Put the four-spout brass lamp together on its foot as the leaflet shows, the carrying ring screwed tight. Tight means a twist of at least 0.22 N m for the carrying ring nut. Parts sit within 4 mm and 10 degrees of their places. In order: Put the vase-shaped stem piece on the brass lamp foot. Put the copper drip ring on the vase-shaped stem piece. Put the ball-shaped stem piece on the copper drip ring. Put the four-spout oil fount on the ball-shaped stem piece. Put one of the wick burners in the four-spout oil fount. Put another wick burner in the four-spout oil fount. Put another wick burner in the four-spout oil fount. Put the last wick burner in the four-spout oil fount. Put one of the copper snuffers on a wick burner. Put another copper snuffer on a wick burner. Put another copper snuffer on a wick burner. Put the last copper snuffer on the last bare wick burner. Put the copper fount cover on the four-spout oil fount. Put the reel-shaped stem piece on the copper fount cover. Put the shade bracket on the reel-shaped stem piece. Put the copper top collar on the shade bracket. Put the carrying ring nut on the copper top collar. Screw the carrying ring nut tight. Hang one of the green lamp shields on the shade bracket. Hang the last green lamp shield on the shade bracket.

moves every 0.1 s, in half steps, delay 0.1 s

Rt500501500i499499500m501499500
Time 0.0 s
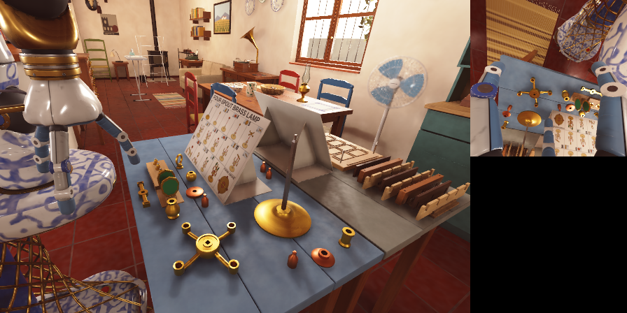C527 R443550330501600500472500596142t500418647i571541647m429541647e379457369

Rt500501499i495497501m505497501
Ri480488506m520488506
Rt500503499i480488505m520488505
Rt500505501i480488504m520488504
Rt500506501i479488501m521488501
Rt500507501i479489500m521489500
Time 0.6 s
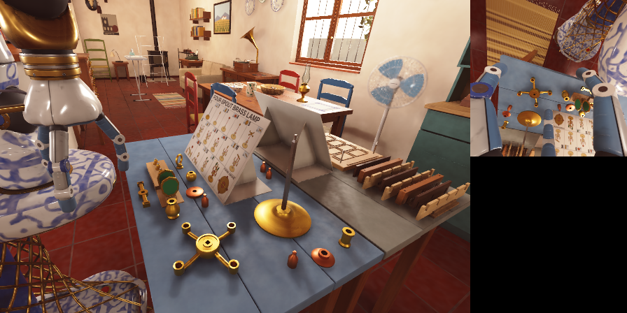C527 R443550330501600500471500596110t500423646i549528652m451528652e379457369

Rt500507500i480489498m520489498
Rt500509500i480489496m520489496
Rt500510500i484491496m516491496
Ri489493496m511493496
hold
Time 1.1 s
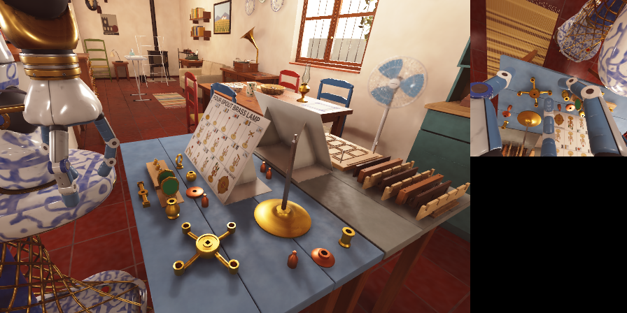C527 R443550330501600500471500596059t500436647i521512649m479512649e379457369

hold
R500498500
R500488500e500488500
R500472500e500472500
R500458500e498460499
R500452500e496458499
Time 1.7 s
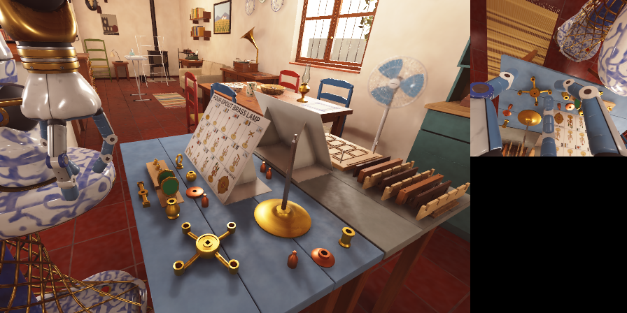C527 R443547330501600500471500596051t500438647i517510647m483510647e378454369

R500452500e498458499
R500462500e504458501
R500478500e508468502
hold
hold
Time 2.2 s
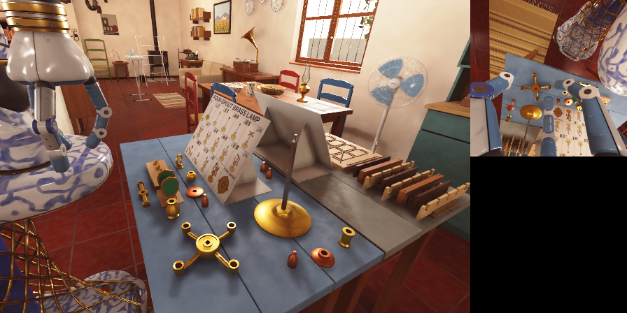C527 R443537330501600500471500596051t500438647i517510647m483510647e379443370

hold
hold
R502500501
R506506500501506498500
R513514497501514496500
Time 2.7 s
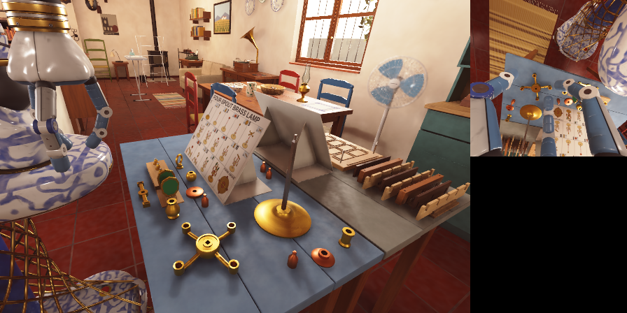C527 R443537330501600500472500596051t500438647i517510647m483510647e379443370

R521528498502522494500
R527540501500530492500
R530546504501534490500
R531548507501536490500
R531550509499538489500
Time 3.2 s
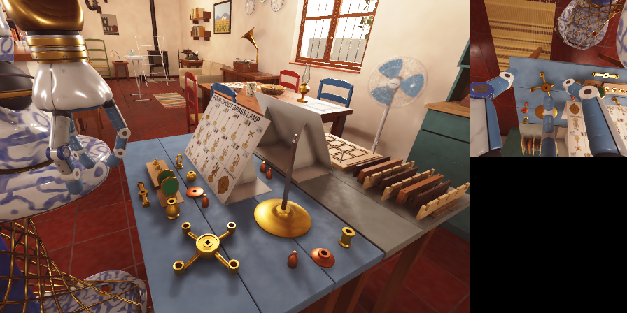C527 R450547331507600500496500600051t500438647i517509647m483509647e387444372

R532550513497538487500
R531550517497536487500
R528548518497536489500
R527548522497536489500
R526548526497536489500
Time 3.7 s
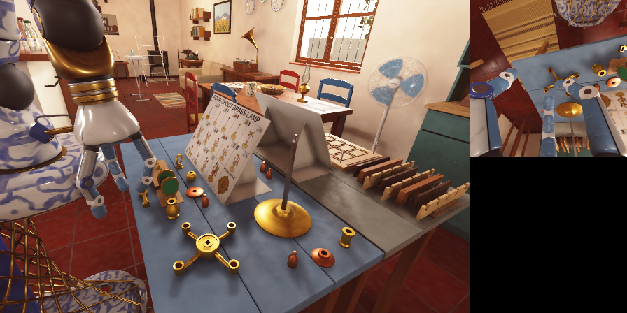C527 R459560334516599494531500595051t500438647i517509647m483509647e398446375

R525546530495536488500
R526546532494538490500e541516538
R523544536494538490500e543520547
R521542537492536490500
R518540540492536492500
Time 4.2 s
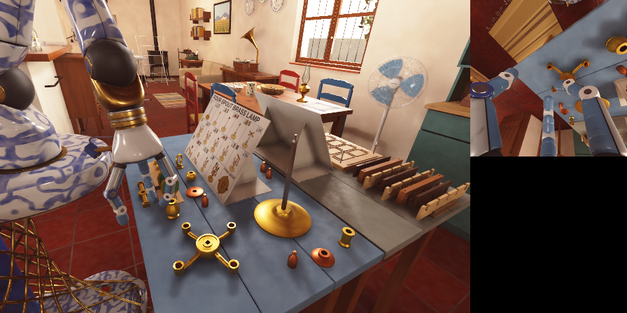C527 R465573342521596483561500579051t500438647i517509647m483509647e409450384

R517538544492536492500
R516536548492536492500
R513534549491536493500
R513532551491536493500
R512530553491536493500
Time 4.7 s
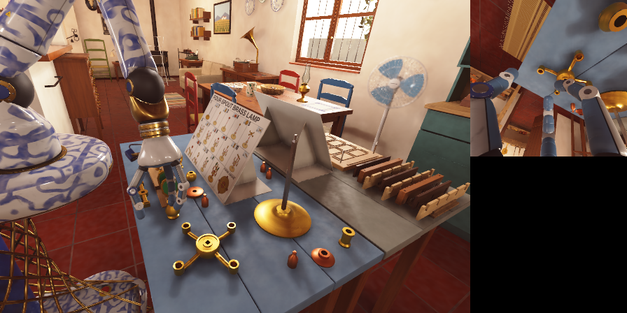C527 R469583354519593469584501554051t500438647i517509647m483509647e418460405

R508528552491536495500
R506526554491536495500
R503524557490536497500
R501522556490536497500
R501522558490538497500e469598583
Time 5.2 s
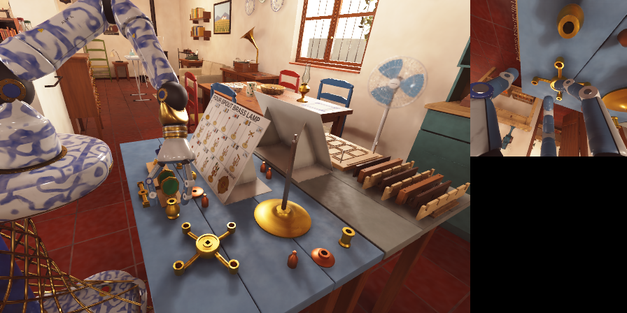C527 R471590369510589456597500523051t500438647i517509647m483509647e416481434

R499522558490538499500e471594567
R497522555490536499500
R495522548490534499500
R493524540491528502500
R493524527493524502500
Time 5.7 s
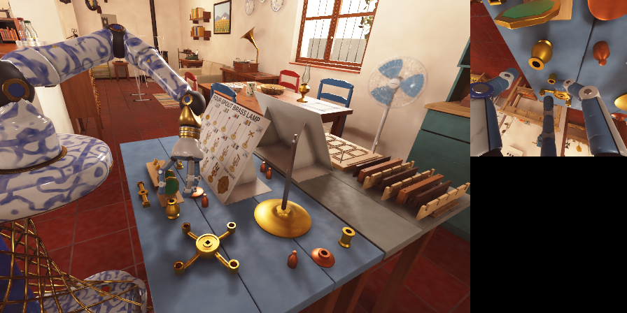C527 R470596383495584447600500490051t500438647i517509647m483509647e409504450

R496522513496518501500
R497518503498512499500
R498510499500506500500
hold
hold
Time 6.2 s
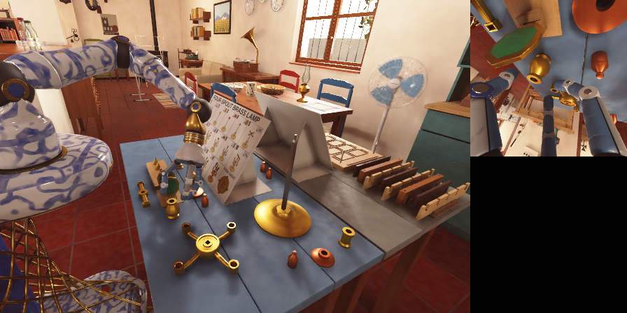C527 R468600386488583445598500478051t500438647i517509647m483509647e411512452

R500500500
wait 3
R499514496
R496528491
R493538488
R491542489e511524499
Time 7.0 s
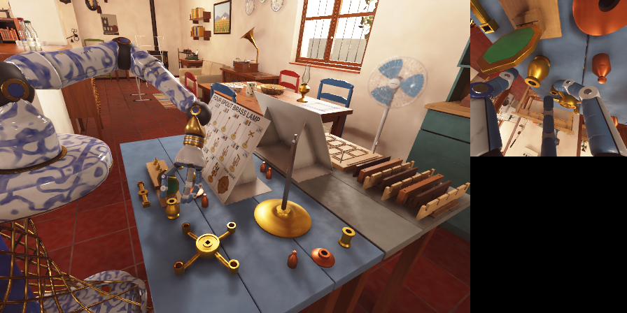C527 R468603385488583445598500478051t500438647i517509647m483509647e412513451

R492538490e508528500
R496528493502502501500
R497514495
R499504498500500500500
R500500500
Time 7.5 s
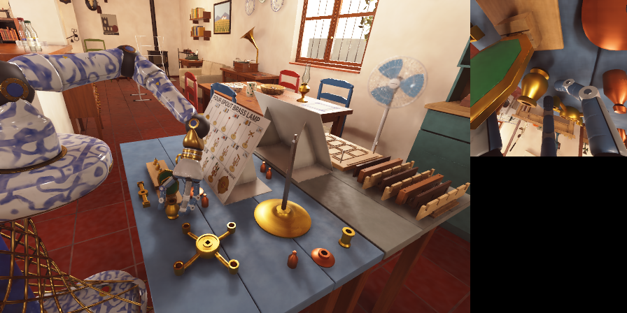C527 R467612383487583446597500477051t500438647i517509647m483509647e414518451

hold
R500500500t500515500i492496500m508496500
Rt500519499i491495500m509495500
Ri491495500m509495500
Rt500511499
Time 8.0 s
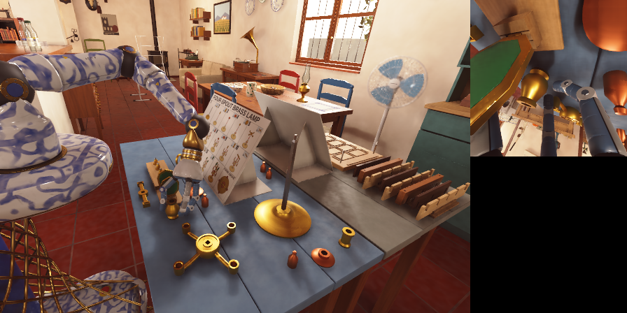C527 R467612383487583445597500477037t500449647i512507647m488507647e414519451

Rt500510499i495497499m505497499
Rt500513499i492495497m507495497
Rt500514499i490492495m509493495
Rt500515498i489490493m511491493
Ri488487491m512489491
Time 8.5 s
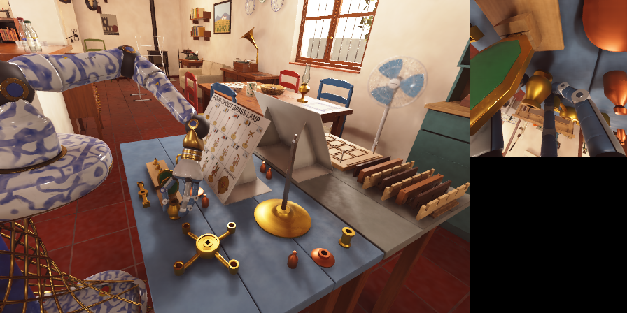C527 R467612383487583445597500477028t500456647i509507648m491507648e414519451

Rt500516497i489486491m513487490
hold
hold
R502484499500496500500
R508468500500490500500
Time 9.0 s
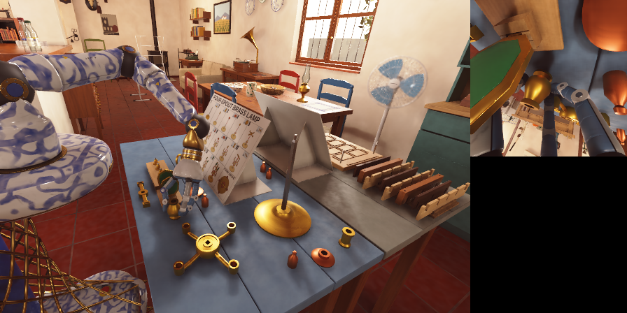C527 R467612383487583445597500477027t500455647i508506648m492506647e414519451

R523454500500482500500
R539446500500472500500
R550442499500466500500
R554438500500462500500e493462494
R554440500500462500500
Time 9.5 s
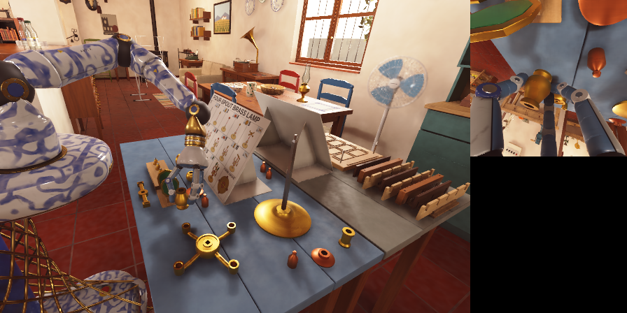C527 R475600383498583444600500497027t500455648i508505648m492505647e412509450

R556440501500462500500
R556440501500462500500
R558440501500462500500
R558442501500464500500
R557442503500464500500
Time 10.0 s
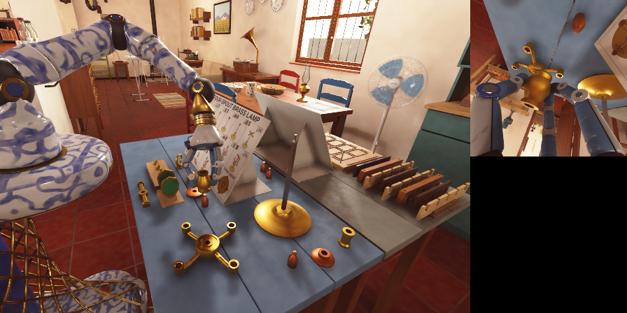C527 R490584383517583447595500532027t500455648i508505648m492505647e412497446

R555442503500462500500
R557442503501462498500e507452467
R557442503501462498500
R557442503500462500500
R557442503500464500500
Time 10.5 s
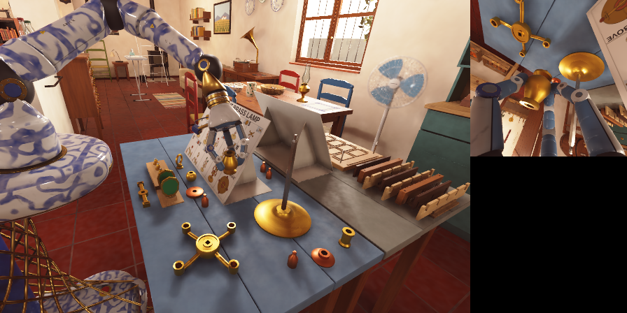C527 R506568384534583457578500563027t500455648i508505648m492505647e415483437

R559442506500462500500
R559444506501462498500
R559444506501462498500
R559444506500462500500
R560444508502462501500
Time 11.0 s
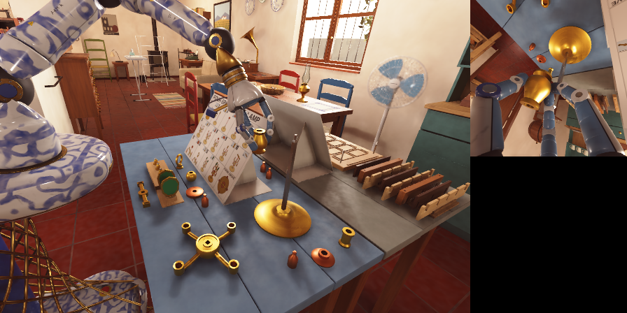C527 R522553386547583471552501585027t500455648i508505648m492505647e419471422

R559448510502464501500e526484445
R558452510502466499500e528492452
R553466511502470499500
R545480508501474498500
R529500506501480498500
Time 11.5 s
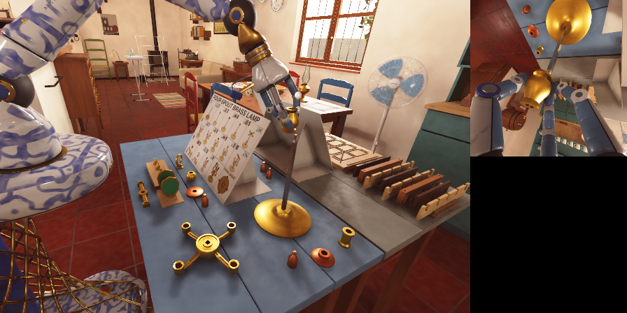C527 R538540389554583487523500597027t500455648i508505648m492505647e427468409

R511514505502488499500
R503510503502494501500
R500502500500498500500
hold
hold
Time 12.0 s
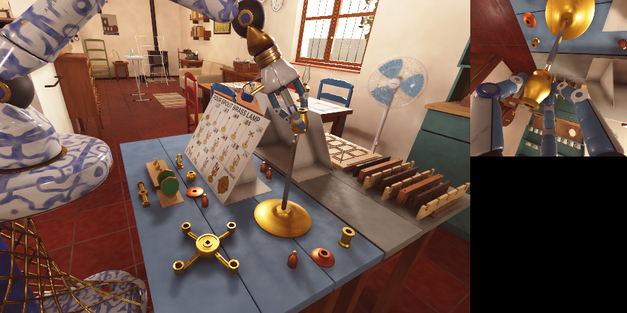C527 R542541390555583493512500599027t500455648i508505648m492505647e430469405

hold
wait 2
R498502501498500499500
R497506503494500498500
R495508505493500496500
R495508505493500496500
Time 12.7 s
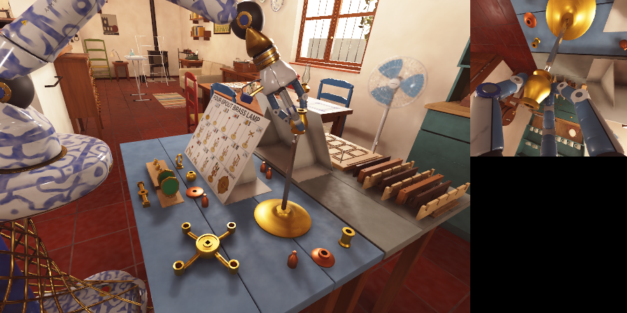C527 R542542390556583492512502599027t500455648i508505648m492505647e429469406

R495508503
R498510501
R500512500
R501510498
R500510500
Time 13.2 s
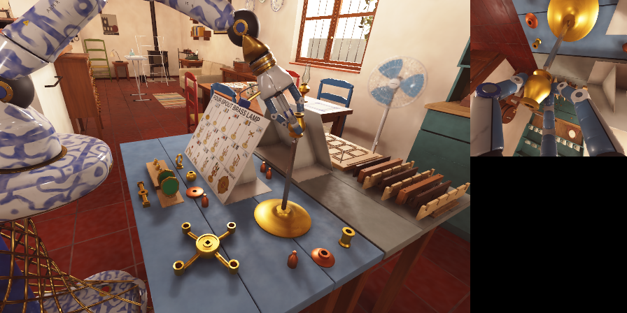C527 R541545391557581489513504599027t500455648i508505648m492505647e429469408

R498510499
R498510499
R500510500
R499510502
R499510502
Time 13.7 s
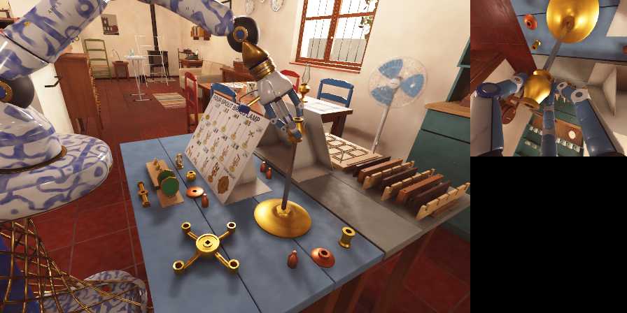C527 R541548391557581489513504599027t500455648i508505648m492505647e430470408

R498510499
R498508499
hold
hold
R500500500
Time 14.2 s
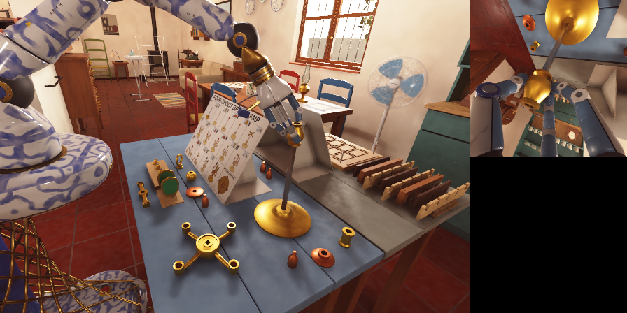C527 R541551391557581489513504599027t500455648i508505648m492505647e430471408

R500516500
R500534500
R500558500
R498576499
R498586499e527532501
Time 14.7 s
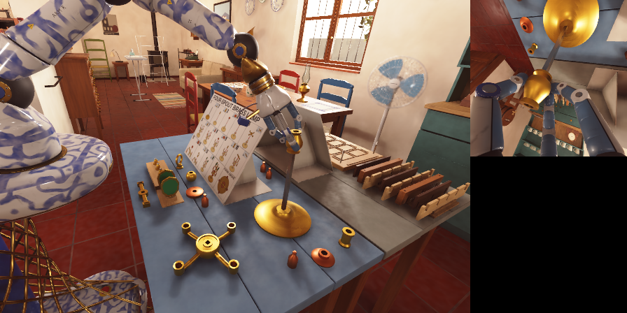C527 R541558391557581489513505599027t500455648i508505647m492505647e433473408

R498590499e529536500
R498588499e530536496
R496588499e531536492
R496588499e534540489
R498588499e532542488
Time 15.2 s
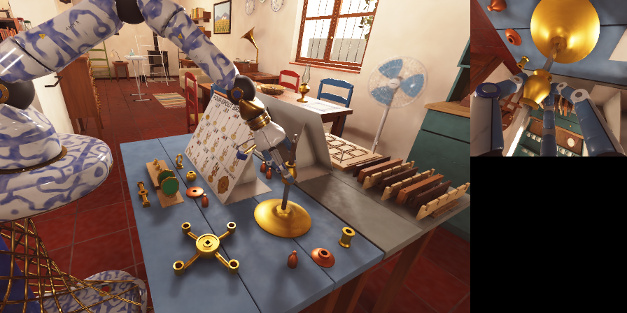C527 R542581391557581489513505599026t500454648i508505647m493505646e441483407

R498578499e530542488
R498566501e524536488
R496550499e518526488
R496534499e512520493
R496518499e507510496
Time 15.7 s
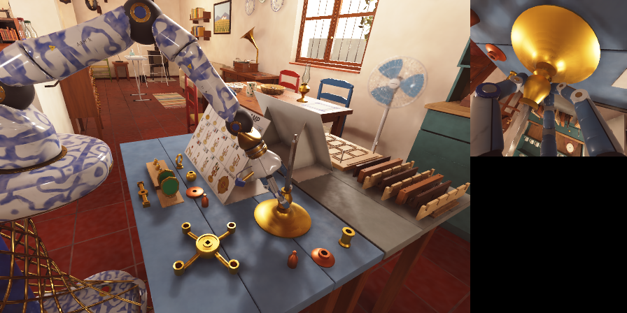C527 R542600391557581489513505599026t500454648i508505647m493505646e448493405

Re503504497
Rt500503498i499499499m500499500
Rt500505497i499498498m499498500
Rt500490499i502500499m493502500
Rt500484501i503499499m491504500
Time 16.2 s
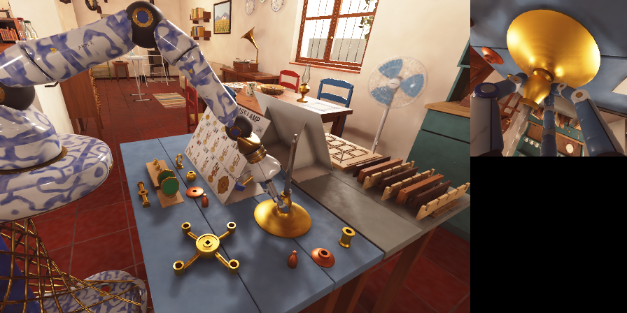C527 R541603390557581489513505599028t500453647i507506647m492506647e449494404

Rt500480499i504498499m491504499
R500498500t500486500i503498500m495503499
Rt500490500i501499501m501500500
Ri499500502m504499500
R500500500t500495501i496500502m505498500
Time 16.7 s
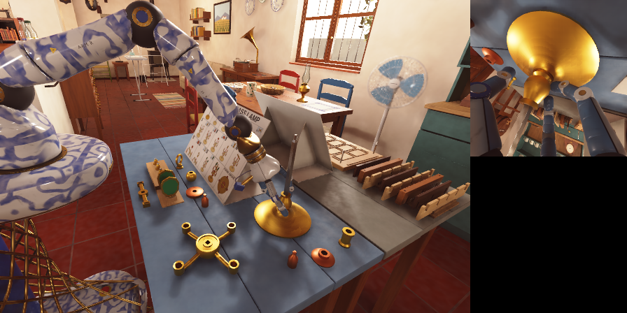C527 R541603391557581489513505599050t500432647i512505647m484509646e449494404

Rt500494500i497501500
Rt500493500m502499500
Rt500492499i499500498
Rt500493499i499500497
Ri500499499
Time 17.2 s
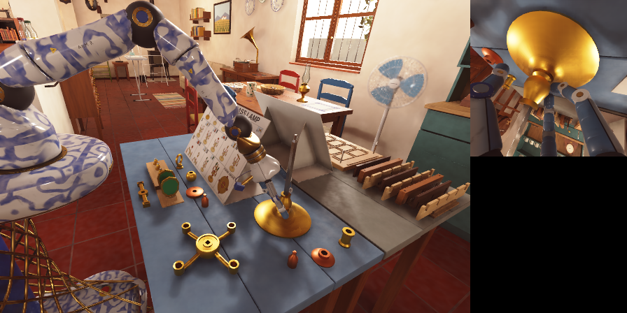C527 R541603391557581489513505599052t500422647i509506648m488508646e449494404

hold
R500496500
R495484503i500498501
R488466505i499498501
R477442502500508500500
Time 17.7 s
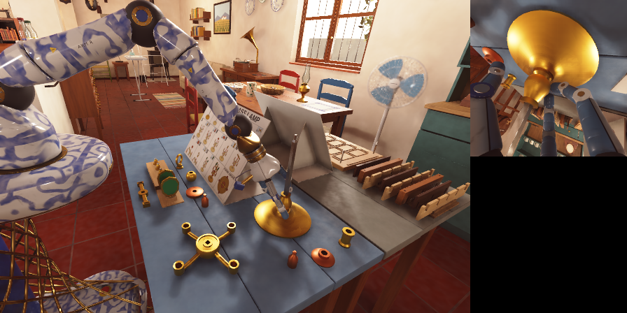C527 R541602391557581489513505599055t500418646i510506647m489507646e448493404

R465424499502516501500t500501500i499500500e449452550
R444424493501522502500t500502500i501501499e438450560
R426436490501526502500m500499500
R410458494501526502500
R400480508501526502500
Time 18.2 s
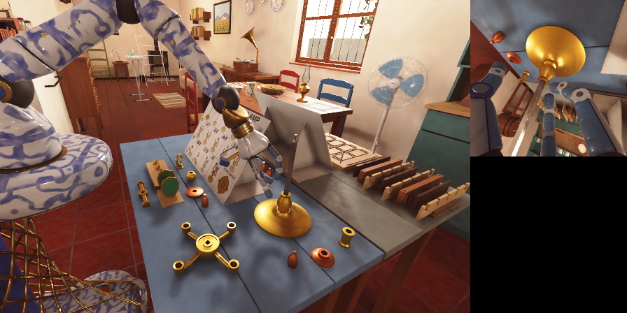C527 R529584390555582482527503596054t500420646i509505647m489507646e435480414

R400502524499528502500
R403518537499528504500
R410528548499528504500
R417534554501528502500
R421538561502528501500e414572594
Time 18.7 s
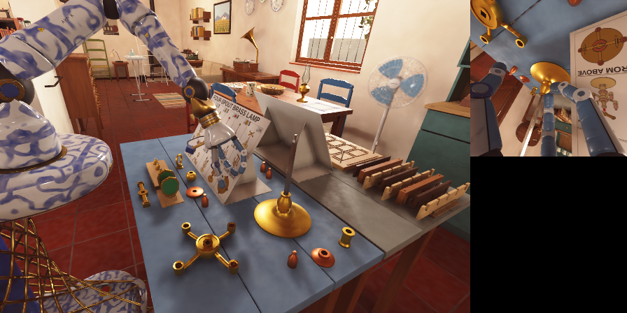C527 R503585397548583472548502588054t500420646i510506647m488507646e415480434

R427542563501526502500
R434542565499526502500
R441542563500524500500
R454538556502520501500
R463532544501516502500
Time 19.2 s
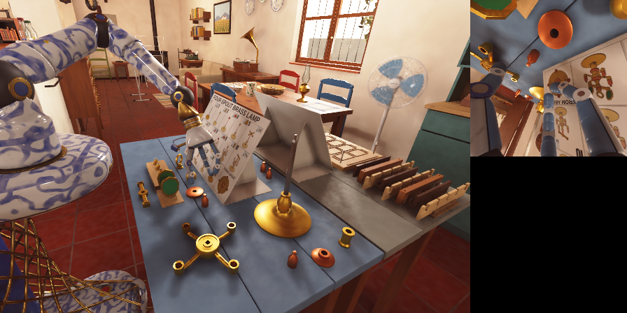C527 R484596413540584463568501574054t500420646i510506647m488507646e394499454

R474524532501512502500
R483516522500508500500
R493508511
hold
R500500500502500501500
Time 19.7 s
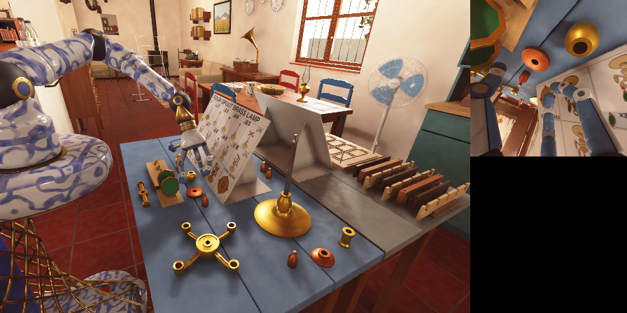C527 R477602421535584459575501567054t500420646i510506647m489507646e386508458

hold
Ri494497497
hold
hold
hold
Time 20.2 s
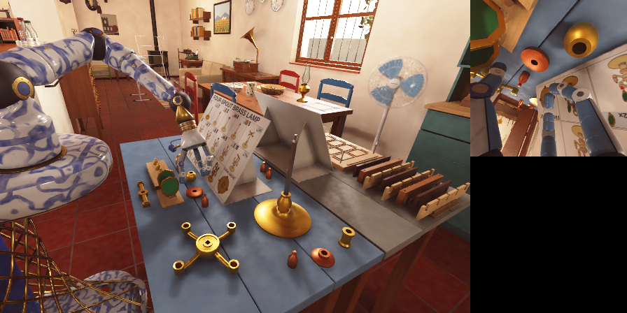C527 R477602421535585460575500567051t500420646i506504645m489507646e387507457

hold
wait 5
R501514496
R502530492e512522503
R505542489
R505544489
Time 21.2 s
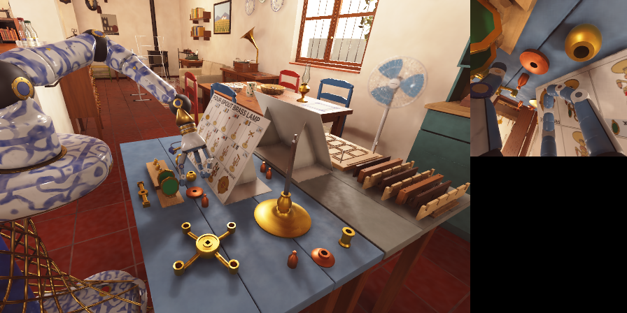C527 R478605420535585460575501566050t500420646i504503644m489507646e388509458

R503538490
R502530492
R500516494
R501506498
R500500500
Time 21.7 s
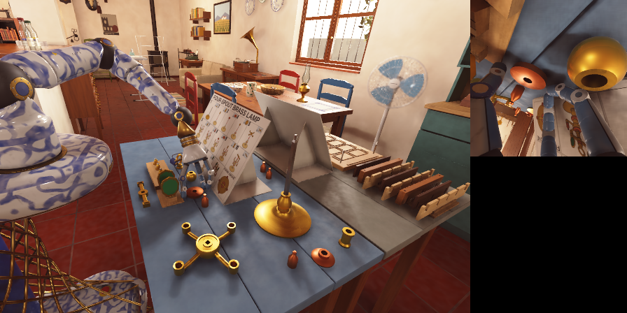C527 R478614418535585460575501567050t500420646i504503644m489507646e392514458

hold
Rt500509501
Rt500515501
Rt500515501
Rt500517499
Rt500518497i499499500
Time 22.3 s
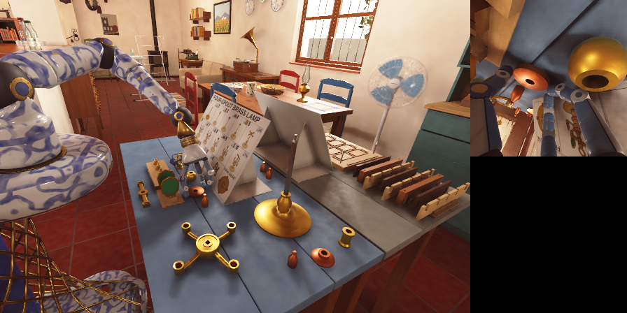C527 R478614418535585460575501567042t500432647i504503644m489507646e392514458

Rt500519496i499497499
Rt500519496i499492498
Rt500515500i499485496
Rt500511504i497481494
Rt500512505i493479491
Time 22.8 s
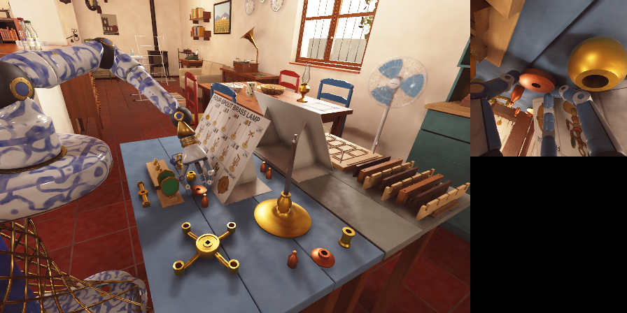C527 R478614418535585460575500567038t500443644i504510646m488507646e392514458

hold
hold
hold
R502482499500498500500
R507460498500494500500
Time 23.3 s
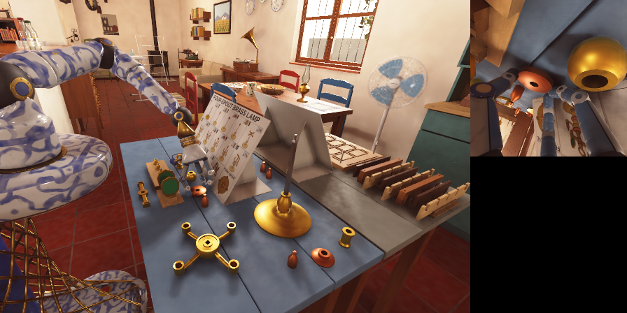C527 R478614418535585460575501567038t500440648i502507645m488506647e392514458

R520438495500486500500e503452488
R533420493499480502500e510434480
R544410489499478502500e521424470
R554406486500476500500e524422465
R559408483500474500500e528424460
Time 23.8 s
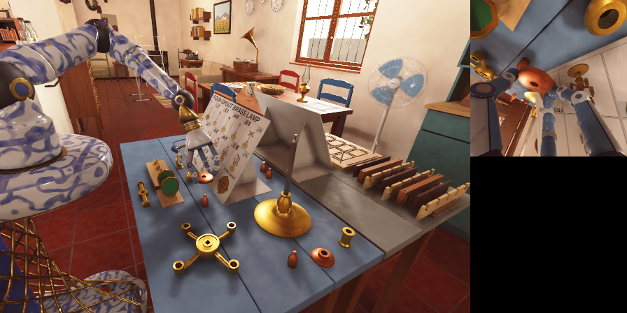C527 R485597417540585465565501576038t500440648i502507645m488506647e394499453

R559412483500474500500
R562412480500474500500
R564414478500474500500
R567416477500474500500
R567418475501476498500e534454443
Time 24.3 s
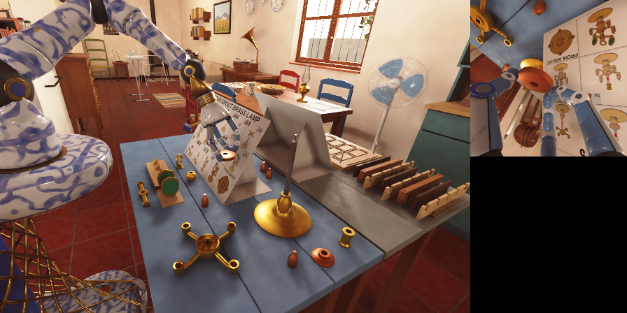C527 R502573412547585476545501589038t500440648i502507645m488506647e403479440

R570420472501474498500e537460442
R571424470500474500500
R576426467500474500500
R577430463501474498500
R577440461502476499500
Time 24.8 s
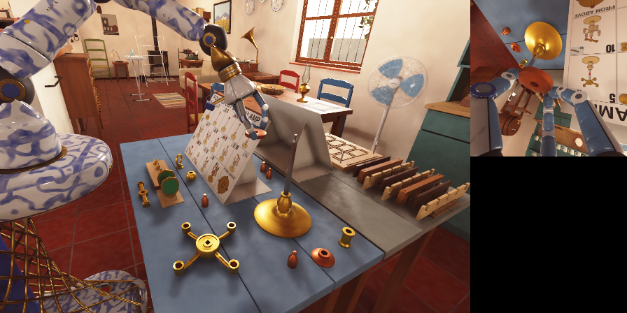C527 R521552405551585487522501597038t500440648i502507645m488506647e414469424

R576450459502476499500
R569468461501480498500
R555488465501484498500
R537508477500488500500
R520518487502492501500
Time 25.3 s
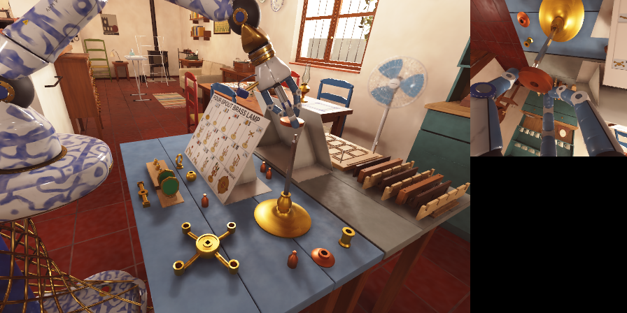C527 R540541395553585497503501600038t500440648i502507645m488506647e428470409

R507514496502496499500
R500506500501498498500e501502504
hold
hold
hold
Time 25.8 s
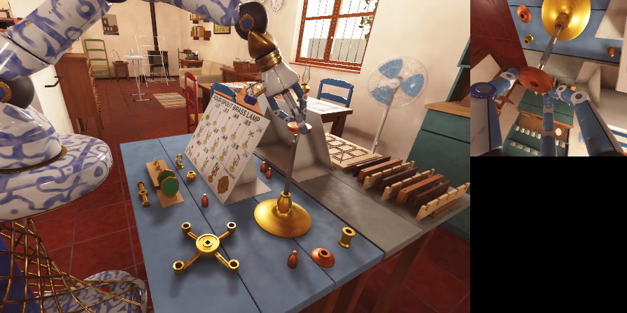C527 R542544393553585500498501600038t500440648i502507645m488506647e432471407

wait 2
R499500498
R495504496498500501500
R493506496497500503500
R492508498
R495508496499500502500
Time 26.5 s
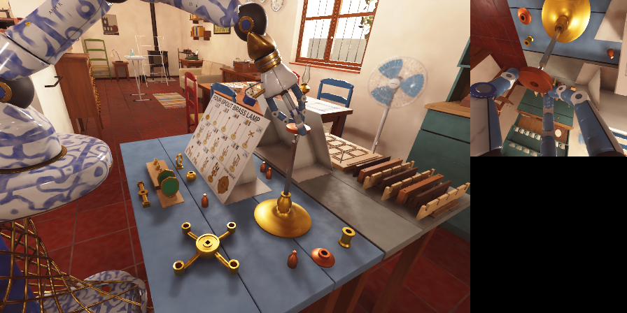C527 R542545393552585499498502600038t500440648i502507645m488506647e431472407

R497510497
R497510497498500501500
R498510499
R500510500
R500512500
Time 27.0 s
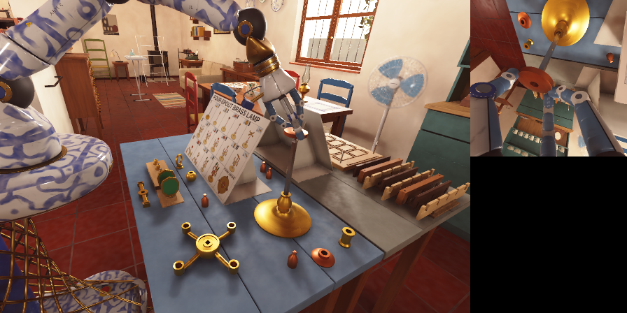C527 R541547392551586498498503600038t500440648i502507645m488506647e432472407

R500510500
R498510499
R498510499
R500510500
R500510500
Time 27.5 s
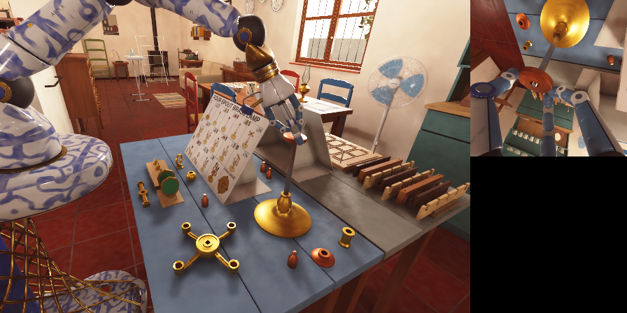C527 R541551392551586498498503600038t500440648i502507645m488506647e432473407

R500512500
hold
hold
hold
R498500499
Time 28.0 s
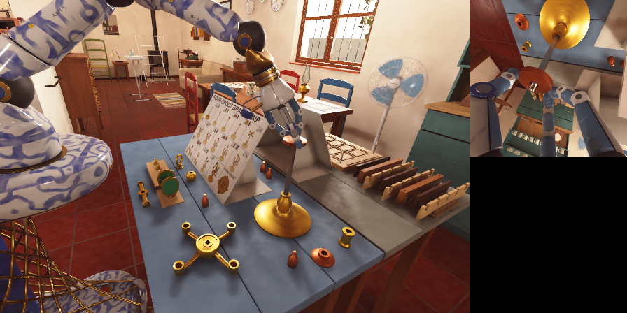C527 R541553392551586498498503600038t500439648i501507644m488506647e433473408

hold
R500510500
R500526500
R498548499
R499564498
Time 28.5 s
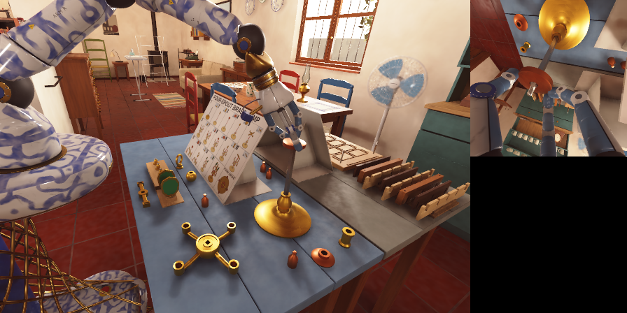C527 R541556392551586498498503600038t500439648i501507644m488506647e434474408

R499574498e523528500
R498580499e525532501
R498580499e526532497
R498580499e527530493
R498574499e525530490
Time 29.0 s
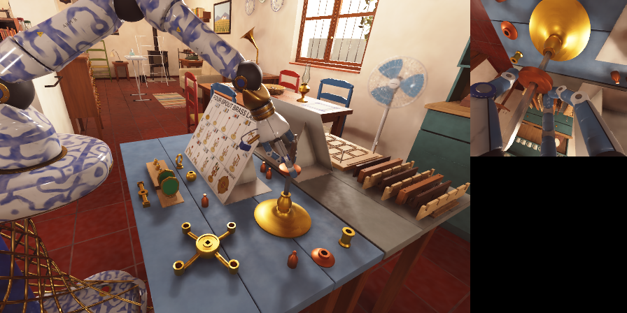C527 R541575392551586498498503600038t500439648i501507644m488506647e440481407

R498562499e524528490
R498548499e517522492
R498534499e512516493
R498518499e507508496
R498506499502500501500e505504497
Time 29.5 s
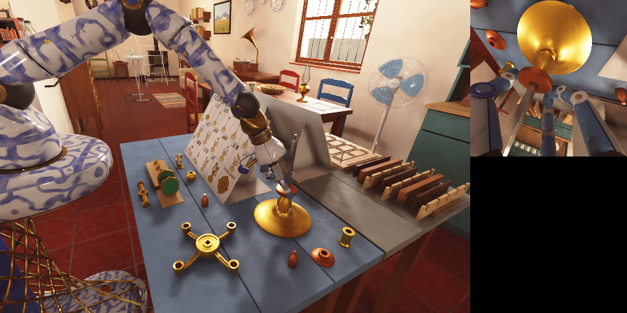C527 R541591392551586498498503600038t500439648i501506644m488506647e445488405

hold
hold
Rt500497499i503501501m499501500
Rt500488499i509505501
Rt500485498i508505500
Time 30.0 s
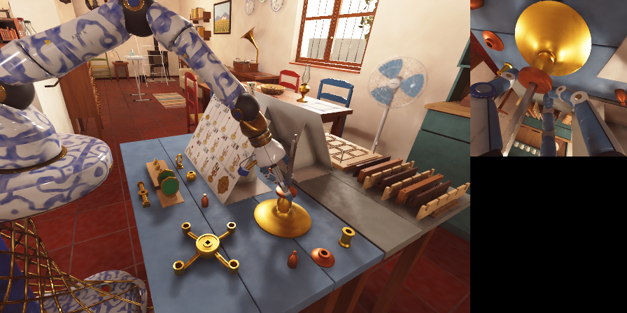C527 R541591392551586499498503600039t500439648i501507644m487507647e445488405

Rt500486498i509504500
Rt500490499i507502501
R500500500t500493499i504499502
Ri502497502
Rt500499500i501497501
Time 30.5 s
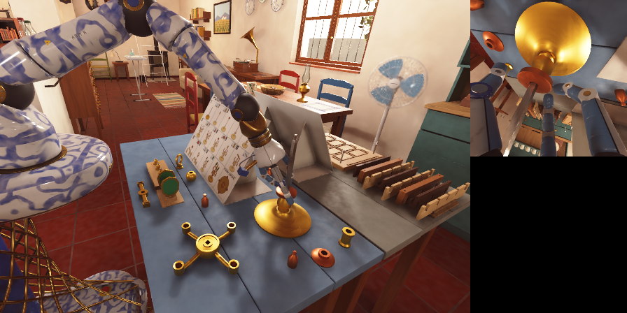C527 R541591392551586499498503600059t500420646i512511645m486507647e445488405

Rt500501501
hold
Ri500499500
Rt500501500
R500496500
R496482505
R488468507
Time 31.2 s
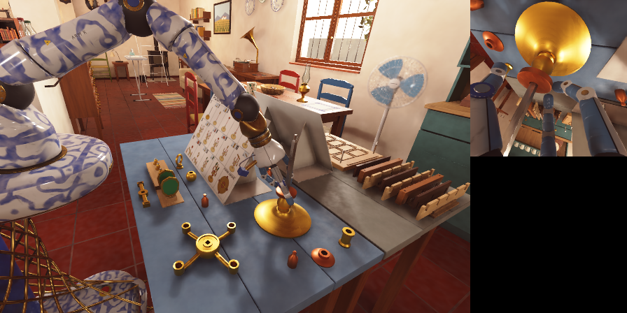C527 R541591392551586499498503600058t500420647i513508647m486507647e445488405

R465456501501504498500
R440450494501510498500
R416456502500514500500
R404464517500514500500
R402472531500514500500
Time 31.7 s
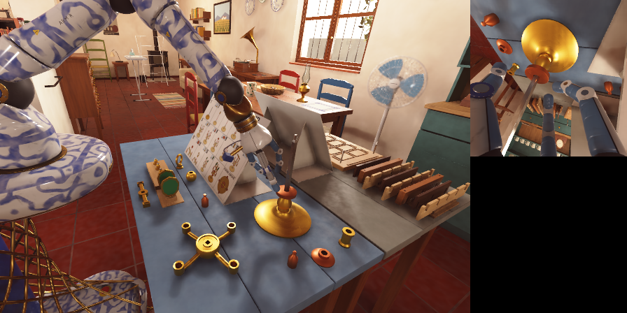C527 R528581392552585496504502600057t500420647i513508646m486507647e435475406

R401478541500516500500e417466560
R403484550500516500500e411480575
R407486557498516499500e405494582
R411490560498516499500e399508588
R412494565498516499500e391522594
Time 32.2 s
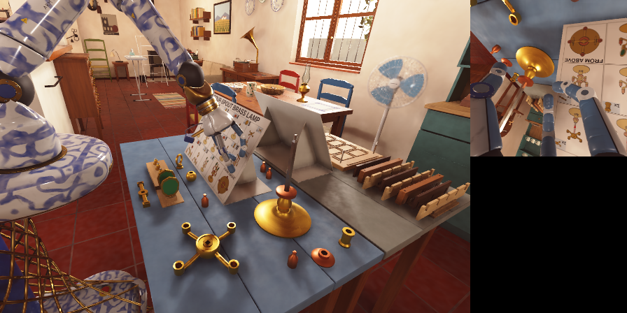C527 R503575404552585490518501598057t500420647i513508646m486507647e413465420

R412498569499516498500e385538595
R416502570499516498500e378554589
R420510571499516498500e378568580
R423518574499516498500e381578569
R427528575501516498500e391586557
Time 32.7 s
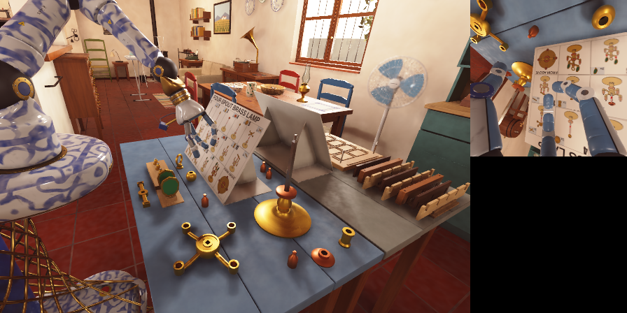C527 R480575422551584482531501595057t500420647i513508646m486507647e382475442

R433540571500514500500
R446560562498514499500
R461574550499514498500
R481576532501512498500
R496568513502508501500e507556521
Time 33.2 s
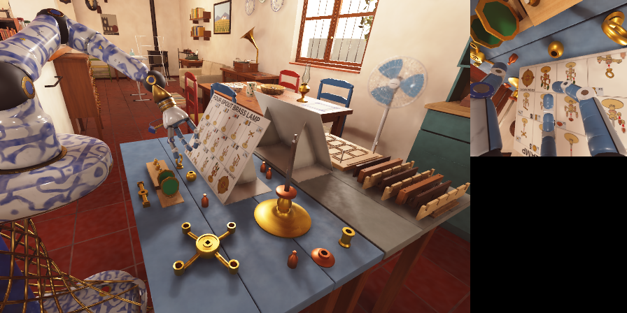C527 R464588439550583475544501590057t500420647i513508646m486507647e361498454

R505552504502506501500e512544516
R506536500500504500500e512526510
R504518499500502500500
hold
hold
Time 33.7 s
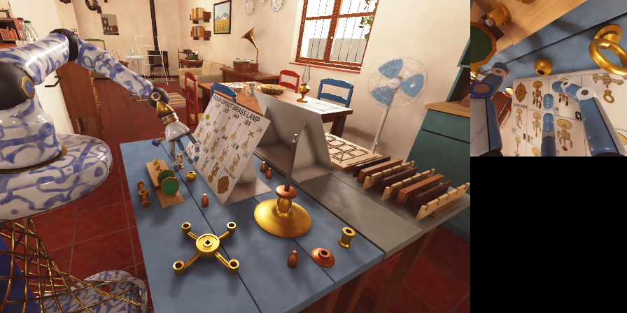C527 R464600440549583472549500587057t500420647i513508646m486507647e363509457

hold
hold
hold
hold
R505516497
R510532494
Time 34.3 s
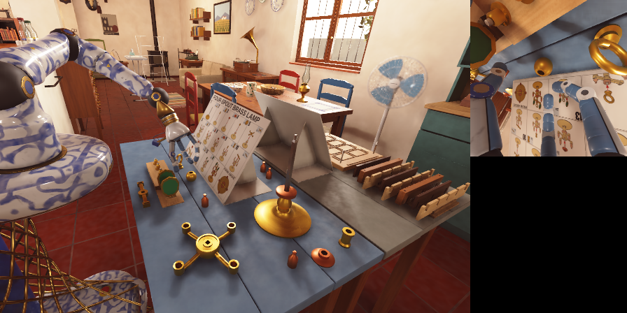C527 R464601440549583472549500587057t500420647i513508646m486507647e363509457

R512542493
R512544493
R510538494
R507530496
R505516497502500501500e510510503
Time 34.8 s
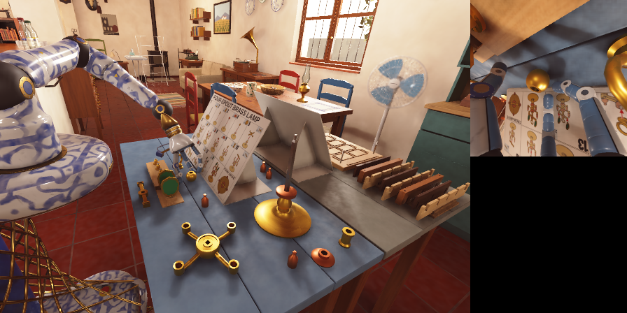C527 R467612439549583472549500587057t500420647i513508646m486507647e369514459

Re504506501
R500500500
hold
R500500500t500509500i494496500m507497500
Rt500525504i493496500
Rt500527504i494497500
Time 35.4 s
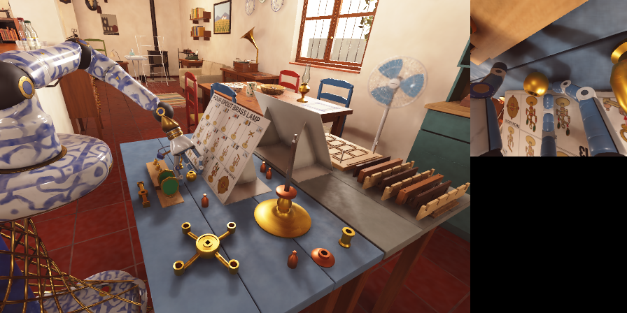C527 R467613439549583473549500587055t500422647i512507647m487507647e370515459

Rt500526501
Rt500518498
Rt500513497
Rt500511496
Rt500512494i499498499
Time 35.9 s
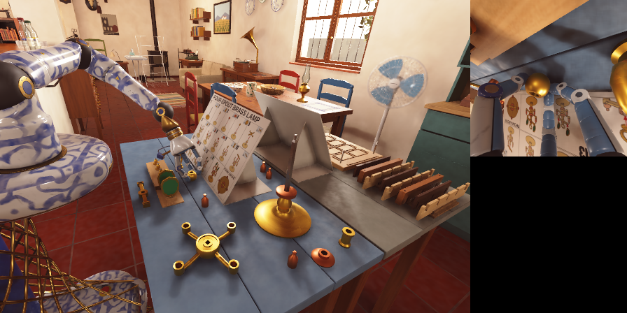C527 R467613439549583473549500587025t500456648i507505647m492505647e370515459

Rt500512494i499496498
Rt500514493i498492497m501497498
Rt500514496i497488496m502494497
Rt500513499i496484494m503492496
Rt500513502i494480492m503489495
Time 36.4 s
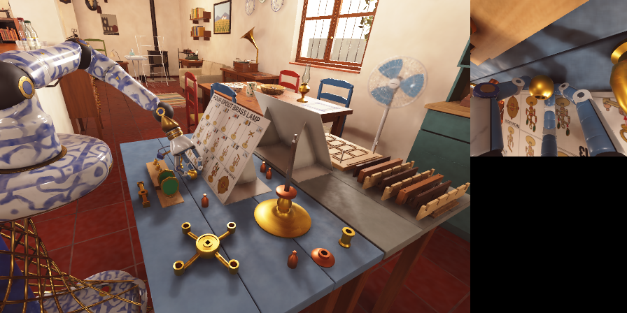C527 R467613439549583473549500587025t500461643i509509648m492507647e370515459

R500496500
R502482499
R505462495
R522440487500498500500
R540426476500496500500
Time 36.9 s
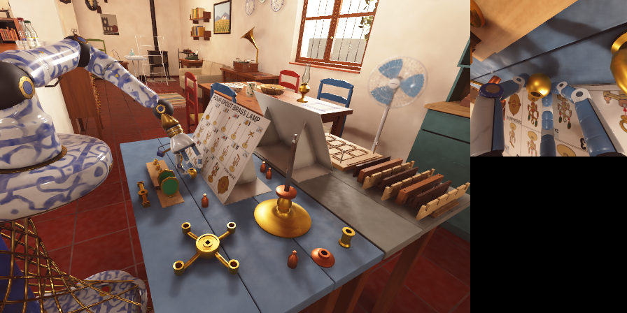C527 R468609438549583473549500587024t500457649i508504647m492502646e370512459

R555420465
R563422461500496500500e548450484
R569424459e553454481
R570428457498496499500e556456478
R573428454e559458475
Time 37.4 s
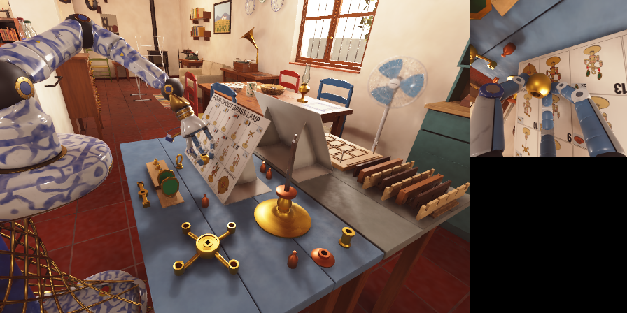C527 R482589430549583475546500589024t500457649i508504647m492502646e381497455

R573430454500496500500e559460473
R573432454
R573434454501496498500
R573434454501496498500
R573436452500496500500
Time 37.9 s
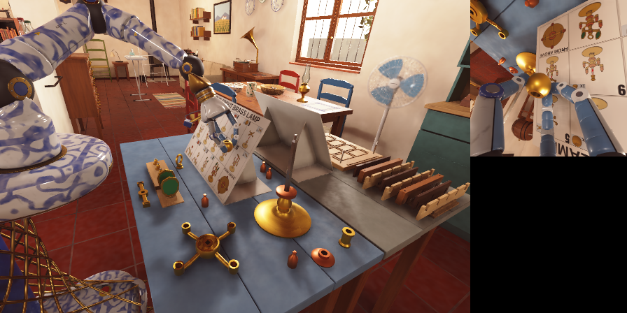C527 R502571418550583476543500590024t500457649i508504647m492502646e398486447

R575436452500496500500e558486464
R576436450501496498500e558490464
R576438450501496498500
R576440450501496498500
R574442450
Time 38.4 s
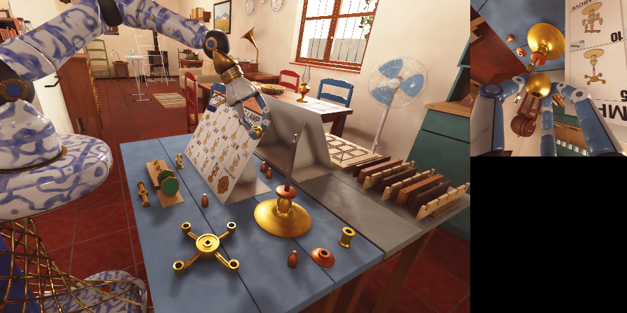C527 R522554405551583478540500592024t500457649i508504647m492502646e414482437

R572448451501496498500
R564460457
R554472463
R536490475500498500500
R521504485
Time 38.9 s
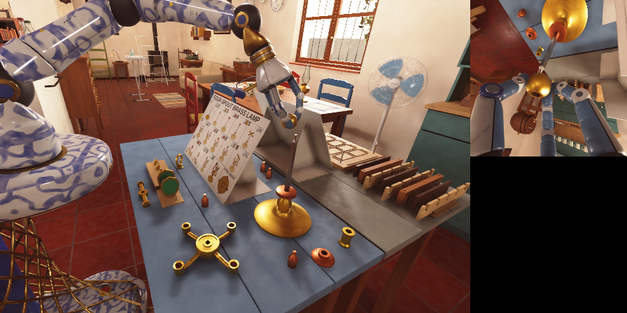C527 R540542393551583479538500593024t500457649i508504647m492502646e429483424

R508506494501498498500
R502504499
R500500500
hold
hold
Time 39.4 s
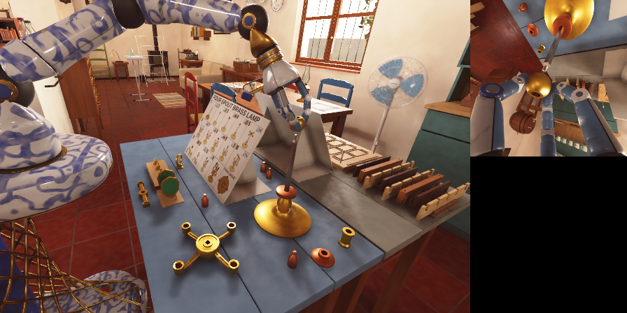C527 R543542391552583480537500593024t500457649i508504647m492502646e432484422

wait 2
R500502500501500502500
R502506499502500507500
R503508497504500509500e519516491
R503510497504500509500e520514489
R501510496504500509500
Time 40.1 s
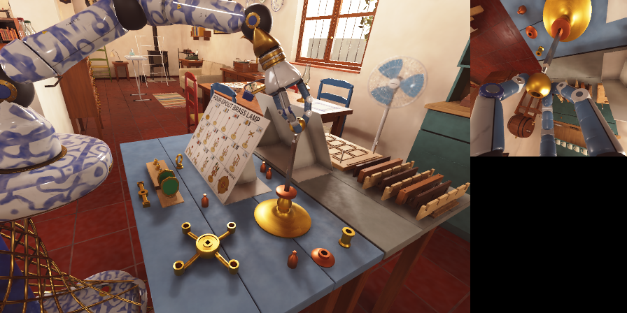C527 R544544390548585481537500593024t500457649i508504647m492502646e434485420

R501510498
R501510498501500502500
R500510500
R500510500
R500510500
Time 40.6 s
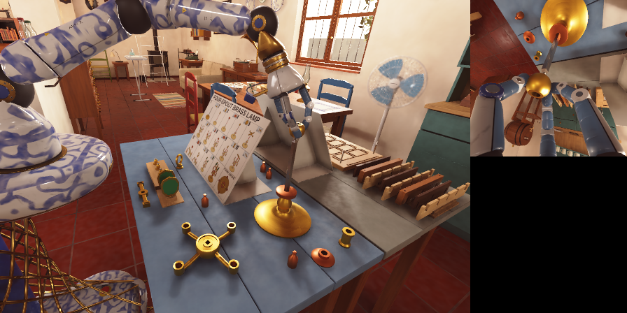C527 R544547390545588483537500593024t500457649i508504647m492502646e437487418

R498510499
R498510499
R500510500
R500510500
R500510500
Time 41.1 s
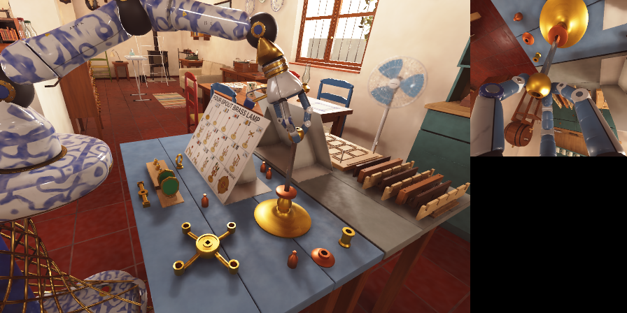C527 R544550390545588483537500593024t500457649i508504647m492502646e437488419

R500510500
Rt500506496i498500500m503504502
Rt500509494i497500499m504506502
Ri495500499m506507502
Rt500511494i494496497m506505500
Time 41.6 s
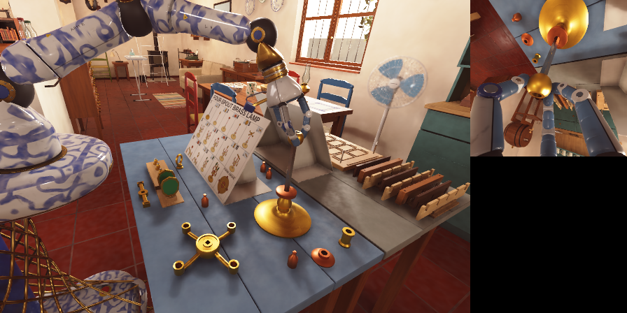C527 R544552390545588483537500593025t500458646i509507648m492506648e437488419

R499500502t500512497i492491495m503499499
R499512502t500512499i491487493m499496498
R499528504501500498500
R499550502499500498500t500500503i499494498m499496498
R501566502499500498500t500501504i500492498e504528516
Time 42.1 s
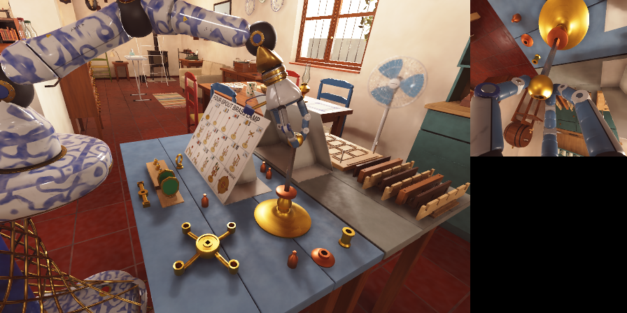C527 R544555390545588483537499593024t500460645i507507647m493507648e438489419

R501576502499500498500t500504504i502491497e508534515
R498576499499500498500t500508502i501490496e508530510
R498574499499500496500t500512499i499490496e508528508
R498572499t500515494i496490496e511530507
R498564499499500498500
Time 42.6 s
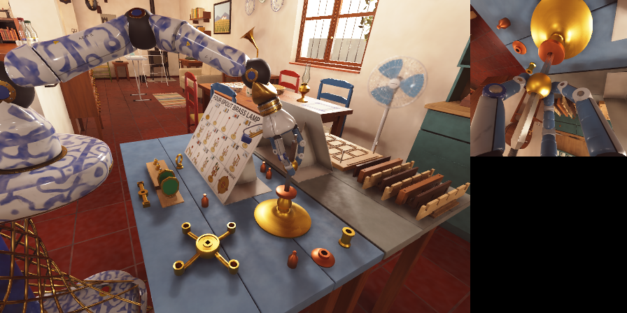C527 R544574390547586482537499593025t500458650i510504647m493505647e440497423

R498554499
R499540502t500503497i495499499
R499526502501500498500i493500499
R499512502t500493499i494507501
Rt500493501i499503501
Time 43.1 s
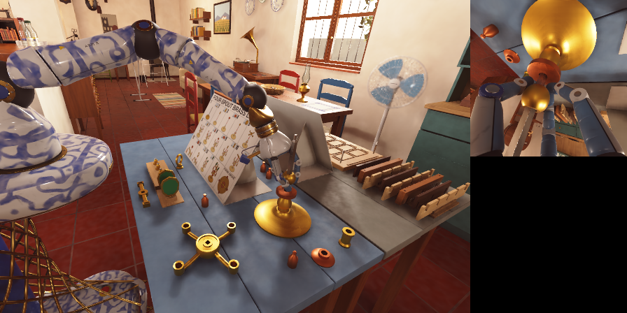C527 R544587390549585481537499593019t500463645i506501646m493505647e442502423

Rt500494501i501501500
Rt500499503i502500500
Rt500505502
Rt500502502i504501500m497502500
R500500500t500475499i508505500m492505500
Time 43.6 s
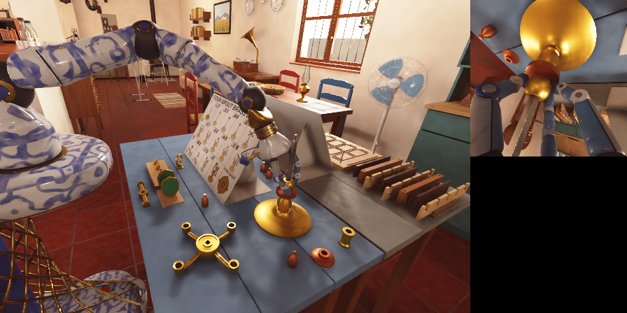C527 R544588390549585481537499593025t500456648i507505647m492505647e442502423

Rt500471497i508505499m491505499
Rt500472496i508505499m491505499
Rt500494498i508505499m492504500
Rt500506500i509504499
Rt500510501i511505500m496502501
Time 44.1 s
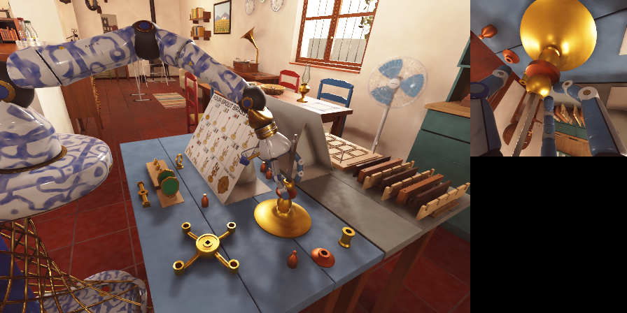C527 R544588390549585481537499593057t500428645i514510645m482510646e442502423

Rt500507501i516507503
Ri519509504
Ri509504504
Ri498499501
Ri492496499
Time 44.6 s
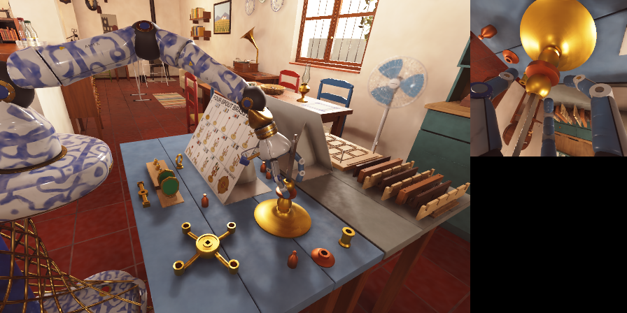C527 R544588390549585481537499593067t500438647i533519648m479512647e442503423

hold
Rt500498500i497499499m503498500
Rt500496502i490494501m510495500
Rm509495500
Rt500496502i490494500
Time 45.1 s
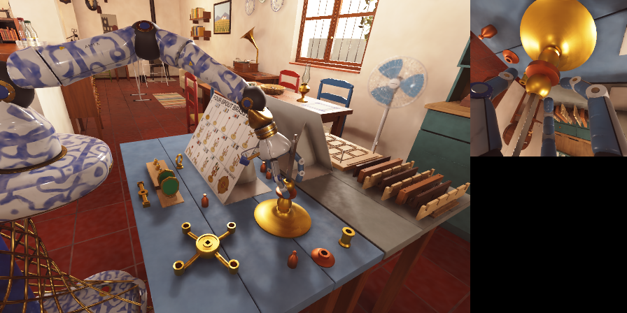C527 R544588390549585481537499593060t500436647i525515647m481511647e442503423

Rt500493501i488492498
Rt500492499i488490496
Rt500491499i488488496
Rt500490498i488485493
Ri489483491
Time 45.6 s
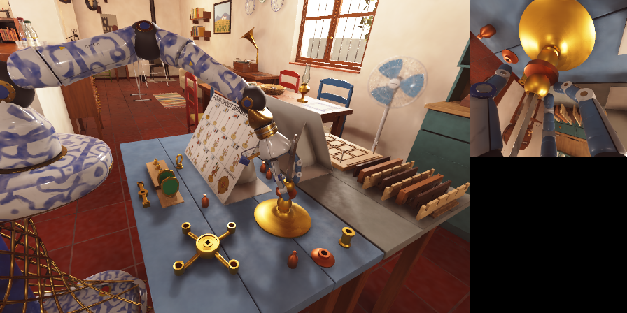C527 R544588391549585481537499593053t500426648i512510648m488507647e442503423

Rt500493499i493483492
Rt500496499i498483493
Rt500498499i503493497
Ri507500500
Ri509508502
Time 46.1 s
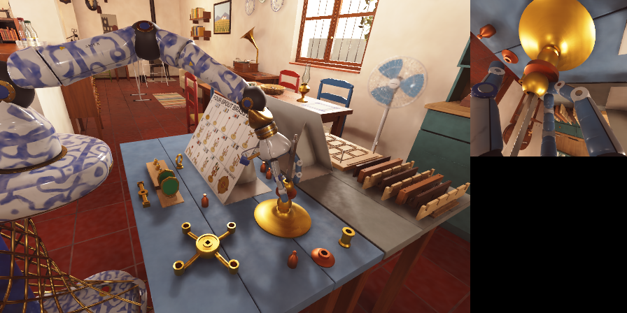C527 R544588390549585481537499593055t500416646i508499644m488507647e442503423

Ri509514504
Ri508518504
Ri505517505
Ri499511503
R497488503i496499502
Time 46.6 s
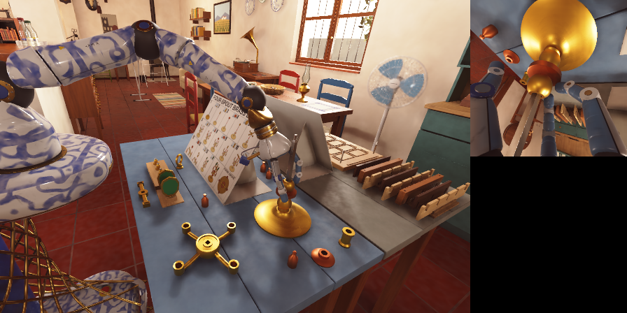C527 R544587390549585481537499593064t500417646i516516647m488507647e442502423

R492468506i494489499
R485442510i496488498
R477420514i498491497
R458414509500502500500i499495498e453444520
R437428501500506500500
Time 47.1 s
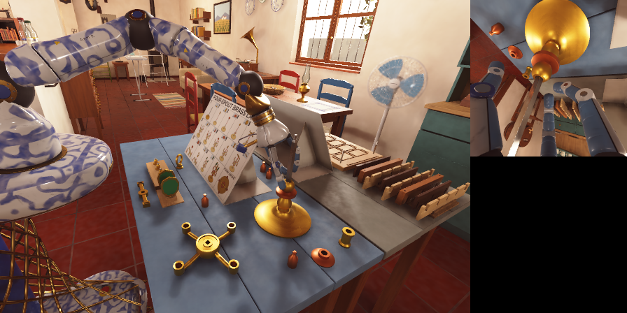C527 R541576392549585481537499593059t500416646i512509648m488507647e437495425

R428474482499510502500
R427530463499514502500
R437564451499522502500
R443574445499530502500e505530520
R453566445499536502500e510546525
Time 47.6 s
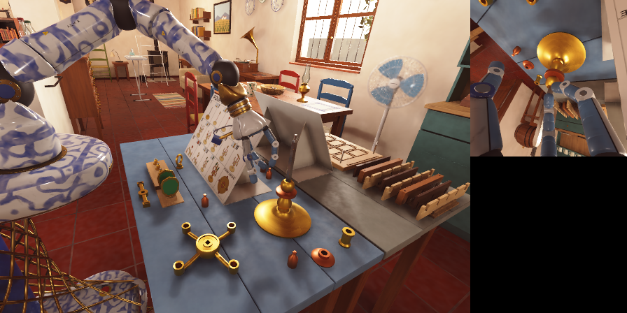C527 R523575385547585476547499588058t500416646i512507647m488507647e427485428

R458554449499538502500
R463540453499538502500
R469528456499538502500
R472518457499538502500
R474512460499538502500
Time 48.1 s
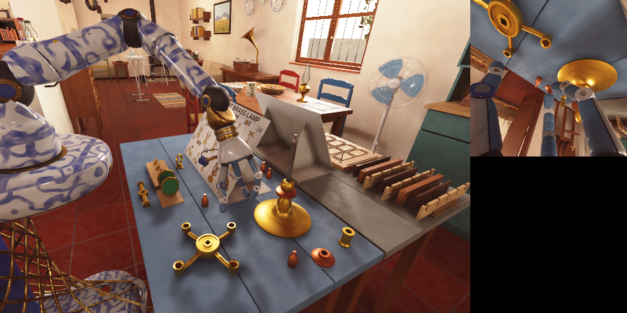C527 R512588372535586463574499567058t500416646i512507647m488507647e430497434

R475508464501540502500
R476508466501540502500e510546509
R476510468500538500500
R478510473500538500500
R480514476500538500500
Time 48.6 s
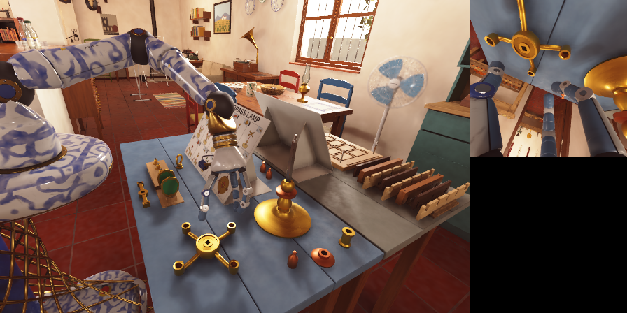C527 R505591362519587454593499537058t500416646i512507647m488507647e432508436

R481518478501538502500
R484520481501538502500
R488520484500536500500
R491520487500532500500e515536490
R494518492502528501500
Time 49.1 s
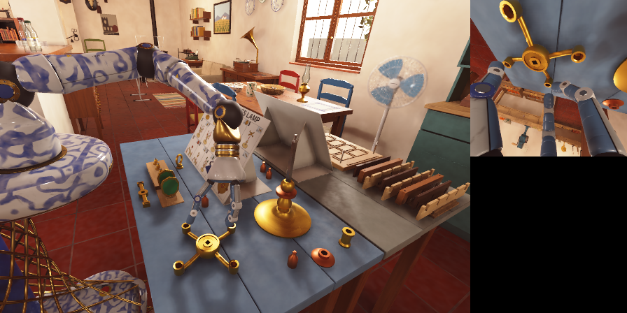C527 R500596356502587451600500503058t500416646i512507647m488507647e437517434

R496514493502522501500
R497510495500514500500
R499506498500508500500
hold
hold
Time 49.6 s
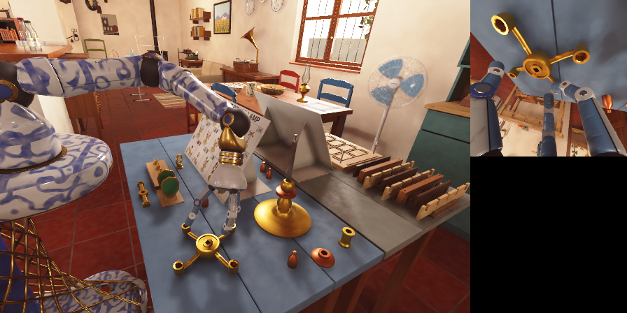C527 R499599355493587452599500485058t500416646i512507647m488507647e440522431

hold
hold
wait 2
R501514496
R500532494
R501542490
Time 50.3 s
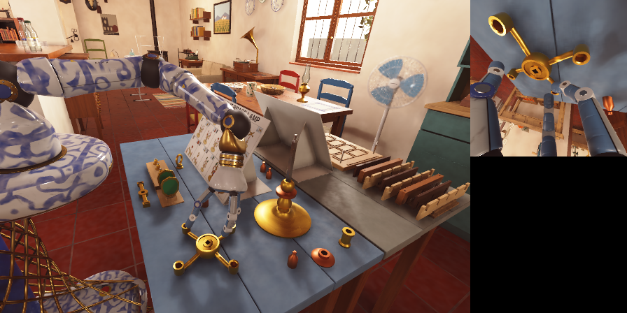C527 R499602354492587452599500485058t500416646i512507647m488507647e441523430

R499546489
R499542489e506526493
R500530492e504522495
R501516496500498500500e501510498
Re500504500
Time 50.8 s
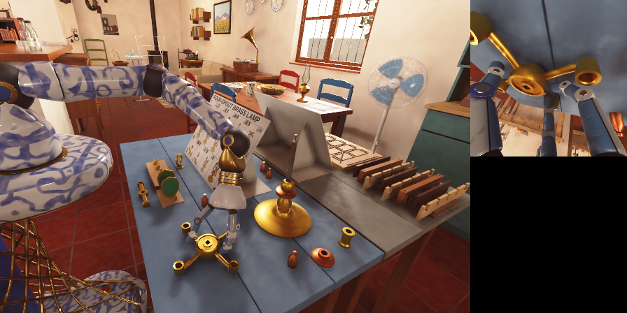C527 R499612352492587452599500485058t500416646i512507647m488507647e443529428

hold
hold
hold
hold
Rt500512502i495497500m505497500
hold
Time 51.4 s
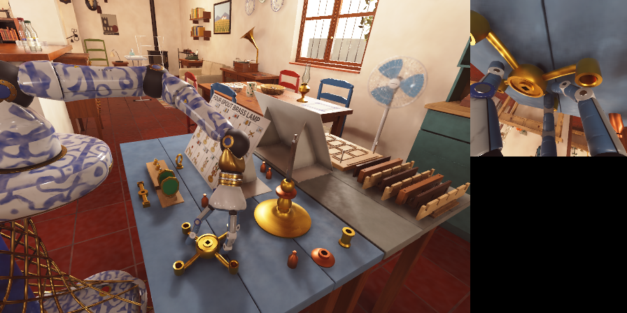C527 R499612352493587452599500485058t500416646i512507647m488507647e443530428

Rt500513502
Rt500513500
R500500500t500514500
Rt500515500
Rt500517499m502498499
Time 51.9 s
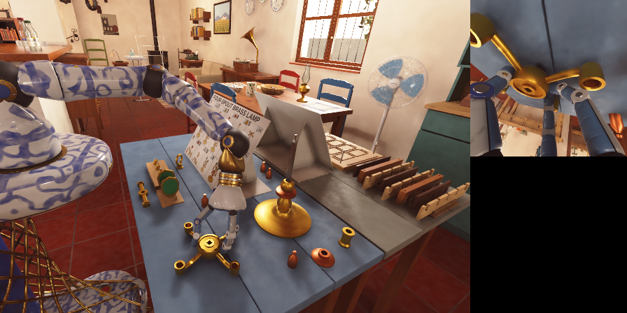C527 R499612352493587452599500485041t500434648i507505647m492505647e443530428

Rt500520498i499496498m503495497
Rt500522498i499493498m504491497
Rt500525497i499488496m504487495
Rt500530496i498484495m505482493
Rt500533495i497481493m507479491
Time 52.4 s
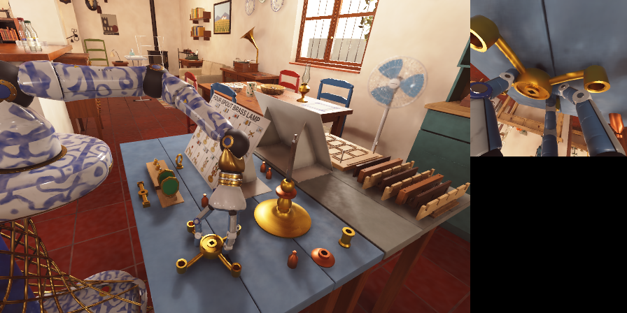C527 R499612352493587452599500485039t500440646i508509647m492509648e443530428

R500498500
R502482501500496500500
R503462503500490500500t500510501i499493498m501491498
R514436508500480500500t500514501i497489497m501487496
R525418515500470500500t500519501i496485496m502483495e486444513
R533410522500464500500t500526500i495482494m503481493e482442514
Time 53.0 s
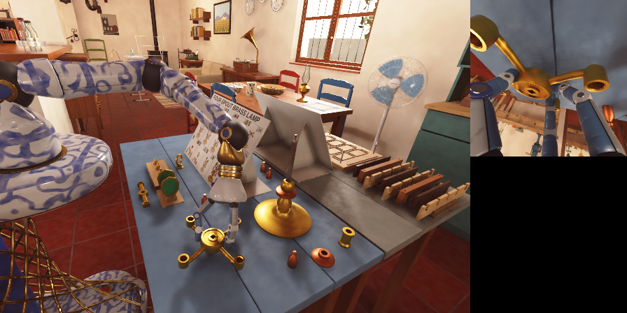C527 R500605353497587451600500493040t500439646i508508648m492508648e441524430

R539408525499464502500t500531498i495481493m505480491e483442508
R543410526499464502500t500534497i495480492m507479490e485442502
R544412529500462500500e485444500
R543414531500462500500
R545416533500462500500
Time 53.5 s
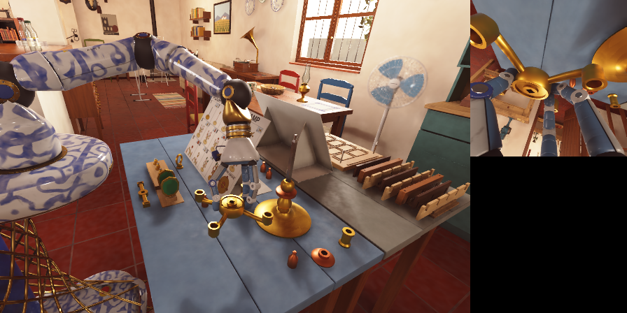C527 R511581359513587453596500527038t500438647i507506648m492506648e437508432

R547418534500462500500
R548418536500462500500
R549420540500462500500e492458483
R548422542500462500500e497466482
R550426545500462500500
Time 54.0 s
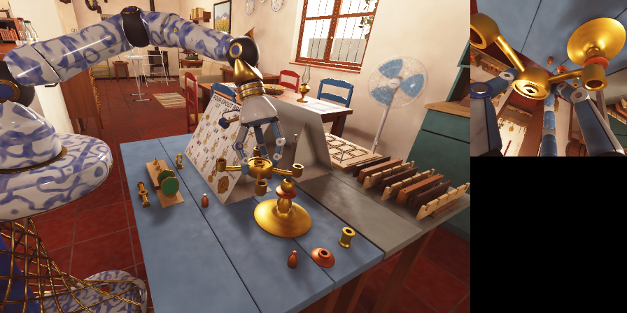C527 R524559369529587461581500559038t500438647i507506648m492506648e434494428

R551430547500462500500
R552436554500462500500
R549444557500464500500
R541462555500470500500
R534480551502474499500
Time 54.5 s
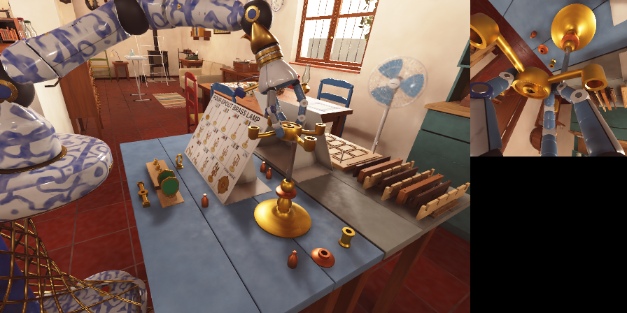C527 R538542383540588472556501583038t500438647i507506648m492506648e435487421

R521500537502480499500
R511510522501488498500
R502510509500494500500
hold
hold
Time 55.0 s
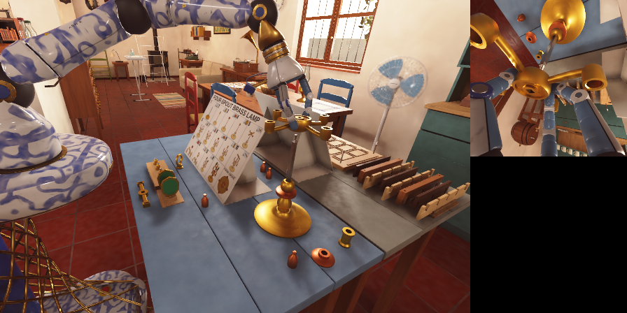C527 R543542392544588479542500591038t500438647i507506648m492506648e436487420

hold
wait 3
R499498502500498500500
R497502503502492501500e498498501
R496506501504490501500
R496508501504492501500
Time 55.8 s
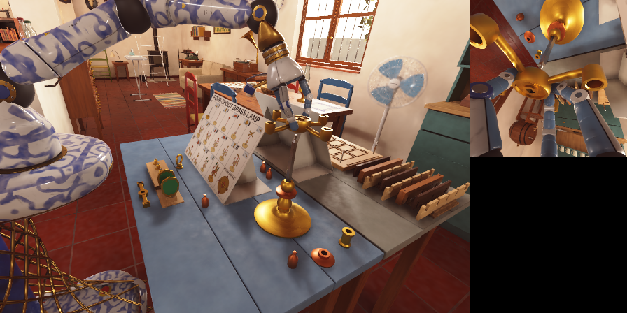C527 R543542393544588481540499592038t500438647i507506648m492506648e436487420

R498508501504494501500
R498508501
R498510499
R498510499
R498508499
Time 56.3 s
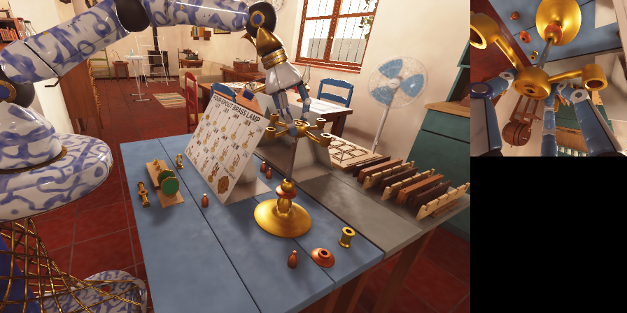C527 R543545393544589486536497593038t500438647i507506648m492506648e436486419

R498508499
R500508500
R500510500
R498510499
R498510499
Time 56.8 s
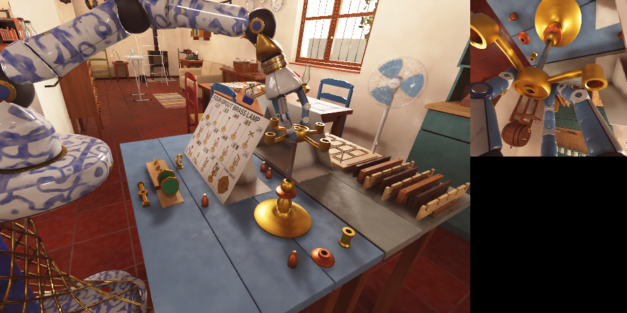C527 R543548393544589486536497593038t500438647i507506648m492506648e436486419

R498508499
R500504500
hold
hold
R498510499
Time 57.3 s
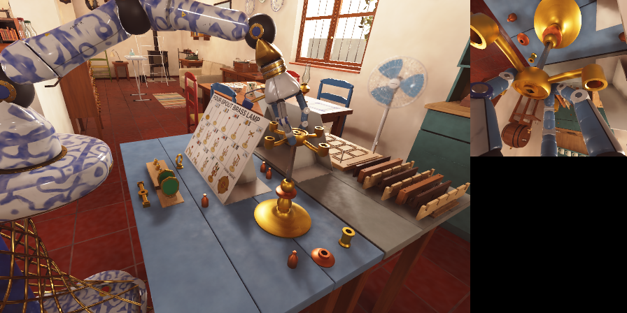C527 R543550393544589486536497593038t500438647i507506648m492506647e436487419

R498528499
R500548500
R500562500e509528511
R498572499e511532511
R498572499e512530508
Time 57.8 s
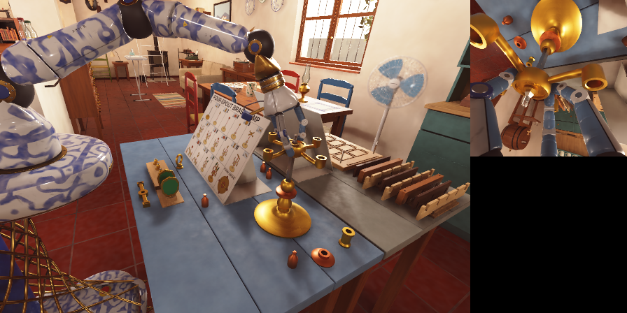C527 R543560393544589486536497593038t500438647i507506648m492506647e438491421

R498562499e511526505
R500550500
R498540499
R498526499
R498512499t500514499i499497498m503496498
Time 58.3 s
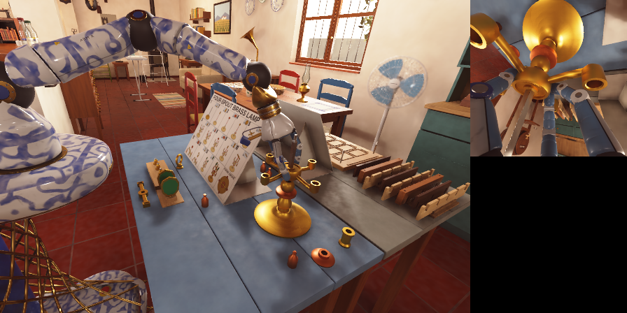C527 R543576393544589486536497593038t500438647i507505648m492506647e440497422

Rt500521498i499496497m504494497
Rt500525497i499495496m505492496
Rt500529497i498491495m505488495
Rt500512500i506492497m497488495
Rt500500503i509491497m491488497
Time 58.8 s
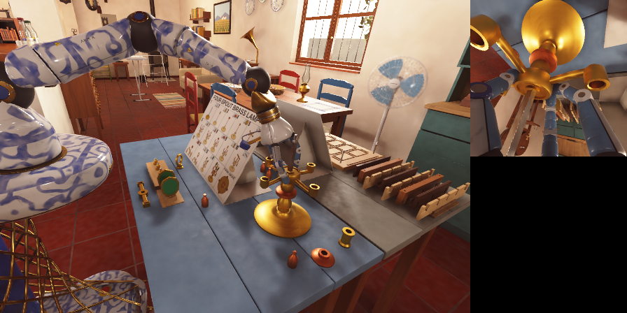C527 R543578392544589486536497593040t500440646i509509647m493509648e441498422

Rt500502503i511489497m487490498
R500496500t500504504i509492498m488489497
Rt500502503i503497501m493492497
Rt500498502i496502503m503497498
Rt500491500i486505501m514503500
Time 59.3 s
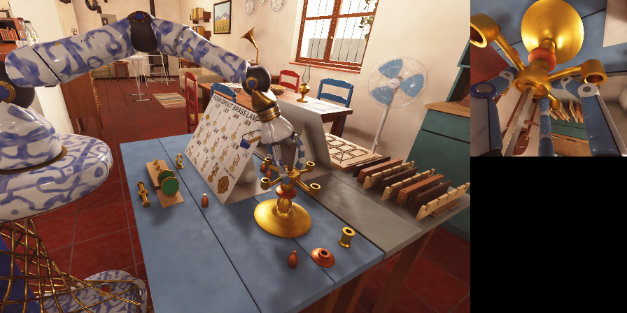C527 R543578393544589486536497593054t500436649i519502645m478501646e441498422

hold
Rt500482494i491505498m516509500
Rt500484494m516508498
Ri502501499m514506498
R500500500t500496499i504499500m501499499
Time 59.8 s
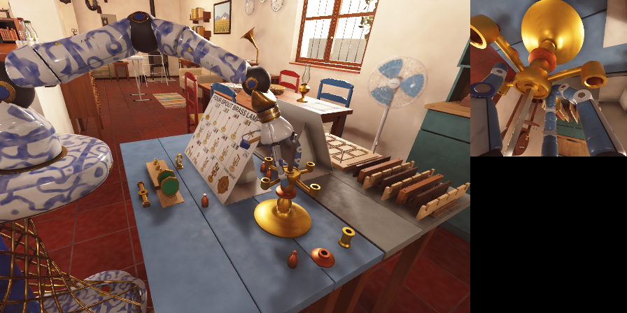C527 R543578392544589486536497593055t500418646i507509646m493511647e441498422

Rt500501501i503497500m494494500
R500498500t500503502m491493500
R497482503
R489466503m493497500
R468456495501502504500m494497499
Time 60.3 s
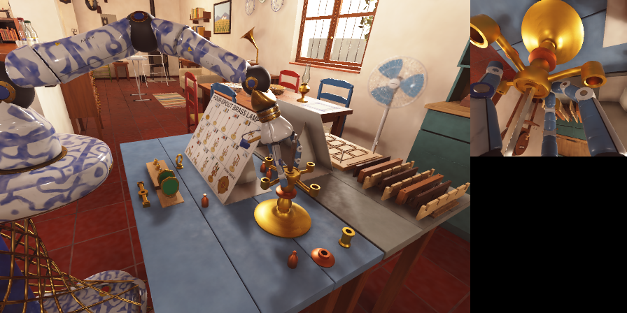C527 R543577393544588486536497593058t500416645i512507646m490508647e440497422

R444452491504504509500m498499500
R419466494503506511500m501501500e453450520
R402486508503508511500e441456532
R398502524505510514500m502501500e439464533
R400510531505510514500e442470530
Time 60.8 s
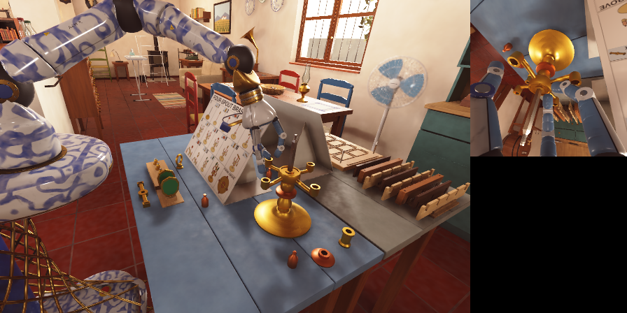C527 R526568392538591486540497592059t500416646i512507646m487506646e429485426

R401516535505508514500e442476530
R401520541505508514500
R405520544505508514500
R407522545505508514500
R406524547505508514500e446492524
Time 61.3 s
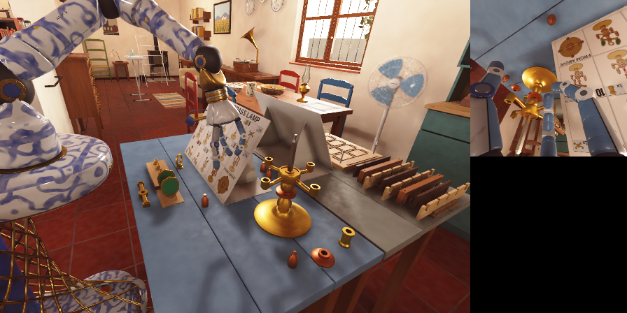C527 R499572402527596488547497588058t500416646i512507646m488507646e413477433

R406524549506510514500e444494524
R406522549506508514500
R406522547506508514500
R409520543505508514500
R412520540505508512500e448492508
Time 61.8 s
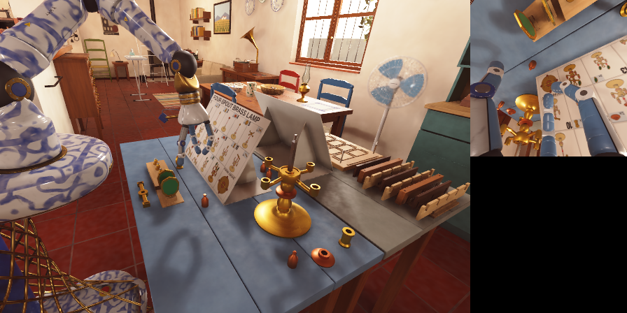C527 R474578415516598492553498585058t500416646i512507646m488507646e398474438

R424516535506506510500e455492506
R436510528506506510500e465492501
R452506518
R466504511503502505500
R483502508
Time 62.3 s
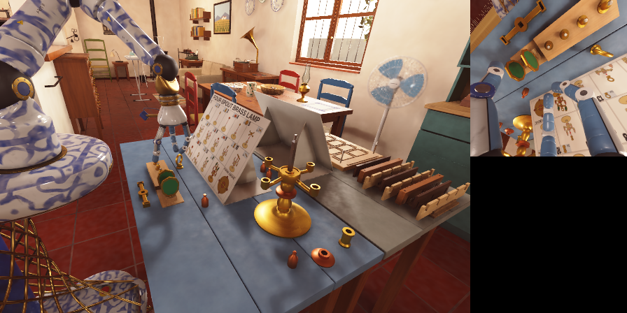C527 R455582423508600496558499581058t500416646i512507646m488507646e386471438

hold
hold
R501500498
B501499501
B505493506
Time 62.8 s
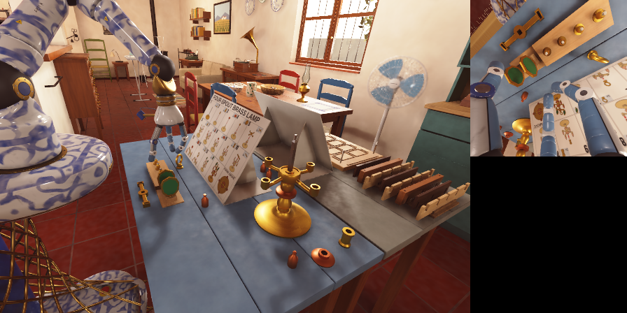C527 R453583424506600496558499581058t500416646i512507646m488507646e385471438

B512482516
B521469527
B528460535
B532455540
B532454542
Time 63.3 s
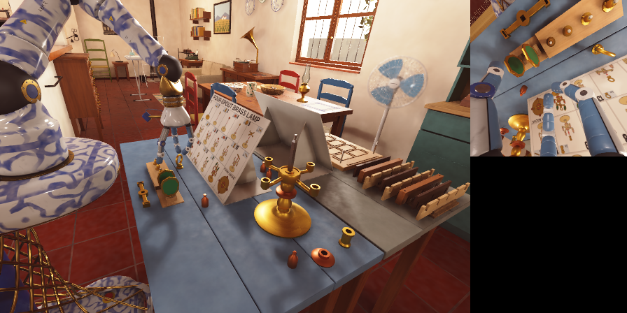C527 R460583421507600497552499585058t500416646i512507646m488507646e392471431

B530457539
B526463533
B518472522
B509485511
hold
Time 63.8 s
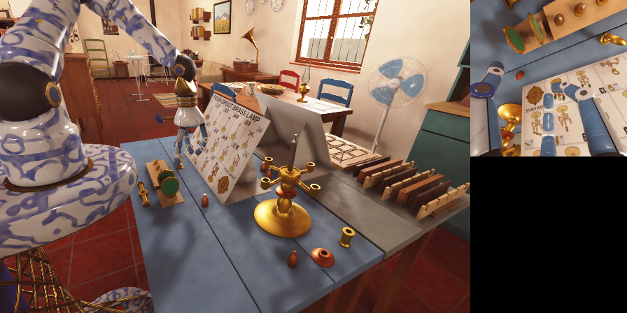C527 R471582420508600497541499591058t500416646i512507646m488507646e406471419

hold
hold
hold
hold
hold
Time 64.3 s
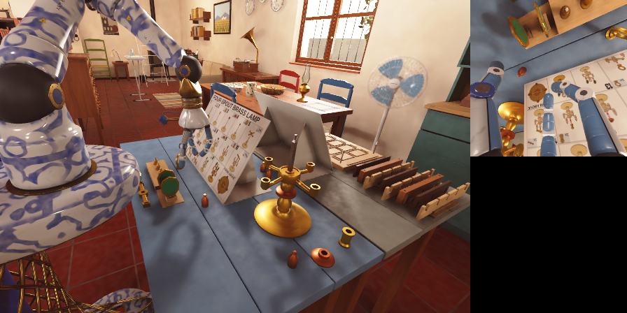C527 R474582419507600498540499591058t500416646i512507646m488507646e408471419

hold
hold
hold
R491502504t500514501i506504500m494504500
R475504510501502502500t500521501
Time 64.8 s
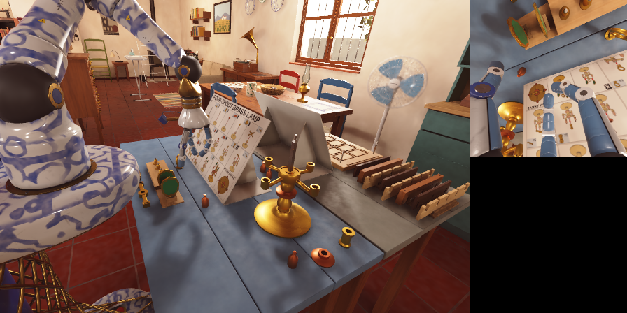C527 R473582419507600498540499591058t500416646i512507646m488507646e408471419

R452508516502504507500t500523500
R434516521504506509500t500519499
R421524524504506509500t500517499e432498490
R417530523504506509500t500515500e432502492
R422536514504506509500t500512500e444504493
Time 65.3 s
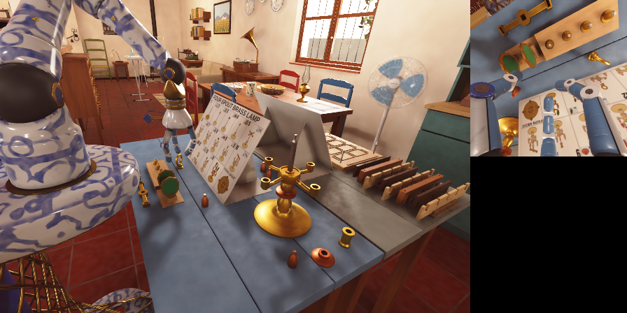C527 R456585424501600500544499590046t500448646i518511646m482511646e400469416

R432542504504506509500t500512500
R458548493504504507500t500512500
R484548483502504507500t500512500
R500540484502504507500t500512500
R505530489t500512500
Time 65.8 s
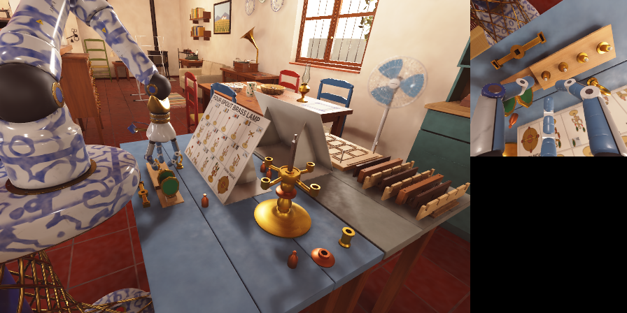C527 R443596424495600502549500587034t500467646i518511646m482511646e397471418

R504518495t500504500i499499500m501499500
Rt500506497i490494495m511494495
Rt500502500i501500500m499500500
Rt500503499i498498499m502498499
Rt500509497i491495495m509495495
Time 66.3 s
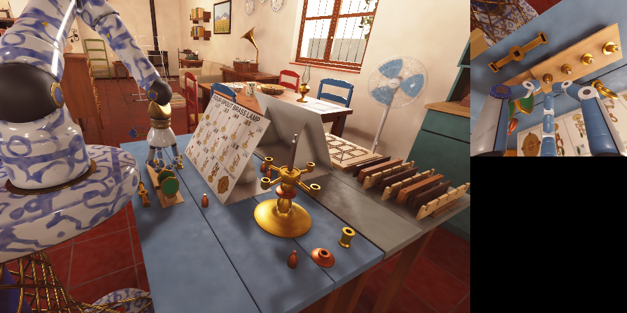C527 R443599423494600503549500587021t500477645i514508645m486508645e400473420

Rt500517492i480488487m520488487
Rt500500502i505503502m495503502
hold
hold
hold
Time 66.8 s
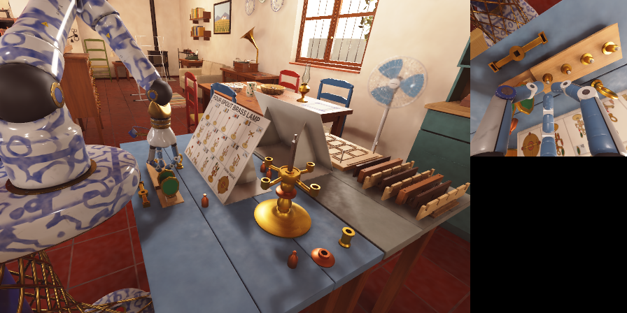C527 R443599423494600503549500587019t500480646i515508645m486508645e400473420

hold
R507506498
hold
R507506498
hold
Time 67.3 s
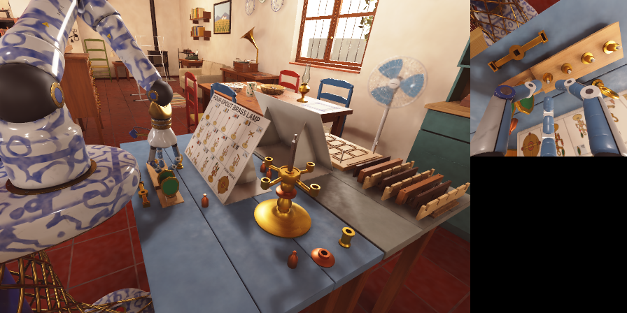C527 R444599423494600503549500587026t500479647i518510646m482510646e400473420

hold
R502514499
R501526498e480518511
R500534500e483526516
R498536499e485526517
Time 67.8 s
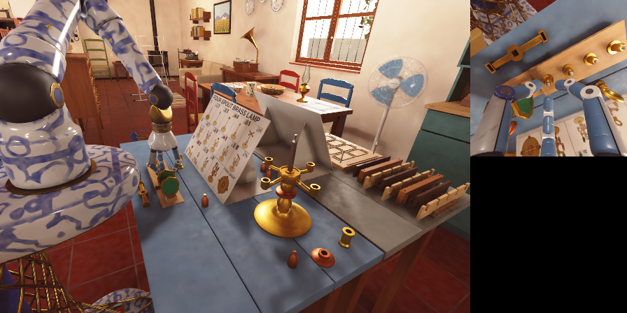C527 R443603423494600503549500587026t500479647i518510646m482510646e401475422

R501532498e486520513
R501524498e485516508
R501514498e483508502
Re480502499
hold
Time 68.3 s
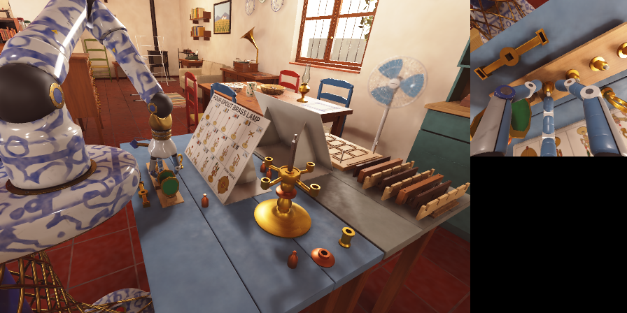C527 R443608423494600503549500587026t500479647i518510646m482510646e402480426

hold
Rt500504499i498499500m502499500
Rt500506499i496498500m504498500
Rt500505500
Rt500504500i496498500m504498500
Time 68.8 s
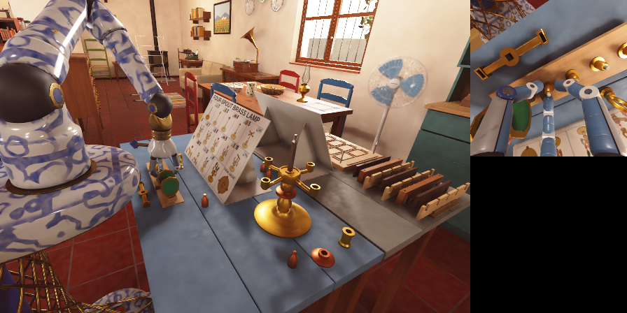C527 R443608423494600503549500587020t500483646i516509646m484509646e402480426

Rt500504500i496498500m504498500
Rt500505500i496498500m504498500
Ri496498500m504498500
Ri496498500m504498500
R504504499t500502499i497498499m502499499
Rt500506496i492495495m507496495
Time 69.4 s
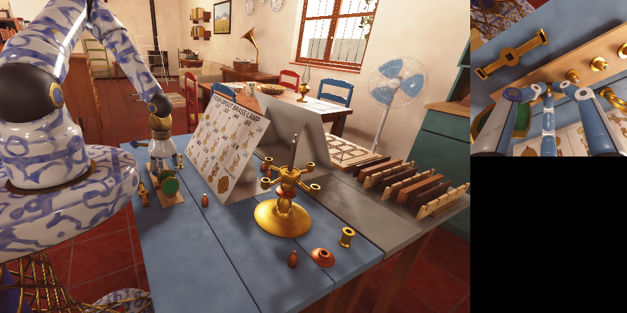C527 R443608423494600503549500587011t500487647i512507647m488507647e402480426

Rt500510494i487493492m512493492
Rt500511494i486492491m513492492
Rt500510495i487493492
hold
hold
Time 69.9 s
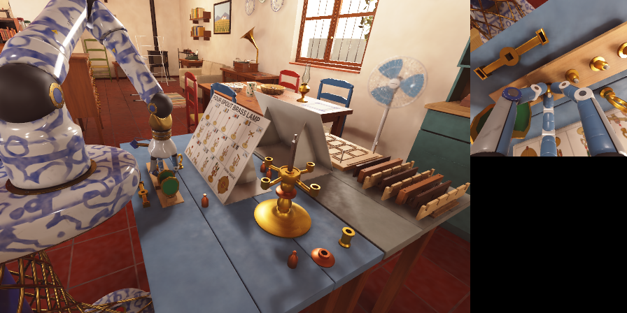C527 R443608423494600503549500587008t500489646i511506646m489506646e402480426

R502484499
R505464497502502501500
R508438494502512501500e463448454
R517418490499522502500e456442442
R531410479498528501500e463444440
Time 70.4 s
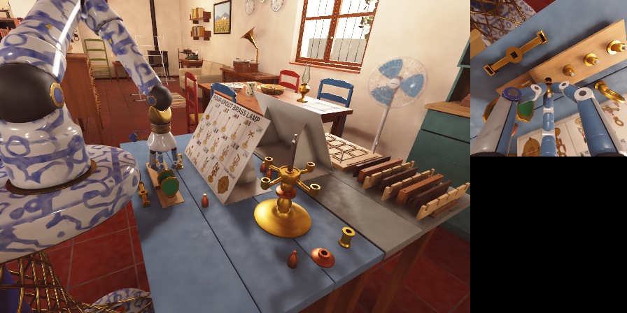C527 R443600423494600505552499585008t500489646i510506646m489506646e401474421

R550414470498530501500e475452447
R566426462498530499500e489470464
R580440458498532499500e503484482
R589454454499532502500e519496499
R596464454499532502500e531506509
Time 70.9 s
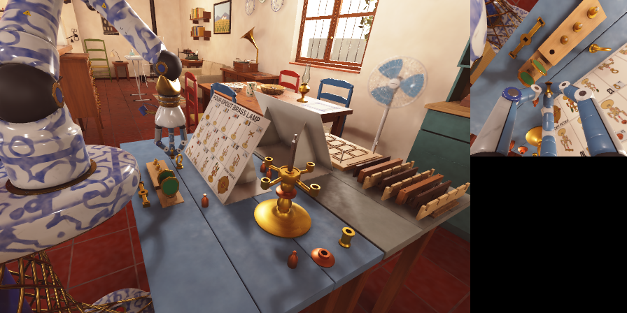C527 R456578415496600506573499568008t500489646i510506646m489506646e402462410

R600474453498530499500e537512515
R602482455498530499500e545518519
R605488458498532499500e551522518
R608490461498532499500e553526517
R607492465501530498500i488492493m513493493e554528515
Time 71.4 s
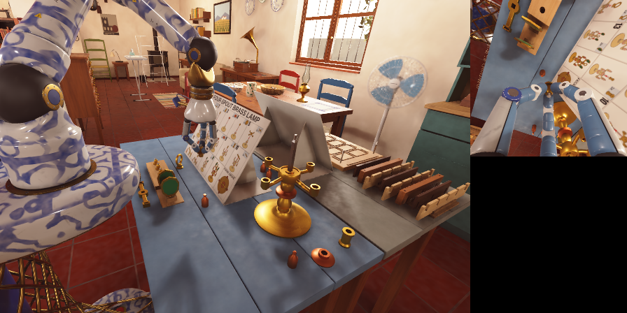C527 R482570403496600506590501544008t500489646i510506646m489506646e421466413

R610494470501530498500
R612496479501530498500
R613496488499532498500
R610496501501530498500e546540506
R602494514501528498500
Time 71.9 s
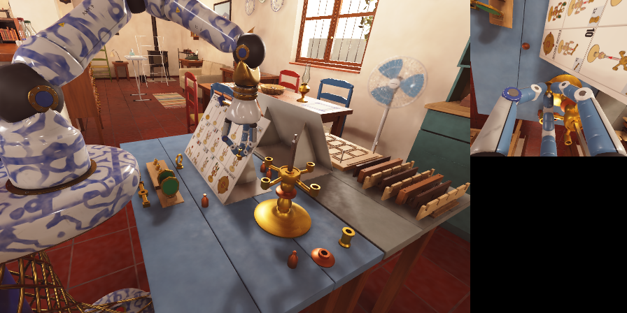C527 R511568396498600507599501517008t500488646i511506646m489506646e444477414

R584496525501524498500
R564498532501520498500
R543502533501514496500
R526508528501510496500
R512508516
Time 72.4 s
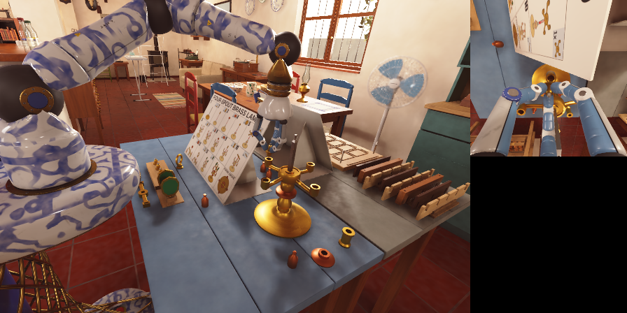C527 R530566402499600507600501497008t500488646i511506646m489506646e457487413

hold
hold
hold
hold
hold
hold
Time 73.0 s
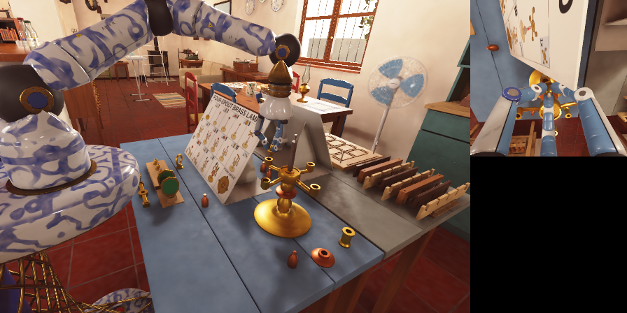C527 R531567404501600507600500495008t500488646i511506646m489506646e456488413

hold
hold
R506502500
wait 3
R504506499
R502510499501500498500
R499512498
R499512498499500496500
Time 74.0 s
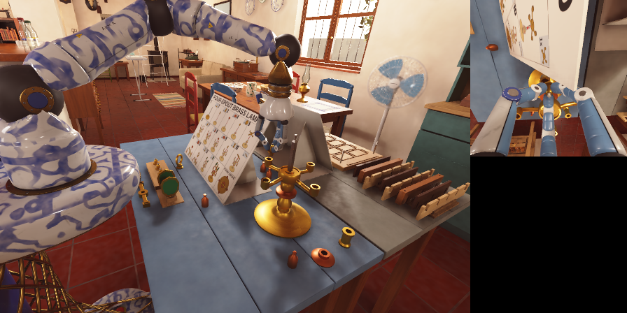C527 R531567404501600507600499495008t500488646i511506646m489506646e456488413

R501514498e464494523
R502514501
R502514499
R505514497
R506516500
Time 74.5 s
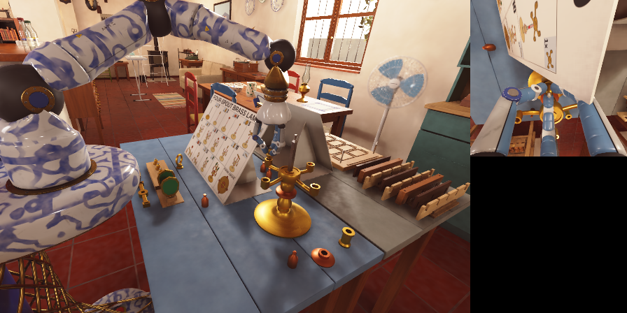C527 R530570403503600507600497495008t500488646i511506646m490506646e455488415

R508516502
R506514502
R506510502501500498500
hold
hold
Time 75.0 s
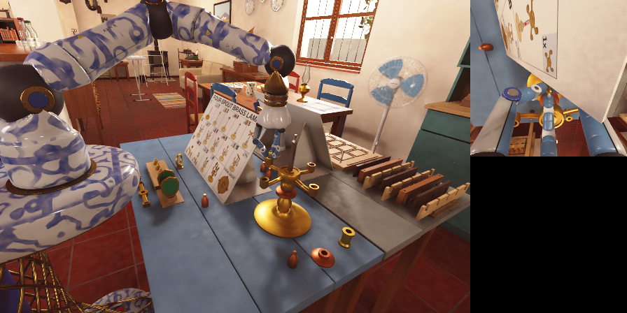C527 R530573404504600507600497495008t500488646i511506646m489506646e456490415

hold
Rt500505498i493495496m507496496
Rt500501500i499499500m501500500
Rt500499500i501500500m499500500
Rt500499500i501501500m499501500
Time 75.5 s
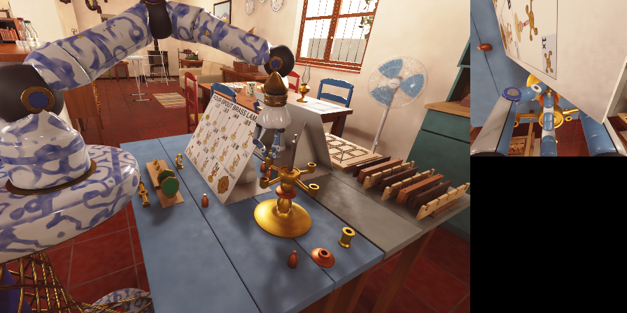C527 R530573404504600507600496495010t500487646i512506647m489506646e455490415

R504504499t500498499i502501499m498501499
Rt500498499
Ri502501500m498501500
hold
Rt500498501
Ri501501500m499501501
hold
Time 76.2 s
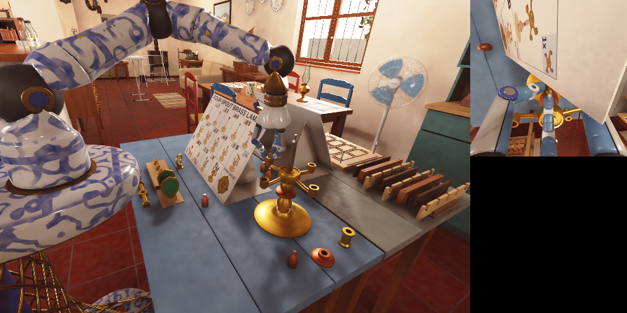C527 R530573404504600507600496495017t500483646i515508646m486508646e455490415

hold
R504484499t500496500i503502500m496502500
R504464499i503502500
R504446499e465470505
R500440500499498502500e462466504
R477450494499490502500e446458506
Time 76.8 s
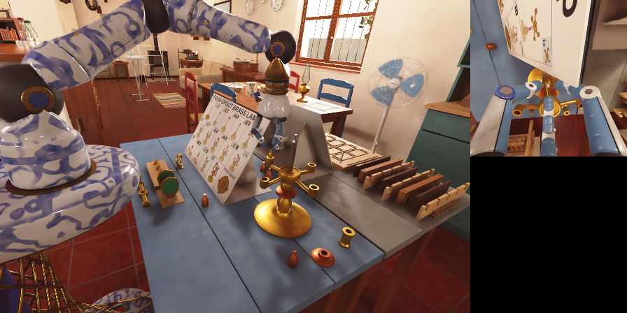C527 R530563404504600507600496495025t500480646i517510646m482510647e454487414

R450470486499482502500e428450511
R425502494498476501500
R411530508497474503500
R400544522497472503500
R402546531497472503500e394474523
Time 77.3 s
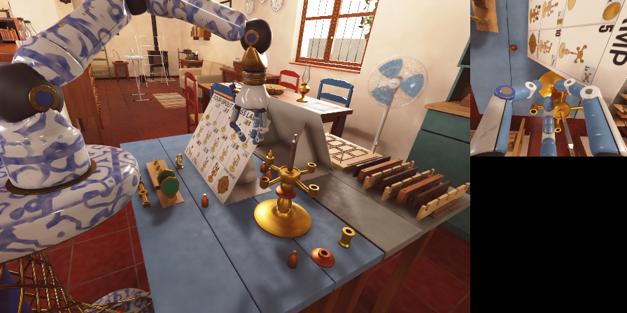C527 R512561404503600507599496513025t500479646i518510646m482510647e441477415

R403544537497472503500e395482521
R405544542497472503500e396484515
R407540545498472501500e398484509
R411538546498472501500e401488506
R410538550498472501500
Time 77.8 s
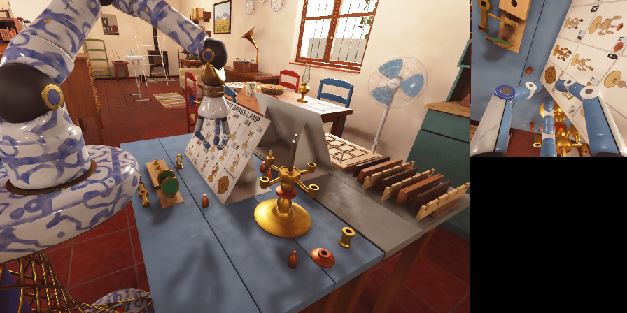C527 R486572414501600505592497539025t500479646i518510646m482510647e420472419

R411538552498472501500
R412536555498474501500e407500497
R414536555498474501500e411508498
R414536557498472501500e414510495
R413536559499472502500e419512492
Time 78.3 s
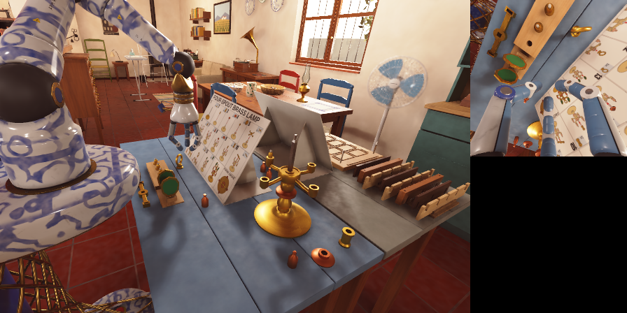C527 R461581429500600502580499561025t500479646i518510646m482510647e401471419

R416536558499474502500e422518495
R418538558499474502500e426522496
R421538561500472500500e430526497
R424540558500474500500e436530499
R437538547499478502500e448530502
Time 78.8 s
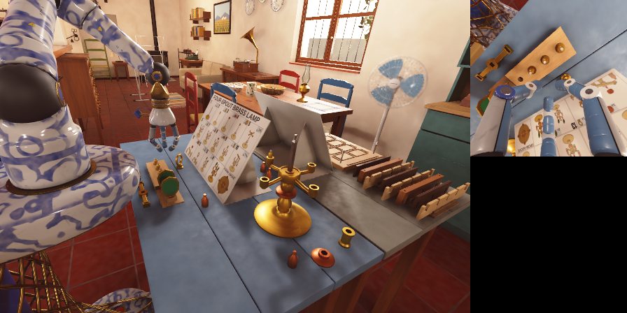C527 R437590445500600500562500579025t500479646i518510646m482510647e385475418

R453536537499482502500
R470532525500486500500
R486528515500492500500
R496518505502496501500
hold
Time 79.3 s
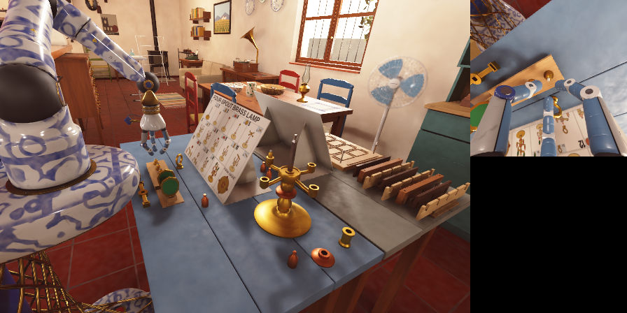C527 R427598453500600499551501586025t500479646i518510646m482510647e379481420

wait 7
R502502499
hold
hold
R499514498
R497528497
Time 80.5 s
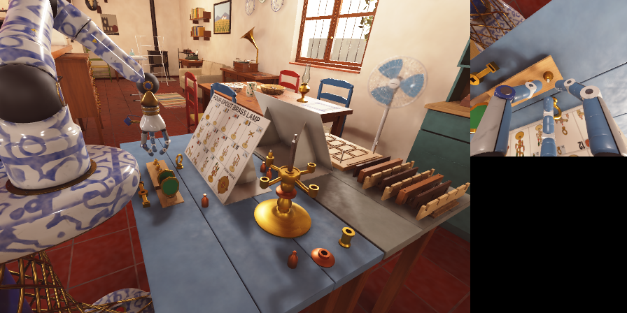C527 R427598453500600500551500586025t500479646i518510646m482510647e379481420

R497536497
R499538498
R501534498e482532512
R502526499
R502516499500498500500
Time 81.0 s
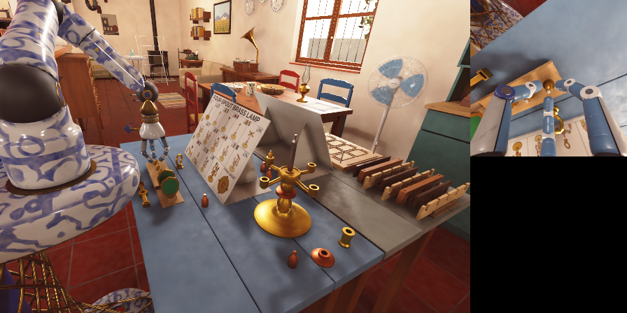C527 R426607453500600500551500586025t500479646i518510646m482510647e379486424

hold
hold
hold
Rt500504500i496498500m504498500
hold
Rt500504500i496498500m504498500
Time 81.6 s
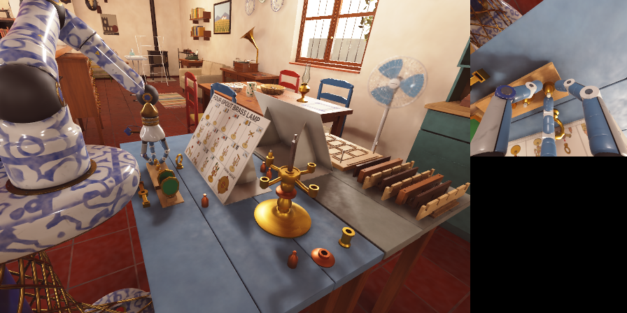C527 R426608453500600500550500587022t500481646i517510646m483509647e379487424

Rt500504500i496498500m505498500
Rt500504500i496498500m504498500
Rt500504500i496497500m505497500
Rt500504500i496497500m505497500
Rt500501500i499499499m501499499
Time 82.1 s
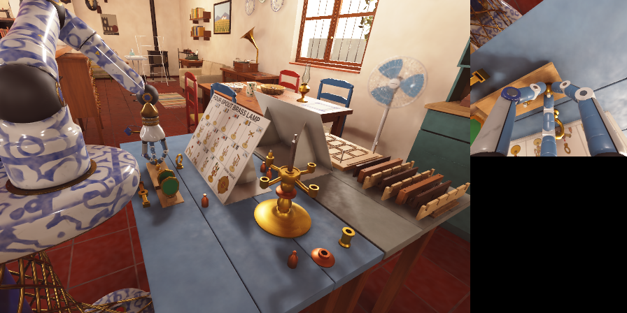C527 R426608453500600500550500587011t500487647i512507647m489507647e379487424

Rt500504498i494497496m506496496
Rt500508495i489494493m511494492
Rt500511494i486492492m514492491
Rt500510495i487493493
hold
Rm513493493
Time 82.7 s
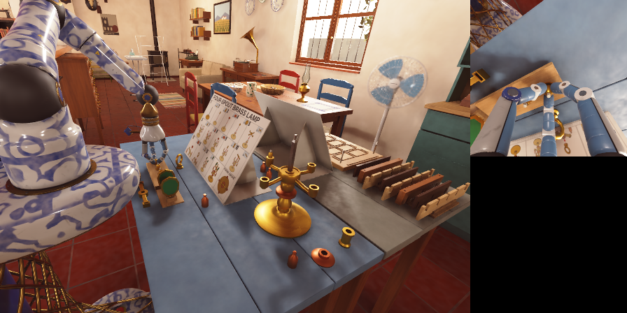C527 R426608453500600500550500587008t500488646i510506646m490506646e379487424

hold
hold
R504486499
R507466498
R522444489
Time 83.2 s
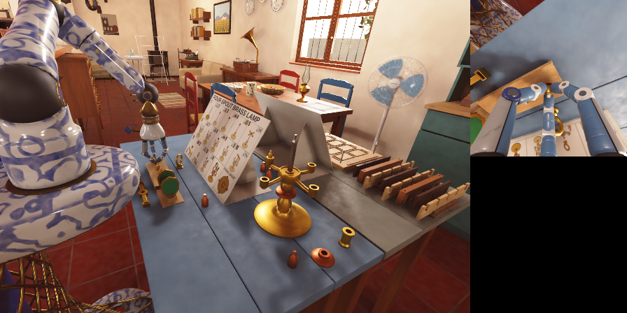C527 R426606453500600500550500587008t500488646i510506646m490506646e379486424

R541432478e495464474
R560430469e504466476
R572434464e515468481
R581438462498498501500e523472486
R583442461e525476486
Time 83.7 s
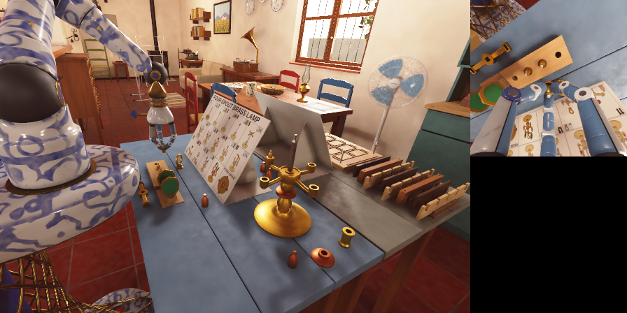C527 R439587446500600500550500587008t500488646i510506646m490506646e384475418

R586446459498498499500e526478489
R588446458e527480491
R588450458e529484493
R588452458500498500500e531488494
R590456459e533492494
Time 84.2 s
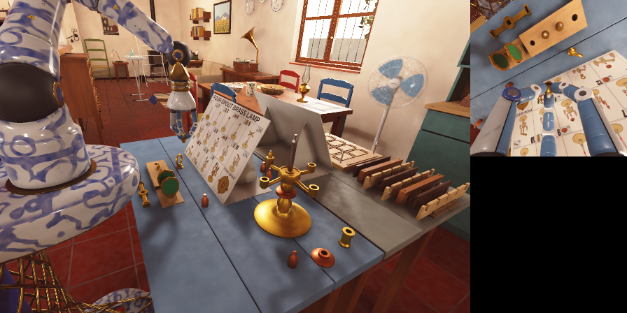C527 R461572435500600500549500587008t500488646i510506646m490506646e397467415

R590458459e535494495
R592458459e536496497
R594460460498498499500e540498499
R596464460e544502500
R597468458e544504498
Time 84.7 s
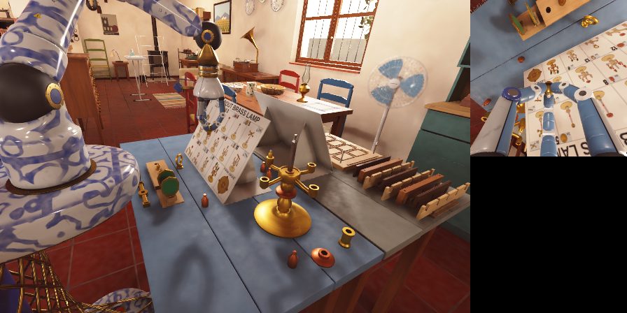C527 R485560424500600500547500588008t500488646i510506646m490506646e413466414

R597470458500498500500e549508497
R599472459e551510497
R600476459e551512495
R600478459e554516492
R602482460501498498500e557520491
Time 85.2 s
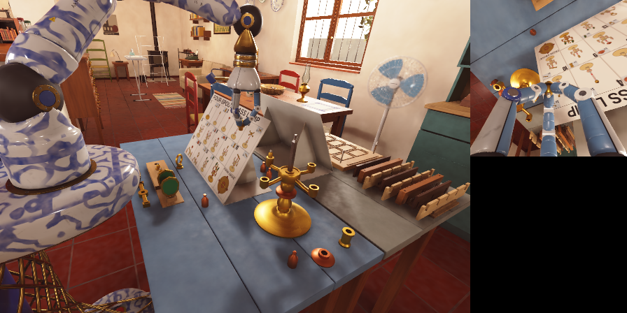C527 R510551413499600499546501589008t500488646i510506646m490506646e434469412

R604488462e560524487
R603496464e562528484
R604502462e566534479
R605514465501498498500e567542475
R606526469
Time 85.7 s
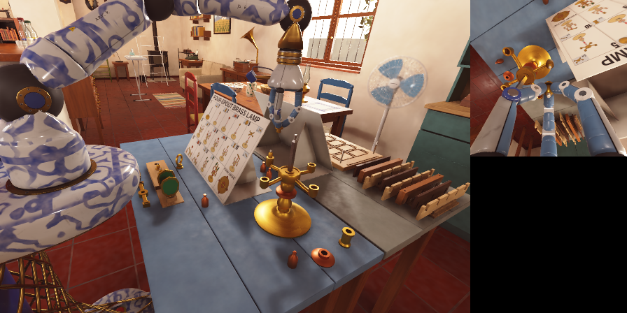C527 R537549402499600499545501589008t500488646i510506646m490506646e458480406

R600542476
R588552483
R569558492503498497500
R550558499
R532548505m512492492
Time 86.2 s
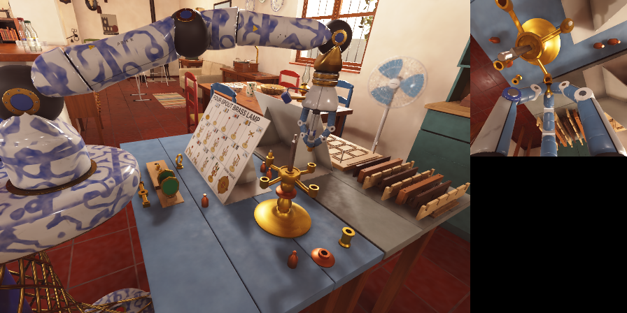C527 R557561397499600499543501590008t500488646i510506646m490506646e479499392

R519536505501500498500
R513520504
hold
hold
hold
hold
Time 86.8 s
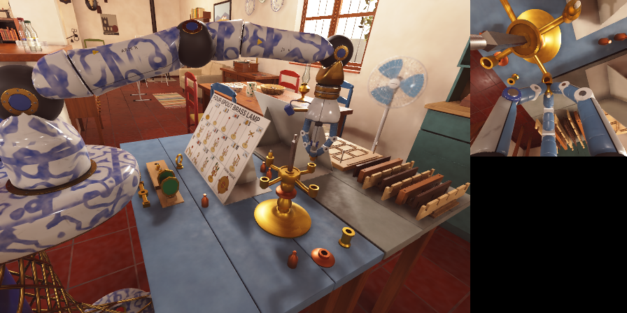C527 R559566398500600500543500590008t500488646i510506646m490506646e482504390

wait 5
R510504503
hold
hold
hold
R509504498
R509510498502500499500
R507512496
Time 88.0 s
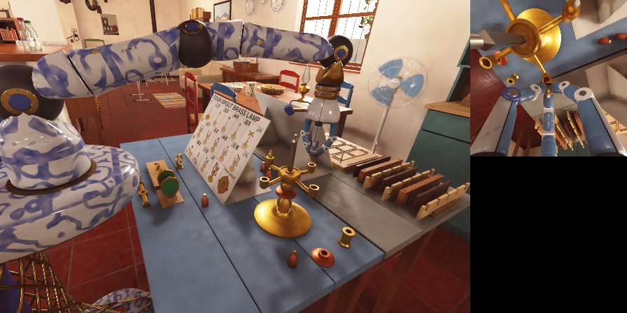C527 R560567398500600500543500590008t500488646i510506646m490506646e482504390

R507514498502500499500
R507514498502500499500
R507516498
R506514500501500498500
R508514500
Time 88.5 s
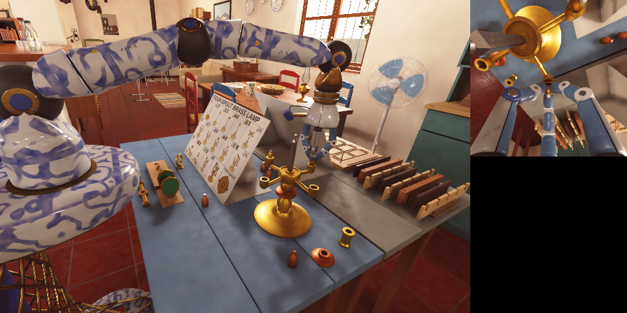C527 R560570397502600502543497590008t500488646i510506646m490506646e481503392

R506514502
R506516502
R507514504
R507512504
hold
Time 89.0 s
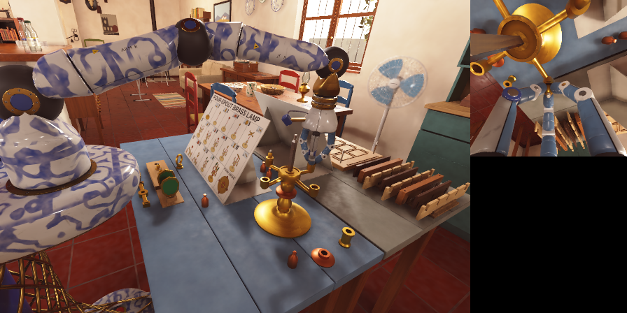C527 R559573397503600502543497590008t500488646i510506646m490506646e481503393

hold
hold
Rt500505498i494497497m506496497
Rt500501500i499500500m501500500
Rt500499500i501500500m499500500
Rt500498500i502501500m499501500
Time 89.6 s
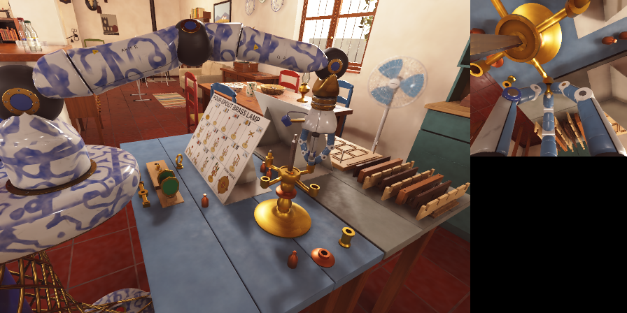C527 R559573397503600502543497590009t500488646i511506646m489506646e481503393

Rt500498499m498501499
Rt500498500i502501500
Rt500498500
hold
hold
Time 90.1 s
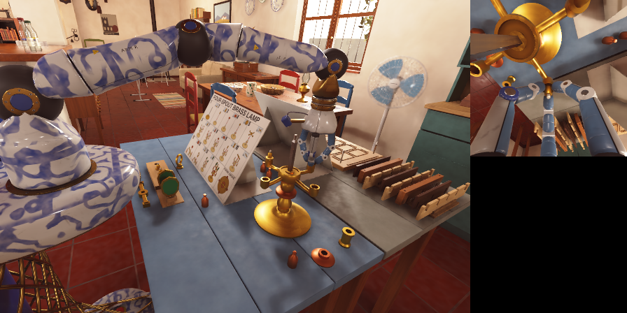C527 R559573397503600502543497590015t500484646i513508646m487507646e481504393

hold
R506486500t500496500i504502500m496502500e479476525
R506464502m496503501e477468523
R499442510t500496500i504502500e471456523
R490426520i502502500e463446527
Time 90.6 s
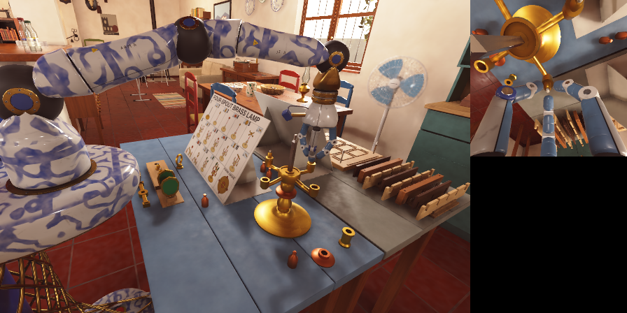C527 R559568398503600502543497590022t500481646i516509646m484509646e480502393

R474420534m499501500e450434540
R459424543499500502500i501501500e434430550
R443432549
R432444550
R422460549499502502500
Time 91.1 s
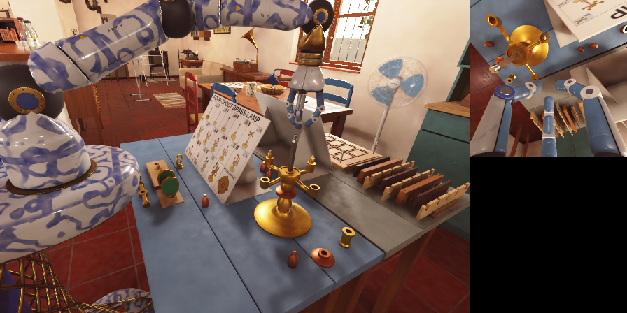C527 R547547408503600502543497590026t500479646i518511646m482511646e470489399

R416472549
R410484548e387444548
R407496545497500503500e386452543
R405508542e387456533
R404516538e388460523
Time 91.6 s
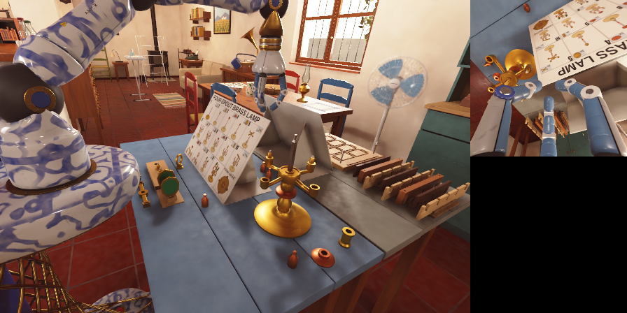C527 R523542421503600502544497590026t500479646i518511646m482511646e447475410

R403524535e389466517
R404530534e395470511
R407536530497502503500e400476508
R407540528e403482504
R410546527e408488502
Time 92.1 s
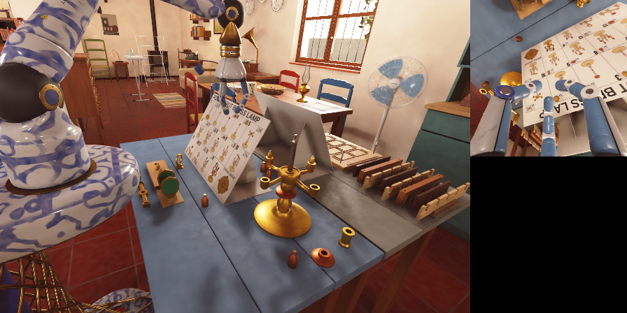C527 R496548429502600501545498589026t500479646i518511646m482511646e423467413

R410550525e413492499
R413552522e416496497
R414554520e421502499
R414560520
R416562518499500504500
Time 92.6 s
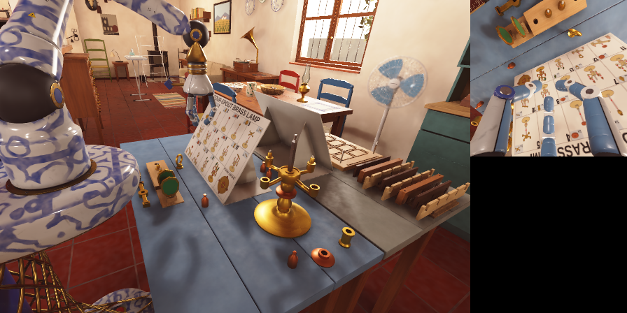C527 R471562436502600501545499589026t500479646i518511646m482511646e405465413

R419564517
R421566516499502502500
R423568514e434524507
R424572512e437528512
R428572511e445530512
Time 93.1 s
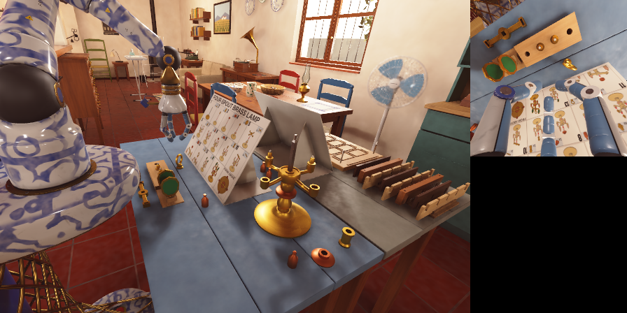C527 R449579440501600500546500589026t500479646i518511646m482511646e393468414

R435572509e451530511
R448564507e459532512
R462556504e465530513
R477544502
R487532501
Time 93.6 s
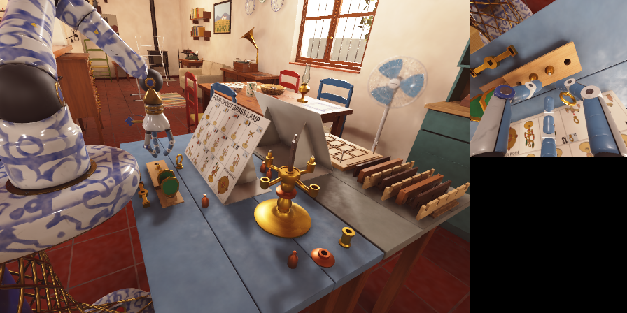C527 R433596442500600500546500589026t500479646i518511646m482511646e385474418

R498518499499500502500
hold
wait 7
R502502499
hold
hold
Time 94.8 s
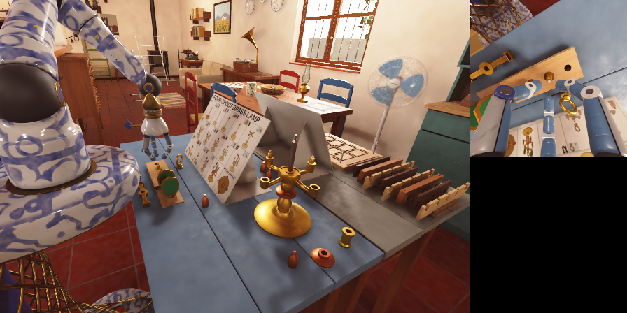C527 R432598443500600500546501589026t500479646i518511646m482511646e385476419

hold
R501516498
R499528498502502501500
R500538500
R502540499
R502536499
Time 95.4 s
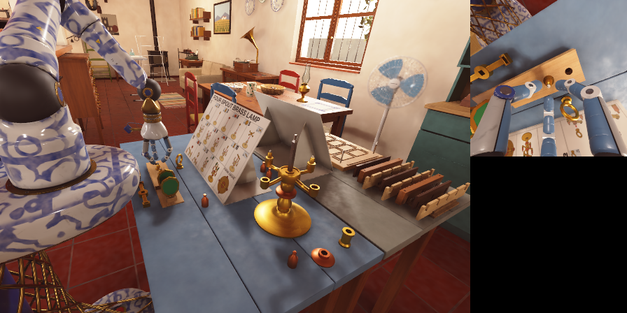C527 R431603443500600500547500588026t500479646i518511646m482511646e386479421

R502526499
R502516499
Re473512499
hold
hold
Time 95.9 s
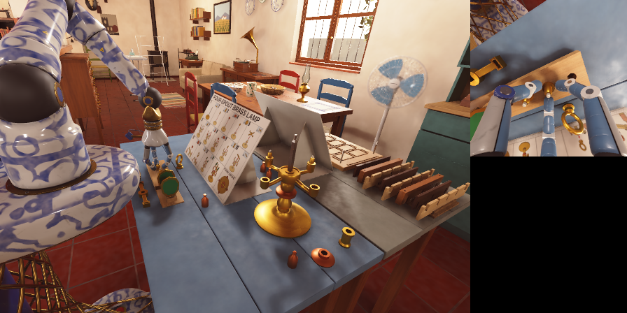C527 R431608443500600500547500588026t500479646i518511646m482511646e387482424

Rt500502500i498499500m502499500
Rt500504500i496498500m504497500
hold
Rt500504500i496498500m504497500
Rt500504500i496497500m504498500
Rt500504500m504498500
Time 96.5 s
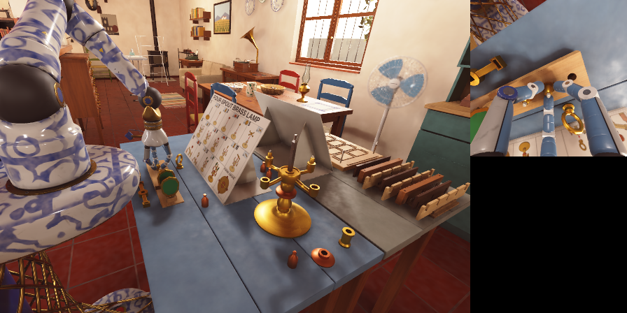C527 R431608443500600500547500588017t500483646i515509646m486508646e386483424

Rt500504500i496497500m504498500
Rt500504500i496498500m504497500
Rt500500499i499500499m501499499
Rt500504498i494497496m506496496
Rt500508495i489494493m511493492
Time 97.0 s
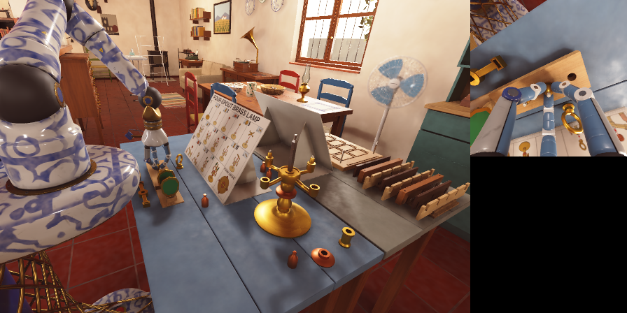C527 R431608443500600500547500588011t500486647i512507647m489506647e386482424

Rt500511495i487492492m514492491
Rt500510495
Rm513493493
hold
hold
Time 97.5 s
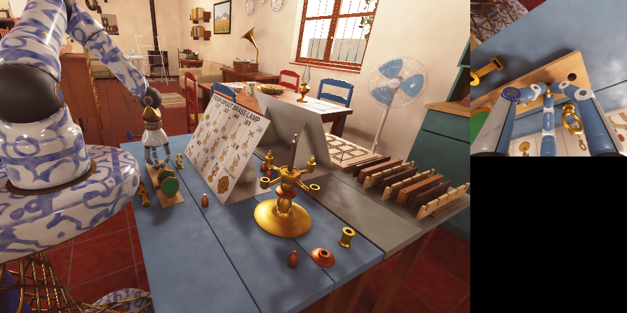C527 R431608443500600500547500588008t500488646i511506646m490506646e386483424

R504484499
R505464495
R519442483
R536430468e486458461
R555436453
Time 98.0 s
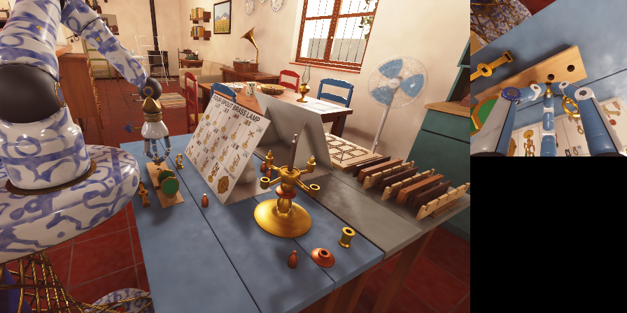C527 R434599441500600501547499588008t500488646i511506646m490506646e386477420

R570446441
R580456435
R585462434e527478487
R587464433e527484491
R587466435e531486492
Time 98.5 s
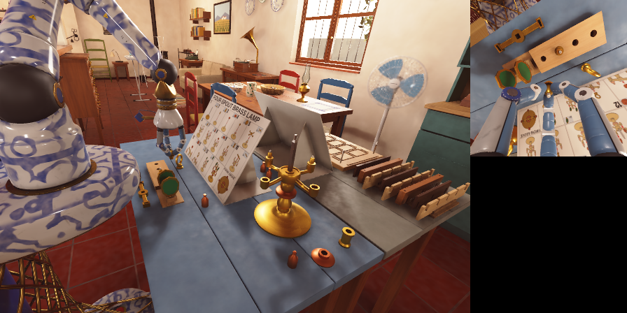C527 R452584425500600501547499588008t500488646i511506646m490506646e397466413

R588468435e534488491
R590470436e535492493
R592470438e537496494
R592470438e537498494
R591470440e537500494
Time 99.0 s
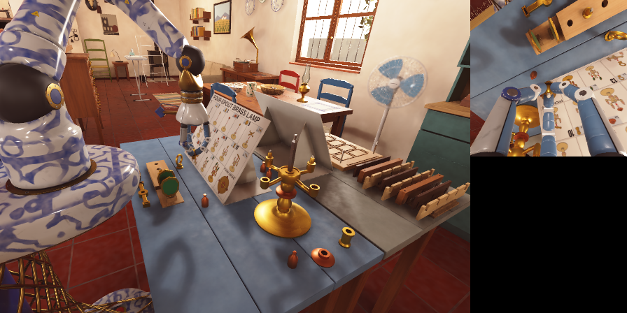C527 R475575408500600501547500588008t500488646i511506646m490506646e413463410

R593470443e539502494
R595472443500502500500e543504495
R595472443
R596470446
R597470448
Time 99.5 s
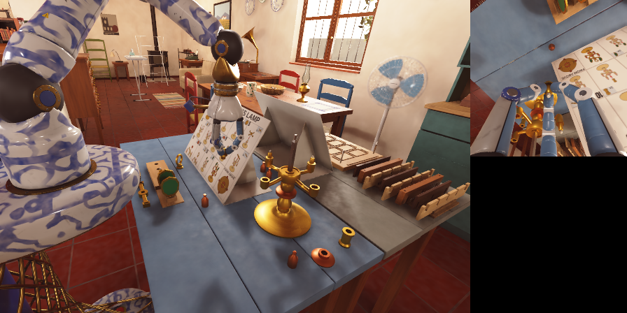C527 R499566393499600501547500588008t500488646i511506646m490506646e432465408

R597472450e542514491
R597472450e544518489
R601474451
R603476452
R604482454
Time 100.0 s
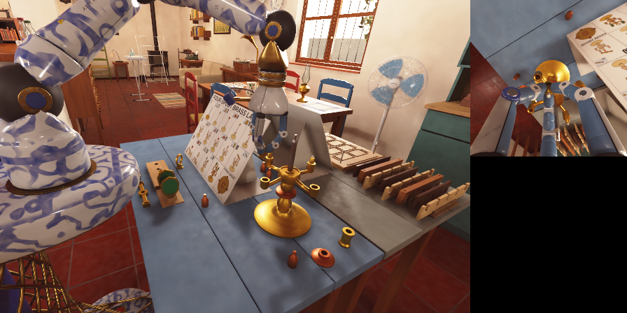C527 R524557379499600500547500588008t500488646i511506646m490506646e453472402

R603488458
R602504460501502498500e553540473
R599522465
R575542477
R549554489
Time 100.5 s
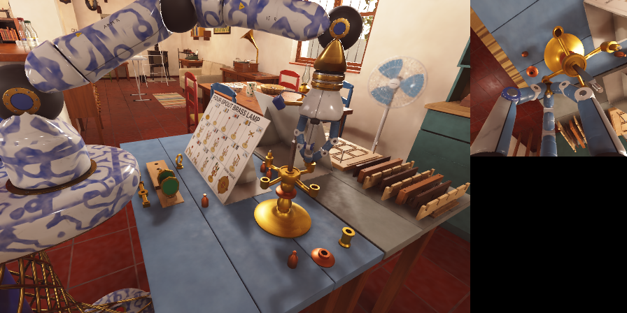C527 R549558369498600500548501588008t500488646i511506646m490506646e474486389

R526550495
R515540500
R508522500
hold
hold
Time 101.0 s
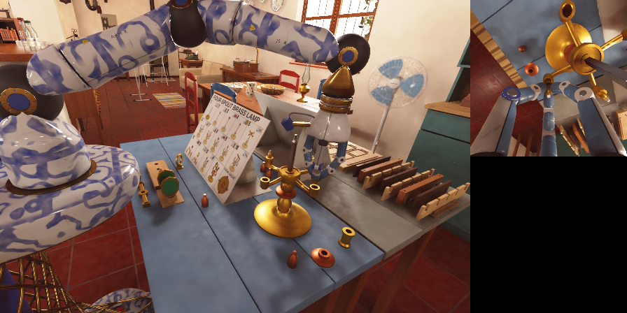C527 R553567368499600500548500588008t500488646i511506646m490506646e480494386

R506504500
R506504500
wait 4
R508504500
hold
hold
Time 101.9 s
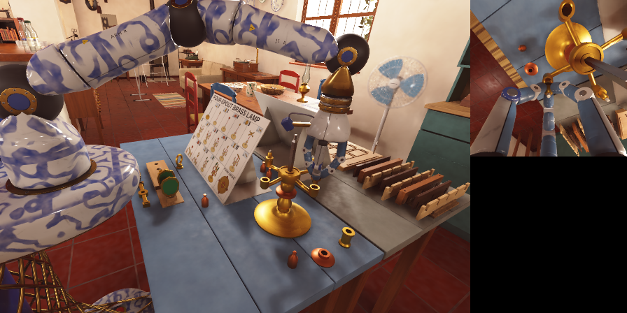C527 R553567368500600500548500588008t500488646i511506646m490506646e480493386

hold
R509504498501500498500
R509508498
R507512498502500499500
R507516498502500499500
R507516498502500499500
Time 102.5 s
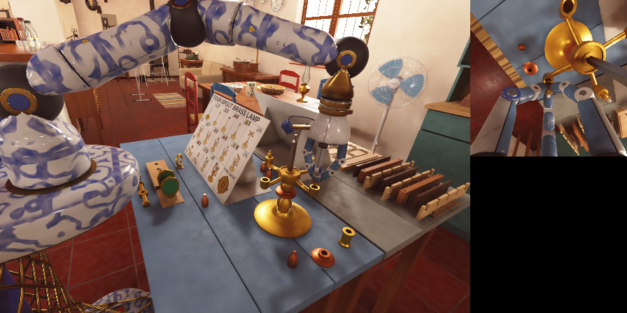C527 R553568368501600502548498588008t500488646i511506646m490506646e480493386

R506514500
R506514500
R506514500
R506514500
R506514500
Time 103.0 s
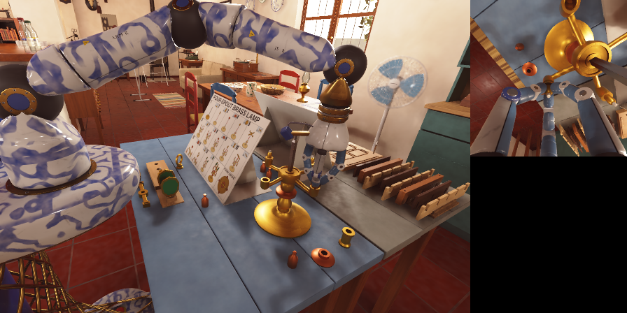C527 R553572368501600502548497588008t500488646i511506646m490506646e480494386

R506512500e482488526
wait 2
Ri489494494m511492493
Rt500505498i495497497m505496497
Rt500499500i500500501m500500501
Ri501500500m499501500
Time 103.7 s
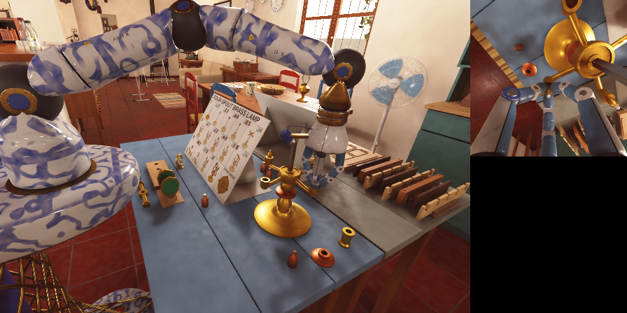C527 R553573368502600502548497588009t500487646i511506646m490506646e480495387

Rt500498500i501501500m499501500
Rt500498499i502501499m498501499
Rt500498500
hold
Rm499501500
Rm498501500
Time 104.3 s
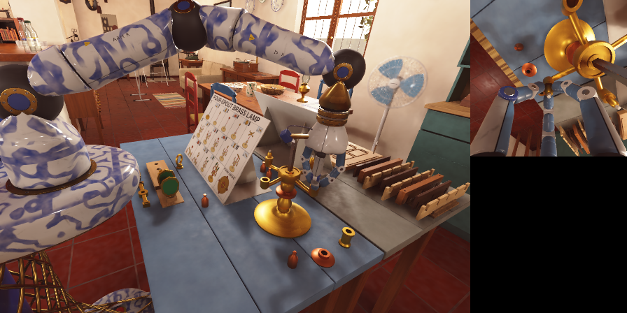C527 R553573368502600502548497588015t500484646i514507646m487508646e480495387

Rt500499501i501501501
hold
Rm499501501
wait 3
R506500500
R506486500t500496500i504502500m497502500
R505466497
R496442491i503502500
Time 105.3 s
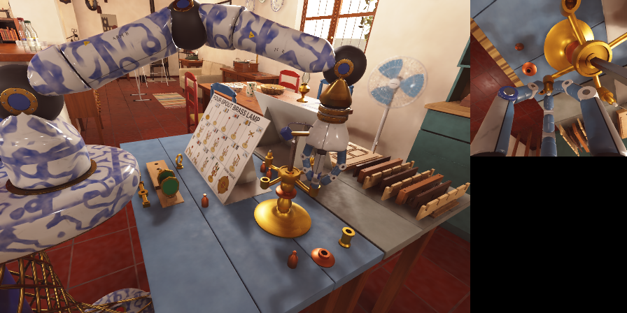C527 R554570368502600502548497588021t500481647i516509646m484510647e480495387

R480432488
R448454502e431426547
R417488521499498502500e409424566
R404510538e398428569
R403520544e396434562
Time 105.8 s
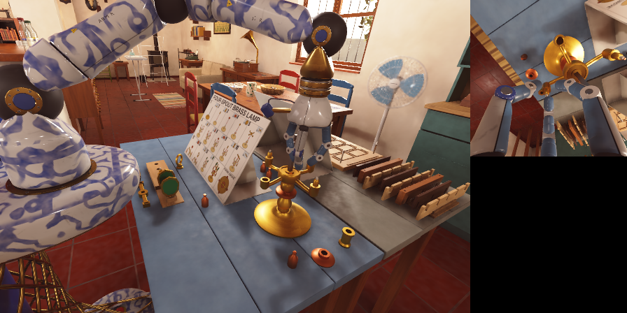C527 R539560369502600503547497588026t500479647i518510647m482511647e470482392

R406524547e398444555
R408526549497498503500e397450548
R408528554e397456542
R408530554e397462534
R410532554e399466528
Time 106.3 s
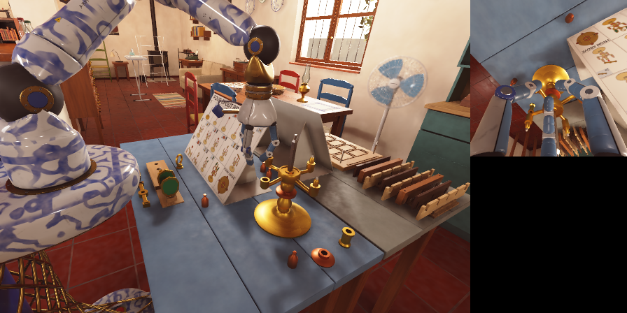C527 R514565383502600502547497588026t500479647i518510647m482511647e449470403

R414532555499498502500e402470525
R414532555e403474521
R414532555e404480517
R414534557499498502500
R416534558
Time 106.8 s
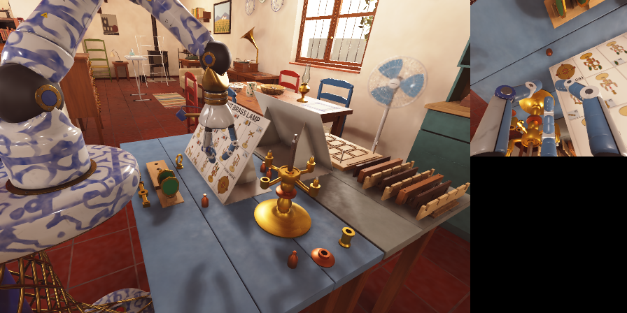C527 R489573398502600501546498589026t500479647i518510647m482511647e429464408

R418536558
R418536556499500504500e413500513
R418536556e413506515
R419538559499498502500e414508511
R420540557
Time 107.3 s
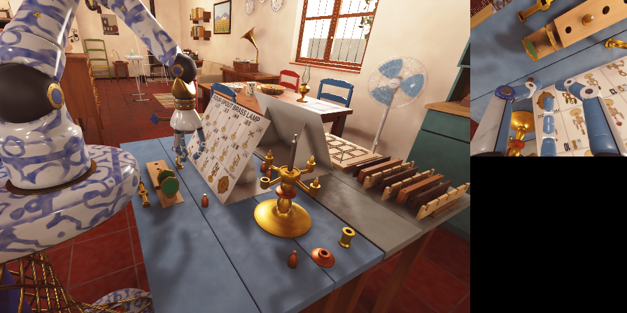C527 R466582413501600500545499589026t500479647i518510647m482511647e411464411

R420542557499498502500
R422544555
R427546553e427528515
R440544544
R455542535
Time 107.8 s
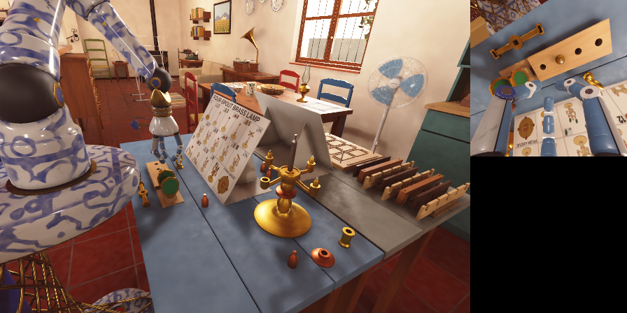C527 R444593428501600499544500590026t500479647i518510647m482511647e396468415

R473536524500498500500
R486530513
R495518503
R502508499
hold
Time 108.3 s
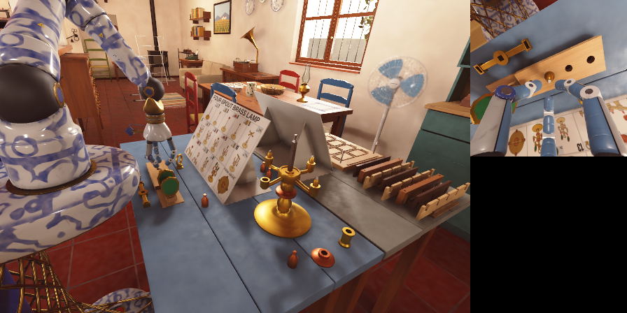C527 R438599433501600499544500590026t500479647i518510647m482511647e392473419

hold
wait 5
R501504498
hold
hold
hold
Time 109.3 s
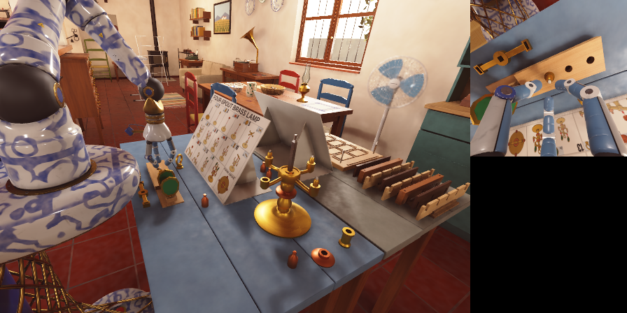C527 R438599433501600499544500590026t500479647i518510647m482511647e392473419

R500514500501500502500
R496524501
R498532499
R501536498
R502532499e485526517
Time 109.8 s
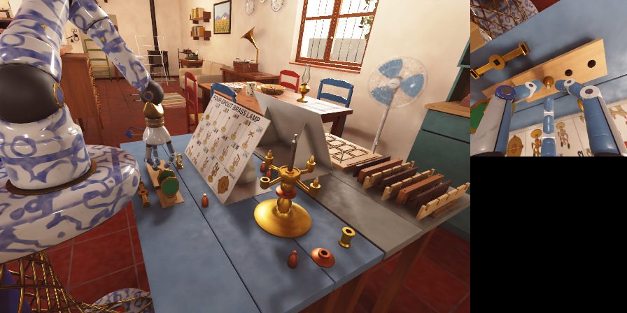C527 R437603433500600500544500590026t500479647i518510647m482511647e393475421

R502526499e482522512
Re482512505
hold
hold
R502504499
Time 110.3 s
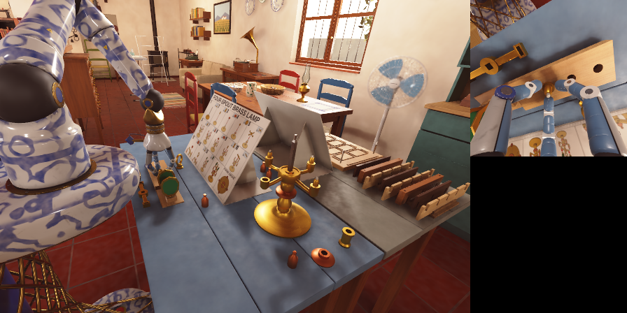C527 R436608433500600500544500590026t500479647i518510647m482511647e394479424

Rt500504500i498499500m503498500
Rt500506500i496498500m505497500
hold
Rt500506500i496498500m505497500
Rt500506500i496497500m505497500
Rt500506500i496497500m505497500
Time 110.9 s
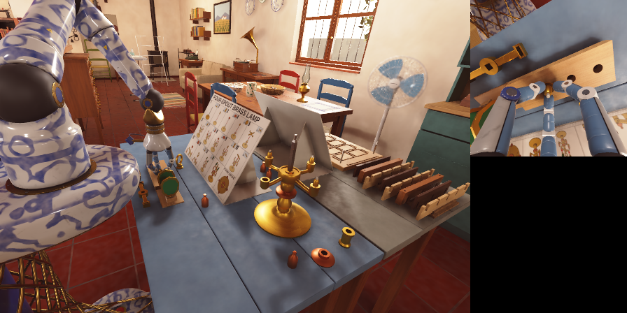C527 R436608433500600500544500590014t500486647i514508647m487508647e394479424

Rt500501499i496497500m501499499
Rt500500499i495498500
Rt500502498i499500499m503498498
Rt500508497i495497497m509495496
Rt500512495i491495494m513492493
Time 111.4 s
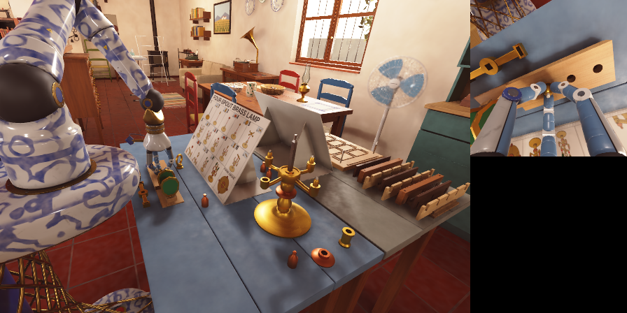C527 R436608433500600500544500590010t500487647i511506647m488507647e394479424

Rt500511496m513492494
Rt500509496
hold
Rt500510495i489493494m514490492
Rt500511495i488493493m515490491
Rt500512494i487492492m516489490
R502502499
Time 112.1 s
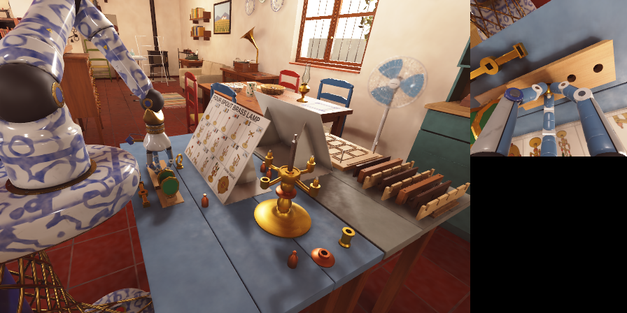C527 R436608433500600500544500590008t500489647i510506646m489507648e394478424

R502486499
R507466496t500510495i489494493m514490491
R528446487i490495494m512491492
R552438477499500502500i489494493m514490491e494468469
R576442467t500512494i487493492m515490491e510474478
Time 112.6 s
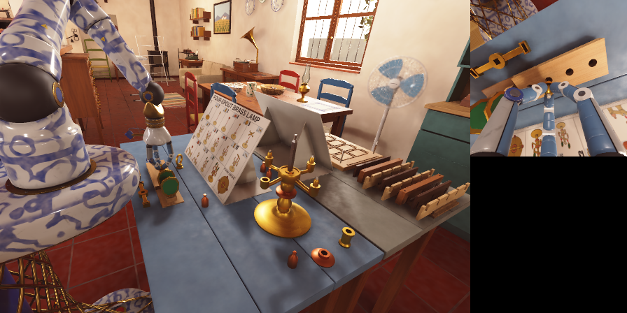C527 R438601432500600500544500590008t500489647i510505646m489507647e394473419

R590452460m516489490e524482488
R597460456m515489490e533488493
R598466454e535494495
R598468452500498500500e536496497
R597468450
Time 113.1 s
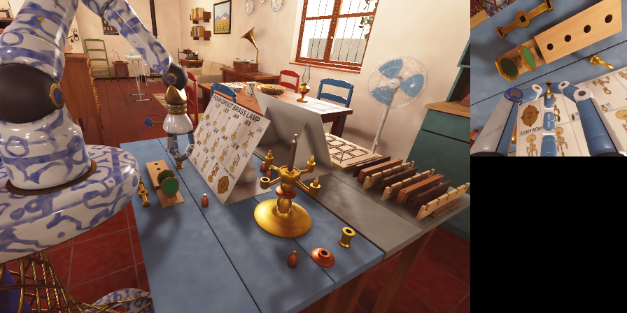C527 R461587422499600500543500590008t500489647i510505646m489507647e407468416

R595472449t500509496i491495495m511491494
R595472447
R596474444e540504497
R595474443e540506497
R591474442e540504490
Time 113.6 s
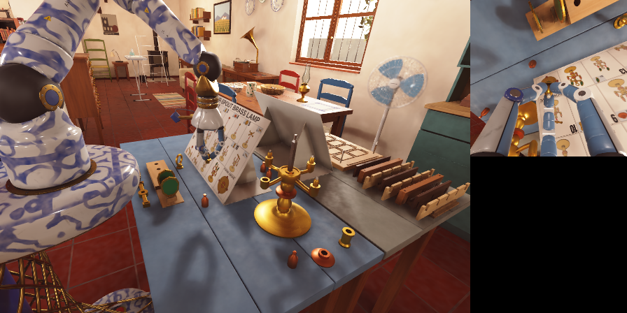C527 R486578408499600500543500590008t500489647i510505646m489507648e425468414

R592474438e541504486
R591476434e544504483
R587478433e543504481
R581478431e539504478
R577480432i490495494m512490492e536504477
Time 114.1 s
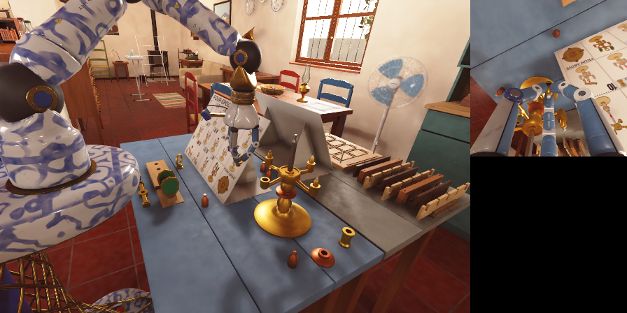C527 R509570391499600500543500590008t500489647i510505646m489507648e444471408

R563486437i491496495m512491493e529502479
R550492445i490495494m512490492e517498484
R534500460i491496495m512491493e505496491
R522508473500498500500e494494498
R512508487
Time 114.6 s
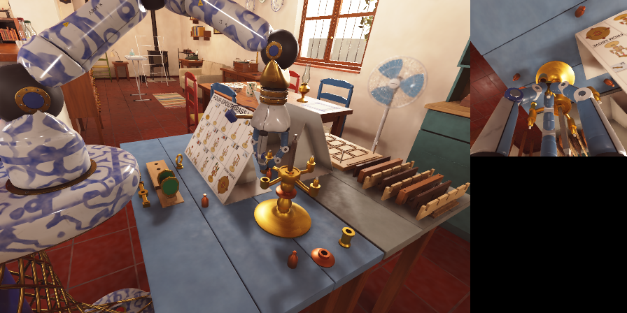C527 R523566376499600500543500590008t500489647i510505646m489507648e457475401

R507506496
hold
hold
hold
hold
hold
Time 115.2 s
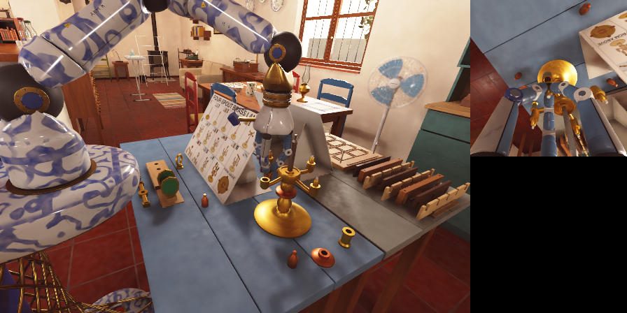C527 R524567374499600500542500591008t500489647i510506646m489507648e459476400

hold
hold
R506502500
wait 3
R504506499501500498500
R503510497503500497500
R501512496503500497500
R499514496
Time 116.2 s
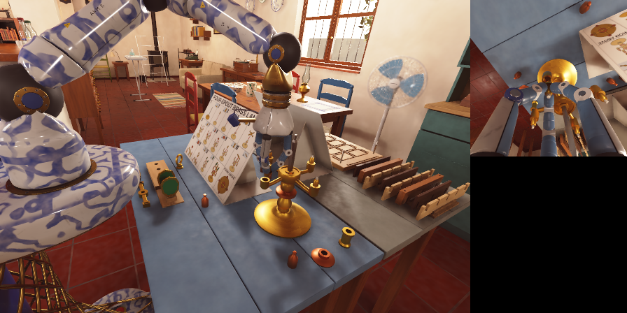C527 R524568374501600501542499591008t500489647i510506646m489507648e459476400

R502514499502500499500
R504514499
R504514499
R504516499
R504502499t500510495i490495494m513489491
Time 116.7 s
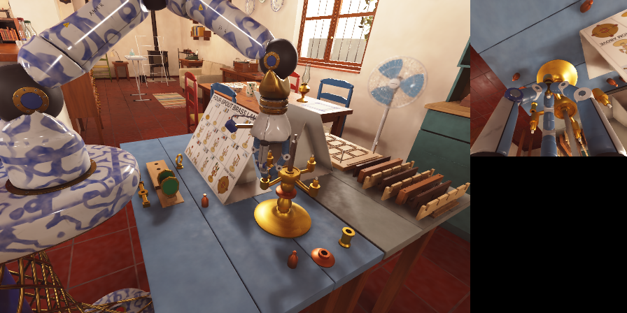C527 R524570374502600503542497591008t500489647i510505646m489507648e459475399

Rt500509496i491496496m511490493
hold
R506504500
hold
hold
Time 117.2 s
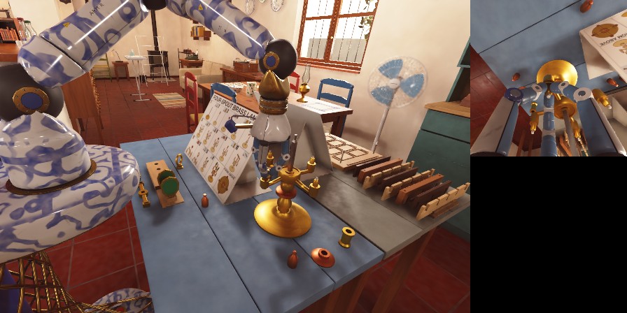C527 R524570374502600503542497591008t500489647i510506646m489507648e459475399

hold
R504508499
R502512499
R502514499
R502514501
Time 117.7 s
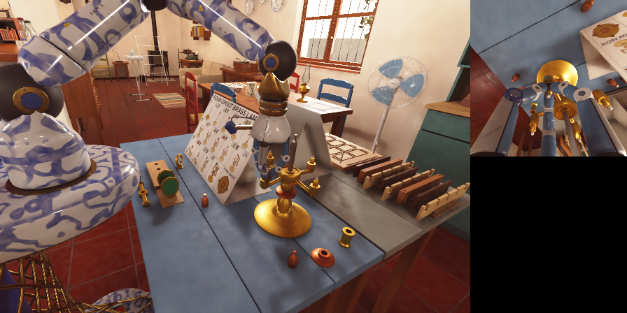C527 R524571374502600503542497591008t500489647i510506646m489507648e459475399

R502512501
R504508499
hold
Rt499511495i489494494m513489492
Rt499512494i487493492m515489490
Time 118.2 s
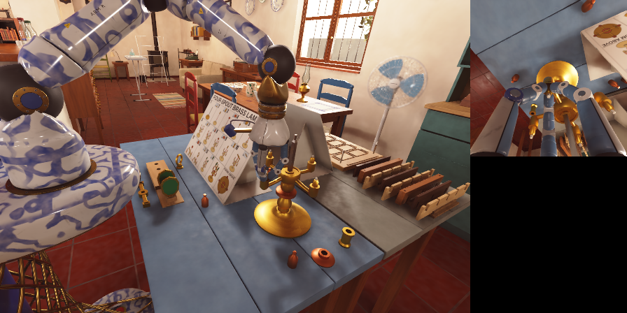C527 R523573374502600503542497591008t500489647i510506646m489507648e459476399

Rm515488490
Rt500508496i491495495m510492494
Rt500502499i498499499m502498499
Rt500499500i501501500m499500500
Rt500499500i501501500m498501500
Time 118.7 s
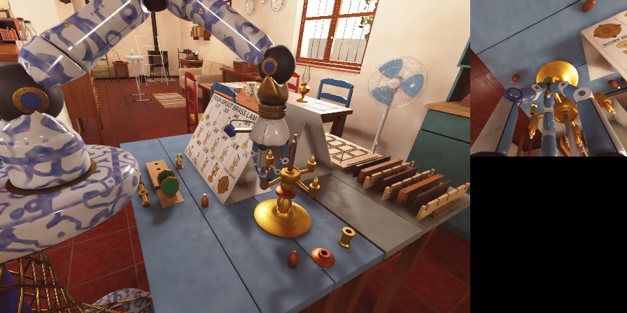C527 R523573374502600503542497591009t500488648i511505646m488507648e459476400

Rt500498500i502501500m498501500
Rt500498500i502501500m498501500
Rt500494500i505503500m496502500
Rt500496499i503502500m496502499
hold
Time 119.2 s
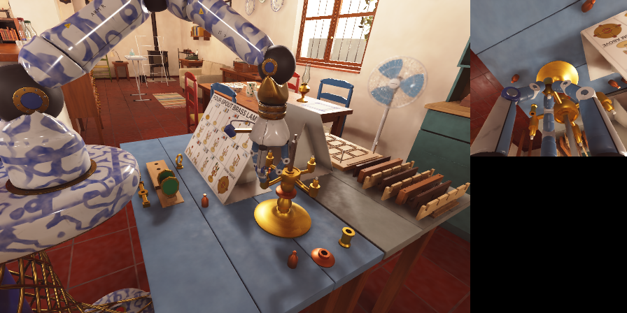C527 R523573374502600503542497591017t500483648i514508647m485509648e459476400

Rt500500499m500500499
hold
hold
R504486499t500496500i504503500m497502500
R501472502t500492500i507504500m494503500
R486472521499496502500i506504500
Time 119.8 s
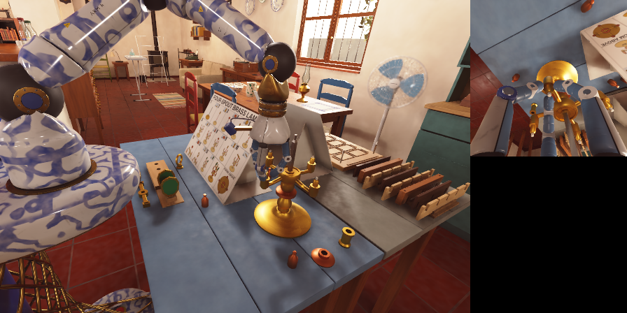C527 R523571374502600503542497591023t500481647i517509647m483510647e459475399

R470484541499490502500m496502500e432466527
R450510553498486501500e422468534
R434536552498486501500e423472533
R427554546499484502500e428476528
R429560540499484502500e437482524
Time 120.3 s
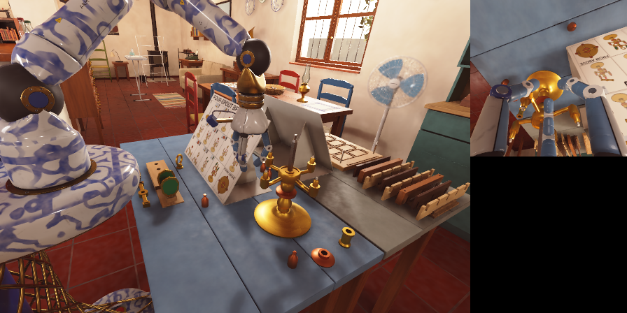C527 R510572385501600502532498595035t500474647i522513647m478512647e448470404

R430566535499484502500e444486522
R429568530498484501500e450492522
R435568526498484501500e457496519
R440566523499486502500e466498518
R452560518499488502500
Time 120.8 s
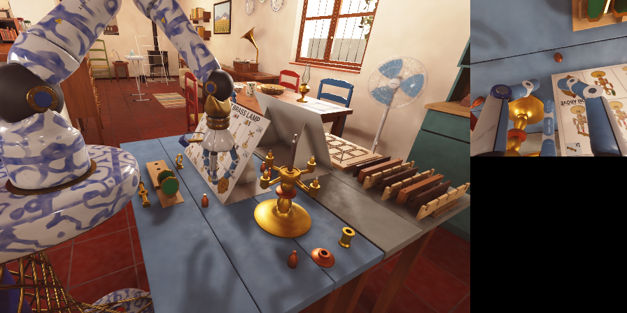C527 R491589394501600500518499598035t500474647i522513647m478512647e440469409

R463552513499490502500
R477542508500492500500
R489530503500496500500
R496518499
hold
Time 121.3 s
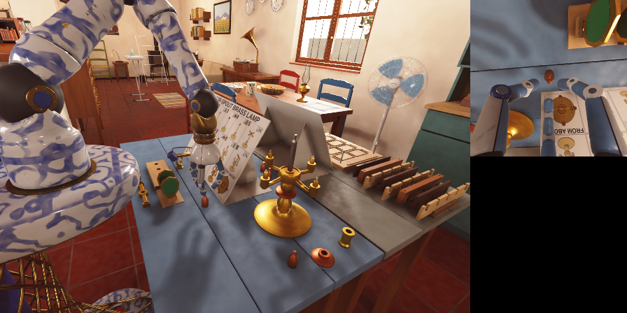C527 R483600397500600500511500599035t500474647i522513647m478512647e441472411

hold
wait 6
R502504501
hold
hold
hold
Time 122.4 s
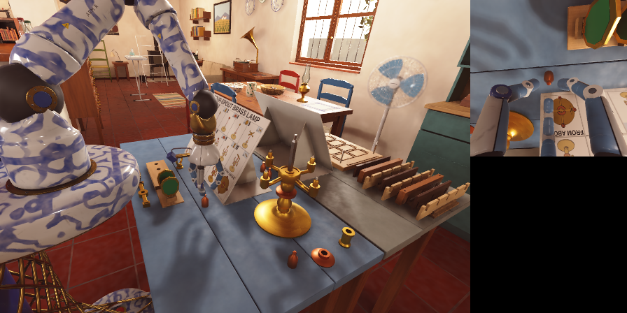C527 R482600397500600500511500599035t500474647i522513647m478512647e441472411

R504520499500498500500
R504536501
R504546501e506520516
R502548501e508522517
R502542501e505518512
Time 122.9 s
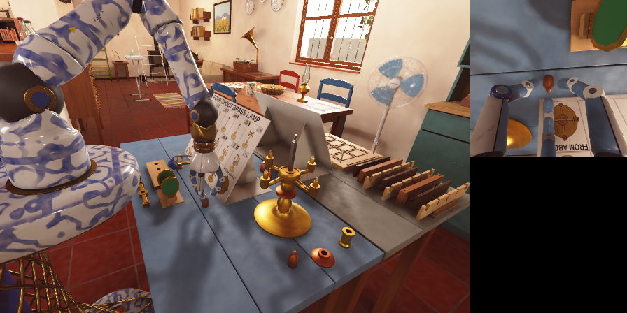C527 R482607397500600500510500599035t500474647i522513647m478512647e445476412

R502534501
R502520499
R504508499
hold
hold
Rt500505500i495497500m505497500
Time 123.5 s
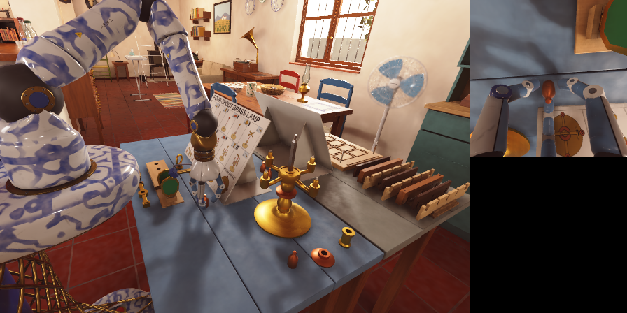C527 R482612397500600500511500599035t500474647i522513647m478512647e449480413

Rt500511500i490494500m510495500
Rt500512500i490494500m510494500
Rt500504499i495497498m505497498
Rt500506497i491495495m509495495
Rt500510494i486492491m514492491
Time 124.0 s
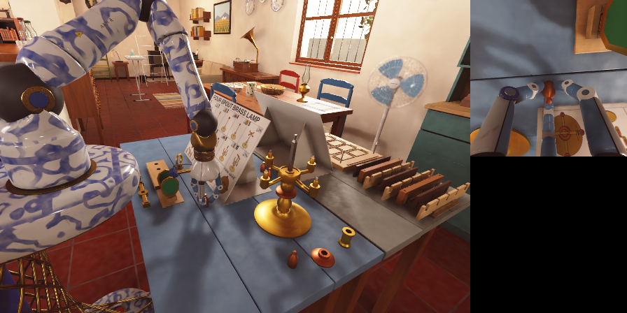C527 R482612397500600500511500599019t500482647i515509647m485509647e449480413

Ri487493493m513493493
hold
hold
R504488499500498500500
R507468496500496500500
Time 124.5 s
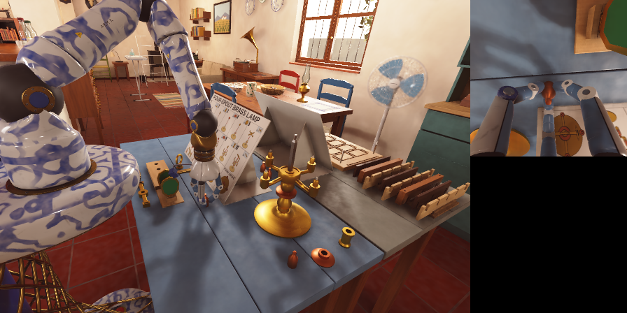C527 R482612397500600500510500599017t500484646i514508646m486508646e449480413

R520448487500492500500
R537434479499488502500
R552426477499486502500e462462487
R562424478499484502500e466468488
R569426484500484500500e474474489
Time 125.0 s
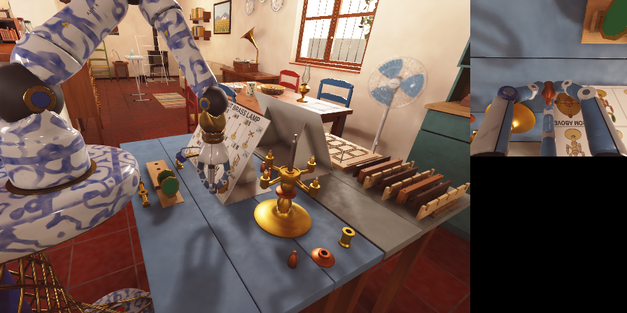C527 R490595393500600500501500600017t500484646i514508646m486508646e445472409

R574428489500484500500
R577428498500484500500
R579430507499484502500
R581434514499484502500e494498500
R581438522500484500500e499502504
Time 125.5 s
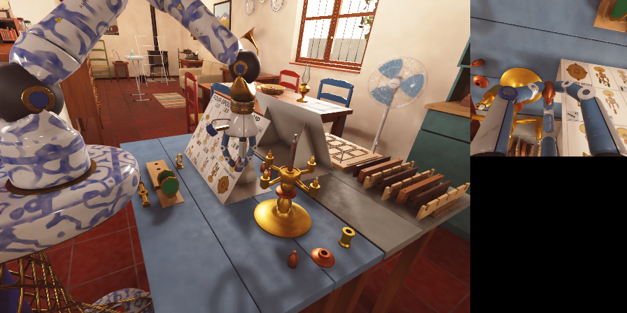C527 R509574392500600500486500599017t500484646i514508646m486508646e446469404

R579444530500484500500e503506505
R573452535500486500500
R565468537501488498500
R554482536501490498500
R538500527502492501500
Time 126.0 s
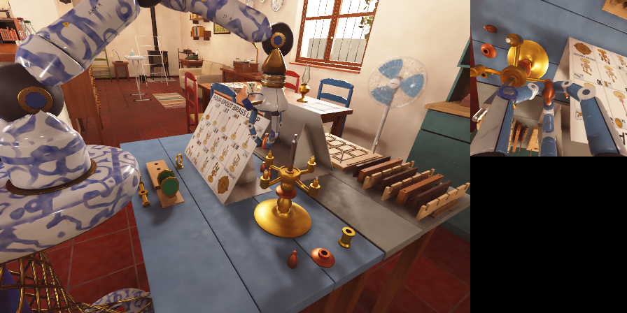C527 R527561400500600499473501596017t500484646i514508646m486508646e453474404

R524514517502494501500
hold
hold
R504504501
hold
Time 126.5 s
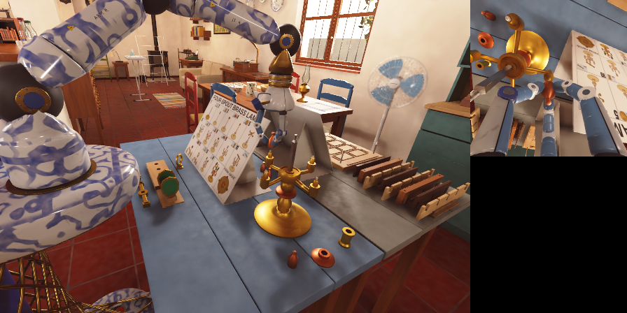C527 R530562404500600500470500595017t500484646i514508646m486508646e457477404

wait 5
R506502500
hold
hold
hold
R504506499
R504510499498500499500
R504514499
R504514499498500501500
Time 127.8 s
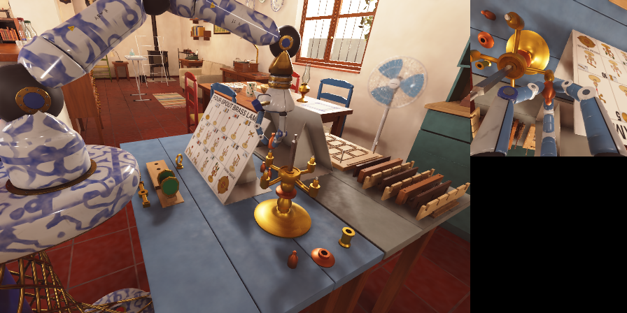C527 R531563404500600499470501595017t500484646i514508646m486508646e457477404

R504514499
R504514499
R504514499
R504514499
R504514499
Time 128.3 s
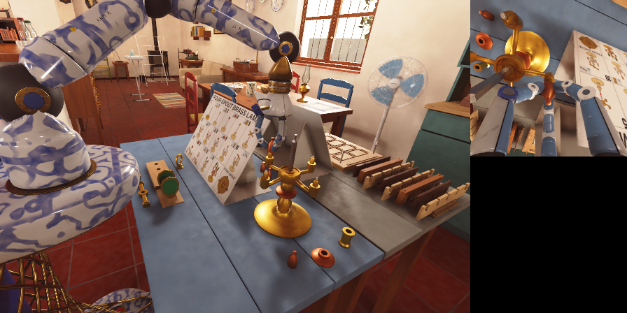C527 R530566404499600499470501595017t500484646i514508646m486508646e458479404

R504514499e476496518
R504516499e478496519
R504516499
R504514499
R502514499
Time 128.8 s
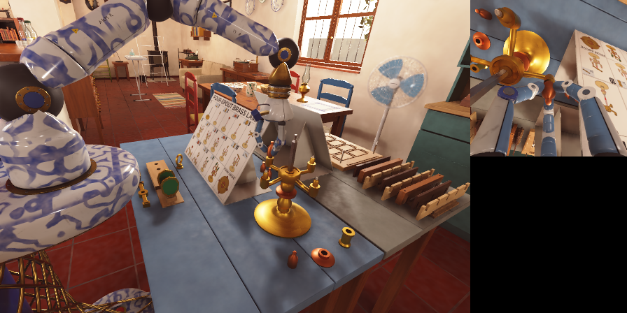C527 R530569403500600499470501595017t500484646i514508646m486508646e458480406

R502514499
R504510499
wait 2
Ri489493494m512493494
Rt500504498i494497497m506497497
Rt500499500i500500501m500500501
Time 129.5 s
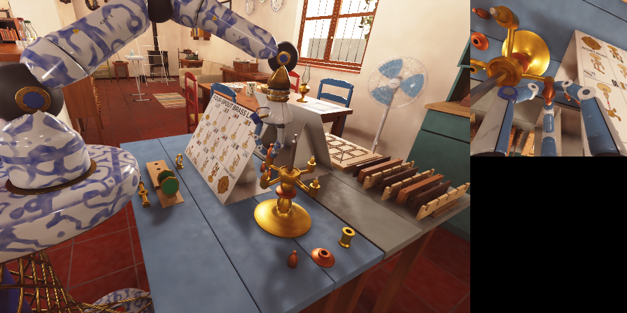C527 R530571403500600499470501595017t500484646i514508646m486508646e458481406

Ri501501500m499501500
Rt500498500i501501500m498501500
Rt500498500i501501499m498501499
Rt500498500i501501500
Ri501501500
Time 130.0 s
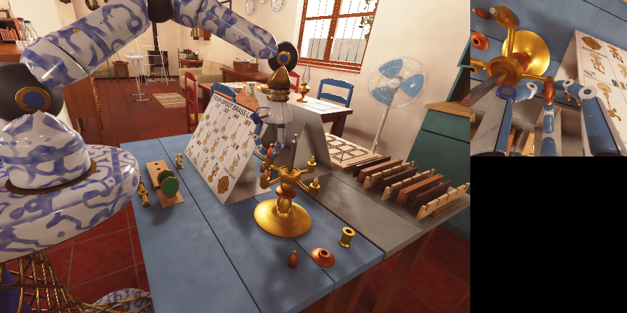C527 R530571403500600499470501595022t500481646i516509646m483510646e458481406

Ri502501500m499501500
Rt500499500
Rm499501500
Rt500498501m499501501
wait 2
R504492501
R504476501
R502460494500502500500
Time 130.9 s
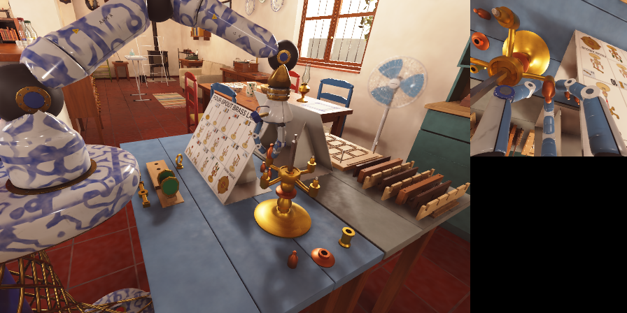C527 R530569403500600499470501595028t500478647i518511646m481511647e458481406

R498448485500506500500
R486456459500512500500
R474472429499518502500e453452489
R471490409499524502500e458458486
R475502402500526500500e467462483
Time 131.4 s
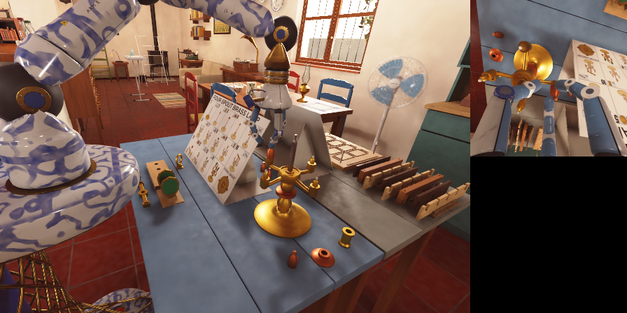C527 R526558392500600499480501598028t500478647i518511646m481511647e454473402

R479514397500524500500e479470480
R483524398499524502500e489478480
R488532399499526502500e499488481
R494538401498526501500e507494483
R499544404498524499500e515500481
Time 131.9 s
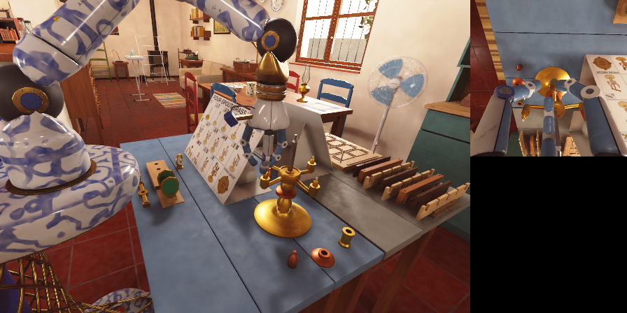C527 R520563365500600500503500600028t500478647i518511646m481511647e456469394

R503548405500524500500e522506481
R507554408500524500500
R510558410498526499500
R512560412498526499500
R513560414498524499500e533526472
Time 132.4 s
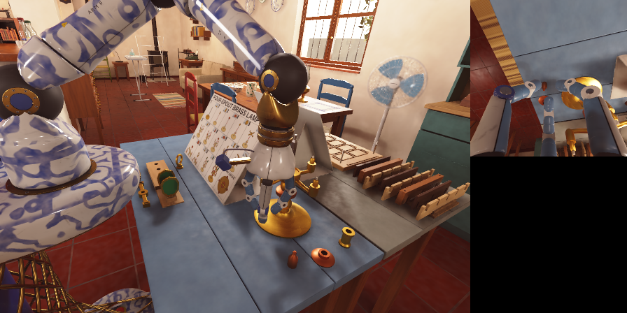C527 R520577341499600500527500596028t500478647i518511646m481511647e468476385

R515560415501524498500e533528470
R516558419501524498500
R514552427499520498500
R511542439499516498500
R508530450499514498500
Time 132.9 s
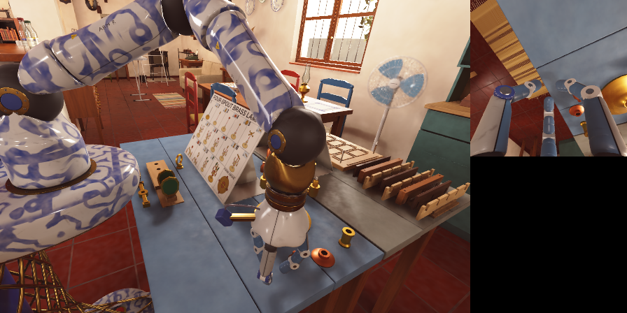C527 R523591320500600500546500589027t500478647i518510646m481511647e481488372

R506520462498510499500
R506512479500506500500
R505508491
hold
hold
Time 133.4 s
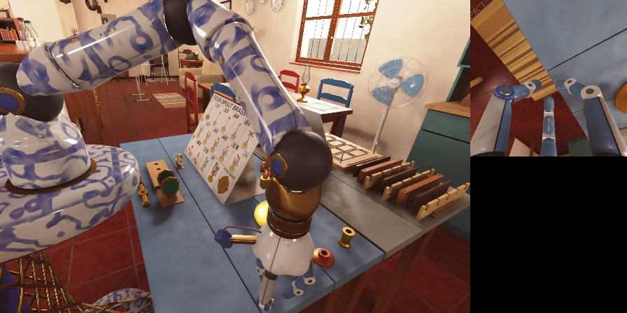C527 R523595313500600500552500586027t500478647i518510646m481511647e485492366

hold
B503502500
B510506500
B519512499
B528517499
B535522499
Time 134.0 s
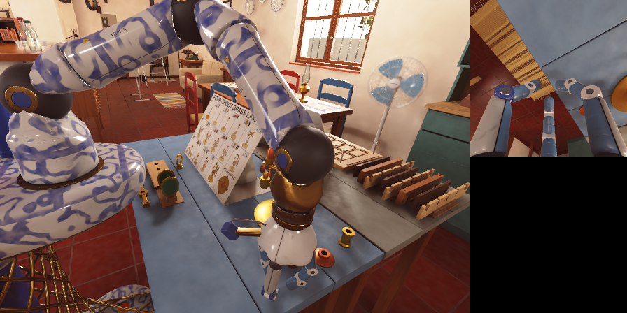C527 R526595319500600500552500586027t500478647i518510646m481511647e487492370

B538523499
B539523499
B537522499
B532521499
B526516499
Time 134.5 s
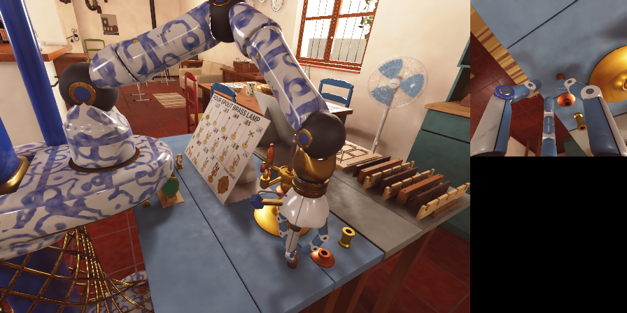C527 R538595339500600500552500586027t500478647i518510646m481511647e497489392

B517511500
R499498498
hold
hold
hold
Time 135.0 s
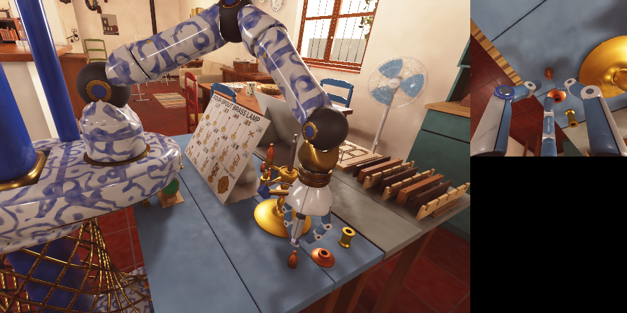C527 R541595344500600500552500585027t500478647i518510646m481511647e501489400

hold
hold
hold
hold
R498510499t500497500i503502501m497501500
R496520499
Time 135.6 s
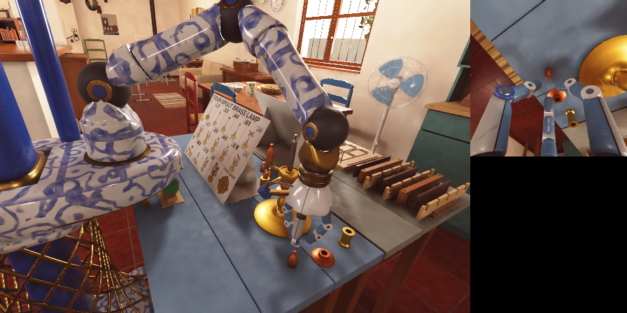C527 R542595344500600500552500585027t500478647i518510646m481511647e501489400

R498522499
R498520501i502501500
R498512499
R500504500
hold
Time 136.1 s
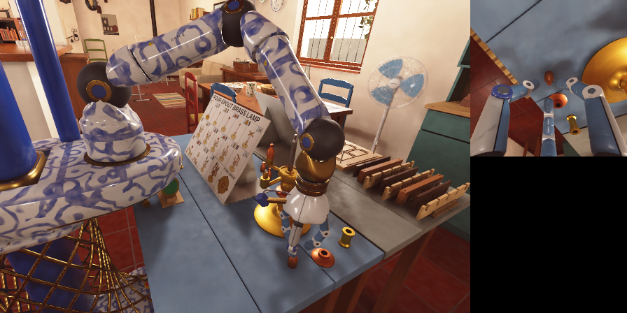C527 R541600344500600500552500585034t500475647i522512647m478512647e502491399

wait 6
R498498501
R496496501
hold
hold
hold
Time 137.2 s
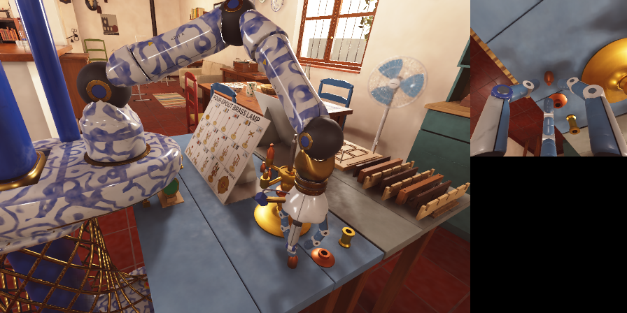C527 R541600344500600500552500585034t500475647i522513647m478512647e502491399

R500516500
R500534500
R500544500
R500546500e513530497
R502540501
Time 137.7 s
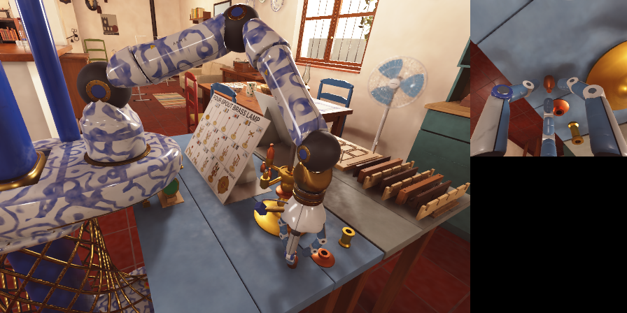C527 R541607344500600500552500585034t500475647i522513647m478512647e504494398

R502532501
R500518500
hold
hold
R500498500
Rt500504500i497498500m503498500
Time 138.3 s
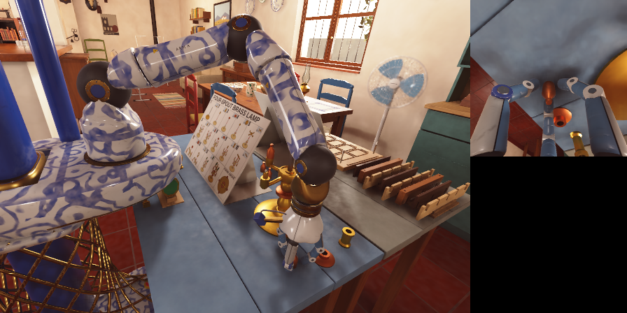C527 R541613344500600500552500585034t500475647i522513647m478512647e506499397

Rt500509500i492496500m508496500
Rt500506499i496498499m504498499
Rt500505498i493496497m507496497
Rt500503500i498499500m502499500
Rt500504501i497498501m503498501
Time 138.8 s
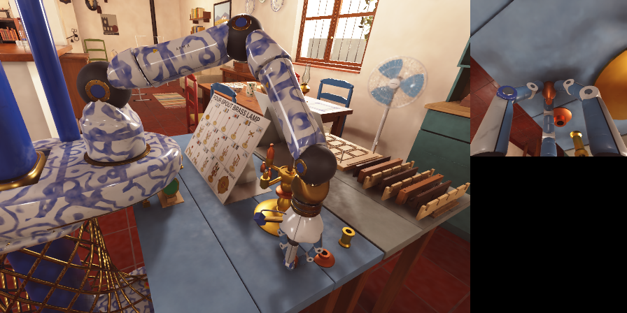C527 R541612344500600500552500585020t500482646i516509646m484509646e506499397

Rt500501499i498499499m502499499
Rt500505497i492496496m508496496
Rt500508494i488493492m512493492
Rt500509495
Rt500508496
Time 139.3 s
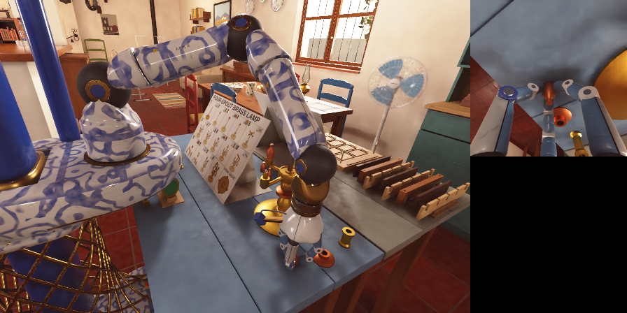C527 R541613344500600500552500585017t500484645i515508645m486508646e506499397

hold
hold
R500482500
R502460501
R506432500
R514410502e479458517
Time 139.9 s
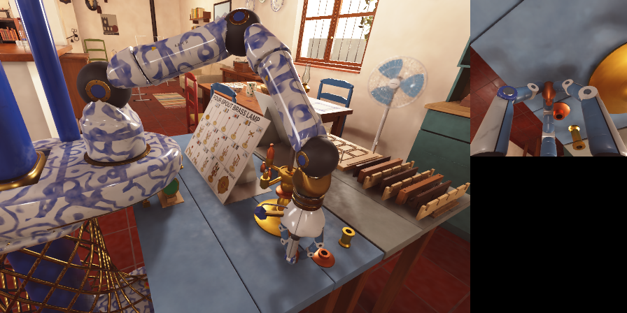C527 R541607344500600500552500585017t500484645i515508645m486508645e505496397

R521398508e476458520
R525396513500498500500e476460520
R530398519
R535400530
R536406543
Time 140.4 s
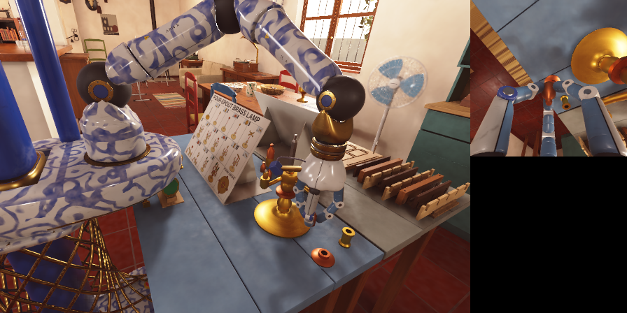C527 R547580348501600500551500586017t500484645i515508645m486508645e498485402

R536412556499498502500e480480528
R535426570e480486534
R533440584e481490538
R529458597
R524476602
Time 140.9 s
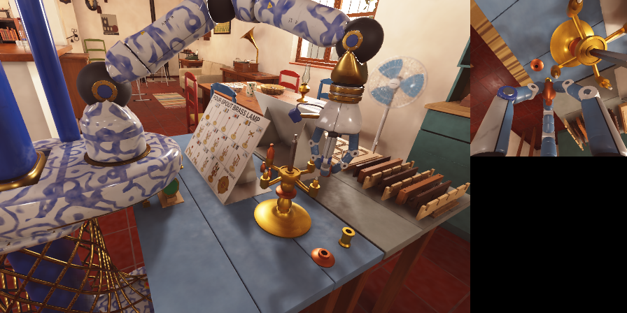C527 R556560366500600499550501586017t500484645i515508645m486508645e492479410

R519492603500498500500
R512502599
R507512587e487510540
R504518569e490514535
R503518549i489495494m512495494e496510524
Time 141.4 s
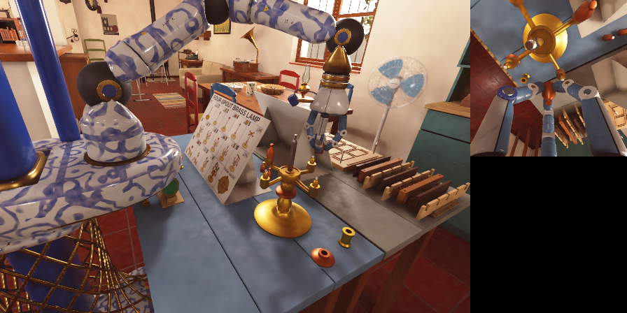C527 R560560391500600499550501587017t500484645i515508645m486508645e487479422

R500514529e496506513
R500508515e498504506
Re499502502
R500500500
hold
hold
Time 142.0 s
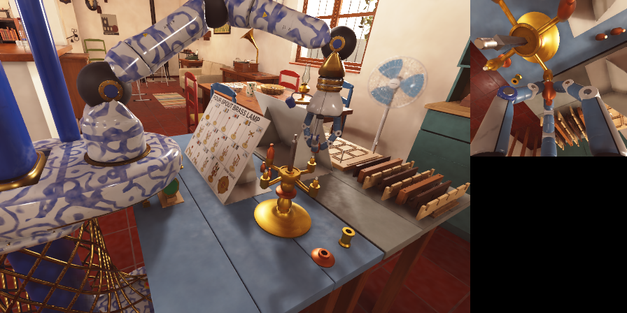C527 R560562397500600499550501587017t500484645i515508645m486508645e486481426

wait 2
R500502500
R498506499501498502500
R499510498501498504500
R499510498501500504500
R499510498
R500510500
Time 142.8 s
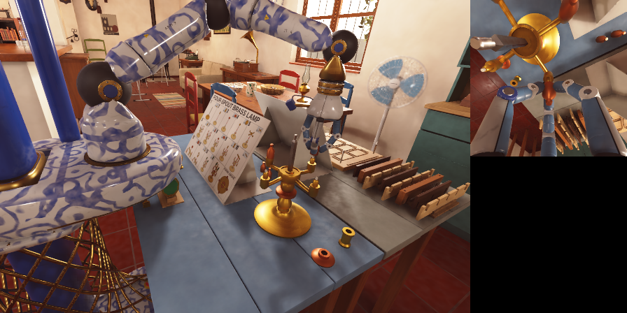C527 R560564397498600500549501587017t500484645i515508645m486508645e488482425

R500512500
R500512500
R500510500
R500510500
R498512499499500502500
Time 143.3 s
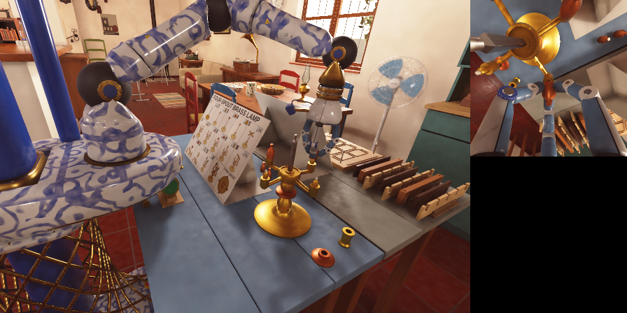C527 R560567397497600500549501587017t500484645i515508645m486508645e489483425

R498512499
R500510500t500507497i488496494
R500510500
R500510500
hold
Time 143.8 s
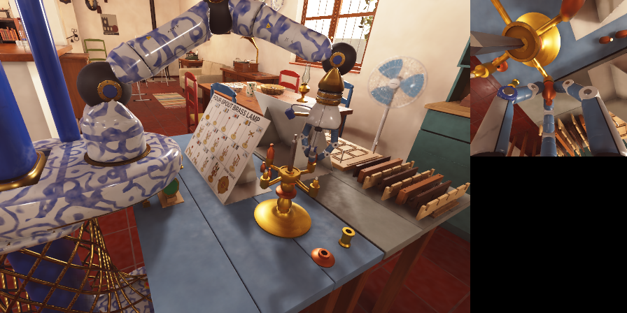C527 R560570397496600500549502587017t500484645i515509645m486508645e489485425

hold
Ri489495495m511495494
Rt500503499i495498498m506497498
Rt500499500i500500501m500500501
Ri501501500m499500500
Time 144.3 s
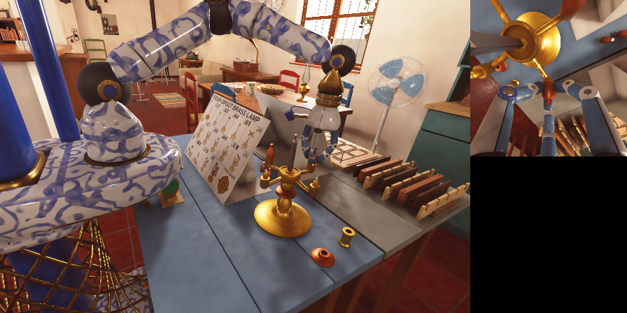C527 R560571397497600500549502587018t500484645i515509645m485508646e490485425

Rt500498500i501501500m499501500
Rm499501499
hold
Ri500500499
hold
hold
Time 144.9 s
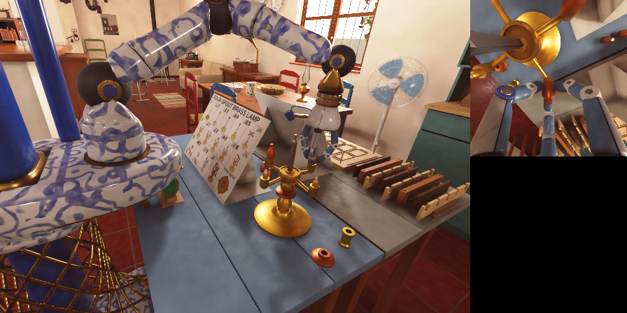C527 R560571397497600500549502587022t500481646i517510645m484510645e490485425

R500482500t500497500i503501500m498501500
R500464500i503502500m497502500
R500454500500506500500t500496501i503502501m496502501e491488502
R499454504500514500500t500496501i503502501
R499470512498522499500m497501501
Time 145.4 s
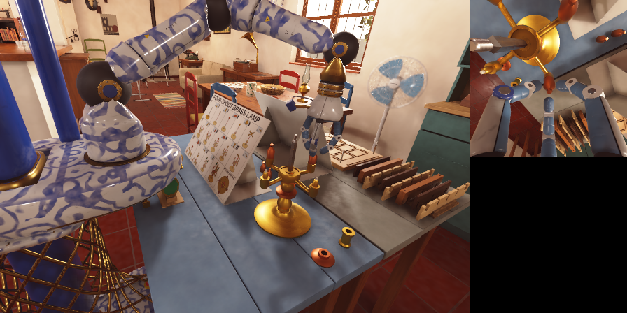C527 R560564397497600500552502586029t500478646i519511645m481511646e488483425

R500486516498532499500i502501501m498501501
R500494523498536499500t500499500
R499496525496536499500t500499500
R497498524496538499500
R497500524496538499500
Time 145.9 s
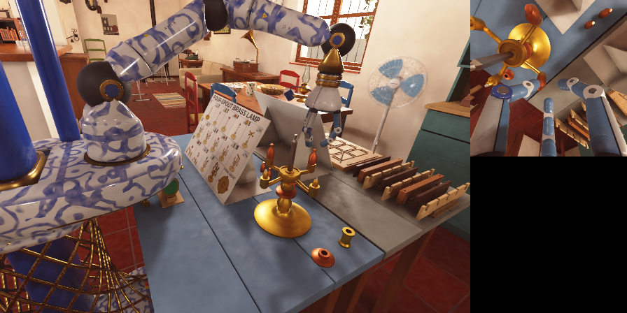C527 R559560402497600498575503566034t500475647i521513646m478512647e486483428

R497500526496536499500e494514523
R498500529498536499500e494516523
R496502528498536501500e494516521
R496502530498536501500
R493500531496536501500
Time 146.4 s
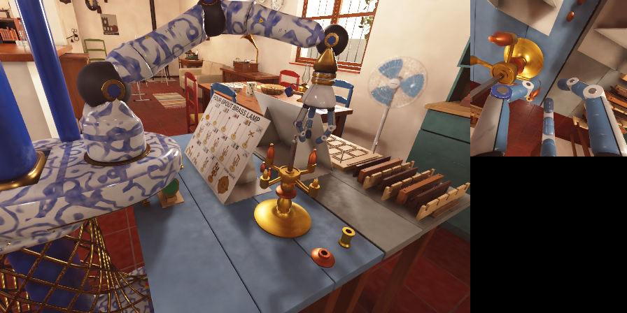C527 R559561409497600497593504537034t500475647i522513646m478512647e484486434

R491500533496538501500
R487498534498538501500
R481498532498536501500
R473498530498536501500
R468500533498536501500e473506530
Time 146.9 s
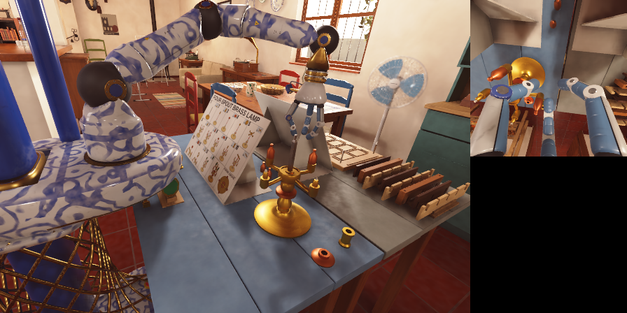C527 R555560418494600495600506503034t500475647i522513646m478512647e481488440

R467508537498536501500
R467520543497536503500
R470536550497536503500
R471550552497536503500
R474570555499532502500e485540533
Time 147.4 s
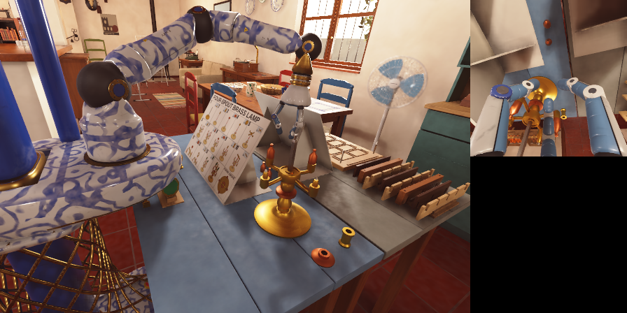C527 R546566429491599495595507469034t500475647i522513646m478512647e474491448

R477584554499526502500e487548534
R481592545499518502500e493548527
R487592532500512500500e499546520
R490584520e500544516
R492570512
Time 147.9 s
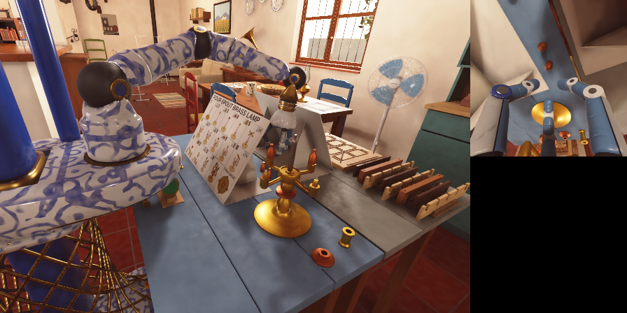C527 R541589441488599496587508452034t500475647i522513646m478512647e472503455

R495554505
R498538499
R498520499
hold
R500498500
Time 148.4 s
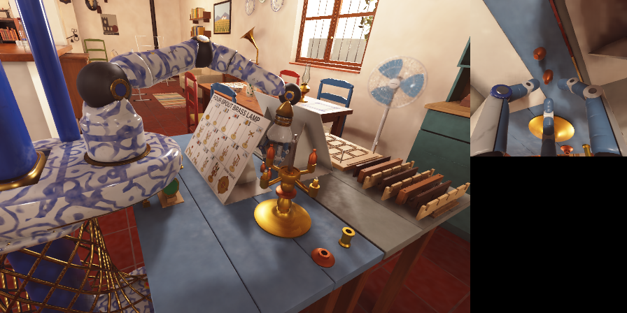C527 R540600442489599497587508452034t500475647i522513646m478512647e472509457

R500498500500502500500
hold
hold
hold
R496514501
R493530502
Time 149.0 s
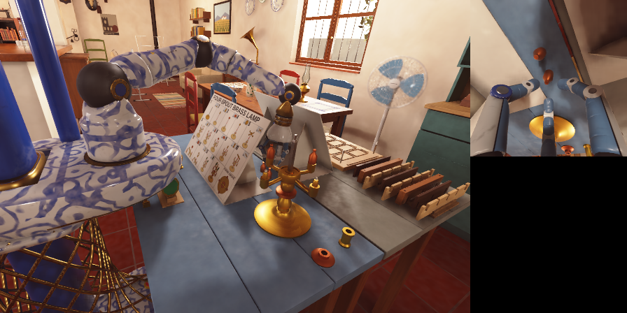C527 R540600442489599497587508451034t500475647i522513646m478512647e472509457

R494542500e500528506
R494544500
R494540498
R498532499
R500518500
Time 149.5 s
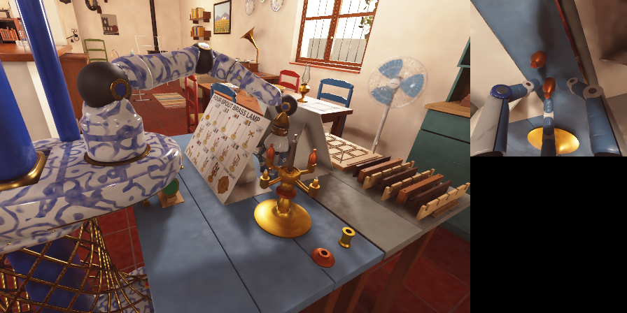C527 R538610442488599497587508451034t500475647i522513646m478512647e473515458

hold
hold
hold
Rt500503500i498499500m503499500
Rt500508500i493496500m508496500
Rt500512500i490494500m510494500
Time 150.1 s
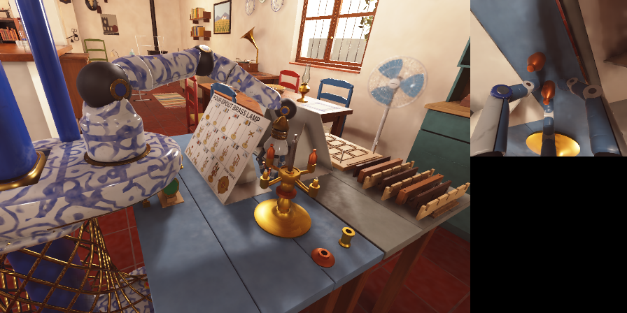C527 R538612443489599497587508451032t500476647i521512646m479512647e473516458

Rt500503499i496497499m505497498
Rt500501500i499499500m502499500
Rt500504498i496497497m505497497
Rt500509497i490495496m510494496
Rt500512495i485492492m515491492
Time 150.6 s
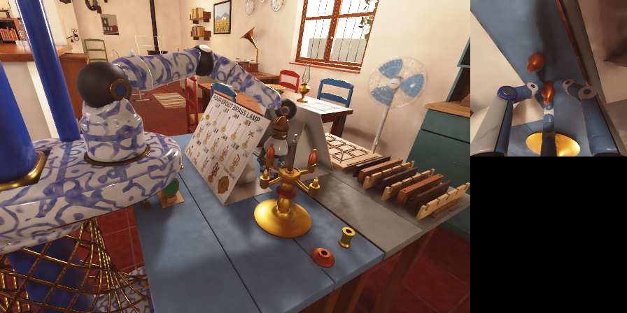C527 R538612443489599497587508451019t500483646i516509646m485509647e473516458

hold
hold
R501482498499498502500
R504462495
R514438487
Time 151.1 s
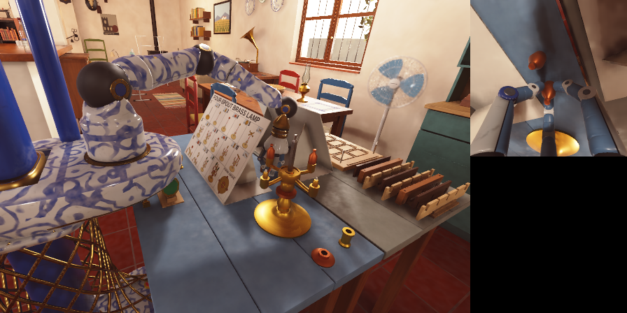C527 R539610442488599496587509452017t500484646i515508646m486508646e473515458

R523422477500498500500e506464487
R530410467e512460480
R530408460500498500500e517460476
R529410454e520462472
R531412448499498502500
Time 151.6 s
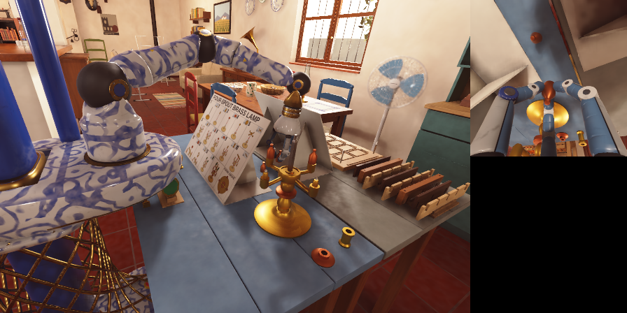C527 R545588434489599497588508453017t500484646i515508646m486508646e475505453

R528416443
R528420437500498500500
R525424430500498500500
R523430425e528476458
R520438418e528482458
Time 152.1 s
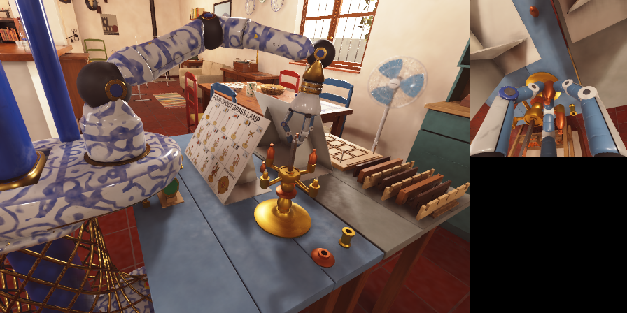C527 R553566418488599497589509455017t500484646i515508646m486508646e482495443

R518444414e530482452
R516452405500498500500e531482448
R513462402e529486448
R505474398e528490450
R502486397
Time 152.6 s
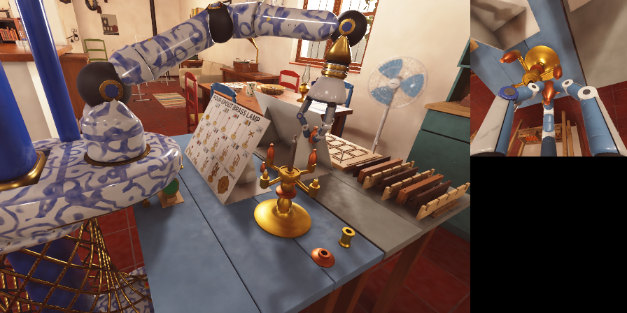C527 R557553393488599497589509456017t500484646i515508646m486508646e489490430

R497500399
R490516408
R487528428
R489536451
R490536475
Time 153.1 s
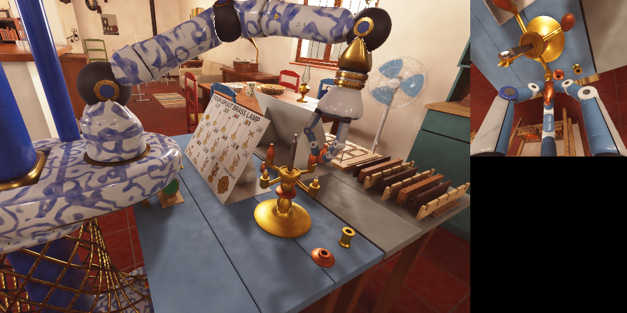C527 R555557370488599497589509456017t500484646i515508646m486508646e496489418

R496530491e507518506
R498516499
hold
hold
R500500500
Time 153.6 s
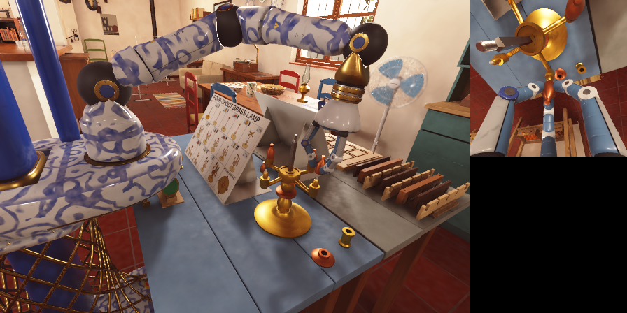C527 R554562368488599496589509456017t500484646i515508646m486508646e497492419

hold
Rt500511495i486494493
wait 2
R498502499
R496506499502500499500
R494508498505500497500
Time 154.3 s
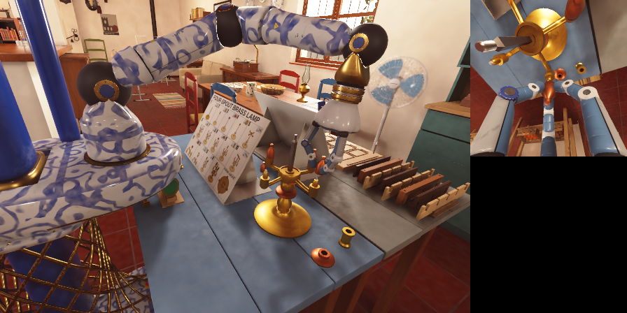C527 R554562368489599496589509455017t500484646i515509646m486508647e497492419

R495510496505500497500
R497510497
R498510499502500499500
R498510499
R498510499
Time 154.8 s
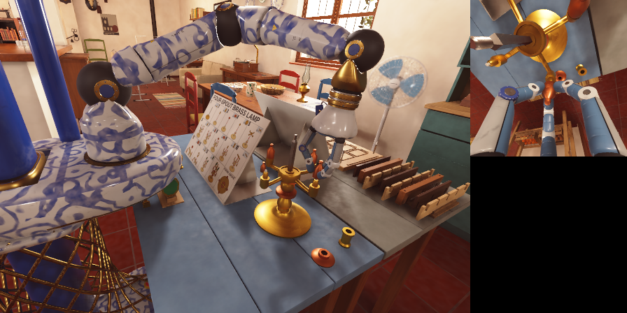C527 R553565367490600499589508456017t500484646i515509646m486508647e497491418

R500512500
R500512500
R500510500
R500510500
R500512500
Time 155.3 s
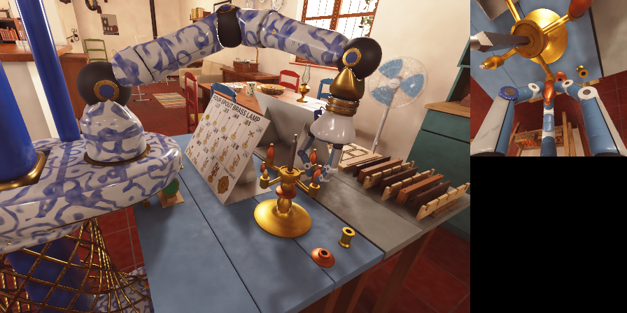C527 R553568367491600500589508456017t500484646i515509646m486508647e497492418

R500512500
R500510500
R500510500
hold
hold
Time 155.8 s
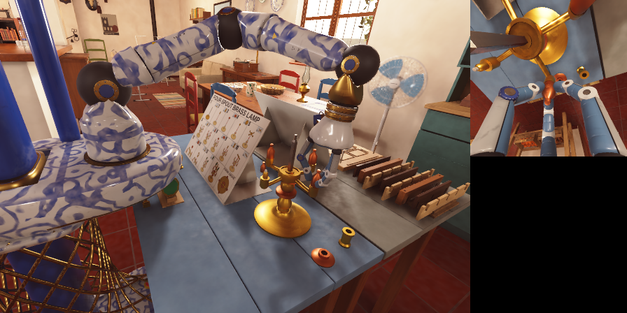C527 R553571367490600500589508456017t500484646i515509646m486508647e498494418

Ri487493494m514493493
Rt500505498i494497497m507497497
Rt500499500i499500500m500499500
Ri501501500m499500500
Rt500498500i501501500m498500500
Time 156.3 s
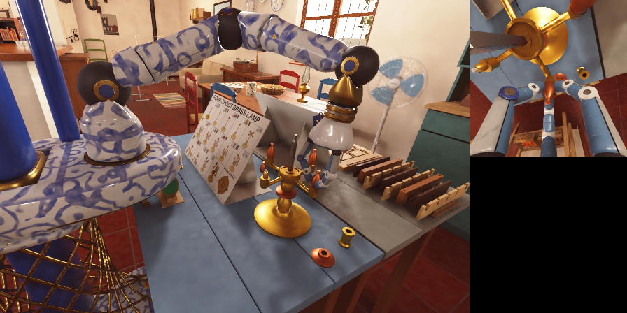C527 R553571367491600500589508456018t500484646i516509646m486509647e498494418

Rt500498500i502501500m498501500
Rt500497500i502502500m497502500
hold
Rt500498500i501500500
Ri501500500
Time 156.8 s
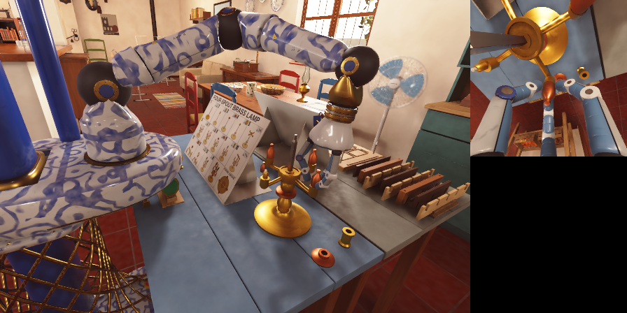C527 R553571367491600500589508456025t500480647i518511647m482510647e498494418

Rt500499500
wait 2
R500482500t500497500i503501500m497501500
R502462501t500496500i503502500m497502500
R504444501e493482494
R510434509502502501500e491482495
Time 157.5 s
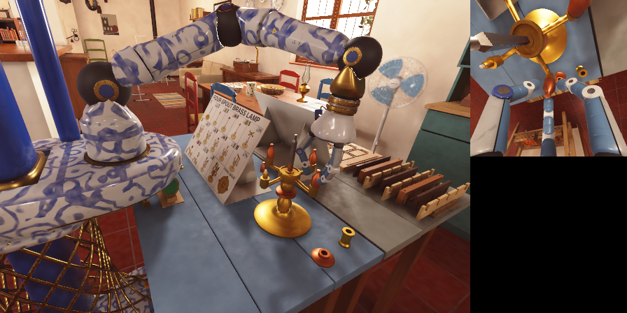C527 R553566367491600500589508456032t500476647i521512647m479512647e497492418

R520442539501504498500i501500500e490486506
R526460570501504498500e485494523
R516482594501504498500
R500498604501506498500
R487508606501506498500
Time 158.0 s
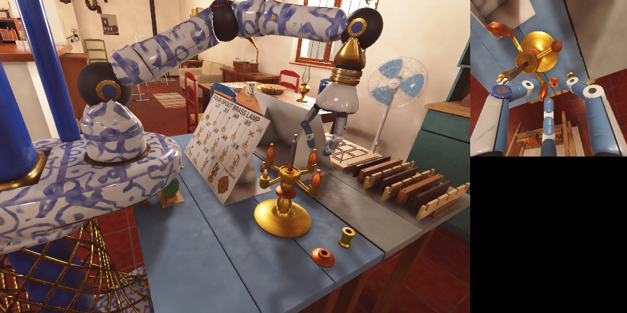C527 R558555383492600500588507453034t500475647i522513647m478513647e493489422

R481512605501506498500e457500565
R476516603501506498500e455504564
R472520600501506498500e452504559
R470522600499504498500e449504556
R468526599499504498500e450508555
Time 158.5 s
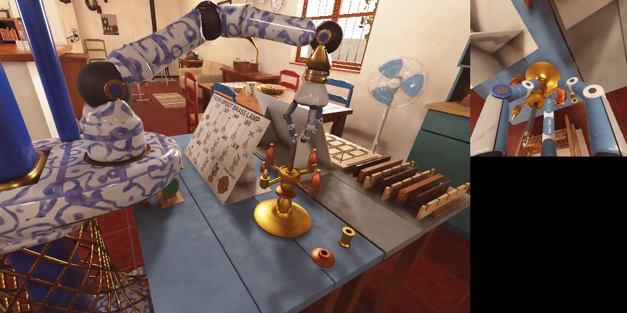C527 R552559411495600500585505448035t500475647i522513647m478513647e482488439

R467532597501506498500e451512551
R466538592501506498500e452516547
R465546590501506498500e453520543
R465552588501506498500e456524540
R467560580501504498500e460532539
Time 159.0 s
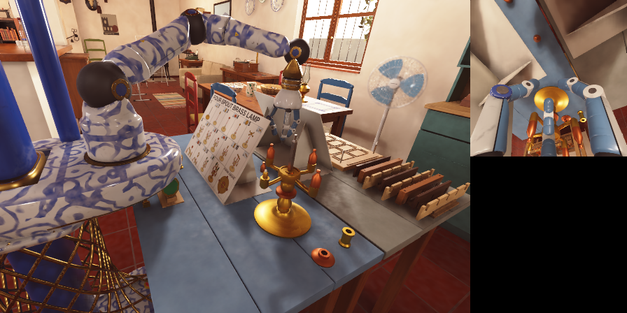C527 R543570436497600500582503443035t500475647i522513647m478513647e468492453

R470568573501504498500
R473578559501506498500
R479584546501506496500
R486578529
R491566518501502498500e494538515
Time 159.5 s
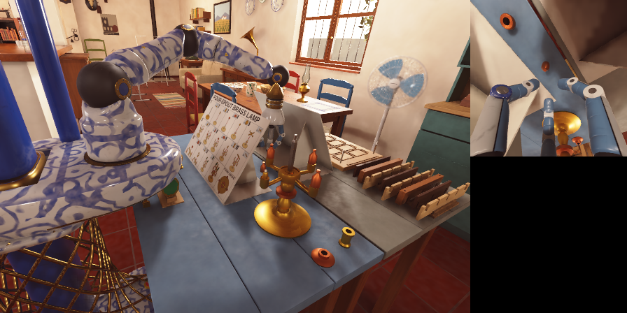C527 R536590453499600500580501439035t500475647i522513647m478513647e460502461

R496550507501502498500
R499536504501502498500
R500518500
hold
hold
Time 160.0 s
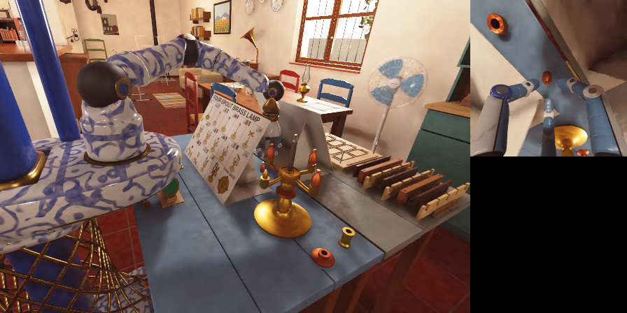C527 R535600455500600500579500438035t500475647i522513647m478513647e460508463

hold
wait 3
R496516499
R494532500498500499500
R494542500
R496544499
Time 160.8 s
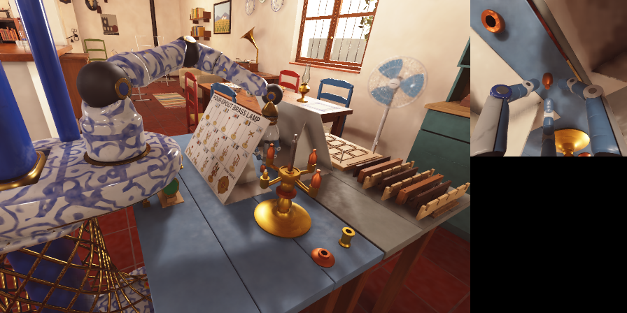C527 R534605455500600499579500438035t500475647i522513647m478513647e460510464

R499540498e503526503
R498532499e499524504
R499516502
hold
hold
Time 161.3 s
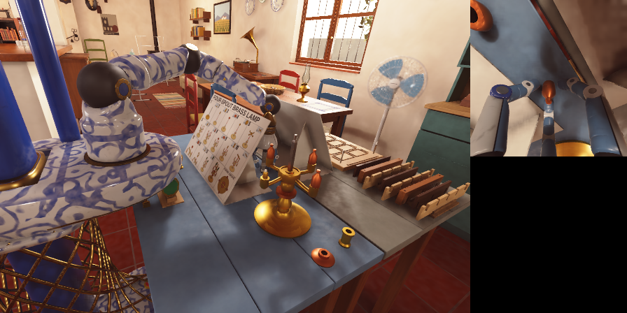C527 R534613455500600499579500438035t500475647i522513647m478513647e461516464

hold
Rt500505500i495497500m506496500
R501500498t500511500i490494500m510494500
Rt500510500i492495500m508495499
Rt500504499i494497498m506497497
Rt500507496i490494494m510494494
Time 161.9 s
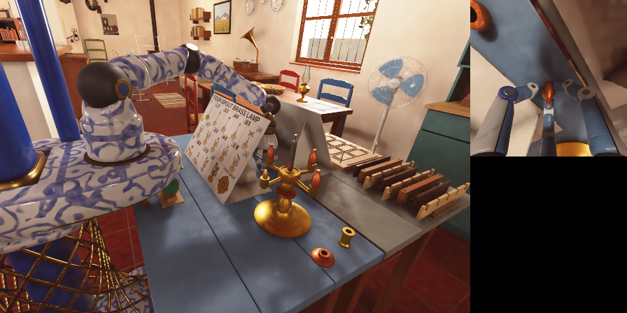C527 R534613454500600499579500438019t500483647i516509647m485509647e461516464

Rt500511494i485492491m515491491
Ri486492493m514492493
Ri487493493
hold
Rm513493493
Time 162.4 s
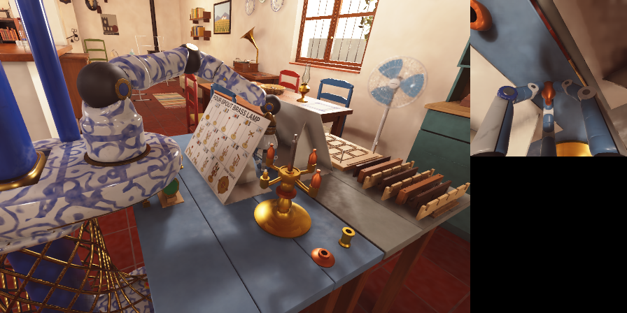C527 R534613454500600499579500438017t500483646i515508646m486508646e461516464

Rt500510496
R500490500
R500472500
R500452500
R500434500
R504418495e489458495
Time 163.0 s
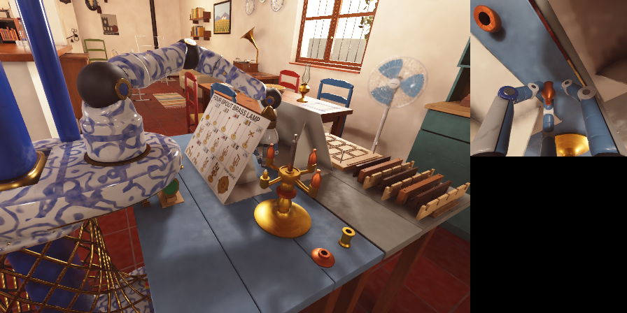C527 R534605455500600499579500438017t500483646i515508646m486508646e460512464

R510404486e494454490
R517400478500498500500e500450484
R519398468e508450479
R519402462499498502500e513454477
R519404455e513454475
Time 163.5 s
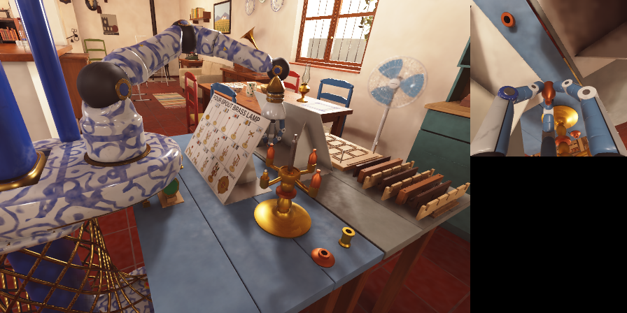C527 R537579449501600500579499439017t500483646i515508646m486508646e459499461

R519406447500498500500e514456471
R516410440e515456469
R512416433499498502500e515458467
R508422427e515460467
R503430420498498501500e513462466
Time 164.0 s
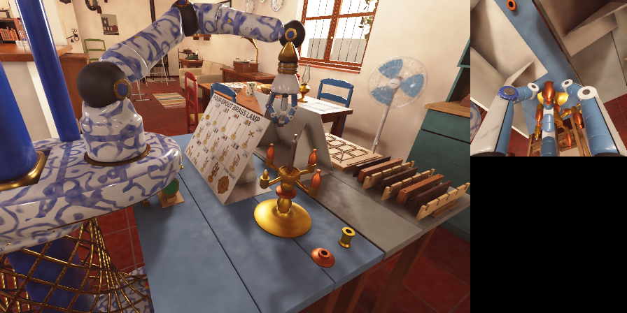C527 R541555433500600500581500441017t500483646i515508646m486508646e462486453

R497438412498498499500e512462466
R489450404500498500500e510466465
R483464402499498502500e510470465
R476478398499498502500e509472467
R471494396e510476472
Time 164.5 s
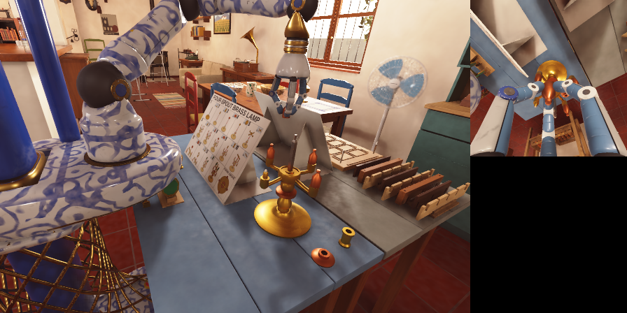C527 R539542408500600500582500442017t500483646i515508646m486508646e465477443

R465512401498498499500e509482474
R460526404498496499500e511486476
R460540412
R460550420
R465556438499498502500
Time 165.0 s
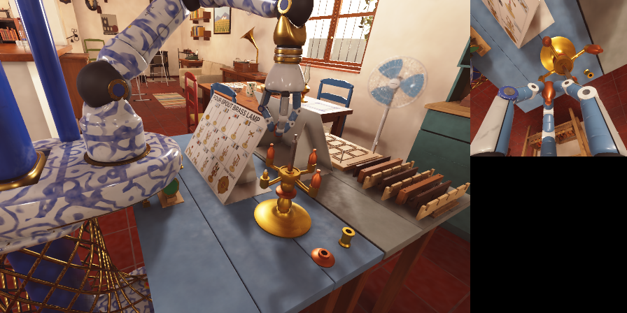C527 R529548383501600500583499444017t500484646i515508646m486508646e468471436

R473558455
R483550472e519514497
R492538485
R495524495t500510495m513494494
R499510498
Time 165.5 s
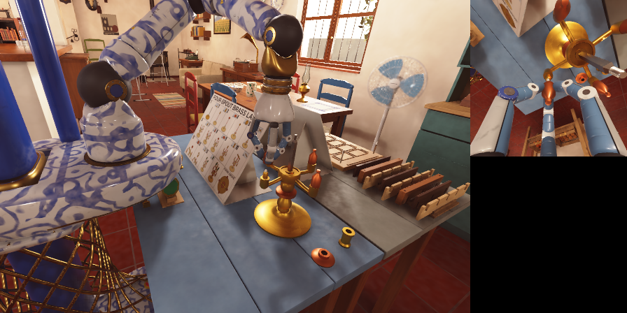C527 R524561374500600500583500445017t500484646i515508646m486508646e474473432

hold
hold
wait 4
R500502500
R498506501
R498510501502498501500
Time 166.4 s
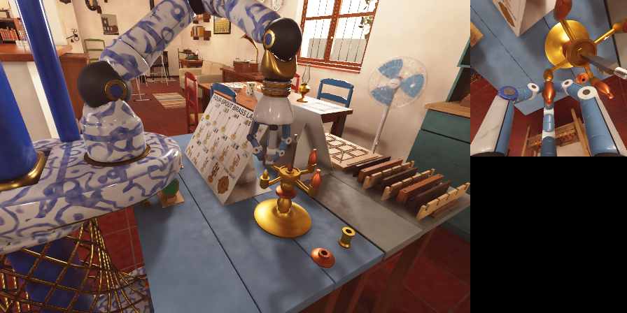C527 R524562374500600500583500445017t500484646i515508646m486508646e474473432

R500512500
R501512498502500499500
R498510499
R498510501502500501500
R500510500
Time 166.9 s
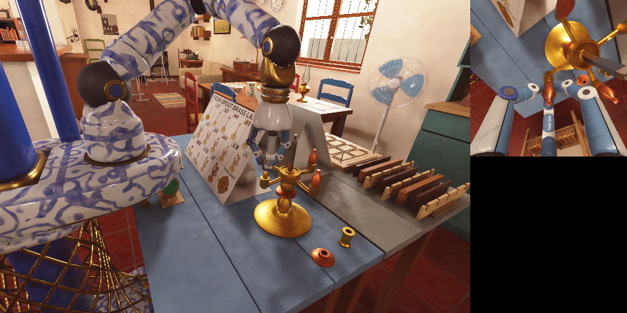C527 R524565374500600501584500445017t500484646i515508646m486508646e475473431

R500512500
R500512500
R500510500
R501510498
R501512498
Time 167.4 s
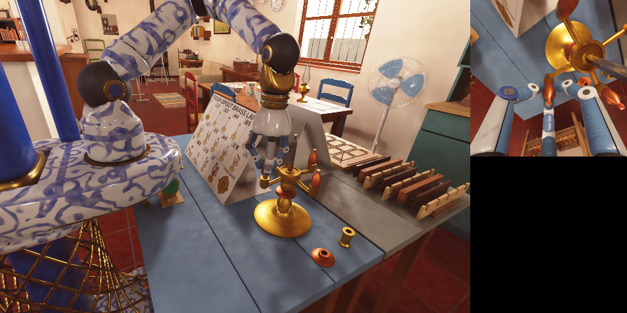C527 R524568374500600502584501445017t500484646i515508646m486508646e476474431

R501512498
R500510500
R500510500
hold
hold
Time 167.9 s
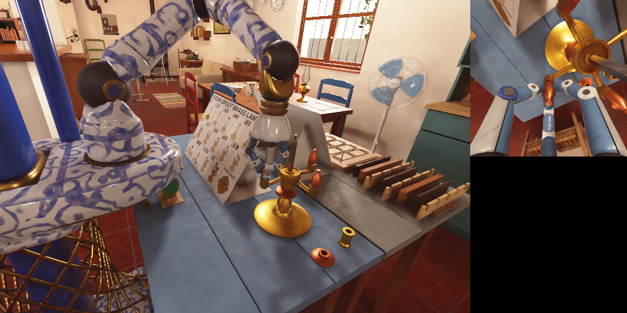C527 R524571374500600502584501445017t500484646i515508646m486508646e478476431

R500500500
hold
Rt500508496i490494495m510494495
Rt500503498i496498498m504498498
Rt500499500i501500500m499500500
Rt500499500i501501500m499501500
Rt500498500i501501500m499501500
Rt500498500i502501500m498501500
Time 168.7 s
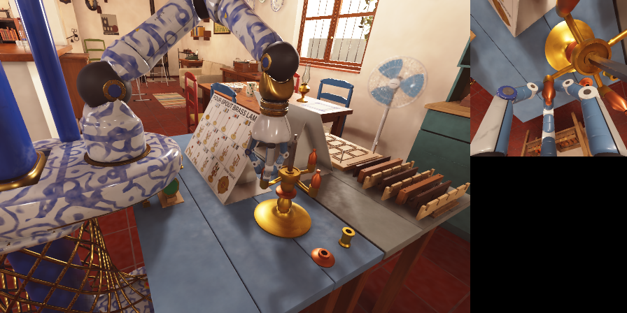C527 R524571374500600502584501445020t500482646i516509646m485509647e478476431

Rt500497500i502501500m498501500
Rt500499500
Rt500499500m498501500
Rt500499500
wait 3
R500480500t500494501i505503500m495503500e495496505
R501460498e487488503
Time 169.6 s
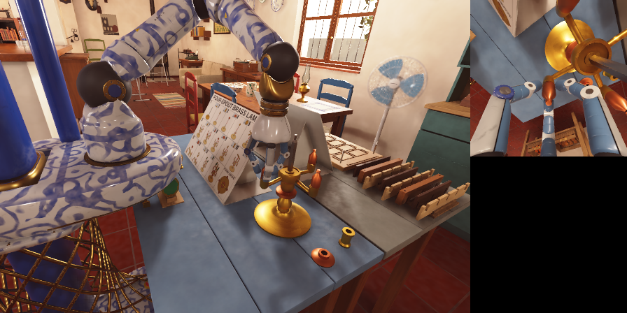C527 R524571374500600502584501445026t500479646i518510646m481511647e478476431

R502446494500494500500e483480495
R503446480500486500500t500498500e488478484
R508474455500476500500e514486464
R517508432500466500500e542500447
R525534426500462500500
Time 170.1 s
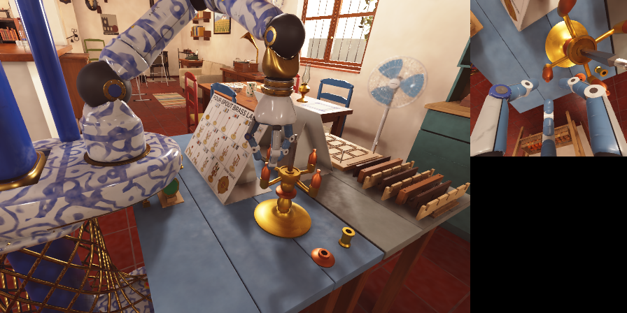C527 R525561369500600502589501454038t500473647i523513647m477513647e476471427

R525548430500462500500
R528554437498462499500
R533558441498462499500
R537560448498462499500e549542451
R542564453499460498500e546548455
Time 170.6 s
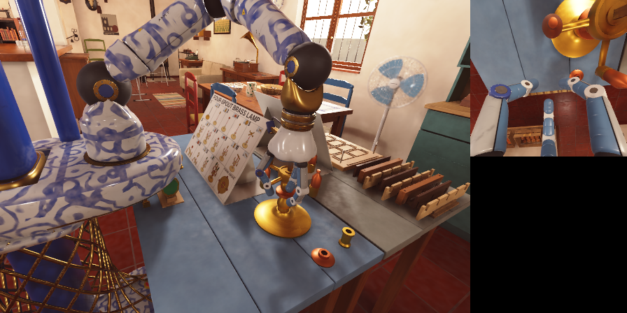C527 R532573351499600501599502488038t500473647i523513647m477514647e491477411

R549564464499460498500e543550458
R555564474499462498500e538550459
R560564487499462498500e534552468
R562562501499462498500e530554475
R565556514501462496500e523550484
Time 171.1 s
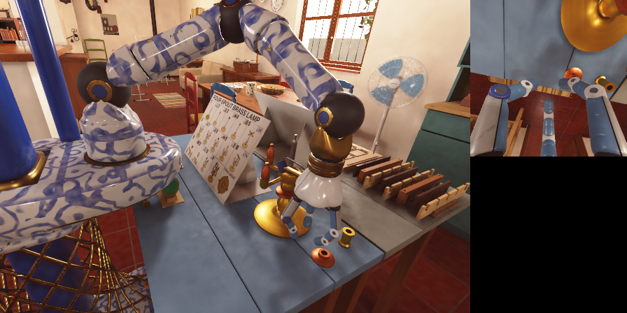C527 R545590342498600500597502524038t500473647i523513647m477514647e502491399

R563548526501464496500
R552540531499470498500
R541532532499474498500
R527526524501480498500
R515520514501488498500
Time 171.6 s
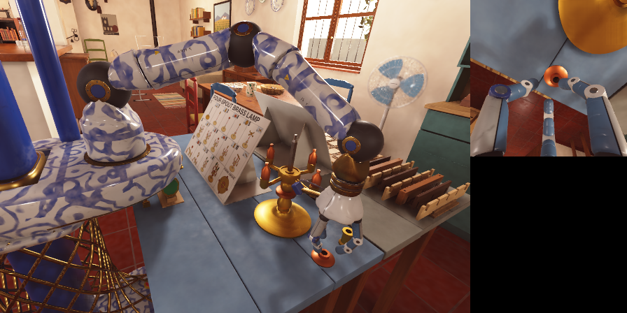C527 R560602348499600499586501552038t500473647i523513647m477514647e507503397

R505512505
R501504502501498498500
hold
R500498500
hold
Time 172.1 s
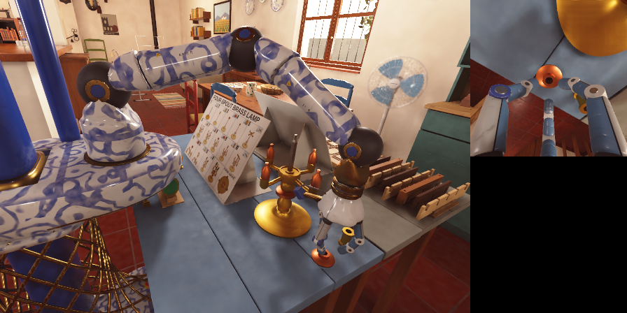C527 R562605350500600500582500557038t500473647i523513647m477514647e508505397

hold
hold
R500510500
R498520501
R498526501
R498530501
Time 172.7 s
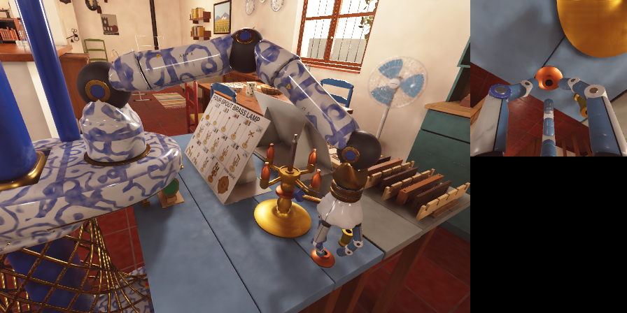C527 R562607350500600500582500557038t500473647i523513647m477514647e508505396

R498526501
R499518502500502500500
R499510502
hold
hold
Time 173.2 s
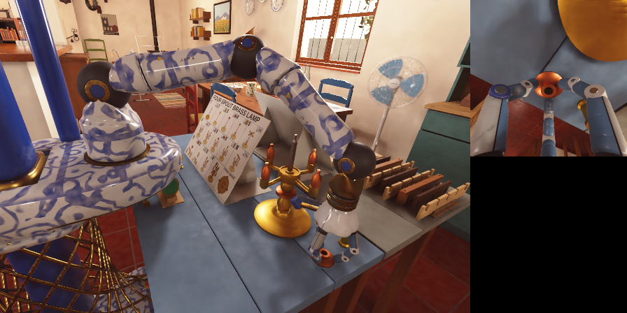C527 R562613350500600500583500556038t500473647i523513647m477514647e509509396

R500498500
Rt500503500i498499500m503498500
Rt500509500i493496500m508496500
Rt500512500i490494500m511494500
Rt500502499i497498499m503498499
Rt500504497i494496496m506496496
Ri494497496
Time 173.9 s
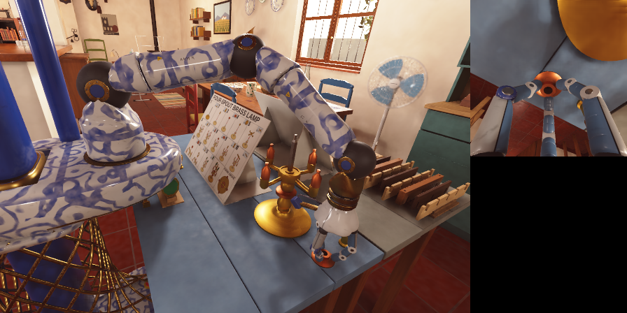C527 R562612350500600500583500556026t500479647i519511647m482511647e509508396

Rt500507498i493496497m507496497
Rt500507498i493496498m506497498
Rt500507498i492495497m507496498
Rt500508497i491494496m508496497
Rt500509496i490493495m509495496
R500498500t500510496i489493495
R497486497i488492494m510494495e498496508
R489468493t500511495i487492493m511493494
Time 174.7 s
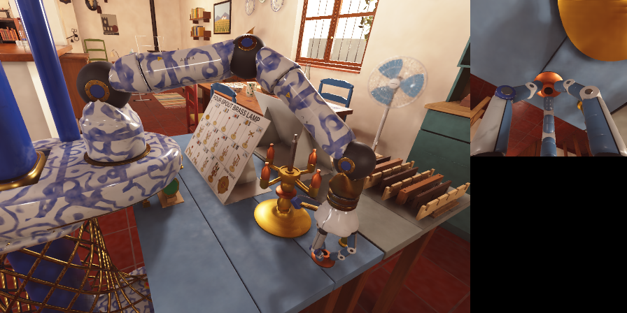C527 R562612350500600500583500556021t500481646i516509645m485509645e509508396

R474448482t500512494i486491492m512493493
R460432472i486490492m513493493
R452418472t500513494i485489491m514492492
R450412478t500514493i484488490m515491491
R451408491e466432518
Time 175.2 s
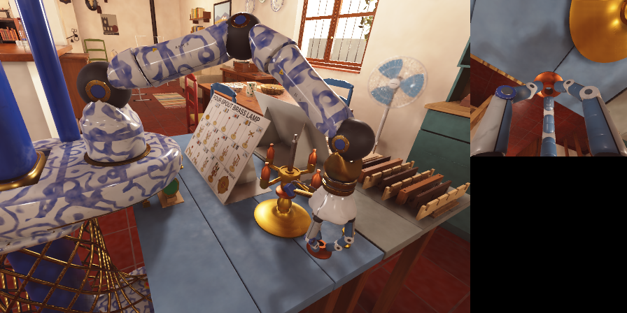C527 R554598345501600500583499556020t500481646i516510645m486509645e505496397

R454404502e462436527
R460402516m515492492
R466402526
R473404538
R480408549e450452538
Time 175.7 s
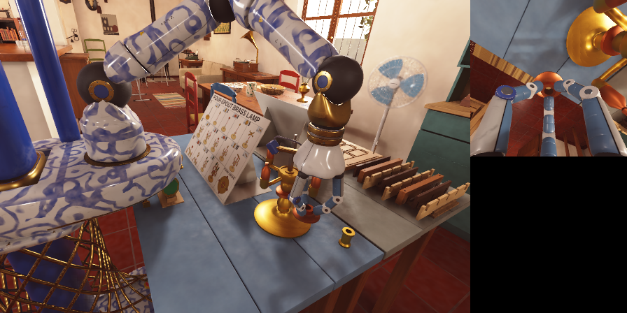C527 R542573347501600500583499556020t500481646i516509645m486509645e493477403

R486412558
R492416566
R497422572499502502500
R502430577
R506440583e463486537
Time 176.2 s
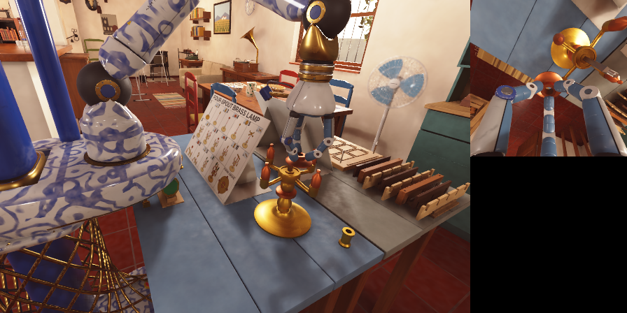C527 R539550363501600499583500556020t500481646i516509645m486509645e478465413

R510450584
R512472576
R510492561
R508510538i483488490m514491493
R505518520
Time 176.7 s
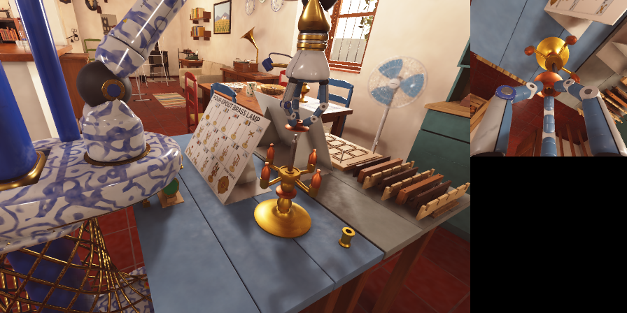C527 R541540383500600499583500555020t500481646i516509645m486509645e471463421

R502514507
hold
R498500499
hold
hold
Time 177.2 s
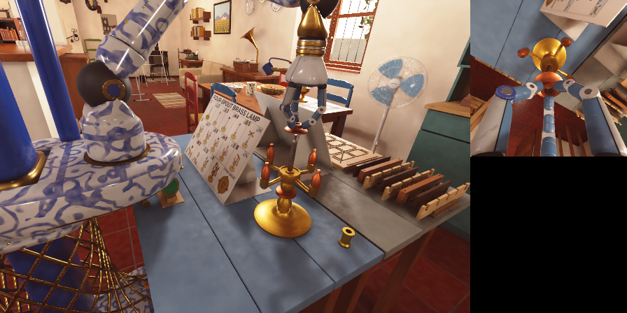C527 R541543385500600500583500555020t500481646i516509645m486509646e471464422

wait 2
R500502500
R502506501
R502510499501500498500
R502510499
R500510500501500498500
R500510500
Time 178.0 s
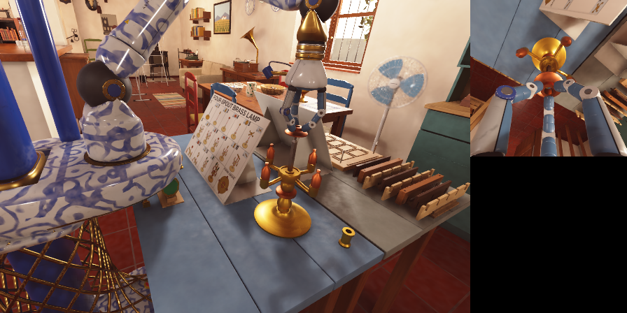C527 R542545385501600500583499555020t500481646i516509645m486509646e471464422

R500510500
R500510500
R500510500t501514493i484487490
R500512500e502508509
R500512500
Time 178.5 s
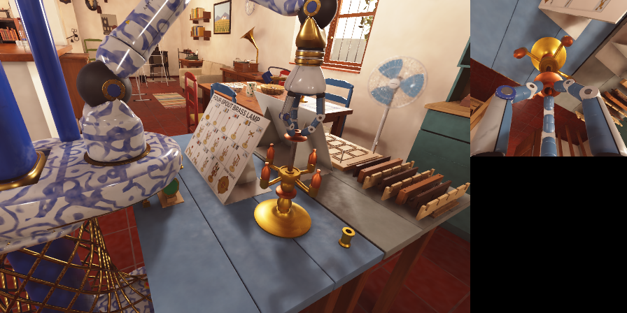C527 R542548385501600500583499555020t500481646i516509645m486509646e472465422

R500510500
R500510500
R500510500
R500510500
R500510500
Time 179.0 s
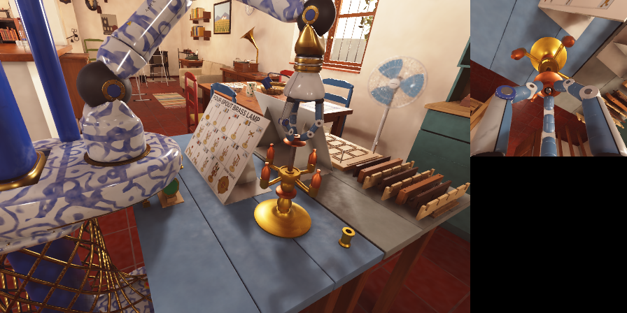C527 R542551385501600500583499555020t500481646i517509645m486508646e473466423

hold
hold
hold
R500514500
R500530500t501515493m513492492
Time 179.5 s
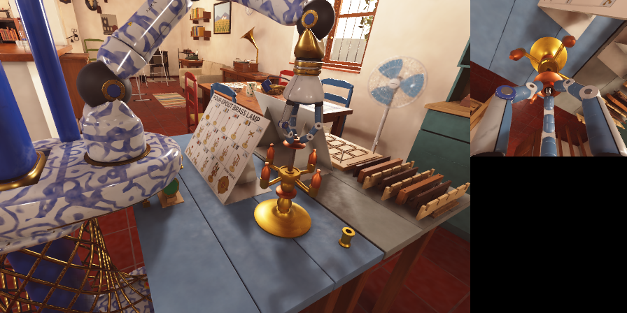C527 R542552385501600500583499555020t500481646i517509645m486508646e473467424

R500548500
R498562499
R498562499e520524510
R501554498
R500540500t501515493i483488489m512491493
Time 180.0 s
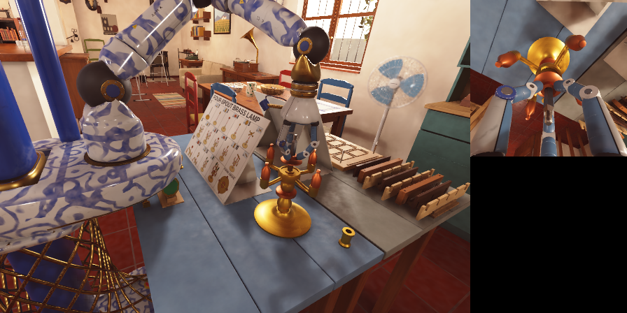C527 R542565385501600500583499555020t500481646i517509645m486508645e478471425

R498526499
R498512499
R500504500
hold
hold
R500500500
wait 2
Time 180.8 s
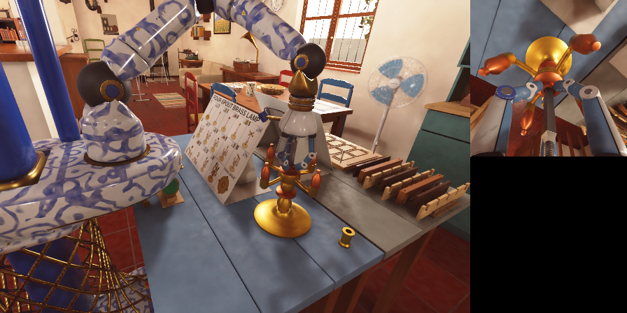C527 R542571385501600500583499555020t500481646i516509645m486508645e480473425

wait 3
Rt501515493m511492494
hold
Rt501510496i488491494m508494496
Rt500503499i496497499m503498499
Rt500499500i501500500m499500500
Rt500499500i501501500m499501500
Rt500498499i502501499m499501499
hold
R500500500m499500500
hold
Rt500501500
Ri499500500m499501500
Rt500500501i500500501m498501500
hold
hold
R500484500t500496500i503502500m496503500
R500468500t500494500i506504501m494504501
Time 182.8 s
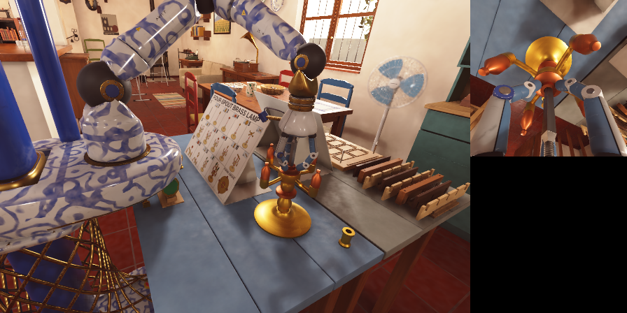C527 R542571385501600500583499555027t500478646i519510646m482510646e480473425

R500450500
R499438502
R500430500e476478497
R502430499e480482497
R507432498500500500500e485484494
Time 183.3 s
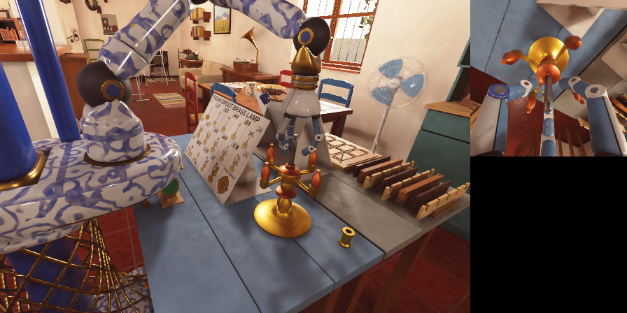C527 R542558385502600500583499555040t500472646i524514647m476514647e475468424

R517440492
R547470482500504500500
R576506467499506502500
R588536460499506502500
R583552461500506500500
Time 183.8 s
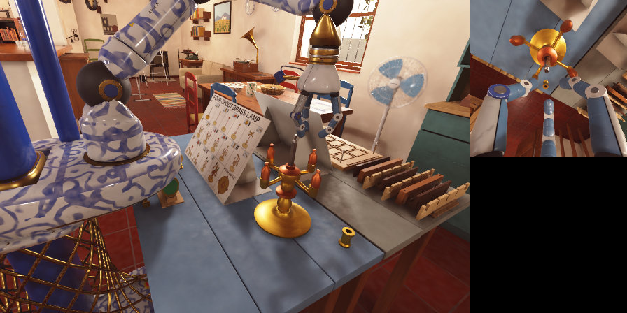C527 R551547381501600500585499553040t500472646i525514647m476514647e480470419

R577564461501506498500e573574460
R573574462e567576458
R564580464501504498500e558574456
R555584465501506498500e550572454
R549590466501506498500e541574455
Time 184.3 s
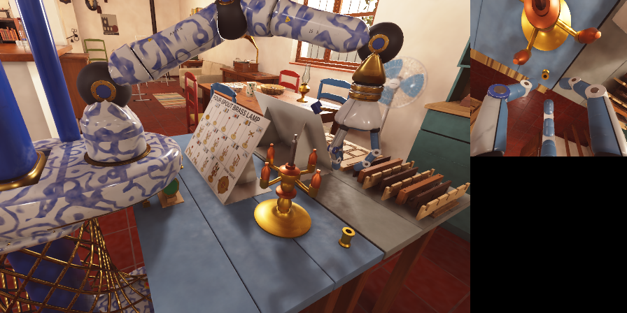C527 R571564371499600499587501549040t500472646i525514647m476514647e500490408

R542594468501506498500e533572457
R530594473501506496500e528568466
R520592474501506496500
R510580480501504498500
R502568486
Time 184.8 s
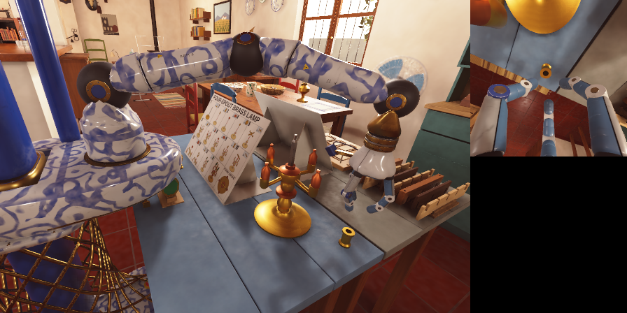C527 R581587364500600500590501545040t500472646i525514647m476514647e509509397

R496550491501502498500
R495534496
R497516497
hold
hold
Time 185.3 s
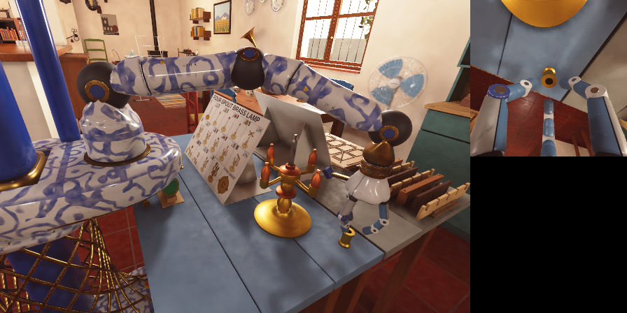C527 R580599361500600500590500543040t500472646i525514647m476514647e510515395

hold
hold
hold
R500500500500502500500
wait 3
R497512503
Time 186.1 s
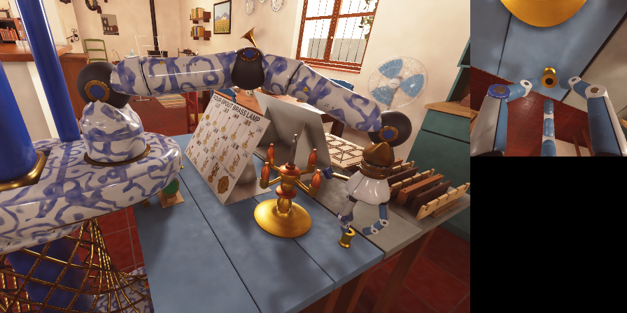C527 R580599361500600500591500542040t500472646i525514647m476514647e510515395

R496526507
R496538505500498500500
R497542503
R498536501
R498528499
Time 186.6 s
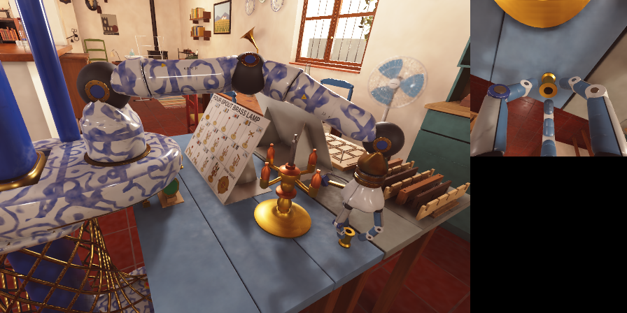C527 R580607362500600500590500543040t500472646i525514647m476514647e510518395

R500516500
hold
hold
hold
Rt500505500i495497500m505497500
Rt500511500i490495500m510494500
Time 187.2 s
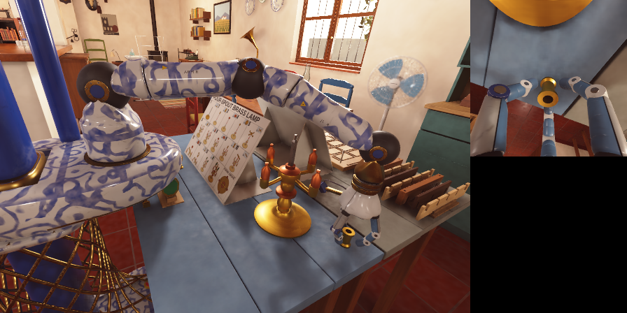C527 R580611362500600500590500543040t500472646i525514647m476514647e510520395

Rt500511500i489494500m510494500
Rt500509500
Rt500503499i495497498m505497498
Rt500506496i491494494m509495494
Rt500511493i485491490m515491490
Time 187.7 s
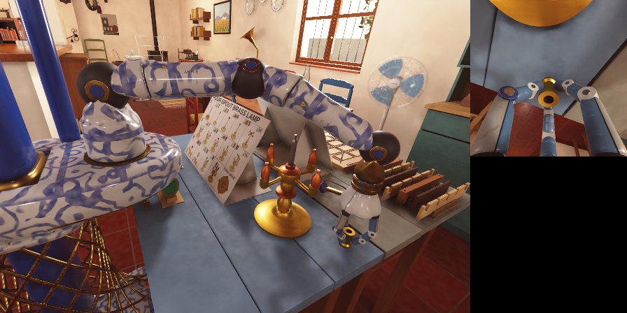C527 R580610362500600500590500543019t500482647i515509647m485509647e510520395

Rt500511494m514492491
Rt500507497i491495495m508496496
hold
hold
R499482504
R500462508
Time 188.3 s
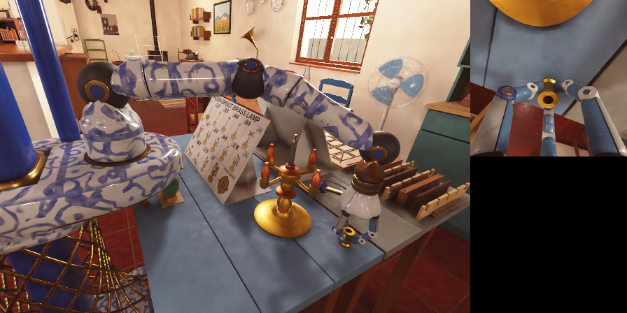C527 R580610362500600500590500543017t500483646i515508646m486508645e510520395

R496440522e489462532
R492424535m508495496
R486412544t500509496i489494494m510494495
R482404543t500510495i487493493m512493494
R476404541t500511495i487492492m512493493
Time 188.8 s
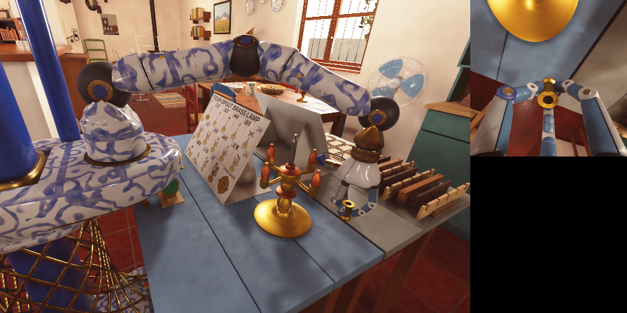C527 R578592370501600500590499543017t500483645i515508646m486508645e508508403

R472404542
R468404539e464440540
R463404535499498502500
R458406532
R451406528
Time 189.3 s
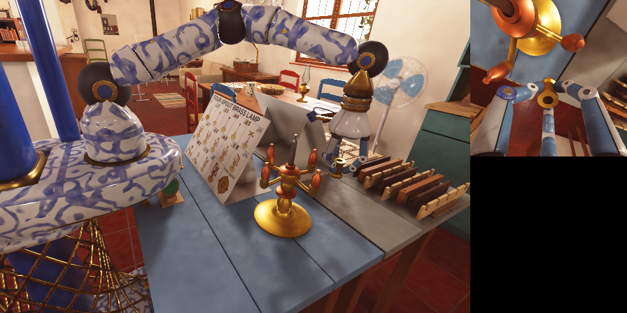C527 R569567381501600500590499544017t500483645i514508645m486508645e498490414

R444410524e446438529
R438414520e441442525
R434422515e439442518
R431432508
R434450500
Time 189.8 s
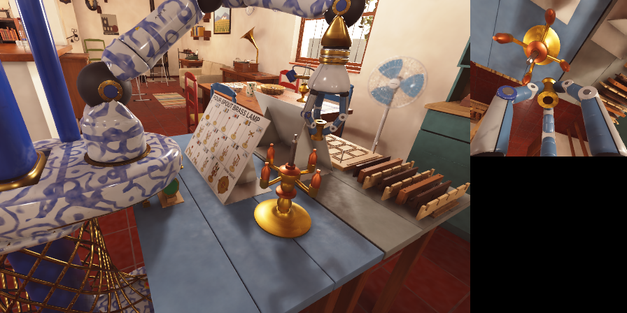C527 R553544386501600500590499544017t500483645i514508645m486508645e482473421

R443470497
R457490497
R474506497
R488508497
hold
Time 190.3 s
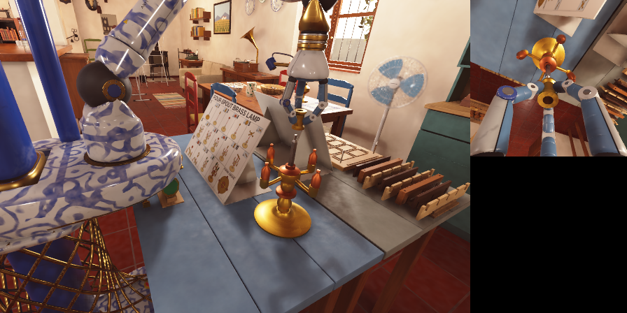C527 R542540385501600500590499544017t500483645i514508645m486508645e470464422

hold
hold
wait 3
R500502500499498502500
R500506500
R502510501499500502500
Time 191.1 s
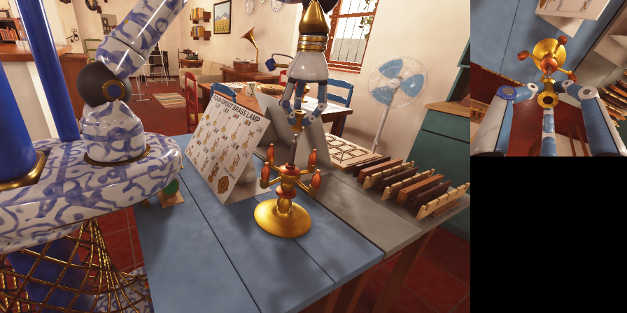C527 R542541385499600500589501545017t500483645i514508645m486508645e471464422

R502510501
R500510500499500502500
R500510500
R500512500499500502500e509510507
R500512500e506510508
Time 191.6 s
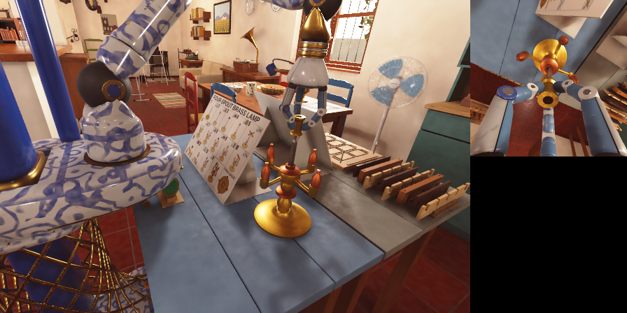C527 R542544385498600499589502545017t500483645i514508645m486508645e472465422

R500510500
R500508500i488491493m511493494
R500510500
R500512500
R500510500
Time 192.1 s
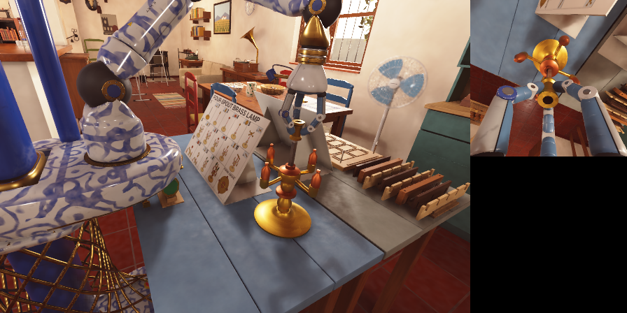C527 R542547385497600499589503545017t500483645i515508645m486508645e474467423

R500510500
R498510499
R498510499
R500510500
hold
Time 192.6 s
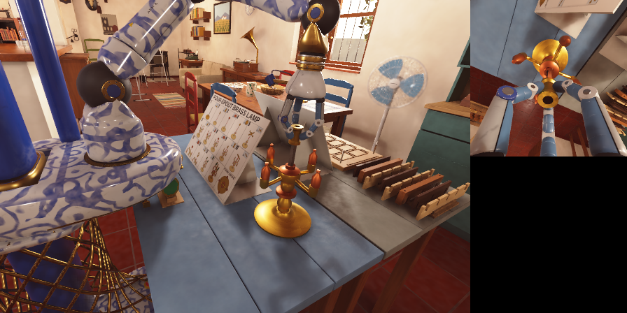C527 R542550385497600499589503545017t500483645i515508645m486508645e474468424

hold
hold
R500518500
R500538500
R500552500
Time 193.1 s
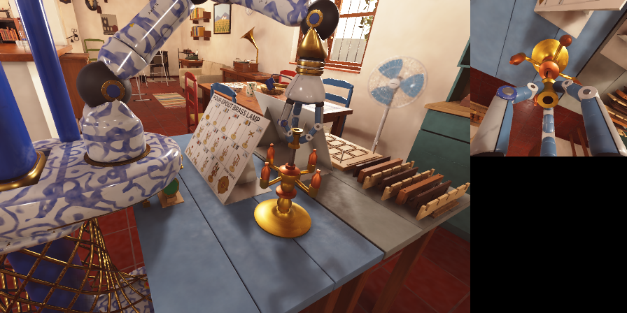C527 R542553385497600499589503545017t500483645i515508645m486508645e475468424

R498558499e518522509
R501550498e518522509
R501534498
R498516499t500512494i488492493
hold
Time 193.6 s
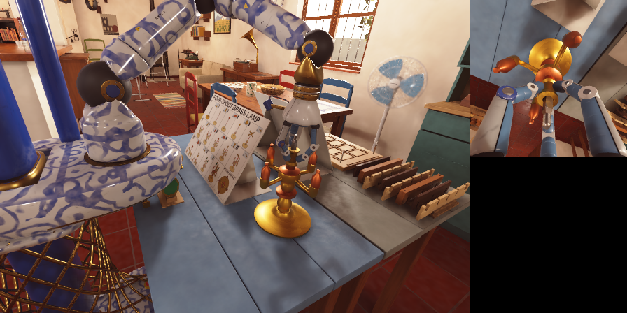C527 R542565385497600499589503545017t500483645i515508645m486508645e479473425

hold
R500502500t500509496i491494495m508494496
Rt500503499i497498499m503498499
Rt500499500i501500500m499500500
Rt500499500i501500500m499501500
Rt500498500i501501500m498501500
Rt500498500i501501500
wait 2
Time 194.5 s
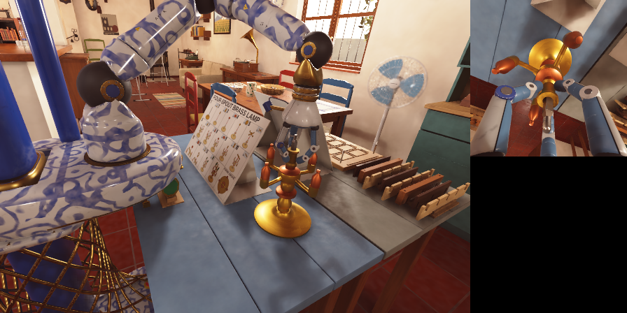C527 R542566385497600499589503545022t500480646i517509646m484509646e479473426

Rt500499500i502501500m498501500
Rt500498501m497502501
Ri502502501
hold
Rt500499500
R500496500m499501500
R500482500
R500464500
R500446500
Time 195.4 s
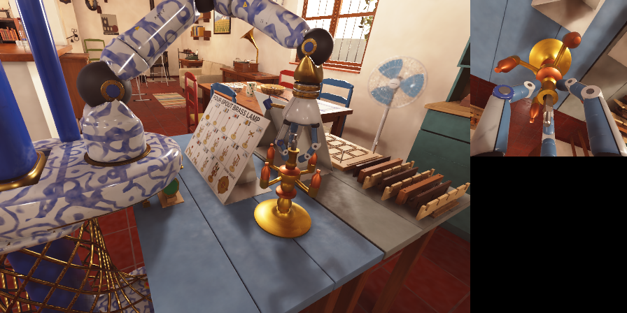C527 R542563385497600499589503545029t500477646i519511647m480511646e479473425

R499434502
R498430506e478480498
R492432514e472480503
R471450538e453474514
R448472560e433470523
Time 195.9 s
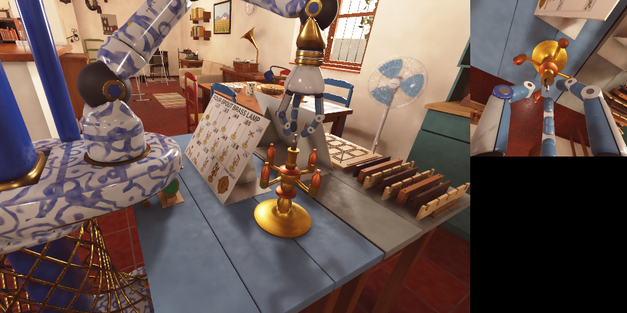C527 R540546388498600499589502545029t500477646i519511647m480511646e473467424

R432508564500498500500e428474528
R428538559e432482527
R425554554e439488527
R425558554e442490523
R425558552e445492520
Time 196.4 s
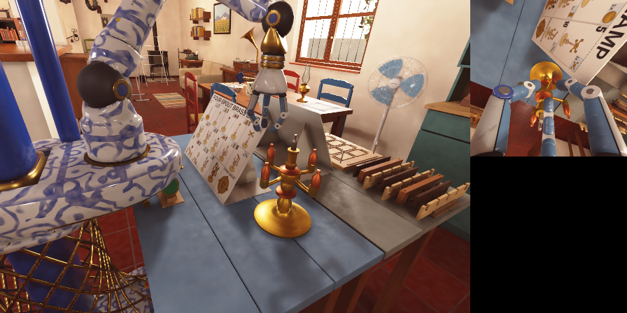C527 R522553404499600499589502545029t500477646i519511647m480511646e454460431

R424558552500498500500e445496518
R425554554e445496518
R424552556e448498517
R424550556e448500515
R424548556502498501500e447502512
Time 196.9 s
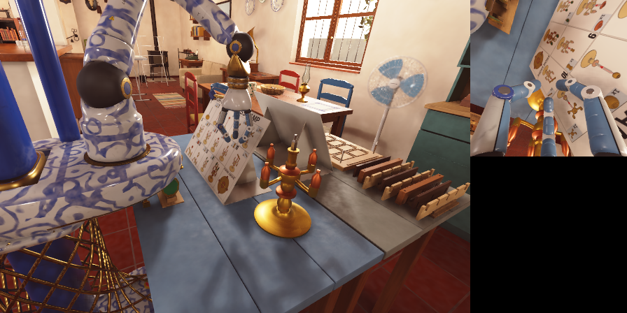C527 R502568418499600499589501546029t500477646i519511647m480511646e439459436

R424546558e447504512
R428542557e451506511
R437536549500500500500e458504509
R448528539e465504507
R460520531e474504505
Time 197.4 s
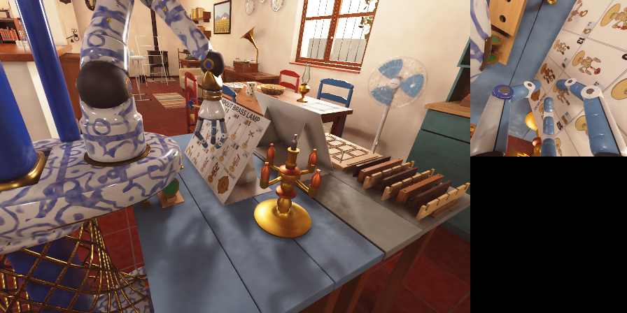C527 R483579433500600499588501547029t500477646i519511647m480511646e426461440

R471514523e483502502
R484508512502498501500e492500500
hold
hold
hold
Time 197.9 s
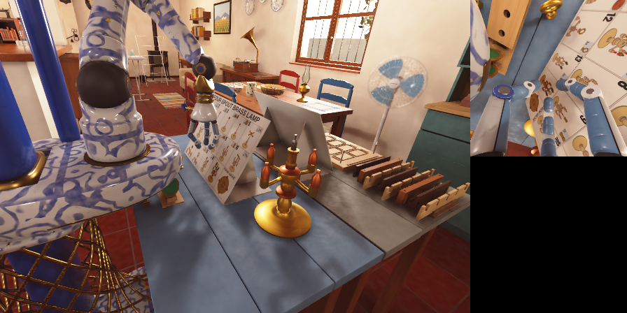C527 R478582437500600499588501547029t500477646i519511647m480511646e421461441

B495497500
B487492500
B478486500
B470480500
B463476499
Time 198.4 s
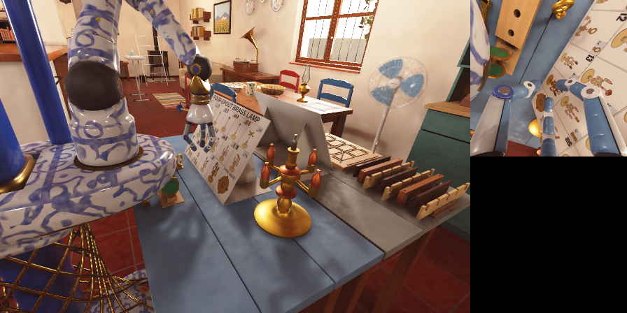C527 R474582430499600499588501547029t500477646i519511647m480511646e418461435

B458473499
B455471500
B453469499
B454469499
B458472499
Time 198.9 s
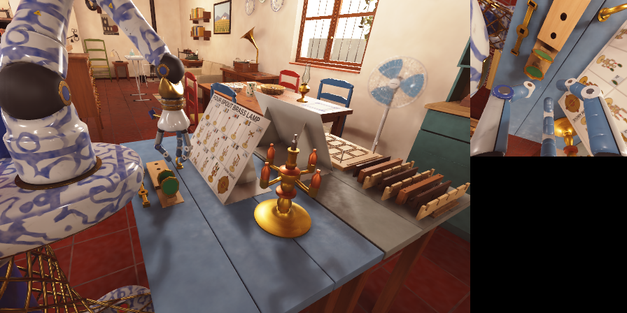C527 R459581406500600499588500547029t500477646i519511647m480511646e407461412

B463476500
B469481500
R506506500 B477486500
B486492500
hold
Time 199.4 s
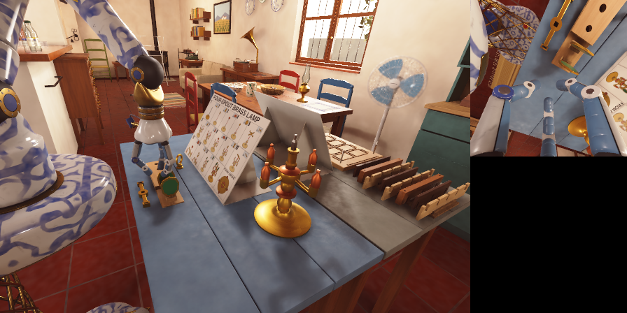C527 R451581388500600500588500547029t500477646i519511647m480511646e399461393

hold
hold
hold
hold
hold
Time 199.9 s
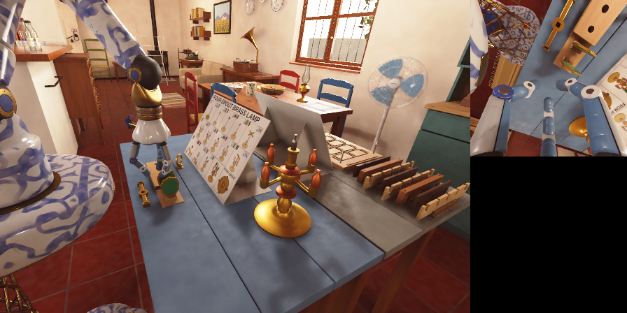C527 R450581388500600500588501547029t500477646i519511647m480511646e398461392

R503504513t500495500i504502500m496502500
R496504530t500492500i508504500m493504500
R473504546i507504500
R449504558
R434520559e411514498
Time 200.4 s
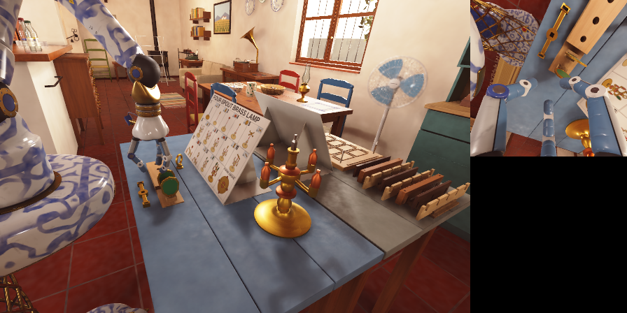C527 R446581395500600499588501547043t500470646i526515647m474515646e393462393

R432542552e423526510
R446568537e451536526
R464584523502498501500e476544541
R482584512e492546545
R493572504502500501500e498544539
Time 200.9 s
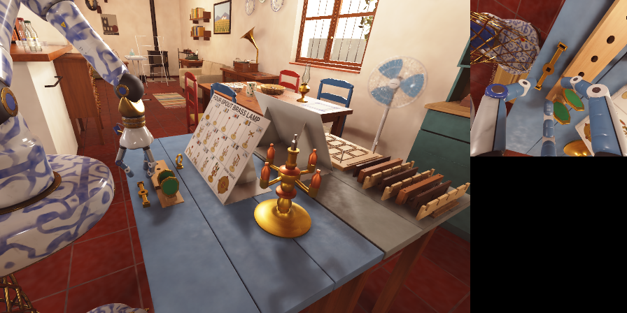C527 R431596407500600499588501548046t500469646i527515647m473515646e383470399

R500556500e496536528
R502540499e493526519
R502522499
hold
hold
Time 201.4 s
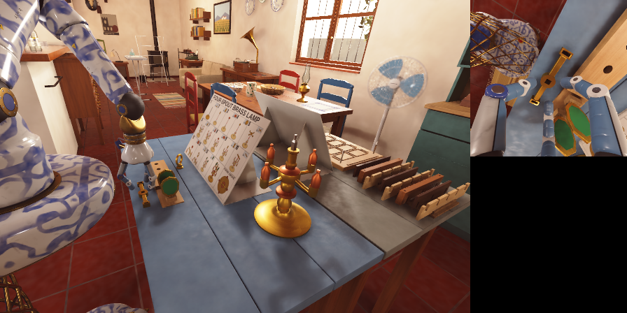C527 R430606407500600499588500547046t500469646i527515647m473515646e386478407

hold
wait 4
R503504497
R505508495
hold
hold
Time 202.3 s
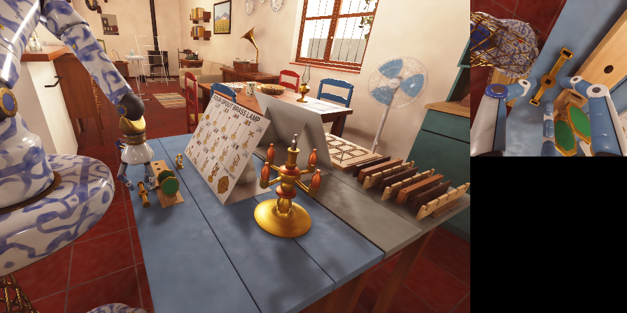C527 R430607407500600500588500548046t500469646i527515647m473515646e386478407

hold
R503514497
R503524497
R504530499
R502532499
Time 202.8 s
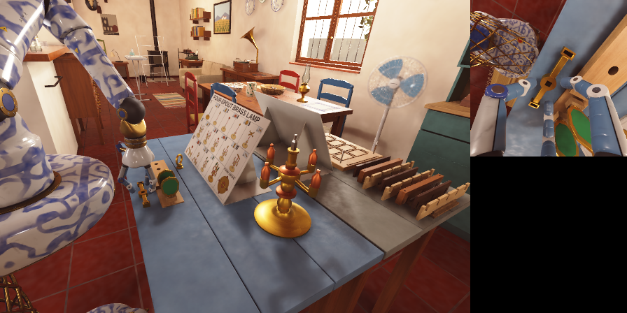C527 R430610407500600500588500547046t500469646i527515647m473515646e387480408

R502530499
R503522497
R503514497
hold
R503506497500500500500
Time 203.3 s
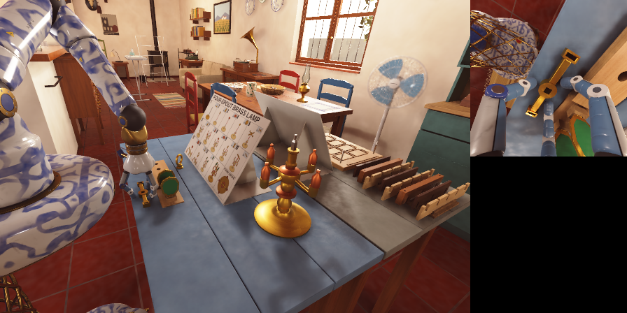C527 R430614407500600500588500547046t500469646i527515646m473515646e389485412

hold
hold
R502504499
R502502499m500500501
hold
R503502497
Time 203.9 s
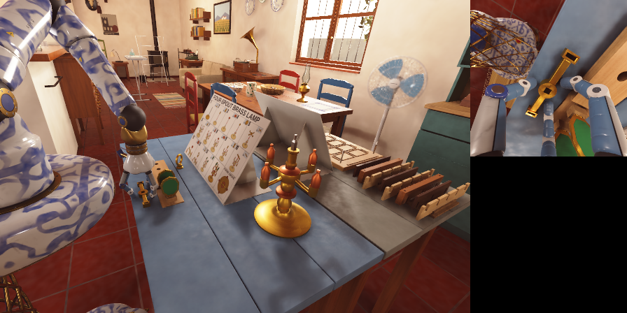C527 R430614407500600500588500547045t500469646i527515646m473515646e388485411

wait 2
Rt500502500i497499500m504498499
Rt500508500i493496500m508495499
Rt500512500i490494500m510494499
Rt500502500i497498499m503498499
Rt500506497i491494496m509495496
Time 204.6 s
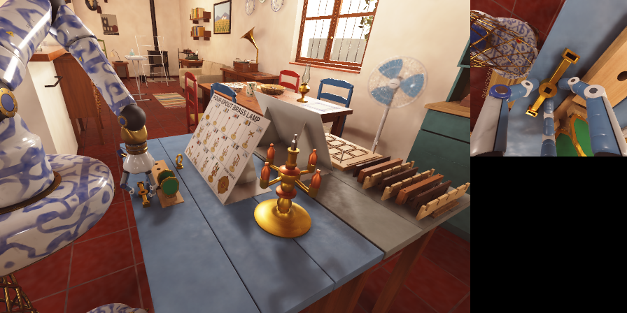C527 R430614407500600500588500547033t500476647i522513647m479512646e388484411

Rt500511494i484491491m515491492
Rt500516493i480488489m520489489
Rt500515493i483489490m515491491
Rt500516493i483488490m515491492
Rt500510496i489492495m509494496
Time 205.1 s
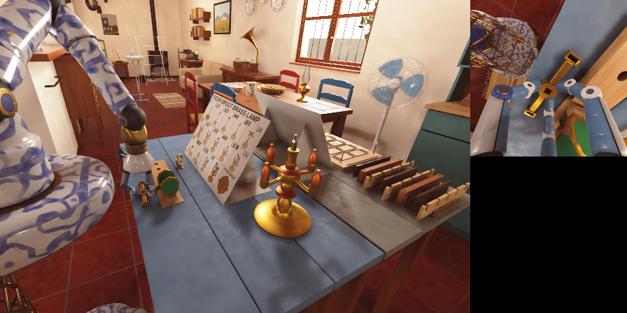C527 R430614407500600500588500547024t500478645i517511645m485509644e388485411

hold
R502500499i490491495
R503484497
R503462497e469466471
R505434497e461444452
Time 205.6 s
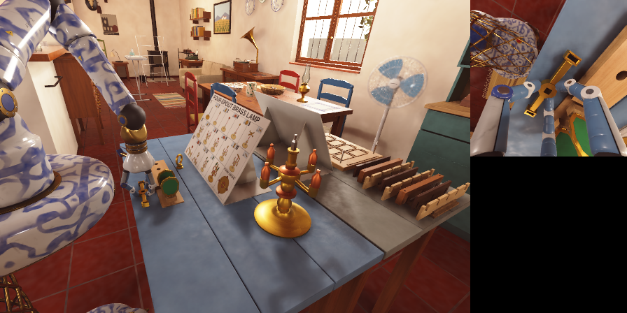C527 R430613407500600500588500548024t500477646i517510645m485509645e388483410

R509414496t500512495i488490493m510493495e461430437
R528406489500498500500t500514495i486489492m512492494e470434436
R550412483t500515493i484488490m514491492e481450447
R577434478t500516493i483487490m515490492e506474472
R596454475498498501500m514490491e526494497
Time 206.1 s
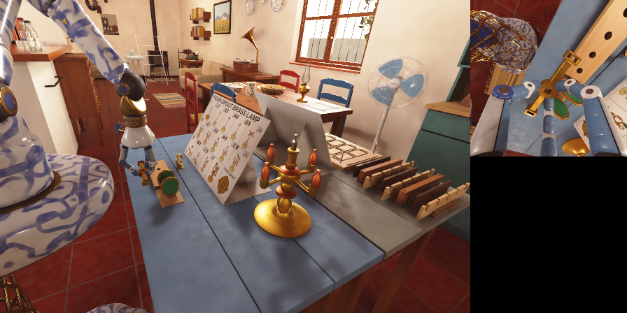C527 R435590405500600501587499548024t500478646i517510645m485509645e386466396

R606466475i484487490e539504511
R610468476e540506511
R608466476500498500500e539508509
R608464478e538508506
R605462479e538508506
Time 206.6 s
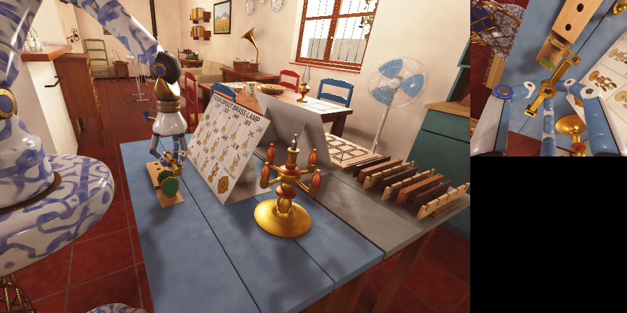C527 R462579398499600500587500550023t500477646i517510645m486508644e402466397

R605458481e536506504
R605456481501498498500e537506500
R602454483e538508498
R602452483
R602452483500498500500
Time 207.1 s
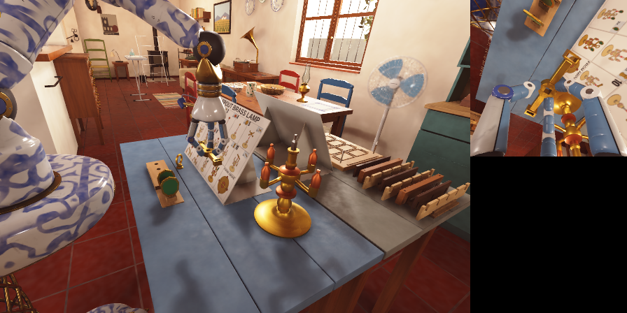C527 R489566393500600500586500551023t500477646i517510645m486508644e420470397

R602450483i484486490m513490492
R602450483
R602450485501498498500e547518486
R602450485e550522483
R601452486e554522476
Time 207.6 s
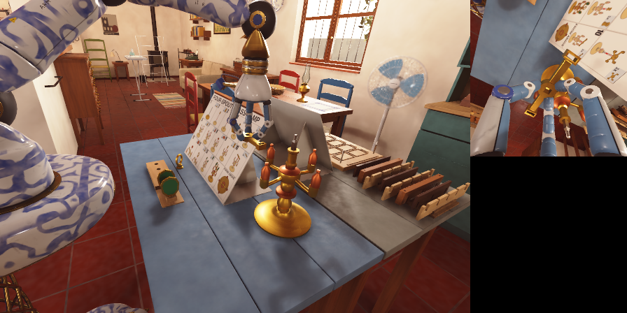C527 R515552389499600500585501552023t500477646i517509645m486508644e440476392

R599456486e559526468
R591468488501498498500e552528469
R577484490
R555504495
R534518499
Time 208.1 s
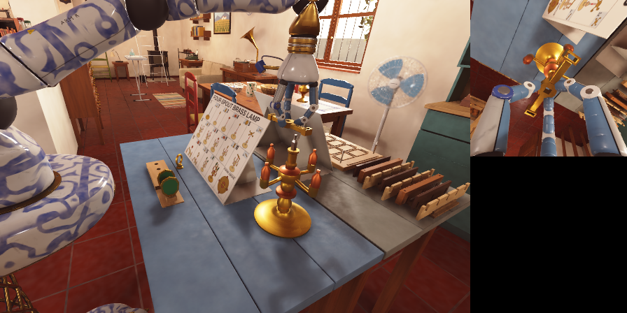C527 R538541385499600499585501553023t500477646i517509645m486508644e461487380

R518514503t500517492i485486490m512489492
hold
R508502500
hold
hold
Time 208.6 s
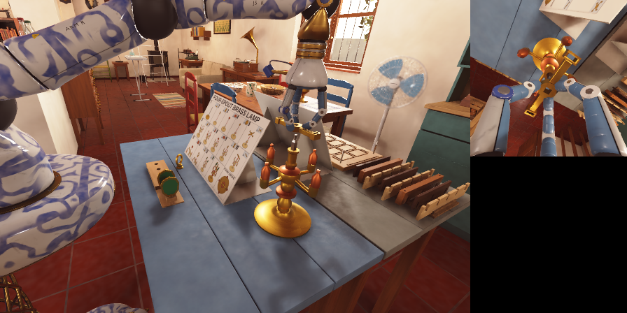C527 R541544385500600500585500553023t500477646i517509645m485508644e465490378

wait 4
R510500503i485485490m511490493
hold
hold
hold
R508502502500498500500
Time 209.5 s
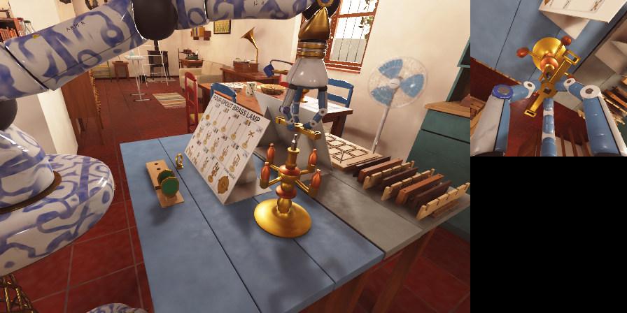C527 R542544385500600500585500553023t500477646i518509645m485508644e465490378

R508506502500496500500
R509512505501492498500
R509514505501492498500
R507512504500494500500
R508512502500496500500
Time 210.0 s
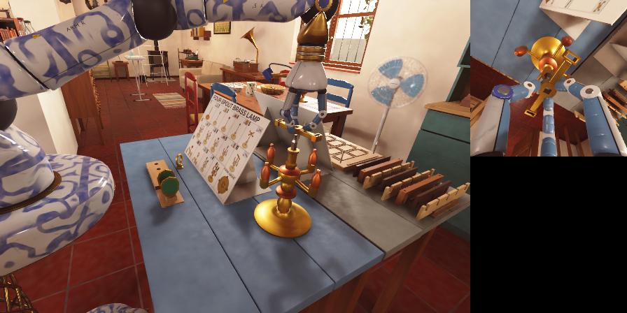C527 R542545386501600500582499557023t500477646i518509645m485508644e464490379

R508514500
R508514500t501517492m510490494
R508514500
R506514502
R506512502
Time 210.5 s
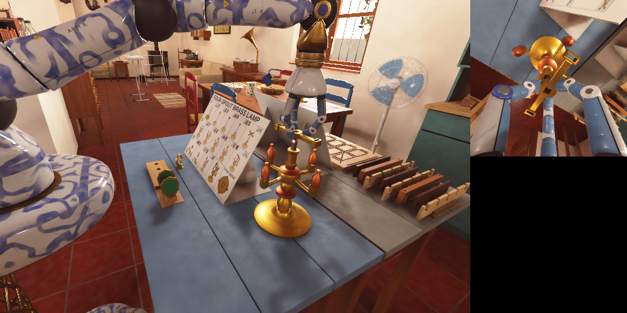C527 R542549386501600500581499559024t500477646i517509645m485508645e464491379

R506512500
R506514500
R506514500
R506514500
R506514500500498500500
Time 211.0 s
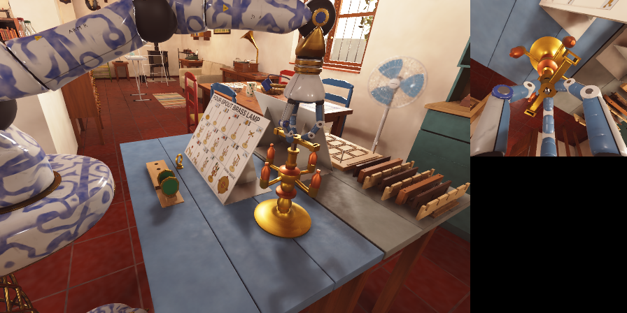C527 R542552386501600500581499559024t500477646i517509645m485508645e464492380

R506514502500496500500
R506512502500496500500
R508514502500496500500
R508514502
R506514500500498500500t501517492i486485490m509490494
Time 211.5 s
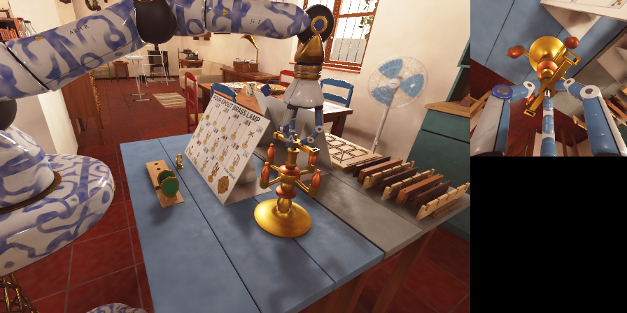C527 R542555386502600500579499561024t500477646i517509645m485507645e464492381

R506514500500498500500
R506512502
R506508502
hold
hold
Rt500510496i492492495m505495497
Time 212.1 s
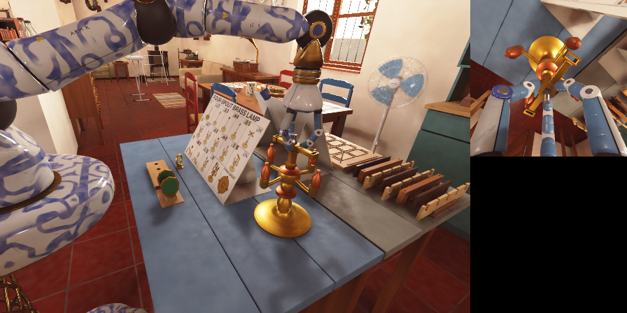C527 R542557386502600500579498562024t500477646i517509645m485507644e464493382

Rt500501500i499499500m501500500
Rt500499500i501500500m499500500
R506504500t500499500i502500500m499501500
Rt500498500i502500500m498501500
Ri502501500m498501500
Rt500498500i502500500
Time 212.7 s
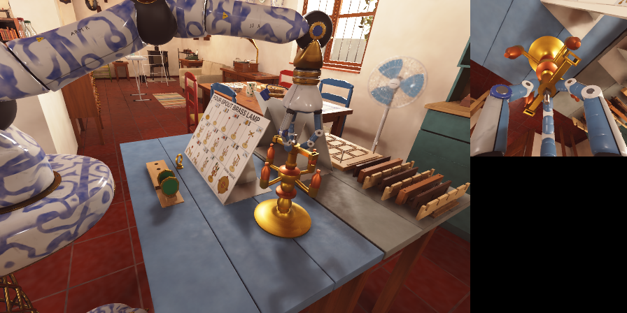C527 R542557386502600500579498562028t500474647i519510646m483509645e464493382

hold
Rt500501500
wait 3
R506488500
R506472500
R506456500e480478513
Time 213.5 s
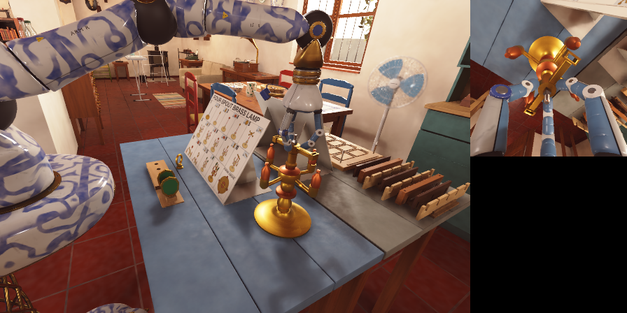C527 R542556386502600500579498562031t500474647i521511646m481509645e464492381

R505448504499502502500t500499500i502502501m496503501
R495452511498512501500
R483460516498524501500i503503501m496504501
R473468524498528501500
R472476526498528501500m498502501
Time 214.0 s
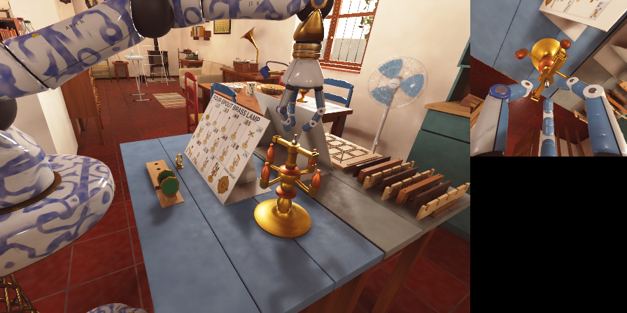C527 R539543388501600499584499554035t500473647i522512646m478512646e462489381

R477482523498524501500
R483486518498518501500
R490488514498514501500
R496490507499510502500
hold
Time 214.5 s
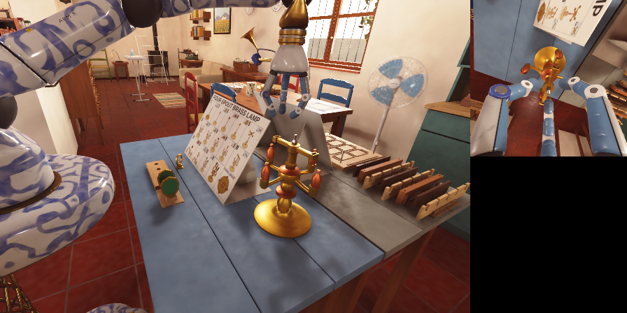C527 R532537393501600497593500537038t500473647i524513647m476514647e456485386

hold
hold
B501502500
R506502502 B506507500
B514514500
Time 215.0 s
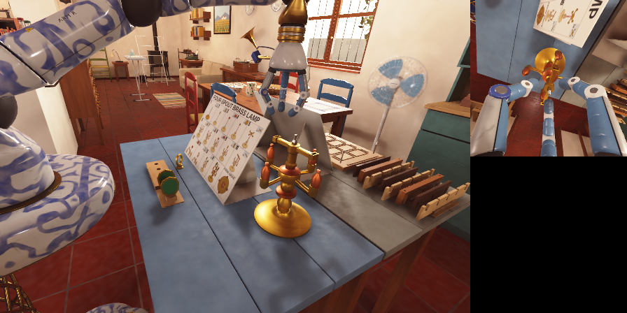C527 R532537394500600497594501535038t500473647i524513647m476514647e455484386

B521522500
B527529500
B532534500
B537539500
B540542500
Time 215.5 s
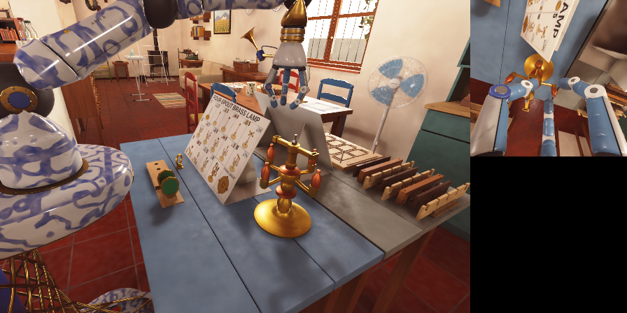C527 R537536413500600497594501535038t500473647i524513647m476514647e460484402

B541542500
B541542500
R482492512 B539543501
B537540500
B533534500
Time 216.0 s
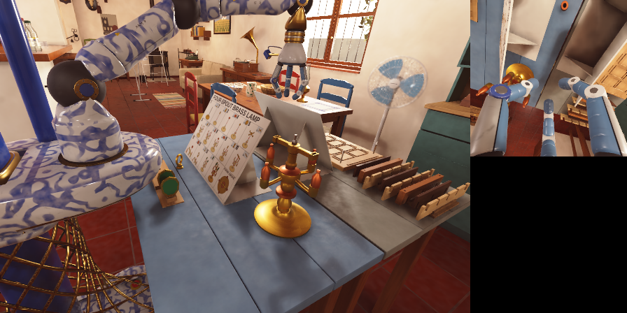C527 R546537444500600497594501535038t500473647i524514647m476514647e465482435

B527528501
B521522501
B514515500
hold
hold
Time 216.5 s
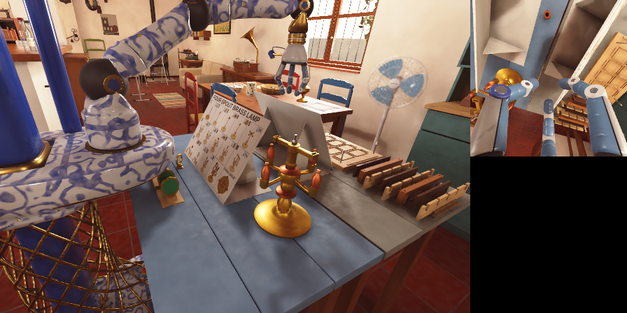C527 R551537460500600497594501535038t500473647i524514647m476514647e470483453

hold
hold
hold
hold
R490500506500506500500t500498500i502501500m498501500
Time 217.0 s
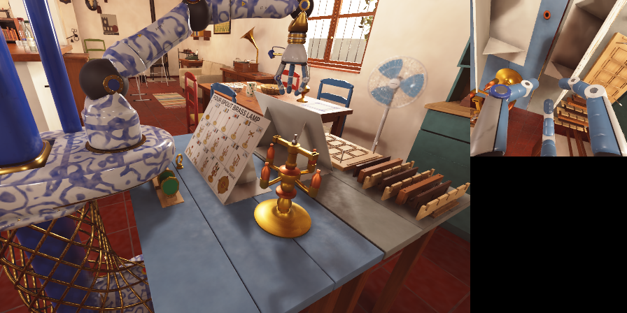C527 R550537460500600497594501535038t500473647i524514647m476514647e470483453

R477504514498514499500
R458516517498522501500t500498500
R442530513498530501500
R429540509497534503500
R422542512497536503500
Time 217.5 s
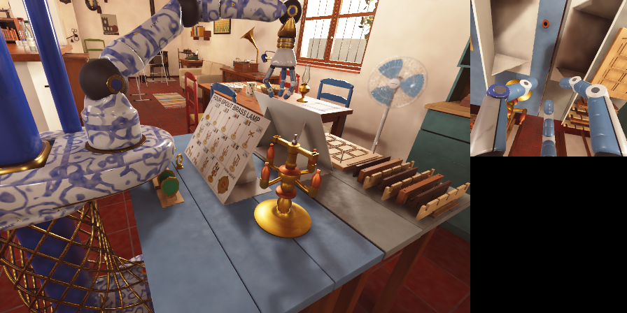C527 R540542462499600496599502517042t500471647i525515647m475515647e462480459

R423544524497538503500e437500541
R428546536497538503500e443512542
R444560553495538505500
R461572560496536505500
R477586554499534504500
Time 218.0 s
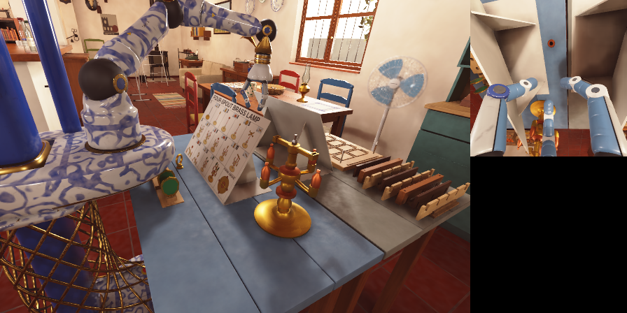C527 R522556472494600495598505482043t500471647i525515647m474515647e446481469

R486598544499534504500e504558532
R491604531499532502500e510562530
R494608523499528502500e512560524
R494606515501524502500e514556518
R495602509502520501500e515554514
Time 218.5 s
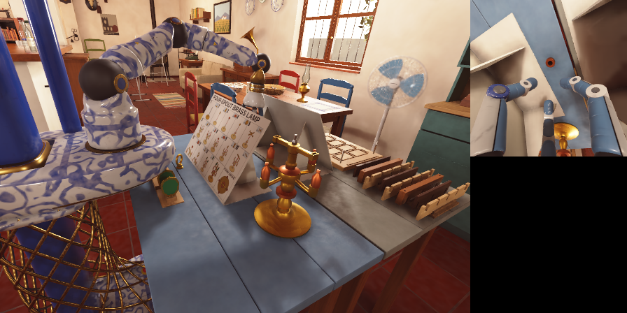C527 R519583482489599496589508454043t500471647i525515647m474515647e447496477

R495592503500516500500e511548511
R496578501500512500500e508542508
R496560501
R498542499502502501500
R498522499
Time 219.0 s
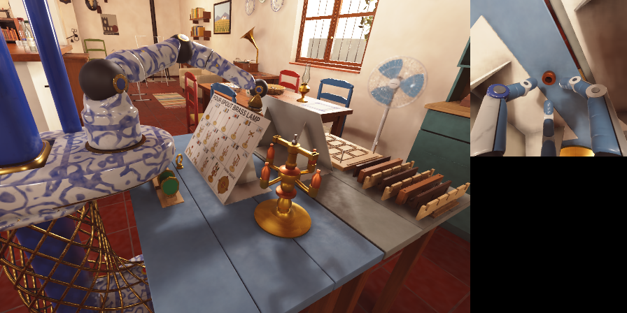C527 R517604483488599497583508445043t500471647i525515647m474515647e451509480

hold
R500500500501500498500
hold
hold
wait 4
R496496501
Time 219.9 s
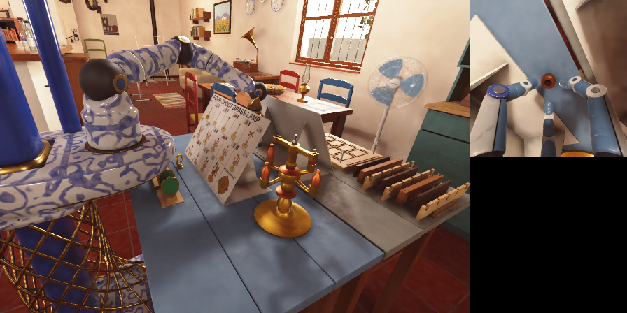C527 R517606483488599498583508444043t500471647i525515647m474515647e451510480

hold
hold
hold
R498508499
R496520499
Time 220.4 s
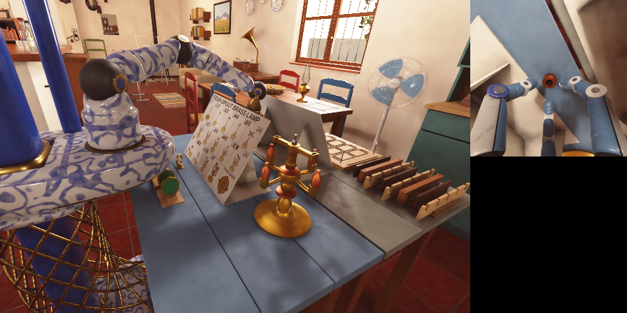C527 R517606483488599498583508444043t500471647i525515647m474515647e451509480

R496528499
R498530501499500502500
R498526501
R498518499
R498508499
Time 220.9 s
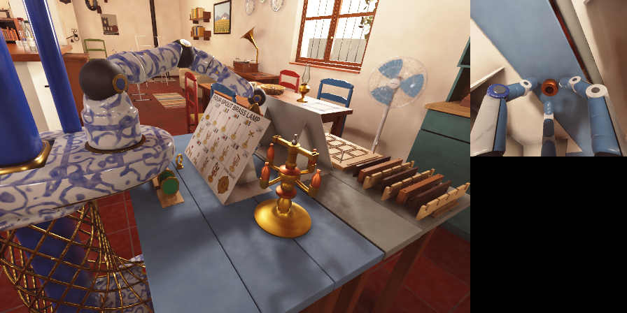C527 R516612483487599497582509444043t500471647i525515647m474515647e452513481

hold
hold
R500502500t500506500i495497500m505497500
Rt500511500i491495500m510494500
Rt500511500i490494500m510494500
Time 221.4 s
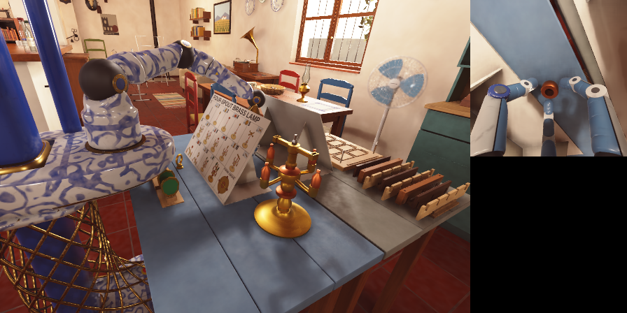C527 R516613483488599497583509444038t500473647i524514646m476514647e452513481

Rt500503499i497498499m504498498
Rt500505497i493496496m508495495
Rt500510495i487492493m514492492
Rt500512494i485491492m515491492
Rt500511495i485492493m515492493
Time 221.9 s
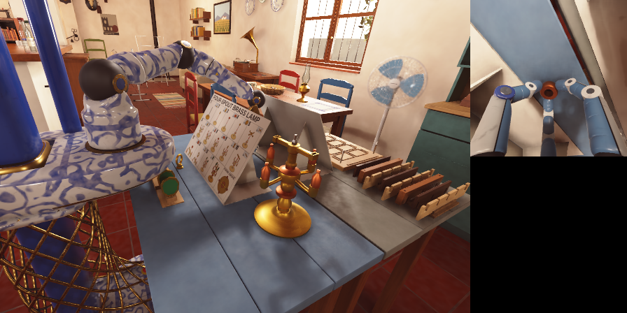C527 R516614483488599497583509444025t500480646i519510646m482510646e452514481

hold
hold
R501480498e493494502
R504458495
R512436480500498500500
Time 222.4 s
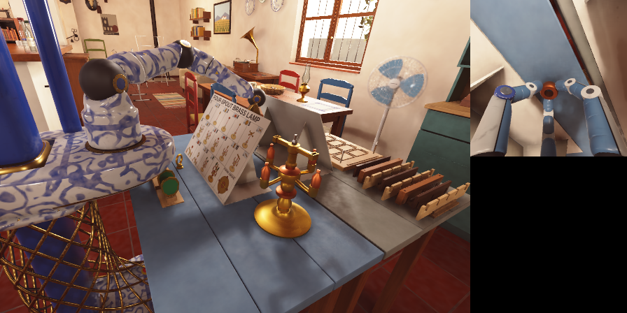C527 R516611483488599497583509444024t500481645i518510646m482510646e452513481

R523422463500494500500
R533416449500494500500e516456480
R535416439499494502500e521462477
R540420432
R541424428498496499500
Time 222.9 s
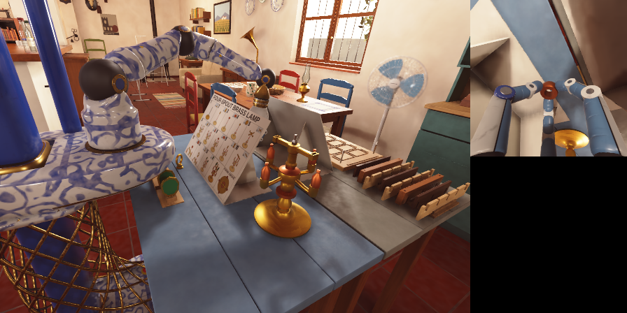C527 R523590471488599497585509448024t500481645i518510646m482510646e454502477

R542426424498494499500
R540428424
R539432419499496502500e537476463
R539434419e538480461
R537436417500496500500e536480458
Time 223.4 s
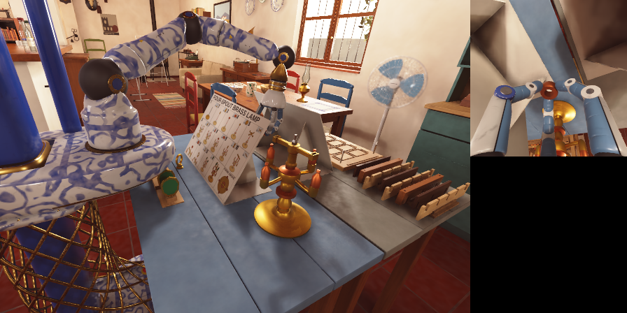C527 R534571450488599496587509452024t500481645i518510646m482510646e463492467

R536438415
R533440412
R531442411500498500500
R527446408
R524448405498498499500e537492448
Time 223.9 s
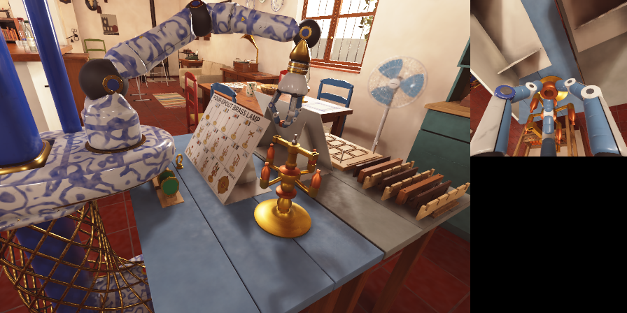C527 R543555426488599497588509453024t500481645i518510646m482510646e473486454

R518452403
R513456400
R501464399500500500500
R487474403
R475486418e506488472
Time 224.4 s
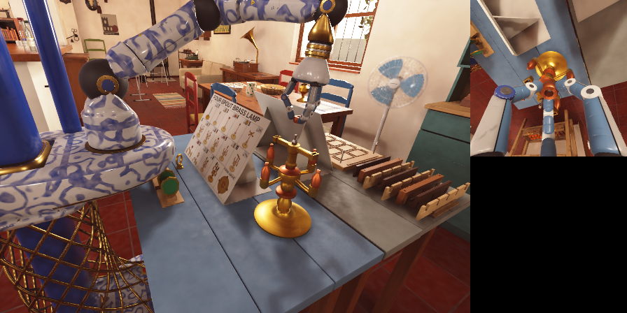C527 R546544400488599496588509454024t500481645i518510646m482510646e480483439

R470496436i485491492m515493493e499490487
R478504459e500494494
R489504474
R495504488
hold
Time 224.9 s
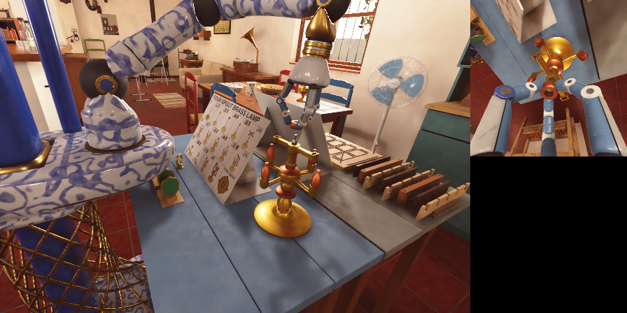C527 R541543387488599496589508454024t500481645i518510646m482510646e481480434

hold
hold
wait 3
R501500498
R501504496502500499500
R502508494
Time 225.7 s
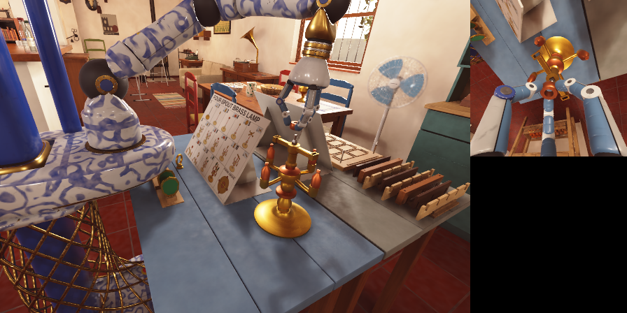C527 R541544387488599496588508454024t500481645i518510646m482510646e481480434

R502510494
R501510496501498498500
R501510498
R499510498
R501510498
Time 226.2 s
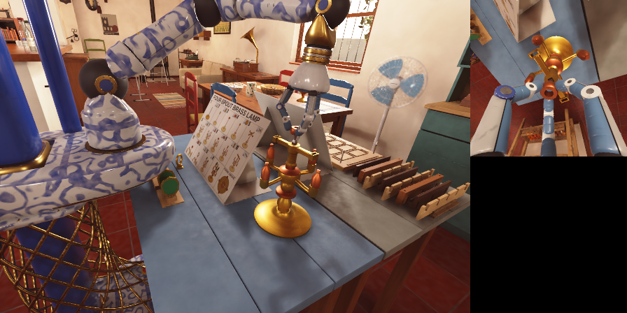C527 R542546386490599497589508455024t500481645i518510646m482510646e481480434

R500512500
R500512500
R500510500
R500510500
R500510500
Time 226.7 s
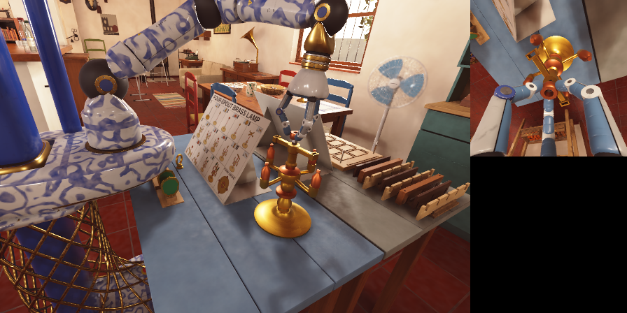C527 R542550385490599497589508455024t500481645i518510646m482510646e482481434

R500510500
R500510500
R498510499
R498512499
R500508500
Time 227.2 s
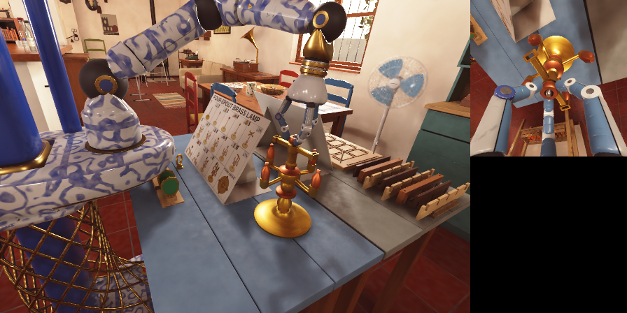C527 R541553385490599497589508455024t500481645i518510646m482510646e482482434

Ri484492492m514493494
R500500500
hold
hold
Rt500505498i492496496m507496497
Rt500499500i500499500m501500500
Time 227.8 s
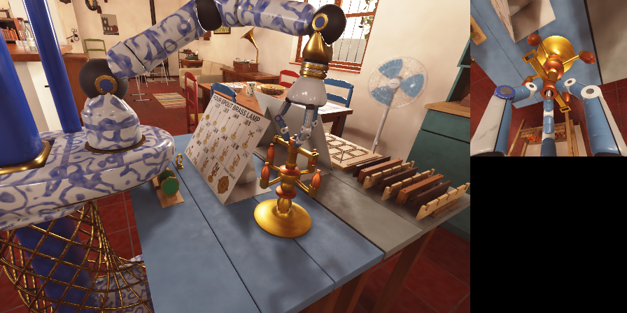C527 R541553385490599497589508455024t500481645i518510645m482510646e482482434

Ri501500500m499501500
Rt500499500i501501500m499501500
Rt500498500i501501500m498501500
Ri501501500
Ri501501500m499501500
R500500500m499501500
Rt500498500m499501500
Ri501501500m498501500
Rt500498501i501501501
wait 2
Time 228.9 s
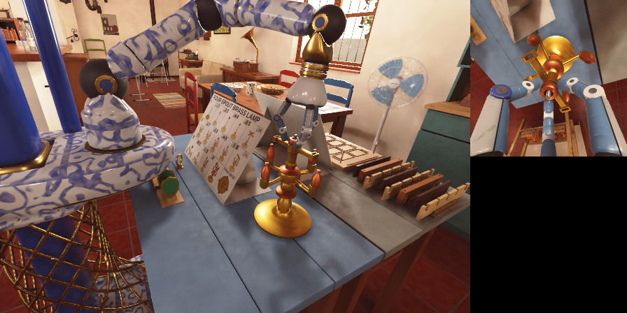C527 R542554385490599497589508455034t500475646i522513646m478513646e483482434

R500484500t500499500
R499468502e494492498
R492454512e486484506
R484450529502500499500e472476517
R469456554e457468536
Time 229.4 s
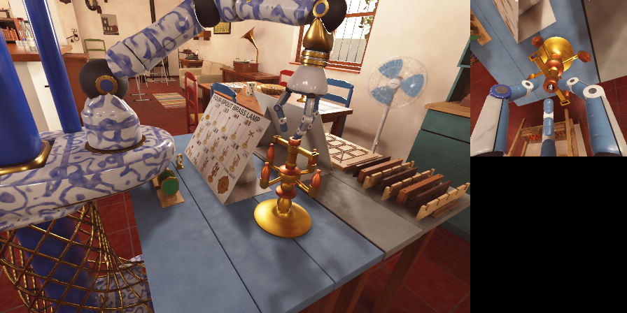C527 R541546387490599497589507455036t500474647i522513647m477513647e481481435

R457466573500498500500e442468551
R452474582500496500500e435470555
R452480584
R455484579500498500500
R459486574500498500500
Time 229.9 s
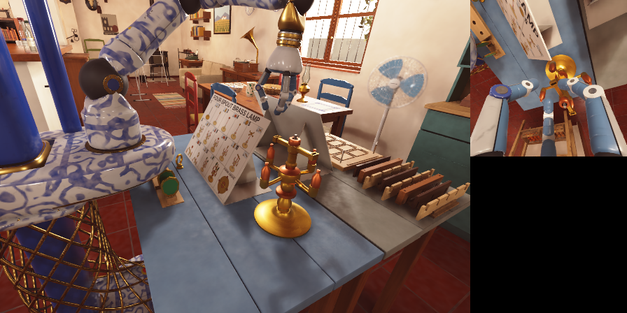C527 R529539407492600498590506457036t500474647i522513647m477513647e466472447

R464484563
R472484548e461494522
R483484533502498501500e475498516
R490486522e483496508
R493492511
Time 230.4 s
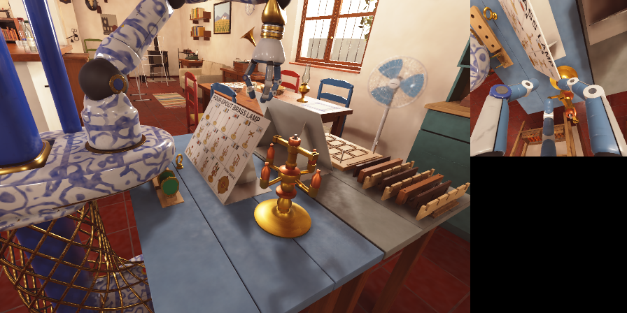C527 R522534420493600498591505458036t500474647i522513647m477513647e453469454

R498496501
hold
hold
hold
B498497500
B494492500
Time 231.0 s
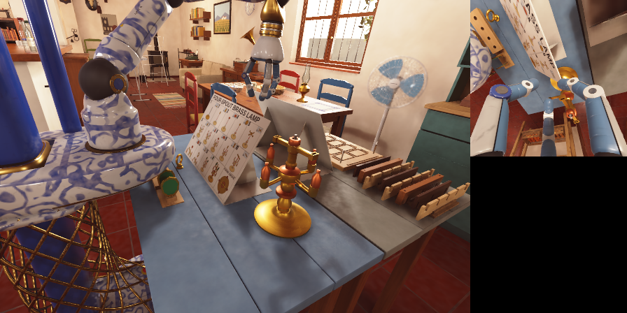C527 R521534421492600498591506458036t500474647i522513647m477513646e452468454

R501500498 B489486500
B484481501
B480475501
B476470500
B473467500
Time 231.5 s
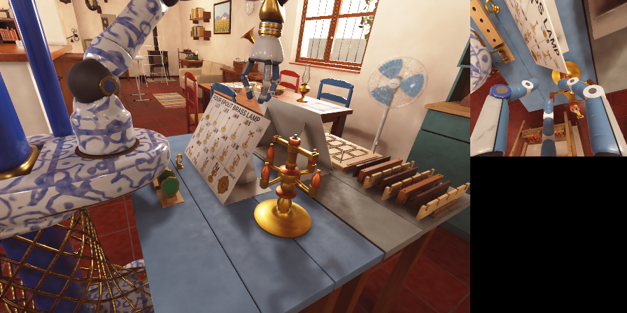C527 R519534411492600498591506459036t500474647i522513647m477513647e450468444

B470464501
B469461501
B468460501
B467459501
B467459501
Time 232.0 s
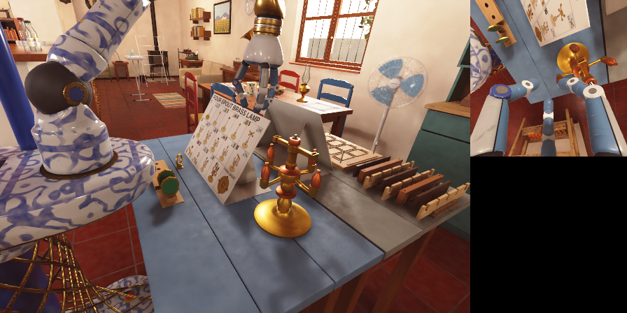C527 R515534386492600498591506459036t500474647i522513647m477513647e445468419

B468459500
B470462500
B473465500
B476470501
B479474501
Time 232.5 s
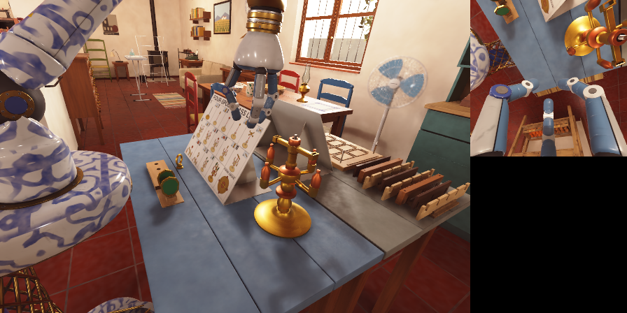C527 R509533360492600498591506459036t500474647i522513647m477513646e444469392

B482479501
B487484501
B492491500
B497496500
hold
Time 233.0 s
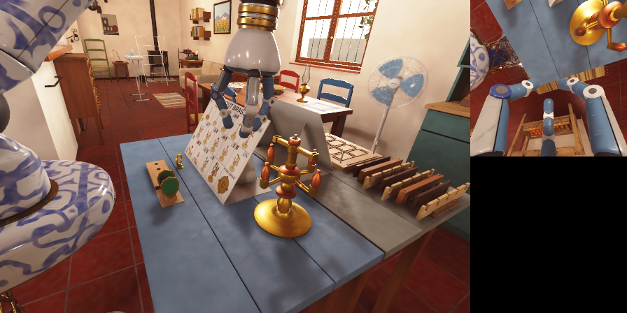C527 R507533348493600498591506459036t500474647i522513647m477513646e441469379

hold
hold
R497510510t500498500i503501500m498502500
R488518528t500495500i505502500m496503500
R476530549500498500500
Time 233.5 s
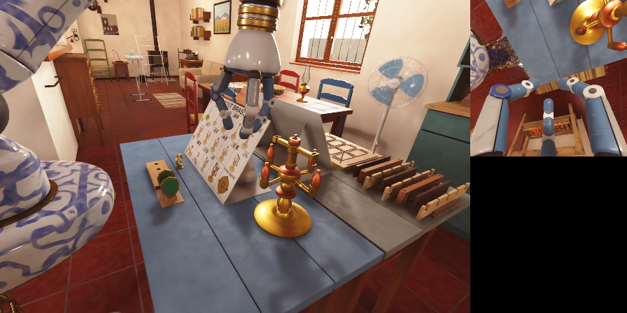C527 R506534349493600498591506459036t500474647i522513647m477513647e441469379

R468544564501498498500i503502500
R463550573501498498500e416506549
R459552580e414512549
R459552582500498500500e413512544
R459552582501496498500e415514539
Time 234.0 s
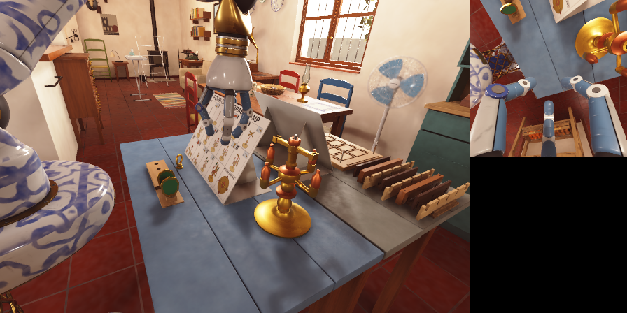C527 R496545366494600498592505461046t500469647i527516647m473516647e428471389

R459552582e415516537
R459550582502498499500e417518531
R458548584e420520528
R458548584502498501500e420524526
R456548583501496498500e423526522
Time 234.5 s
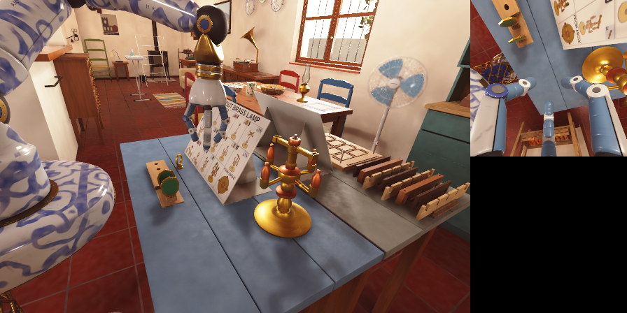C527 R484558389496600498593503462046t500469647i527516647m473516647e413476397

R456548583e424526520
R456546585502498499500e429528518
R458544586502498499500e434530515
R458544586502496499500e436532513
R458542584e442534513
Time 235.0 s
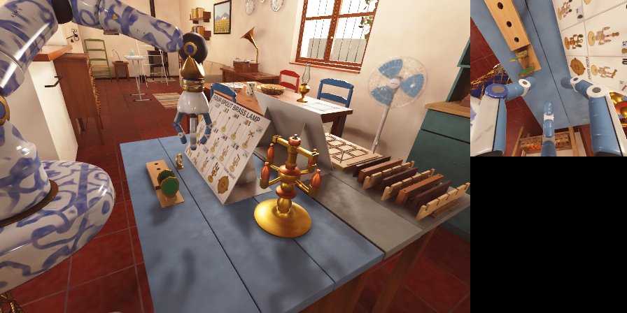C527 R471569412497600498594502465046t500469647i527516647m473516647e400484403

R458542586502498499500e445536512
R457542588502498499500e449536511
R456542585e454538510
R458542584502498499500e460540510
R459544582502496499500e464544511
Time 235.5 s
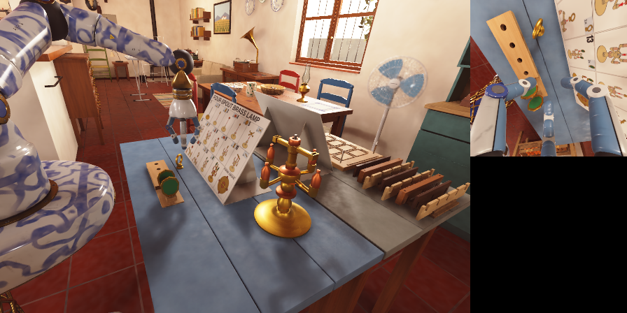C527 R459580435498600499594501467046t500469647i527516647m473516647e391493407

R462544577
R470542562502498499500
R478542548
R490538530
R499530512
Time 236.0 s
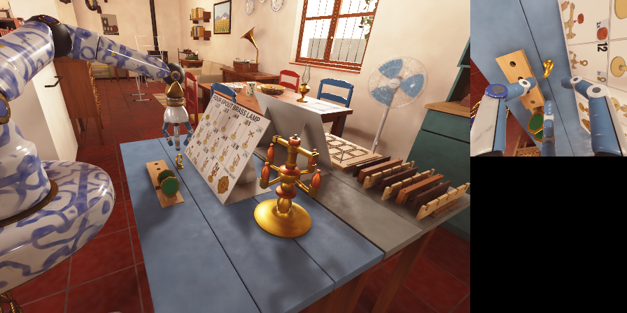C527 R449591454500600499595500469046t500469647i527516647m473516647e388503410

R501516502
R502506501
hold
R504502499500498500500
hold
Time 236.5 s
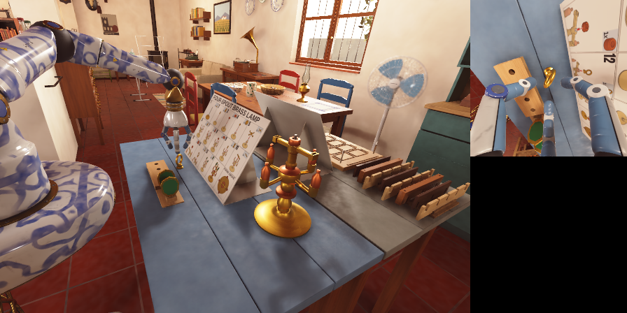C527 R448595456500600500595500469046t500469647i527516647m473516647e388505411

hold
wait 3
R505506497
R505506495
R505504497
hold
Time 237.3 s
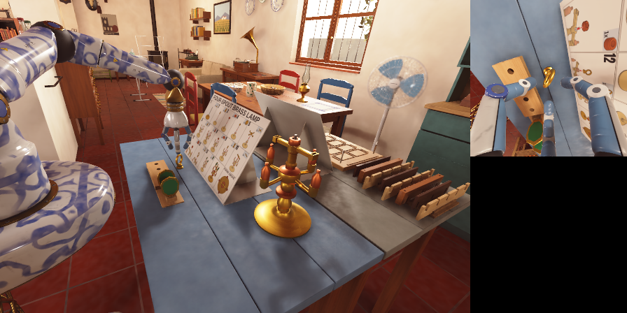C527 R448595455500600500595500470046t500469647i527516647m473516647e388505411

hold
R502518499e483520502
R502536499
R502548499500498500500
R502550499
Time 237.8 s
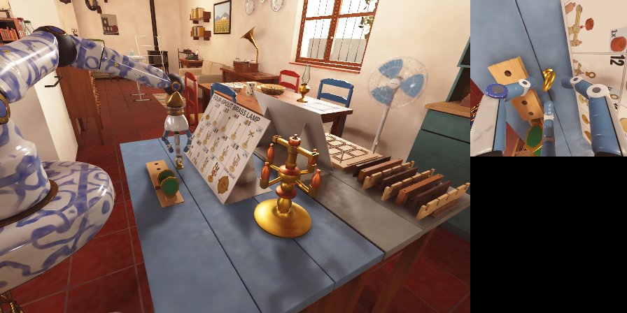C527 R448600455500600500595500470046t500469647i527516647m473516647e388508412

R503552497500498500500
R502552499
R502546499502498501500e489532503
R502534499502498501500e487530503
R502520499e485520500
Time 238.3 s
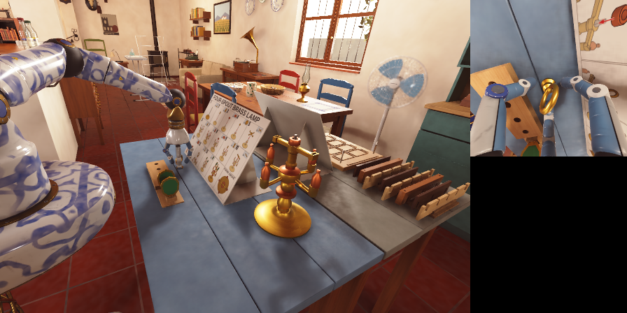C527 R448612455500600500596500471046t500469647i527516647m473516647e390515413

Re486508498
hold
hold
Rt500505500i495497500m504497500
hold
Rt500505500
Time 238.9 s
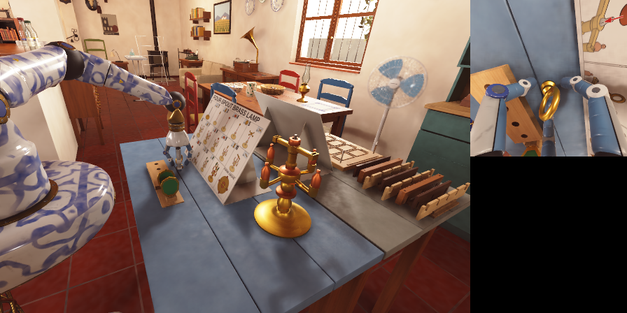C527 R448614455500600500596500472042t500471647i525515647m475515647e390517413

Rt500505500i495497500m504498500
Rt500505500i495497500m504498500
Rt500505500i495497500m504498500
Rt500505500i495497500m504498500
Rt500505500i495497500m504498500
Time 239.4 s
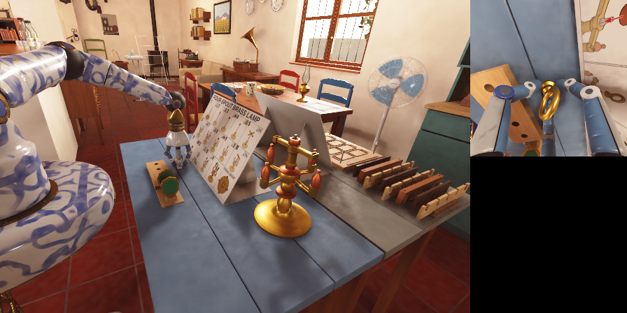C527 R448614455500600500596500472027t500479647i518511647m480511647e390517413

Rt500505500i495497500m504498500
Rt500503500i499499499m504497500
Rt500500499m504497500
Rt500502499i497498498m501499499
Rt500507497i490494496m506496496
Rt500511496i485492494m511494494
hold
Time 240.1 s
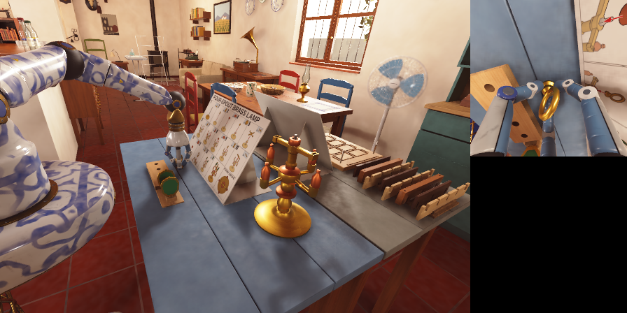C527 R448614455500600500596500472019t500482647i515509647m485509646e390517413

Rt500510496i488492494
Ri488492493
Rm511494494
hold
R503496497500498500500t500511495i487491493m512494494
R503484497500494500500
R507470496500486500500
R513462491500474500500m512493493
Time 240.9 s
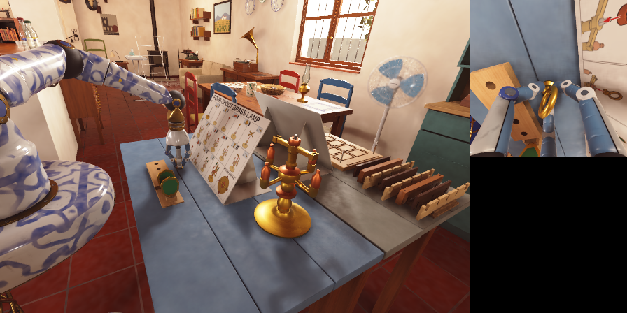C527 R448612455500600500596500474015t500484646i513507646m486509646e389515413

R519460484499466502500
R525460478499464502500t500511495i487492492m513492493
R530464473499462502500t500512494i485491491m514491492e499480496
R533468472500462500500i484491491
R537470473500462500500
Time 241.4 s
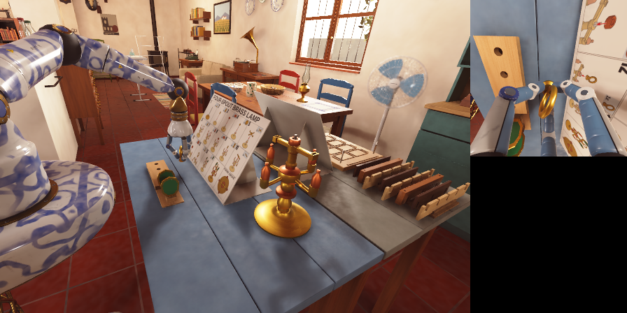C527 R453601451500600500600500503015t500484646i513507646m486508646e392507412

R537470473498462499500
R537472471498462501500
R538474469499462502500
R540474469500462500500e506480493
R540474469500462500500e504484495
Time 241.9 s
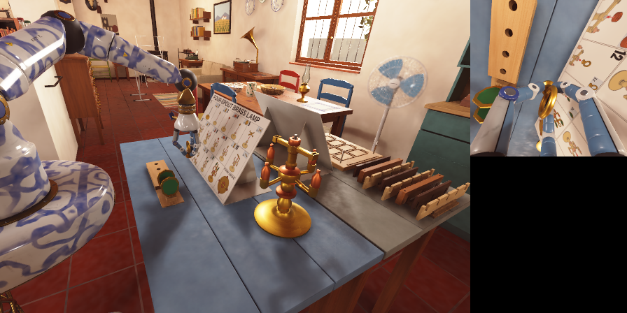C527 R462593443500600500592500538015t500484646i512507646m486508646e398499410

R537474471500462500500
R540476469499462502500
R540476469499462502500
R539476471500462500500
R539476471500462500500
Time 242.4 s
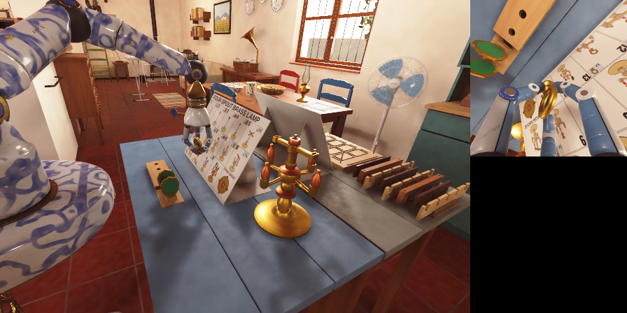C527 R472585435500600500573500568015t500484646i512507646m486508646e405492408

R541476470498462499500t500513494m514490492e507486491
R541476470498462499500e507486491
R539476471500462500500e507482489
R540476469500462500500e510480488
R541478470500462500500e510482488
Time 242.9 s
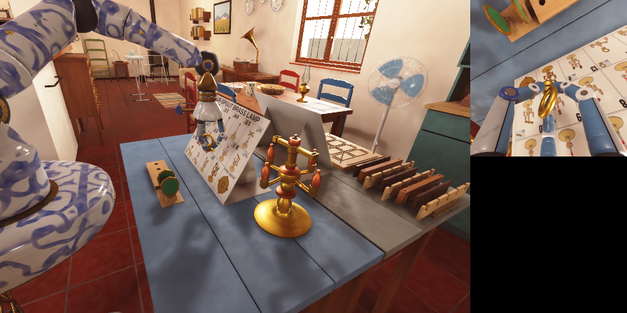C527 R482578428500600500544500590015t500485646i512507646m486508646e413487404

R541478472499462502500
R541476470499462502500
R541476472500464500500
R541476472500462500500
R541478472500462500500
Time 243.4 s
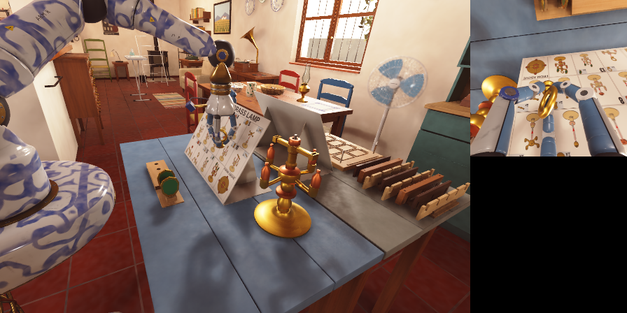C527 R492571420500600500510500599015t500485646i512507646m485508646e422482399

R541478472500462500500e505486489
R541478472500462500500e505488491
R541476472500462500500
R541476470500462500500i486491492
R541476472500462500500
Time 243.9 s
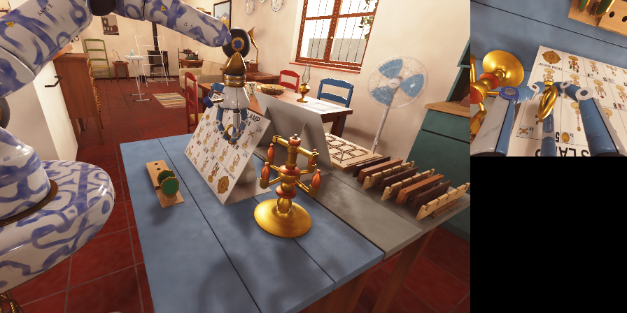C527 R502564412500600500474500597015t500485646i512507646m485508646e430479395

R543478472500462500500
R543478472500462500500
R543478472500462500500
R543476472500462500500e508492488
R543476472500464500500
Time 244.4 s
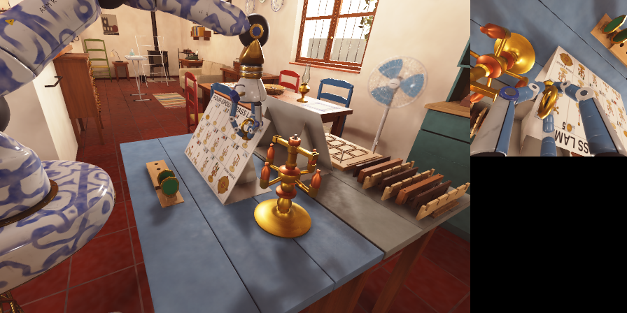C527 R513557405500600500442500581015t500485646i512507646m486508646e439476388

R543478472500462500500
R543478472500462500500
R545478473500462500500
R545478473500462500500
R545478473502462501500
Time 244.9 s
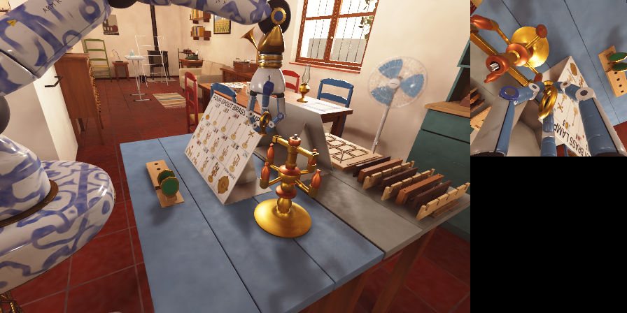C527 R523550397500600500417500556015t500485646i512507646m486508646e448477382

R545478471500462500500
R545480473500462500500e511500489
R545482473500462500500e513502489
R547484473502464501500e514502485
R539490478502472501500
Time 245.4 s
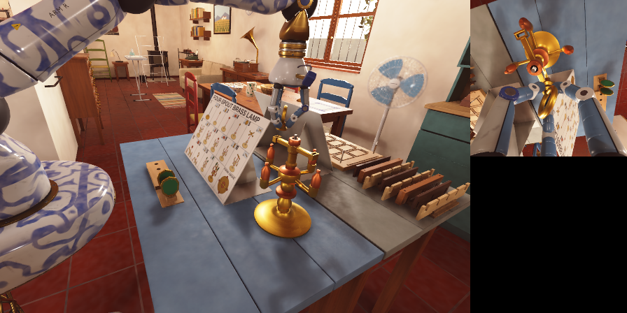C527 R534543390500600499403500523015t500485646i512507646m486508646e458480375

hold
hold
hold
hold
hold
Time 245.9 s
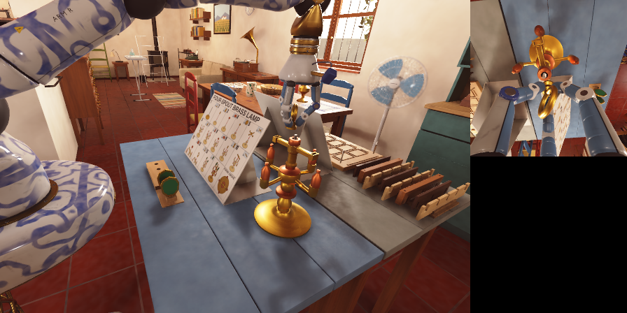C527 R538542387500600500401500511015t500485646i512507646m486508646e462482372

hold
R508502502
R510502503
hold
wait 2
R519502493500490500500
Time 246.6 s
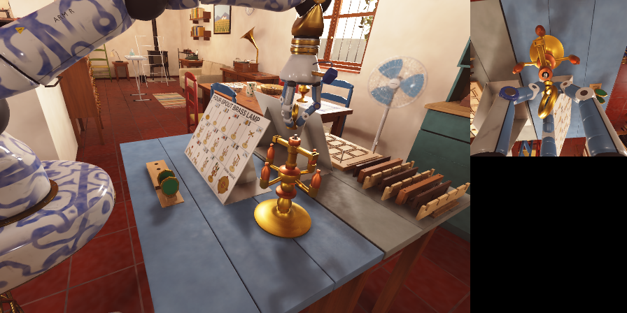C527 R538542388500600500401500511015t500485646i512507646m486508646e462482372

R529504485500480500500
R527510487500480500500e496488491
R516514494500486500500e489476489
Re482474497
R508502502500498500500
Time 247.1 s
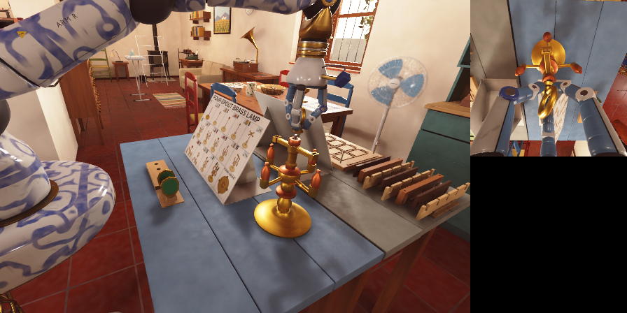C527 R542543385500600500400500498015t500485646i512507646m486508646e466484367

hold
hold
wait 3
R506506502
R504510501
R502512501
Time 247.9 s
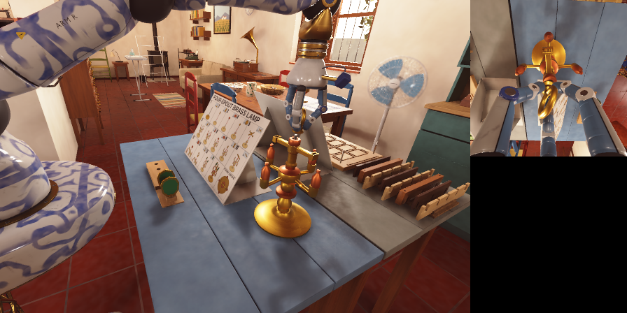C527 R542544385500600500400500498015t500485646i512507646m486508646e466484366

R502512501
R504512501
R506514502t499513493i487491492m515490491
R506514502
R506514502
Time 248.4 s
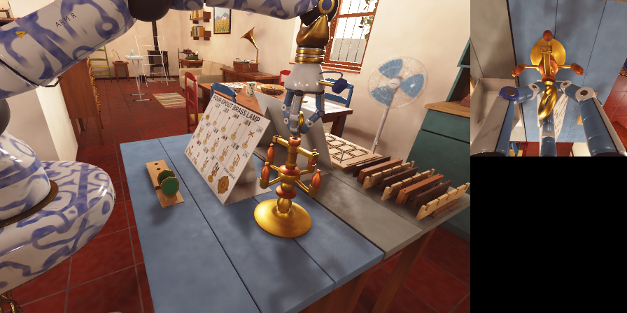C527 R541546385500600500400500498015t500485646i512507646m486508646e465483367

R506502500
hold
hold
R506502502
hold
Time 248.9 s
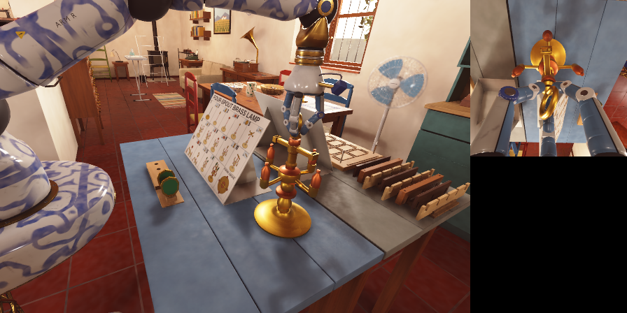C527 R541547385500600500400500498015t500485646i512508646m486508646e465483367

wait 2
R506504502500532500500
R506504502500574500500
R506504502500600500500
R506504502499606502500
R506504500499610502500
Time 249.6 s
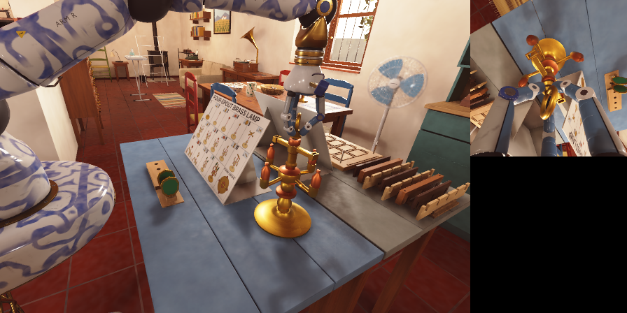C527 R541547386500600500413500550015t500485646i513507646m487509646e465483369

R508504500500610500500
R506504500498608499500t499513494i486493493m514488491
R506504500498608499500
R508504500500606500500
R508504500500608500500
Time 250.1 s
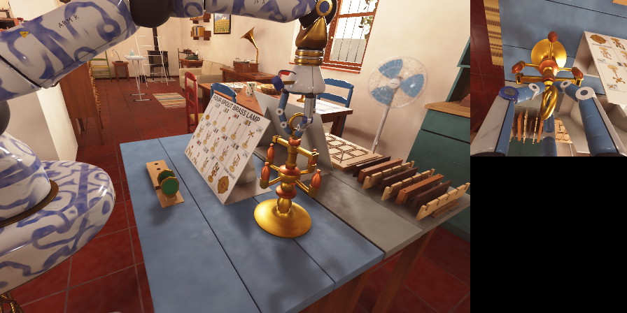C527 R541547386500600500496500600015t500485646i513507647m487509646e465485371

R508504500500608500500
R506504500500608500500
R506504500498606499500
R506506500498608499500t499512494i486493492m513487491
R507504498500608500500
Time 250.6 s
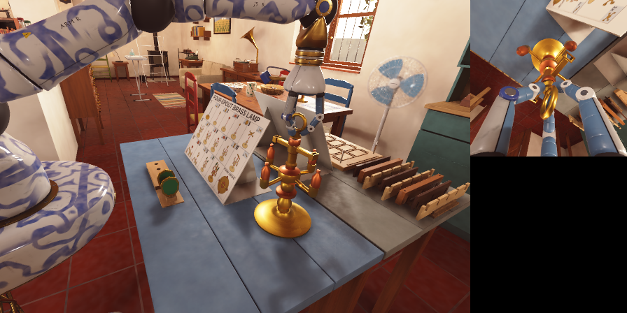C527 R541547386500600500582500558015t500485646i513507647m487509646e465487373

R507504498500606500500
R507504498498608499500
R506504500498608499500
R507502498498608499500
R507504498498608499500
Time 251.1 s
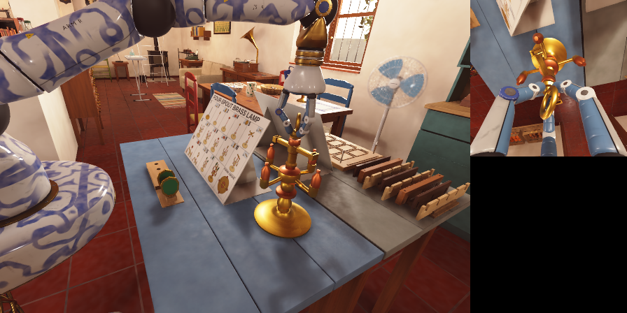C527 R541547386500600500593500463015t500485646i513508647m487509646e464489375

R507504498498608499500t499512494m514486490
R504502499500608500500
R504504499498608499500
R504504499498608499500t499512494i486494493m513487491
R504504499498608499500
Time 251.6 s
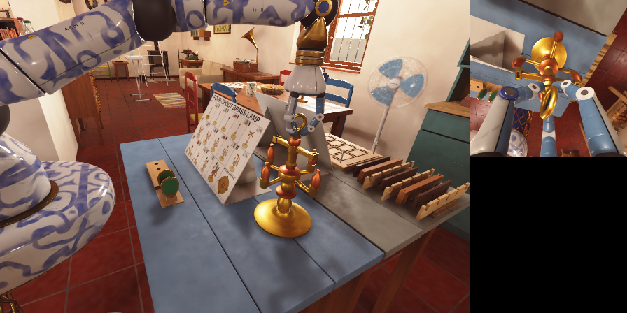C527 R541547386500600500519500402015t500485646i513507646m487508646e464491377

R504504499500608500500
R504502499500608500500
R506504500498608501500
R506504502498608501500
R506504502500608500500
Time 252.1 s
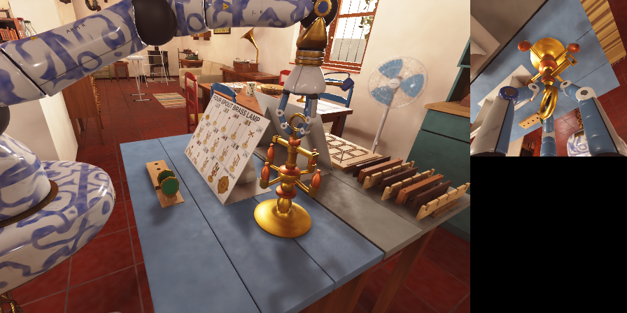C527 R541547385500600500428500431015t500485646i513507646m486508646e464493378

R506504502500608500500
R506504502500586500500
R506504502498544501500
R506504502499514502500
hold
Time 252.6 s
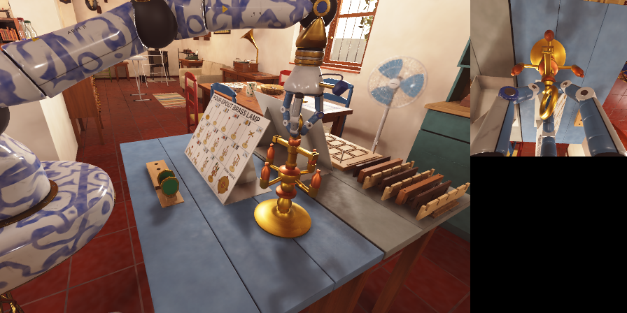C527 R541547385500600500400500494015t500485646i513507646m486508646e464494379

hold
R506504502500498500500t499508496i491496495m509491494e475502530
Rt500502499i498499499m502498499e476500529
Rt500499500i501500500m499500500
Rt500499500i501501500m499501500
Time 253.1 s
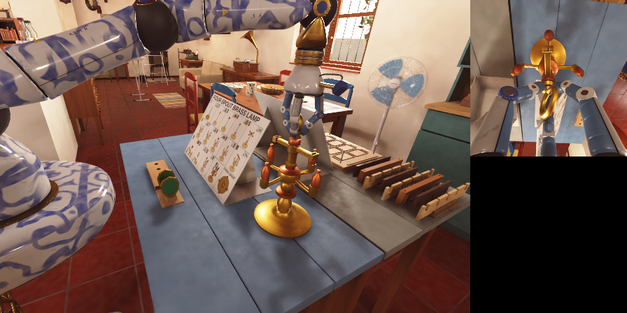C527 R541547386500600500400500493016t500484646i514508647m486508646e464496380

Rt500498500i501501500m498501500
Rt500498500i502501500m498501500
Rt500493500i507505500m494503500
Rt500486500i513508499m490506500
Rt500490500i510506499m491505500
Ri506503500
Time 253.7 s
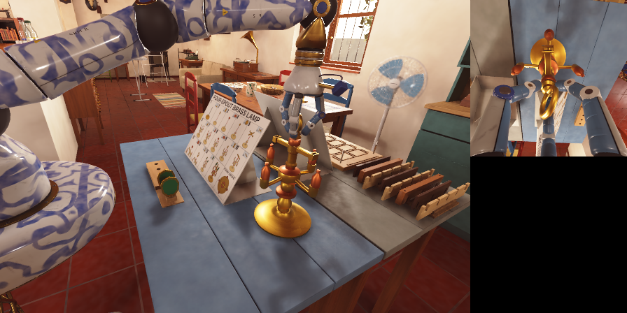C527 R541548386500600500400500493031t500476646i520512647m480511646e464496380

hold
hold
R506502500500488500500
R506502500500448500500
R506504500500412500500
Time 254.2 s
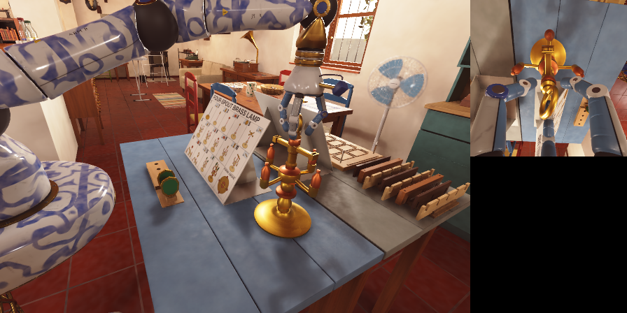C527 R541547386500600500401500490044t500470646i526515647m474515646e464495380

R506504502499396502500
R506502502499394502500e477482516
R508502502502392501500
R508504502502394501500
R506504500500392500500
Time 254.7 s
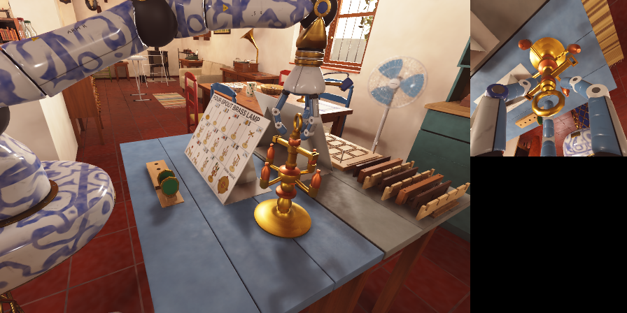C527 R541548386500600500446500416044t500470646i526515647m474515646e464493378

R506502500500394500500e473478515
R506502500502394501500
R506504500501392502500
R506502500499392502500
R506502502500394500500
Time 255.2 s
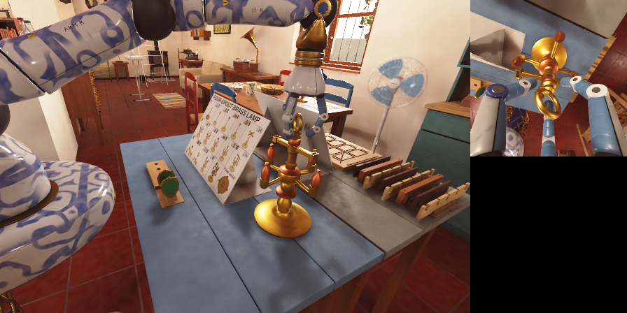C527 R541548385500600500542500409044t500470646i526515647m474515646e464490376

R506504502502394501500e476476512
R506502500501394502500
R506502500499394502500
R506502502500394500500
R506504502502392501500
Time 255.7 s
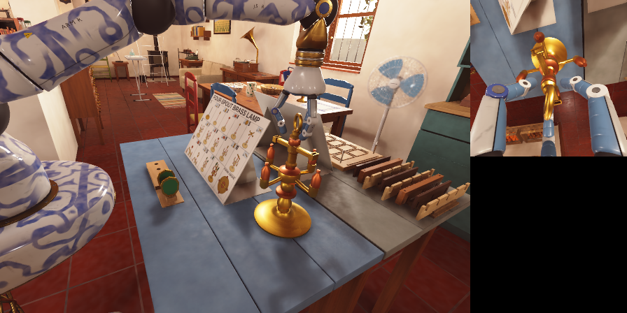C527 R541548385500600500599500485044t500470646i526515647m474515646e464488374

R506504502501394502500
R506504500499394502500e479478507
R506502502500394500500
R506502502502394501500
R506502500501394502500
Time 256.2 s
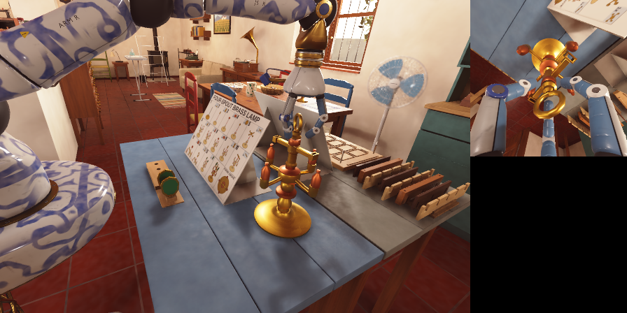C527 R541548386500600500567500574044t500470646i526515647m474515646e465485371

R508502500500392500500
R508502502500392500500e478476504
R504502501500394500500e479476507
R506504500501394502500
R506504500501394502500
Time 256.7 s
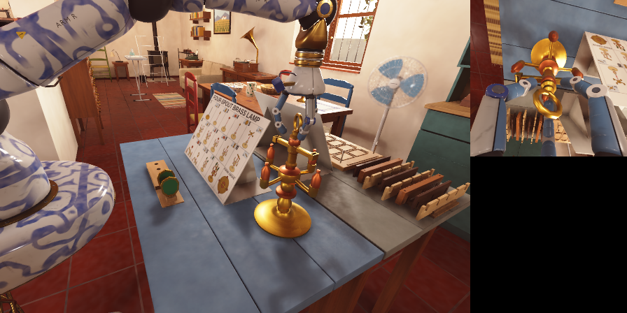C527 R541548386500600500474500597044t500470646i526515647m474515646e465483368

R506502500500394500500
R506502502500394500500
R506502502500394500500
R506504500502394501500e481474501
R506502502502406501500
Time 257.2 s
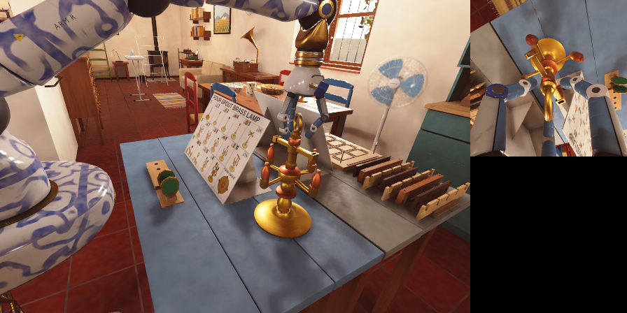C527 R541548386500600500405500532044t500470646i526515647m474515646e467481363

R506502500500444500500
hold
hold
hold
Rt500503500i497498500m503499500
Rt500509500i492495500m507496500
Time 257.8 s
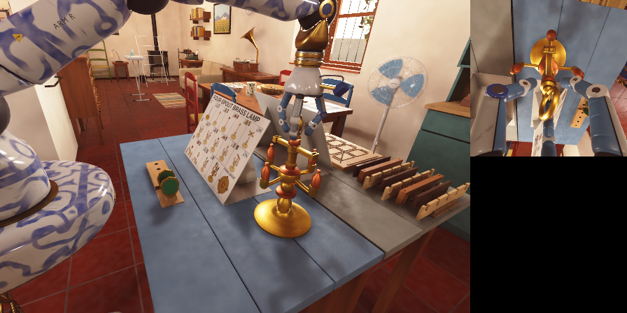C527 R541548386500600500401500488044t500470646i526515647m474515646e467481362

Rt500511500i490494500m510495500
Rt500511500i489494500m510494500
Rt500511500i489494500m510494500
Rt500501500i497499499m502499500
Rt500504498i494496496m505497497
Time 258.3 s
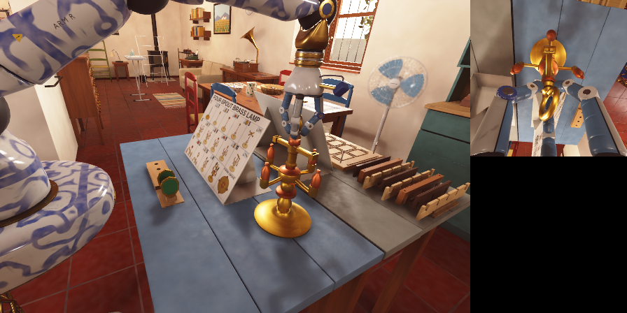C527 R541548386500600500401500488020t500482647i515509647m484509647e467481362

Rt500508495i489493492m510494493
R506504502500514500500t500511494i486492492m513492492
R506504502500552500500i488492493
R506502502500588500500i488493493m511493494
R506504502500606500500i487494493m510492494
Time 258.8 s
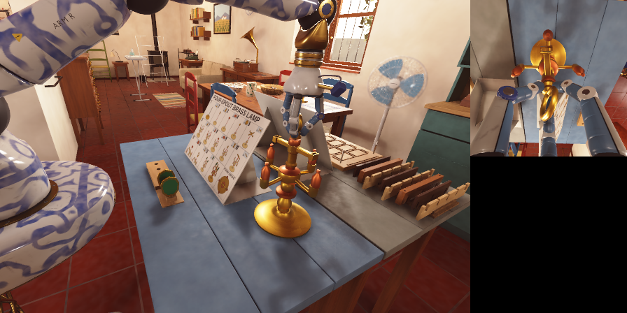C527 R541548386500600500400500505016t500484646i514507646m487509645e466481363

R506504502500608500500m509491494
R506504500499608502500
R506504500499608502500e475492530
R506504500498608499500
R506504500498608499500
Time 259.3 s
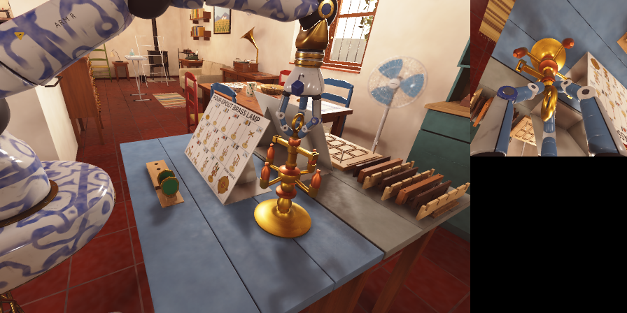C527 R541548386500600500449500586016t500484645i514507645m487509645e466482366

R506504500500606500500i487496493m509490494
R506504500500606500500
R506504500500608500500
R506504500500610500500e477494531
R506504500499608502500
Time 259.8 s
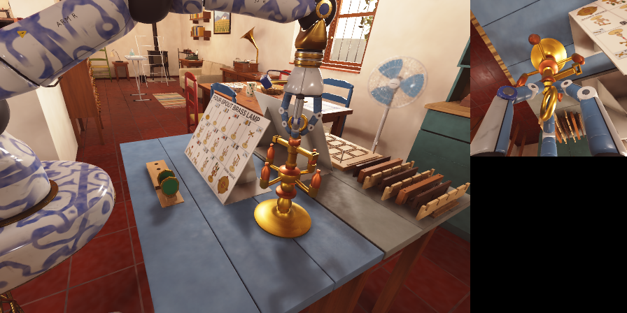C527 R541548386500600500545500589016t500484645i513507645m486509645e465484369

R506504500498606501500
R506504500498608499500
R506504500498608499500
R506504500500608500500e473494530
R506504500500608500500
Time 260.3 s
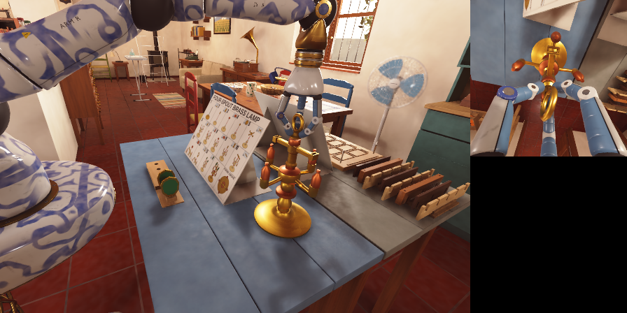C527 R541548386500600500599500511016t500484645i513508645m486509645e465487373

R504504499500608500500
R504504499498608499500
R504504499498608499500e473498532
R504504499498608499500i488495494m509489493
R504504499500608500500
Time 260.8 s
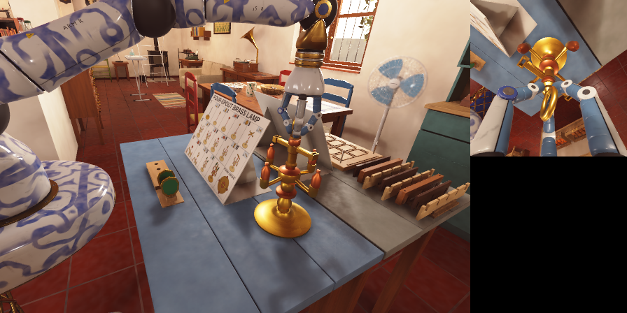C527 R541548386500600500563500422016t500484645i514508645m486509645e464490376

R504504499500608500500
R504504501498608499500e475500530
R504504501498608499500
R504504501500608500500
R504504501500606500500
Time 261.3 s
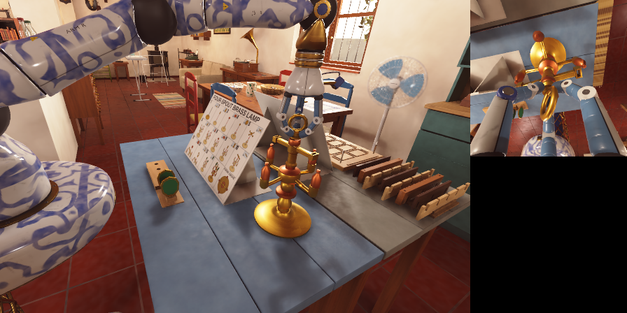C527 R541548386500600500469500405016t500484645i514507645m486508645e464493378

R506504502500608500500e477502531
R506504502498598499500
R506504502498572501500
R506504502499548502500
R506504502500538500500
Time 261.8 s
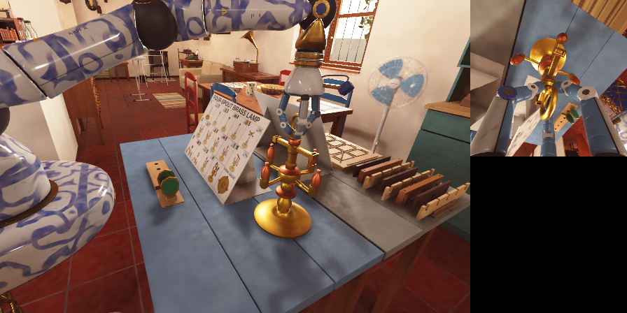C527 R541548385500600500407500464016t500483645i513507645m486508645e464495380

R506504502500536500500
R506504500500536500500i489496495m509490494e479510532
R506504500500530500500e484540543
R505502504500516500500e483538541
hold
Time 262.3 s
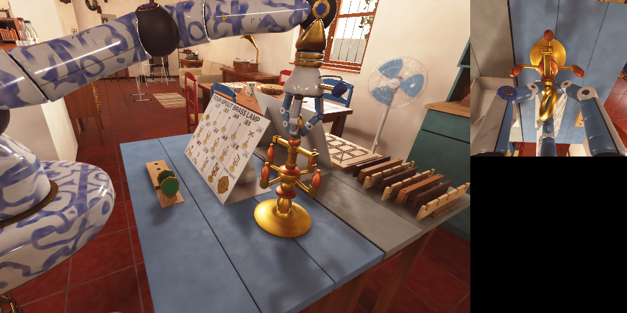C527 R541548385500600500400500496016t500483645i512508645m485507645e465500382

hold
Rt500509496i491495496m509492495
Rt500504498i496498498m504496498
Rt500499500i500501500m499500500
R508504502i501501500m499500500
Rt500499500i501501500m498501500
Rt500498500i501501500m498501500
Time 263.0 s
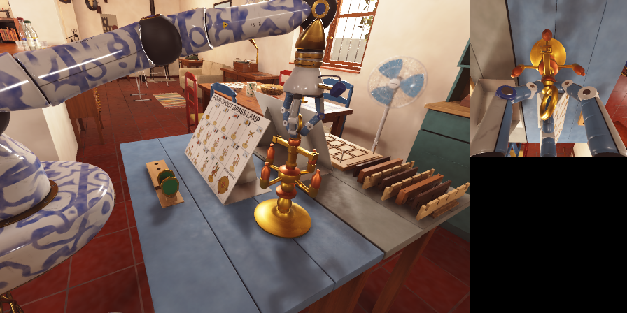C527 R541548386500600500400500498019t500482646i515509646m484508645e465503383

Rt500496500i503502500m496502500
Rt500489501i511506500m491505501
Rt500491501i513507500m492505501
Rt500493501i509505501
Ri503502500m497503500
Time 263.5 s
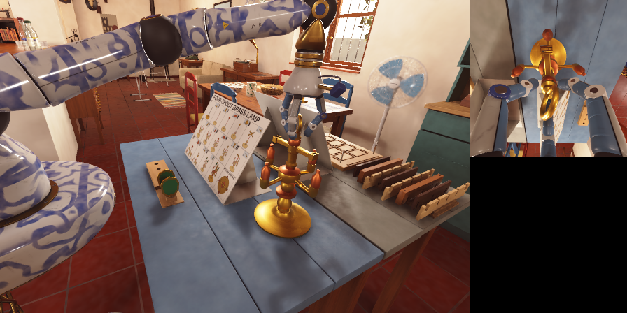C527 R541548386500600500400500498040t500472646i525514646m476513646e465503383

Ri500500501
Rt500499500m499501500
R506502500500470500500
R506502500500426500500
R506504500499400502500
R506504500499394502500e476488520
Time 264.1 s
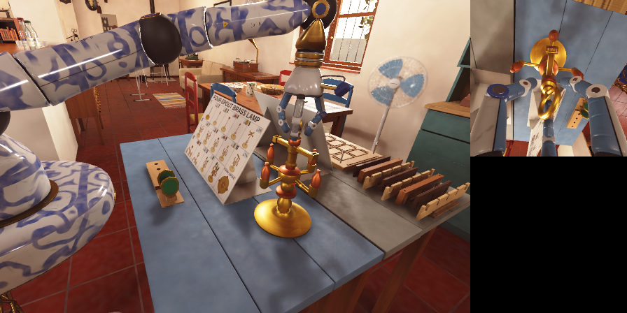C527 R541548386500600500404500473044t500470647i526515647m474515646e465502383

R506504502502394501500
R506502502502394501500
R504502499500394500500e475486522
R506502500500394500500
R506504502500394500500
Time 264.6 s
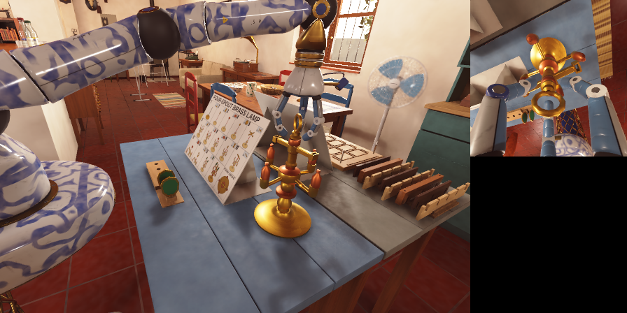C527 R541548385500600500470500405044t500470647i526515647m474515646e465500382

R506502500501394502500e477486516
R506502500501394502500
R508504500500394500500
R506502500500394500500
R504502501500394500500e474480520
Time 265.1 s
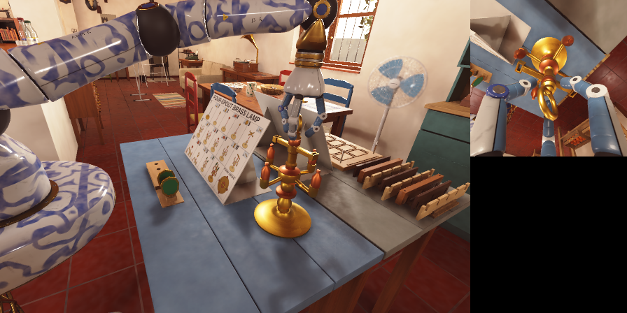C527 R541548386500600500562500422044t500470647i526515647m474515646e464498381

R506504502501392502500
R506502502501392502500
R506502500500396500500e477478516
R506504500500394500500
R506504500500394500500e474480518
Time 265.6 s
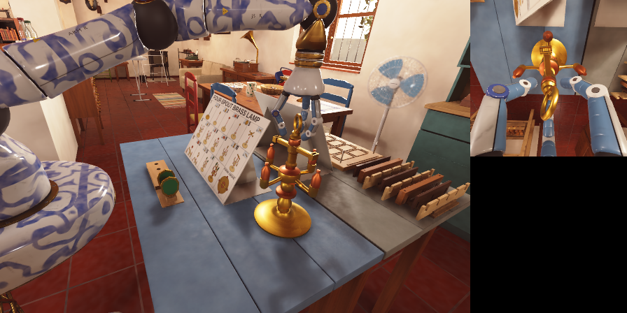C527 R541548386500600500600500509044t500470647i526515647m474515646e464495380

R506502500500394500500
R506502502499392502500
R506502502499392502500e478478511
R506502500502396501500
R506504500502394501500
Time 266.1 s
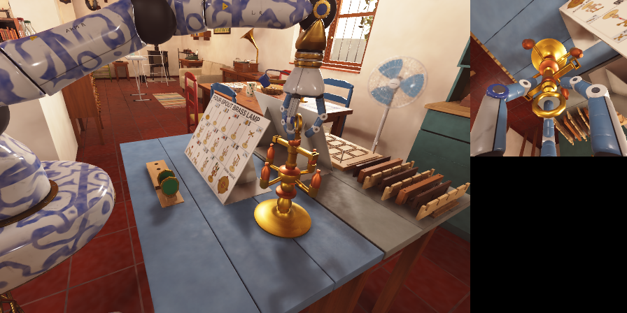C527 R541548386500600500547500588044t500470647i526515647m474515646e464492378

R506504500499394502500e476478510
R506502500500394500500
R506502502500394500500
R506502502500392500500e476478510
R506502502500394500500
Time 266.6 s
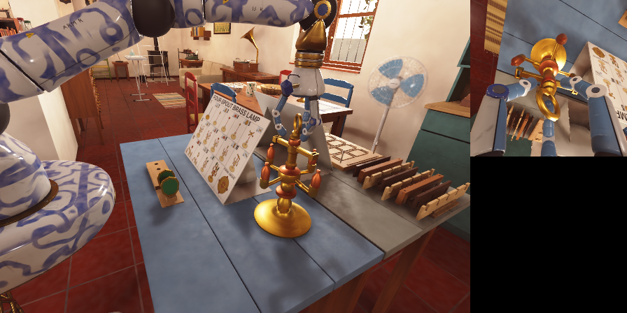C527 R541548385500600500453500588044t500470647i526515647m474515646e464489376

R506504500499394502500
R506502500500412500500
R506502500502438501500
R506502502502456501500e477482514
R506504500499460502500e481476503
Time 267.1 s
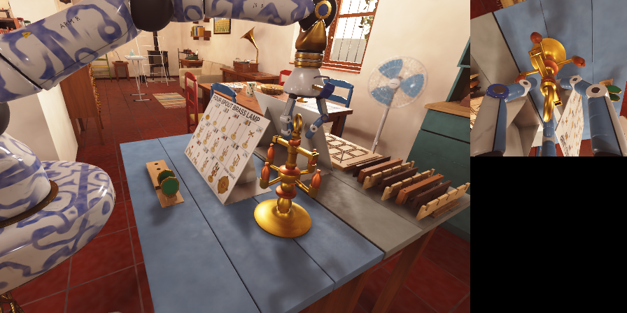C527 R541548386500600500403500524044t500470647i526515647m474515646e464486373

R506506500499460502500e486452467
R506502500500468500500e486448461
hold
hold
hold
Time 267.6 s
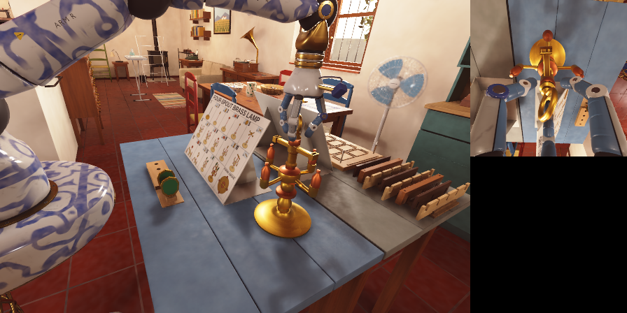C527 R541548385500600500400500494044t500470647i526515647m474515646e466482366

hold
hold
R506502502500500500500t500503500i496498500m502499501
Rt500509500i492495500m507496501
Rt500512500i489494500m510494500
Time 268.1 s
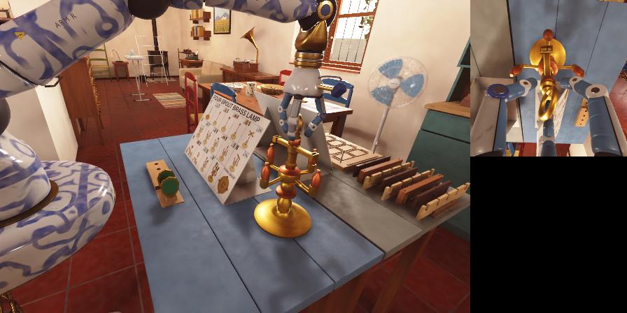C527 R541548386500600500400500495041t500471647i525514647m475514647e466482366

Rt500512500i489493500m511494500
Rt500512500i490494500m511494500
Rt500502498i496498497m504498498
Rt500506495i493496494m507496494
Rt500510492i487493490m512492490
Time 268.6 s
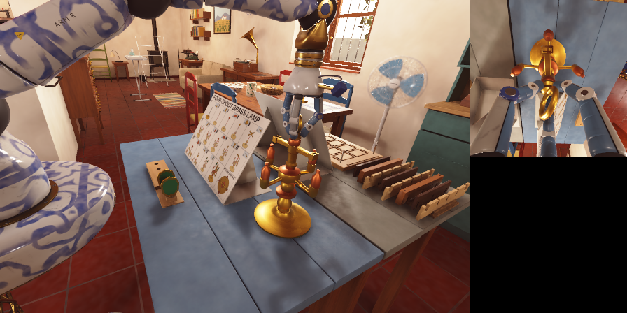C527 R541548385500600500400500495019t500481648i514508647m485509647e466482366

R506504500500510500500t500511494i489493493m512493492
R506502500500548500500t500511495i489493494m511493494
R506502500500586500500
R506502500500606500500t500510496i489495495m510492495
R506504500498608499500m510491494
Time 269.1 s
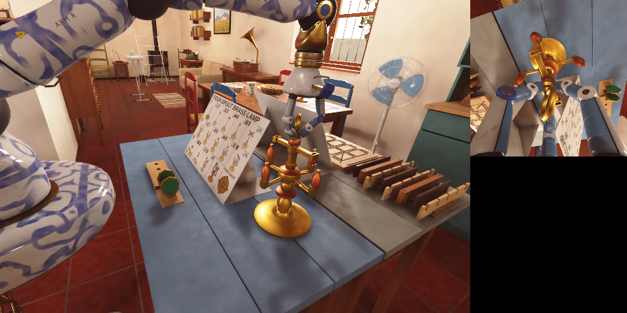C527 R541548386500600500407500537016t500483645i513507645m487509645e465482367

R506504500498608499500
R506504500500608500500e475492530
R506504500500608500500
R506504500499606502500
R506504500499608502500m510489493
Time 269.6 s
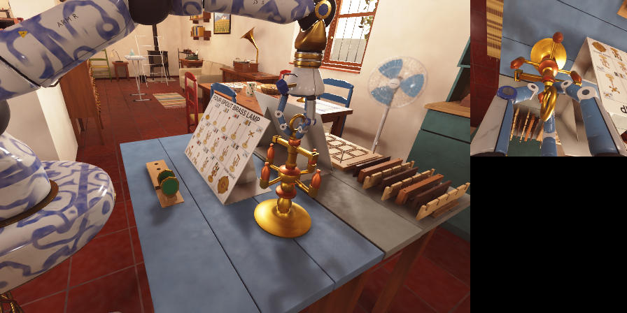C527 R541548386500600500481500598016t500484645i513507645m486509645e464484370

R507504498498608499500
R507504498498608499500e473494532
R507504498500608500500
R507504498500608500500
R505504497500606500500
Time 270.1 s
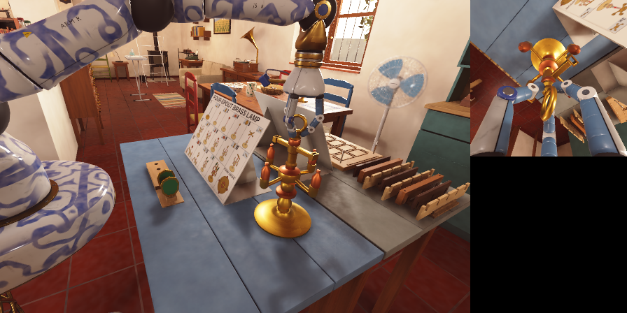C527 R541548386500600500572500569016t500484645i513507645m487509645e464487374

R505504497498606499500e475498530
R505504497498608501500i488494494m509488494
R505504497500610500500
R505504497500608500500
R504504499500606500500e475498530
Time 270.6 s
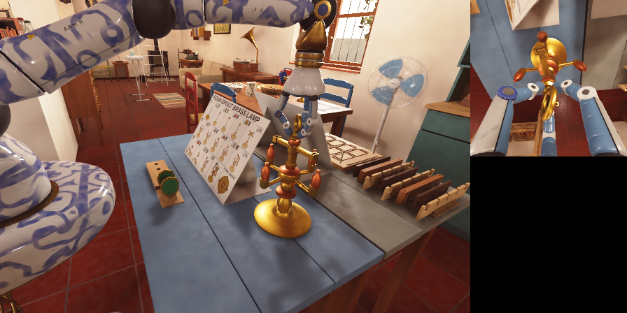C527 R541548386500600500597500477016t500484645i513507645m487509645e464490376

R504504499498608499500
R502504499498608499500
R502504499499608502500
R504504499500608500500e477502531
R504504499500608500500
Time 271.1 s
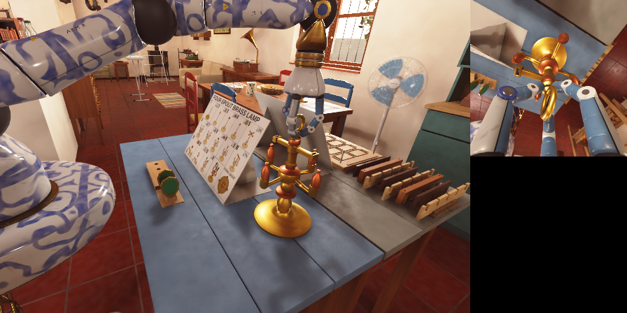C527 R541548385500600500533500406016t500483645i514507645m487508645e464492378

R504504501500608500500i488496494
R504504501500608500500
R504504501498608499500
R504504501498608501500e477504529
R504504501499606502500
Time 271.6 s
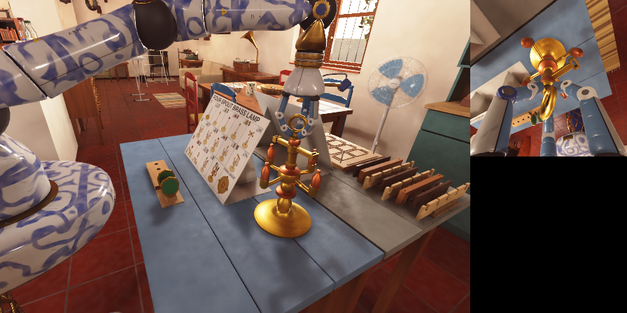C527 R541548385500600500439500421015t500483645i513507645m486508645e464495380

R506504502500600500500
R506504502500580500500
R506504502500556500500
R506504502500544500500e476502527
R506504500499542502500t500506497i494498497m505491496e483528533
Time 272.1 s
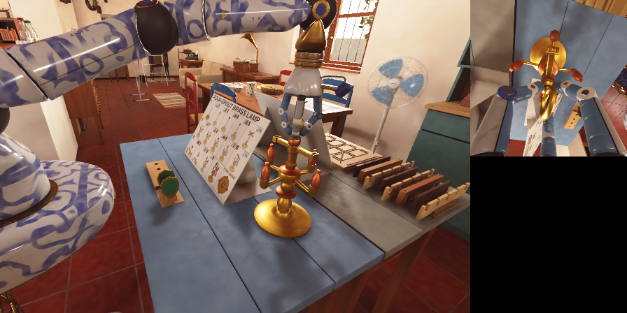C527 R541548385500600500402500482015t500483645i512507645m486508645e464497381

R506504500499532502500e491560539
R508504502t500508497i493497497m507491495e488548534
Rt500509496i492496496m510490494e482518526
R506504502500500500500t500510496i491494495m511490493
hold
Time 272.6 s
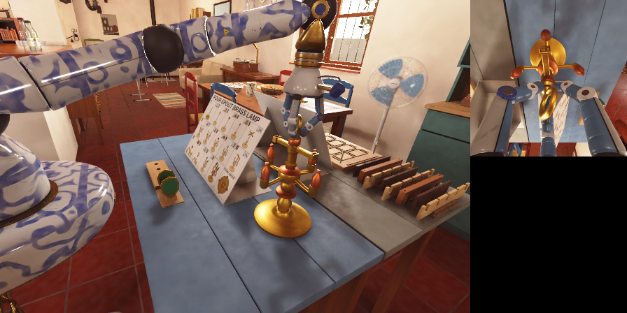C527 R541548385500600500400500500016t500483645i512508645m485507645e466507384

hold
Rt500507497i493496496m507493495
Rt500502499i498499499m502498499
Rt500499500i501500500m499500500
Rt500499500i501501500m499501500
Rt500498500i502501500m498501500
Rt500498500i502501500m498501500
Rt500493500i507504500m494503500
Rt500489501i511507501m491506501
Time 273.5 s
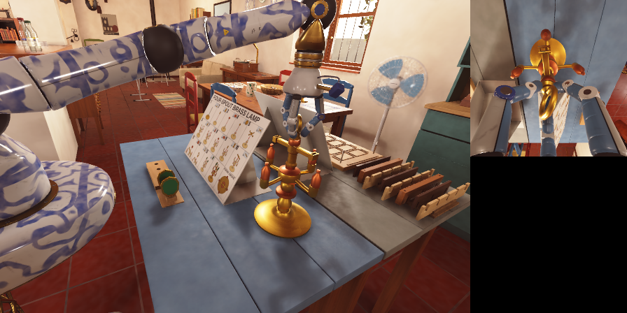C527 R541548386500600500400500501022t500480646i515509645m483508646e466507384

Rt500492501i510506501
hold
Rt500499500m498502500
hold
R506504500500490500500m499501500
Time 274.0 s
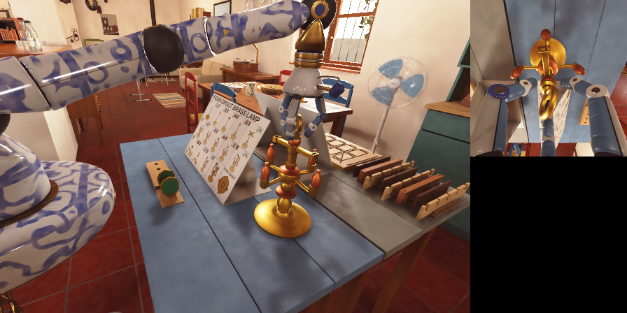C527 R541548386500600500400500501042t500471647i525515646m475514646e466507384

R506504500500452500500
R506504500500414500500e473478522
R506502500500396500500
R506502502499394502500
R508502502499394502500e478490519
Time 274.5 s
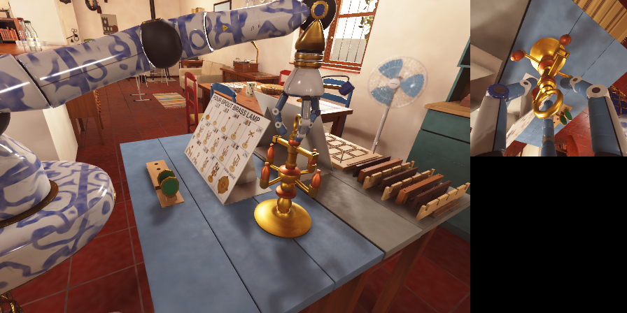C527 R541549385500600500419500442043t500470647i526515646m474515646e465504384

R508502500502392501500e478490521
R506504500502394501500e473488524
R504504501500396500500
R506504502500394500500e477488523
R506502500499394502500
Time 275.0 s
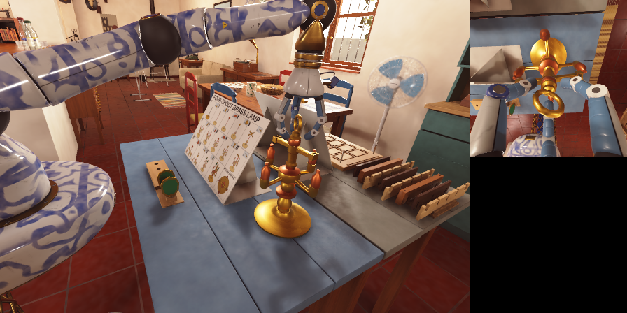C527 R541549386500600500504500400043t500470647i526515646m474515646e465502383

R506502500501394502500
R506502500502392501500e476486520
R506504502500394500500
R506504502500394500500
R506502502499394502500e476484518
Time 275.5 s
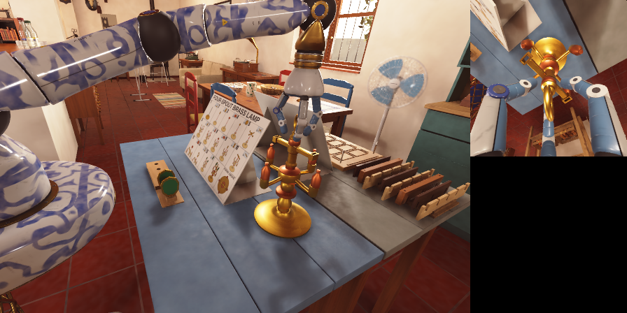C527 R541549386500600500585500448043t500470647i526515646m474515646e465501383

R506502500499394502500
R508504500501394502500e477488516
R506502500502394501500e478484519
R506504502500394500500
R506504502500394500500
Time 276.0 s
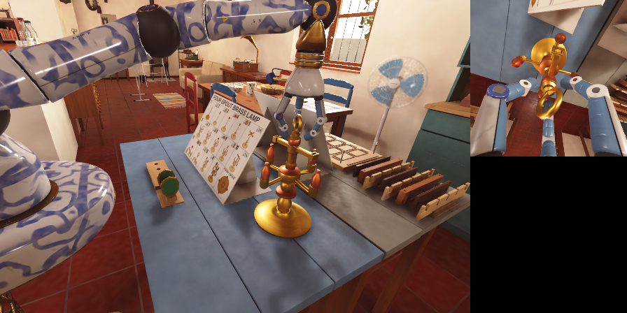C527 R541549386500600500590500543043t500470647i526515646m474515646e465499382

R506502502499394502500e477482516
R506502500499394502500
R506504502500394500500
R506502502502396501500e475480516
R506502500501394502500
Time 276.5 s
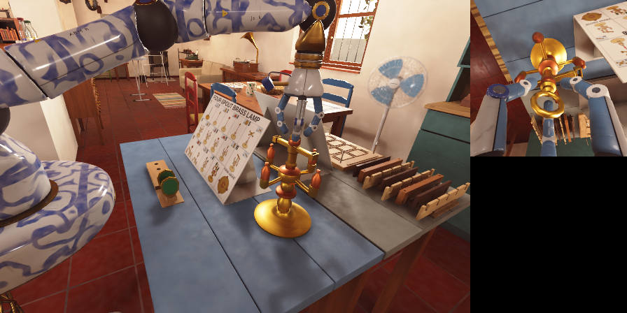C527 R541549386500600500515500599043t500470647i526515646m474515646e464496380

R508504500499394502500
R506502500500394500500e474478518
R506502502500394500500
R506502502500392500500
R506502500502400501500e473478513
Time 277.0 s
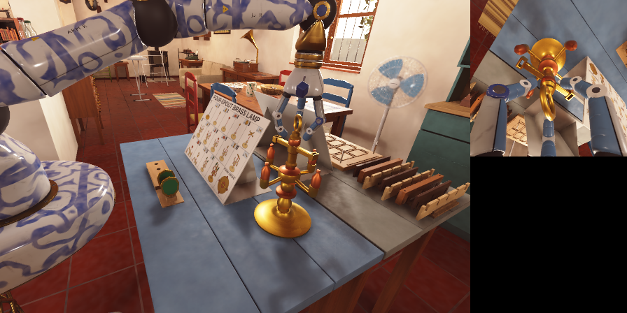C527 R541549386500600500426500567043t500470647i526515646m474515646e464493379

R506502502502424501500
R508504502500448500500
R506504500500458500500e476466504
R505506497499460502500e480440474
R504504499500462500500e486426453
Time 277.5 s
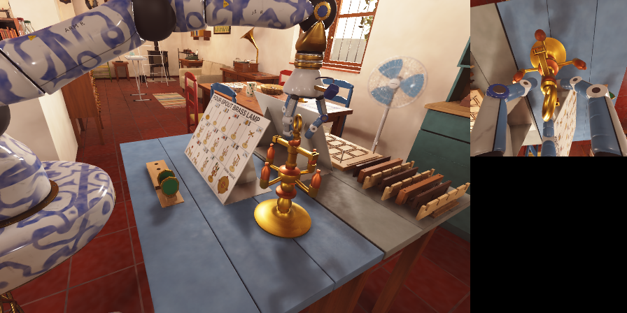C527 R541549386500600500401500513043t500470647i526515646m474515646e464491377

R508498502501474498500e485442465
hold
R507500504500498500500
hold
R506504500
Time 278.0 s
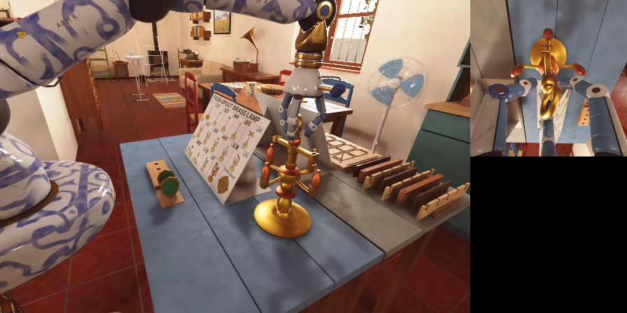C527 R541548386500600500400500497043t500470647i526515646m474515646e465483368

Rt500502500i499499500m502499500
Rt500508500i494496500m507497500
Rt500512500i490494500m510495500
Rt500512500i490494500m510494500
Rt500512500i490494500m510494500
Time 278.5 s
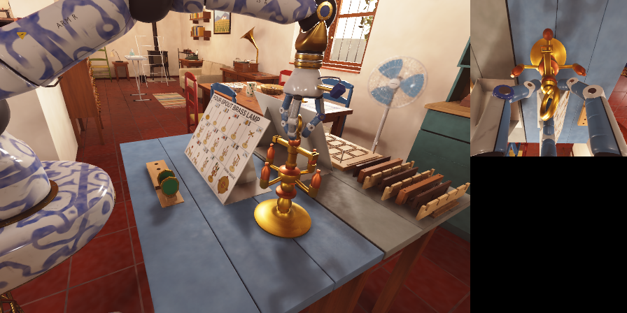C527 R541549386500600500400500498028t500479647i520511647m480512647e465483368

Rt500501500
Rt500504497i495497497m503498497
Rt500508494i490494493m508495494
R506504500500504500500t500513493i486492490m512494491
R506502502500540500500i487492492m511494494
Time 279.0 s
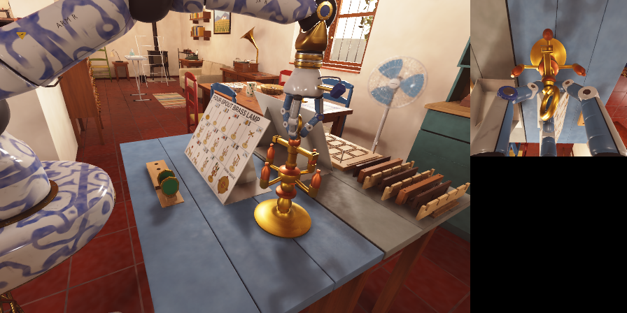C527 R541549386500600500400500498018t500483646i515509646m486508645e465483368

R506502502500580500500t500509496i490494494m508495495
R506504502500602500500t500507497i492495496m505495497
R506504502498606499500t500509496i490495495m506494496
R506504502499606502500t500510495i488495494m508493495e475496530
R506504502499606502500t500511495i488494494
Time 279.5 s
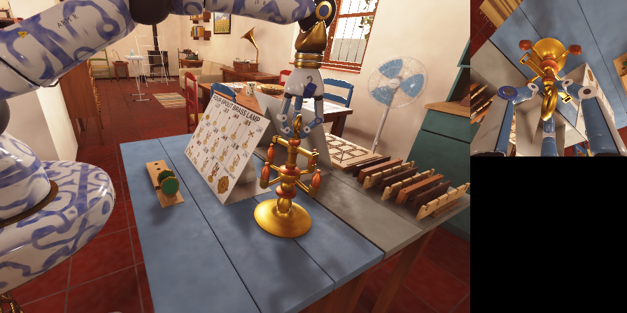C527 R541549386501600500428501569017t500483646i515508645m487508645e465484370

R506504502500606500500m509492495
R506504502500606500500
R504504501500606500500
R506504502498606499500e474496532
R506504502500608500500
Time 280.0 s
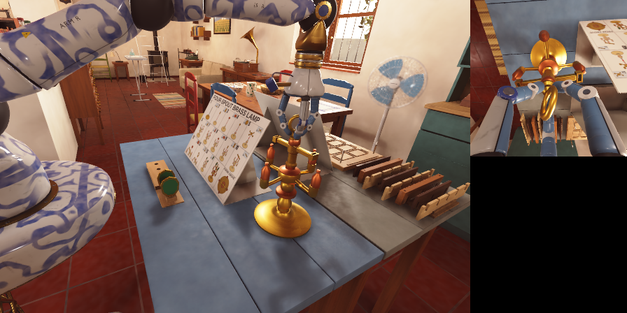C527 R541549386500600500517500598016t500484646i514507645m486508645e464486373

R506504502500608500500
R506504502500606500500
R506504502500606500500e477500531
R506504502500606500500
R506504502500606500500i490495494m510491493
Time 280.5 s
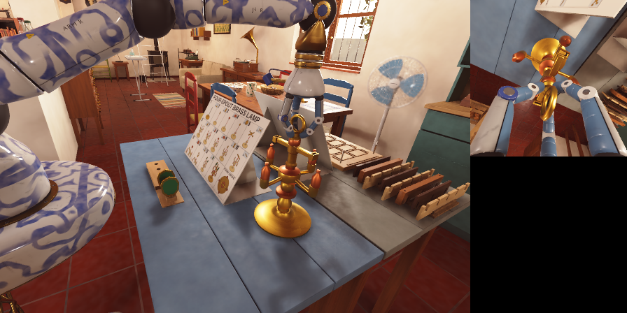C527 R541549386500600500592500539016t500484646i514508645m486508645e464490376

R506504502500606500500
R506504502500608500500
R506504502498606499500e475500530
R506504502498604499500
R506504502500606500500
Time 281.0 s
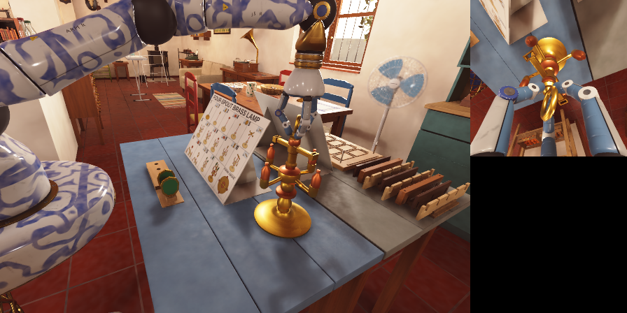C527 R541549386500600500584500445016t500485645i514508645m486509645e464492378

R506504502500608500500e476500529
R506504502500606500500
R506504502498606499500m509489494
R506504502498606499500
R506504502498606499500e476502529
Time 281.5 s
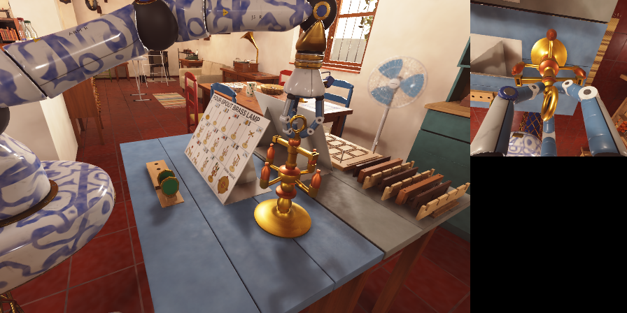C527 R541549386500600500500500400016t500485645i514508645m486509645e464495380

R506504502500606500500
R506504502500606500500
R506504502498606499500e476502529
R506504502498604499500
R506504502500576500500
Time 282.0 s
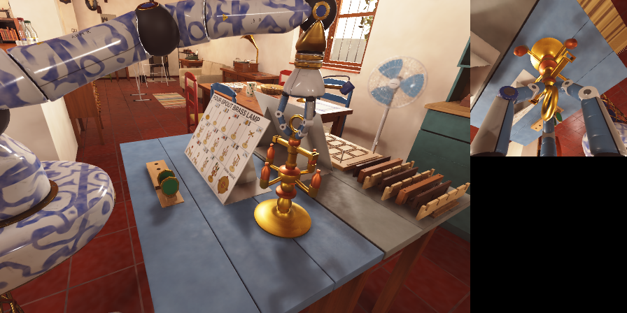C527 R541549386500600500417500444016t500485645i514508645m486508645e465498381

R506504502500542500500
R506504502499524502500
R506504502499520502500
R506504502500520500500
R506504502500520500500
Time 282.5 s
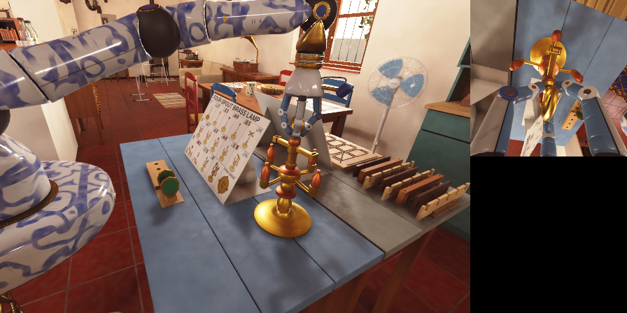C527 R541549386500600500403500477016t500484645i514508645m486508645e465499381

R506504502500520500500
R506504502500520500500
R508504494499524502500e484524529
R507504496499524502500e498578537
R505502504i490496496e494578536
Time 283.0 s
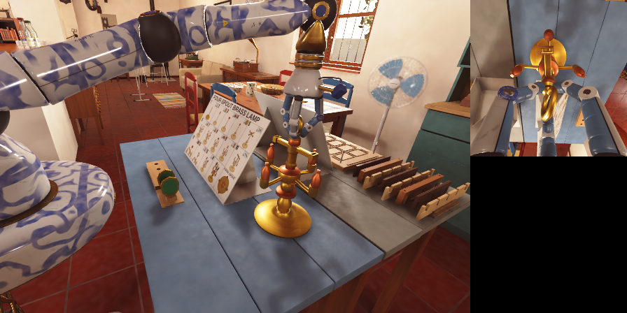C527 R541549385500600500400500497016t500484646i513508644m485507645e465501382

Re484538529
hold
hold
R506504502t500507497i493497497m507494496
Rt500502499i498499499m502499499
Rt500499500i501500500m499500500
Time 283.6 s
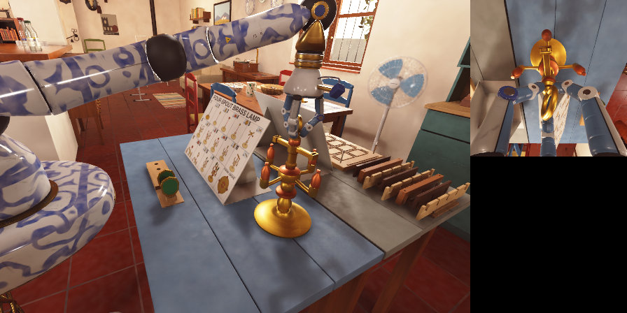C527 R541549386500600500400500500016t500484646i514508645m485507645e467511384

Rt500499500i501501500m498501500
Rt500498500i501501500m498501500
R506504502500500500500t500498500i502502500m498501500
Rt500492500i506504500m494504500
Rt500488500i511507500m492505500
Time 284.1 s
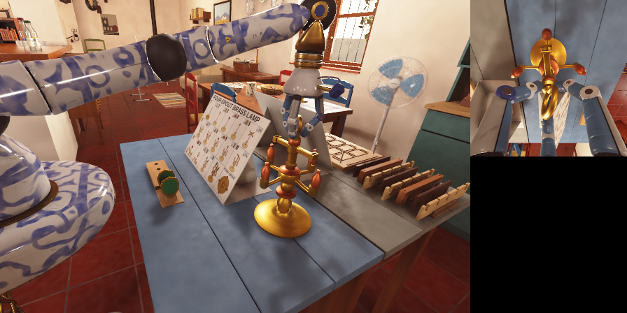C527 R541549386500600500400500500023t500481646i517510645m483509646e467511384

Rt500490501i509506501m492505501
Ri505503501
Rm497502501
hold
R506504500500486500500
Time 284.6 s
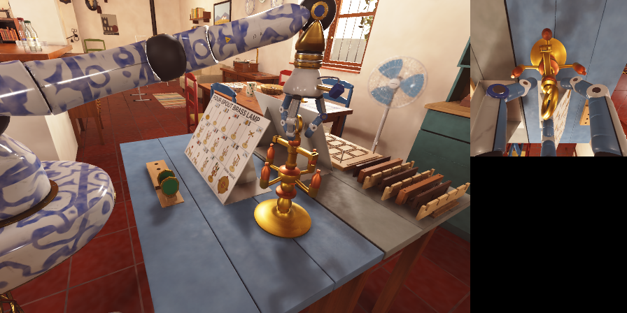C527 R541549386500600500400500500044t500470647i526515646m474514646e467511384

R506504500500446500500m500501500e473468524
R506502500499410502500e468450518
R504502501499392502500
R506504500500390500500
R506502502502390501500e475490524
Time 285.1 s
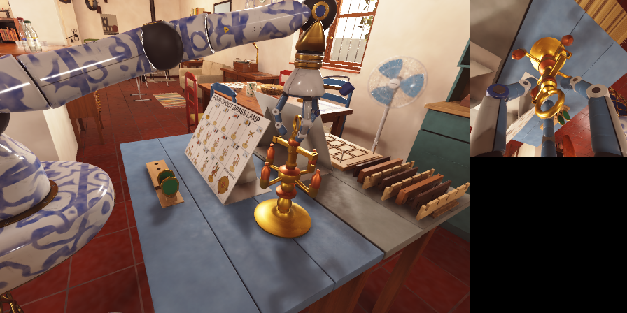C527 R541549386500600500421500438044t500470647i526515646m474515647e466505383

R506502500502390501500
R506502500500390500500
R506502500500390500500e475488522
R506502500500390500500
R506504500502390501500
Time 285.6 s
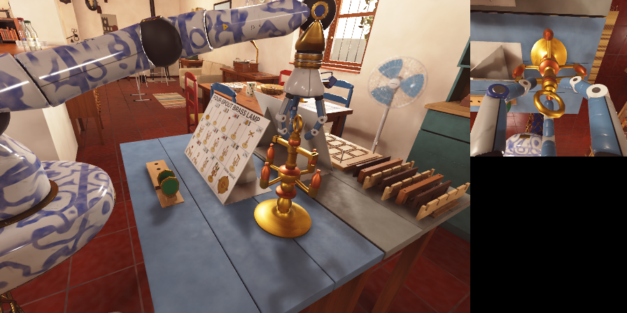C527 R541549386500600500511500401044t500470647i526515646m474515647e465503383

R506504502501388502500e476490520
R506502502499390502500
R508504500500392500500
R506502500502390501500e473486522
R504502499502390501500
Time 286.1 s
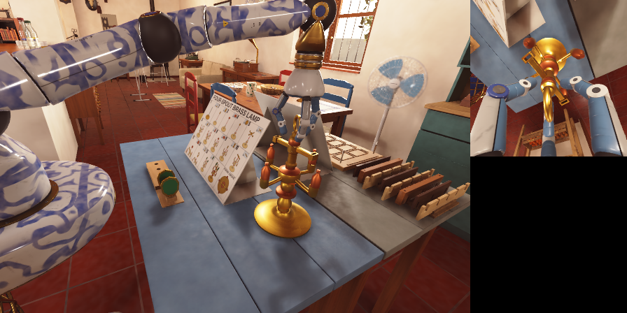C527 R541549386500600500591500458044t500470647i526515646m474515647e465501383

R506504502500390500500
R506504502500390500500e476484520
R506502500499390502500
R506502500499390502500e477486516
R506502500500390500500
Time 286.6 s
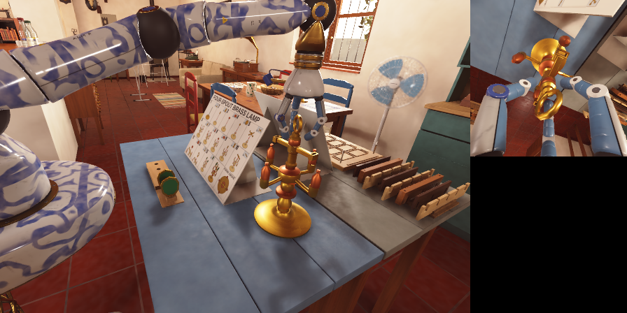C527 R541549386500600500583500555044t500470647i526515646m474515647e465499382

R506504502500390500500
R506504502500390500500e476482520
R506502500499390502500
R506502502499388502500
R506502500500390500500e474480518
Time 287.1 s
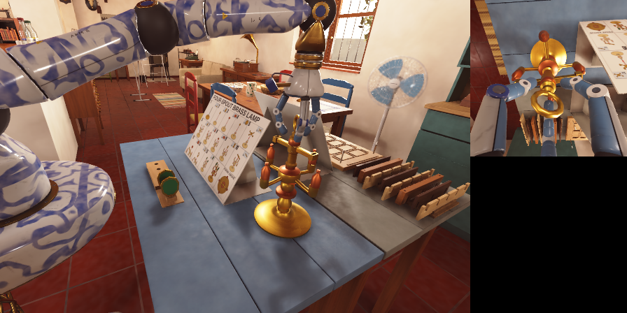C527 R541549386500600500496500600044t500470647i526515646m474515647e464497381

R506504500502404501500
R506504502500444500500
R506502500500482500500
hold
hold
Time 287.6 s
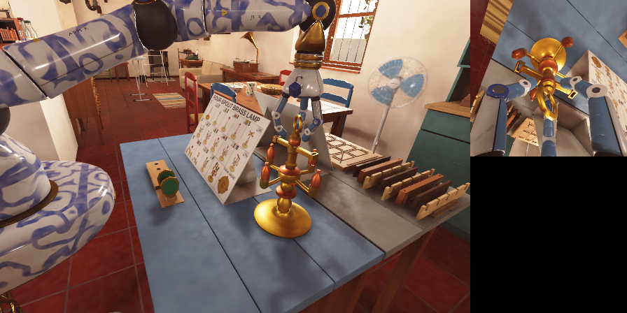C527 R541549386500600500444500583044t500470647i526515646m474515647e464495380

Rt500505500i497498500m503498500
Rt500506500i496498500m504497500
Rt500506500i496498500
Rt500506500i496498500m504498500
Rt500506500i496498500m504498500
Rt500506500i496498500m504498500
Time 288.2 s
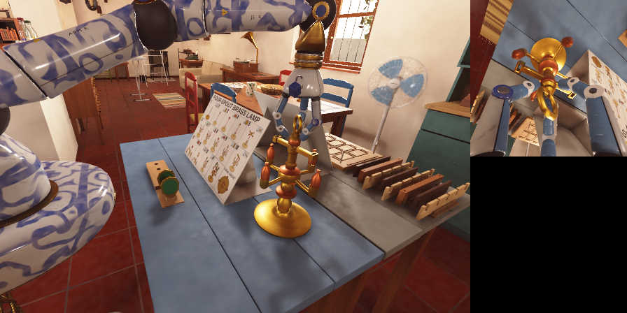C527 R541549386500600500444500583033t500476647i522513646m478512647e464495380

Rt500506500i496497500m504498500
Rt500506499i496497500m504498500
Rt500500499i496497500m504497500
Ri496498500m504497500
Ri496498500m504497500
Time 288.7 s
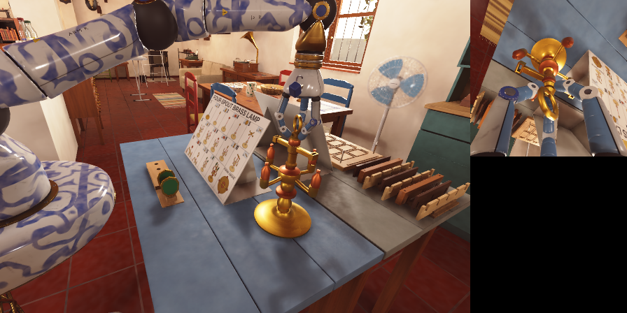C527 R541549386500600500444500583021t500482647i516509646m484510647e464495380

R506504502t500508497i493496496m507497496
Rt500517493i483490490m517491490
Rt500525487i475485481m526486481
Rt500524487i474485481m526485481
Ri475484481
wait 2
R506504502500502500500
R506504502500506500500
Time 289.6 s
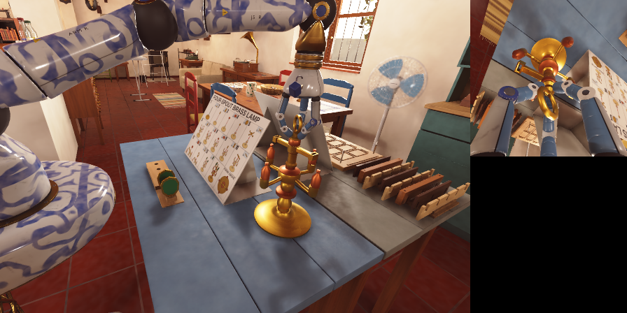C527 R541549386500600500444500583015t500484646i513508646m487508646e464495380

R506504502499516502500
R506504502499530502500
R504504501500542500500
R504504501500546500500e474496528
R504504501500546500500
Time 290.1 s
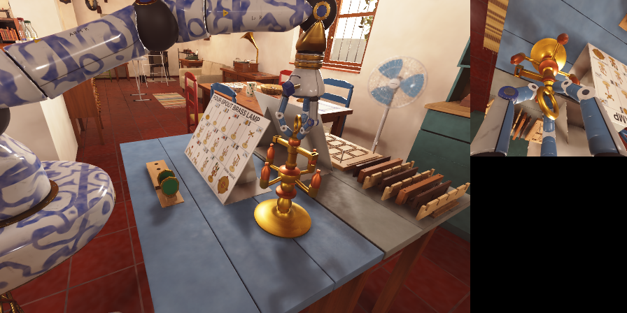C527 R541549386500600500462500593015t500484646i514508646m487508645e464495380

R506504502500546500500
R504504501500546500500
R504504501500546500500
R504504501500546500500i475484481m523484482
R506504502499548502500e479502523
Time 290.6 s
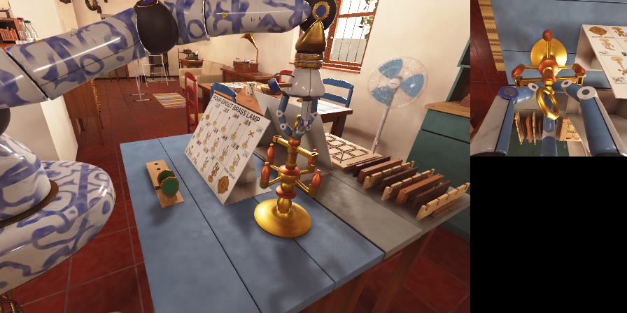C527 R541549386500600500503500600015t500484646i514507646m488508645e464496381

R506504502499548502500
R504504501500546500500
R504504501500546500500
R504504501500548500500i474485481m522482483
R504504501500548500500
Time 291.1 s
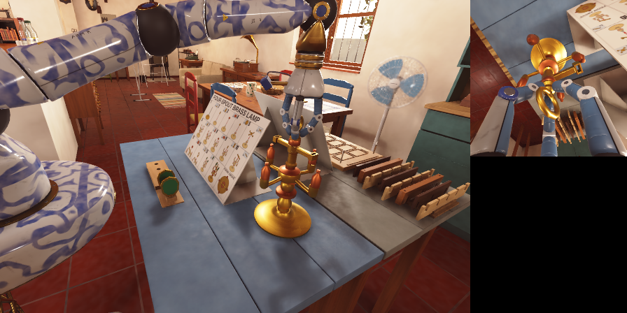C527 R541549386500600500544500590015t500484646i514507646m488509645e465498381

R503504503500546500500
R503504503498546501500e477500525
R503502503498548501500
R506502502500548500500
R504504501500548500500m521481483
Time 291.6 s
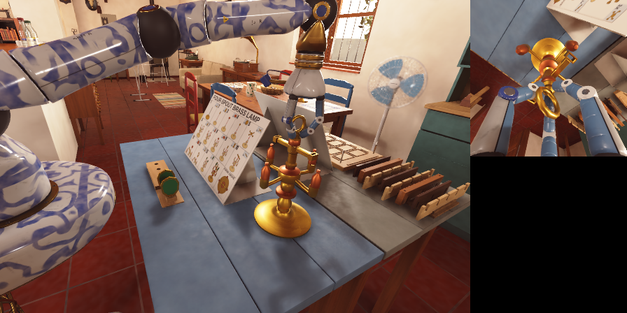C527 R541549386500600500577500564015t500484646i515507646m488509645e465499381

R503504503500544500500
R503504503499532502500e476500527
R503504503498522501500i472487480m519480483
R505504504498518501500
R505504504499516502500
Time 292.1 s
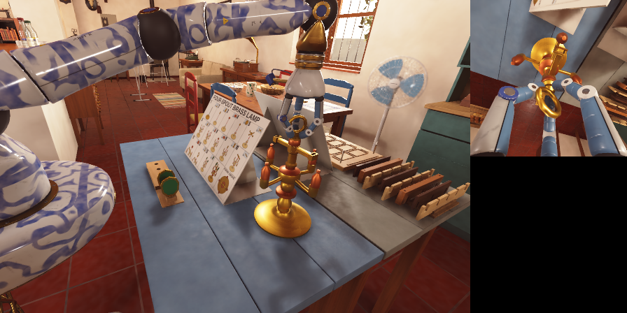C527 R541549385500600500593500536015t500484646i516506646m489508645e465500382

R505504504499516502500
R505504505500518500500
R503504505500518500500t501523487i471488480m518480484
R505504505499516502500
R505504505498516501500
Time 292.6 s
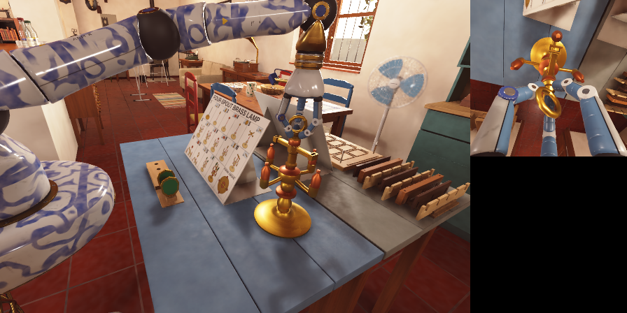C527 R541549385501600501597499522015t500484646i516506646m489508645e465500382

R505504504498518501500
R505504504499518502500
R505504504499516502500t501523487m517479484
R505504505499516502500
R506504500500498500500t501523487i470488479
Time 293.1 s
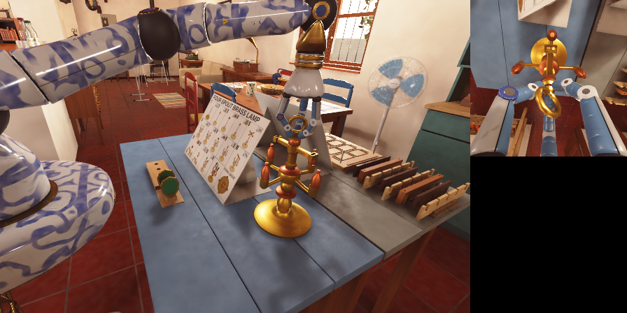C527 R541549385500600500600500509015t500484646i516506646m489508645e465500382

Rt501523487
Rt501523487m517481485
R506504502t501523487m519485485
Rt501523487
Rt501515492i480491488m513490491
Rt500504499i495498498m503497499
Rt500499500i501500500m499500500
Rt500498500i501501500m499501500
Ri501501500m498501500
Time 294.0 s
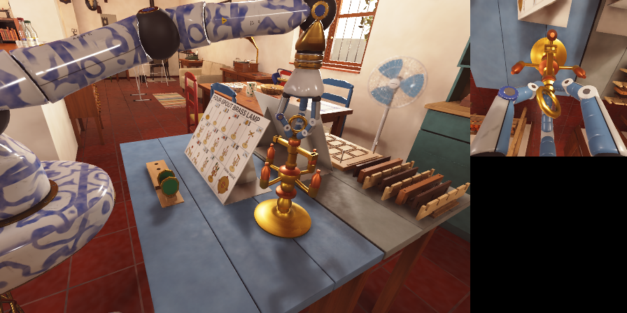C527 R541549385501600500599499510018t500482647i517507646m486504645e464500382

Rt500498500i501501500m498502500
Rt500493500i505504500m493505501
Rt500486500i511508500m488510501
Rt500485500i512509500m487511501
Rt500490500
hold
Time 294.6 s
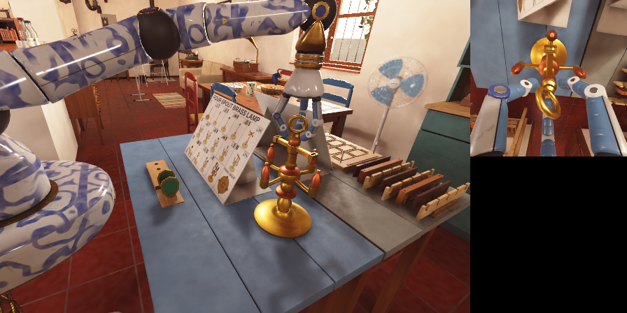C527 R541549385501600500600499510042t500469647i526514646m475513646e465500382

hold
hold
hold
R506488500
R506472500
R506460500
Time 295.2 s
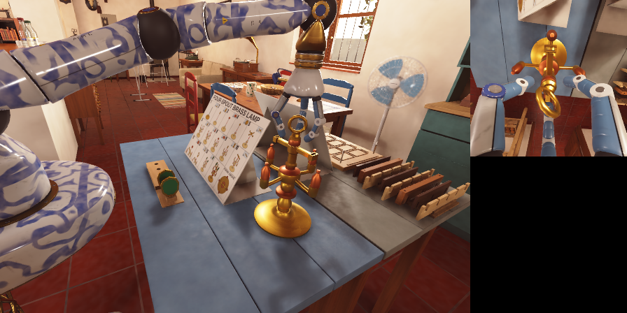C527 R541548385501600500600499510054t500465647i531518646m470517646e465499382

R508454500
R508460500
R506474500
R506488500
hold
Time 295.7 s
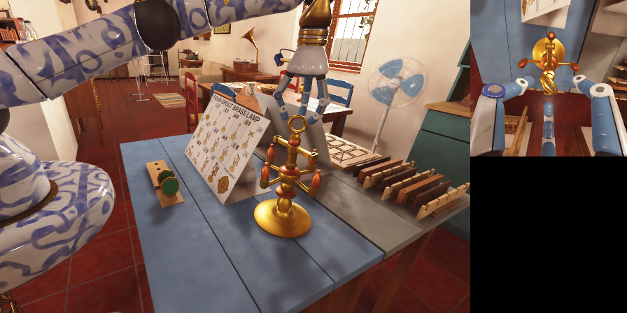C527 R541537385501600500600499510054t500465647i531518646m470517646e466495377

hold
hold
R506486502t500503500i498499500m502499500
R497470503500504500500t500508500i493496500m507497500
R465478507500514500500t500503500i498499500m501500500e436474559
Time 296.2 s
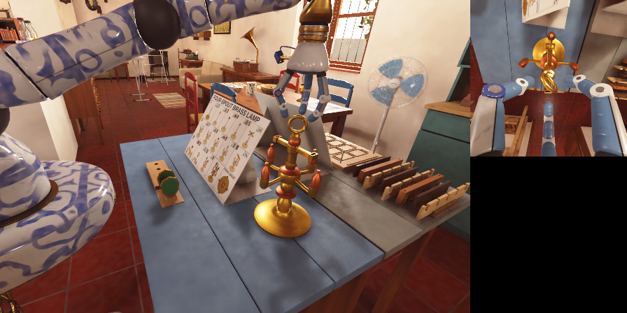C527 R541535385501600500600499510053t500465647i531517646m470517646e466494377

R428498513499524502500t500509498i489494497m511494497e395474594
R407518520499530502500t500502500i499499500m501499500e374478602
R402534518499532502500t500504500i497498500m503498500e368488594
R402542518498532501500t500502501i499499502m501499502e369500584
R403546521498532501500t500501500i499499500m501499500e373508571
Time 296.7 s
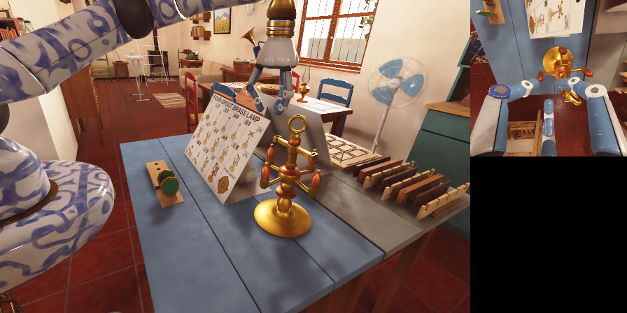C527 R522536389501600501599499489037t500473646i524513646m477513646e447490393

R406550524498532501500t500512495i484491493m515491493e378516560
R408554524497534503500t500501500i498499500m501499500e378522551
R408554524499532504500t500506498i492496497m508496497e380528544
R408556526499532502500t500495503i506504504m494504504
R412558527499532502500i504503502
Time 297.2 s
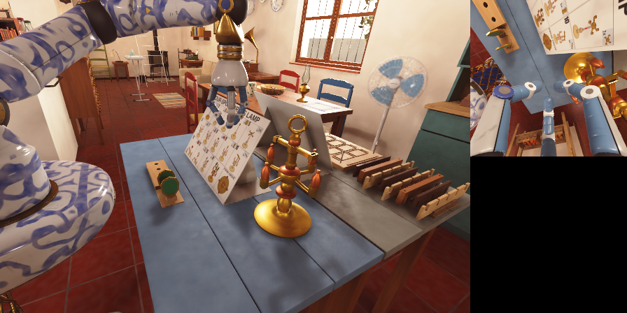C527 R496548395501600501592499460023t500479645i516509644m484509644e420494407

R413560528498532501500
R415560529498532501500e382548515
R415562529499532502500e384552507
R417564529499532502500e388552498
R419566530499532502500e389552490
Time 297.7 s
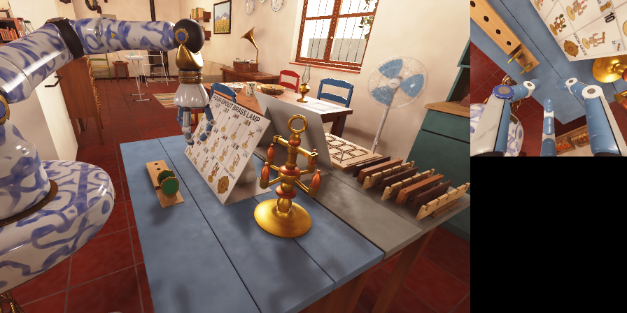C527 R472563403501600500576499435031t500476647i520512646m480512647e395504412

R426568529499532502500e392552485
R432568527499530502500e404548480
R446562522501524502500e417542479
R460554516502520501500
R476544510500516500500
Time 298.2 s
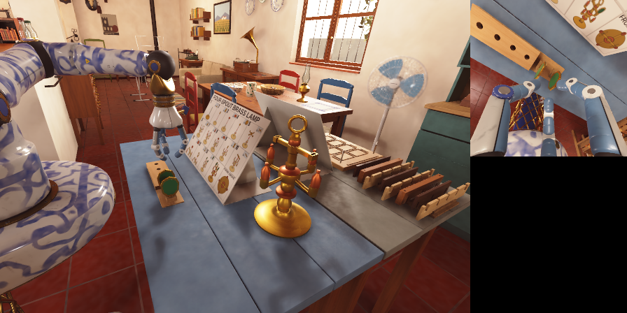C527 R452581410500600500555500417031t500476647i520512646m480512647e374516409

R488534505499510502500
R498520501
hold
hold
hold
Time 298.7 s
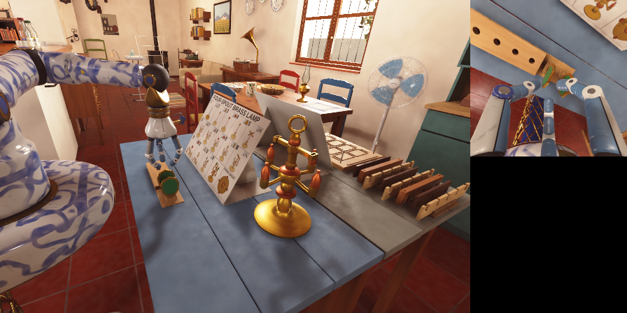C527 R448588412500600500548500412031t500476647i520512646m480512647e371520408

hold
R504502499
hold
R504502499500502500500
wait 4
R502504499
R501504498
hold
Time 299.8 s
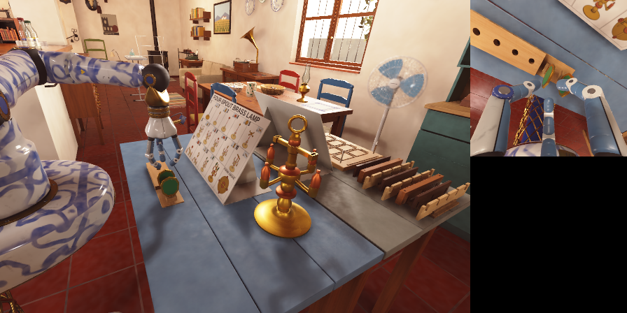C527 R448588412500600500548500412031t500476647i520512646m480512647e371520408

hold
hold
R504516499500498500500
R504530499e475524491
R504540499e479528492
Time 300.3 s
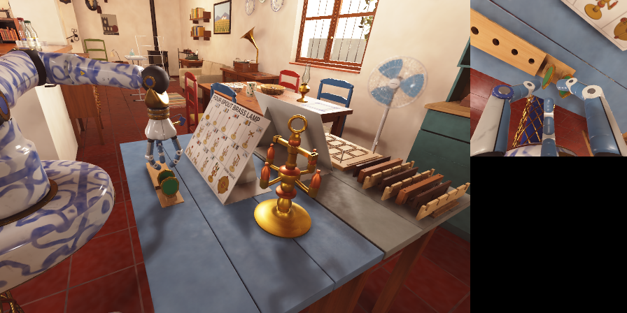C527 R448589412500600500548500412031t500476647i520512646m480512647e370520408

R504542499e479526492
R504538499502498501500e477522492
R502530499
R502518499
hold
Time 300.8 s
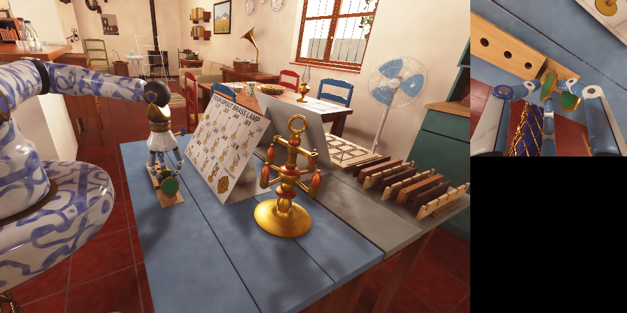C527 R448598412500600500549500413031t500476647i520512646m480512647e371526409

hold
Rt500503500i498499500m503498500
Rt500506500i496497500m504497500
Rm505497500
Rt500506500i496497500m505497500
Rt500506500i496498500m505497500
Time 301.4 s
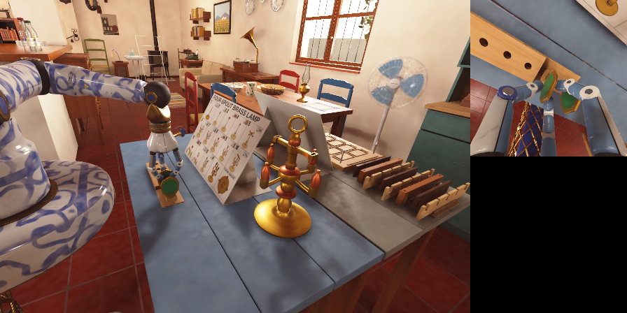C527 R448598412500600500549500413022t500482647i517510646m483510647e371526409

Rt500505500i496498500m505497500
Rt500506500i496498500m505497500
Rt500506500i496498500m505497500
Rt500504500i496497500m505497500
Rt500500499i495497500m501499499
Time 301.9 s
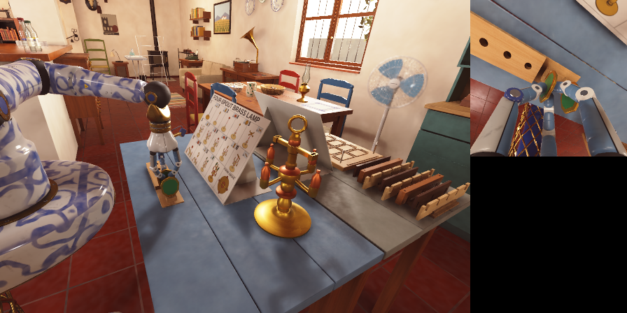C527 R448598412500600500549500413009t500489648i512508647m489507648e371526409

hold
Ri495496499
Ri494496499
Rt500502499i498498499m501499499
Rt500508497i494496496m507495496
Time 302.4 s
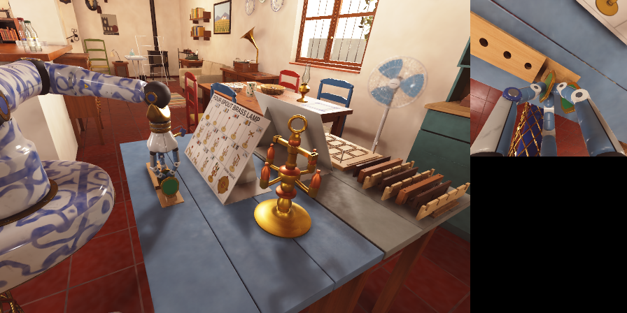C527 R448598412500600500549500413006t500487647i507505647m490506647e371526409

Rt500513493i489492491m513492492
Rt500515492i486490489m515490490
Ri487490490m513491491
Rm512491492
Ri488490491m513491491
hold
R502500499
R502486499
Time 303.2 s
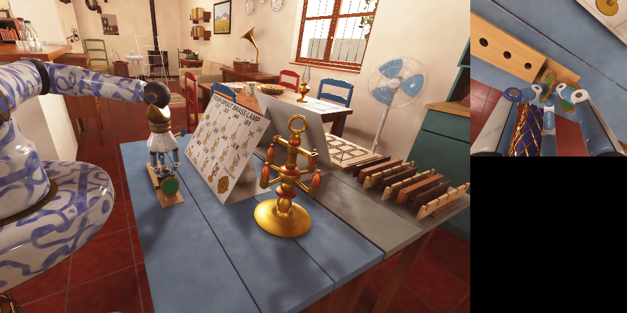C527 R448599412500600500549500413001t500489646i505505646m494505645e371526409

R506468500
R521446500e493476496
R540434499498498501500e512472503
R563432499i489489491e535466510
R578434497500498500500e551466512
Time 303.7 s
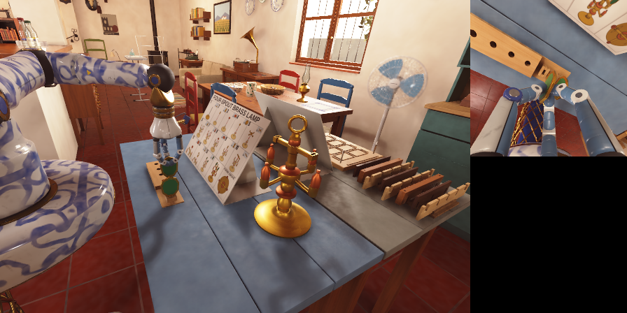C527 R453585412500600500550500413001t500489646i505505646m494505645e374520410

R584438496e555472511
R588440497500498500500e562472509
R590444496e563472505
R591446494500498500500e562472501
R589448492e563474497
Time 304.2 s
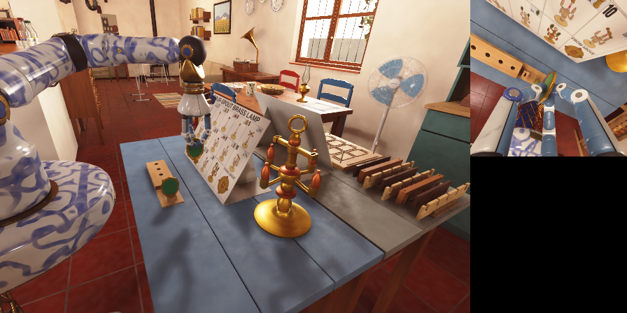C527 R476568411500600500551500414001t500489646i505504646m494505645e396511413

R589448492500498500500e560478494
R592448490e565476489
R592450488502498499500e564476485
R593450486502496499500e564476480
R592450484t499514493i490488492e563474474
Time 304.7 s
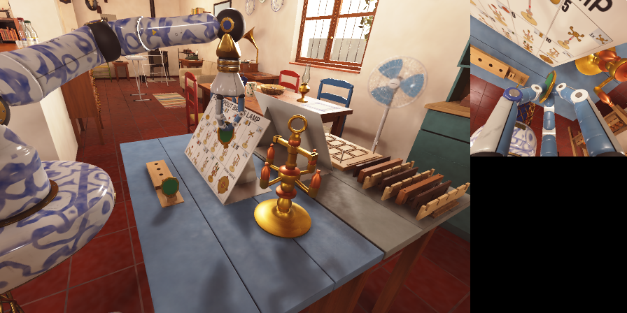C527 R499554408499600500553500415001t500489646i505504646m494505645e421504410

R592450482e560460465
R590452481501498498500e561458459
R589454479e559474458
R583460477502498499500e558478456
R570470478e545476458
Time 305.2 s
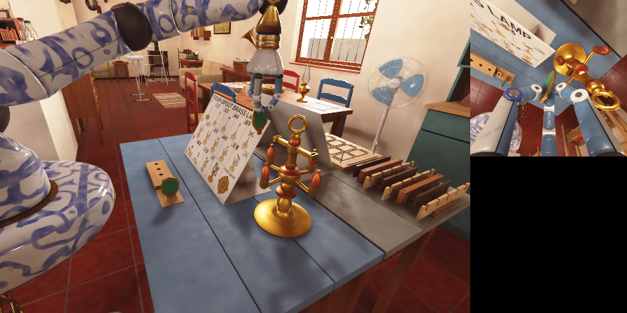C527 R522540403499600499555499416001t500488647i506504646m494505644e445496397

R560478479e532482465
R542496485
R527510491
R516512496
R509506498500498500500
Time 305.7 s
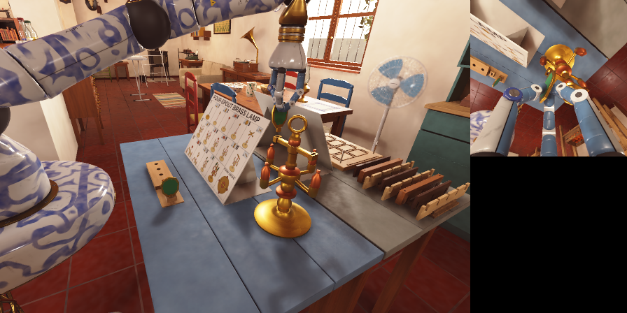C527 R533537398500600500555500416001t500488647i506504646m494505644e459495386

hold
hold
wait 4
Rt499515492i491489493m512492492
R508502502
hold
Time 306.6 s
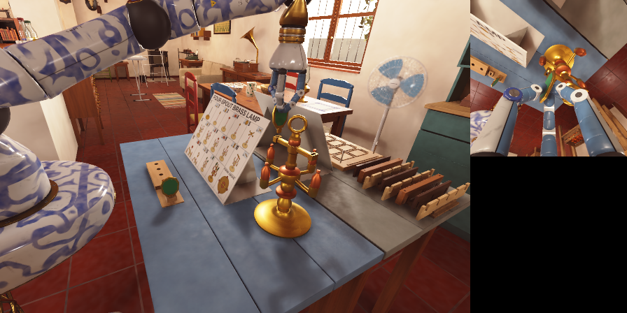C527 R533537398500600500556500417001t500489647i506504646m494505644e459495386

R508504502
hold
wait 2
R504506499501502502500t499515492m512490492
R505510497503506503500
R505514495505506505500
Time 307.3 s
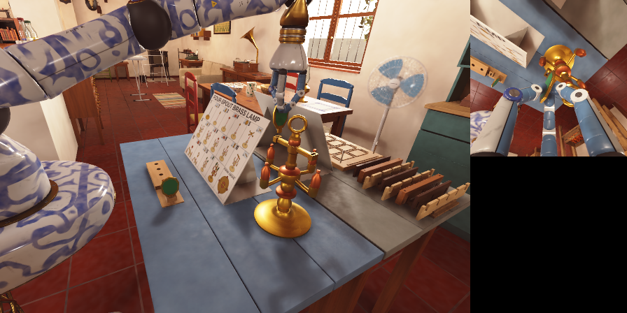C527 R533537399499600500555501417001t500489647i506504646m495505645e459495385

R505514497503504505500
R506514500503504505500
R506514500501504502500
R506514500
R506514502
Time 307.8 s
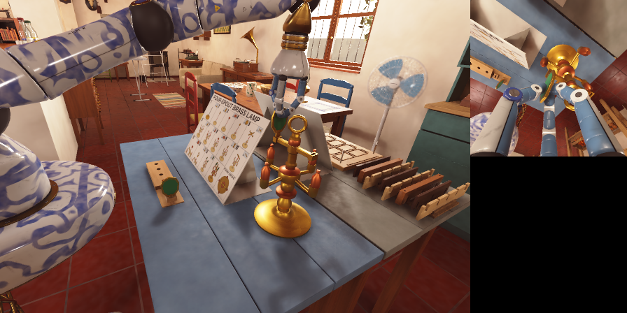C527 R533540398496600503551505414001t500488647i506504646m495504645e461496385

R506514502t499515492m511489491
R506514500
R506514500
R506512502
R506502500t499515492i492490494
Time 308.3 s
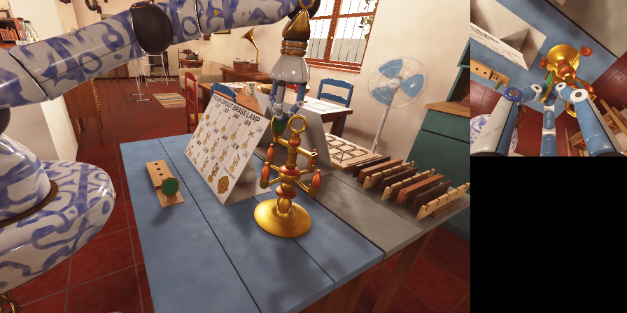C527 R533543398496600503551505414001t500488647i506504646m495504645e460497386

hold
hold
hold
R506504502
Rt499515492m511489490
Rt499514493i492492495m511490491
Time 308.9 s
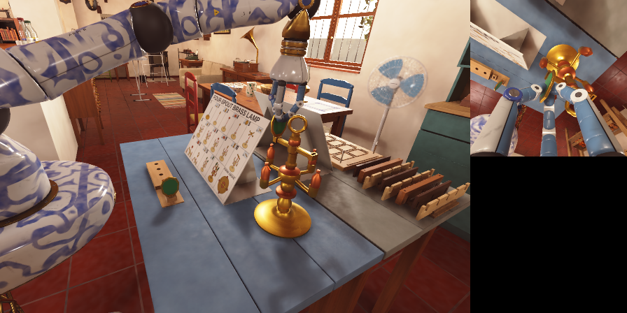C527 R533543398496600503551505414001t500488647i506504646m495504645e460497386

Rt500506497i497496498m505495496
Rt500499500i501500500m500500501
Rt500499500m499501500
Rt500499500i502501500m499501500
Rt500498499m498501499
Rt500497500i503502500m497501500
Rt500495500i507504500m493503501
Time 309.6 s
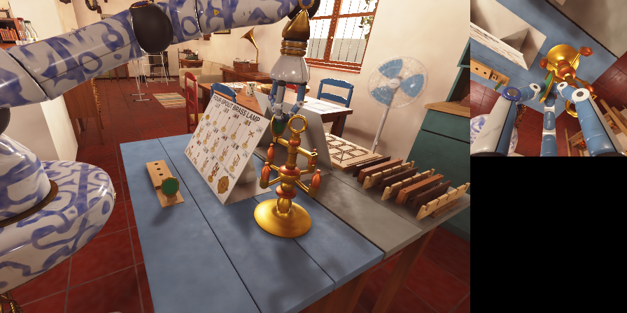C527 R533543398496600503551505414006t500485647i509505647m493506645e460497386

Rt500497500
Rt500500499i504502500m495502501
hold
Rt500501500
hold
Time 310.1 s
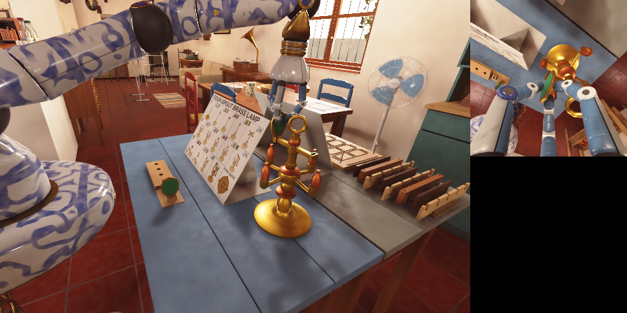C527 R533543398496600503551505414017t500483646i514508647m486508646e460497386

Rm499500500
hold
R506502502t500499500i501501500m498501500
R506490502t500493500i506504500m494503500
R506474502
R499458504
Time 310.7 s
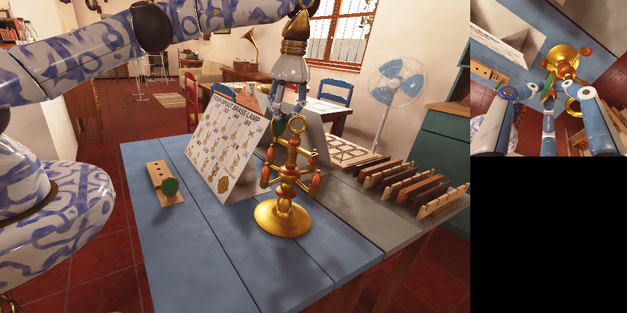C527 R533542398496600503551505414021t500481647i516509647m484509646e460496385

R487446509
R461464520501500498500e427452538
R430498528
R411528529501502498500
R411542523499502498500
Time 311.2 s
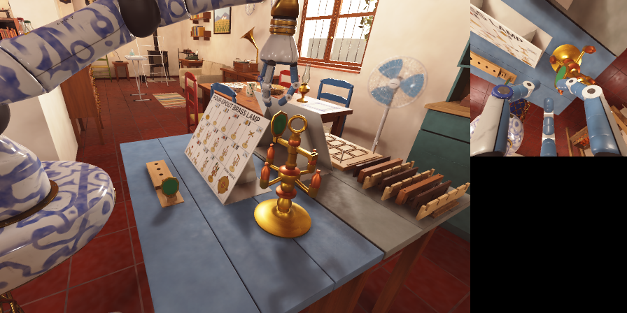C527 R524533402497600504551505414031t500476647i520512647m480512646e450488389

R413550515e368492559
R412556511498500499500e372500550
R414558505499502498500e375502540
R415560501e377506530
R418564498496500499500e383510524
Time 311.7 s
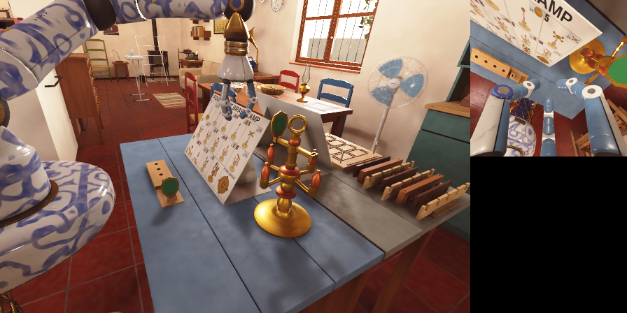C527 R499546406500600505550504413031t500476647i520512647m480512646e422486402

R420566497497500497500e385514518
R419566494499502498500e387518512
R419566492e391520505
R424568489498500499500e396522500
R425570487499500498500e397526497
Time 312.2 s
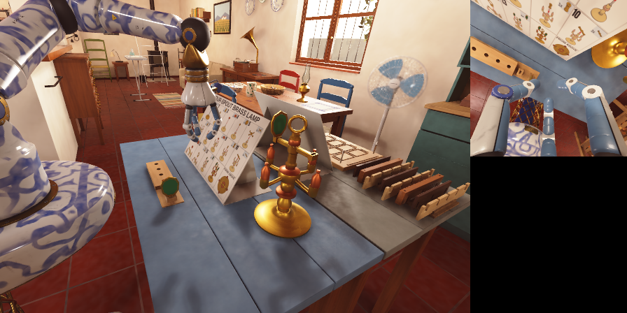C527 R477563405503600504549502413031t500476647i520512647m480512646e399489406

R429570487499502498500e400528493
R433570486e409530491
R446564485500502500500e422528491
R460554487501500498500
R475546491
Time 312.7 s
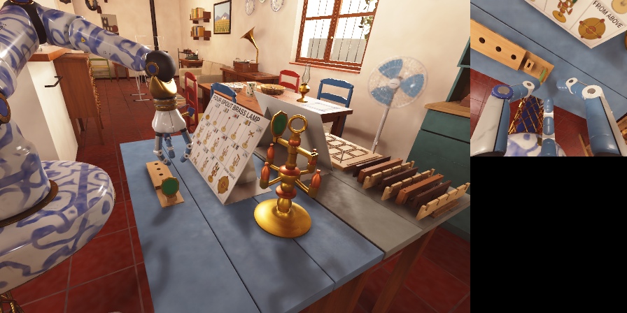C527 R458580402506600503548500412031t500476647i520512647m480512646e381495405

R489536495
R499522498
R501510498
hold
hold
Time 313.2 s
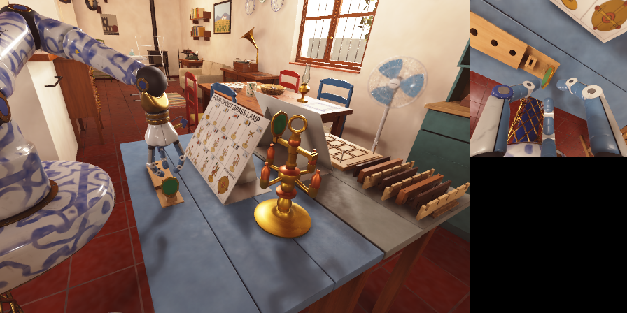C527 R454588400506600504548500412031t500476647i520512647m480512646e378498406

hold
R504502499
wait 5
R502504499
hold
hold
R504518499
R504532499
R504540499e479530502
R504542499498500499500
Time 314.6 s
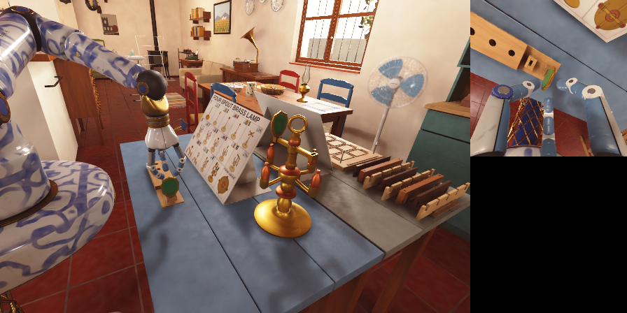C527 R454591400506600504548500412031t500476647i520512647m480512646e378499406

R506538500
R507530498
R504518499
R502508499
hold
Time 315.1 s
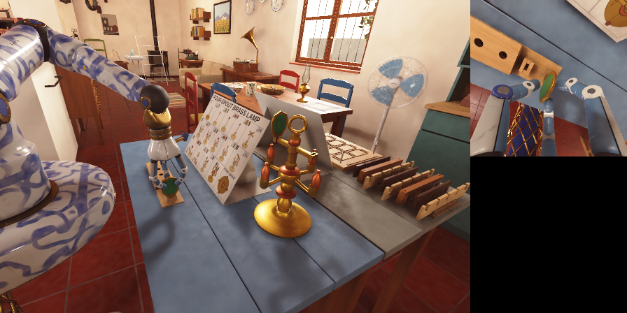C527 R454599400506600503548499412031t500476647i520512647m480512646e380505409

hold
Rt500503500i498498500m502499500
Rt500505500i496497500m504498500
Rt500505500
Rt500505500i495497500m504498500
Rt500505500i495498500m504498500
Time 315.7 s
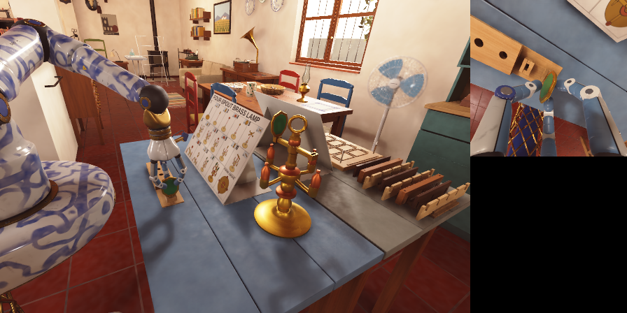C527 R454599400507600503548499412024t500480647i518510647m482510646e380505409

Rt500505500i495498500m504498500
Rt500505500i495497500m504498500
Rt500505500i495497500m504498500
Rt500505500i495497500m504498500
Ri495497500m504498500
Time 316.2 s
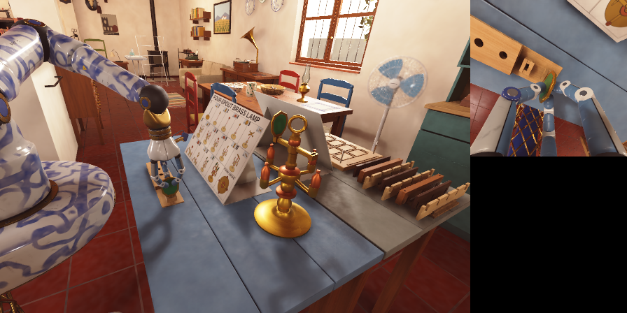C527 R454599400507600503548499412011t500487647i511507647m488507646e380505409

Rt500500499i500499499m504497500
Rm504497500
Rm505496500
Rm505496500
Rt500506497i494496497m505496496
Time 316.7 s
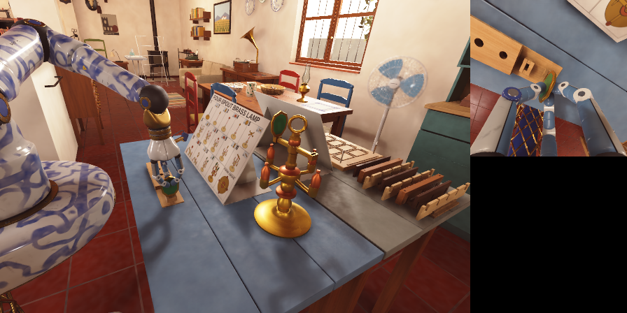C527 R454599400506600503548499412007t500487647i510506646m492505647e380505409

Rt500511495i488493493m510493492
Rt500515493i484490490m513491489
Rt500514493
hold
hold
R504486499
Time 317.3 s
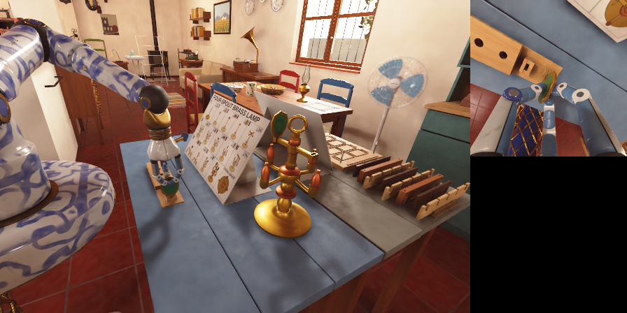C527 R454599400506600503548499412001t500489646i506505645m495504646e380505409

R507466498
R517444492e480470482
R533428484e490466485
R554424476499498502500e513464491
R569430469e533466494
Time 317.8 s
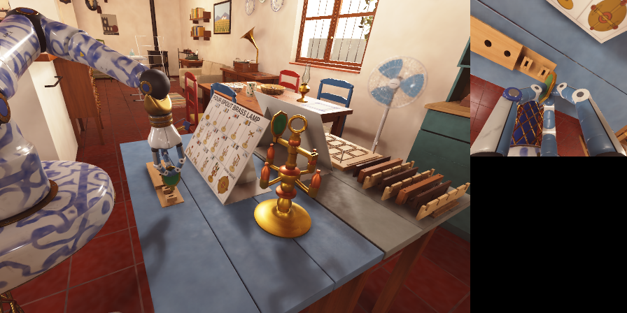C527 R457587399507600503548499412001t500489646i506505645m495504646e381498407

R578434466m512490491e540470497
R580438466500498500500e543474495
R582440467e545478494
R586442468500498500500e548480492
R588446468e550482491
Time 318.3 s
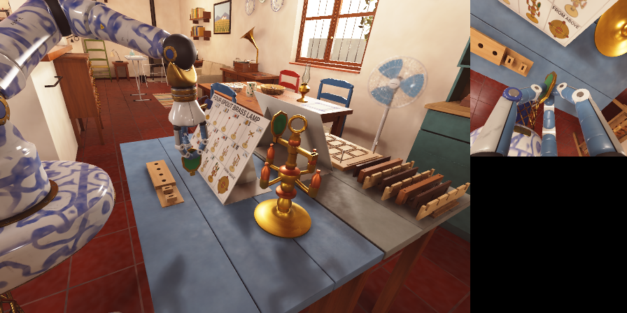C527 R477568390506600503550500413001t500489646i506505645m495504646e400489406

R590448467500498500500e553484490
R590450469
R591450471500498500500
R592452474
R594454474501498498500
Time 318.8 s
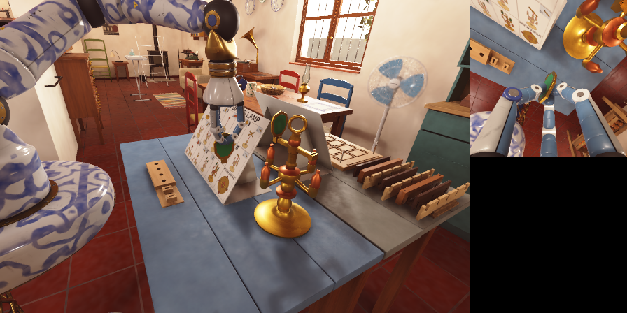C527 R499553382505600503551500414001t500489646i506505645m495504646e423484401

R596456475m511489491e554498476
R598456475501498498500e557502472
R600460478e559502467
R601462480501496498500e561504461
R600468484e562510457
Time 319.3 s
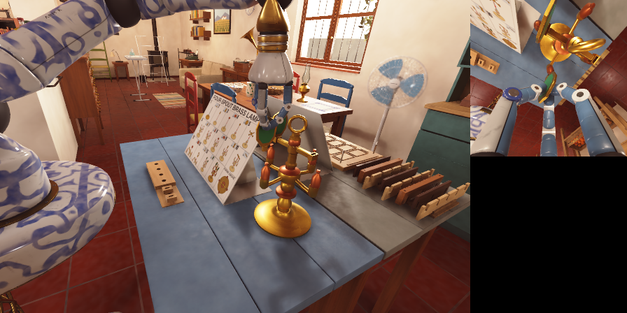C527 R524540376505600503553500415001t500488646i506505645m495504646e446485390

R596476489
R587490493
R574502495
R552514500502498499500
R532520503
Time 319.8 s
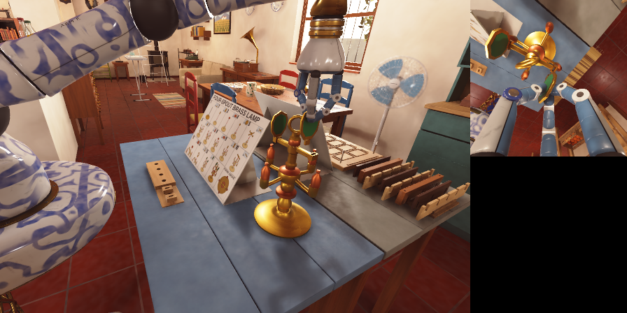C527 R546534372505600502554499416001t500488646i506505645m495504646e468491372

R517516505
R510508503
R508504500501500498500
hold
hold
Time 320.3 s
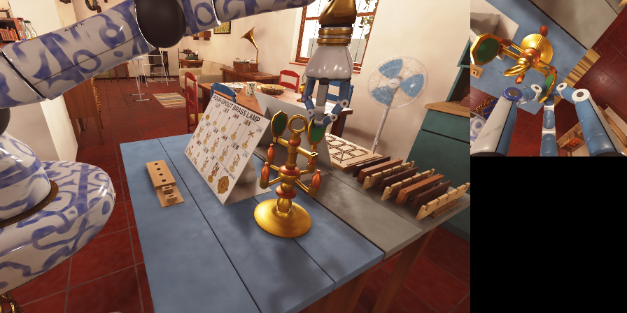C527 R549537372506600503555500416001t500488646i506505645m495504646e470493370

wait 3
Rt501513493m510489491
R508500502
R510500503
hold
hold
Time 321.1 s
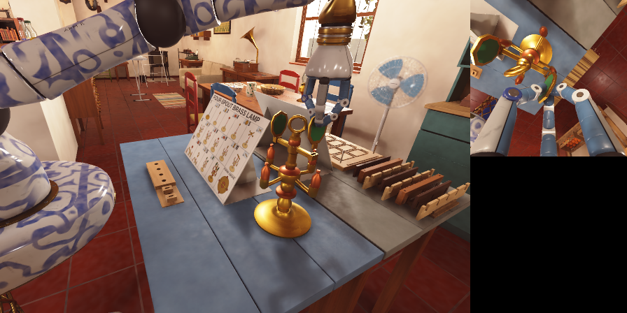C527 R550537373506600503555499416001t500488646i506505645m494504646e470493370

hold
R508504500
R509510498501502502500
R509514496503502503500
R511514497
R511512499501500502500
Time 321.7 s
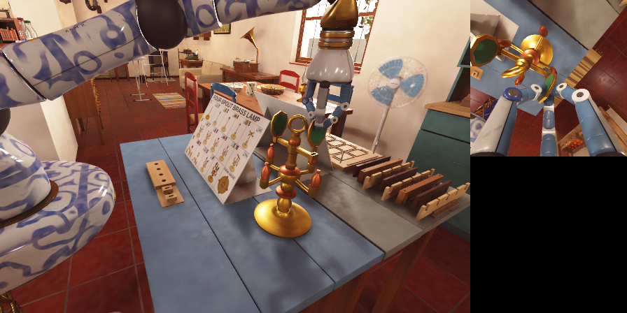C527 R550539372505600505554501416001t500488646i506505645m494504646e471494369

R508512500
R508514500501502502500t501513493i488490491m510489492
R508514500
R508502500500500500500t501513493i488491492
hold
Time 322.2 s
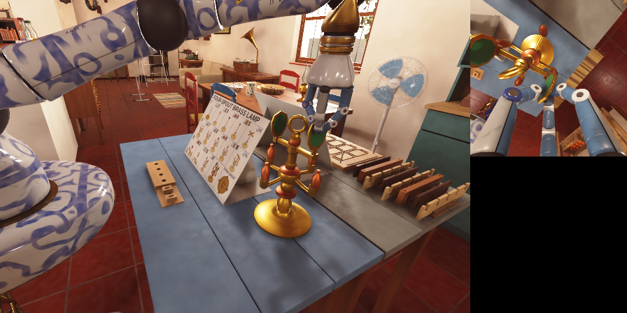C527 R550540372504600506553503415001t500488646i505504644m494503646e472495368

hold
hold
hold
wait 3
Rt501514493m510490493
R508500500
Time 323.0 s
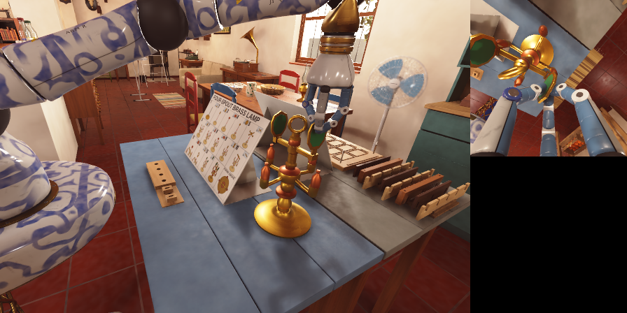C527 R550540372504600505554502416001t500488646i505504645m494503646e472495369

R510496501499500502500
R510492501t501514492
R508494500t501514492
Rt501514492
Rt501514492
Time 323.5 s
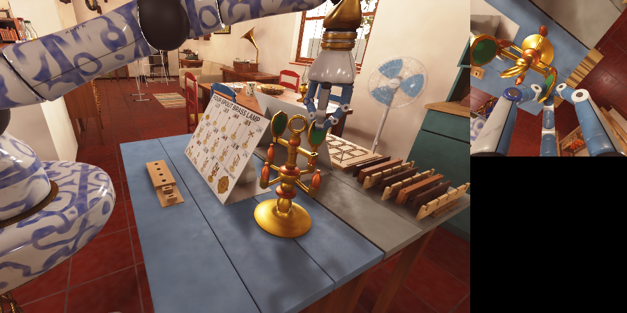C527 R550539372503600505554503416001t500488646i505504645m494504646e472495367

Rt501514493
Rt501514493
Rt501514492
Rt501514492
Rt501514492
Rt501514493m509490493
Rt501514493
R508504500t501514493
R508508500502500499500t501514492
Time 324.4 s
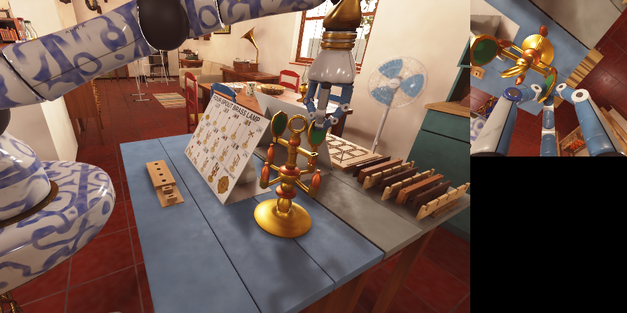C527 R550539372503600505554503416001t500488646i505504645m494503646e472495367

R506512500504500499500t501514492
R506514500504500499500t501514492
R506514500t501514493
R508514502t501514493
R508514500t501514493
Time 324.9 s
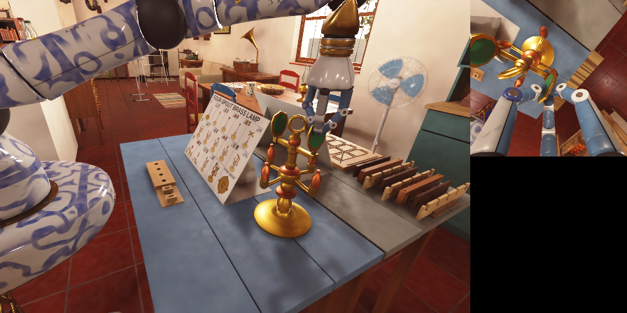C527 R550541372504600508554504416001t500488646i505504645m494504646e471494369

R506514500t501514492
R506514500t501514492
R508512502500502500500t501514492
R508510500t501514492
R506502500500500500500t501514492
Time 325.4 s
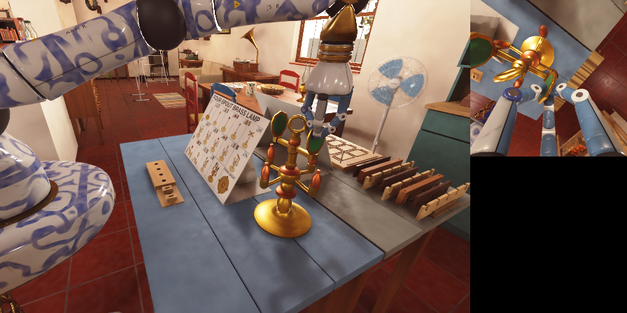C527 R550543372505600508553504415001t500488646i505504645m494504646e471495370

Rt501514492
Rt501514492
Rt501514492
Rt501514492
Rt501514492
R508504502t501508496i493495495m505494496
Rt500501500i499500500m501499500
Rt500499500i501500500m499500500
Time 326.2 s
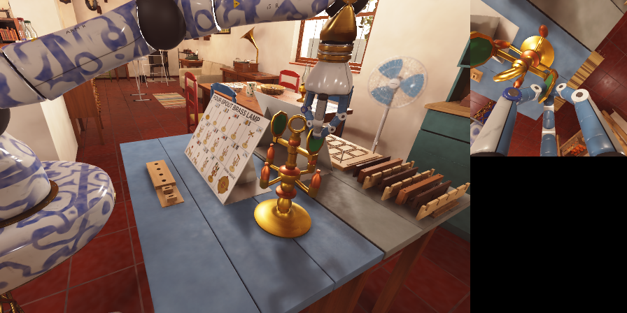C527 R550543372505600508553504416001t500488646i505504645m494504646e471494370

R508504500t500499500i501501500m498501500
Rt500498499i502501499
R508502500t500498499m498501499
Rt500496500i503501500m496502500
Rt500497500i503501500
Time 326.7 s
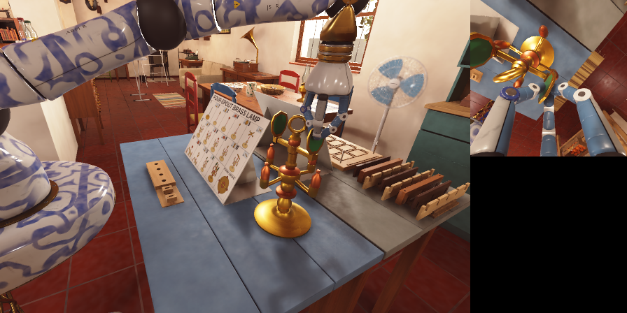C527 R550543372505600508553504416007t500485646i507506645m492505646e471495370

Rt500499500i504502501m495502500
Ri504502501m496502500
Rt500501500i504501501
Ri503501501
Rm499500501
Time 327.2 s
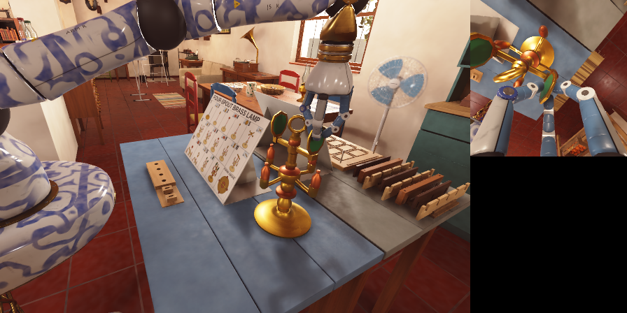C527 R550543372505600508553504416016t500483646i512508645m486508646e471494370

hold
Ri501500501
R508496500t500494501i506503501m495503500
R508480500t500488501i510506501m490506500
R508460500t500484500i514508500m486508500
R508438500t500482500i516509500m484509500
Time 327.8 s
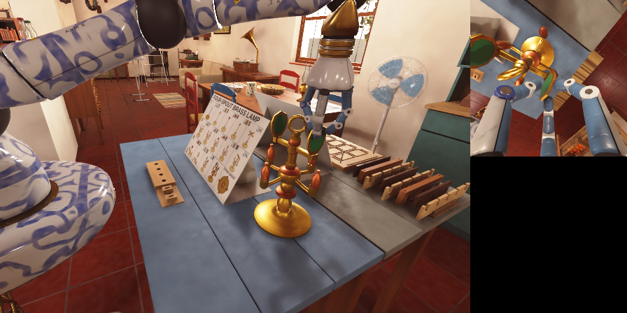C527 R550540372505600508553504416031t500476647i520512647m480512647e471494369

R510428501t500486500i514508500m487508500
R513432499t500491500
R514444502
R514460502502500501500
R514474502
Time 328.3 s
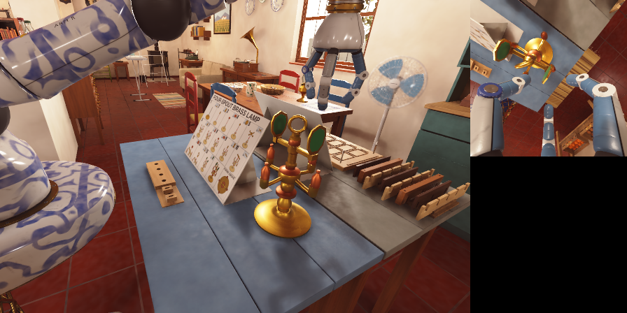C527 R550523372505600508553504416066t500459647i535520647m465520647e475491358

hold
hold
R514500502500500500500
R514498502
hold
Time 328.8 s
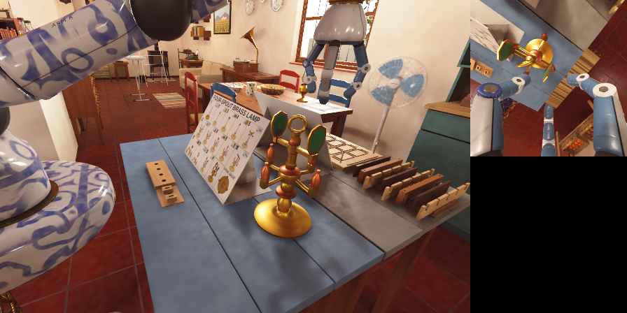C527 R550521372505600508553504416066t500459647i536521647m465521647e476491354

hold
hold
hold
hold
hold
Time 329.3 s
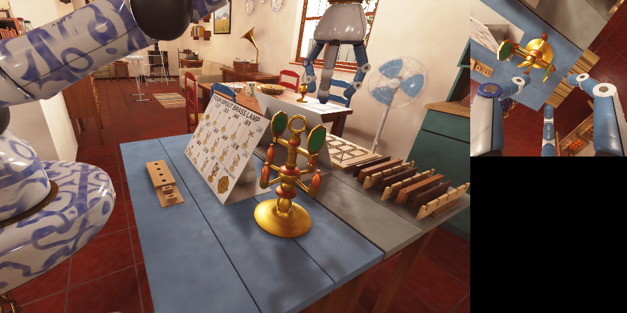C527 R550521372505600508553504416066t500459647i536521647m465521647e476490354

hold
hold
hold
hold
hold
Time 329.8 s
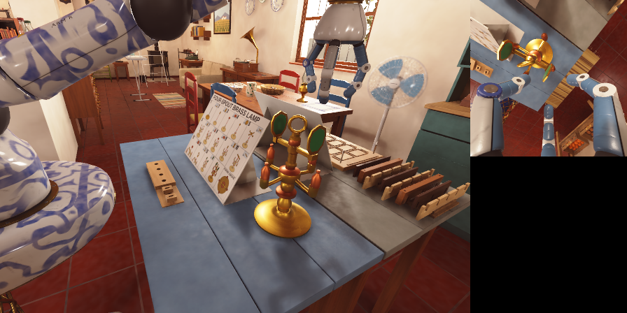C527 R550521372505600508553504416066t500459647i536521647m465521647e476490354

done
